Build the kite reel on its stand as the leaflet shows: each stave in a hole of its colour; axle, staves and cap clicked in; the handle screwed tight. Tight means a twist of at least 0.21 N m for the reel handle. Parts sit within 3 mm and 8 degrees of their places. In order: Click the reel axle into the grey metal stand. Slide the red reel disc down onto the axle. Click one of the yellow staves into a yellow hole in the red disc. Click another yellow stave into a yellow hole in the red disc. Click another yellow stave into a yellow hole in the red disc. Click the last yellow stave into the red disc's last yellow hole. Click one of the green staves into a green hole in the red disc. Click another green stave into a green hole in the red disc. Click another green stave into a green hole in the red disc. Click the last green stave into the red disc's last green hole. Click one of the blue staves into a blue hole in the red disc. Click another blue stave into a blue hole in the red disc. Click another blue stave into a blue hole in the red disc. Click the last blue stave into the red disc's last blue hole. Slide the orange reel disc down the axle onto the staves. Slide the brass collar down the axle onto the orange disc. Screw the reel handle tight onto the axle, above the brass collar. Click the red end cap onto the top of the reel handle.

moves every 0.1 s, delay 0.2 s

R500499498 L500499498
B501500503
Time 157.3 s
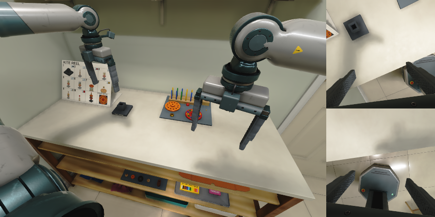C539 R539580317500600500587500451128e617525284 L434579389500600500587500451128e377511326 E530538

B503501510
B507503520
B510505530
B514506540
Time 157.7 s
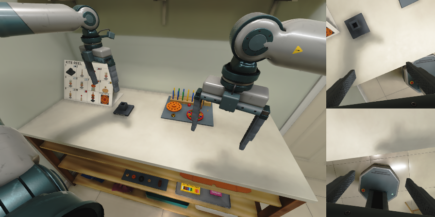C539 R539580317500600500587500451128e617525284 L434579389500600500587500451128e377511326 E530538

R500500500 L500499500 B516507549
B519508558
B521509565
B523511571
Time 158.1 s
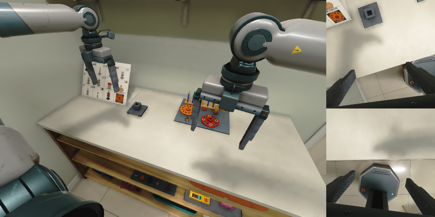C539 R539580317500600500587500451128e618525281 L433579389500600500587500451128e379511327 E530538

B525512575
B526512579
B527512582
B527513584
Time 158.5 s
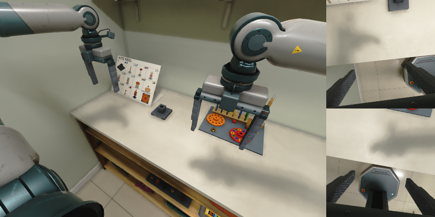C539 R539580317500600500587500451128e618525279 L434579389500600500587500451128e379511328 E530538

B527513583
B526513581
B525512578
B524511574
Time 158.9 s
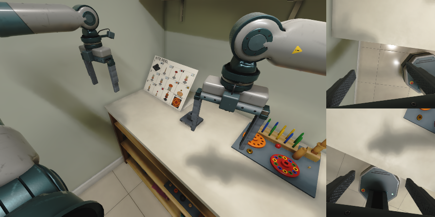C539 R539580317500600500587500451128e618525279 L434579389500600500587500451128e379511327 E530538

B522510569
B520509562
B518508554
B515507546
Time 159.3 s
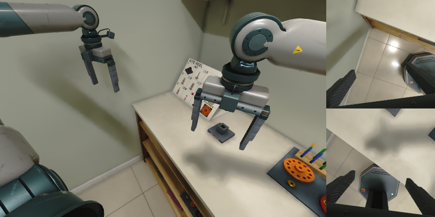C539 R539580317500600500587500451128e618524280 L434579389500600500587500451128e379511327 E530538

B512505537
B509504527
B506502517
hold
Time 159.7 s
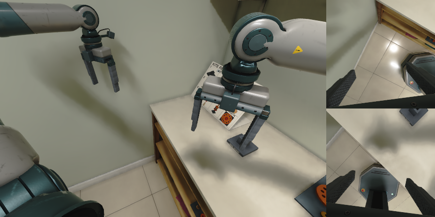C539 R540580317500600500587500451128e618524282 L434579389500600500587500451128e378511326 E530538

hold
R502499497 B500500500
R509499493500501500500
R519500489500502500500
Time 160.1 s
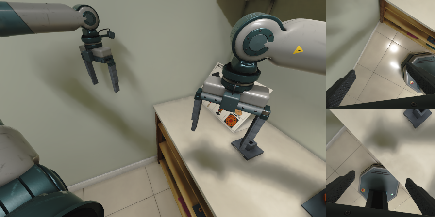C539 R540580317500600500587500451128e617525284 L434579389500600500587500451128e377511325 E530538

R535501481500504500500
R548503473500506500500
R558505467500508500500
R563506463500510500500e551511448
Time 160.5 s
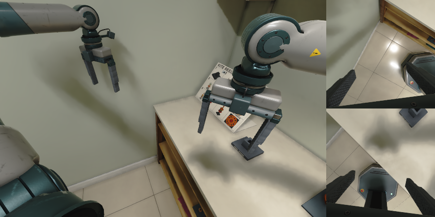C539 R546580314500600500586500449128e622525281 L434579389500600500587500451128e377511325 E530538

R566508462500511500500e551512441
R567509462500512500500e549513436
R567509461499512500500e546515433
R567509461499513500500e543518430
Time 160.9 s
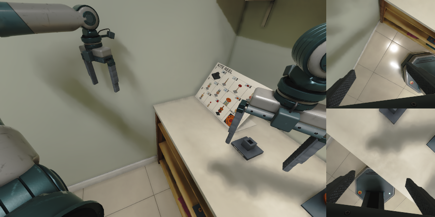C539 R565582304500600501580501440128e637528266 L434579389500600500587500451128e376511326 E530538

R567509461499513500500e538519428
R568510461500514499500e533518425
R568510461500514499500e528518423
R568510461500514499500e523518422
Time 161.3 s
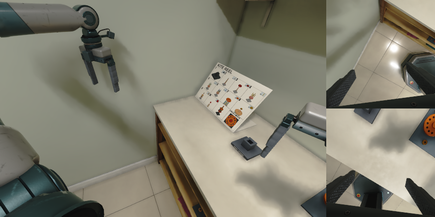C539 R586586292499600500571501430128e651533244 L434579389500600500587500451128e376511326 E530538

R567510462500514499500e518519423
R567510462500514499500e513519424
R568510462499513499500e509519425
R568510461499513500500e504518427
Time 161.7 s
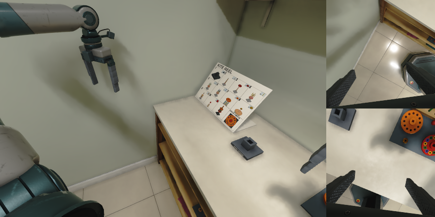C539 R607589281500600501560501420128e659539220 L433579390500600500587500451128e376511326 E530538

R568511461500512500500
R567510461500511499500
R563509464500510499500
R558509467500508499500
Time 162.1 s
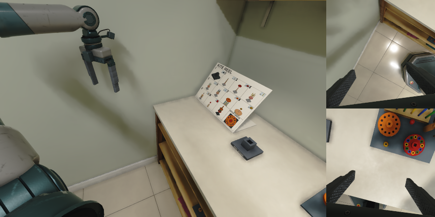C539 R628593270499600501548501412128e661545197 L433579390500600500587500451128e376511326 E530538

R547507473500507499500
R536505479
R522503487
R511501493
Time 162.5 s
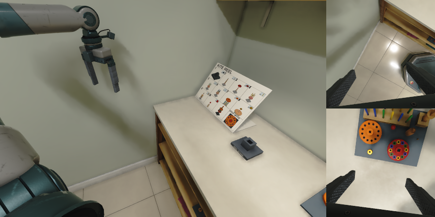C539 R645595261499600501540501408128e659549180 L433579390500600500587500451128e376511326 E530538

hold
hold
hold
hold
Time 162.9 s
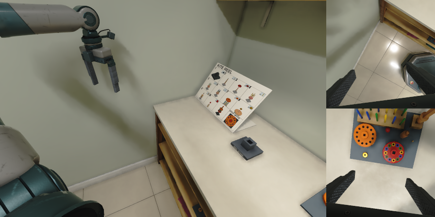C539 R649596258500600501539501408128e658550176 L434579390500600500587500451128e376511326 E530538

hold
R499499499
R499498499
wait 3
E498500
E483500
E456501
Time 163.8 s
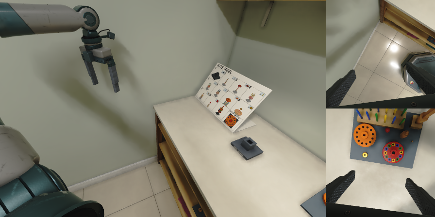C539 R649596258500600501539500408128e658550176 L434579390500600500587500451128e376511326 E530538

E421502
E389503
E367504
E358504
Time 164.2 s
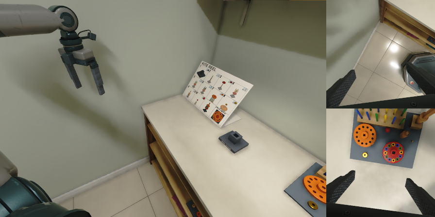C539 R643596279500600501552500415128e664550199 L411579378500600500593500464128e364511308 E521539

E364504
R500499498 E384503
E416503
hold
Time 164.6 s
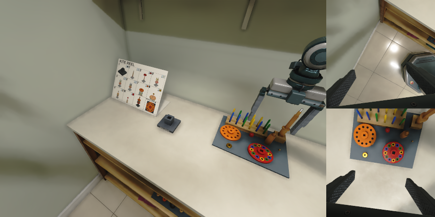C540 R593595349500600500590500456128e654550293 L344579307500600500598500520128e343511221 E489539

hold
hold
hold
hold
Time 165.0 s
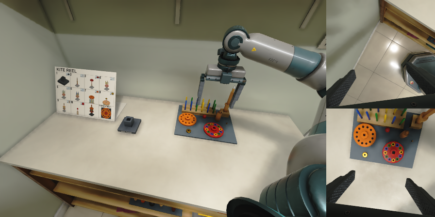C540 R556595370500600500599500483128e630550333 L329579260500600500588500547128e351511177 E472540

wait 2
R507499507500500500460
R515499515500501500460
R526498528500501500460
R535498537500501500460
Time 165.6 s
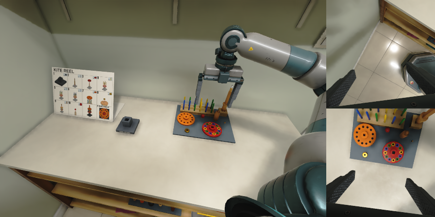C540 R555595371500600500599500484127e629550334 L328579259500600500588500547128e351511176 E472540

R542497545500500500460
R547497550500500499479
R549495553
R550494554501501499500e494495505
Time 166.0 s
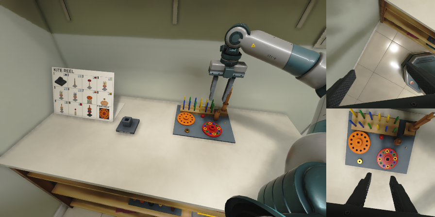C540 R564595381499600500599501483047e631550333 L328579259500600500588500547128e351511176 E472540

R550491554
R550488554
R548483551
R544481548
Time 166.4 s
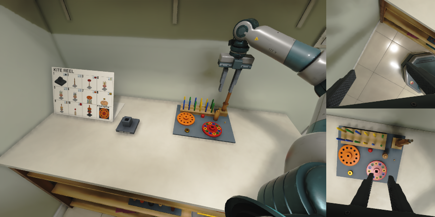C540 R579593398499600499598500483036e629549334 L328578259500600500588500547128e351511176 E472540

R537480539
R528483530
R519497519
R511512511
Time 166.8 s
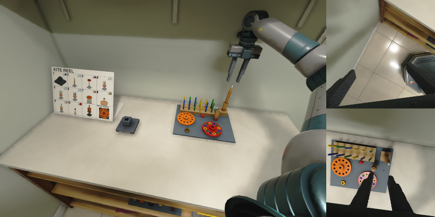C540 R592588413499600499598501482036e624546339 L328578258500600500588500547128e351510176 E472540

R506523505
R503525502
R501518500
hold
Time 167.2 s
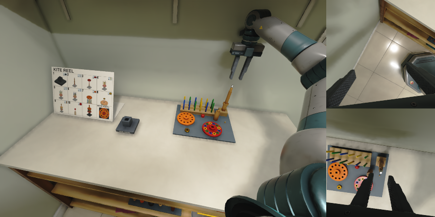C540 R597589418500600500598500482036e622546341 L328578258500600500588500547128e351510176 E472540

hold
hold
R500499499
hold
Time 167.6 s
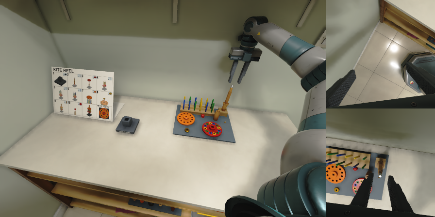C540 R597594418500600500598500482036e623548340 L328578258500600500588500547128e351510176 E472540

R500500499
R500507499
R500516499500501500500
R500526499
R500531499
R500530499
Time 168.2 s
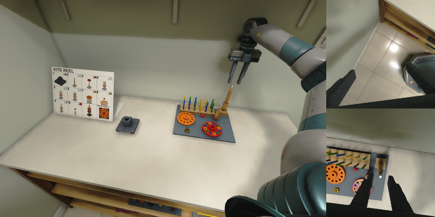C540 R597596418500600500598500482036e623549340 L328578258500600500588500547128e351510176 E472540

R500525499
R500516499
hold
hold
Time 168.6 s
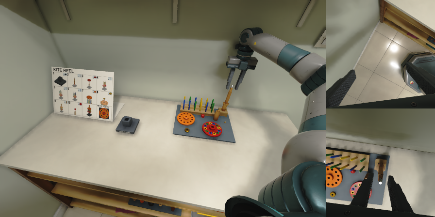C540 R597605418500600500598500482036e624551339 L328578258500600500588500547128e351510176 E472540

hold
hold
R500500499500500500464
hold
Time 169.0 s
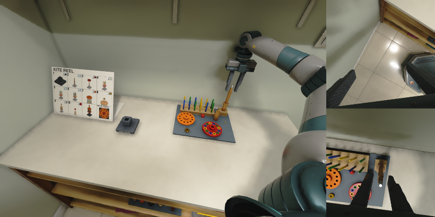C540 R597607418500600500598500482036e625552339 L328578258500600500588500547128e351510176 E472540

R500499499
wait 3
R500497499
R500489499
R500479499
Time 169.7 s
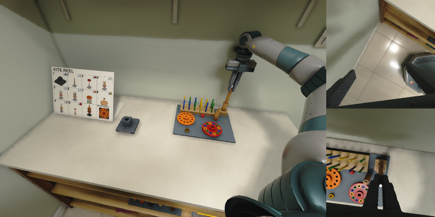C540 R597608418500600500598500482009e625552339 L328578258500600500588500547128e351510176 E472540

R500468499
R498460498
R493455494
R485454490e494484504
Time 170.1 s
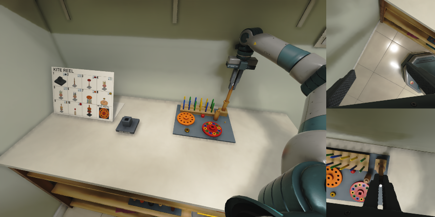C540 R597603418500600500598500482009e624551339 L328578258500600500588500547128e351510176 E472540

R471459482
R458467475
R449479471
R444488471
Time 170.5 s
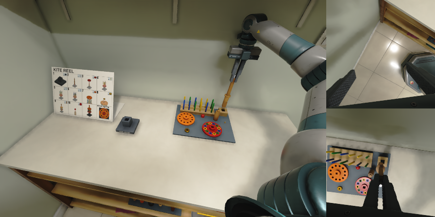C540 R593590416500600500598500482009e623547340 L328578258500600500588500547128e351511176 E472540

R439495473
R434499475499499501500
R429502479
R426503482
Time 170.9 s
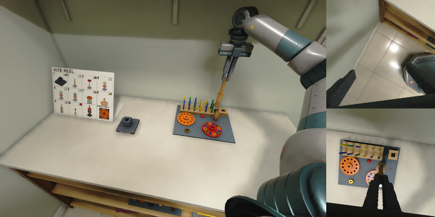C540 R577585408501600501598499481009e622546341 L328579258500600500588500547128e351511176 E472540

R424504485e465494525
R424505488
R424504490
R424504492
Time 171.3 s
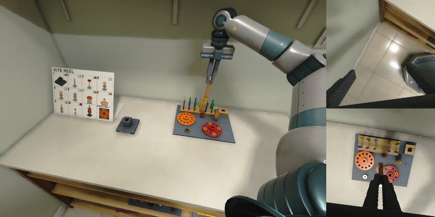C540 R555586402501600500598499482009e614546347 L328579258500600500588500547128e351511176 E472540

R424503492
R424501492
R424498492500499500500e443489523
R425496492e441483520
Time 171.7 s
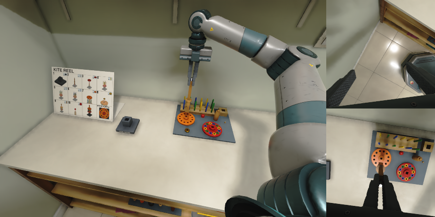C540 R531587400500600500598499482009e600543356 L328578258500600500588500547128e352510176 E472540

R425493491e439480517
R425491491e438482514
R425489491e435486512
R426488491
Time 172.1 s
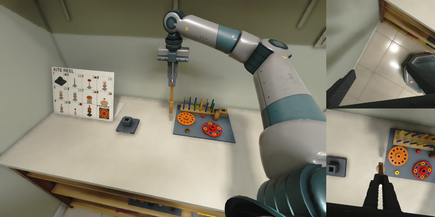C540 R508587398501600499599499483009e582540362 L329578258500600500588500547128e352511176 E472540

R426487491501500501500
R426487491
R426488491
R427490491
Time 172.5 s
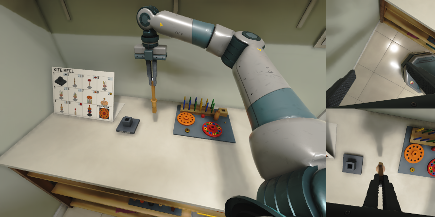C540 R485584395501600499599499483009e562535366 L329579258500600500588500547128e352511176 E472540

R430494491
R436501491501499501500
R449513493
R463524494
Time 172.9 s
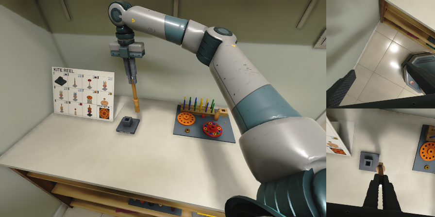C540 R462581392501600499599499483009e540532365 L329579258500600500588500547128e352511176 E472540

R478529497
R489528498
R497519499
hold
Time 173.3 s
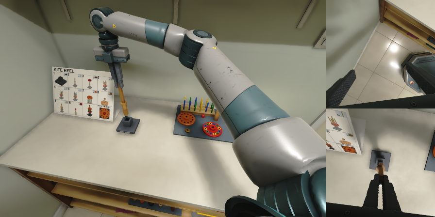C540 R448586391500600500599500484009e527535363 L329579258500600500588500547128e352511176 E472540

hold
hold
hold
hold
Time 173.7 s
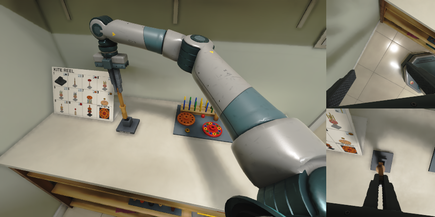C540 R446591390500600500599500484009e527537364 L329579258500600500588500547128e352511176 E472540

hold
hold
R503499500
hold
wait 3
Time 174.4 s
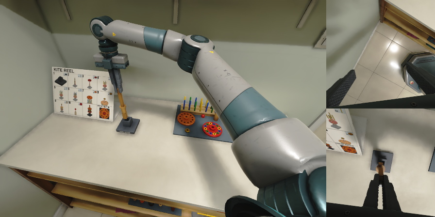C540 R447591391500600500599500484009e527538364 L329579258500600500588500547128e352511176 E472540

R504499501500501500500
R506499502
R507499502
R505499501500501500500
hold
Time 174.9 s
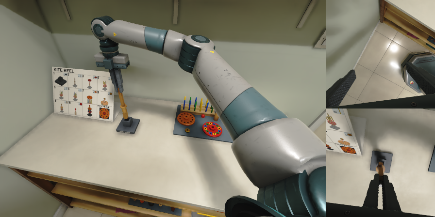C540 R447592391500600500599500483009e527538364 L329579258500600500588500547128e352511176 E472540

hold
hold
hold
R502504499
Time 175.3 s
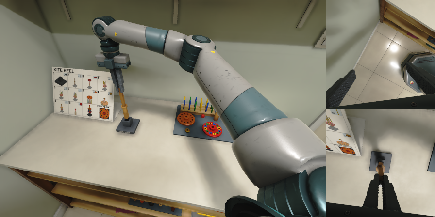C540 R448592391500600500598500483009e528538364 L329579258500600500588500547128e352511176 E472540

R501510499
R502514499
R501516499
R502519499
R501522499
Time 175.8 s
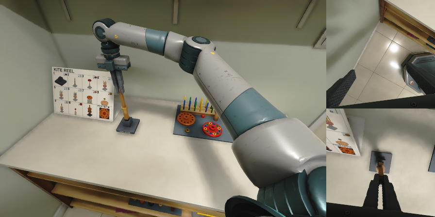C540 R448594391500600500598500483009e528539364 L329579258500600500588500547128e352511176 E472540

R502523499
R502520500
R502515500
R501512500
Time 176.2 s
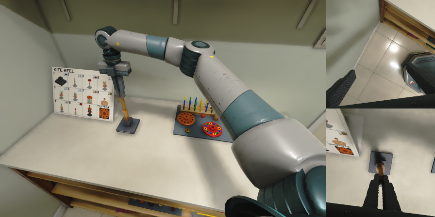C540 R448601391500600500598500483009e529543365 L329579258500600500588500547128e352511176 E472540

R501510499
R501510499
hold
R502510500
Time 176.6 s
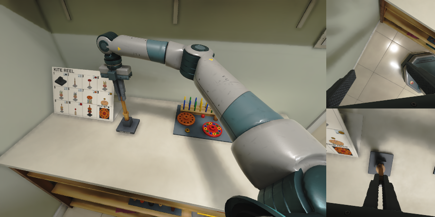C540 R448604391500600500598500483009e529545365 L329579258500600500588500547128e352511176 E472540

hold
hold
hold
R502506499
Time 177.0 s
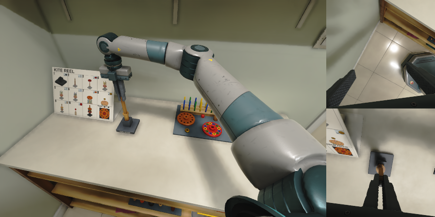C540 R448605392500600501598500483009e529545366 L329579259500600500588500547128e352511177 E472540

R502502499
R502499499
R502496499
hold
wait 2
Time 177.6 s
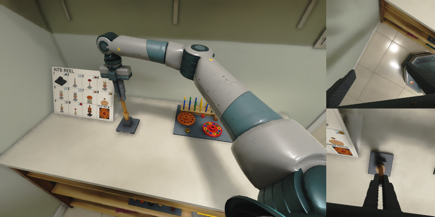C540 R448604391500600500598500483009e529545365 L329579258500600500588500547128e352510176 E472540

R502496499499500500527
hold
hold
R501499499500500500500
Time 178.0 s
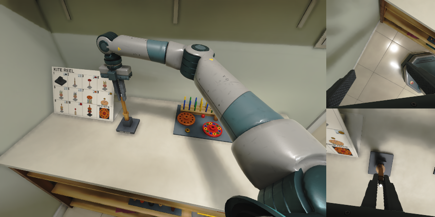C540 R448604391500600500598500483029e530545365 L329579258500600500588500547128e352511176 E472540

R501495500
R501485500
R501474500
R501464499
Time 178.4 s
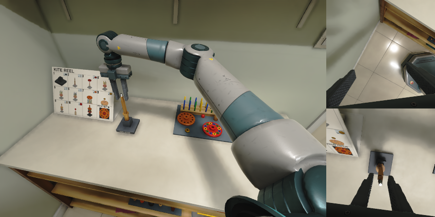C540 R448603391500600500598500483036e529544365 L329579258500600500588500547128e352511176 E472540

R503458499
R504452499
R510455498
R517462498
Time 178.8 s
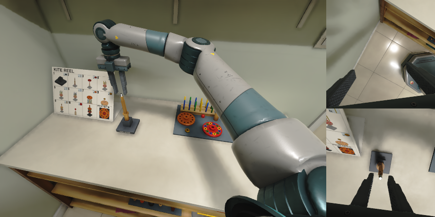C540 R448593391500600500598500483036e528539364 L329579258500600500588500547128e352511176 E472540

R529475497
R543487497e539493505
R557496496
R567502495
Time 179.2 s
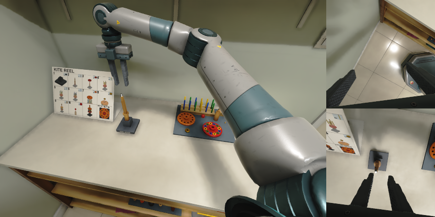C540 R453582391500600500598500483036e531533364 L329579258500600500588500547128e352511176 E472540

R573505494
R575509494
R576513494
R576517494
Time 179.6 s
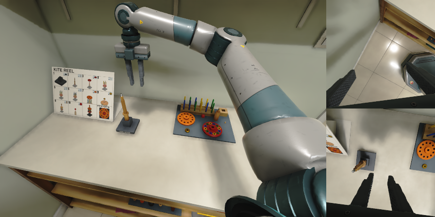C540 R473582390500600501598500483036e550533366 L329578258500600500588500547128e352511176 E472540

R575521494
R573525494
R572529494e566517483
R571531495e564519480
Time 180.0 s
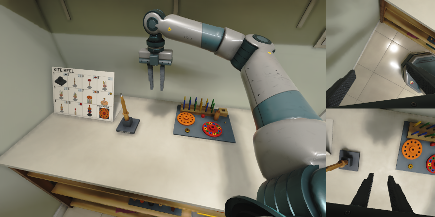C540 R495587388500600501598501483036e573538365 L329579258500600500588500547128e352511176 E472540

R569533494e562519477
R568536494e558520475
R567537494
R567538495
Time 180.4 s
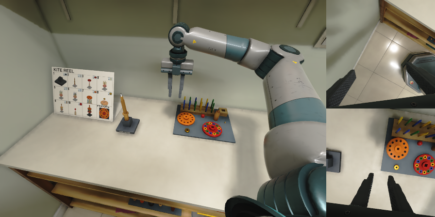C540 R517597387500600500598500483036e593544359 L329578258500600500588500547128e352511176 E472540

R567538495
R566538494
R566539494
R565539494
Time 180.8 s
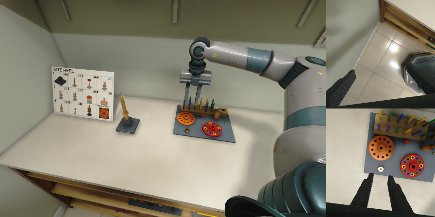C540 R537609386500600500598500483036e611549350 L328578258500600500588500547128e352510176 E472540

R564541495
R562544495
R555547495
R543550496
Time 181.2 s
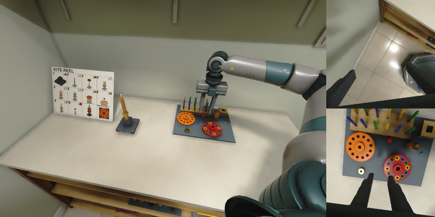C540 R557621385500600500598500483036e626554338 L328578258500600500588500547128e352510176 E472540

R530547497
R517540498
R508529499
R503516499
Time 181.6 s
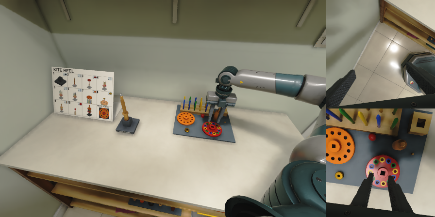C540 R570636384500600500598500483036e633557329 L328578259500600500588500547128e351510176 E472540

hold
hold
hold
hold
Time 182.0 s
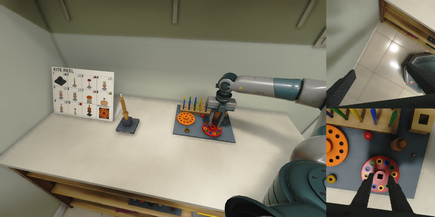C540 R571642384500600500598500483036e634558329 L328578259500600500588500547128e351510176 E472540

hold
hold
R499499499
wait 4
R500499499500500500516
hold
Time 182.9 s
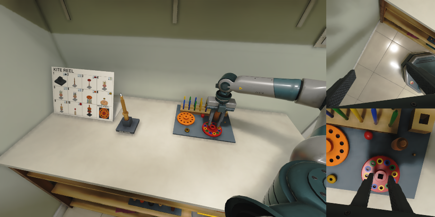C540 R571642384500600500598500483036e634558329 L328578259500600500588500547128e351510176 E472540

hold
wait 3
R500503499
R500510499
R501516499
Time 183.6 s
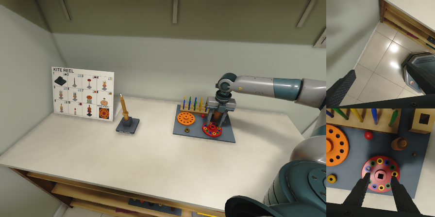C540 R571642384500600500598500483052e634558329 L328578259500600500588500547128e351510176 E472540

R501519499
R501516499e497500504
hold
hold
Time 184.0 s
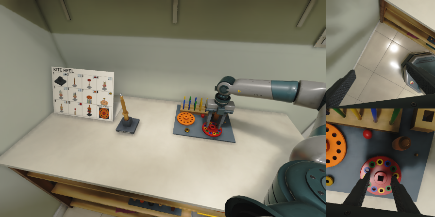C540 R571647384500600500598500483052e633559330 L328578259500600500588500547128e351510176 E472540

hold
R500500499
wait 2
R500499499500500500460
R501499499500500500460
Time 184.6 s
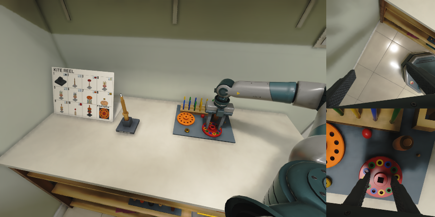C540 R571649384500600500598500483052e633559330 L328579259500600500588500547128e351511176 E472540

R501499499500500500467
hold
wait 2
R500493499
R500484499
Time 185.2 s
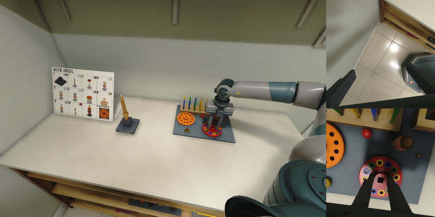C540 R571649384500600500598500483033e633559330 L328579259500600500588500547128e351511176 E472540

R499471500
R497459500
R488449500
R476443500
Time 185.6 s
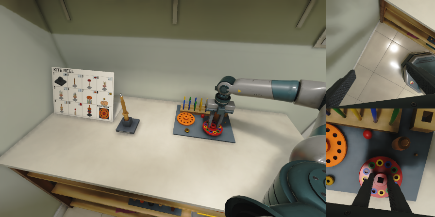C540 R571644384500600500598500483033e633558329 L328578259500600500588500547128e351511176 E472540

R462442502
R451445502
R443449503500499500500e464489537 Le500499502
R439452503e460487538
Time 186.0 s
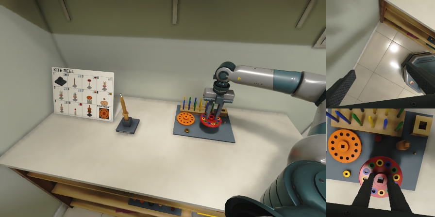C540 R563628384500600500598500483033e632556332 L328578259500600500588500547128e351511176 E472540

R436454503e454486540
R436455503500499500500e449484540
R435456503e447483538
R435456503500498500500e443479536
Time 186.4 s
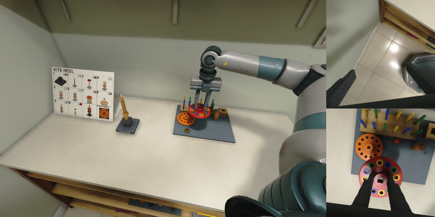C540 R544613385500600500599500483033e621553343 L328578259500600500588500547128e352510176 E472540

R434457503
R434457503
R434458503
R433460503500499501500
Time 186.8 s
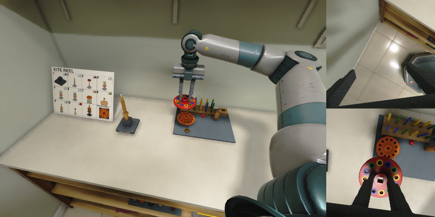C540 R524600386500600500599500485033e604546354 L328578258500600500588500547128e352510176 E472540

R432463504
R430466504500498501500
R429469503e427476514
R427472503501498500500e427469508
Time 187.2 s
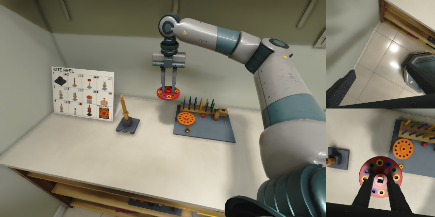C540 R503588388500600499599500486033e585540362 L329578258500600500588500547128e352510176 E472540

R426476504e425470504
R425481504e424475500
R425485504
R426489504501499501500
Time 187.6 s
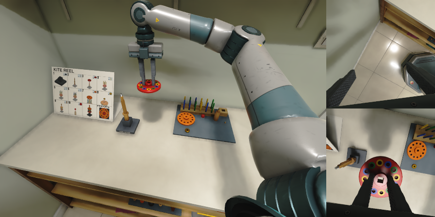C540 R480580389501600499599499488033e563532365 L329579258500600500588500547128e352510176 E472540

R433493504
R443498504
R457508503
R472522502
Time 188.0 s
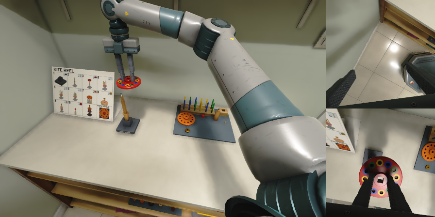C540 R458576390501600499599499488033e539527364 L329579258500600500588500547128e352510176 E472540

R484531501
R493533500
R498526500
hold
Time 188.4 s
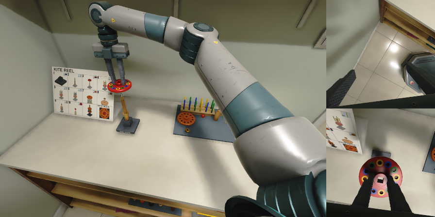C540 R448583391500600500599500488033e528529362 L329578258500600500588500547128e352510176 E472540

R501507499
hold
hold
hold
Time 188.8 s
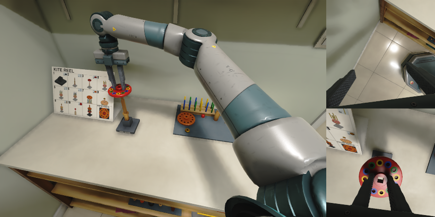C540 R448588391500600500599500488033e528533363 L329578258500600500588500547128e352510176 E472540

hold
hold
R503499500
hold
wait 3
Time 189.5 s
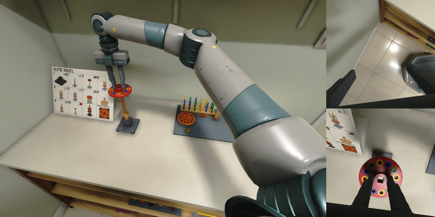C540 R448588391500600500599500488033e528533363 L329578258500600500588500547128e352510176 E472540

R502507499
R502515499
R502524499
R502529499
R502528499
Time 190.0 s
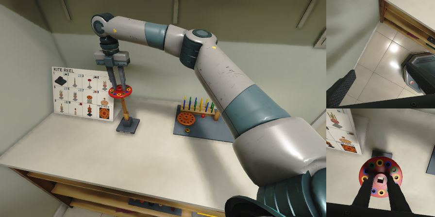C540 R448590391500600500599500488033e528534364 L329578258500600500588500547128e352510176 E472540

R501524499
R501518499
R501512500
hold
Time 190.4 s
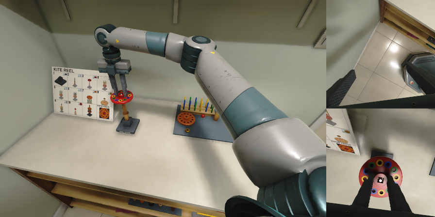C540 R448599391500600500599500489033e529539364 L329578258500600500588500547128e352510176 E472540

hold
R502500499
hold
hold
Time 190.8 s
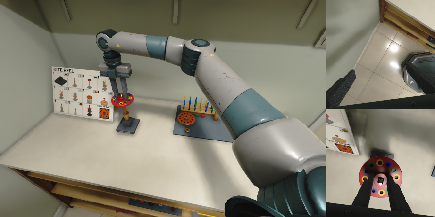C540 R448602391500600500599500489033e529541365 L329578258500600500588500547128e352510176 E472540

hold
R501508499
R501519499
R502533500
R502541500
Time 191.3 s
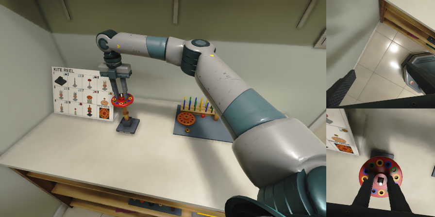C540 R448603391500600500599500488033e529541365 L329578258500600500588500547128e352510176 E472540

R502544500
R502542499
R501533499
R502525499
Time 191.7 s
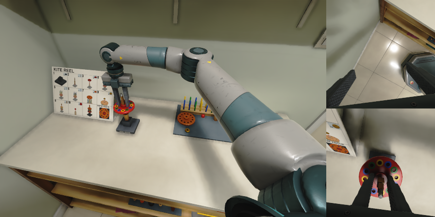C540 R448616391500600500599500488033e530547365 L329578258500600500588500547128e352510176 E472540

hold
R501507499
hold
hold
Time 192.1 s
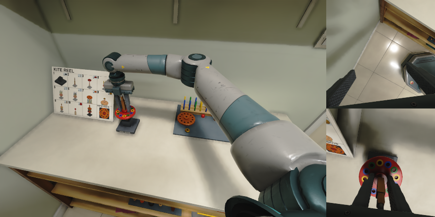C540 R448624391500600500599500489033e530552366 L329578258500600500588500547128e352510176 E472540

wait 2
R502499500500499500510
R502499500500499500509
hold
R501499499
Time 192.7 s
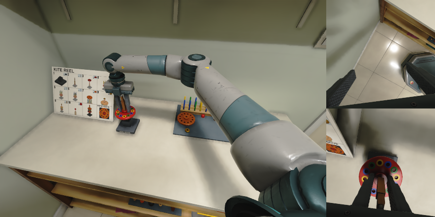C540 R448624391500600500599500489037e530553366 L329578258500600500588500547128e352510176 E472540

R501497499
R501488499
R501478499
R501466499
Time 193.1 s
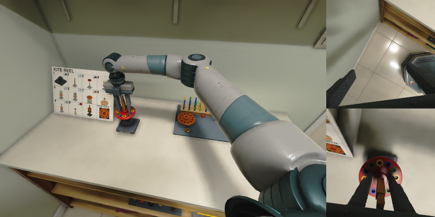C540 R448624391500600500599500489042e530553366 L329578258500600500588500547128e352510176 E472540

R502460499
R502456500e497473497
R502454500e495474497
R501453500e494474496
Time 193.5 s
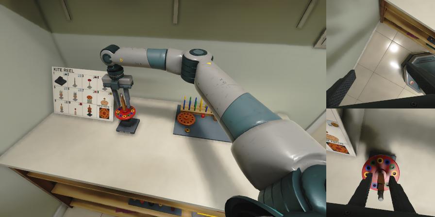C540 R448614391500600500599500489042e530548366 L329578258500600500588500547128e352510176 E472540

R501453499
R501451499
R503450500
R506451501
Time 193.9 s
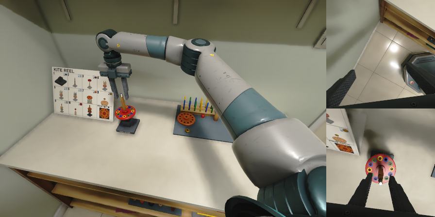C540 R448600391500600500599500489042e529540365 L329579258500600500588500547128e352511176 E472540

R511456503500501500500
R522468509
R534482515
R549494522
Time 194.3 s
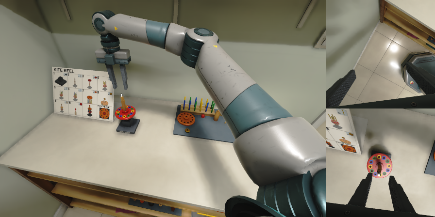C540 R450586392500600500599500489042e529533363 L329579258500600500588500547128e352511176 E472540

R561502528500501500500
R569506531
R572510532500502500500
R572515532
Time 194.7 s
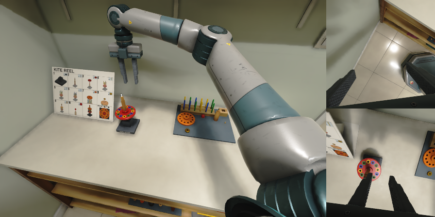C540 R464584399500600500599500488042e539531365 L329579258500600500588500547128e352511176 E472540

R571519532500502500500
R570523532e546515500
R569527532500502500500e544515498
R568531532e540515497
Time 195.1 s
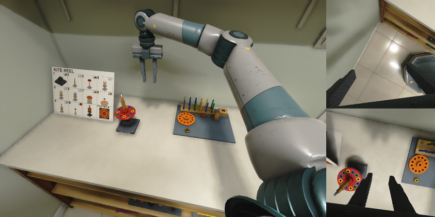C540 R485589409500600500599500486042e556535366 L329579258500600500588500547128e352511176 E472540

R567534531
R566536530500502500500
R565537530
R564539529
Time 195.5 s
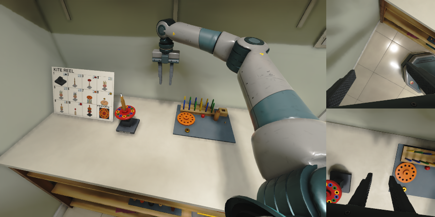C540 R505598419500600500599500485042e570539365 L329578258500600500588500547128e352511176 E472540

R563540529
R557542526501501499500
R548543522
R534540515
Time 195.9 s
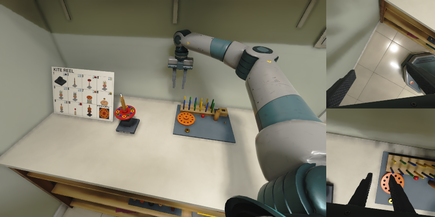C540 R525610429499600499599500483042e579546364 L329578258500600500588500547128e352510176 E472540

R521533509
R510521504
R504511500
hold
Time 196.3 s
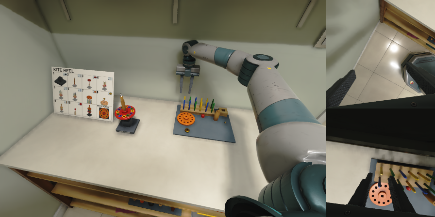C540 R535622434500600500599500483042e583552363 L329578258500600500588500547128e352510176 E472540

hold
hold
hold
hold
R500499499
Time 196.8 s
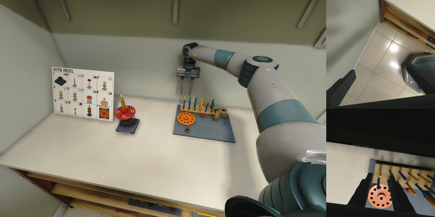C540 R536624434500600500598500483042e583553363 L329578258500600500588500547128e352510176 E472540

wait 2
R500507499500500501479
R500516499
R500526499
R500532499
R500531499
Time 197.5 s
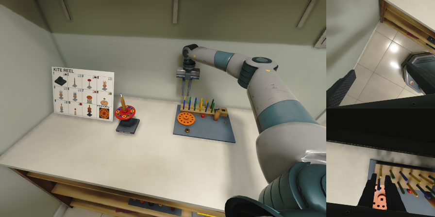C540 R535627434500600500598500483021e583554363 L329578258500600500588500547128e352510176 E472540

R501526499
R501516499
R501508499
hold
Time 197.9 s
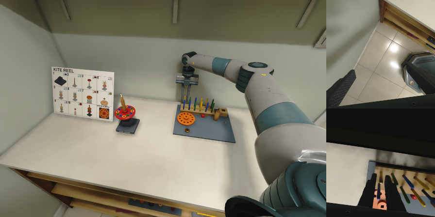C540 R535636434500600500599500483021e583559363 L329578258500600500588500547128e352510176 E472540

hold
hold
R501499499500500500479
hold
hold
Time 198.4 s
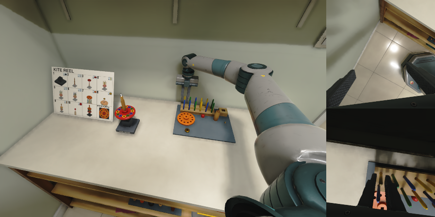C540 R535638434500600500598500483021e583560363 L329578258500600500588500547128e352510176 E472540

hold
R501497499
R501489499
R500479499
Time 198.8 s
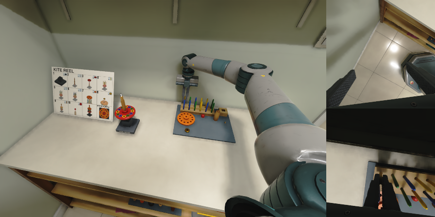C540 R535638434500600500599500483007e583560363 L329578258500600500588500547128e352510176 E472540

R498470499
R493465497
R481460493
R468457489
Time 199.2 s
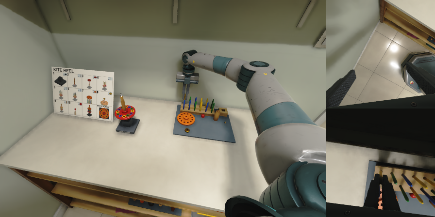C540 R535632434500600500598500483007e583558363 L329578258500600500588500547128e352510176 E472540

R454456484e474477508
R445458481
R438460479
R436463479
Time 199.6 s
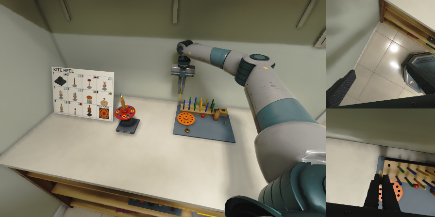C540 R525619431500600500598500483007e580552364 L329578258500600500588500547128e352510176 E472540

R434465478
R434466478
R433467477
R433468476
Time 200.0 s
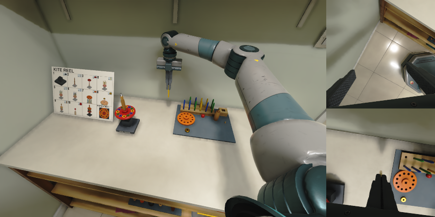C540 R505608424500600500599500483001e570546366 L329578258500600500588500547128e352510176 E472540

R433470474
R433472473
R433474471
R433476469
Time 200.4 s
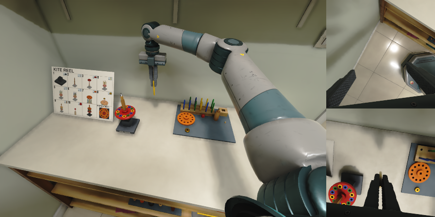C540 R484598417500600500598500483007e555541367 L329578258500600500588500547128e352510176 E472540

R434479467
R434482465
R435484463
R438488462
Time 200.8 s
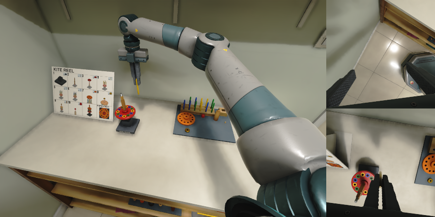C540 R463591408500600500598500483008e539536366 L329578258500600500588500547128e352510176 E472540

R447493463e454493487
R458502466
R471515473
R482528480
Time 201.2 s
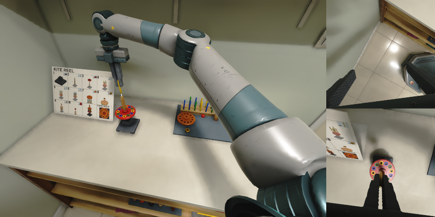C540 R445588397500600500598500483008e523534362 L329578258500600500588500547128e352510176 E472540

R491534488
R496532493
R499521497
hold
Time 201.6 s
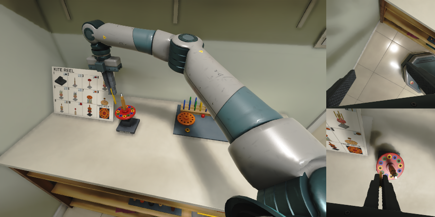C540 R438596391500600500599500483008e518536361 L329578258500600500588500547128e352510176 E472540

hold
hold
hold
hold
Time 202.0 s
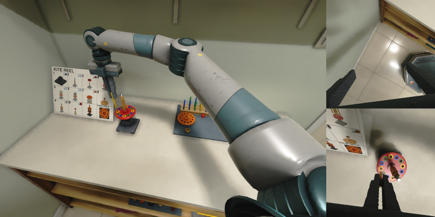C540 R438600390500600500598500483008e519539362 L329578258500600500588500547128e352510176 E472540

hold
hold
R502499499
hold
R503499500
hold
R502499500
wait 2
R502507501499500500500
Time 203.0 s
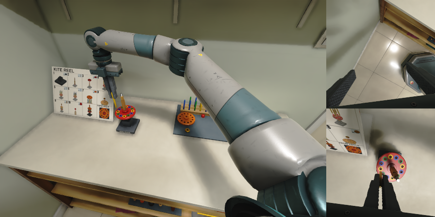C540 R438600390500600500598500483008e519539362 L329578258500600500588500547128e352510176 E472540

R502515502498501500500
R502522503
R502523503498500500500
R502520502
R502515501
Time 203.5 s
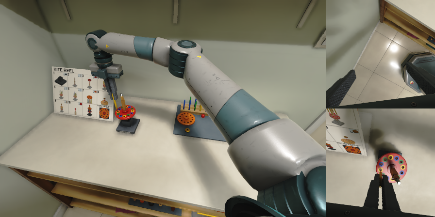C540 R438604391500600498598500482008e518542362 L329578258500600500588500547128e352510176 E472540

R502512500
R502510499
R502511500
R502512500
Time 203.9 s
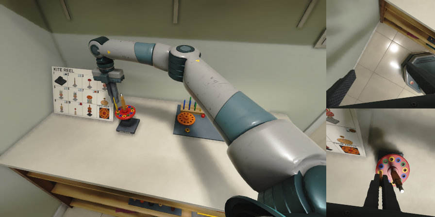C540 R438609392500600497598500483008e518545362 L329578258500600500588500547128e352510176 E472540

R502512500
hold
hold
R502501500500500501500
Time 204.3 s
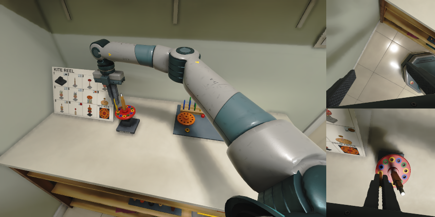C540 R438611392500600497598500483008e518546363 L329578259500600500588500547128e352510176 E472540

R503496500500500502500
R503495500
R503495499500501502500
hold
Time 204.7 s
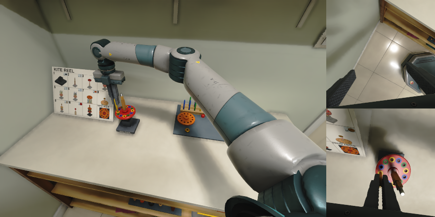C540 R438611392499600497598501483008e519546363 L329578259500600500588500547128e352510176 E472540

hold
R502497499
hold
R502498500500500500513
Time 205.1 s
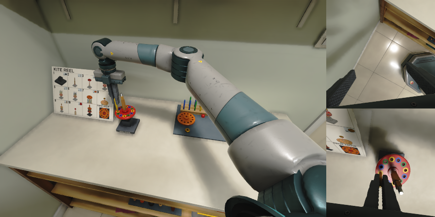C540 R439610392497600497598502482008e521546363 L329578258500600500588500547128e352510176 E472540

hold
hold
hold
R501498499
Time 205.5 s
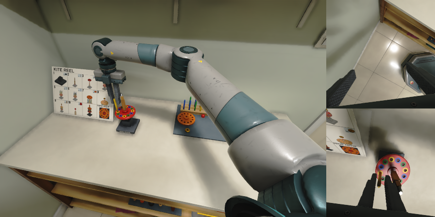C540 R439610392497600497598502482021e521546363 L329578258500600500588500547128e352510176 E472540

R501489499
R501478499
R501467499
R502460499
R504455500
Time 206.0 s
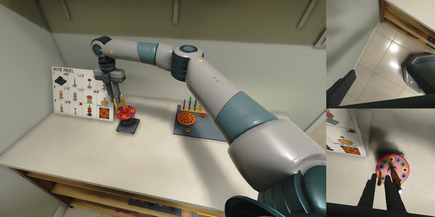C540 R439608392497600497598502482021e521544363 L329578258500600500588500547128e352510176 E472540

R508452501
R517459503
R528468505
R543480508
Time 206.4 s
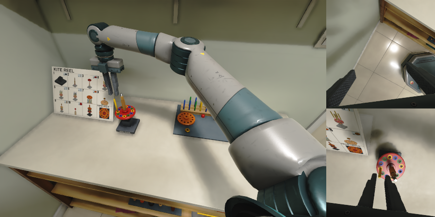C540 R439595392497600497598502482021e520538362 L329578258500600500588500547128e352510176 E472540

R557487512
R567493514500500499500
R573495515
R576499515e563501506
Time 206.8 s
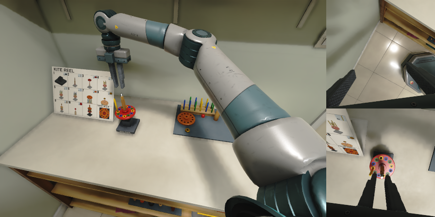C540 R450587394497600498598502482021e530534364 L329578258500600500588500547128e352510176 E472540

R577501515
R577506516
R577509516500500499500
R577513516
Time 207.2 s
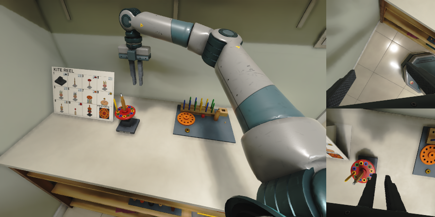C540 R472586399498600498598502482021e550534366 L329578258500600500588500547128e352511176 E472540

R576515516
R575518515501500499500
R575519515
R574521515e551513487
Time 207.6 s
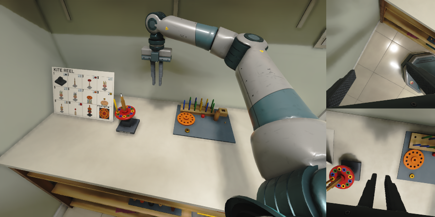C540 R495590405498600498598502482021e570537365 L329579258500600500588500547128e352511176 E472540

R574522515e549513485
R574523515e546513484
R573523515501500499500e542513484
R573524515e540513483
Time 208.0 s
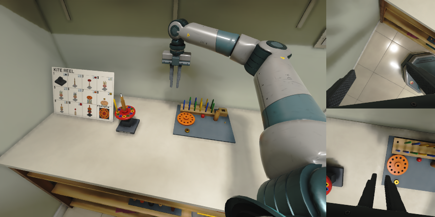C540 R517596410499600499598501482021e587542361 L329579258500600500588500547128e352511176 E472540

R572525515e537514483
R570528514e533514484
R565532513e529512484
R553539510e522516488
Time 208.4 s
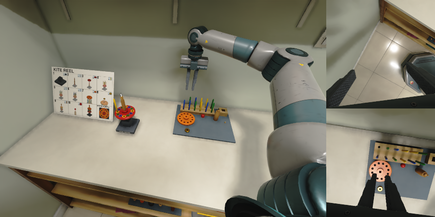C540 R540604415499600499598501482021e601546356 L329578258500600500588500547128e352510176 E472540

R540542508501500499500e515515491
R524540505
R513534502
R506522500
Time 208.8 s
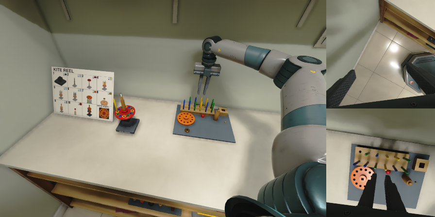C540 R557615419499600499598501482021e609550351 L328578258500600500588500547128e352510176 E472540

hold
R501504499
hold
hold
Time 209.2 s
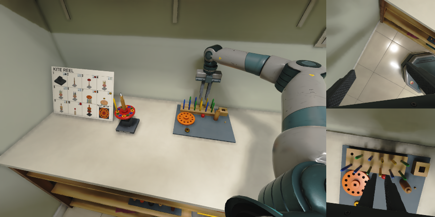C540 R560623419500600500598500482021e610552350 L328578258500600500588500547128e352510176 E472540

hold
hold
hold
R499499499
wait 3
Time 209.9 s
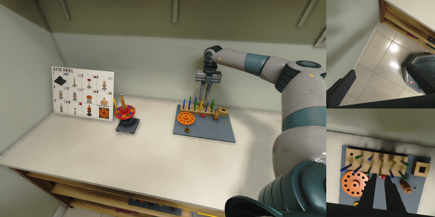C540 R560624420500600500598500482021e610552350 L328578258500600500588500547128e352510176 E472540

hold
R500507499
R500516498
R501526498
R501531499
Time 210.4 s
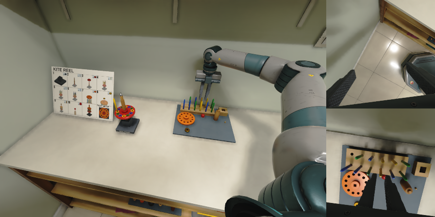C540 R560625420500600500598500482021e610553350 L328578258500600500588500547128e352510176 E472540

R501530499
R500526499
R501517499
hold
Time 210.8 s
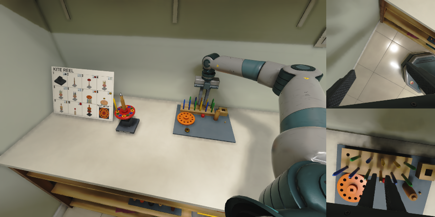C540 R560634419500600500598500482021e610556351 L328578258500600500588500547128e352510176 E472540

hold
hold
R500499499
hold
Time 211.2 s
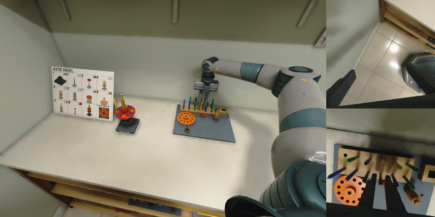C540 R560637419500600500598500482021e609557351 L328578258500600500588500547128e352510176 E472540

R500499499500500500479
hold
hold
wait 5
R500497500
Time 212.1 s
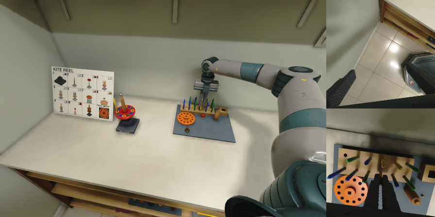C540 R560637419500600500598500482007e609557351 L328578258500600500588500547128e352510176 E472540

R500488500
R500478499
R500468498
R498462497
R491455493
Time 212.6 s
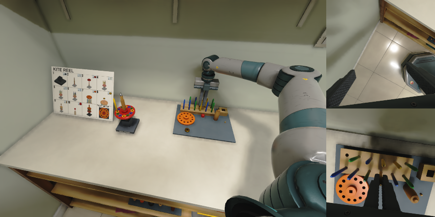C540 R560634419500600500598500482007e610557351 L328578258500600500588500547128e352510176 E472540

R482451488
R468453480
R455457474e485483509
R443462472e479482512
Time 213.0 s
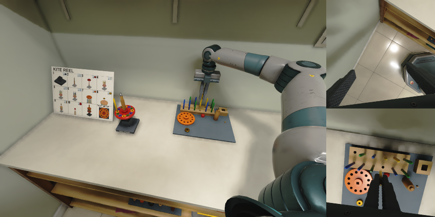C540 R557620417500600500598500482007e610553350 L328578258500600500588500547128e352510176 E472540

R437466472
R432468474
R431470475
R430471475
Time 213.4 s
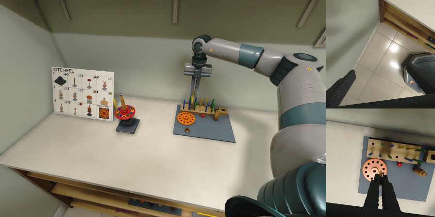C540 R540609409500600501598500482007e605548353 L328578258500600500588500547128e352510176 E472540

R430472475
R429473476
R428474477e446484517
R428476477e443482515
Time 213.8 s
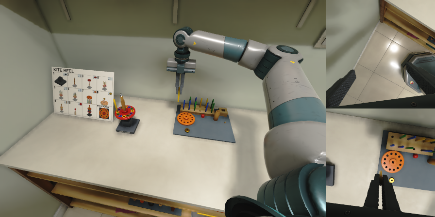C540 R518601402500600500598500482007e593544359 L328578258500600500588500547128e352510176 E472540

R427478477
R427480477
R426483477
R426485477
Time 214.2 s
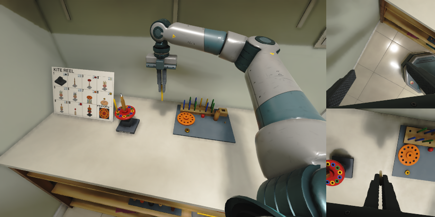C540 R496593395501600500598499482007e576539364 L329578258500600500588500547128e352510176 E472540

R426487477
R426490477
R429492478
R438497481
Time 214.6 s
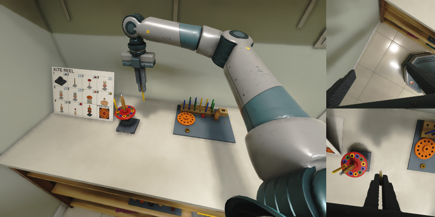C540 R472589388501600500598499482007e556535366 L329578258500600500588500547128e352510176 E472540

R449503484e451499494
R464516489e466505496
R477528492
R488534496
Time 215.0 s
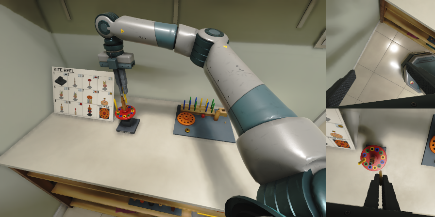C540 R453589383501600500598499482007e537533365 L329579258500600500588500547128e352510176 E472540

R496532498
R499522499
hold
hold
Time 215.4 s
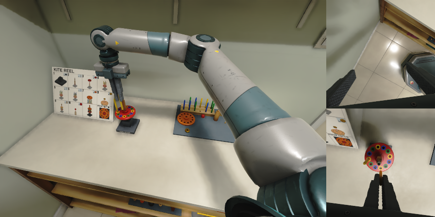C540 R449598381500600500598500482007e532537365 L329579258500600500588500547128e352510176 E472540

hold
hold
hold
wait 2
R503499500
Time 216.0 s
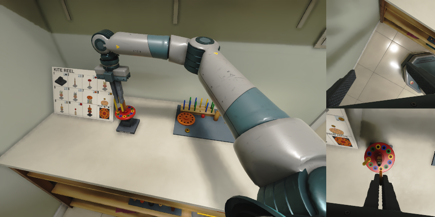C540 R448601381500600500598500482007e532539365 L329579258500600500588500547128e352511176 E472540

hold
hold
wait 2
R502508499
R502516499
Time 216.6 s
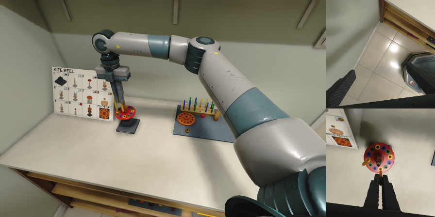C540 R449601381500600500598500482007e533539365 L329579258500600500588500547128e352511176 E472540

R502523499
R501524500
R501520499
R501516499
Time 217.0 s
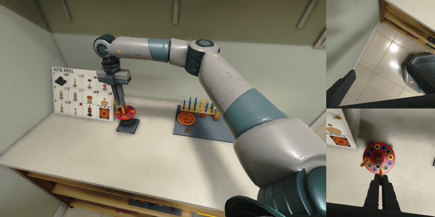C540 R449605381500600500598500482007e533541366 L329579258500600500588500547128e352511176 E472540

R501512499
R502511499
R502511500
R502512500
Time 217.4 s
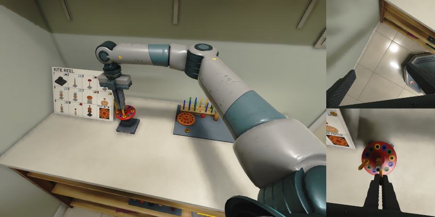C540 R449610381500600500598500482007e533544366 L329579258500600500588500547128e352511176 E472540

R502511500
hold
hold
R502501500499499500500
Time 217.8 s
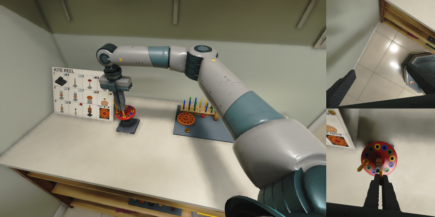C540 R449612382500600500598500482007e533546366 L329579259500600500588500547128e352511176 E472540

R502496501497499500500
R502495501
hold
hold
hold
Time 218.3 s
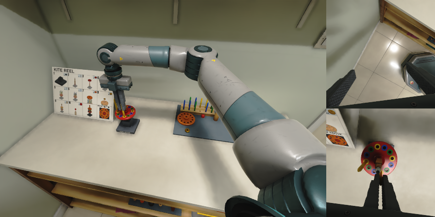C540 R449612382500600498599500483007e533546366 L329579258500600500588500547128e352510176 E472540

R501497499
hold
R501498499500500500513
hold
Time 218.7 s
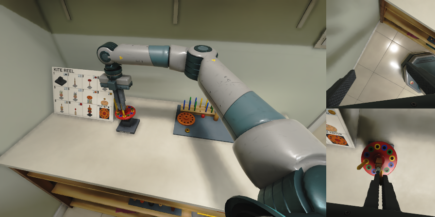C540 R449611382500600498599500483007e533546366 L329579258500600500588500547128e352511176 E472540

hold
hold
R502498500
R502489500
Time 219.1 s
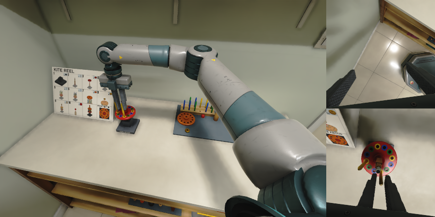C540 R449611381500600498599499483020e533545366 L329579258500600500588500547128e352511176 E472540

R502479500
R501467500
R502461500
R504454500
R508452502
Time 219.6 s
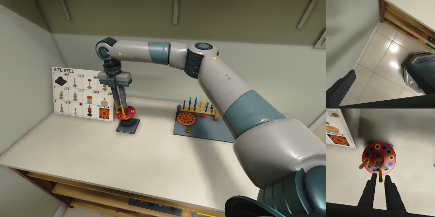C540 R449606382500600498599500483020e533543366 L329579258500600500588500547128e352511176 E472540

R516459505
R526470509
R540484515
R552493521
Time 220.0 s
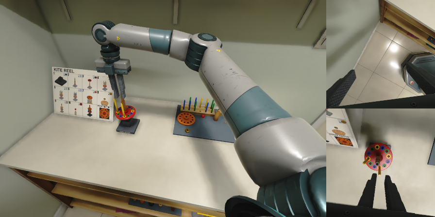C540 R450592382500600498599500483020e533536365 L329579258500600500588500547128e352511176 E472540

R562500525e550503504
R568503527e555503502
R571505528
R572506528501500500500
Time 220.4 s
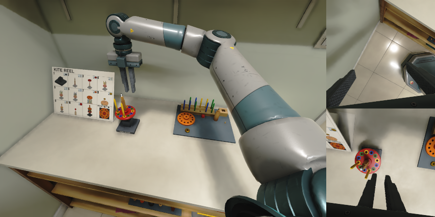C540 R464589388500600498599500483020e545535366 L329579258500600500588500547128e352510176 E472540

R572507528
R572510528
R571512528
R571513528
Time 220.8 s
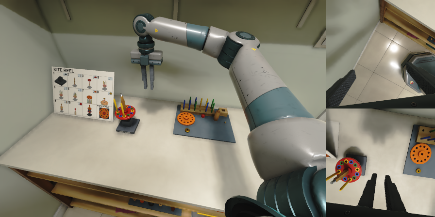C540 R485590397500600498599500483020e564536366 L329578258500600500588500547128e352510176 E472540

R571515528
R571516528
R570517527501501499500e538509489
R570518527
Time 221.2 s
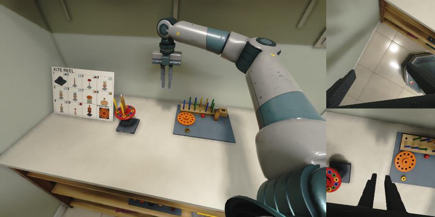C540 R507594406499600498599500483020e579540363 L329578258500600500588500547128e352510176 E472540

R569518527
R569519527501500500500
R569520528
R569522527
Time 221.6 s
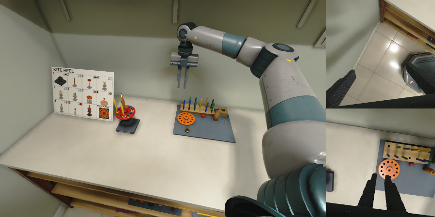C540 R528600415500600499598500483020e591543360 L329578258500600500588500547128e352510176 E472540

R565524526
R560529523
R548535518
R535541513
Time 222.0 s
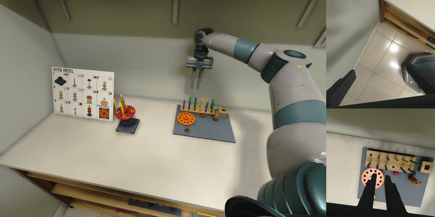C540 R548607424499600499599500483020e600547356 L328578258500600500588500547128e352510176 E472540

R521539508e502514499
R511533504e500511500
R505521501e500506499
hold
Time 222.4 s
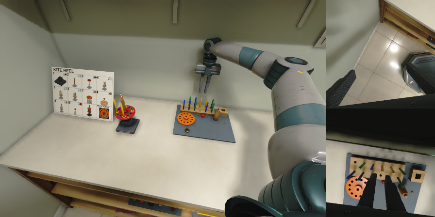C540 R561619429500600499599500483020e603552355 L328578258500600500588500547128e352510176 E472540

R501504499501500500500
R500500499
hold
hold
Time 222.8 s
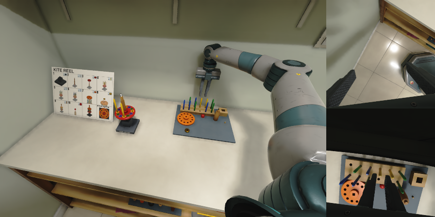C540 R562624429500600500599500483020e603554354 L328578258500600500588500547128e352510176 E472540

hold
hold
R499499498
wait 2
R500499499
hold
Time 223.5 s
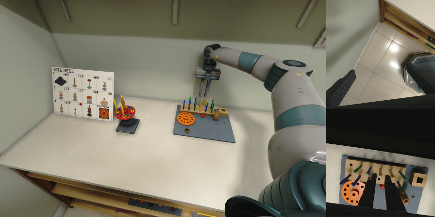C540 R562624429500600500599500483020e603554354 L328578258500600500588500547128e352510176 E472540

hold
R500507499
R500516499
R501526499
R501531499
R501530499
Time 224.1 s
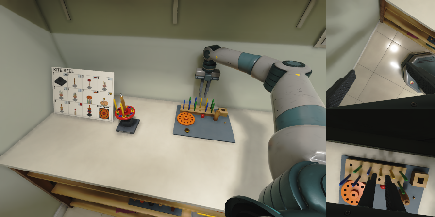C540 R562626429500600500598500483020e603554355 L328578258500600500588500547128e352510176 E472540

R500525499
R500516499
hold
hold
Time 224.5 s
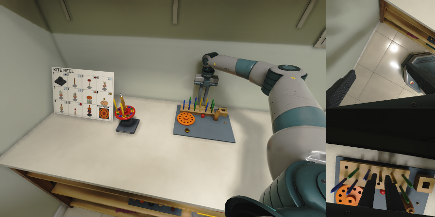C540 R562635429500600500598500483020e603558355 L328578258500600500588500547128e352510176 E472540

hold
hold
R501499499500500500480
hold
hold
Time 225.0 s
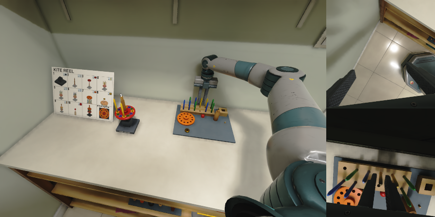C540 R562638429500600500598500483020e603559355 L328578258500600500588500547128e352510176 E472540

hold
R500498499
R500490499
R500480499
R500470499
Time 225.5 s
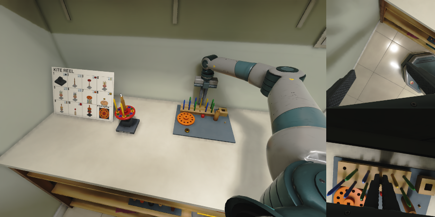C540 R562638429500600500598500483007e603559355 L328578258500600500588500547128e352510176 E472540

R499464499
R496456496
R490449493
R481445488
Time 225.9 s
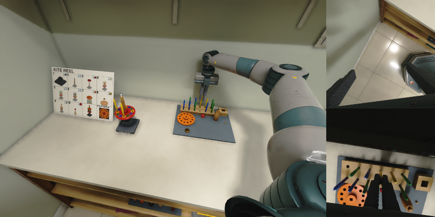C540 R562631429500600500599500483007e603556354 L328578258500600500588500547128e352510176 E472540

R471446484e491477505
R458451482
R448458481
R439466481
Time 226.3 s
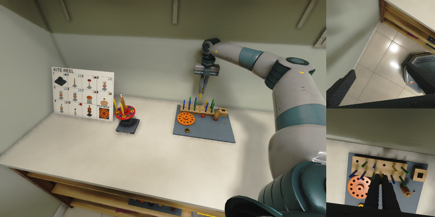C540 R557615426500600500598500483007e603551354 L328578258500600500588500547128e351510176 E472540

R435471482
R432474482
R430476483
R430478483e452486516
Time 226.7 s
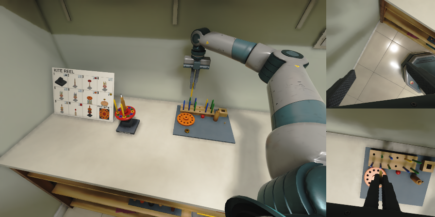C540 R540604421500600500598500483007e596546358 L328579258500600500588500547128e351511176 E472540

R429480484e450485514
R429482484
R429483484
R428484484
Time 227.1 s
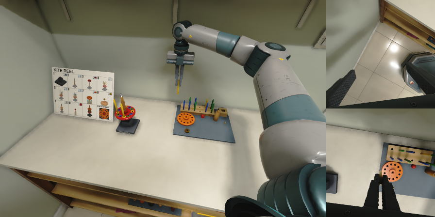C540 R518597416500600500598500483007e583542362 L329579258500600500588500547128e352511176 E472540

R428486483
R428488484
R428489484
R428490484
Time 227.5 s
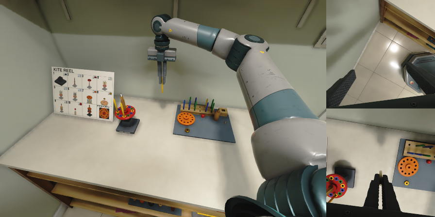C540 R496592411500600500598500483007e566537366 L329578258500600500588500547128e352510176 E472540

R428491484
R429492484
R431494484
R439499486
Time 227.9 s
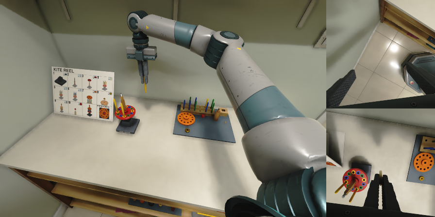C540 R473589407500600499598499483007e547535366 L329578258500600500588500547128e352510176 E472540

R450505488
R465518492
R477529495
R488533497
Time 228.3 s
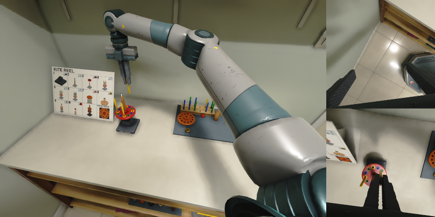C540 R453588402500600499598499483007e528534363 L329578258500600500588500547128e352510176 E472540

R495530498
R498520498
hold
R501503499
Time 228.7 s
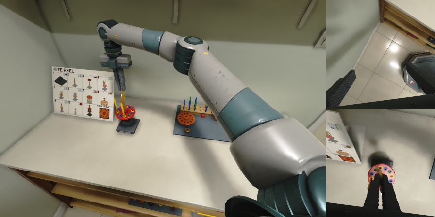C540 R447597401500600500598500483007e523539363 L329578258500600500588500547128e352510176 E472540

hold
hold
hold
hold
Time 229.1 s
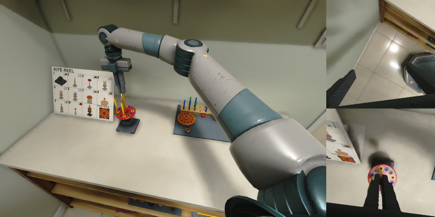C540 R447600401500600500598500483007e523541363 L329578258500600500588500547128e352510176 E472540

hold
R503500499
hold
R503500500
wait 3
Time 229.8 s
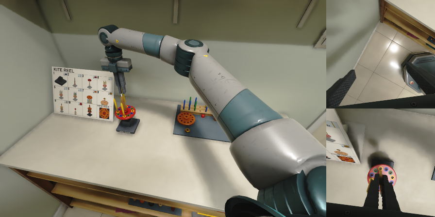C540 R447600401500600500599500483007e524541363 L329578258500600500588500547128e352510176 E472540

hold
R501507499
R501516499
R502523499
R502524499
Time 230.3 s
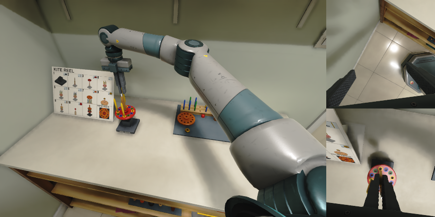C540 R447600401500600500598500483007e524541363 L329578258500600500588500547128e352510176 E472540

R502520499
R501516499
R501512499
R501510499
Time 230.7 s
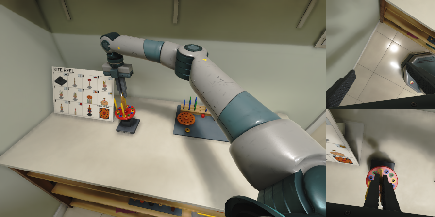C540 R447608401500600500598500483007e524545364 L329578258500600500588500547128e352510176 E472540

R502510499
R502512499
hold
R501510500
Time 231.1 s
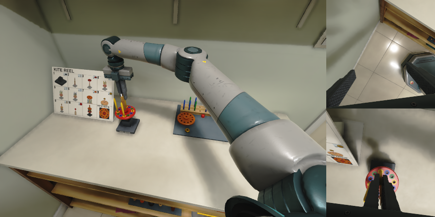C540 R447610401500600500598500483007e524547365 L329578258500600500588500547128e352510176 E472540

hold
hold
hold
R502501499501500500500
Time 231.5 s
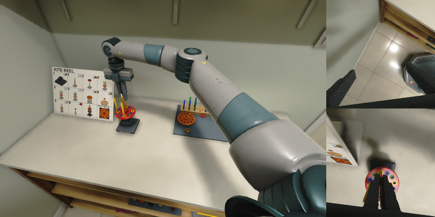C540 R447612402500600500598500483007e524547365 L329578259500600500588500547128e352510176 E472540

R502496498502500500500
R502495498
R502495498502500500500
R502496499
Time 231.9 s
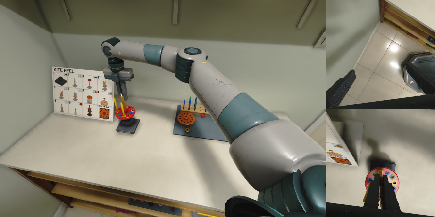C540 R447611401500600501599500483007e525547365 L329578259500600500588500547128e352510176 E472540

hold
hold
hold
R502498499500500500513
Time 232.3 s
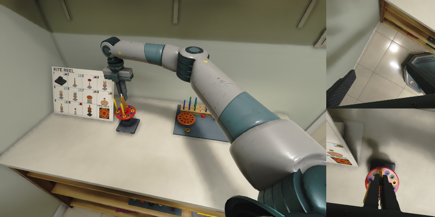C540 R447611401500600502599501483007e526546364 L329578258500600500588500547128e352510176 E472540

hold
hold
hold
R501494500
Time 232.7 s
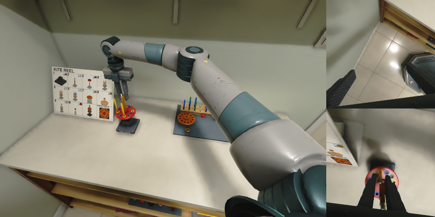C540 R447610401500600502599500483020e526546365 L329578258500600500588500547128e352510176 E472540

R501484500
R501472499
R501462499e494478496
R503456499
R506452500
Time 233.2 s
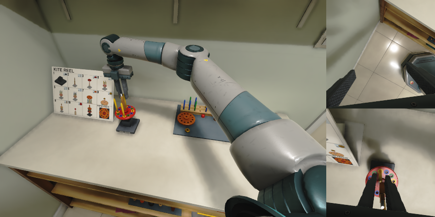C540 R447607401500600502598500483020e525544364 L329578258500600500588500547128e352510176 E472540

R514456502
R524465504
R538479507
R552490510
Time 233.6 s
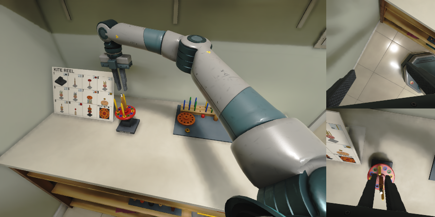C540 R448594401500600502599500483020e526537363 L329579258500600500588500547128e352511176 E472540

R564498513
R572502515
R576504515499500500500
R577506515
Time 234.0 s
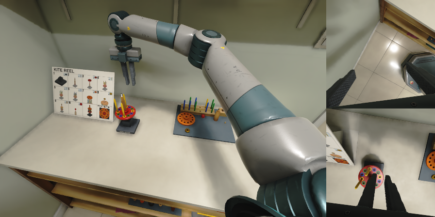C540 R462589404500600503599501483020e538534365 L329579258500600500588500547128e352511176 E472540

R577508514
R577509515
R577511515
R577512515499500500500e555508491
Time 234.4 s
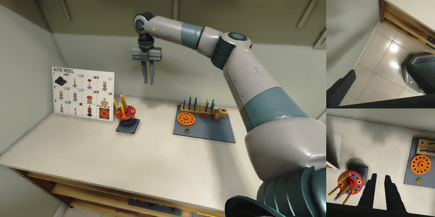C540 R484590409500600502599501483020e558537366 L329579258500600500588500547128e352511176 E472540

R577514515
R576515515
R576516515
R575517515
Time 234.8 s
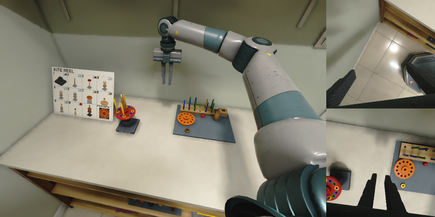C540 R508594414500600502599501483020e577539364 L329579258500600500588500547128e352511176 E472540

R576518515499501499500
R575519514
R575520514
R574520514
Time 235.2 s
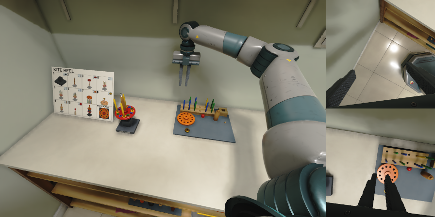C540 R530599419499600501599501483020e592543359 L329578258500600500588500547128e352510176 E472540

R572522514500500500500
R569525513e524509488
R559532511
R546538509
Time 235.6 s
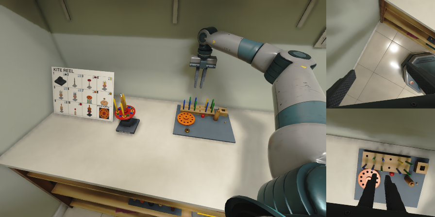C540 R553606424500600500598500482020e603547355 L328578258500600500588500547128e352510176 E472540

R531541505
R518538503
R509528501
hold
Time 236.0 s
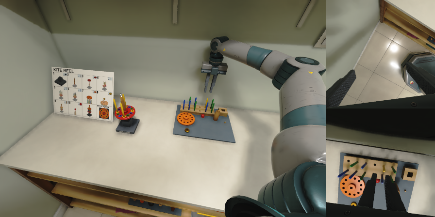C540 R569617427499600500598500482020e608551352 L328578258500600500588500547128e351510176 E472540

R501507499
hold
hold
hold
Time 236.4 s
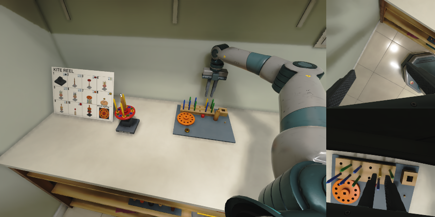C540 R571624428500600500598500482020e609554351 L328578258500600500588500547128e352510176 E472540

hold
hold
R499498499
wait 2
R499507498
R499516498
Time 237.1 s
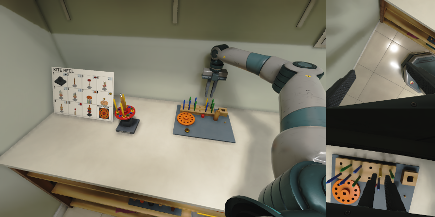C540 R571624428500600500598500482020e609554351 L328578258500600500588500547128e352510176 E472540

R500526498
R500532499
R501531499
R500526499
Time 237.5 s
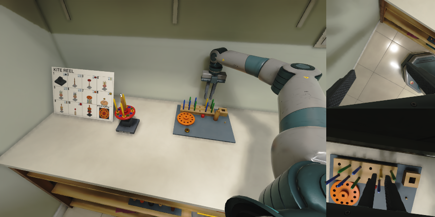C540 R570629428500600500598500482020e609555351 L328578258500600500588500547128e352510176 E472540

R500516499
hold
hold
hold
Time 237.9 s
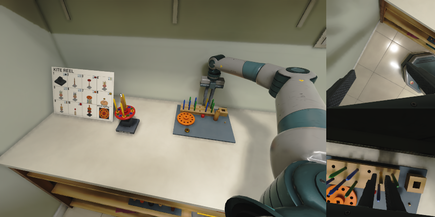C540 R570637427500600500598500482020e608558351 L328578258500600500588500547128e352510176 E472540

hold
R501499499500500500480
hold
hold
hold
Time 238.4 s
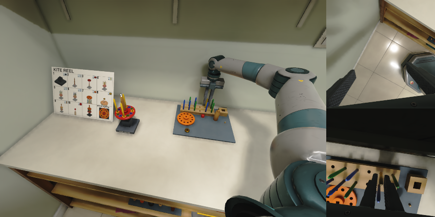C540 R570638428500600500598500482008e608559352 L328578258500600500588500547128e352510176 E472540

R500493499
R500484499
R500473499
R499465499
R493458498
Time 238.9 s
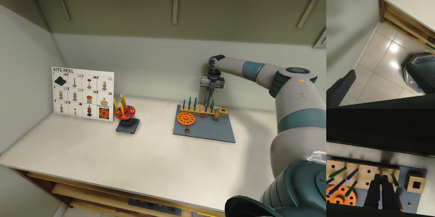C540 R570636427500600500598500482007e608558351 L328578258500600500588500547128e352510176 E472540

R484450496e493480504
R471447492
R457448488
R445453484
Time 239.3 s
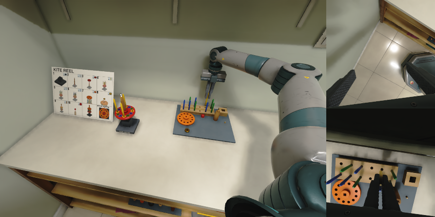C540 R569625427500600500598500482007e608554351 L328578258500600500588500547128e351510176 E472540

R439459482
R434464480
R432468478
R430470477e464484516
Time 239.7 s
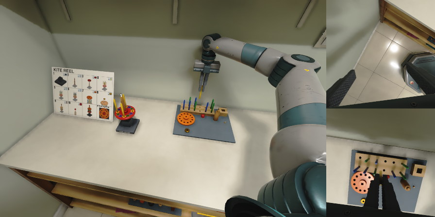C540 R554610424500600501598500482007e604548354 L328578258500600500588500547128e352510176 E472540

R429473476
R429475476
R428476475
R428477476
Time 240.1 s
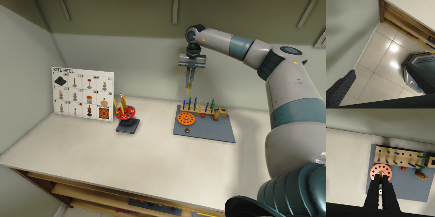C540 R533601417500600500598500482007e594544358 L329578258500600500588500547128e352510176 E472540

R428478475
R428481475
R427483474e444485510
R426486475e442488508
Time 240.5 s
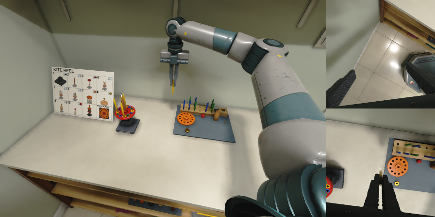C540 R510593410500600500598500482007e581539363 L329578258500600500588500547128e352510176 E472540

R426488475e439488506
R427491475
R427493475
R433496476
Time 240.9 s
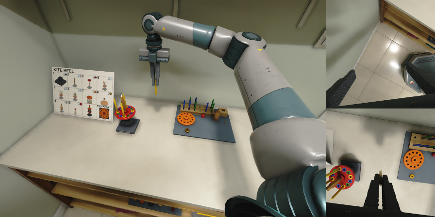C540 R487589402500600500598500482007e563536366 L329578258500600500588500547128e352510176 E472540

R442500479
R456510484
R470523489
R483532493
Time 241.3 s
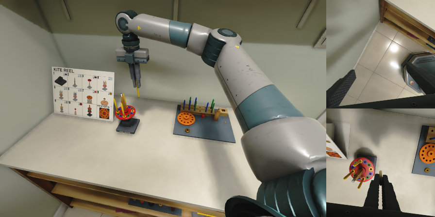C540 R466588395500600500598500482007e545534366 L329579258500600500588500547128e352510176 E472540

R492534496
R497527498
R499517498
hold
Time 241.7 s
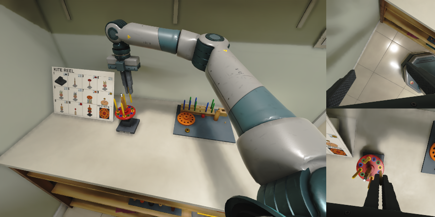C540 R458596392500600500598500482007e539538366 L329578258500600500588500547128e352510176 E472540

R501502499
hold
hold
hold
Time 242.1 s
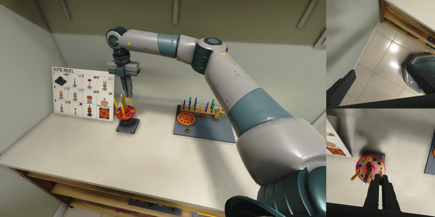C540 R457600392500600500598500482007e539540366 L329579258500600500588500547128e352510176 E472540

hold
R502499500
R503499500
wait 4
R502508499
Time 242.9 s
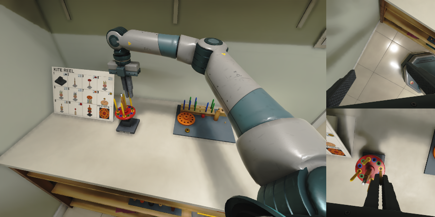C540 R458600392500600500598500482007e539540366 L329578258500600500588500547128e352510176 E472540

R502516500
R502523500
R501524500
R501521499
R502516499
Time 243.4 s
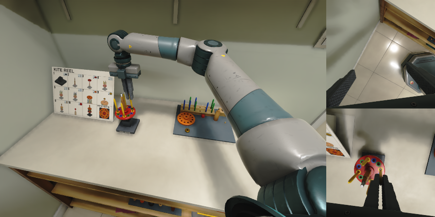C540 R458604392500600500598500482007e539542367 L329578258500600500588500547128e352510176 E472540

R502512499
R502510500
R502511500
R501512500
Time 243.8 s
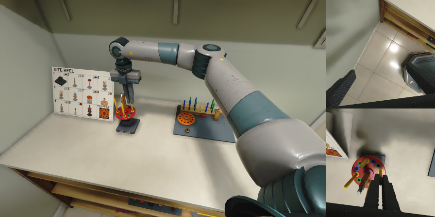C540 R458610392500600500598500482007e540545367 L329579258500600500588500547128e352510176 E472540

R501511500
hold
hold
hold
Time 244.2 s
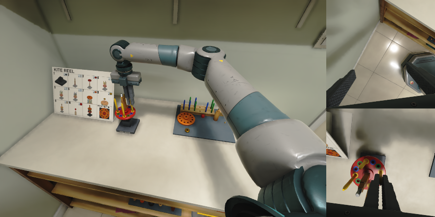C540 R458612392500600500598500482007e540547368 L329579259500600500588500547128e352510176 E472540

R501501500500500499500
R501496499500500498500
R501495499
R501495499
hold
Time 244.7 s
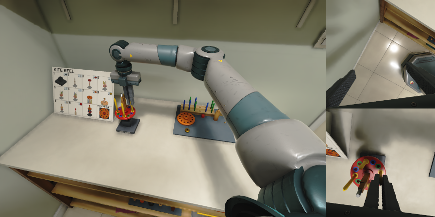C540 R458612392501600500598499482007e539547367 L329579259500600500588500547128e352510176 E472540

hold
hold
R501498499500500499500
hold
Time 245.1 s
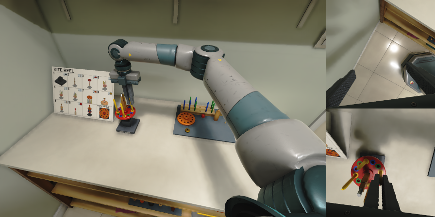C540 R458611392502600500598498482007e538546367 L329578258500600500588500547128e352510176 E472540

hold
R502498499500500500513
hold
hold
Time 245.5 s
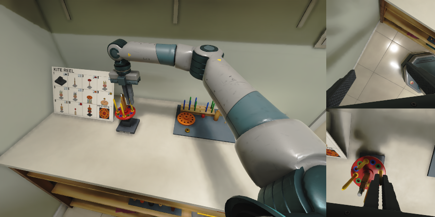C540 R458611392502600500598498482007e538546367 L329578258500600500588500547128e352510176 E472540

hold
R501498500
R501490500
R501479500
R501468500
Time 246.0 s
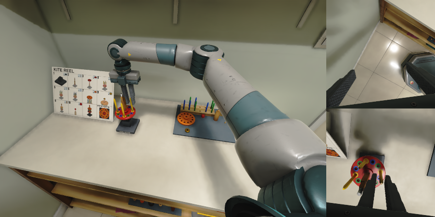C540 R458611392502600500598498482020e538546367 L329579258500600500588500547128e352510176 E472540

R502461499
R503454500
R506452501e498472495
R513458505e504475496
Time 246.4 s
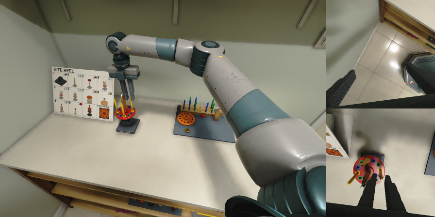C540 R458603392502600500598498482020e538542366 L329578258500600500588500547128e352510176 E472540

R522468509e512483498
R536480516
R549489521
R560495526
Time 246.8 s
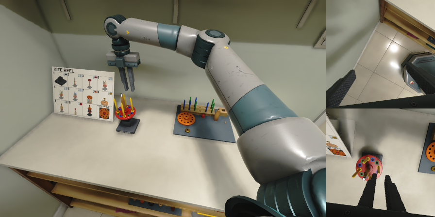C540 R460590393502600500598498482020e539534365 L329578258500600500588500547128e352510176 E472540

R566500529
R569504530500500501500
R570509530
R569514530
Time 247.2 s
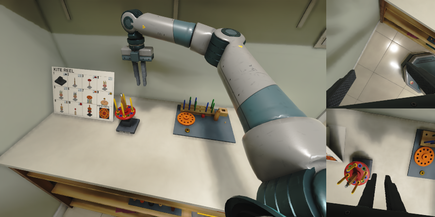C540 R476587401502600500598498482020e552534366 L329578258500600500588500547128e352510176 E472540

R568518530
R568521530
R568523529e539513494
R567525529500500500500e536512493
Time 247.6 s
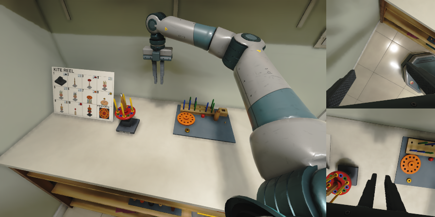C540 R497591410501600500598499482020e567537365 L329578258500600500588500547128e352511176 E472540

R567526529
R566527529
R565528528501500501500
R561531526
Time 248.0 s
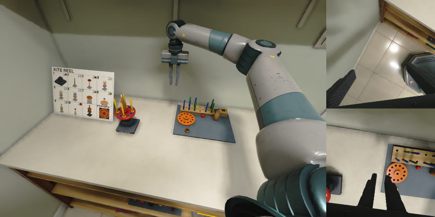C540 R517599420501600500598499483020e580541363 L329578258500600500588500547128e352511176 E472540

R557535524
R545541519
R533544514
R520542508
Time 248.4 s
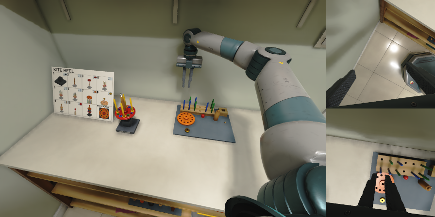C540 R536608428500600500598500483020e588547361 L329578258500600500588500547128e352510176 E472540

R510534504
R504522501
R502511499500500500500
hold
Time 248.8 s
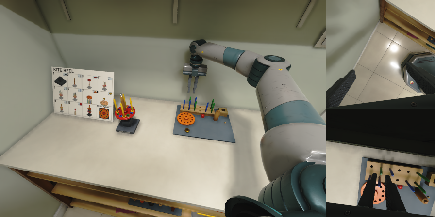C540 R544621432500600500598500483020e591553360 L329578258500600500588500547128e352510176 E472540

hold
hold
hold
hold
R500499499
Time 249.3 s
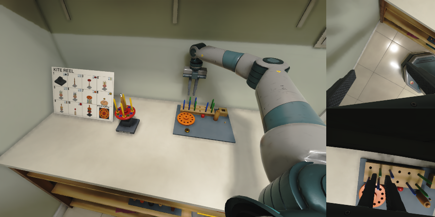C540 R544624432500600500598500483020e591554360 L329578258500600500588500547128e352510176 E472540

R499499499
hold
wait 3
R501507499
R501516498
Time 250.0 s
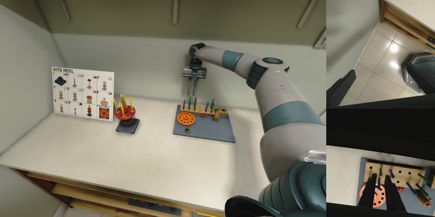C540 R544624432500600500598500483020e590554361 L329578258500600500588500547128e352510176 E472540

R501527498
R501532499
R500530500
R500525499
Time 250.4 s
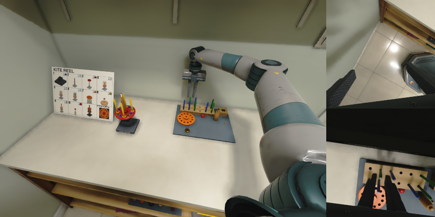C540 R544629432500600500598500483020e590556361 L329578258500600500588500547128e352510176 E472540

R500516499
hold
hold
hold
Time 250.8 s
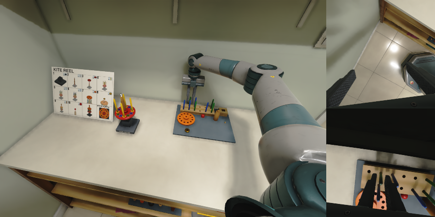C540 R544637432500600500598500483020e590560361 L329578258500600500588500547128e352510176 E472540

hold
R501499499500500500480
hold
hold
hold
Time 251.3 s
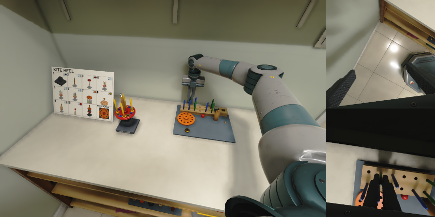C540 R544638432500600500598500483008e590560361 L329578258500600500588500547128e352510176 E472540

R500497499
R500489499
R500479499
R500469499
R497462498e498481502
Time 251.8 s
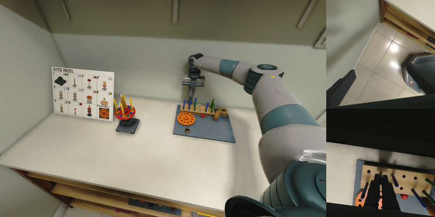C540 R544636432500600500598500483007e590560361 L329578258500600500588500547128e352510176 E472540

R489454497500499500500
R479447495
R465446491500498500500
R454449486500498500500
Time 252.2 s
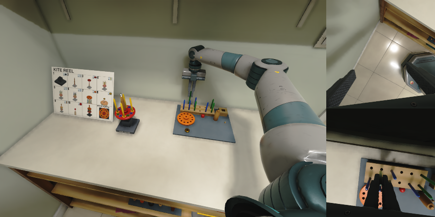C540 R542625432500600500599500483007e590555361 L329578258500600500588500547128e352510176 E472540

R446455479500497500500
R442460473500497500500
R440463468500496500500
R439466464499496500500
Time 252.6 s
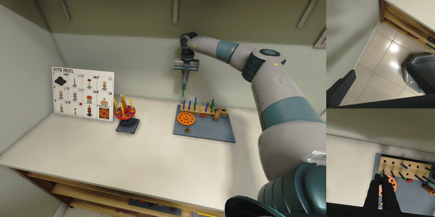C540 R529610428500600501599500485007e585548362 L329578258500600500588500547128e352510176 E472540

R439467462499496500500
R439470461499496500500e466483506
R438471460500495500500e464482505
R438473460500495500500e462482504
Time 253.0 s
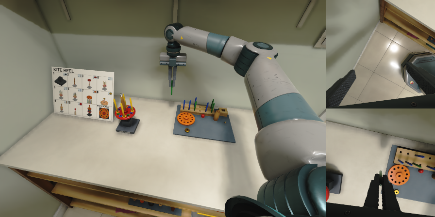C540 R510599417500600500599500489007e577543364 L329578258500600500588500547128e352510176 E472540

R437474460500495500500
R436475461499496501500
R435477462499496501500
R435478463499496501500
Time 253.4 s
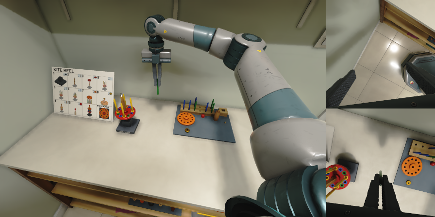C540 R490591405501600501600499495007e566537366 L329578258500600500588500547128e352510176 E472540

R434480464500496500500
R433483465500496500500
R432488467500496500500
R433494471500496501500
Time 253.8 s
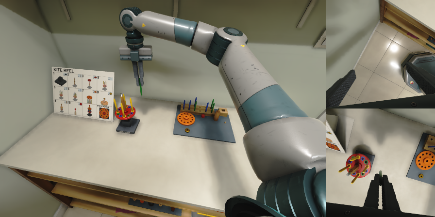C540 R470585394500600500600500499007e551533366 L329579258500600500588500547128e352510176 E472540

R440505480500497501500
R448518488500497501500
R461533496
R472543499
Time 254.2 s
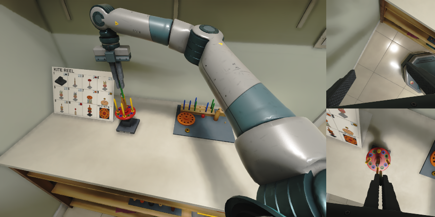C540 R449583386501600500600499503007e532531364 L329579258500600500588500547128e352510176 E472540

R484543500501499501500
R493536500
R498523499
hold
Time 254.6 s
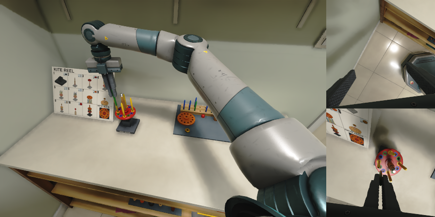C540 R440596385500600500600500504007e522537362 L329579258500600500588500547128e352510176 E472540

hold
hold
hold
hold
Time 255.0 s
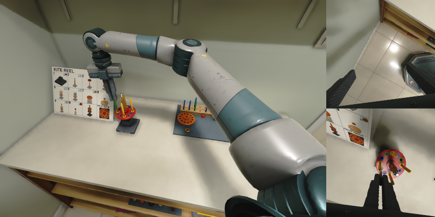C540 R440600385500600500600500504007e522540363 L329578258500600500588500547128e352510176 E472540

hold
R502499500
R503499500
Re498497499
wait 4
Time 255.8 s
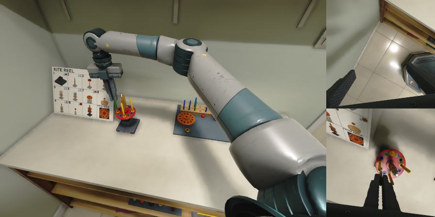C540 R440600385500600500600500504007e522539363 L329578258500600500588500547128e352510176 E472540

R501507500
R501516499
R502523499
R502524499
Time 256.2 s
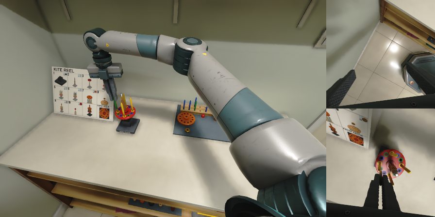C540 R440600386500600500600500504007e522539363 L329578258500600500588500547128e352510176 E472540

R502520500
R501516500
R501512500
R502511499
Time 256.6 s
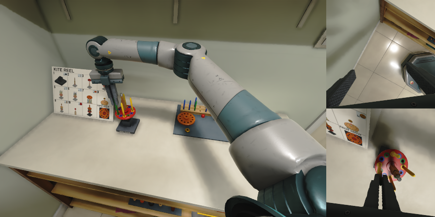C540 R440608385500600500600500504007e523543363 L329578258500600500588500547128e352510176 E472540

R502510499
R502509499
R502508500
hold
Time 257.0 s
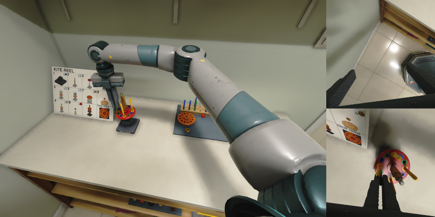C540 R440611385500600500600500504007e523545364 L329578258500600500588500547128e352510176 E472540

hold
hold
R502501500499500501500
R503496501499500502500
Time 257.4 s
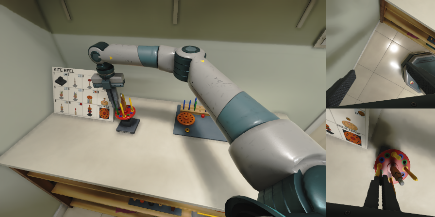C540 R440611386500600500600500504007e523546364 L329578259500600500588500547128e352510177 E472540

R503495501
hold
hold
R502496499500500500500
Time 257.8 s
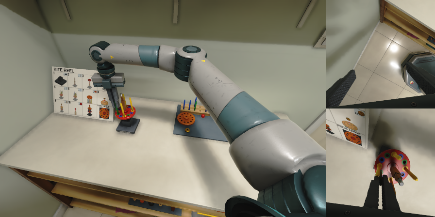C540 R440611386499600499600501504007e524546364 L329578258500600500588500547128e352510176 E472540

hold
hold
hold
R502498500500500500513
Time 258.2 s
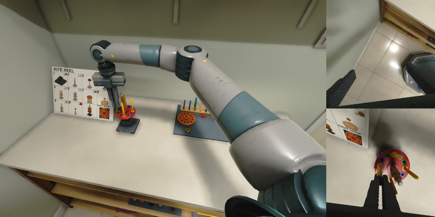C540 R440610386498600499600502504007e524545364 L329578258500600500588500547128e352510176 E472540

hold
hold
hold
R501498499
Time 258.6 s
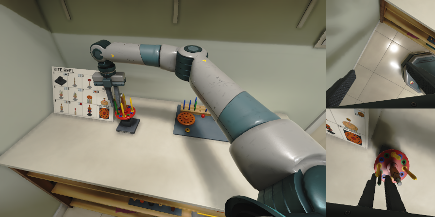C540 R440610386498600499600502504020e524545364 L329578258500600500588500547128e352510176 E472540

R501489499
R501478499
R501466499
R502459499
R505453500
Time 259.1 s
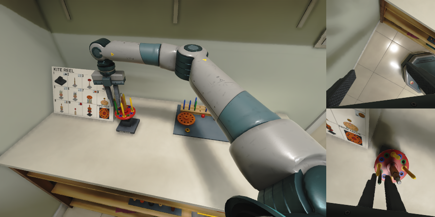C540 R440608386498600499600502504020e524544364 L329578258500600500588500547128e352510176 E472540

R509451502
R518458505500501500500
R530469508
R546480513500502500500
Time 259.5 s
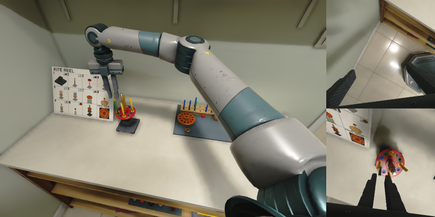C540 R441595386498600499600502504020e524537363 L329578258500600500588500547128e352510176 E472540

R559487517500503499500
R569491521500504499500
R574494522500504499500
R576499522500504500500
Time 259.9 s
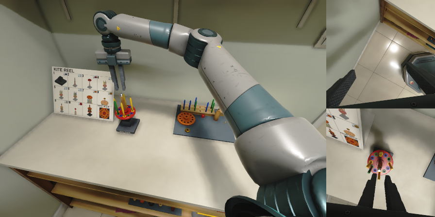C540 R452587390498600499600502503020e534533365 L329578258500600500588500547128e352510176 E472540

R577504522500504500500e563504501
R577509522500504499500
R576513522500504499500
R576517522500505499500
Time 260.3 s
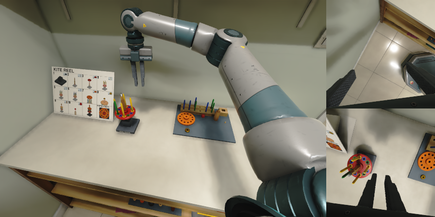C540 R474586397498600499600502498020e554534366 L329578258500600500588500547128e352510176 E472540

R575520522500505499500
R575522522500505499500
R574524522500505499500
R574525521500504499500
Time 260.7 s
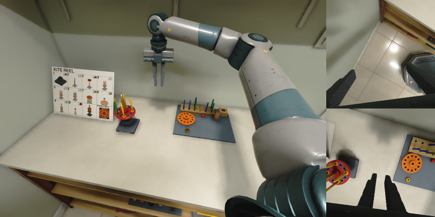C540 R497591404499600500600501493020e573537365 L329578258500600500588500547128e352510176 E472540

R573526521500504499500
R573526521501504500500e543514485
R572528521501504500500e539513485
R570530521501504499500e533512486
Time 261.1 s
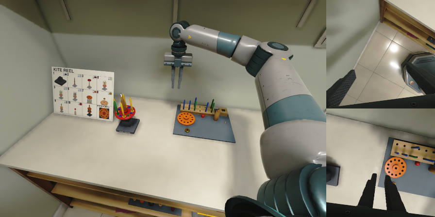C540 R520598411499600500599501489020e588543361 L329578258500600500588500547128e352510176 E472540

R566534519500504499500
R554540515
R541544511
R525542507
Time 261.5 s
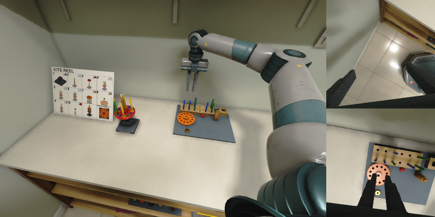C540 R541608418500600500599500485020e600547356 L329578258500600500588500547128e352510176 E472540

R513535503
R506523501
hold
hold
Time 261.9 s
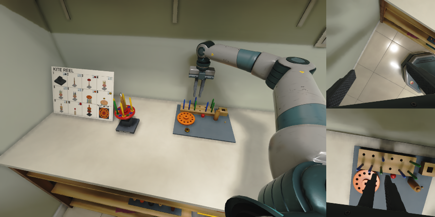C540 R551620421500600499599500483020e604552354 L328578258500600500588500547128e352510176 E472540

hold
hold
hold
R500499499
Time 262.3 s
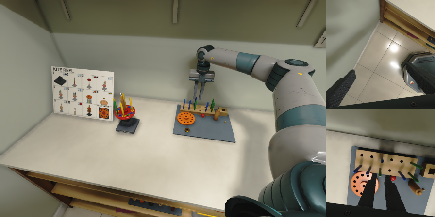C540 R552624421500600500599500483020e604553354 L328578258500600500588500547128e352510176 E472540

hold
R499499499
hold
R499499499
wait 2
R500507499
R500516499
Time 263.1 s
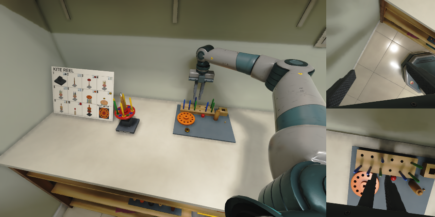C540 R551624421500600500599500483020e604553354 L328578258500600500588500547128e352510176 E472540

R500526499
R500531499
R501531499
R501526499
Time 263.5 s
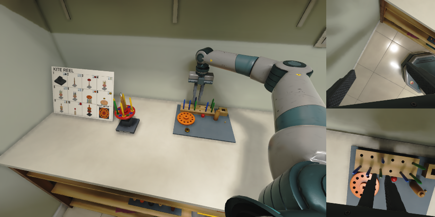C540 R551627421500600500599500483020e604554354 L328578258500600500588500547128e352510176 E472540

R501517499
R500508499
hold
hold
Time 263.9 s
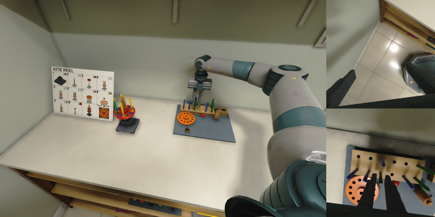C540 R551636421500600500599500483020e603558354 L328578258500600500588500547128e352510176 E472540

hold
R501499499500501500480
hold
hold
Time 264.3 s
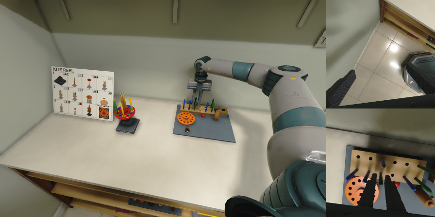C540 R551637421500600500599500483020e603558354 L328578258500600500588500547128e352510176 E472540

hold
R500497499
R500489499
R500479499
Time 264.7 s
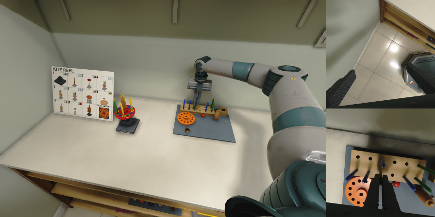C540 R551637421500600500598500482007e603558354 L328578258500600500588500547128e352510176 E472540

R500471499
R498465497e501484501
R491458493500501500500
R482453488500502500500
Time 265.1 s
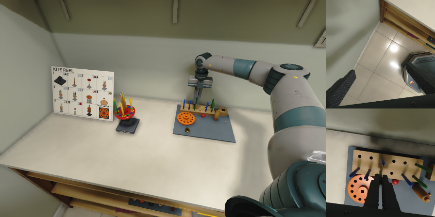C540 R551631421500600500598500482007e604557354 L328578258500600500588500547128e352510176 E472540

R470452481500505500500
R459455475500507500500
R449459473500509500500
R442462473500511500500
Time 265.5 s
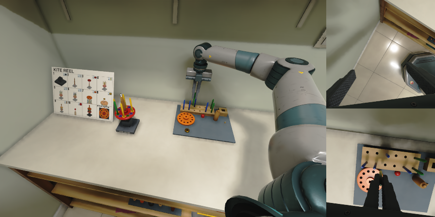C540 R545618417500600500598500479007e604552354 L328578258500600500588500547128e352510176 E472540

R438464476499512500500
R436465479499513500500e458482517
R434466482500513500500e453480517
R433466484500514500500
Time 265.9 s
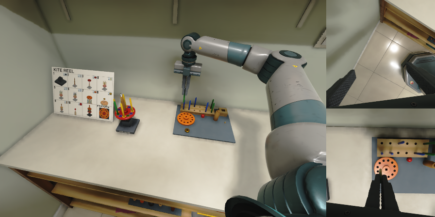C540 R528607410500600500595500468005e597547358 L328578258500600500588500547128e352510176 E472540

R433467486500514500500
R432468486500515501500
R432469487500515501500
R431471488500515501500
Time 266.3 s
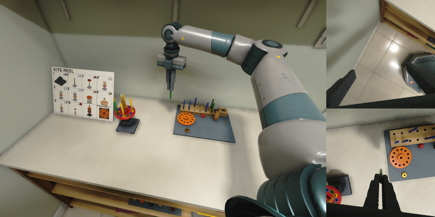C540 R507597405501600500589499454008e582541363 L329578258500600500588500547128e352510176 E472540

R430473489500515501500
R429475491500514500500
R428478493501514500500
R427482494501514500500e425484495
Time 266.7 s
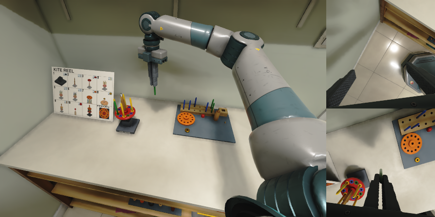C540 R485588401500600500580500441008e564536366 L329578258500600500588500547128e352510176 E472540

R427487495501513501500
R428491497501512501500
R435495498501510501500
R444500499501509501500
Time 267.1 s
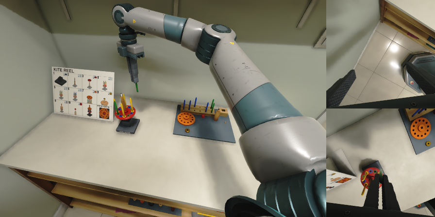C540 R462583400501600499571499429008e541531365 L329579258500600500588500547128e352510176 E472540

R459511499501507501500
R473523499501506501500
R485535500
R493542500500503500500
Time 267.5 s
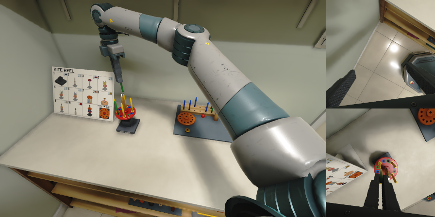C540 R445584399500600500564500423008e522530361 L329579258500600500588500547128e353510176 E472540

R497541500500502500500
R499534499
R500522499
hold
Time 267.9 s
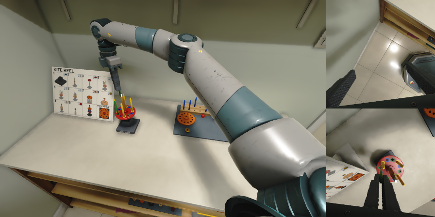C540 R442596399500600500561500421008e518536361 L329578258500600500588500547128e352510176 E472540

R502504499
hold
hold
hold
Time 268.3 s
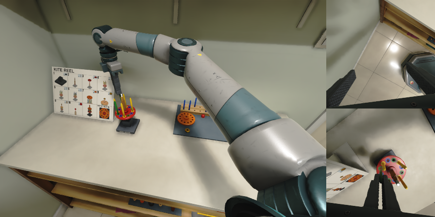C540 R442600399500600500561500421008e518539362 L329578258500600500588500547128e352510176 E472540

hold
hold
R503499499
hold
R503499500
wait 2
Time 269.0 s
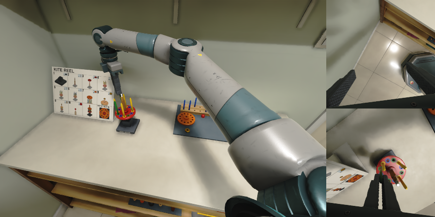C540 R442600399500600500561500421008e519539362 L329579258500600500588500547128e352510176 E472540

hold
R501507498
R500515497500500501500
R499522497
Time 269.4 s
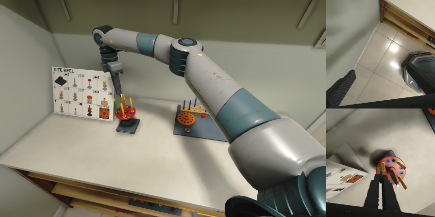C540 R442600400500600500561500421008e519539362 L329579258500600500588500547128e352510176 E472540

R499523497499500501500
R500520498499500501500
R500515499
R501511499
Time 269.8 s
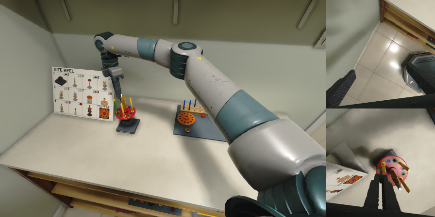C540 R442607399500600499561500421008e519542362 L329578258500600500588500547128e352510176 E472540

R502510499
R502510499
R502509499
R502508499
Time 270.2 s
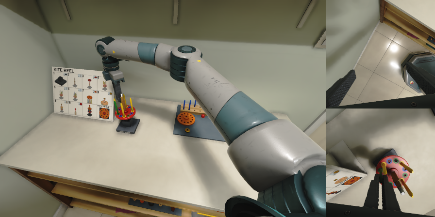C540 R441611399499600499561500421008e520545363 L329579258500600500588500547128e352510176 E472540

hold
R502508500
hold
hold
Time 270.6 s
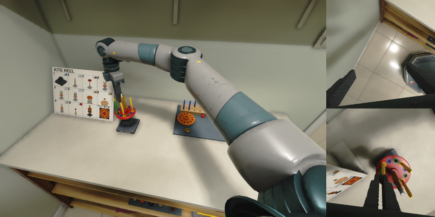C540 R441611399499600500561501421008e520546363 L329579259500600500588500547128e352510177 E472540

R502501499501500501500
R503496498502500501500
R503495498
hold
hold
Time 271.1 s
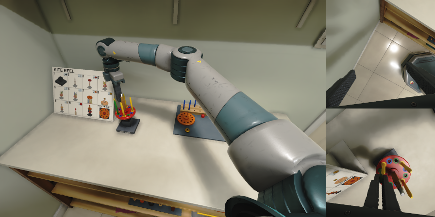C540 R441611399498600500561501421008e520546363 L329579259500600500588500547128e352510176 E472540

hold
R502497499500500500500
hold
R502498499500500500513
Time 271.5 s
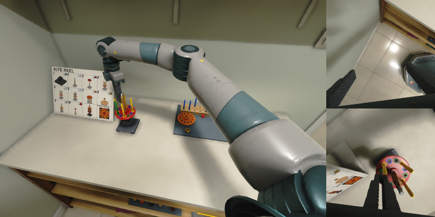C540 R442610398498600501561503421008e522545363 L329578258500600500588500547128e352510176 E472540

hold
hold
hold
R501498500
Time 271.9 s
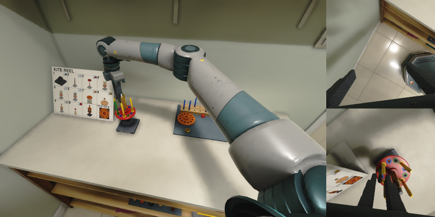C540 R442610398497600501561503421021e522545363 L329578258500600500588500547128e352510176 E472540

R501489500
R501478500
R501467499
R502460499
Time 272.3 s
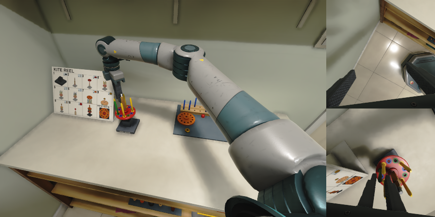C540 R442609398498600501561502421021e522544363 L329579258500600500588500547128e352510176 E472540

R505454499
R509452500500499500500
R518459501500498500500
R529471503500497500500
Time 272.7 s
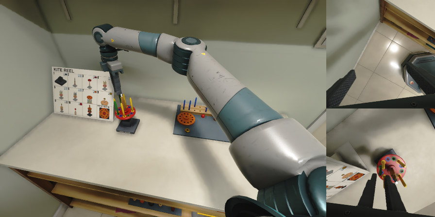C540 R442597398498600501561503421021e521539362 L329579258500600500588500547128e352510176 E472540

R544484505499495500500
R558493507499493500500
R568498508499492500500
R574501508500490499500
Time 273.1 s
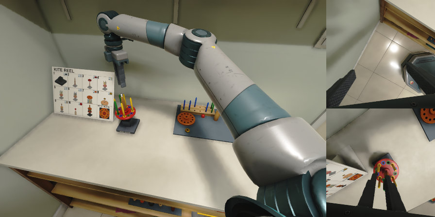C540 R451588400497600501564503423021e528533363 L329579258500600500588500547128e352510176 E472540

R577503508500489499500
R578505508500488499500e567505501
R578507508499488499500
R578508508499488499500
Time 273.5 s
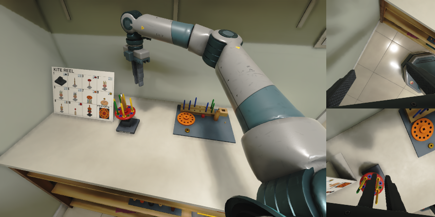C540 R473588403498600501572503430021e548534366 L329578258500600500588500547128e352510176 E472540

R578510508499487499500
R578512509499487499500
R577513509499486499500
R577514509500486499500
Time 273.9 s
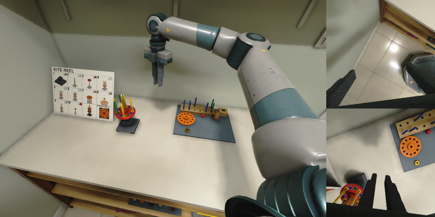C540 R496591406498600501580502441021e569536365 L329578258500600500588500547128e352510176 E472540

R576515508500486499500
R577516508500487499500e551511482
R576517508500487499500e549510480
R576517508500487500500
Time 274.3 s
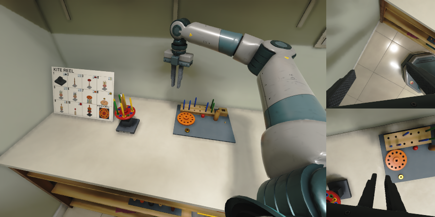C540 R519596409499600500588501453021e587541361 L329578258500600500588500547128e352510176 E472540

R575518508500488500500
R576518508500488499500
R575519509500489499500
R575521508500489499500
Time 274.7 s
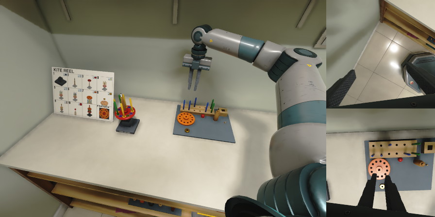C540 R542602412499600500594501466021e603545354 L328579258500600500588500547128e352511176 E472540

R572524508500490499500
R567528507500491499500
R554534506500493499500
R540540504
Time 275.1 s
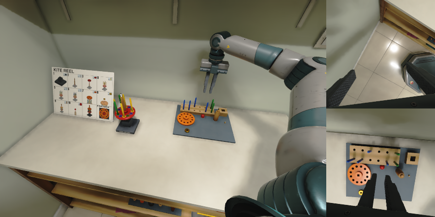C540 R565608415499600500597501477021e615549347 L328579258500600500588500547128e351511176 E472540

R525539502
R513533500501499500500
R506521500
hold
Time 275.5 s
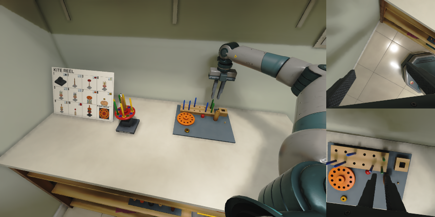C540 R577620416500600499598500482021e620553343 L328579258500600500588500547128e351511176 E472540

hold
hold
hold
hold
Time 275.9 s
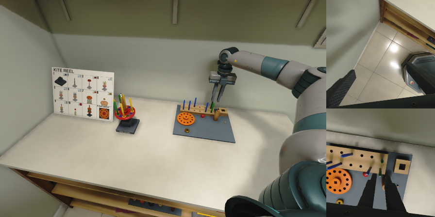C540 R578624416500600500598500482021e621554342 L328579258500600500588500547128e351511176 E472540

hold
hold
R499499498
hold
hold
R499499499
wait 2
R500507499e498499503
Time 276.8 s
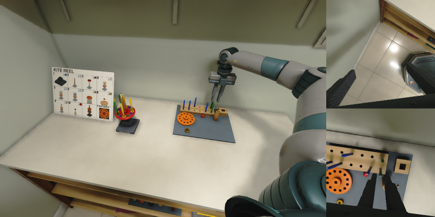C540 R578625416500600500598500482021e621554342 L328579258500600500588500547128e351510176 E472540

R500516499
R501526499
R501532499
R501530499
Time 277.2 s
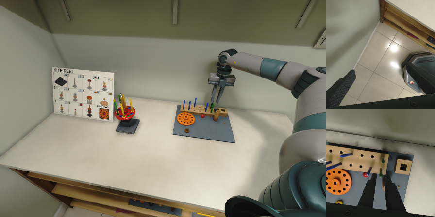C540 R578628416500600500598500482021e621555342 L328579258500600500588500547128e351511176 E472540

R500525499
R500516499
hold
hold
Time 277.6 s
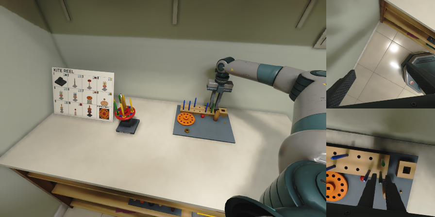C540 R578637416500600500598500482021e620557343 L328579258500600500588500547128e351511176 E472540

hold
hold
R500499499500500500479
hold
hold
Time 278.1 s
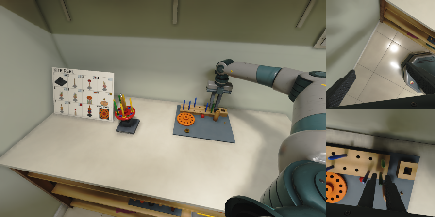C540 R578638416500600500598500482021e620558343 L328579258500600500588500547128e351511176 E472540

hold
R500497500
R500489500
R500478499
R500469499
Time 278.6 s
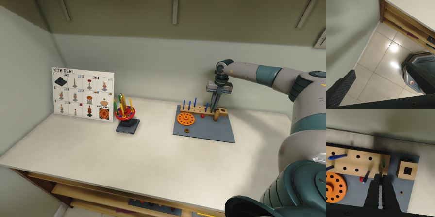C540 R578638416500600500598500482007e620558343 L328579258500600500588500547128e351511176 E472540

R498463497
R492457493500501500500
R483452488500503500500
R469454482500505499500e494485504
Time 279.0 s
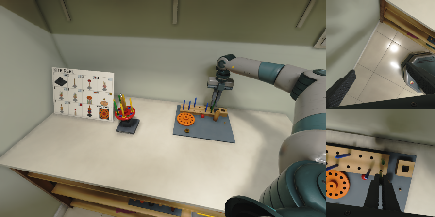C540 R577631416500600500598500482007e621556342 L328579258500600500588500547128e351511176 E472540

R456459477499507499500
R444465475499509500500
R437469475499510500500
R431471477500511500500
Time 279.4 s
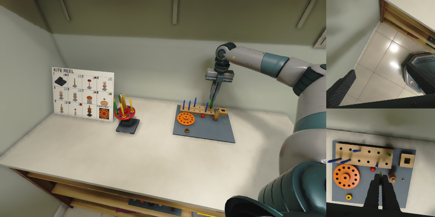C540 R570617412500600501598500478007e620551343 L328579258500600500588500547128e351510176 E472540

R429473478500512500500
R428474480500513501500e460486526
R428475481499513501500e456483526
R427475482499514501500e452483526
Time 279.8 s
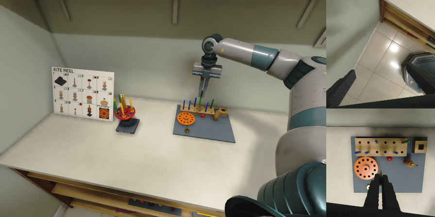C540 R549607405501600501594500467007e613548348 L328578258500600500588500547128e352510176 E472540

R427476482500514501500
R427478482500514500500
R426479482500514500500
R426480482500514500500
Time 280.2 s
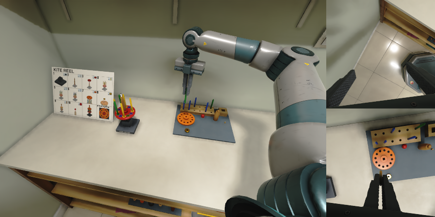C540 R527600399500600500589500453007e599543356 L328579258500600500588500547128e352510176 E472540

R425482482500514501500e437485518
R425484482500514501500e435484515
R425485482500514501500
R425486483500513501500
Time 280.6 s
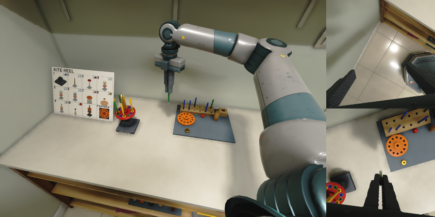C540 R504594394501600500580499441007e582539362 L329579258500600500588500547128e352510176 E472540

R425488483501513501500
R426490483501512500500
R428492484501511500500
R437496486500508501500
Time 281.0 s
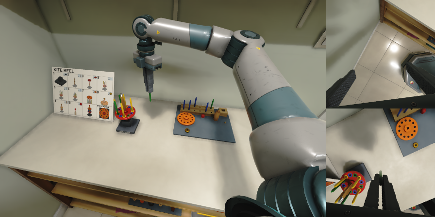C540 R481590389501600499571499430007e561534366 L329579258500600500588500547128e352510176 E472540

R448502488500506501500
R464515491500505501500
R477527494
R488533497
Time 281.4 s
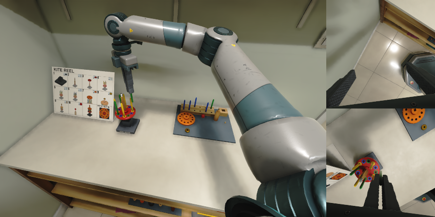C540 R460588385501600500563499423007e542533365 L329579258500600500588500547128e352510176 E472540

R495531498
R498521499
R500511499
hold
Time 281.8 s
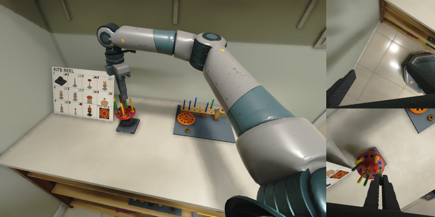C540 R454597383501600499561499421007e537537366 L329579258500600500588500547128e352510176 E472540

hold
hold
hold
hold
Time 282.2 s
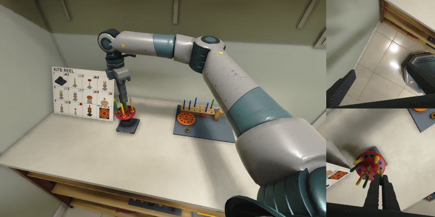C540 R453600383500600500561500421007e537539366 L329579258500600500588500547128e352510176 E472540

hold
R503499500
hold
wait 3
R502508499
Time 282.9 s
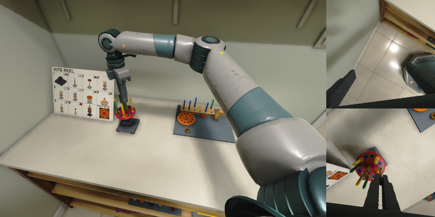C540 R454600383500600500561500421007e537539366 L329579258500600500588500547128e352510176 E472540

R502516499e499507501
R502523499e500510501
R502523500
R502520500
R502516499
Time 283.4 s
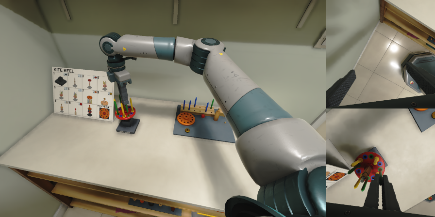C540 R454604383500600500561499421007e537540366 L329579258500600500588500547128e352510176 E472540

R501512499
R501511499
R501510500
R501510500
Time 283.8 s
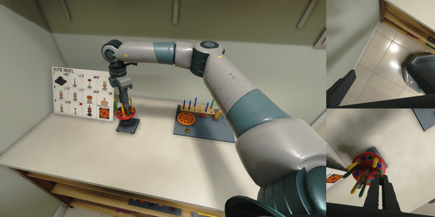C540 R454610383500600500561499421007e538543366 L329578258500600500588500547128e352510176 E472540

hold
R502508500
hold
R502507500500500500500
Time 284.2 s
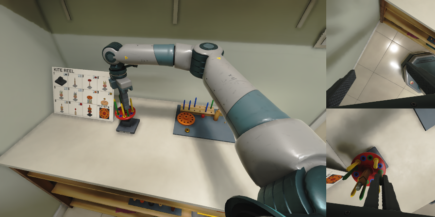C540 R453611384500600500561500421007e537544367 L329578258500600500588500547128e352510176 E472540

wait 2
R502501500499500499500
R501496500498500499500
R501495500
R501495500499500499500
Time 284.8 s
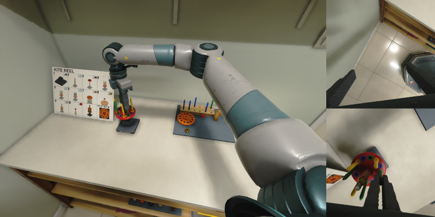C540 R453612384500600500561500421007e537544367 L329578259500600500588500547128e352510177 E472540

hold
hold
hold
hold
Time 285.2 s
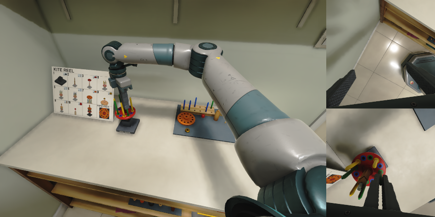C540 R453611383501600498561498421007e536544366 L329578258500600500588500547128e352510176 E472540

R502498500500500500513
hold
hold
hold
R501494499
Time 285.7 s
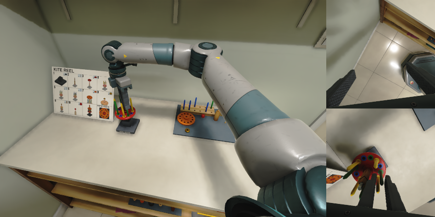C540 R453610383501600498561498421020e536544366 L329578258500600500588500547128e352510176 E472540

R501485499
R501473499
R502464499
R503458500
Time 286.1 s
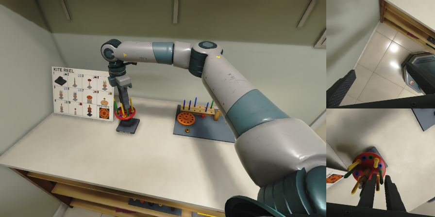C540 R453608383501600498561498421020e536543366 L329578258500600500588500547128e352510176 E472540

R506453501
R512456503500499500500
R521464506500498500500
R534477510500496500500
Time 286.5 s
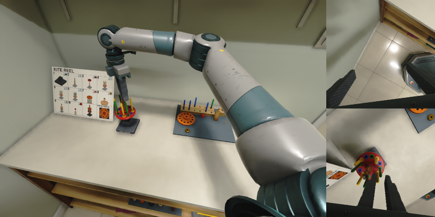C540 R454596384501600498561498421020e536537365 L329578258500600500588500547128e352510176 E472540

R547489515500494500500
R558497518500492500500
R566501521500491500500
R571504522500490500500e559505499
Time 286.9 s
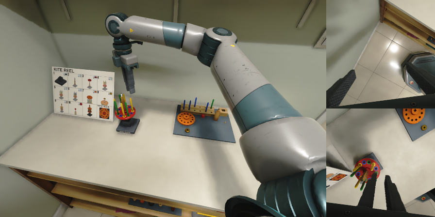C540 R464588387501600498565498424020e543533366 L329578258500600500588500547128e352510176 E472540

R573505523500489500500
R573507523500488500500
R573508523500487500500
R573510523500487500500
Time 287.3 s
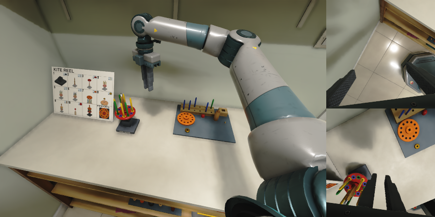C540 R485590394501600499573499431020e561534366 L329578258500600500588500547128e352510176 E472540

R572511523500487500500
R572512522500486500500
R572512522501486500500
R572513522501486500500e544509485
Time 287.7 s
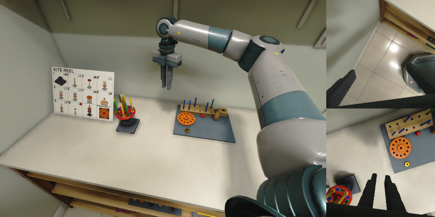C540 R507593402501600499581499442020e579538363 L329578258500600500588500547128e352510176 E472540

R572514522501486500500
R572515523500487500500
R571516522500487500500
R571517522500487500500
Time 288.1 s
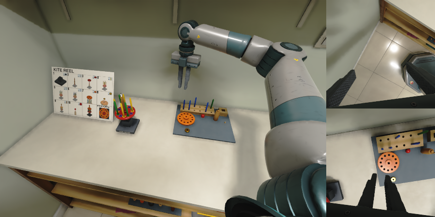C540 R529597409500600500589500455020e594542358 L329578258500600500588500547128e352510176 E472540

R571517522501488500500
R571518523501488500500
R570519522501489500500
R568521521501490500500
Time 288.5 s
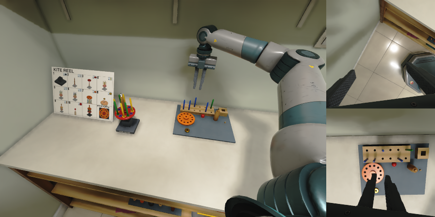C540 R550603416500600499595500468020e605545353 L328578258500600500588500547128e352510176 E472540

R564524520501491500500e514508492
R555530517501492499500e510509494
R542537513501494499500e507510495
R528539508
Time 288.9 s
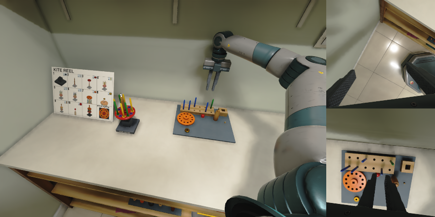C540 R571610423499600500598501478020e612549349 L328578258500600500588500547128e351510176 E472540

R516536504
R507526501
R503516500
R501507499500500500500
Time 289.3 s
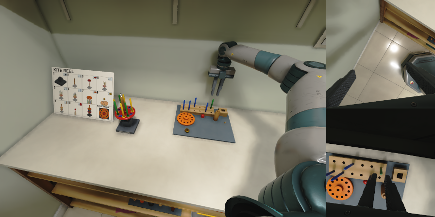C540 R579622426500600500598500482020e614552348 L328579258500600500588500547128e351511176 E472540

hold
hold
hold
hold
hold
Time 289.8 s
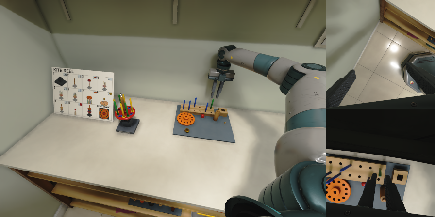C540 R580625426500600500598500482020e614554348 L328579258500600500588500547128e351511176 E472540

R499498499
hold
hold
R499499498
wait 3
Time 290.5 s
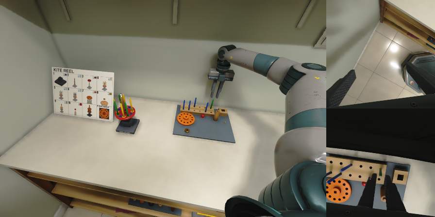C540 R579625426500600500598500482020e613554348 L328579258500600500588500547128e351511176 E472540

hold
R501507499
R501516499
R501526499
R500531500
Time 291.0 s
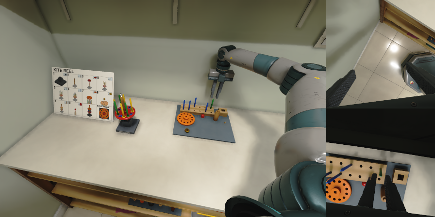C540 R579626426500600500598500482020e614554348 L328579258500600500588500547128e351511176 E472540

R500530499
R500525499
R500516499
hold
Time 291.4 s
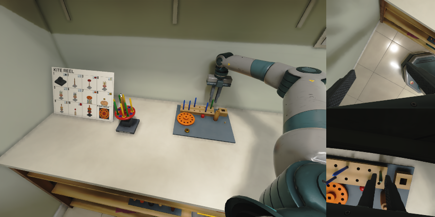C540 R579635426500600500598500482020e613557348 L328579258500600500588500547128e351511176 E472540

R500503499
hold
hold
R501499499
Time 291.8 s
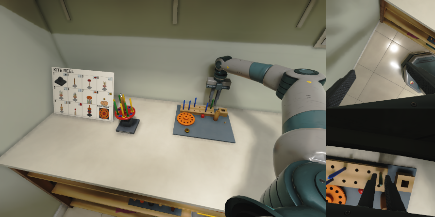C540 R579638426500600500598500482020e613558348 L328579258500600500588500547128e351511176 E472540

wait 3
R501499499
hold
hold
R501499499500500500480
hold
hold
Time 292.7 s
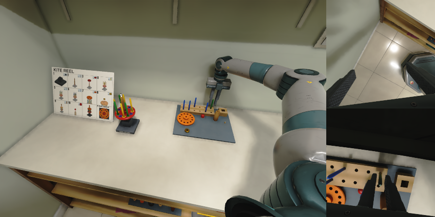C540 R580638426500600500598500482020e613558348 L328579258500600500588500547128e351511176 E472540

hold
R500493499
R500484499
R500473499
R499466498
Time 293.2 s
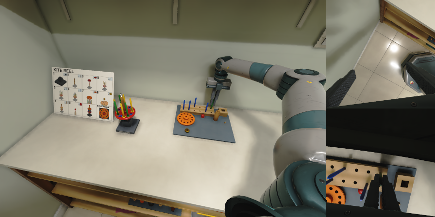C540 R580638426500600500598500482007e613558348 L328579258500600500588500547128e351511176 E472540

R494461498
R484455496500499500500
R471454494
R456457491500498500500e485483510
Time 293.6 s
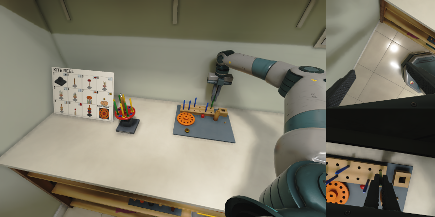C540 R579629426500600500598500482007e614556348 L328579258500600500588500547128e351511176 E472540

R445463488500497500500
R437468486500497500500
R432472484500497500500
R430474484500497500500
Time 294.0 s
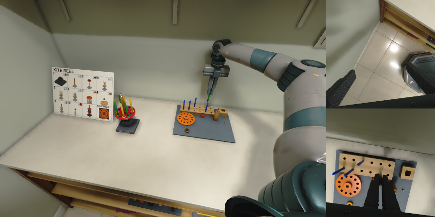C540 R568616424500600500599500484007e611551350 L328579258500600500588500547128e351511176 E472540

R429476482499496500500
R428476482499496501500
R428476482500496501500e460486518
R428477482500496501500
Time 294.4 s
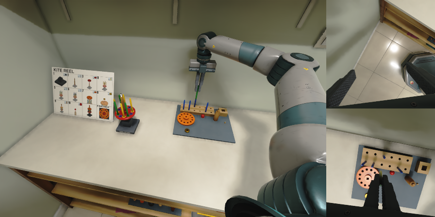C540 R547608419501600500599499488007e602548355 L328579258500600500588500547128e352511176 E472540

R429478482500496500500
R428479482500495500500
R428480482500495500500
R428481482
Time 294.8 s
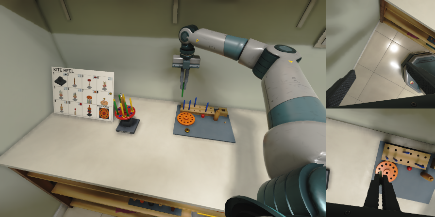C540 R525601414500600500600500492007e590543360 L329578258500600500588500547128e352510176 E472540

R428481481500496501500
R428482481500496501500
R428483481500496501500e440487507
R427485481500496501500
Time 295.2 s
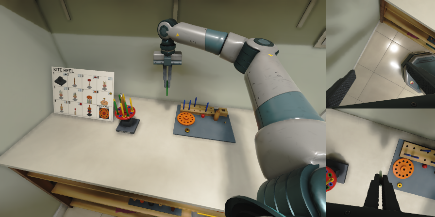C540 R502595409500600500600500496007e574540364 L329578258500600500588500547128e352510176 E472540

R428486482500496500500
R429488481
R435492483501497500500
R444497485501498501500
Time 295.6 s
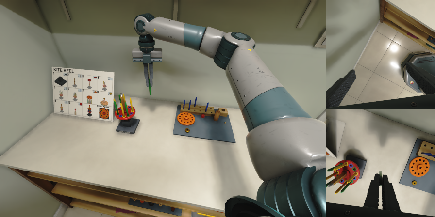C540 R480590403500600500600500501007e556536366 L329578258500600500588500547128e352510176 E472540

R457507488501498501500
R471521491
R483531494
R491533497
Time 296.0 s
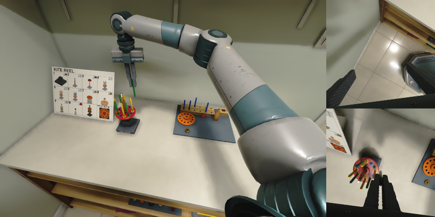C540 R461589398500600500600500503007e539534365 L329579258500600500588500547128e352510176 E472540

R496526498
hold
hold
hold
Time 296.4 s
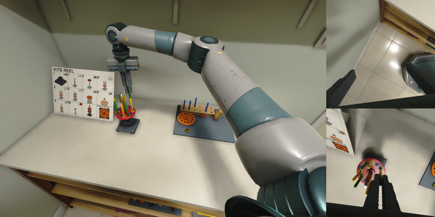C540 R456598397500600500600500504007e535539366 L329578258500600500588500547128e352510176 E472540

R502500499
hold
hold
hold
hold
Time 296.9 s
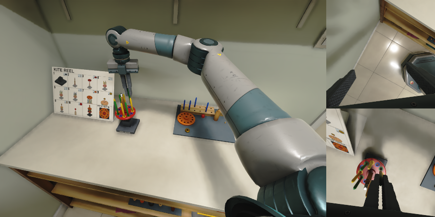C540 R456600397500600500600500504007e536540366 L329579258500600500588500547128e352510176 E472540

R502500500
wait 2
R502508500
R502516500
R502523499
R502524499
R502520499
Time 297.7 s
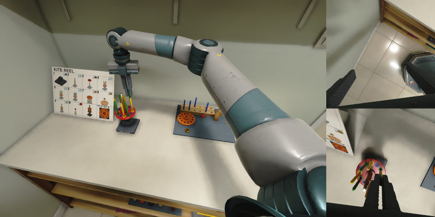C540 R456602397500600500600500504007e536542366 L329579258500600500588500547128e352510176 E472540

R502515499
R502512499
R501510500
R501510500
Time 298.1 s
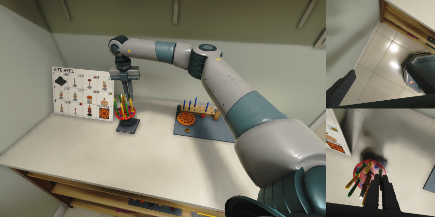C540 R456609397500600500600500504007e536545366 L329579258500600500588500547128e352510176 E472540

R501509500
R502509500
hold
R502508500
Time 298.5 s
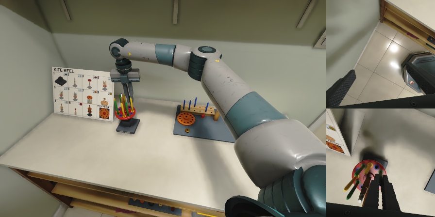C540 R456611397500600500600500504007e536547367 L329579258500600500588500547128e352511176 E472540

hold
hold
R501501499501500498500
R501496499
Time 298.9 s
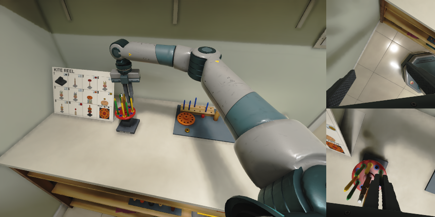C540 R456612398499600500600501504007e536547367 L329579259500600500588500547128e352510177 E472540

R501495499
R501495499501500498500
R502496499
hold
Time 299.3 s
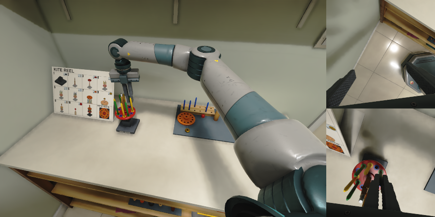C540 R456611397501600501600499504007e536546366 L329579258500600500588500547128e352510176 E472540

hold
hold
R502498500500500500513
hold
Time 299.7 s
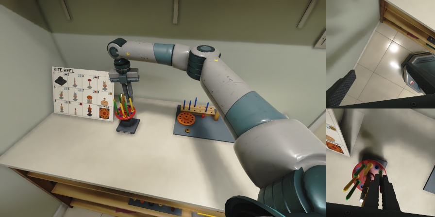C540 R456611397502600502600498504007e535546366 L329578258500600500588500547128e352510176 E472540

hold
hold
R501498499
R501490499
R501479499
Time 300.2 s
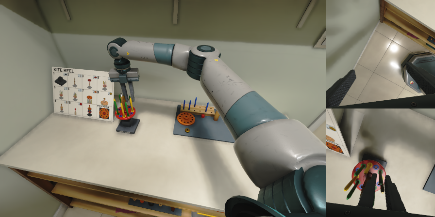C540 R456611397502600502600498504020e535546366 L329579258500600500588500547128e352510176 E472540

R501468499
R502460499
R503454499
R506451501
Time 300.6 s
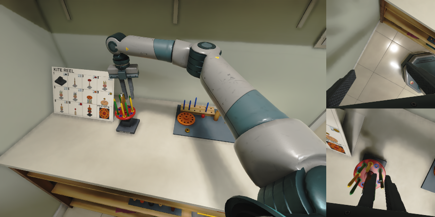C540 R456605397502600502600498504020e535543366 L329579258500600500588500547128e352510176 E472540

R513458503e502477497
R523466507500501500500e513481498
R537477512500502500500
R551485516499504501500
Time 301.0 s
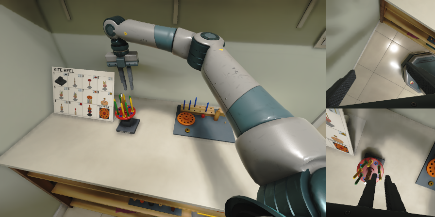C540 R458591398502600502600498504020e535536365 L329579258500600500588500547128e352511176 E472540

R562492520499505501500
R568498522499505501500
R571506523500505500500
R571514523500505500500
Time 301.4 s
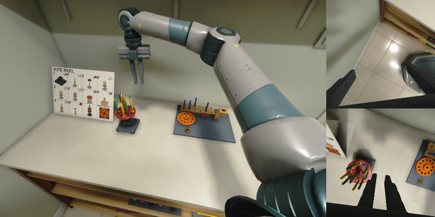C540 R473586403501600501600499500020e546533366 L329578258500600500588500547128e352510176 E472540

R570521523500506500500
R569525523499506500500
R569528523499506500500
R568531522499506500500e545515492
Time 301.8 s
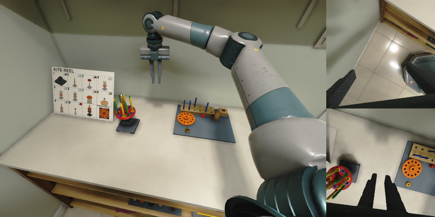C540 R494590410501600501600499495020e563536366 L329578258500600500588500547128e352510176 E472540

R567533521500506501500e543516492
R565534521500506501500
R562537519500505500500
R557540518500504500500
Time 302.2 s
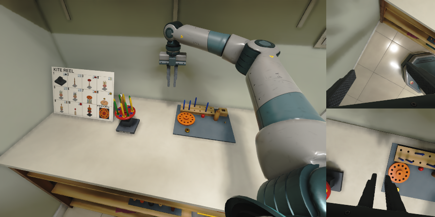C540 R514600417500600500599500488020e578541364 L329578258500600500588500547128e352511176 E472540

R546545514500503500500
R533548510
R519543506501502500500
R510535503
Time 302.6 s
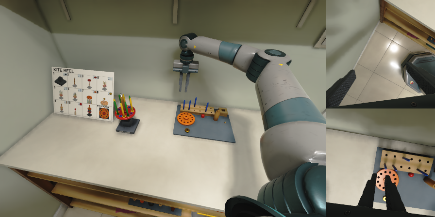C540 R530613423500600499599500484020e588547361 L329578258500600500588500547128e352511176 E472540

R504522501
hold
hold
hold
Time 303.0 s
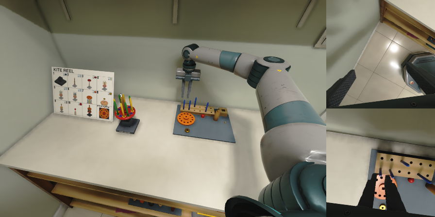C540 R534624424500600500598500482020e591553360 L329578258500600500588500547128e352510176 E472540

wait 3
R500499499
hold
hold
R499507499
R500516498
R500526498
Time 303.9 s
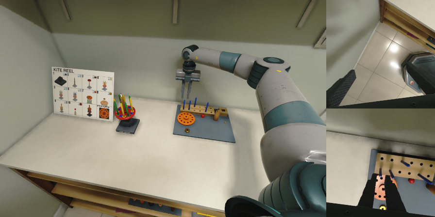C540 R534624424500600500598500482020e591553360 L329578258500600500588500547128e352510176 E472540

R501532499
R501531499
R500526499
R500516499
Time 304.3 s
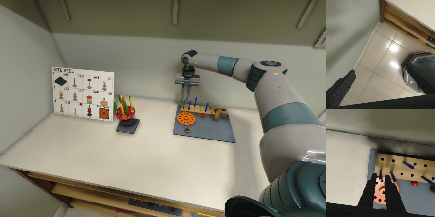C540 R534632424500600500598500482020e591556360 L329578258500600500588500547128e352510176 E472540

R500508499
hold
hold
hold
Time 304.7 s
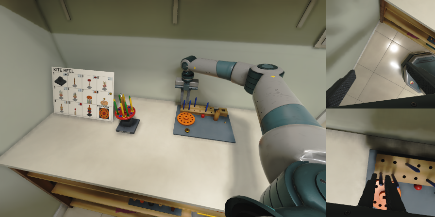C540 R533638424500600500598500482020e590559361 L329578258500600500588500547128e352510176 E472540

hold
R501499499500500500480
hold
hold
hold
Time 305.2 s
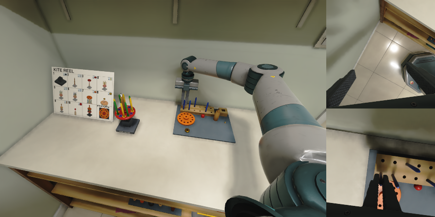C540 R534638424500600500598500482008e590559361 L329578258500600500588500547128e352510176 E472540

R501494499
R501484499
R500474499
R499467499
R494461498e495482503
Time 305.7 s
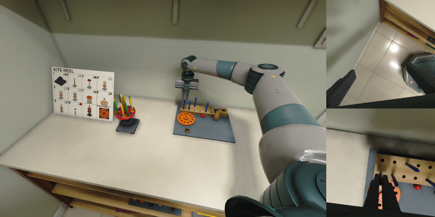C540 R534637424500600500598500482007e590559360 L329578258500600500588500547128e352510176 E472540

R487454496e490478504
R475450492499501500500
R462450488500502500500
R451452485500503500500
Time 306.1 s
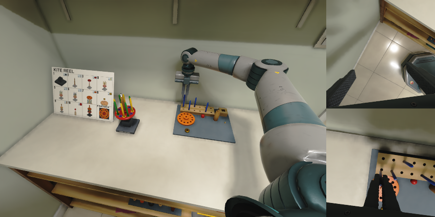C540 R532626424500600500598500482007e590554361 L328579258500600500588500547128e352511176 E472540

R444456483500503500500
R440459483500504500500
R438461482500504500500
R437463481499504500500
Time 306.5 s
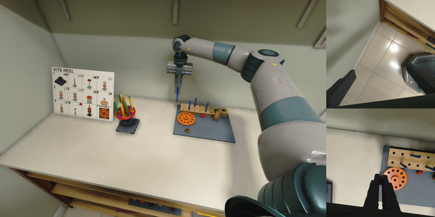C540 R519611420500600500598500480007e583547363 L329578258500600500588500547128e352510176 E472540

R436463481500504500500
R436465481500505500500
R436466481500505500500e443479503
R436469480500505500500e443480500
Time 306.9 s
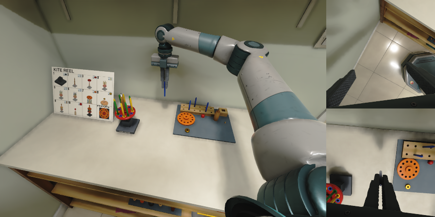C540 R499599415500600500597500476007e569542366 L329578258500600500588500547128e352510176 E472540

R434471479500505501500e440480498
R433474478500504501500
R433478477500504501500
R433482477501504500500
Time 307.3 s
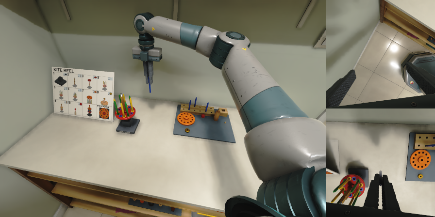C540 R479590409500600500596500470007e552535366 L329579258500600500588500547128e352510176 E472540

R434487476501504500500
R437492477501504500500
R443496479500503501500
R454505484500503501500
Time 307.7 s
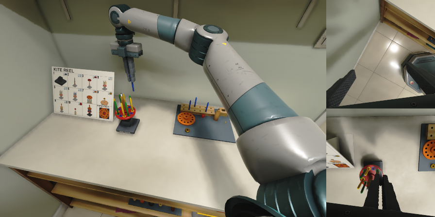C540 R458583402500600500594499466007e533531364 L329578258500600500588500547128e352510176 E472540

R467515489
R479528493
R489538496
R495541498500501500500
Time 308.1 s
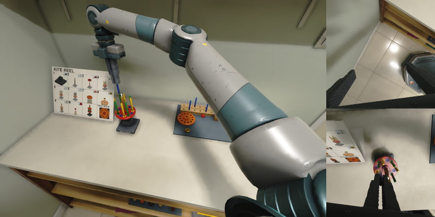C540 R442584397500600500593500463007e518531360 L329578258500600500588500547128e353510176 E472540

R498537498
R500527499
R501516499
hold
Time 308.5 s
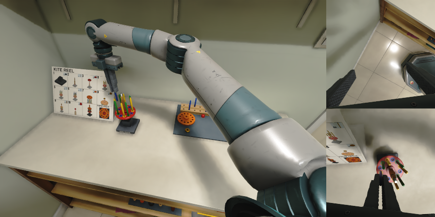C540 R439596396500600500593499462007e516537360 L329578258500600500588500547128e352510176 E472540

R502501499
hold
hold
hold
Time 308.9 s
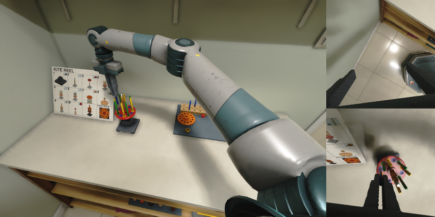C540 R439600396500600500592500462007e517539361 L329578258500600500588500547128e352510176 E472540

hold
R503499499
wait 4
R501508500
R501516500
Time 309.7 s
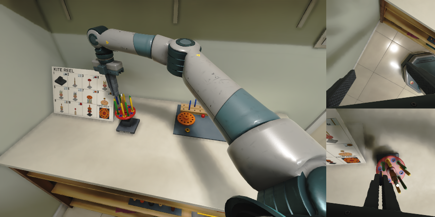C540 R439600395500600500592500462007e517539361 L329578258500600500588500547128e352510176 E472540

R502523500
R502524500
R502520499
R502515499
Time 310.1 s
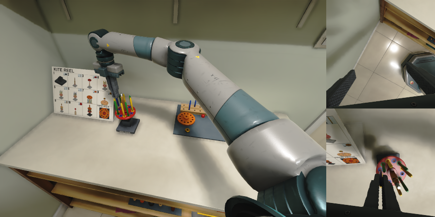C540 R439604396500600500592499462007e517542362 L329578258500600500588500547128e352510176 E472540

R501512499
R501511499
R502511499
R502512499
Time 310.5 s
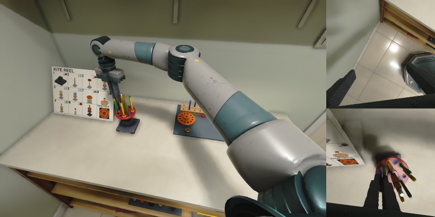C540 R439609396500600500592500462008e518545362 L329578258500600500588500547128e352510176 E472540

R502511499500500500500
hold
hold
hold
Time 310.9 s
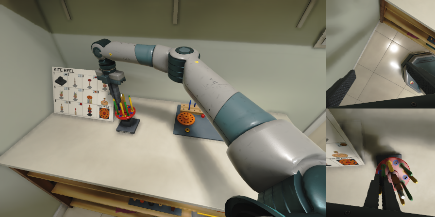C540 R439612396500600500592500462007e518546363 L329578258500600500588500547128e352510176 E472540

R502500499500500501500
R503496499501500502500
R503495499
hold
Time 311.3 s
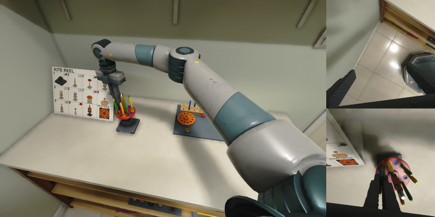C540 R439612396500600500592500462007e518546363 L329578259500600500588500547128e352510177 E472540

hold
hold
hold
hold
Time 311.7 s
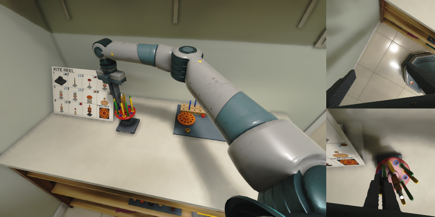C540 R439611395498600501592502462007e520545363 L329578258500600500588500547128e352510176 E472540

R502498499500500500514
hold
hold
hold
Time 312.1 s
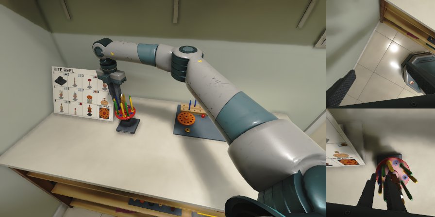C540 R439611395498600501592502462021e521545363 L329578258500600500588500547128e352510176 E472540

R501498500
R501489500
R501479499
R501468499
R502461499
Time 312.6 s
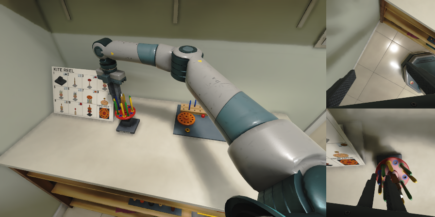C540 R439610395498600501592502462021e520545363 L329578258500600500588500547128e352510176 E472540

R504455500
R507452501
R515457502
R524466505500499500500
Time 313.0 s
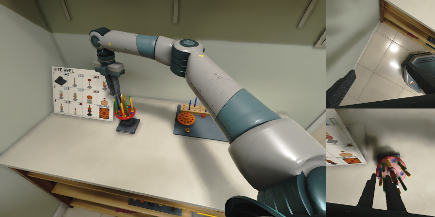C540 R439599396498600501592503462021e520539362 L329578258500600500588500547128e352510176 E472540

R539476509500498500500
R552483512499497500500
R563489515499497500500
R570492517499496499500
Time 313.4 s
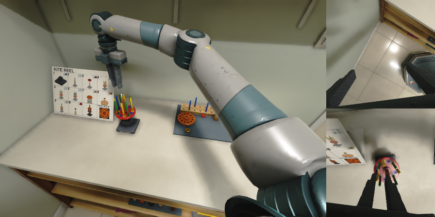C540 R445588397498600502593503463021e525533363 L329578258500600500588500547128e352510176 E472540

R573497517500496499500e558500507
R574502517500496499500e558502505
R574508517500496499500
R573513517499495499500
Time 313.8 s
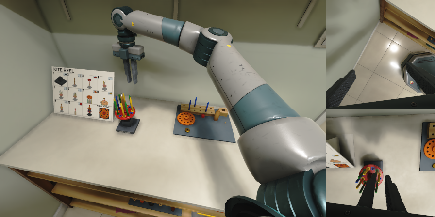C540 R465585402498600501594502466021e542533365 L329578258500600500588500547128e352510176 E472540

R573518518499495499500
R572521518499495499500
R571523517499495500500
R571525517500495500500
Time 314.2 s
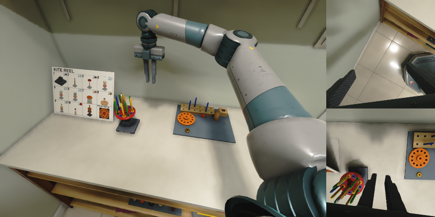C540 R487589408499600501596501471021e561535366 L329578258500600500588500547128e352511176 E472540

R570526516500496499500
R570527516500496499500
R569528516500496499500e542513488
R569530516500496499500
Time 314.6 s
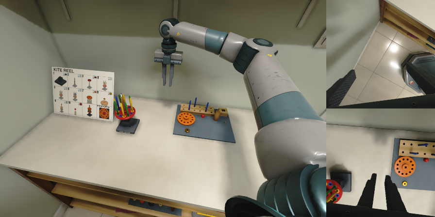C540 R508596414499600500597501476021e578541364 L329578258500600500588500547128e352511176 E472540

R566532516500496499500
R560535514
R548540511500498500500
R535544508500498500500
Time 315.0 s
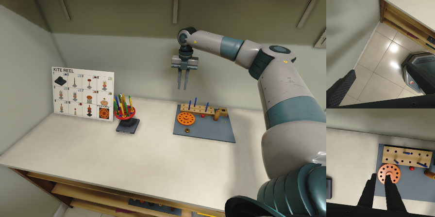C540 R529605419500600500598500480021e591545360 L329578258500600500588500547128e352510176 E472540

R522541505
R512534502
R505521500
R502511499
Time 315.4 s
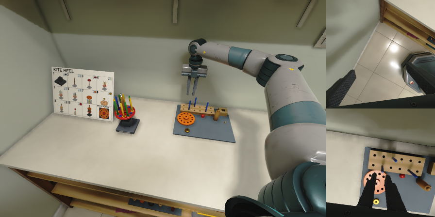C540 R542618422500600499598500483021e597551358 L328578258500600500588500547128e352510176 E472540

hold
hold
hold
hold
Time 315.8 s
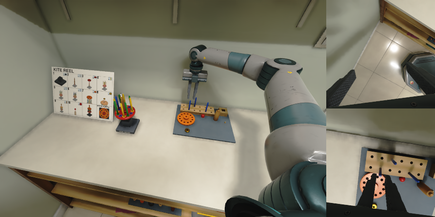C540 R543624422500600500599500483021e598553357 L329578258500600500588500547128e352510176 E472540

hold
hold
R499499499
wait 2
R500507499
R500516499
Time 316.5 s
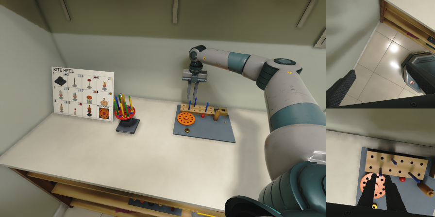C540 R542624422500600500599500483021e598553357 L329578258500600500588500547128e352510176 E472540

R500526499
R500531499
R501530499
R501525499
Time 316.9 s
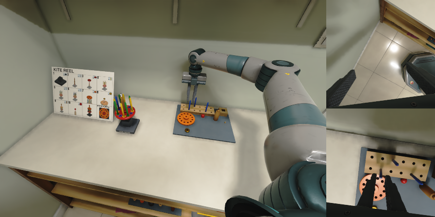C540 R542629422500600500599500483021e597555358 L329578258500600500588500547128e352510176 E472540

R501517499
hold
hold
hold
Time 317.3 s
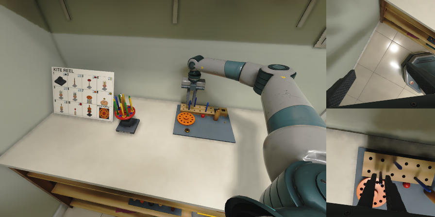C540 R542637422500600500599500483021e597559358 L329578258500600500588500547128e352510176 E472540

hold
R500499499500500500479
hold
hold
hold
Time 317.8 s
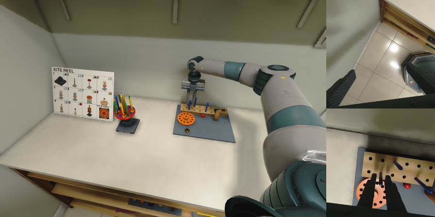C540 R542638422500600500599500483011e597559358 L329578258500600500588500547128e352510176 E472540

R501497500
R501489499
R501479499
R500469499
R497463498e499483502
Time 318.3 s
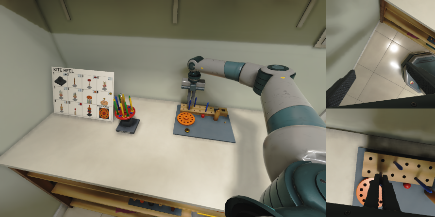C540 R542637422500600500599500483007e597559358 L329578258500600500588500547128e352510176 E472540

R489454495500498500500
R480449491500494500500
R466447486500489500500
R454449481500485500500
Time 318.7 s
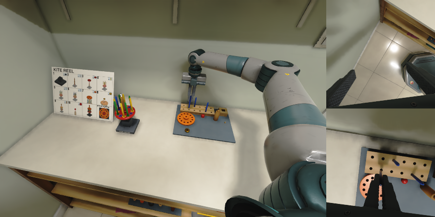C540 R541627422500600500599500483007e597554357 L328578258500600500588500547128e352510176 E472540

R445453478500482500500
R441456476500480500500
R438458475500479500500
R438459474500477500500e458478512
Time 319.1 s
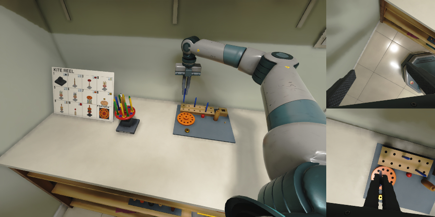C540 R529612417500600500600500497007e592548360 L328579258500600500588500547128e352511176 E472540

R437460474500476500500
R437461474500475500500
R436462474499474500500
R435463474499474500500
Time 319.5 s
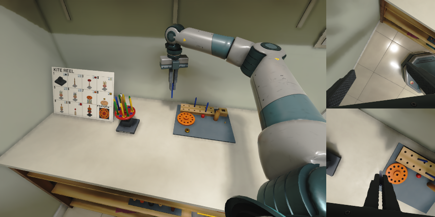C540 R510599410500600501598500520007e581542363 L329579258500600500588500547128e352510176 E472540

R434467473500474500500
R433470472500474500500
R432475471500475500500
R431480471500475501500e439485498
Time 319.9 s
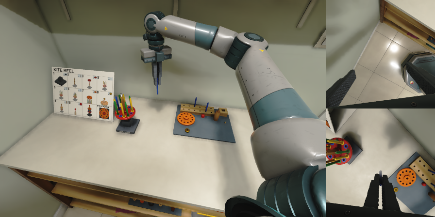C540 R490588402500600500589500547007e565536365 L329579258500600500588500547128e352510176 E472540

R430489470500476501500
R431496470500477501500
R434502471500480501500
R441506473500483501500
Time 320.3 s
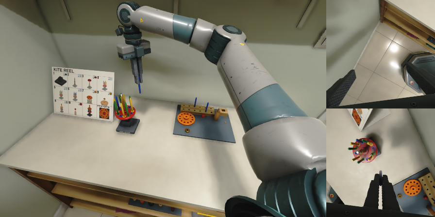C540 R468581393500600500573500568007e547531365 L329579258500600500588500547128e352510176 E472540

R454515478501486501500
R468524483501488501500
R481535489500491500500
R490542493500493501500
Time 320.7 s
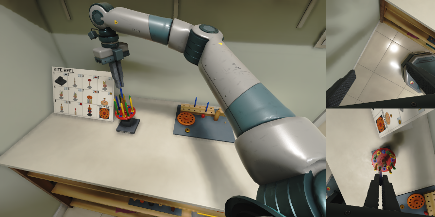C540 R449583385500600500558500582007e530531363 L329579258500600500588500547128e352510176 E472540

R496541497
R499535498
R501522499
R501511499500500500500
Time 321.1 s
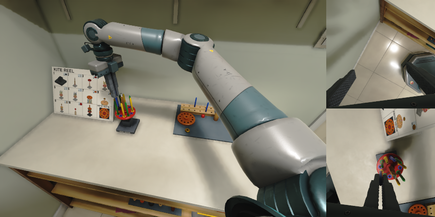C540 R444594382500600500551500586007e527537364 L329578258500600500588500547128e352510176 E472540

hold
hold
R502500499
hold
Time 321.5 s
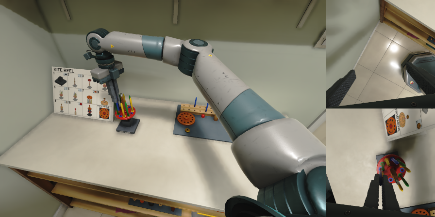C540 R443600382500600500550500587007e527541364 L329578258500600500588500547128e352510176 E472540

R502501499
R502508500
R502516500
R502522500
R501523499
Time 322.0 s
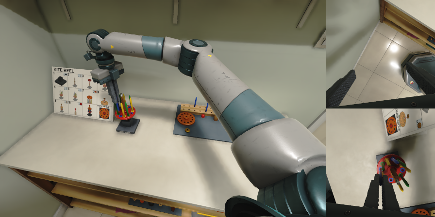C540 R444601382500600500550500587007e527541364 L329578258500600500588500547128e352510176 E472540

R501520499
R501516499
R502512500
R501510500
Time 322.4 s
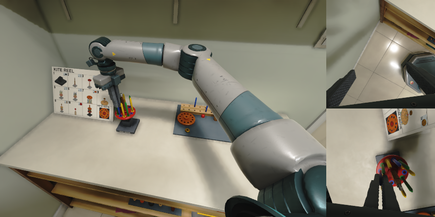C540 R444608382500600500550500587007e527545365 L329578258500600500588500547128e352510176 E472540

R501510499
R501512499
hold
hold
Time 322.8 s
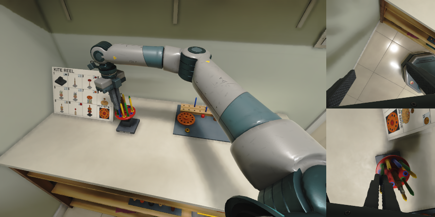C540 R444611383500600500550500586007e527547365 L329578258500600500588500547128e352510176 E472540

hold
hold
R501501500499500501500
R501496500498500501500
R501495500497500501500
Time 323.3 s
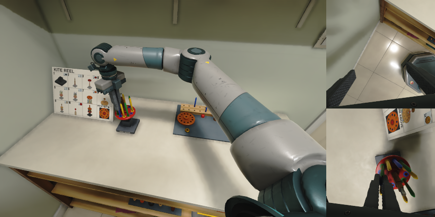C540 R443612383500600500550500586007e527547365 L329579259500600500588500547128e352510177 E472540

R501495500
hold
hold
hold
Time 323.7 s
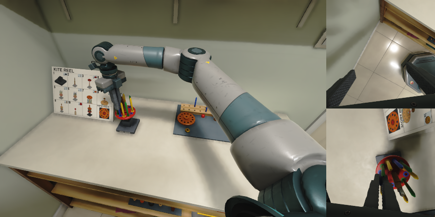C540 R444611382500600498550502586007e528547365 L329578258500600500588500547128e352510176 E472540

hold
R501498499500500501513
hold
hold
hold
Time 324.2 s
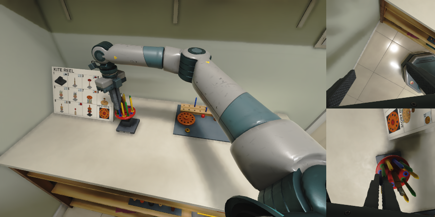C540 R444611382499600498550502586018e528547365 L329578258500600500588500547128e352510176 E472540

R502498500
R502490500
R502479500
R501468499
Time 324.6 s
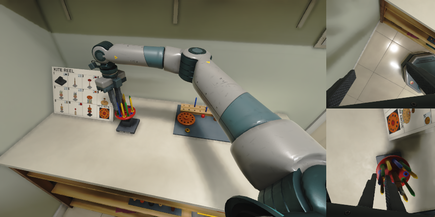C540 R444611382499600498550502586020e528547365 L329578258500600500588500547128e352510176 E472540

R502461499
R503455500
R507453501500501500500
R514457505500504500500
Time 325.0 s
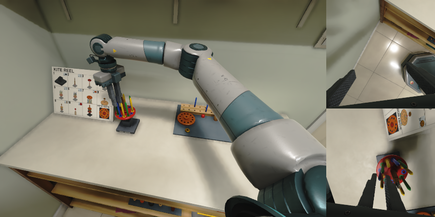C540 R444603383499600498550502586020e528543365 L329578258500600500588500547128e352510176 E472540

R524467509500506500500
R537477515500509500500e527487503
R550485521500512500500e538491505
R560489526500516499500
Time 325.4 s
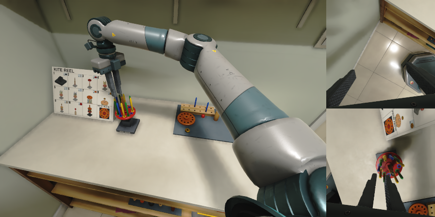C540 R447590384499600498553502585020e530536364 L329579258500600500588500547128e352510176 E472540

R566493527500518499500
R569497528500520499500
R570501529500521500500
R570505529500523500500
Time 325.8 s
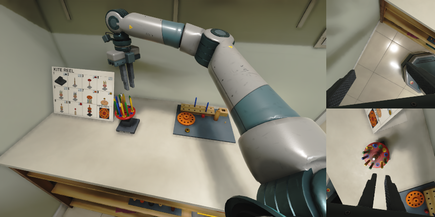C540 R463586391499600498565502576020e543534366 L329578258500600500588500547128e352510176 E472540

R570509529500523500500
R570513529500524499500
R569516529500524499500
R569518528501525499500e546511493
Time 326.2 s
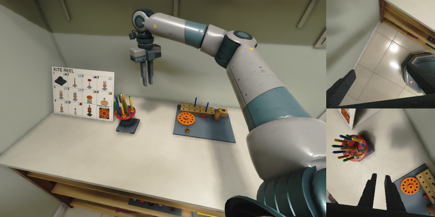C540 R484587400498600499581502559020e561536366 L329578258500600500588500547128e352510176 E472540

R568520528501525499500e543510492
R568522528501524499500e540509491
R568523528500524499500
R567523528500523500500
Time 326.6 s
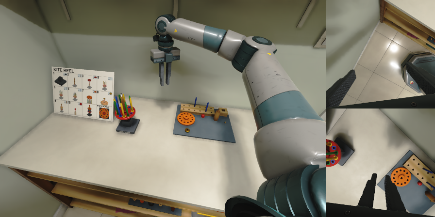C540 R504593409499600500593501536020e576539364 L329578258500600500588500547128e352510176 E472540

R567524528500523500500
R567524527500521499500
R566526527501520499500
R563529526501518499500
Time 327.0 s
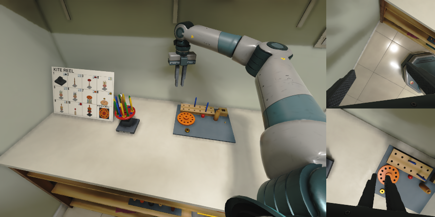C540 R525600418499600500599501512020e588543361 L329578258500600500588500547128e352510176 E472540

R558532524501516499500
R548539519500513499500
R535542514501509500500
R521541507
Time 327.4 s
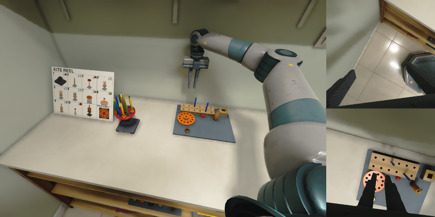C540 R544609427500600500600500491020e595547359 L329578258500600500588500547128e352510176 E472540

R511533503501503500500
R505521501
hold
hold
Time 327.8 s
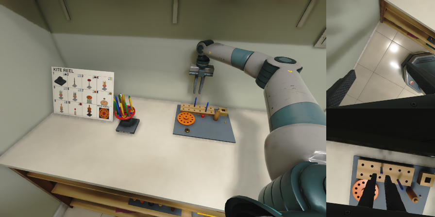C540 R553621431500600500599500483020e597553357 L328578258500600500588500547128e352510176 E472540

hold
hold
R500508499
R500516498
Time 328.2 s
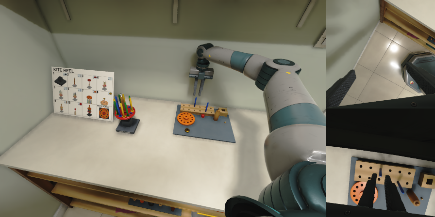C540 R553624431500600500598500482020e597554358 L329578258500600500588500547128e352510176 E472540

R500526498
R500531499
R500530499e495510502
R501526499
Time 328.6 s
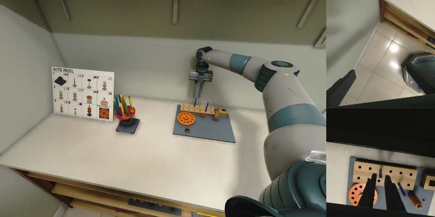C540 R553629431500600500598500482020e597556358 L329578258500600500588500547128e352510176 E472540

R500516499
R500509499
hold
hold
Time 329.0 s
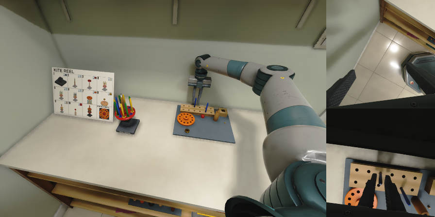C540 R553638431500600500598500483020e597559358 L328579258500600500588500547128e352511176 E472540

hold
hold
R501499499500500500480
hold
hold
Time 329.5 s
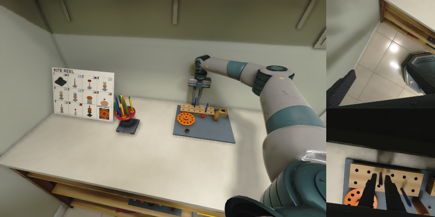C540 R553639431500600500598500483020e596560358 L329579258500600500588500547128e352511176 E472540

hold
R500493499
R500483499
R500472499
R499465499
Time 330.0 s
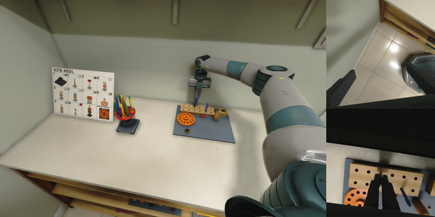C540 R553639431500600500598500482007e596560358 L329579258500600500588500547128e351511176 E472540

R493458498500502500500
R484451496500506500500
R471449493500512500500
R457452491500519500500
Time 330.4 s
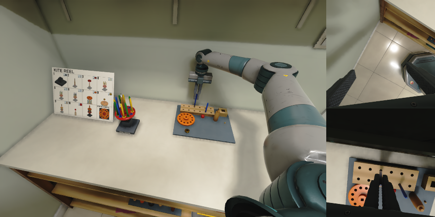C540 R553629431500600500598500482007e597556358 L329579258500600500588500547128e351511176 E472540

R448458489499523500500
R445463489499526500500
R445467489500526500500e465483512
R447471489500527500500e464483511
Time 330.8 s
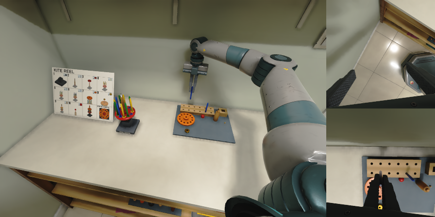C540 R542615429500600500594500466007e592550360 L328579258500600500588500547128e351511176 E472540

R449473489500527500500
R451474489500527500500
R453476490500527500500
R453476490500527501500
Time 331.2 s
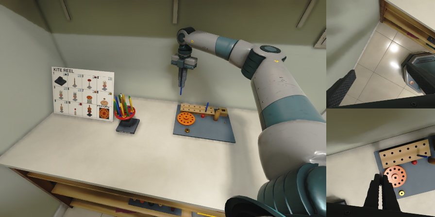C540 R525604426500600500581500441007e582544363 L329578258500600500588500547128e352510176 E472540

R454478490500527501500
R454478490500527501500
R454479490500527500500
R453480489500527500500
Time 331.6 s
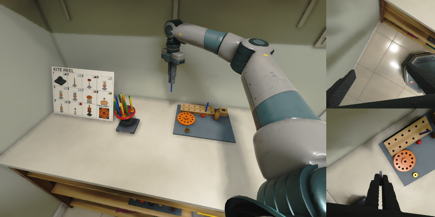C540 R510597423500600500560500420007e572540365 L329578258500600500588500547128e352510176 E472540

R453482488500526500500
R453483487500526500500
R452484485501526500500
R450486484501527500500
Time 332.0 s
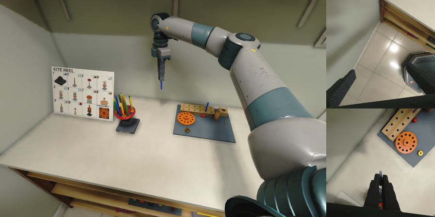C540 R495591420500600500535500406007e561536366 L329578258500600500588500547128e352510176 E472540

R448489481501527500500
R447492479500527501500
R445496476500527501500
R444499473500526501500
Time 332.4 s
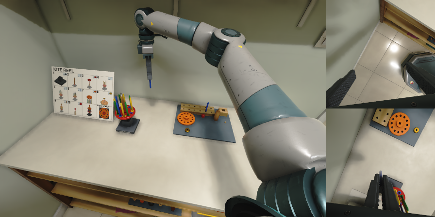C540 R480587415501600500507500400007e548533366 L329578258500600500588500547128e352510176 E472540

R446503472500524501500
R452506472500521500500
R463515476500517500500e472504495
R476526481500513500500
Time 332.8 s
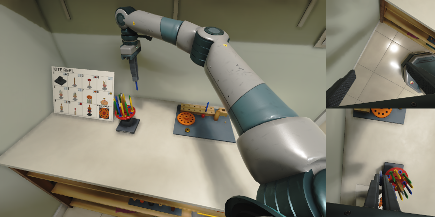C540 R463586407500600500479500402007e535532364 L329578258500600500588500547128e352510176 E472540

R487534488
R495535493500504501500
R499528497
hold
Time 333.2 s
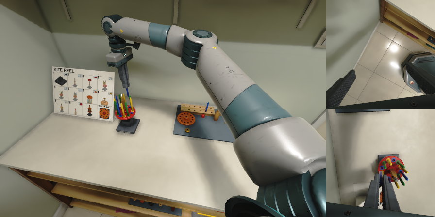C540 R453593401501600500464500407007e529535364 L329578258500600500588500547128e352510176 E472540

R501507499
hold
hold
hold
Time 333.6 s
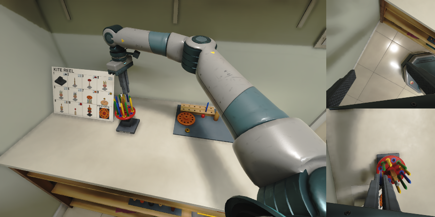C540 R452600400500600500462500407007e530538364 L329578258500600500588500547128e352510176 E472540

hold
hold
R502499499
R503499499
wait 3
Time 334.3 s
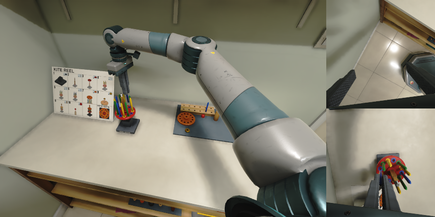C540 R452600400500600500462500407007e530539365 L329578258500600500588500547128e352510176 E472540

hold
R501507500500501500500
R501516500
R501523500
R501524499500500500500
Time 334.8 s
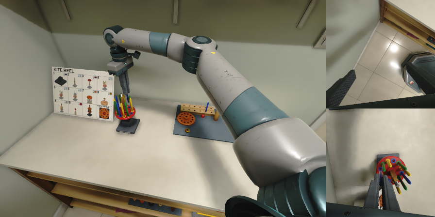C540 R452601400500600500462500407007e530539365 L329578258500600500588500547128e352510176 E472540

R502520499
R502516499
R502512500
R501510500
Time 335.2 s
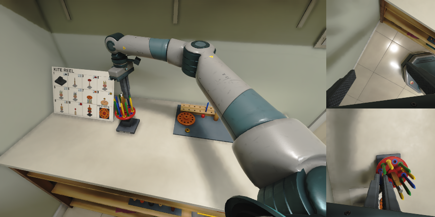C540 R452608400500600500462500408007e530543365 L329578258500600500588500547128e352510176 E472540

R501511500
R501512500
hold
R502510500
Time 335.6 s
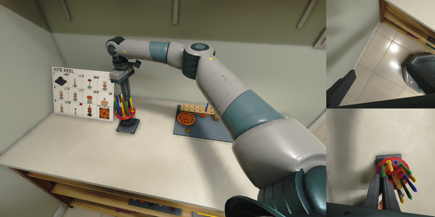C540 R452611401500600500462500408007e530544366 L329578258500600500588500547128e352510176 E472540

hold
hold
R502501499501500499500
R501496499502500499500
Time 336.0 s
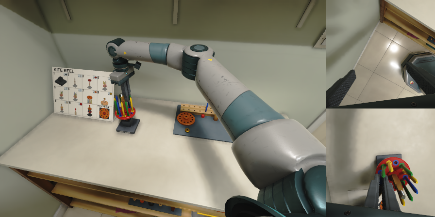C540 R452612401500600500462500408007e530545366 L329579259500600500588500547128e352510177 E472540

R501495498
hold
hold
R502497499
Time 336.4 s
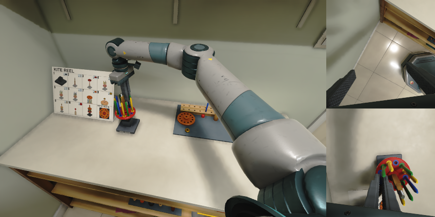C540 R452611400501600501462501408007e530544365 L329579258500600500588500547128e352510176 E472540

hold
hold
R501498499500500500513
hold
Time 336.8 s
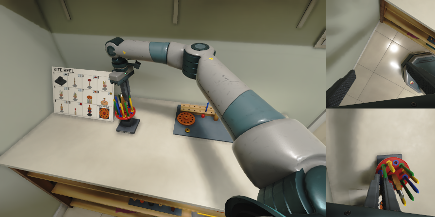C540 R452611400501600502462502408007e530544365 L329578258500600500588500547128e352510176 E472540

hold
hold
R502494500
R502484500
R502473500
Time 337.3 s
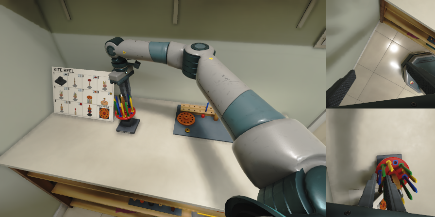C540 R452611400501600502462502408020e530544365 L329578258500600500588500547128e352510176 E472540

R501463499
R503457499
R505452500500498500500
R513455501500496500500
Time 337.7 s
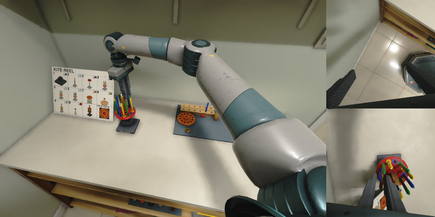C540 R452604400501600502462502408020e530540365 L329578258500600500588500547128e352510176 E472540

R522465502500492500500
R536477504500488500500
R549489507500484500500
R560496508500480500500
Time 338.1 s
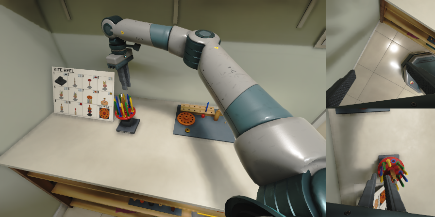C540 R455591401501600502465502406020e532534364 L329579258500600500588500547128e352510176 E472540

R565500509499477500500
R565502508499475500500
R563504508499474500500
R560505507499474500500
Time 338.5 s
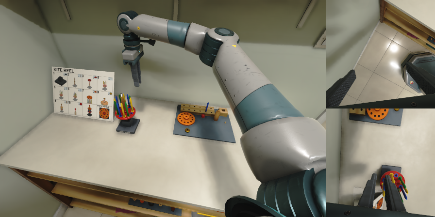C540 R470589403500600502484502401020e547533366 L329578258500600500588500547128e352510176 E472540

R559506508499474499500e547507496
R557507507499474499500e543506495
R556508507500474499500
R555509507500474500500
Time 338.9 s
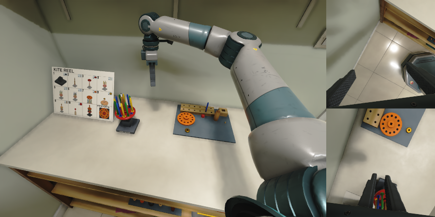C540 R489590406500600502512502401020e564536366 L329578258500600500588500547128e352511176 E472540

R554509507500474500500
R554510507499474500500
R553511507499474500500
R553512507499474499500
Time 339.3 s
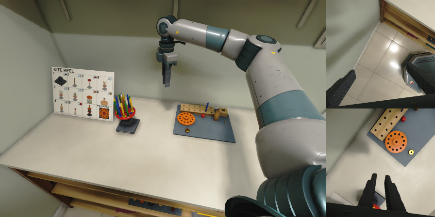C540 R506593408499600502539502408020e578538363 L329578258500600500588500547128e352510176 E472540

R553513507500474499500
R554513507500474499500
R554514507500474500500
R556514507500473500500
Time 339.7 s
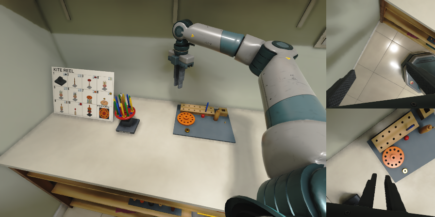C540 R522597411500600501563501422020e590542360 L329578258500600500588500547128e352510176 E472540

R557516507500473500500e530507486
R559517507500474499500
R562518508500474499500
R563521508500475499500
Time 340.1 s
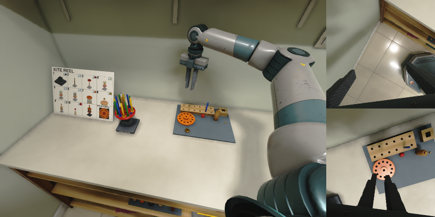C540 R538601413499600501582501443020e601545355 L329578258500600500588500547128e352510176 E472540

R563525508500476499500
R556532507500479500500
R544539505500484500500
R530542503500489500500
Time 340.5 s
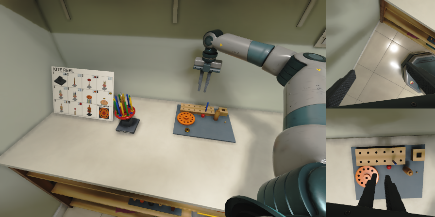C540 R557607416500600500595500468020e611547350 L328578258500600500588500547128e352510176 E472540

R517538501
R508528500
hold
hold
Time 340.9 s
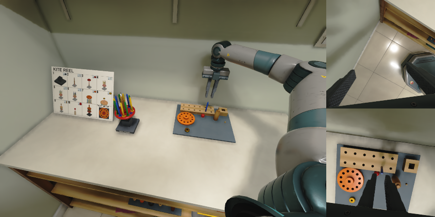C540 R568619418500600500598500482020e615552347 L328578258500600500588500547128e352510176 E472540

hold
hold
hold
hold
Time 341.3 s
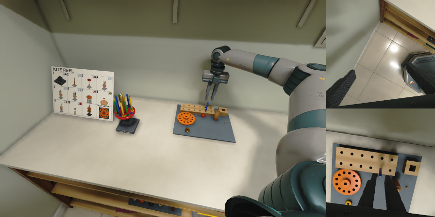C540 R569624418500600500598500482020e616553346 L328578258500600500588500547128e352510176 E472540

hold
R499499499
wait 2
R500507499
R500516499
R500526499e497506502
R500531499e496507503
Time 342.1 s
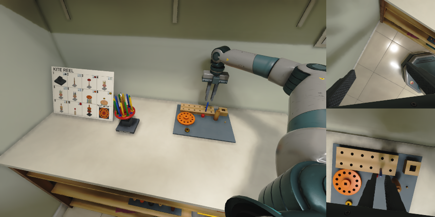C540 R569624418500600500598500482020e616553346 L328578258500600500588500547128e352510176 E472540

R500531499
R500526499
R500516499
R500508499
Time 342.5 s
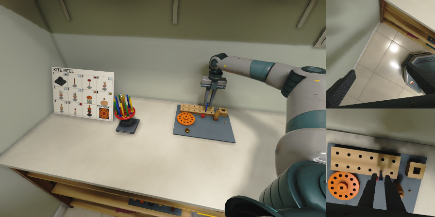C540 R569633418500600500598500482020e615556347 L328578258500600500588500547128e351510176 E472540

hold
hold
hold
R501499499
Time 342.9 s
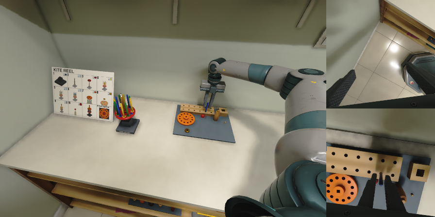C540 R569638418500600500598500482020e615558347 L328579258500600500588500547128e351511176 E472540

hold
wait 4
R501499499500500500480
hold
hold
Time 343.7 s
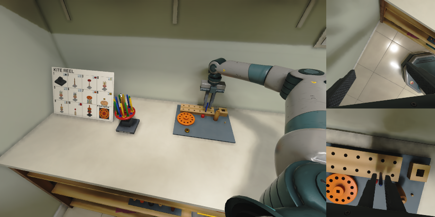C540 R569638418500600500598500482016e615558347 L328579258500600500588500547128e352510176 E472540

hold
R500493499
R500483499
R500473499
R499465498
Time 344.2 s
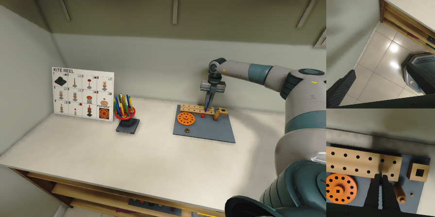C540 R569637418500600500598500482007e615558347 L328579258500600500588500547128e352510176 E472540

R493459496
R485453493
R471450489500501500500
R456452484500502499500
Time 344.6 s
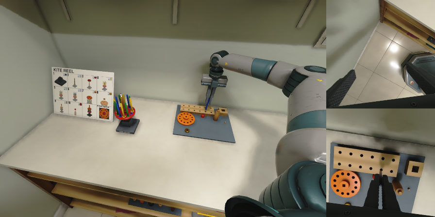C540 R568627417500600500598500482007e616555346 L328578258500600500588500547128e351510176 E472540

R445457480500503499500e479484514
R438462477500504500500e474483517
R435465475499504500500
R433467474499504500500
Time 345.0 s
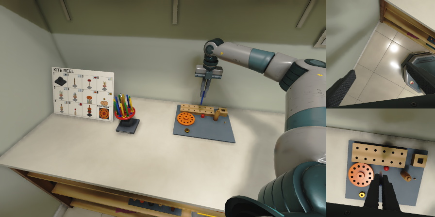C540 R555613413500600501598500480007e613551349 L328579258500600500588500547128e351511176 E472540

R433467474499504500500
R433468474500504500500
R432469474500504501500
R432470474500504501500e455482518
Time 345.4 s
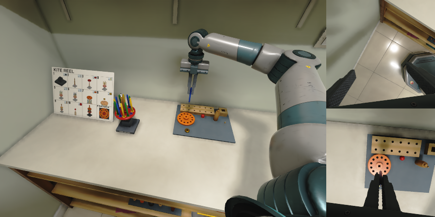C540 R534603405501600500597499476007e603546354 L328579258500600500588500547128e352510176 E472540

R431472474500505501500e450481518
R430473475500505500500e445480517
R429477477500505500500e441482516
R427480478500504500500e438484514
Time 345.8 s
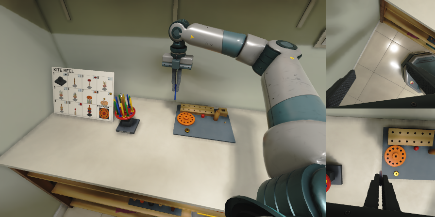C540 R513594398500600500596500471007e590540360 L329579258500600500588500547128e352510176 E472540

R426484480500504501500e435486512
R425488482500504501500
R425493485500504501500
R425497487500504501500
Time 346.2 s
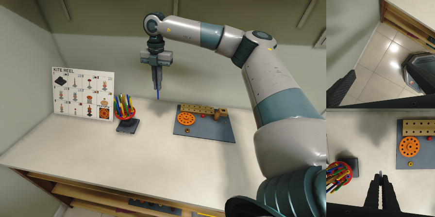C540 R490588391501600500594499467007e572535364 L329579258500600500588500547128e352510176 E472540

R431501490
R440505493501502501500
R455514496501502501500
R470526499
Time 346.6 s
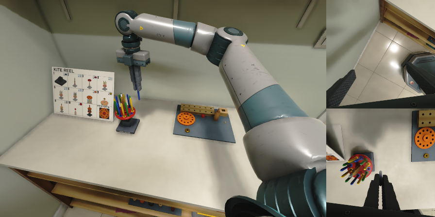C540 R468587387501600500593499463007e551533366 L329579258500600500588500547128e352510176 E472540

R483534500
R492534500
R497527500
R500516500
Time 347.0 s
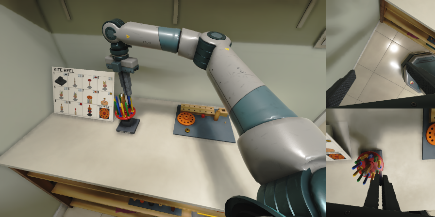C540 R458595387501600500592500462007e540536366 L329579258500600500588500547128e352510176 E472540

hold
hold
hold
hold
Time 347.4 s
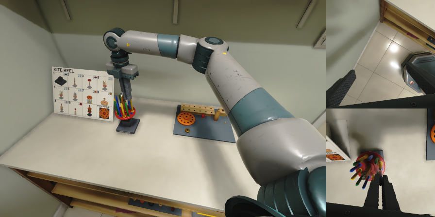C540 R457600387500600500592500462007e540540366 L329579258500600500588500547128e352510176 E472540

R501499499
R501500499
R501508499
R501516499
R502522500
R502524500
R502520500
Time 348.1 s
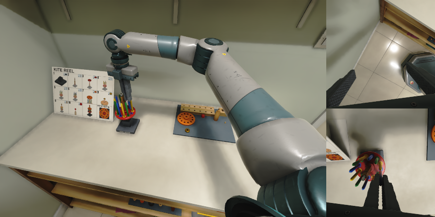C540 R457602387500600500592500462007e540541367 L329579258500600500588500547128e352510176 E472540

R502516499
R501512499e498503500
R501511499e498504500
R501510500
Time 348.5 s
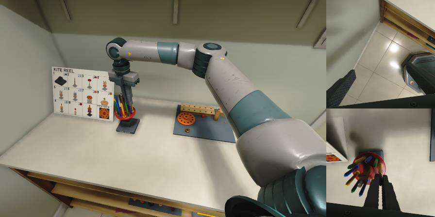C540 R457609387500600500592500462007e540544367 L329579258500600500588500547128e352510176 E472540

R501512500
hold
hold
hold
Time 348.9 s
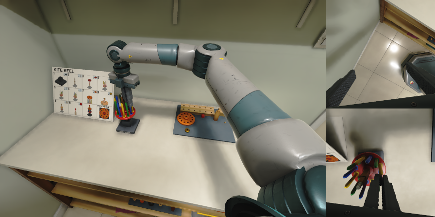C540 R457611387500600501592500462007e540545367 L329578258500600500588500547128e352510176 E472540

hold
R501501500499500499500
R500496500498500498500
R500495500
hold
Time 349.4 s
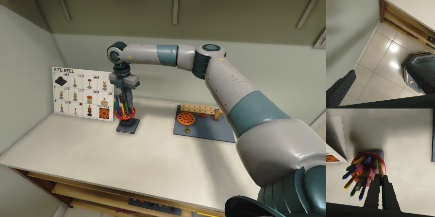C540 R457612388500600500592500462007e539545367 L329578259500600500588500547128e352510177 E472540

hold
hold
hold
hold
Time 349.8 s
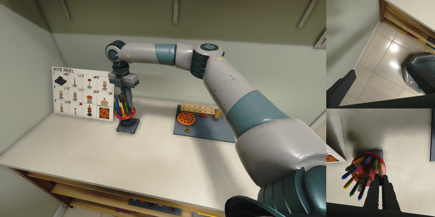C540 R457611387502600499592497462007e538545367 L329578258500600500588500547128e352510176 E472540

R501498499500500500513
hold
hold
hold
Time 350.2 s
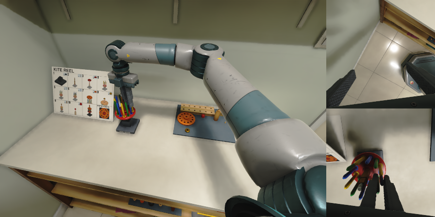C540 R457611387502600499592497462021e538544367 L329578258500600500588500547128e352510176 E472540

R502498500
R502489500
R502478500
R501466500
R502458499
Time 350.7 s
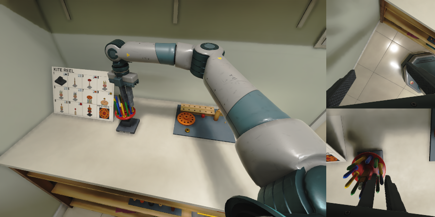C540 R457609387502600499592497462020e538544367 L329578258500600500588500547128e352510176 E472540

R503452499
R507450500
R517457503500499500500
R530468506500498500500
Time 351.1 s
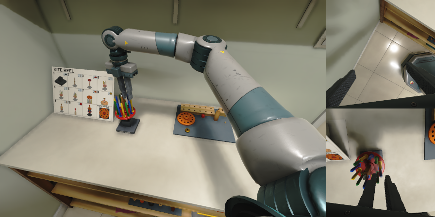C540 R457597387502600499592497462020e538538366 L329578258500600500588500547128e352510176 E472540

R546480509500497500500
R560487512500497500500
R569498514500496501500
R574509515500495501500e565508499
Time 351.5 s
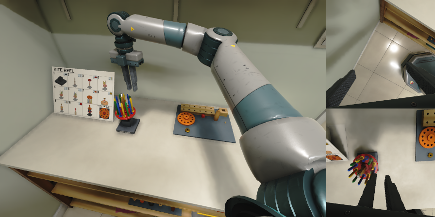C540 R466587389502600499593498464020e544533366 L329578258500600500588500547128e352510176 E472540

R574522515500495500500
R571531514500495500500
R567539513500494500500
R565544513500494500500
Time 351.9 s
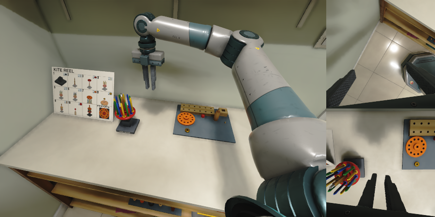C540 R487590394501600500595499468020e563535366 L329578258500600500588500547128e352510176 E472540

R564548513500494500500
R563550512500495500500
R561551512500495501500
R560552511500495501500
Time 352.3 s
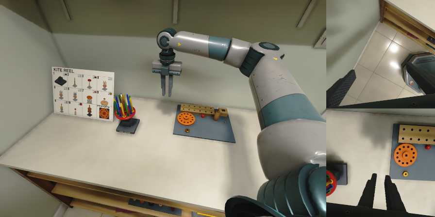C540 R507604399501600500597499474020e581543363 L329578258500600500588500547128e352511176 E472540

R557554511500495501500e539523484
R554557511500495500500e533521485
R544559508
R533558506501497500500
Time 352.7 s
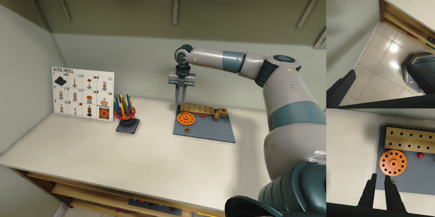C540 R525621403500600500598500479020e596551358 L329579258500600500588500547128e352511176 E472540

R521550503
R512539502
R505524500
hold
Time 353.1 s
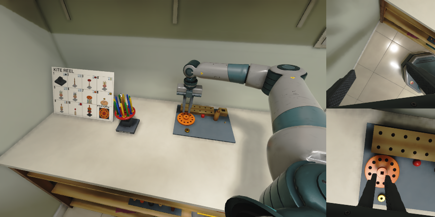C540 R535638405500600500598500483020e603557355 L328578258500600500588500547128e352510176 E472540

hold
hold
hold
R501500499500500500531
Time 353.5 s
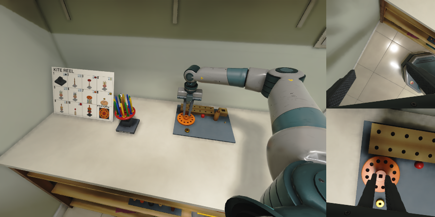C540 R536642405500600500599500483020e603560354 L328578258500600500588500547128e352510176 E472540

hold
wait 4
R500500500
R500506500
R500513500
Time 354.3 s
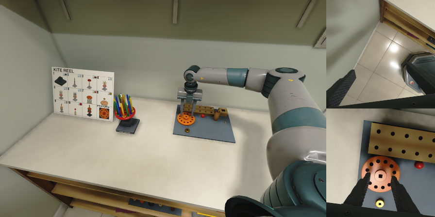C540 R536643405500600500599500483051e603560354 L328578258500600500588500547128e352510176 E472540

R501518499
R501519499
R501513499
R501507499
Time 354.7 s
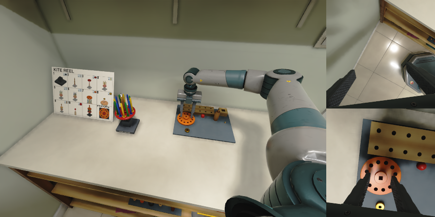C540 R536647405500600500599500483051e603561355 L328578258500600500588500547128e352510176 E472540

hold
hold
hold
R501500499500500500460
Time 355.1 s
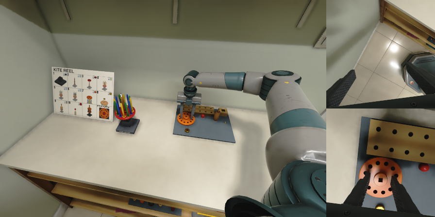C540 R536649405500600500599500483051e602563355 L328578258500600500588500547128e352510176 E472540

R501500499500500500460
R501499499500500500460
R500499499500500500490
R500499499500500500490
R500499500500500500490
R500497500
R501489500
R500478499
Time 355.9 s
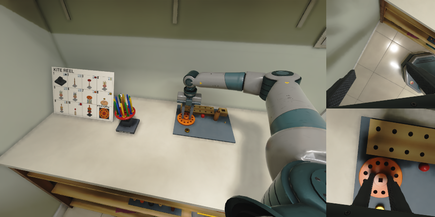C540 R536649405500600500598500483033e602563355 L328578258500600500588500547128e352510176 E472540

R499465499
R496455498
R488445496e495477504
R478439494500501500500
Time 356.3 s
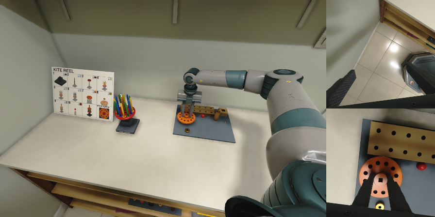C540 R536645405500600500599500483033e603561354 L328578258500600500588500547128e352510176 E472540

R466437492
R457439490
R451442489
R448444488500501500500
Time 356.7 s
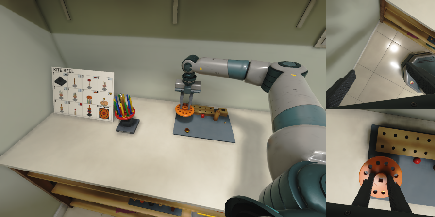C540 R530627404500600500598500482033e601554356 L328578258500600500588500547128e352510176 E472540

R447445488
R446446487500502500500
R446446487e451472513
R445447487e449470511
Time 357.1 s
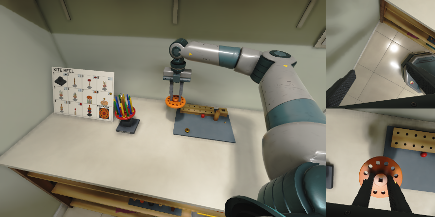C540 R515610400500600500598500481033e590547360 L329578258500600500588500547128e352510176 E472540

R444448487500501500500
R442450488
R440454489500501500500
R437458489
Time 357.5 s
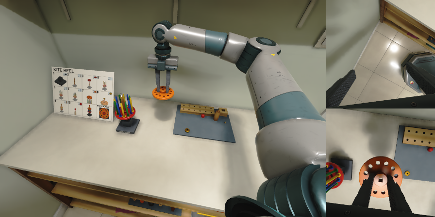C540 R498594397500600500598500480033e575538364 L329578258500600500588500547128e352510176 E472540

R433465490500501501500
R431472492
R430482493500501501500
R432490494
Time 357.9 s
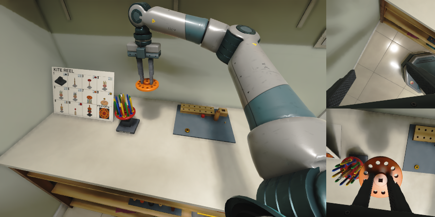C540 R478580394501600500598499479033e556530365 L329579258500600500588500547128e352510176 E472540

R441497495501501500500
R452504496
R468517498
R481528499
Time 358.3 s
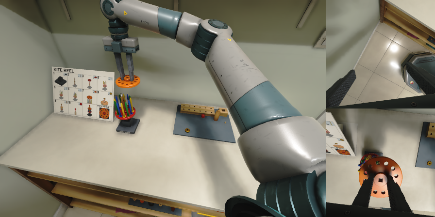C540 R457576392501600499598499478033e535527363 L329579258500600500588500547128e352510176 E472540

R492533499
R497531499
R500521499
hold
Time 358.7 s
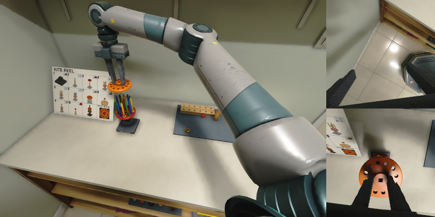C540 R448583391501600500597499477033e527531363 L329579258500600500588500547128e352510176 E472540

hold
hold
hold
hold
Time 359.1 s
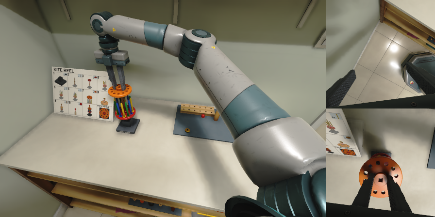C540 R448588391500600500597500477033e527534363 L329579258500600500588500547128e352510176 E472540

hold
hold
R502499500
R503499500
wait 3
R501499499
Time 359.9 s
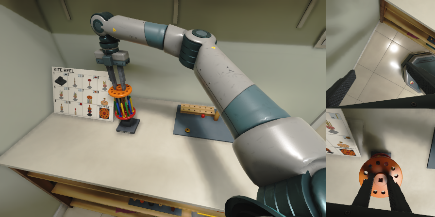C540 R448589391500600500597500477033e528534363 L329579258500600500588500547128e352510176 E472540

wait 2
R502501499
R502504499
R502506499
R501507499
R501507499e497502500
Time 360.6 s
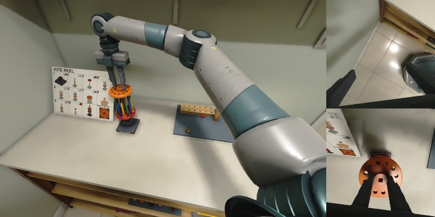C540 R448589391501600500597500477033e528534363 L329579258500600500588500547128e352510176 E472540

R501507499
R501506499
R502506499
R502507499
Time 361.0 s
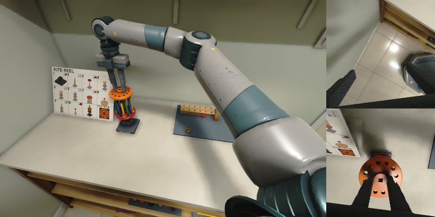C540 R448592391501600500597500477033e528535364 L329579258500600500588500547128e352510176 E472540

R502507500
R501507500
R501507500
R501507499
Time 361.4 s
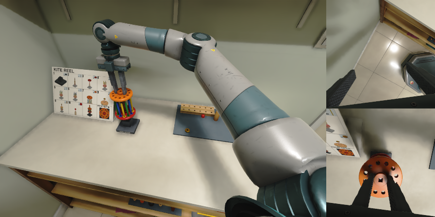C540 R448595391501600500597499477033e528536364 L329579258500600500588500547128e352510176 E472540

R501507499
R502507499
R502507499
R502507499
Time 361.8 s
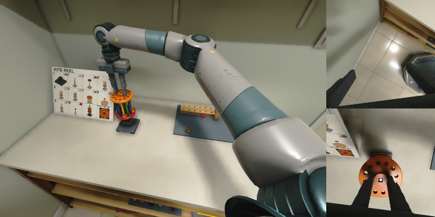C540 R448597391500600500597500477033e528537364 L329579258500600500588500547128e352510176 E472540

R502507499
R501507499
R501507500
R501507500
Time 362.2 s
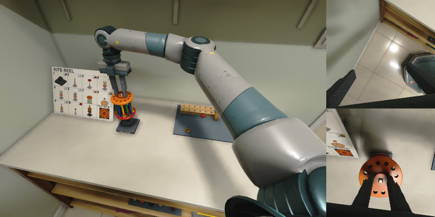C540 R448600391500600500597500477033e529539364 L329579258500600500588500547128e352510176 E472540

hold
hold
hold
R502500499500500501513
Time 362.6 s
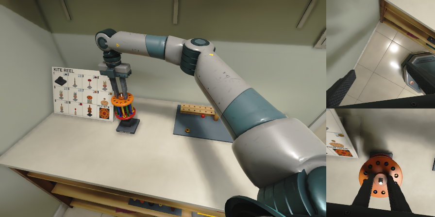C540 R448602391501600500597499477033e529540365 L329579258500600500588500547128e352510176 E472540

hold
R502499499
R502490500
R501479500
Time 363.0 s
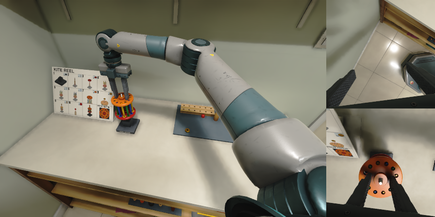C540 R448602391500600500597500477046e529540365 L329579258500600500588500547128e352510176 E472540

R501467500
R502458499
R505454498
R509455498
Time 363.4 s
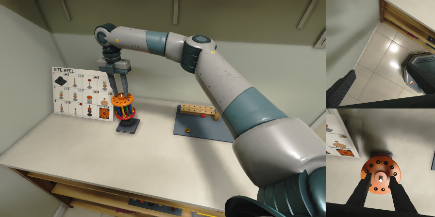C540 R448596391500600500597500477046e529538364 L329579258500600500588500547128e352510176 E472540

R521463497
R533474496
R550485493
R563492492
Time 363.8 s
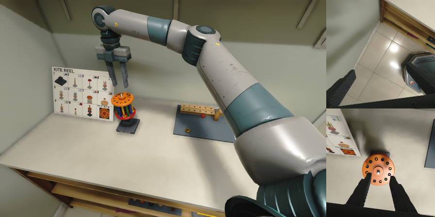C540 R451583391500600500597500478046e530531363 L329579258500600500588500547128e352510176 E472540

R571501491500499500500
R574511491e572507502
R572524490499498499500e570515500
R569533491
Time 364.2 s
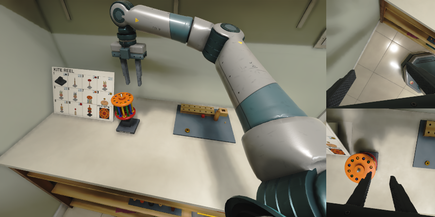C540 R469581389499600501598501478046e547530365 L329579258500600500588500547128e352510176 E472540

R566542491
R564546492
R562550492499499500500
R559551491
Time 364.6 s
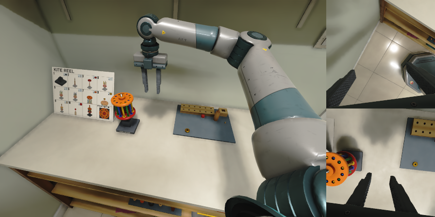C540 R490591387500600501598500479046e569535365 L329579258500600500588500547128e352511176 E472540

R558552492
R557552491500498500500
R557553492e549524480
R556554492e547521478
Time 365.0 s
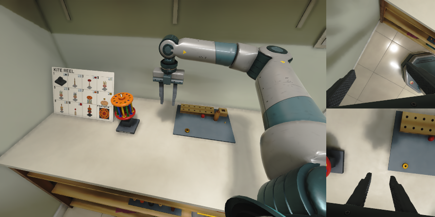C540 R508607385500600500598500480046e588545361 L329579258500600500588500547128e352511176 E472540

R554556492
R550558493499499500500
R542558494
R532557495
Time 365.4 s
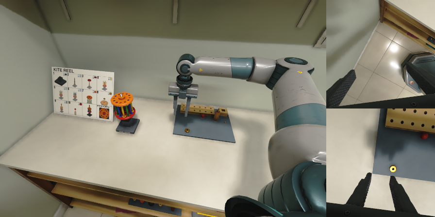C540 R524624383500600500598500481046e603552355 L329578258500600500588500547128e352510176 E472540

R520550496
R511540498
R505525499501500500500
hold
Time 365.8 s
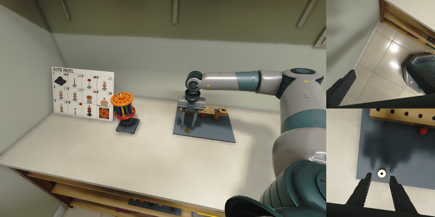C540 R534641381500600499598500482046e611558350 L328578258500600500588500547128e352510176 E472540

hold
hold
hold
hold
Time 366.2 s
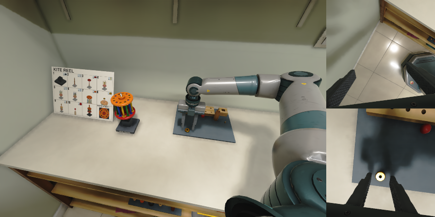C540 R535646381500600500598500482046e612561349 L328578258500600500588500547128e352510176 E472540

hold
R500499499
R499499499
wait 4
R500506499
R501513499
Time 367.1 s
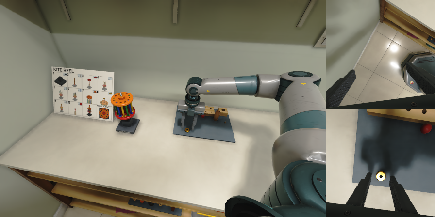C540 R534646381500600500598500482046e612561349 L328578258500600500588500547128e352510176 E472540

R501518499
R501518500
R501512500
hold
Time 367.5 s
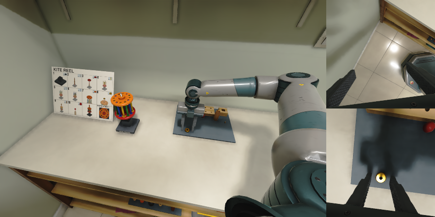C540 R534650381500600500598500482046e611562349 L328578258500600500588500547128e352510176 E472540

hold
hold
hold
R500500499500500500460
R500500499500500500460
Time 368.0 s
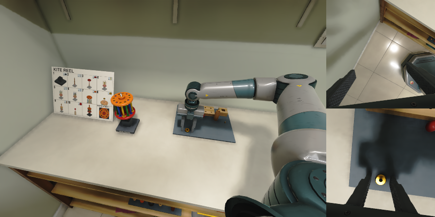C540 R534652381500600500598500482046e611563350 L328578258500600500588500547128e352510176 E472540

R500499499500500500460
R501499499500500500490
R501499499500500500490
R501499499500500500490
R500494499
R500484499
R498471500e500487501
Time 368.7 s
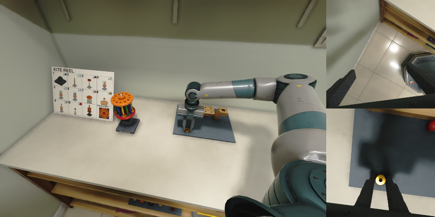C540 R534652381500600500598500482027e611563350 L328578258500600500588500547128e352510176 E472540

R496457500
R488447501
R479440502
R468438504
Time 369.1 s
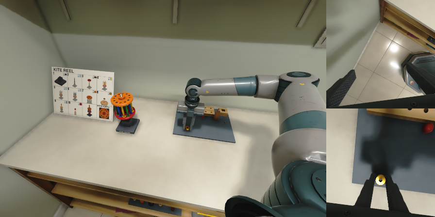C540 R534646381500600500598500482027e611561349 L328578258500600500588500547128e352510176 E472540

R460439505
R454440505e458476523
R451442505e454475523
R449443505e450472522
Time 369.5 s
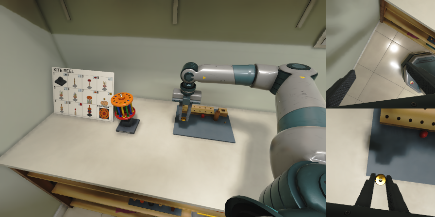C540 R526628382500600500598500482027e606555353 L328579258500600500588500547128e352510176 E472540

R449444505
R448445505
R448445505
R447446505
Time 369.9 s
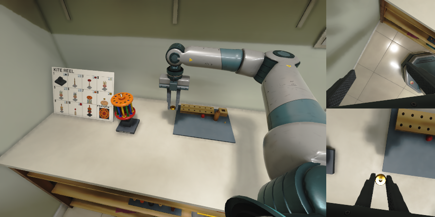C540 R510610384500600500598500482027e592547360 L329579258500600500588500547128e352510176 E472540

R446447506
R444450506
R441453506
R438460507e431474502
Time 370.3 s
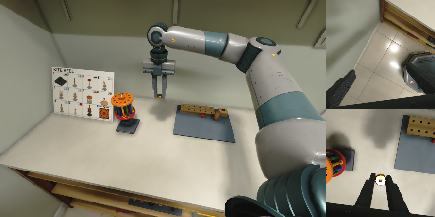C540 R494594386500600499598500482027e575538364 L329578258500600500588500547128e352510176 E472540

R434469507
R431479508
R431490508
R437500507
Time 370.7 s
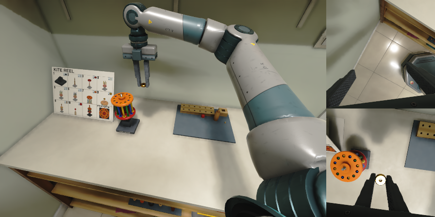C540 R475581388501600499598499482027e555530365 L329579258500600500588500547128e352510176 E472540

R448507506
R462516504
R476527503
R487534502
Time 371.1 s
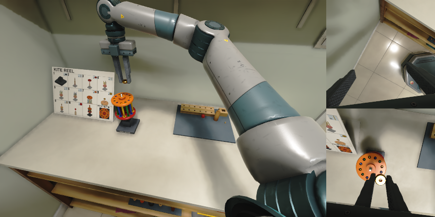C540 R455579391501600499598499482027e533528363 L329579258500600500588500547128e352510176 E472540

R495534501
R499527500
hold
hold
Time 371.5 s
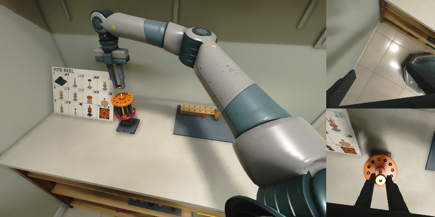C540 R448588391500600500598499482027e527533363 L329579258500600500588500547128e352510176 E472540

hold
hold
hold
hold
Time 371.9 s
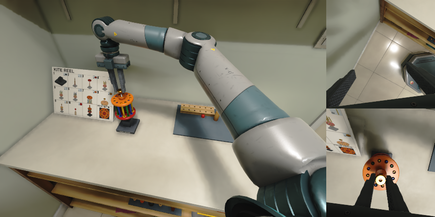C540 R448592391500600500598500482027e528535364 L329579258500600500588500547128e352511176 E472540

hold
hold
R503499499
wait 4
R501500500
R501502500
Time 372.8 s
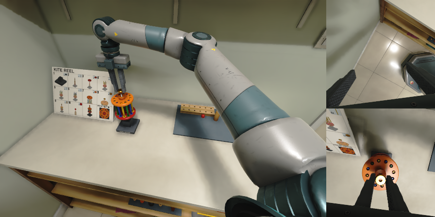C540 R448592391500600500598500482027e528535364 L329579258500600500588500547128e352510176 E472540

R501505499
R502507499
R502507499
R502507499
R501507499
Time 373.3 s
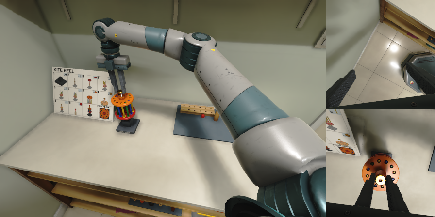C540 R448593391500600500598500482027e528536364 L329579258500600500588500547128e352510176 E472540

R501507499
R501507500
R502507500
R502507500
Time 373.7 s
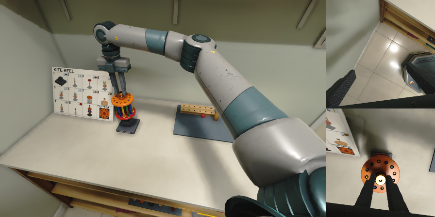C540 R448596391500600500598500482027e529538364 L329579258500600500588500547128e352510176 E472540

R502506499
hold
hold
hold
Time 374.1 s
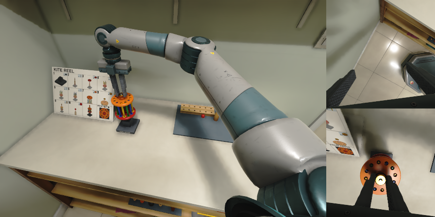C540 R448598391500600500598500482027e529539364 L329579258500600500588500547128e352510176 E472540

R501499500500500500517
hold
hold
hold
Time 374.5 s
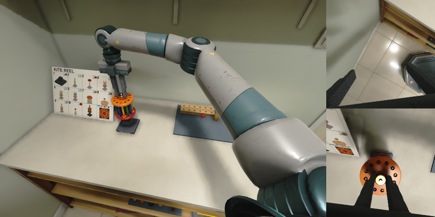C540 R448599391500600500598500482034e529539364 L329579258500600500588500547128e352510176 E472540

R502499499
R502493499
R502482499
R503469499
R504458499
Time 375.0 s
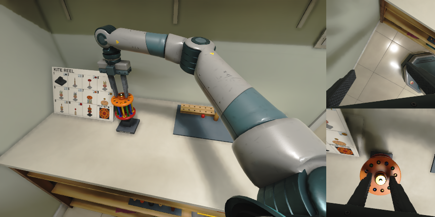C540 R448598391500600500598500482044e529539364 L329579258500600500588500547128e352510176 E472540

R510457500
R517462501
R531476502
R546488504
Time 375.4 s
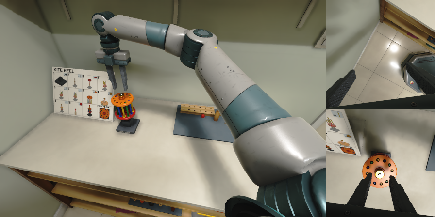C540 R449587392500600500598500482044e529534364 L329579258500600500588500547128e352511176 E472540

R560499505e555500507
R570504506
R575508506
R578510506
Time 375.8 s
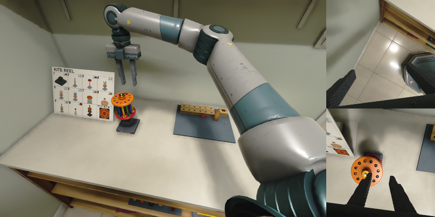C540 R463583393500600500598500482044e540531365 L329579258500600500588500547128e352510176 E472540

R578512506
R578513506
R578515506
R578517506
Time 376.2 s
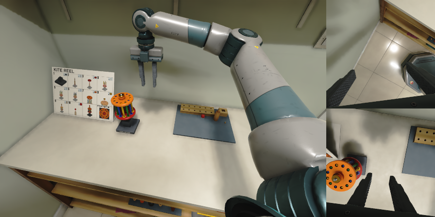C540 R486586395500600500598500482044e562534365 L329579258500600500588500547128e352511176 E472540

R578519506e563514484
R577519506
R577520506
R576521505
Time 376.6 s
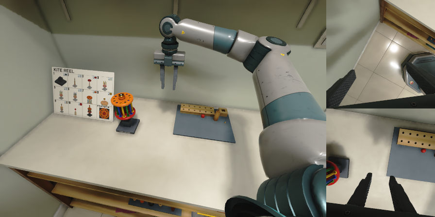C540 R509592398500600500598500482044e583538362 L329579258500600500588500547128e352511176 E472540

R576523505
R575524506
R575525506
R575525506
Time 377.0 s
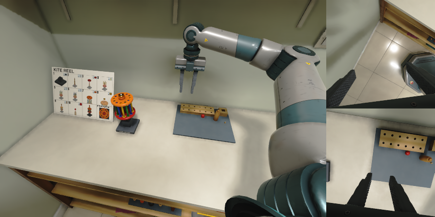C540 R532598400500600500598500482044e601543355 L329579258500600500588500547128e352511176 E472540

R575526505
R574526506e539509469
R573528505
R570531506
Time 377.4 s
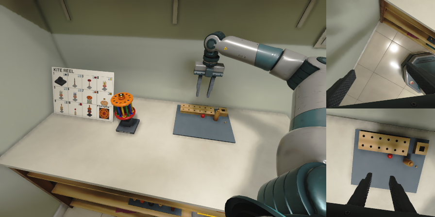C540 R555606402500600500598500482044e616548346 L328578258500600500588500547128e352511176 E472540

R561537504
R548543503
R533543502
R519538500
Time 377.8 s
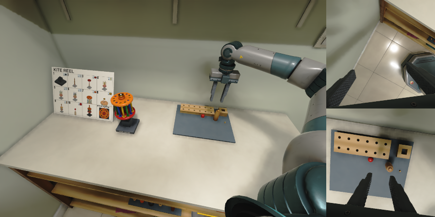C540 R576617404500600499598500482044e626551337 L328578258500600500588500547128e351510176 E472540

R509527500
R503515499
hold
hold
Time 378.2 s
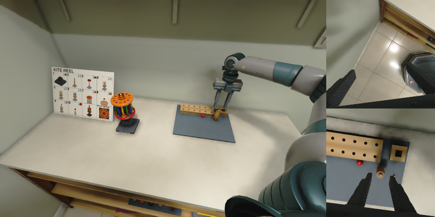C540 R582628405500600499598500482044e629554334 L328578259500600500588500547128e351510176 E472540

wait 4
R499499499
hold
hold
hold
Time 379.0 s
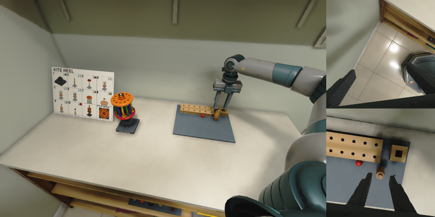C540 R582629405500600500598500482044e629555334 L328578259500600500588500547128e351510176 E472540

R500501499500500500503
R500509499
R500520499
R500531499
R500538499
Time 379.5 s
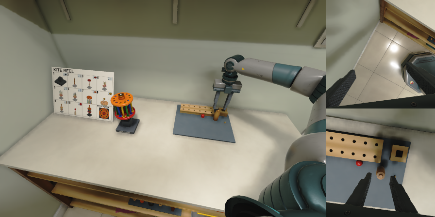C540 R582630405500600500598500482047e629555334 L328578259500600500588500547128e351510176 E472540

R500537499
R501531499
R501520499
hold
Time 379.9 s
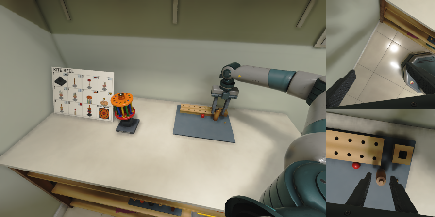C540 R582640404500600499598500482047e628557335 L328578259500600500588500547128e351510176 E472540

hold
hold
hold
R500499499501499500460
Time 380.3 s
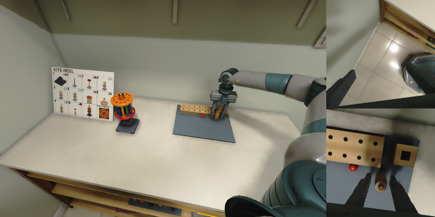C540 R582646404500600500598500482047e628558336 L328578258500600500588500547128e351510176 E472540

R500499499501499500460
R500499499500500500470
hold
hold
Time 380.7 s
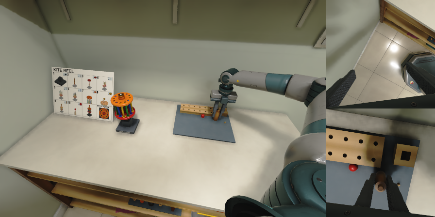C540 R582646404500600500599500483027e628558335 L328578258500600500588500547128e351510176 E472540

hold
R501497499
R501489499
R500478499
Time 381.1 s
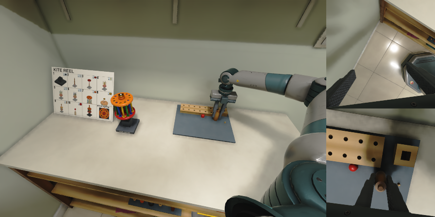C540 R582646404500600500598500482026e628558336 L328578258500600500588500547128e351510176 E472540

R496464499
R490454498500499501500
R478448496500496500500e496487506
R464445494500493500500e488486511
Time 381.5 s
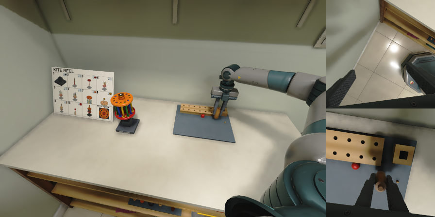C540 R581639404500600500598500482026e628557335 L328578258500600500588500547128e351510176 E472540

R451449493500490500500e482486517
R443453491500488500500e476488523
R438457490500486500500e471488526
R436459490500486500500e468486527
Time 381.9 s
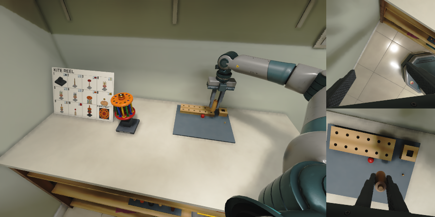C540 R570623403500600500599500489026e626554337 L328579259500600500588500547128e351510176 E472540

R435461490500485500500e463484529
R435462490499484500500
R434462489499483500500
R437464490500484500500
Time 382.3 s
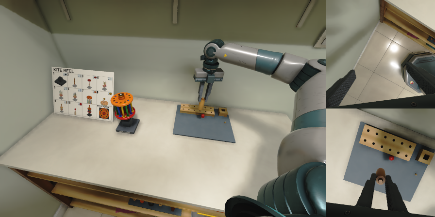C540 R551611400500600500600500505003e618549345 L328578258500600500588500547128e352510176 E472540

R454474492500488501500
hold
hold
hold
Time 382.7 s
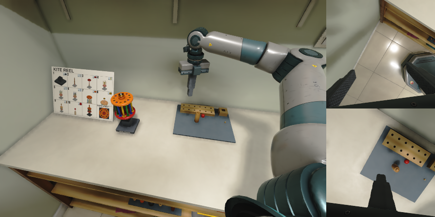C540 R533601398500600500598500521000e606544353 L329578258500600500588500547128e352510176 E472540

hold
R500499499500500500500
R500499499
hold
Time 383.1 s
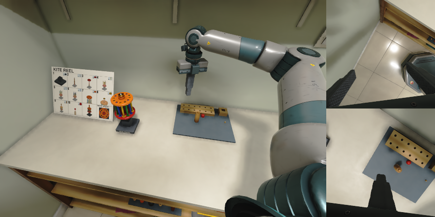C540 R532600397500600500598500522000e604544353 L328578258500600500588500547128e352510176 E472540

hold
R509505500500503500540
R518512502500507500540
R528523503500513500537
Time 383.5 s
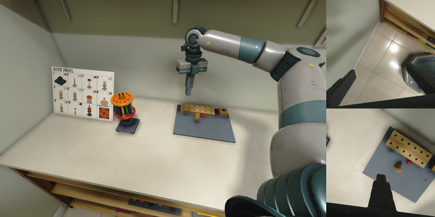C540 R532600397500600500598500522000e604544354 L328578258500600500588500547128e352510176 E472540

R533531504500518500500
R535539504500522500500
R535544504500523500500
R533548504500522500500
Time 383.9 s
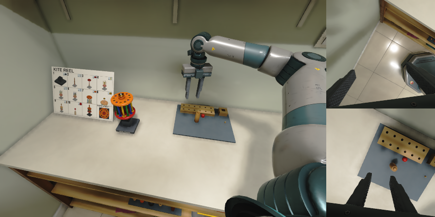C540 R539607398500600500600500508046e609546351 L328578258500600500588500547128e352510176 E472540

R530548503500518500500
R522543502501512500500
R514534501
R507521500
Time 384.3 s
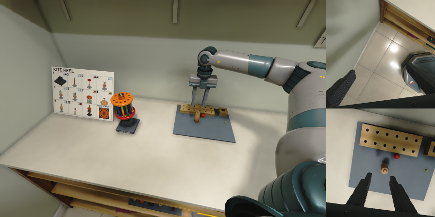C540 R549622400500600499599500486046e615552347 L328578258500600500588500547128e352510176 E472540

R503511499
R501504499
hold
hold
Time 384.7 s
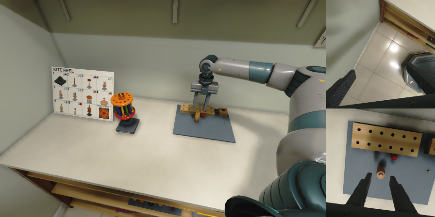C540 R551629400500600500598500483046e617555346 L328578258500600500588500547128e352510176 E472540

hold
R500509500
R501520500e495504504
R501532500e495506504
R501538500
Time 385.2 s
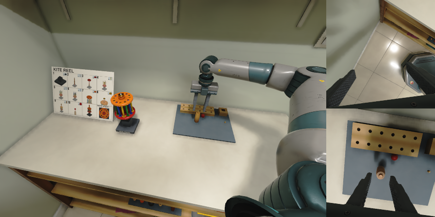C540 R551630400500600500598500483046e617555346 L328578258500600500588500547128e352510176 E472540

R500537499500500500500
R500531499
R501520499
hold
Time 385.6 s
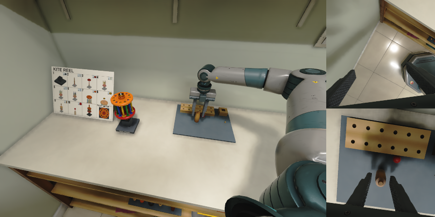C540 R551641400500600500598500483046e616557346 L328578258500600500588500547128e352510176 E472540

R501504499
hold
hold
hold
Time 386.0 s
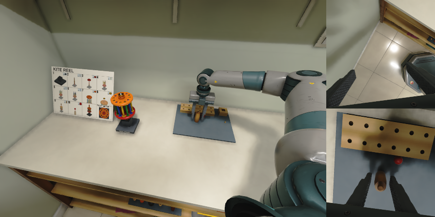C540 R551645400500600500598500483046e615559347 L328578258500600500588500547128e352510176 E472540

R500499499500500500460
R500499499500500500460
R500499499500500500460
R500499500500500500490
R500499500500500500490
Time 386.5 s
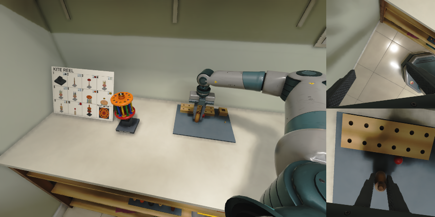C540 R551645400500600500598500483027e615559347 L328578258500600500588500547128e352510176 E472540

R501498499500500500490
R501497499
R501489499
R500478499
R497464499
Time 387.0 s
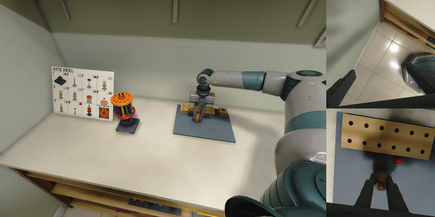C540 R552645400500600500598500483026e615559347 L328578258500600500588500547128e352510176 E472540

R493453498500499500500
R482446497500496500500
R470441495500492500500
R458443493500488500500
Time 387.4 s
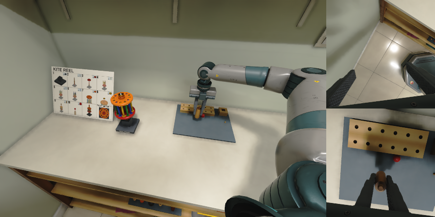C540 R550634400500600500599500483026e616557346 L328578258500600500588500547128e352510176 E472540

R450445492499485500500e466479522
R445449491499483500500e462479523
R443450491500482500500e457478524
R442451490500481500500e454477523
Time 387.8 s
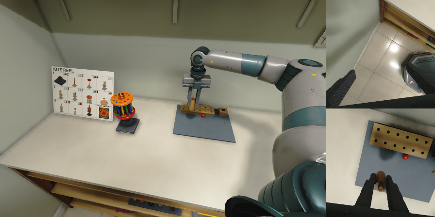C540 R538617399500600500600500495026e610552350 L328578258500600500588500547128e352510176 E472540

R442452490500481500500
R441452490500480500500
R441453491500479500500
R440454491500479500500
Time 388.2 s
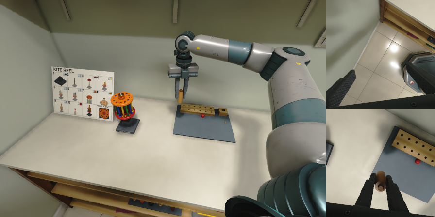C540 R520603396500600500599500515026e597545357 L328578258500600500588500547128e352510176 E472540

R440455491500478500500
R439457491500479500500
R437459492500479501500
R435463493500479501500e435476506
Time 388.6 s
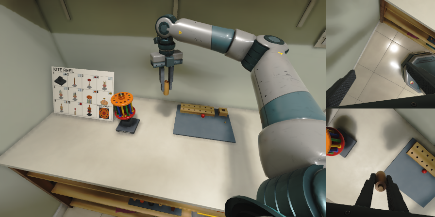C540 R501589393501600500593500537026e581538362 L329578258500600500588500547128e352510176 E472540

R433466494500480501500
R431472496501480500500
R429479497501482500500
R429485499501483501500
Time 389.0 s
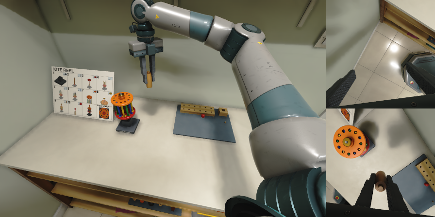C540 R481577391500600499582500557026e562530365 L329578258500600500588500547128e352510176 E472540

R432490500501485501500
R442497500501488501500
R454504500501491501500
R469517500501493501500
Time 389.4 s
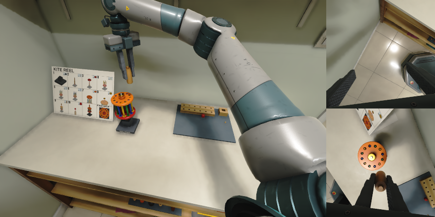C540 R459573391501600499571500571026e539526364 L329578258500600500588500547128e352510176 E472540

R482528500
R492533500
R497531500500499500500
R500520500
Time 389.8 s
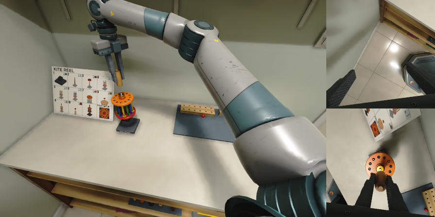C540 R449578391500600500565500576026e527528362 L329578258500600500588500547128e353510176 E472540

R501511499
hold
hold
hold
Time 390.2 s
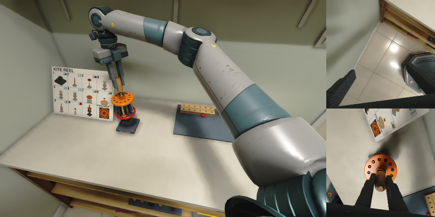C540 R448585391500600500565500576026e527532363 L329578258500600500588500547128e352510176 E472540

hold
hold
hold
R502499500
R503499500
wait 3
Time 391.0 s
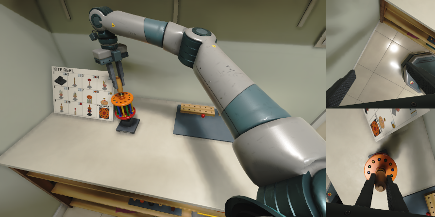C540 R448585391500600500565500576026e527532363 L329578258500600500588500547128e352510176 E472540

hold
R501503499
R501508499
R502510499
R502510499
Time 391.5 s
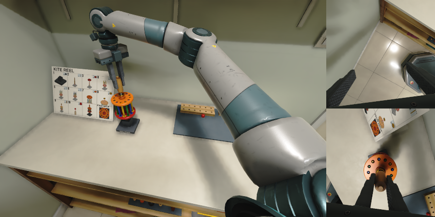C540 R448585391500600500565500576026e527533363 L329578258500600500588500547128e352510176 E472540

hold
hold
hold
R502501500500522500500
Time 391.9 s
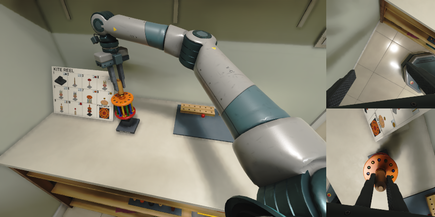C540 R448588391500600500565500576026e528534363 L329578258500600500588500547128e352510176 E472540

R502501500500544500500
R502501500500563500500
R502501499500570500500e497495499
R502501500500573500500
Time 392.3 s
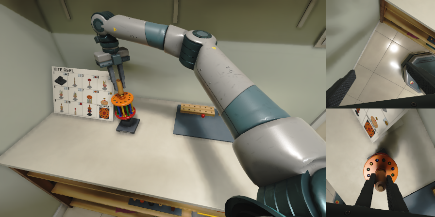C540 R448588391500600500581500558026e528534364 L329578258500600500588500547128e352510176 E472540

R502501500500574500500
R502501500500575500500
R502501500500576500500
R502501500500576500500
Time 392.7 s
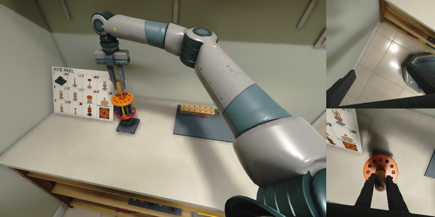C540 R448588392500600500599500485026e528533363 L329578258500600500588500547128e352510176 E472540

R502501500500575500500
R502501500500575500500
R502501500500575499500e496493497
R502501500500575499500
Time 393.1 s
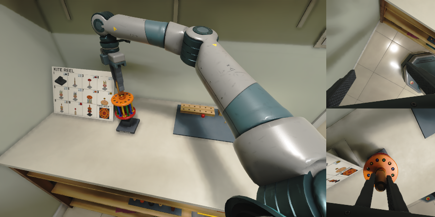C540 R448588392500600500558500419026e528532363 L329578258500600500588500547128e352510176 E472540

R502501500500575499500
R502501500500575500500
R502500499500576500500
R502500499500576500500
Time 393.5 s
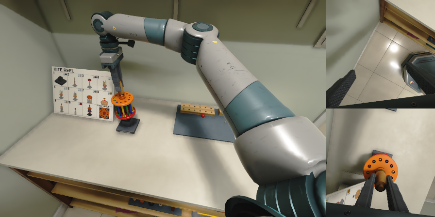C540 R448588392500600500483500401026e528529363 L329578258500600500588500547128e352510176 E472540

R502500499500575500500
R502500499500575500500
R502500499500574500500
R502500500500575500500
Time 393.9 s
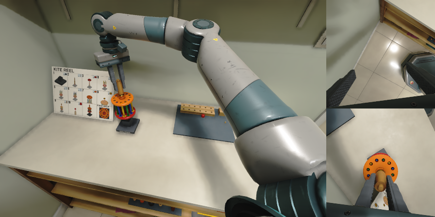C540 R448588391500600500417500444026e528527362 L329578258500600500588500547128e352510176 E472540

R502500500500575500500
R502500500500575500500e495491496
R502500499500574500500
R502499499500574500500
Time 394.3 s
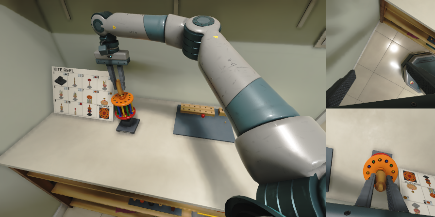C540 R448588392500600500402500520026e528525361 L329578258500600500588500547128e352510176 E472540

R502499499500575500500
R502499500500575500500
R502499500500571500500
R501499500500552500500
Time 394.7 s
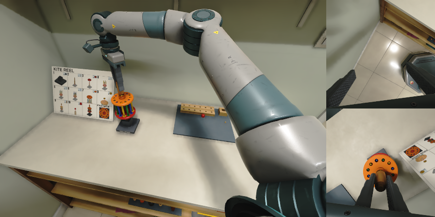C540 R448588391500600500446500584026e528522360 L329578258500600500588500547128e352510176 E472540

R501499499500531500500
hold
hold
hold
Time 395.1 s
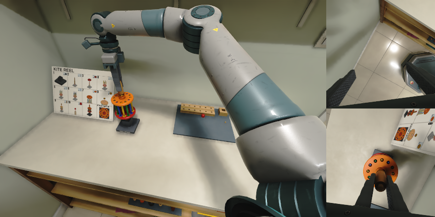C540 R448588391500600500497500600026e528519359 L329578258500600500588500547128e352510176 E472540

hold
R502499500500477500510
R502499500500454500500
R502499500500435500500
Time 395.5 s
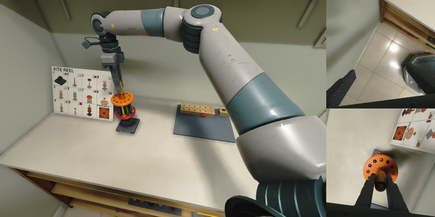C540 R448588391500600500499500600026e527519359 L329578258500600500588500547128e352510176 E472540

R502499499500428500500
R502500499500425500500
R501499499500424500500
R502499499500423500500e498508502
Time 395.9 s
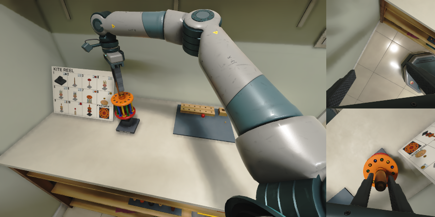C540 R448588391500600500439500579036e528522360 L329578258500600500588500547128e352510176 E472540

R501499500500423500500
R502499499500423500500
R502499499500423500500
R502499500500423500500
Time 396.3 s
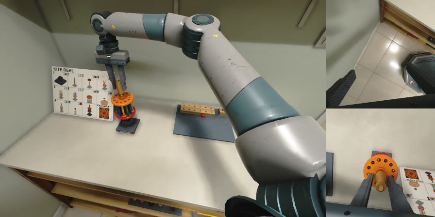C540 R448588391500600500400500509036e528524361 L329578258500600500588500547128e352510176 E472540

R501499500499423500500
R501500500499424500500
R501500499499424500500
R502499499500424501500
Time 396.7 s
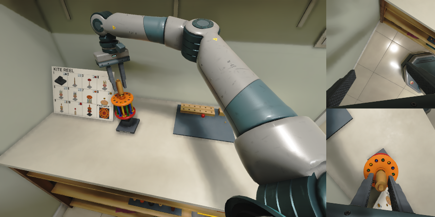C540 R448588392501600500426500433036e528527362 L329578258500600500588500547128e352510176 E472540

R502499499500423501500
R502499499500423500500
R502499500500423500500e497504500
R501499500500423500500
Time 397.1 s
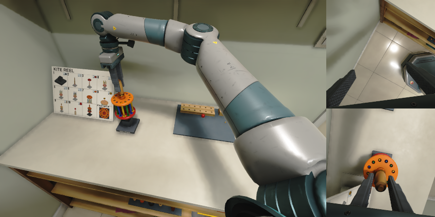C540 R448588391500600500498500400036e528530363 L329578258500600500588500547128e352510176 E472540

R501499499500423500500
R501499499500423500500
R502500499500423500500
R502500500500423500500
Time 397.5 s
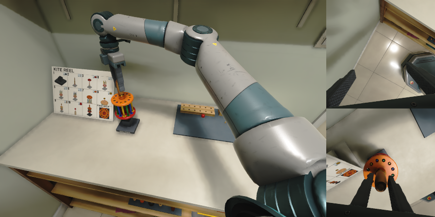C540 R448588391500600500572500430036e528531363 L329578258500600500588500547128e352510176 E472540

R502500499500423500500
R501499499500423500500
R501499499500424500500
R501499500500424500500
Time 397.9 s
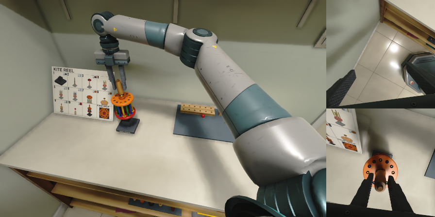C540 R448588391500600500600500505036e528533363 L329578258500600500588500547128e352510176 E472540

R502499499500427500500
R502499499500446500500
R502499499500468500500
hold
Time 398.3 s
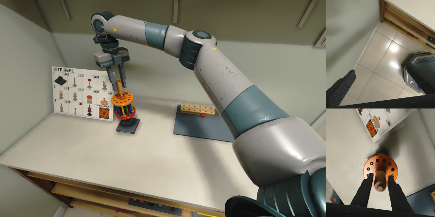C540 R448588391500600500566500575036e528535363 L329578258500600500588500547128e352510176 E472540

hold
hold
hold
R501499500500523500464
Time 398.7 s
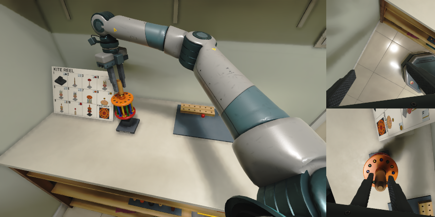C540 R448588391500600500551500586036e528535364 L329578258500600500588500547128e352510176 E472540

R501499500500545500500e497495498
R501499500500564500500
R502499500500572500500
R502499500500576500500
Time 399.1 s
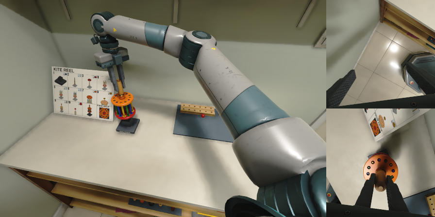C540 R448588391500600500571500570026e528535364 L329578258500600500588500547128e352510176 E472540

R502499500501577500500
R502499500501577500500
R502499500501577500500
R502499500500577500500
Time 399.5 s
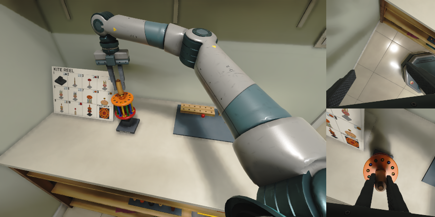C540 R448588391500600500600500498026e528533363 L329578258500600500588500547128e352510176 E472540

R502499500500577500500
R502499500500577500500
R502499500500577500500
R502499500500577500500e496492498
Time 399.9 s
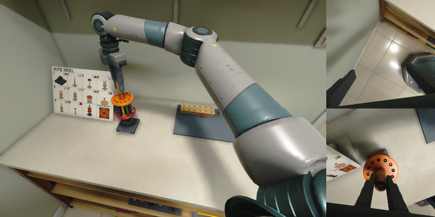C540 R448588391500600500567500426026e528532363 L329578258500600500588500547128e352510176 E472540

R502499499500577499500
R502499499500577499500
R502499499500577500500
R502499499500577500500
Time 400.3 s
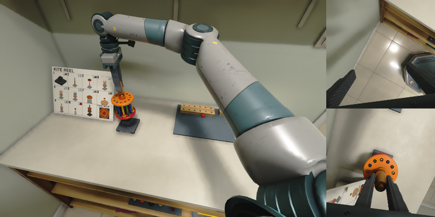C540 R448589392500600500491500400026e528530363 L329578258500600500588500547128e352510176 E472540

R502499499500577500500
R502499499500577500500
R502499499500577500500
R502499499500577500500
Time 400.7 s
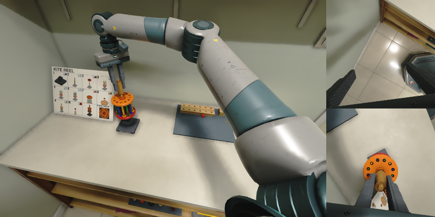C540 R448589391500600500421500439026e529528362 L329578258500600500588500547128e352510176 E472540

R502499500500576500500
R502499499500576500500e495490496
R502499499500577500500
R502499499500577500500
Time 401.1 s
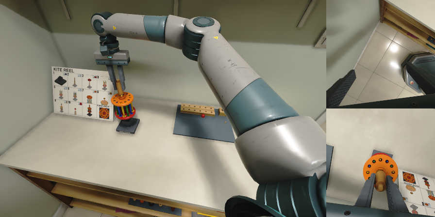C540 R448589391500600500401500516026e529526362 L329578258500600500588500547128e352510176 E472540

R501499500500577500500
R501499500500577500500
R501499500500573500500
R501499499500554500500
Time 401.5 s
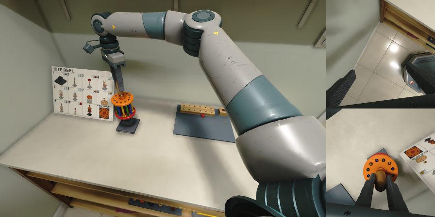C540 R448589391500600500444500583026e528522360 L329578258500600500588500547128e352510176 E472540

R502499499500532500500
hold
hold
hold
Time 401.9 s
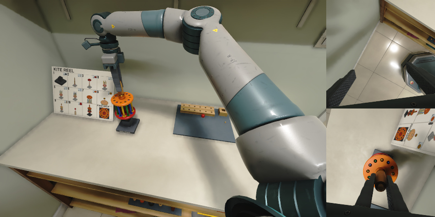C540 R448589391500600500497500600026e527520360 L329578258500600500588500547128e352510176 E472540

hold
R501499500500477500510
R501499500500455500500
R501499500500435500500
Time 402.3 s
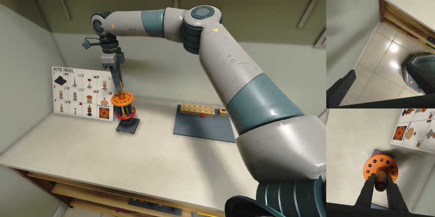C540 R448589391500600500498500600026e528520359 L329578258500600500588500547128e352510176 E472540

R502499499500428500500
R502499499500425500500
R502499499500424500500
R502499499500423500500
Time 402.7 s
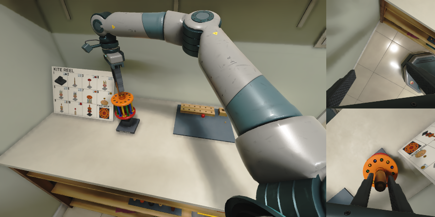C540 R448588392500600500439500579036e528522360 L329578258500600500588500547128e352510176 E472540

R501500499500423500500
R501499500500423500500e497507501
R502499500500423500500
R502499500499423500500
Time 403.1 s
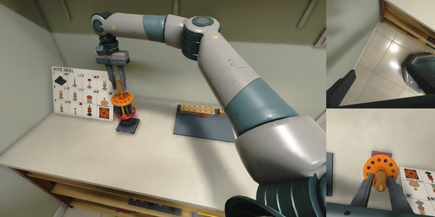C540 R448588391500600500400500509036e528525361 L329578258500600500588500547128e352510176 E472540

R502499499499423500500
R502500499499423500500
R501499499500423501500
R501499500500424501500
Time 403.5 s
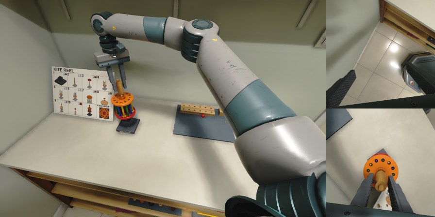C540 R448588391501600500426500433036e528527362 L329578258500600500588500547128e352510176 E472540

R502499500500424501500
R502499499500423500500
R502499499500423500500
R501499499500423500500
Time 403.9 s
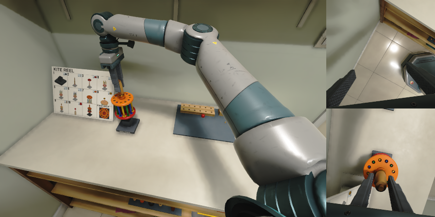C540 R448588391500600500498500400036e528530363 L329578258500600500588500547128e352510176 E472540

R501499499500423500500
R502500499500423500500e497504500
R502500499500423500500
R502499499500423500500
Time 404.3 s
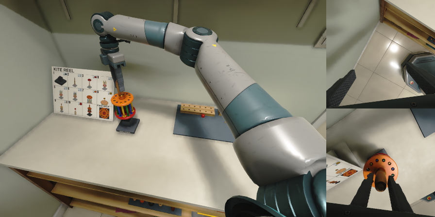C540 R448588391500600500572500430036e528532363 L329578258500600500588500547128e352510176 E472540

R501499500500423500500
R501499500500423500500
R501499500500424500500
R501499499500424500500
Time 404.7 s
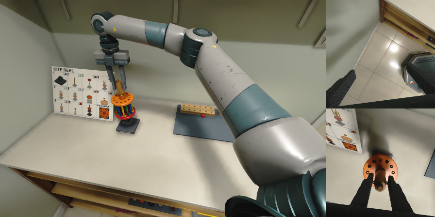C540 R448588391500600500600500505036e528533363 L329578258500600500588500547128e352510176 E472540

R502499499500427500500
R502500499500446500500
R502499499500468500500
hold
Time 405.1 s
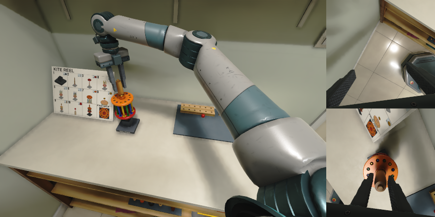C540 R448588391500600500566500575036e528535363 L329578258500600500588500547128e352510176 E472540

hold
hold
hold
R501499500500523500464
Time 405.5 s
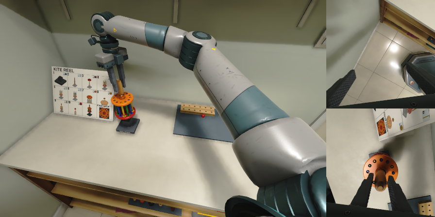C540 R448588391500600500551500586036e528535364 L329578258500600500588500547128e352510176 E472540

R501499500500545500500
R501499500500565500500
R502499499501572500500e497495499
R502499499500575500500
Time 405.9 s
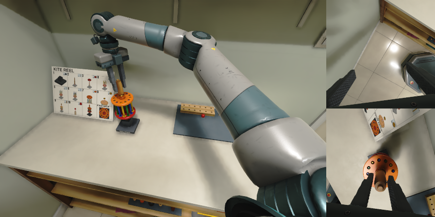C540 R448588391500600500571500570036e528535363 L329578258500600500588500547128e352510176 E472540

R502500499500576500500
R502500499500577500500
R502500499500577500500
R502500499500577500500
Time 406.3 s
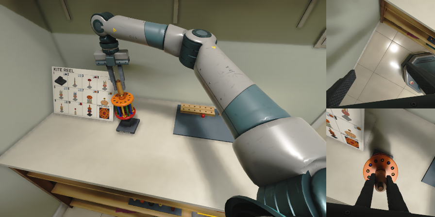C540 R448589391500600500600500498026e528534363 L329578258500600500588500547128e352510176 E472540

R502500499500577500500e498494498
R501500499500577500500
R501500499500577500500
R501500500500577500500
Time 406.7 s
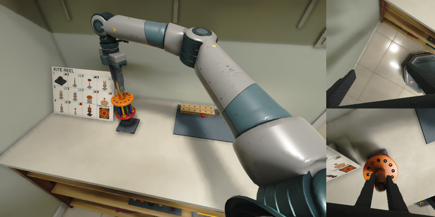C540 R448589391500600500567500426026e528532363 L329578258500600500588500547128e352510176 E472540

R501500500500577500500
R501500500500577500500
R501500500500577500500
R501500500500577500500
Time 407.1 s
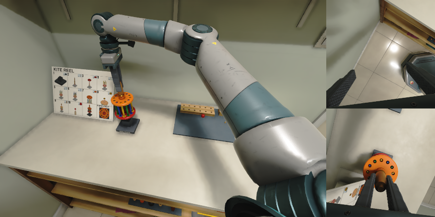C540 R448589391500600499491499400026e528530363 L329578258500600500588500547128e352510176 E472540

R501500500500577500500
R501500500500577500500e497491497
R501500500500577500500
R501500500500577500500
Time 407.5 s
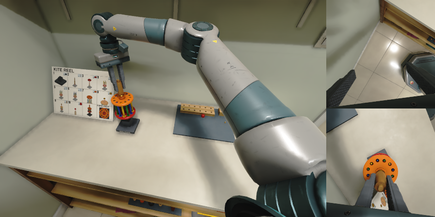C540 R448589391500600500421499439026e528529362 L329578258500600500588500547128e352510176 E472540

R502500500500577500500
R502500500500577500500
R502500500500577500500
R502500500500577500500
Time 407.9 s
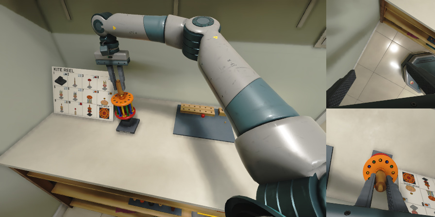C540 R448589391500600500401500516026e528525362 L329578258500600500588500547128e352510176 E472540

R502500500500577500500
R502500500500577500500
R502499500500573500500
R502499500500554500500
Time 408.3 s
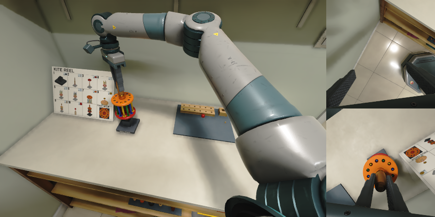C540 R448589391500600500444500583026e528523361 L329578258500600500588500547128e352510176 E472540

R502499500500532500500
hold
hold
hold
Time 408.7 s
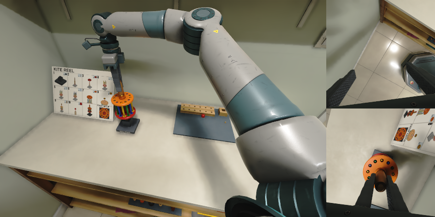C540 R448589392500600500497500600026e528521360 L329578258500600500588500547128e352510176 E472540

hold
R502499499500477500510
R502499499500454500500
R502499499500434500500
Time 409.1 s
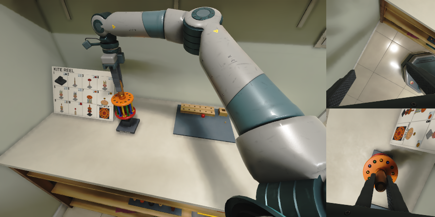C540 R448589392500600500499500600026e528521360 L329578258500600500588500547128e352510176 E472540

R501500500500427500500
R501499500500424500500e496509502
R501499499500424500500
R502499499500423500500
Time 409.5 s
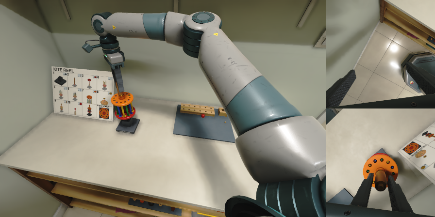C540 R448589391500600500439500579036e528523361 L329578258500600500588500547128e352510176 E472540

R502499499500423500500
R502499500500423500500
R502499500500423500500
R501500499500423501500
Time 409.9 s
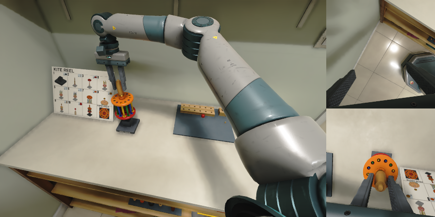C540 R448589391500600500400500509036e528525361 L329578258500600500588500547128e352510176 E472540

R501499499500423501500
R501499499500423500500
R502499499500423500500
R502500499500423500500
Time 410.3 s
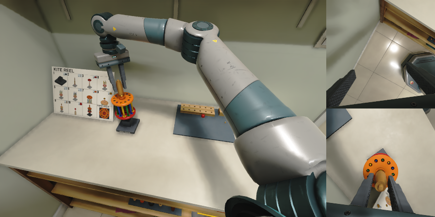C540 R448589391500600500426500433036e528528362 L329578258500600500588500547128e352510176 E472540

R502499499500423500500e498504500
R502499500500423500500
R501499500500423500500
R501499500500423500500
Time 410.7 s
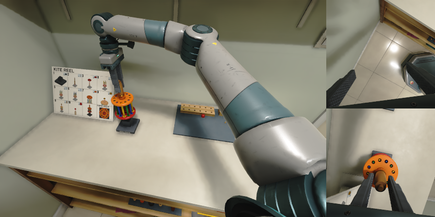C540 R448589391500600500499500400036e528530363 L329578258500600500588500547128e352510176 E472540

R501499499500423500500
R501499499500423500500
R502500499500423500500
R502500499500423500500
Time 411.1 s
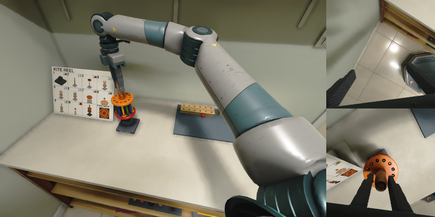C540 R448589391500600500572500431036e528532363 L329578258500600500588500547128e352510176 E472540

R502499499500423500500
R502499500500423500500
R501499500500423500500
R501499500500423500500
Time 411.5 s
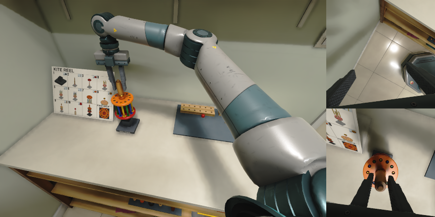C540 R448589391500600500600500506036e528534363 L329578258500600500588500547128e352510176 E472540

R501499499500427500500
R501499499500446500500
hold
hold
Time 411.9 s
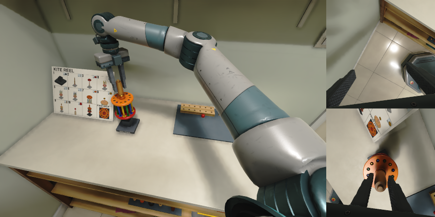C540 R448589391500600500565500576036e528535364 L329578258500600500588500547128e352510176 E472540

hold
hold
hold
R502499499500522500464
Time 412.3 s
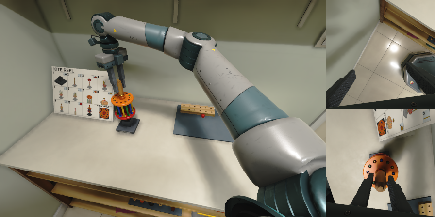C540 R448589391500600500550500587036e528536364 L329578258500600500588500547128e352510176 E472540

R502499499500545500500e496495499
R502499499500564500500
R502499500500573500500
R502499499500576500500
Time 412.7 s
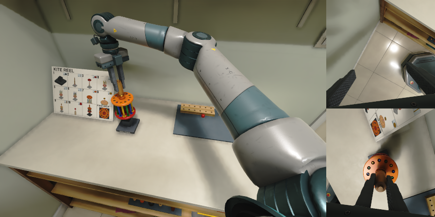C540 R448589391500600500570500571026e528535364 L329578258500600500588500547128e352510176 E472540

R502499499500577500500
R502499499500577500500
R502499499500577500500
R502499499500577500500
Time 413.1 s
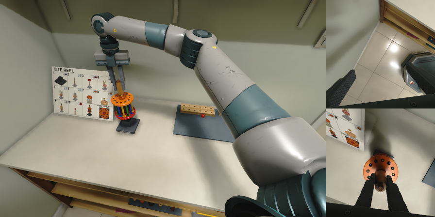C540 R448589391500600500600500499026e528534363 L329578258500600500588500547128e352510176 E472540

R502499499500577500500
R502499499500577500500e496494498
R502499499500577500500
R502499499500577500500
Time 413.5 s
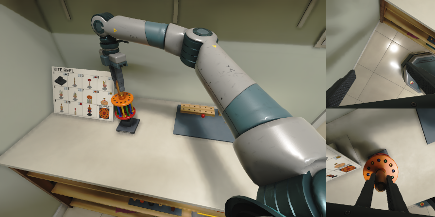C540 R448589391500600500567500426026e528533363 L329578258500600500588500547128e352510176 E472540

R501499500500577500500
R501499500500577500500
R501499500500577500500
R502499499500577500500
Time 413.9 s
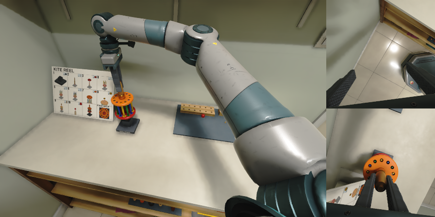C540 R448589391500600500492500400026e528530363 L329578258500600500588500547128e352510176 E472540

R502499500500577500500e497492497
R502499500500577500500
R502499500500577500500
R502499500500577500500
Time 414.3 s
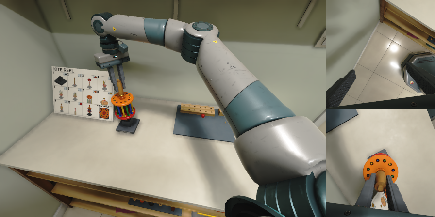C540 R448589391500600500421500438026e528529362 L329578258500600500588500547128e352510176 E472540

R502499500500577500500
R502499500500577500500
R502499500500577500500
R502499500500577500500
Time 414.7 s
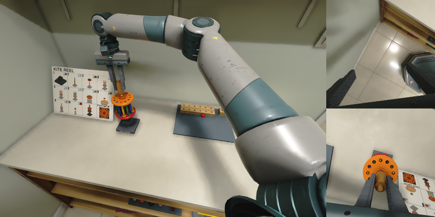C540 R448589391500600500401500515026e528526362 L329578258500600500588500547128e352510176 E472540

R502499500500577500500
R502499500501577500500
R502499500501573500500e495489496
R502499500501554500500
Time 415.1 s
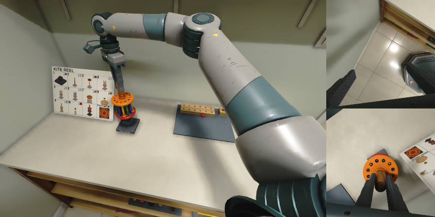C540 R448589391500600500444500583026e528524361 L329578258500600500588500547128e352510176 E472540

R502499500500532500500
hold
hold
hold
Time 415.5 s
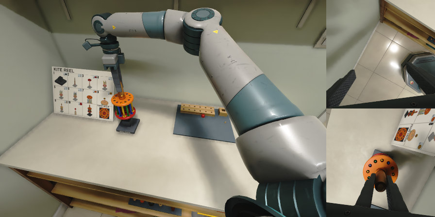C540 R448589391500600500496500600026e528521360 L329578258500600500588500547128e352510176 E472540

hold
R502499499501477500510
R502499499501454500500
R502499499500435500500
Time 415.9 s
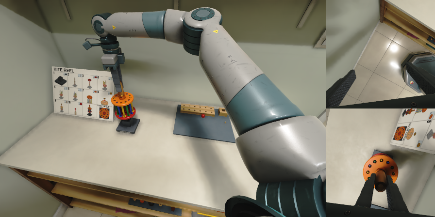C540 R448589391500600500498500600026e528521360 L329578258500600500588500547128e352510176 E472540

R502499499500427500500
R501499500500424500500
R501499500500423500500
R501500499500423500500
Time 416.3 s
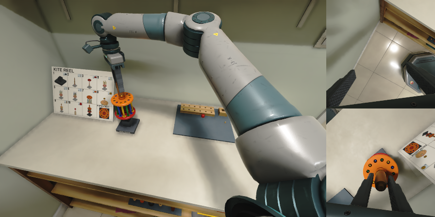C540 R448589391500600500438500579036e528523361 L329578258500600500588500547128e352510176 E472540

R501499499500423500500
R502499499500424500500
R502499499500423500500
R502499500500423501500
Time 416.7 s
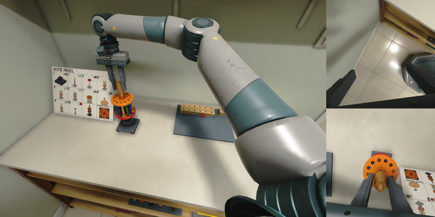C540 R448589391500600500400500508036e528526362 L329578258500600500588500547128e352510176 E472540

R502499500500423501500e497505501
R502499500500423500500
R501499499500423500500
R501499499500423500500
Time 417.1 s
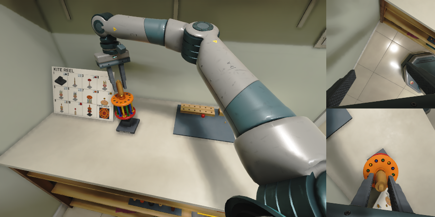C540 R448589391500600500426500433036e528529362 L329578258500600500588500547128e352510176 E472540

R501500499500424500500
R502500499500424500500
R502499499500423500500
R502499499500423500500
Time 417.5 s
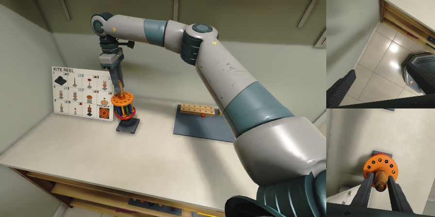C540 R448589391500600500499500400036e528530363 L329578258500600500588500547128e352510176 E472540

R501499499499423500500
R501499500500423500500
R501499500500423500500
R502499500500423500500
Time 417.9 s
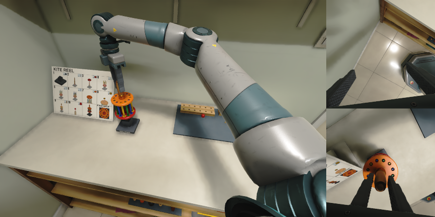C540 R448589391500600500572500431036e528532363 L329578258500600500588500547128e352510176 E472540

R502499499500423500500
R502499499500423500500
R501499499500423500500
R502500499500424500500e496502500
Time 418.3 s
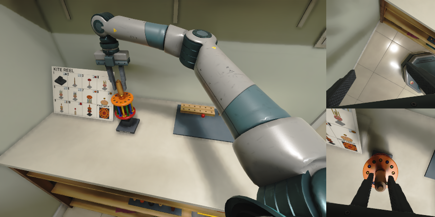C540 R448589391500600500600500506036e528534363 L329578258500600500588500547128e352510176 E472540

R501500499500427500500
R502499500500446500500
R502499500500468500500
hold
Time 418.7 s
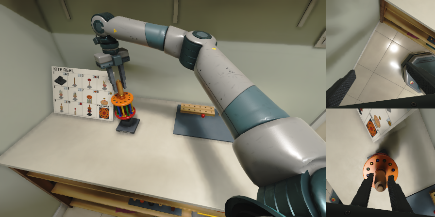C540 R448589391500600500565500576036e528535364 L329578258500600500588500547128e352510176 E472540

R501499499
hold
hold
R502499499500520500464
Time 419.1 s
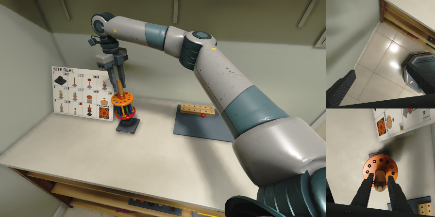C540 R448589391500600500550500587036e528535364 L329578258500600500588500547128e352510176 E472540

R502499499500539500500
R502499500500556500500
R502499500500562500500
R502499500500564500500
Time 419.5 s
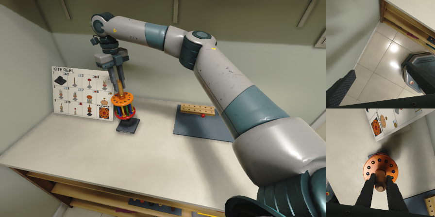C540 R448589391500600500568500573026e528535364 L329578258500600500588500547128e352510176 E472540

R502499499500565500500
R502499499500566500500
R502499499500566500500
R502499499500566500500
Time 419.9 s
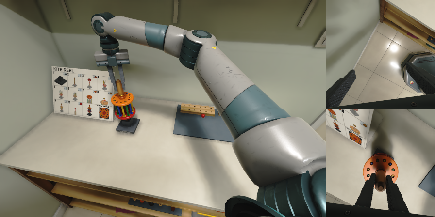C540 R448589391500600500599500514026e528534363 L329578258500600500588500547128e352510176 E472540

R501499499500565500500
R501499499500565500500e496494498
R502499499500564500500
R502499499500557500500
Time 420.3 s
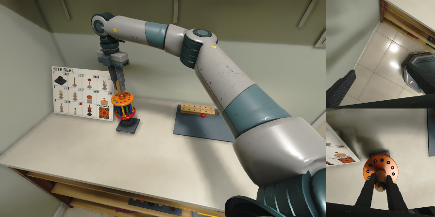C540 R448589391500600500585500447026e528533363 L329578258500600500588500547128e352510176 E472540

R502499500500549500500
R502499500500542500500
R502499499500539500500
R502499499500537500500
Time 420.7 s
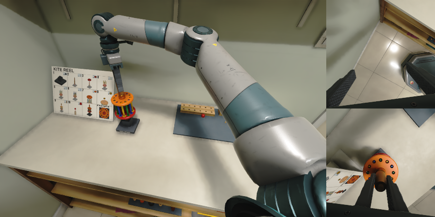C540 R448589391500600500540500408026e528531363 L329578258500600500588500547128e352510176 E472540

R502499499500537500500
R502499499500537500500
R502499499500535500500
R502499499500525500500
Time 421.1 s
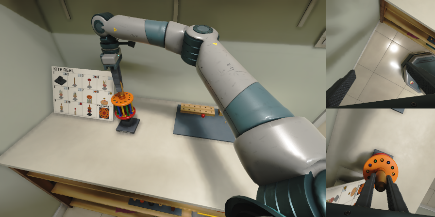C540 R448589391500600500501500400026e529531363 L329578258500600500588500547128e352510176 E472540

R502499500500515500500
hold
hold
hold
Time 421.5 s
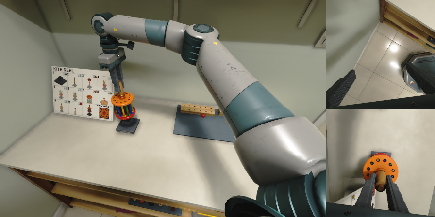C540 R448589391500600500474500403026e529530363 L329578258500600500588500547128e352510176 E472540

hold
R502499499500510500500
R501499499500520500500
R502499499500528500500
R502499499500530500500
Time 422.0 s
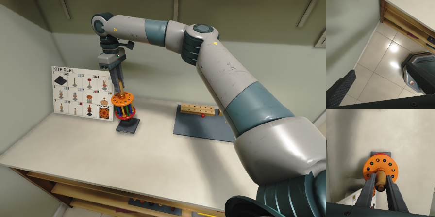C540 R448589391500600500472500404026e529530363 L329578258500600500588500547128e352510176 E472540

R502499499500523500500
hold
hold
hold
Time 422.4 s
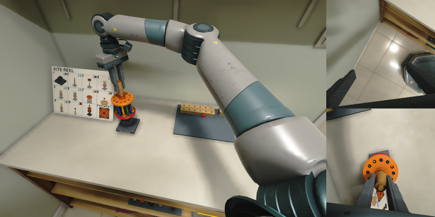C540 R448589391500600500446500416026e529530363 L329578258500600500588500547128e352510176 E472540

hold
hold
R501499499500506500500
R501499499500513500500
R502499499500518500500
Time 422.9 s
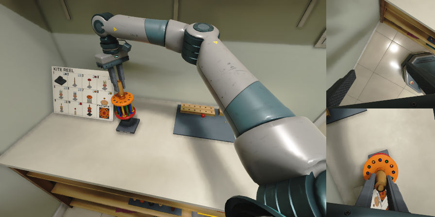C540 R448589391500600500442500419026e529529363 L329578258500600500588500547128e352510176 E472540

R502499499500519500500
R502499499500515500500
hold
hold
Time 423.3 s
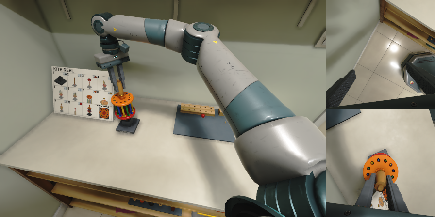C540 R448589391500600500431500428026e529529362 L329578258500600500588500547128e352510176 E472540

hold
hold
hold
R502499500500501500514
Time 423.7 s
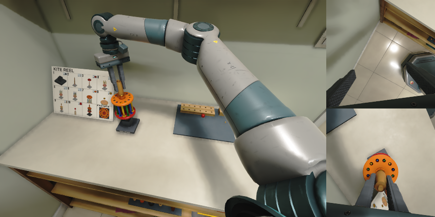C540 R448589391500600500426500433026e529529362 L329578258500600500588500547128e352510176 E472540

hold
hold
hold
R505499495
R511499487
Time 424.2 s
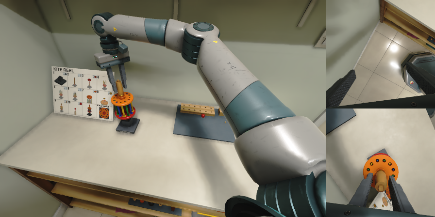C540 R448589391500600500425500433040e529529362 L329578258500600500588500547128e352510176 E472540

R522499478e525495504
R532500469500499500500e537494505
R543503469499495500500
R551507474499488500500
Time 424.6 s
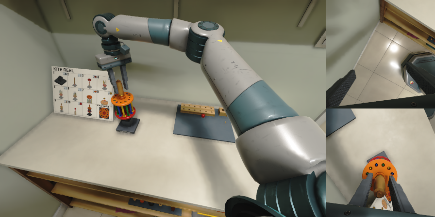C540 R452589388500600500425500434040e532528363 L329578258500600500588500547128e353510176 E472540

R556511485499482500500
R557514496499477500500
R556516504499474500500
R553517508499473500500
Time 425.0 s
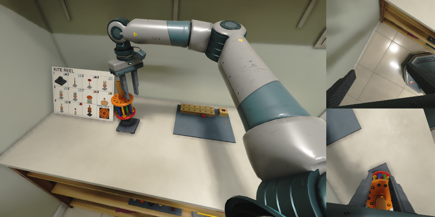C540 R466592381500600501434500425040e548528365 L329578258500600500588500547128e352510176 E472540

R551517510499473499500
R548516511500473499500
R546515512500473499500
R545515511500473500500
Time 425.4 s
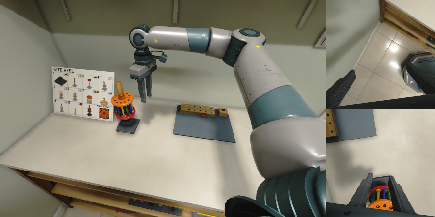C540 R482597383500600500458500409040e564533365 L329578258500600500588500547128e352510176 E472540

R544515512500473500500e534511494
R542515511500473500500
R541514512500473500500
R540513512500473500500
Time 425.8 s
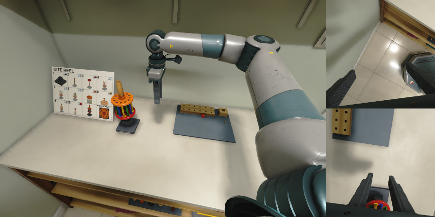C540 R495602387500600500486500401040e576538364 L329578258500600500588500547128e352510176 E472540

R540514512500473500500
R540514512500473500500
R540514511500473500500
R539514512500473500500
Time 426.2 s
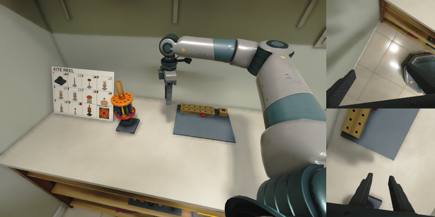C540 R507606391500600500515500401040e586541361 L329578258500600500588500547128e352510176 E472540

R539514512500473500500
R539515512500473499500
R539515512500473499500
R540515513500473500500e522505489
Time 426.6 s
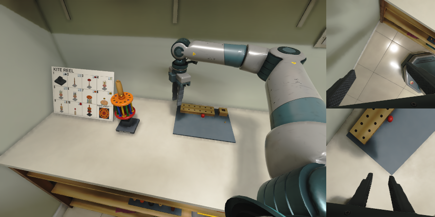C540 R519611395500600500543500410040e595545358 L329578258500600500588500547128e352510176 E472540

R540515514500473500500e523506488
R541515514500473500500
R542516514500473500500
R543517514500473500500
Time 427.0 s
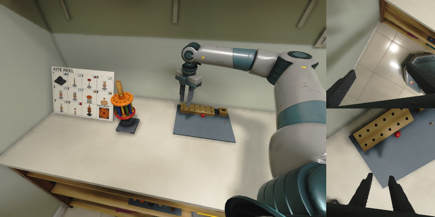C540 R531616399500600500567500426040e603547355 L329578258500600500588500547128e352510176 E472540

R544518515501474500500
R546519516501473500500
R548523516501473500500
R549527517500473500500
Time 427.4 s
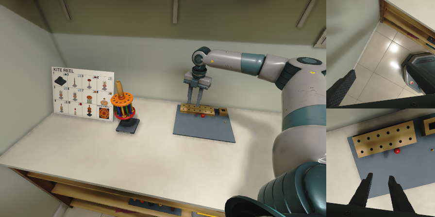C540 R544622404500600500585500448040e610550351 L328578258500600500588500547128e352510176 E472540

R546534515500476500500
R538542513500480499500
R527545509501486499500e503510498
R516540505e500510499
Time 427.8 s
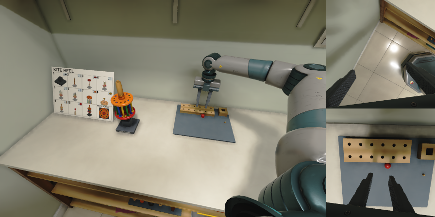C540 R558631409500600499596500473040e615554347 L328578258500600500588500547128e352510176 E472540

R509530502501496500500e498506502
Re498506501
hold
hold
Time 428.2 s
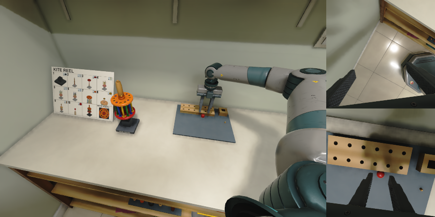C540 R564643411500600500598500483040e616557346 L328578258500600500588500547128e352510176 E472540

hold
R500499499
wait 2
R500499499
R499499499
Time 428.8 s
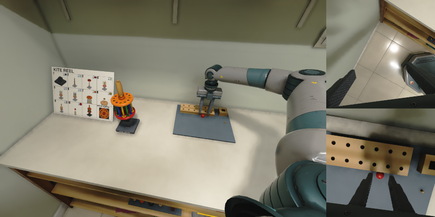C540 R564644411500600500599500483040e616558346 L328578258500600500588500547128e352510176 E472540

hold
hold
R499499499
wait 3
R501508499
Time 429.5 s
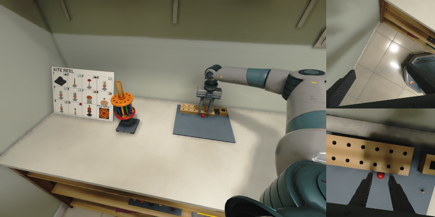C540 R563644411500600500599500483040e616558346 L328578258500600500588500547128e352510176 E472540

R501516499
R501523499
R500523499
R500516499
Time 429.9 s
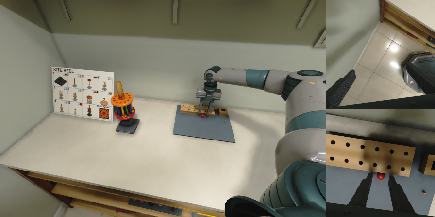C540 R563647411500600500599500483040e616558346 L328578258500600500588500547128e352510176 E472540

hold
hold
hold
hold
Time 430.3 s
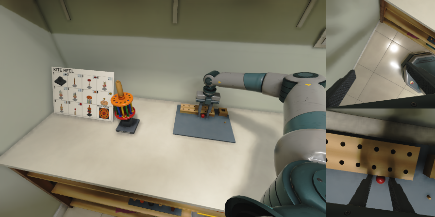C540 R563652411500600500599500483040e615561347 L328578258500600500588500547128e352510176 E472540

R500499499500500500460
hold
hold
hold
hold
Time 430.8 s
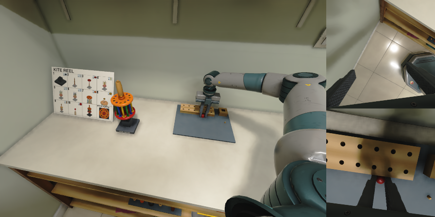C540 R563652411500600500599500483021e615561347 L328578258500600500588500547128e352510176 E472540

hold
R501493499
R500484498
R499470496
R496459494
R489449492
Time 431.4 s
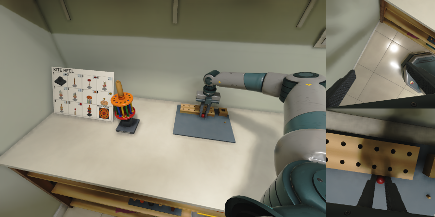C540 R563651411500600500599500483022e615560347 L328578258500600500588500547128e352510176 E472540

R477442489e496481503 Le500499504
R464440486e489478508
R453442483e482478513
R446445482
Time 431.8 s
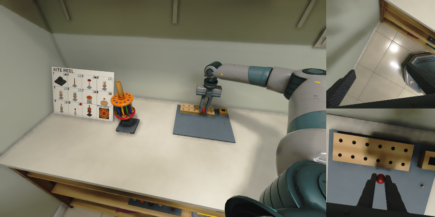C540 R560637409500600500598500483022e617556346 L328578258500600500588500547128e351510176 E472540

R443447481
R442449481
R441449481
R441450481
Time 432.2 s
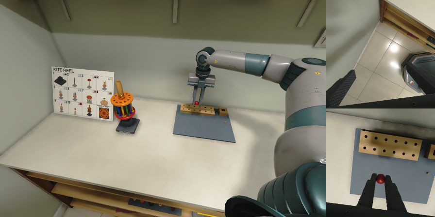C540 R545619404500600500599500483022e611549350 L328578258500600500588500547128e352510176 E472540

R440450481
R440451481
R440451481e453473517
R439452482e448471516
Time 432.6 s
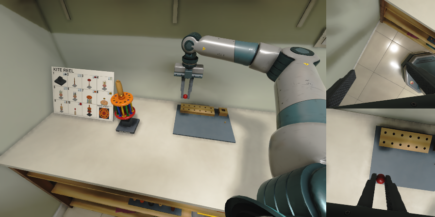C540 R527604398500600500599500483022e600543356 L328578258500600500588500547128e352510176 E472540

R438452483e446471514
R437453485e442471512
R436455487
R434457490
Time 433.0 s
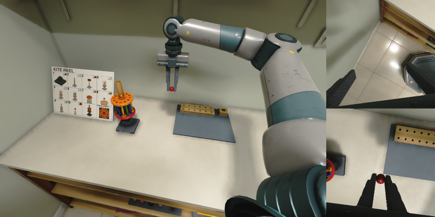C540 R508589393500600500598500483022e585535361 L329578258500600500588500547128e352510176 E472540

R432460492
R430463496
R429466499
R429468502
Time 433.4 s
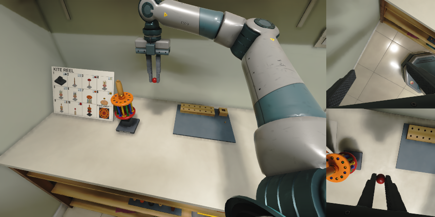C540 R487576390501600499598499483022e566526363 L329578258500600500588500547128e352510176 E472540

R430471504
R436477504
R445484503
R458498502
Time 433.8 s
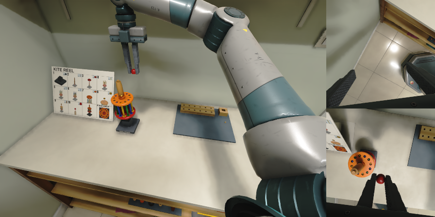C540 R465566390501600499599499483022e542520362 L329578258500600500588500547128e352510176 E472540

R472514501
R485527501
R493532501e495514504
R498526500e499512504
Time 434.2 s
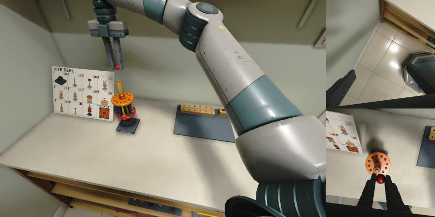C540 R450563391501600499599499483022e526518359 L329578258500600500588500547128e353510176 E472540

R500516499
hold
hold
hold
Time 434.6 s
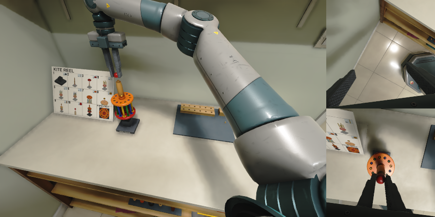C540 R448572391500600500599500483022e525522360 L329578258500600500588500547128e352510176 E472540

hold
hold
hold
R503499500
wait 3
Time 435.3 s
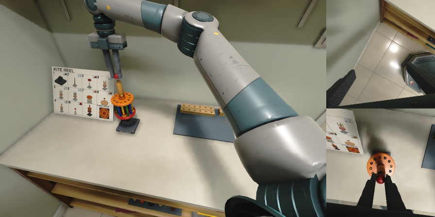C540 R448573391500600500599500483022e525523360 L329578258500600500588500547128e352510176 E472540

hold
R502505500
R502511500
R502514500
R502513499
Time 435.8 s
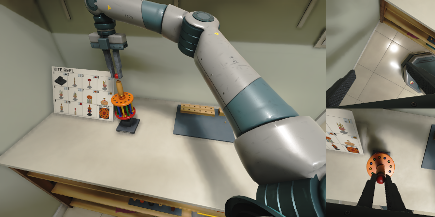C540 R448573391500600500599500483022e526523360 L329578258500600500588500547128e352510176 E472540

R502511499
R502510499
R502510499
R502509500
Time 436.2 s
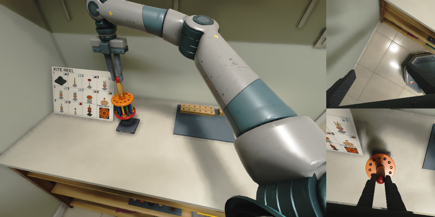C540 R448577391500600500599500483022e527525361 L329578258500600500588500547128e352510176 E472540

R502508500
hold
hold
hold
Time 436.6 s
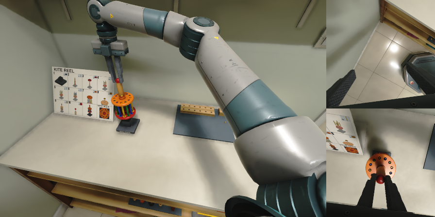C540 R448579392500600500598500483022e527526362 L329578259500600500588500547128e352510177 E472540

R502502500
R502498500
R502497500
hold
hold
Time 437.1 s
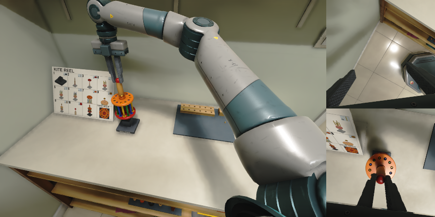C540 R448579391500600500598500483022e527526361 L329578259500600500588500547128e352510176 E472540

hold
R502496500
hold
R502495500
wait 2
R502499499
hold
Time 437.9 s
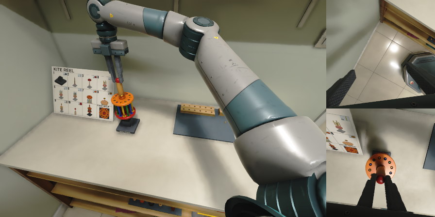C540 R448578391500600500598500483022e527526361 L329578258500600500588500547128e353510176 E472540

hold
hold
hold
hold
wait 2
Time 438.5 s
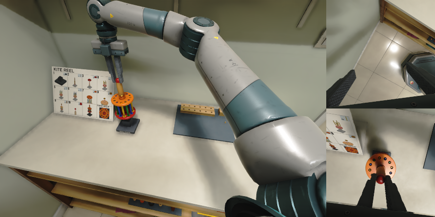C540 R448579391500600500598500483022e527526361 L329578258500600500588500547128e352510176 E472540

hold
R502499499500500500518
hold
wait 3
R500498492
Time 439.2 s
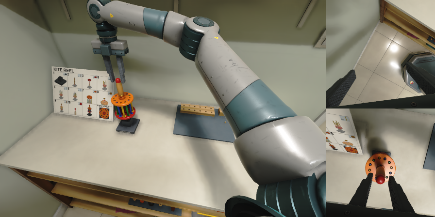C540 R448578391500600500598500483040e527526361 L329578258500600500588500547128e352510176 E472540

R499496483
R499495471
R500495461
R507494453
R515491448
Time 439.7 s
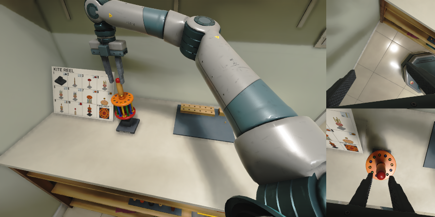C540 R448578387500600500599500483040e528525361 L329578258500600500588500547128e352510176 E472540

R522490447500500500500
R525490449
R522492457
R518494466
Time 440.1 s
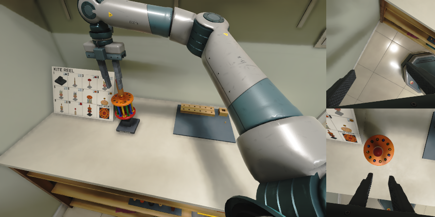C540 R450576373500600501599500483040e534523362 L329578258500600500588500547128e352510176 E472540

R511497478
R507498488
hold
hold
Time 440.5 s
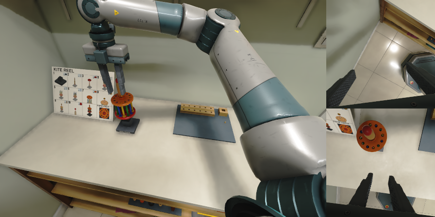C540 R456574361500600501598500483040e540521362 L329578258500600500588500547128e352510176 E472540

hold
hold
hold
hold
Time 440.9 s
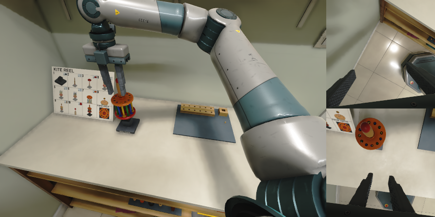C540 R456574360500600500598500483040e540521362 L329578258500600500588500547128e352510176 E472540

hold
hold
hold
hold
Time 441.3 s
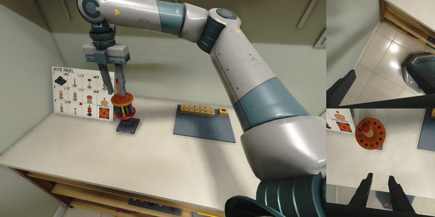C540 R456574360500600500598500483040e540521362 L329578258500600500588500547128e352510176 E472540

done
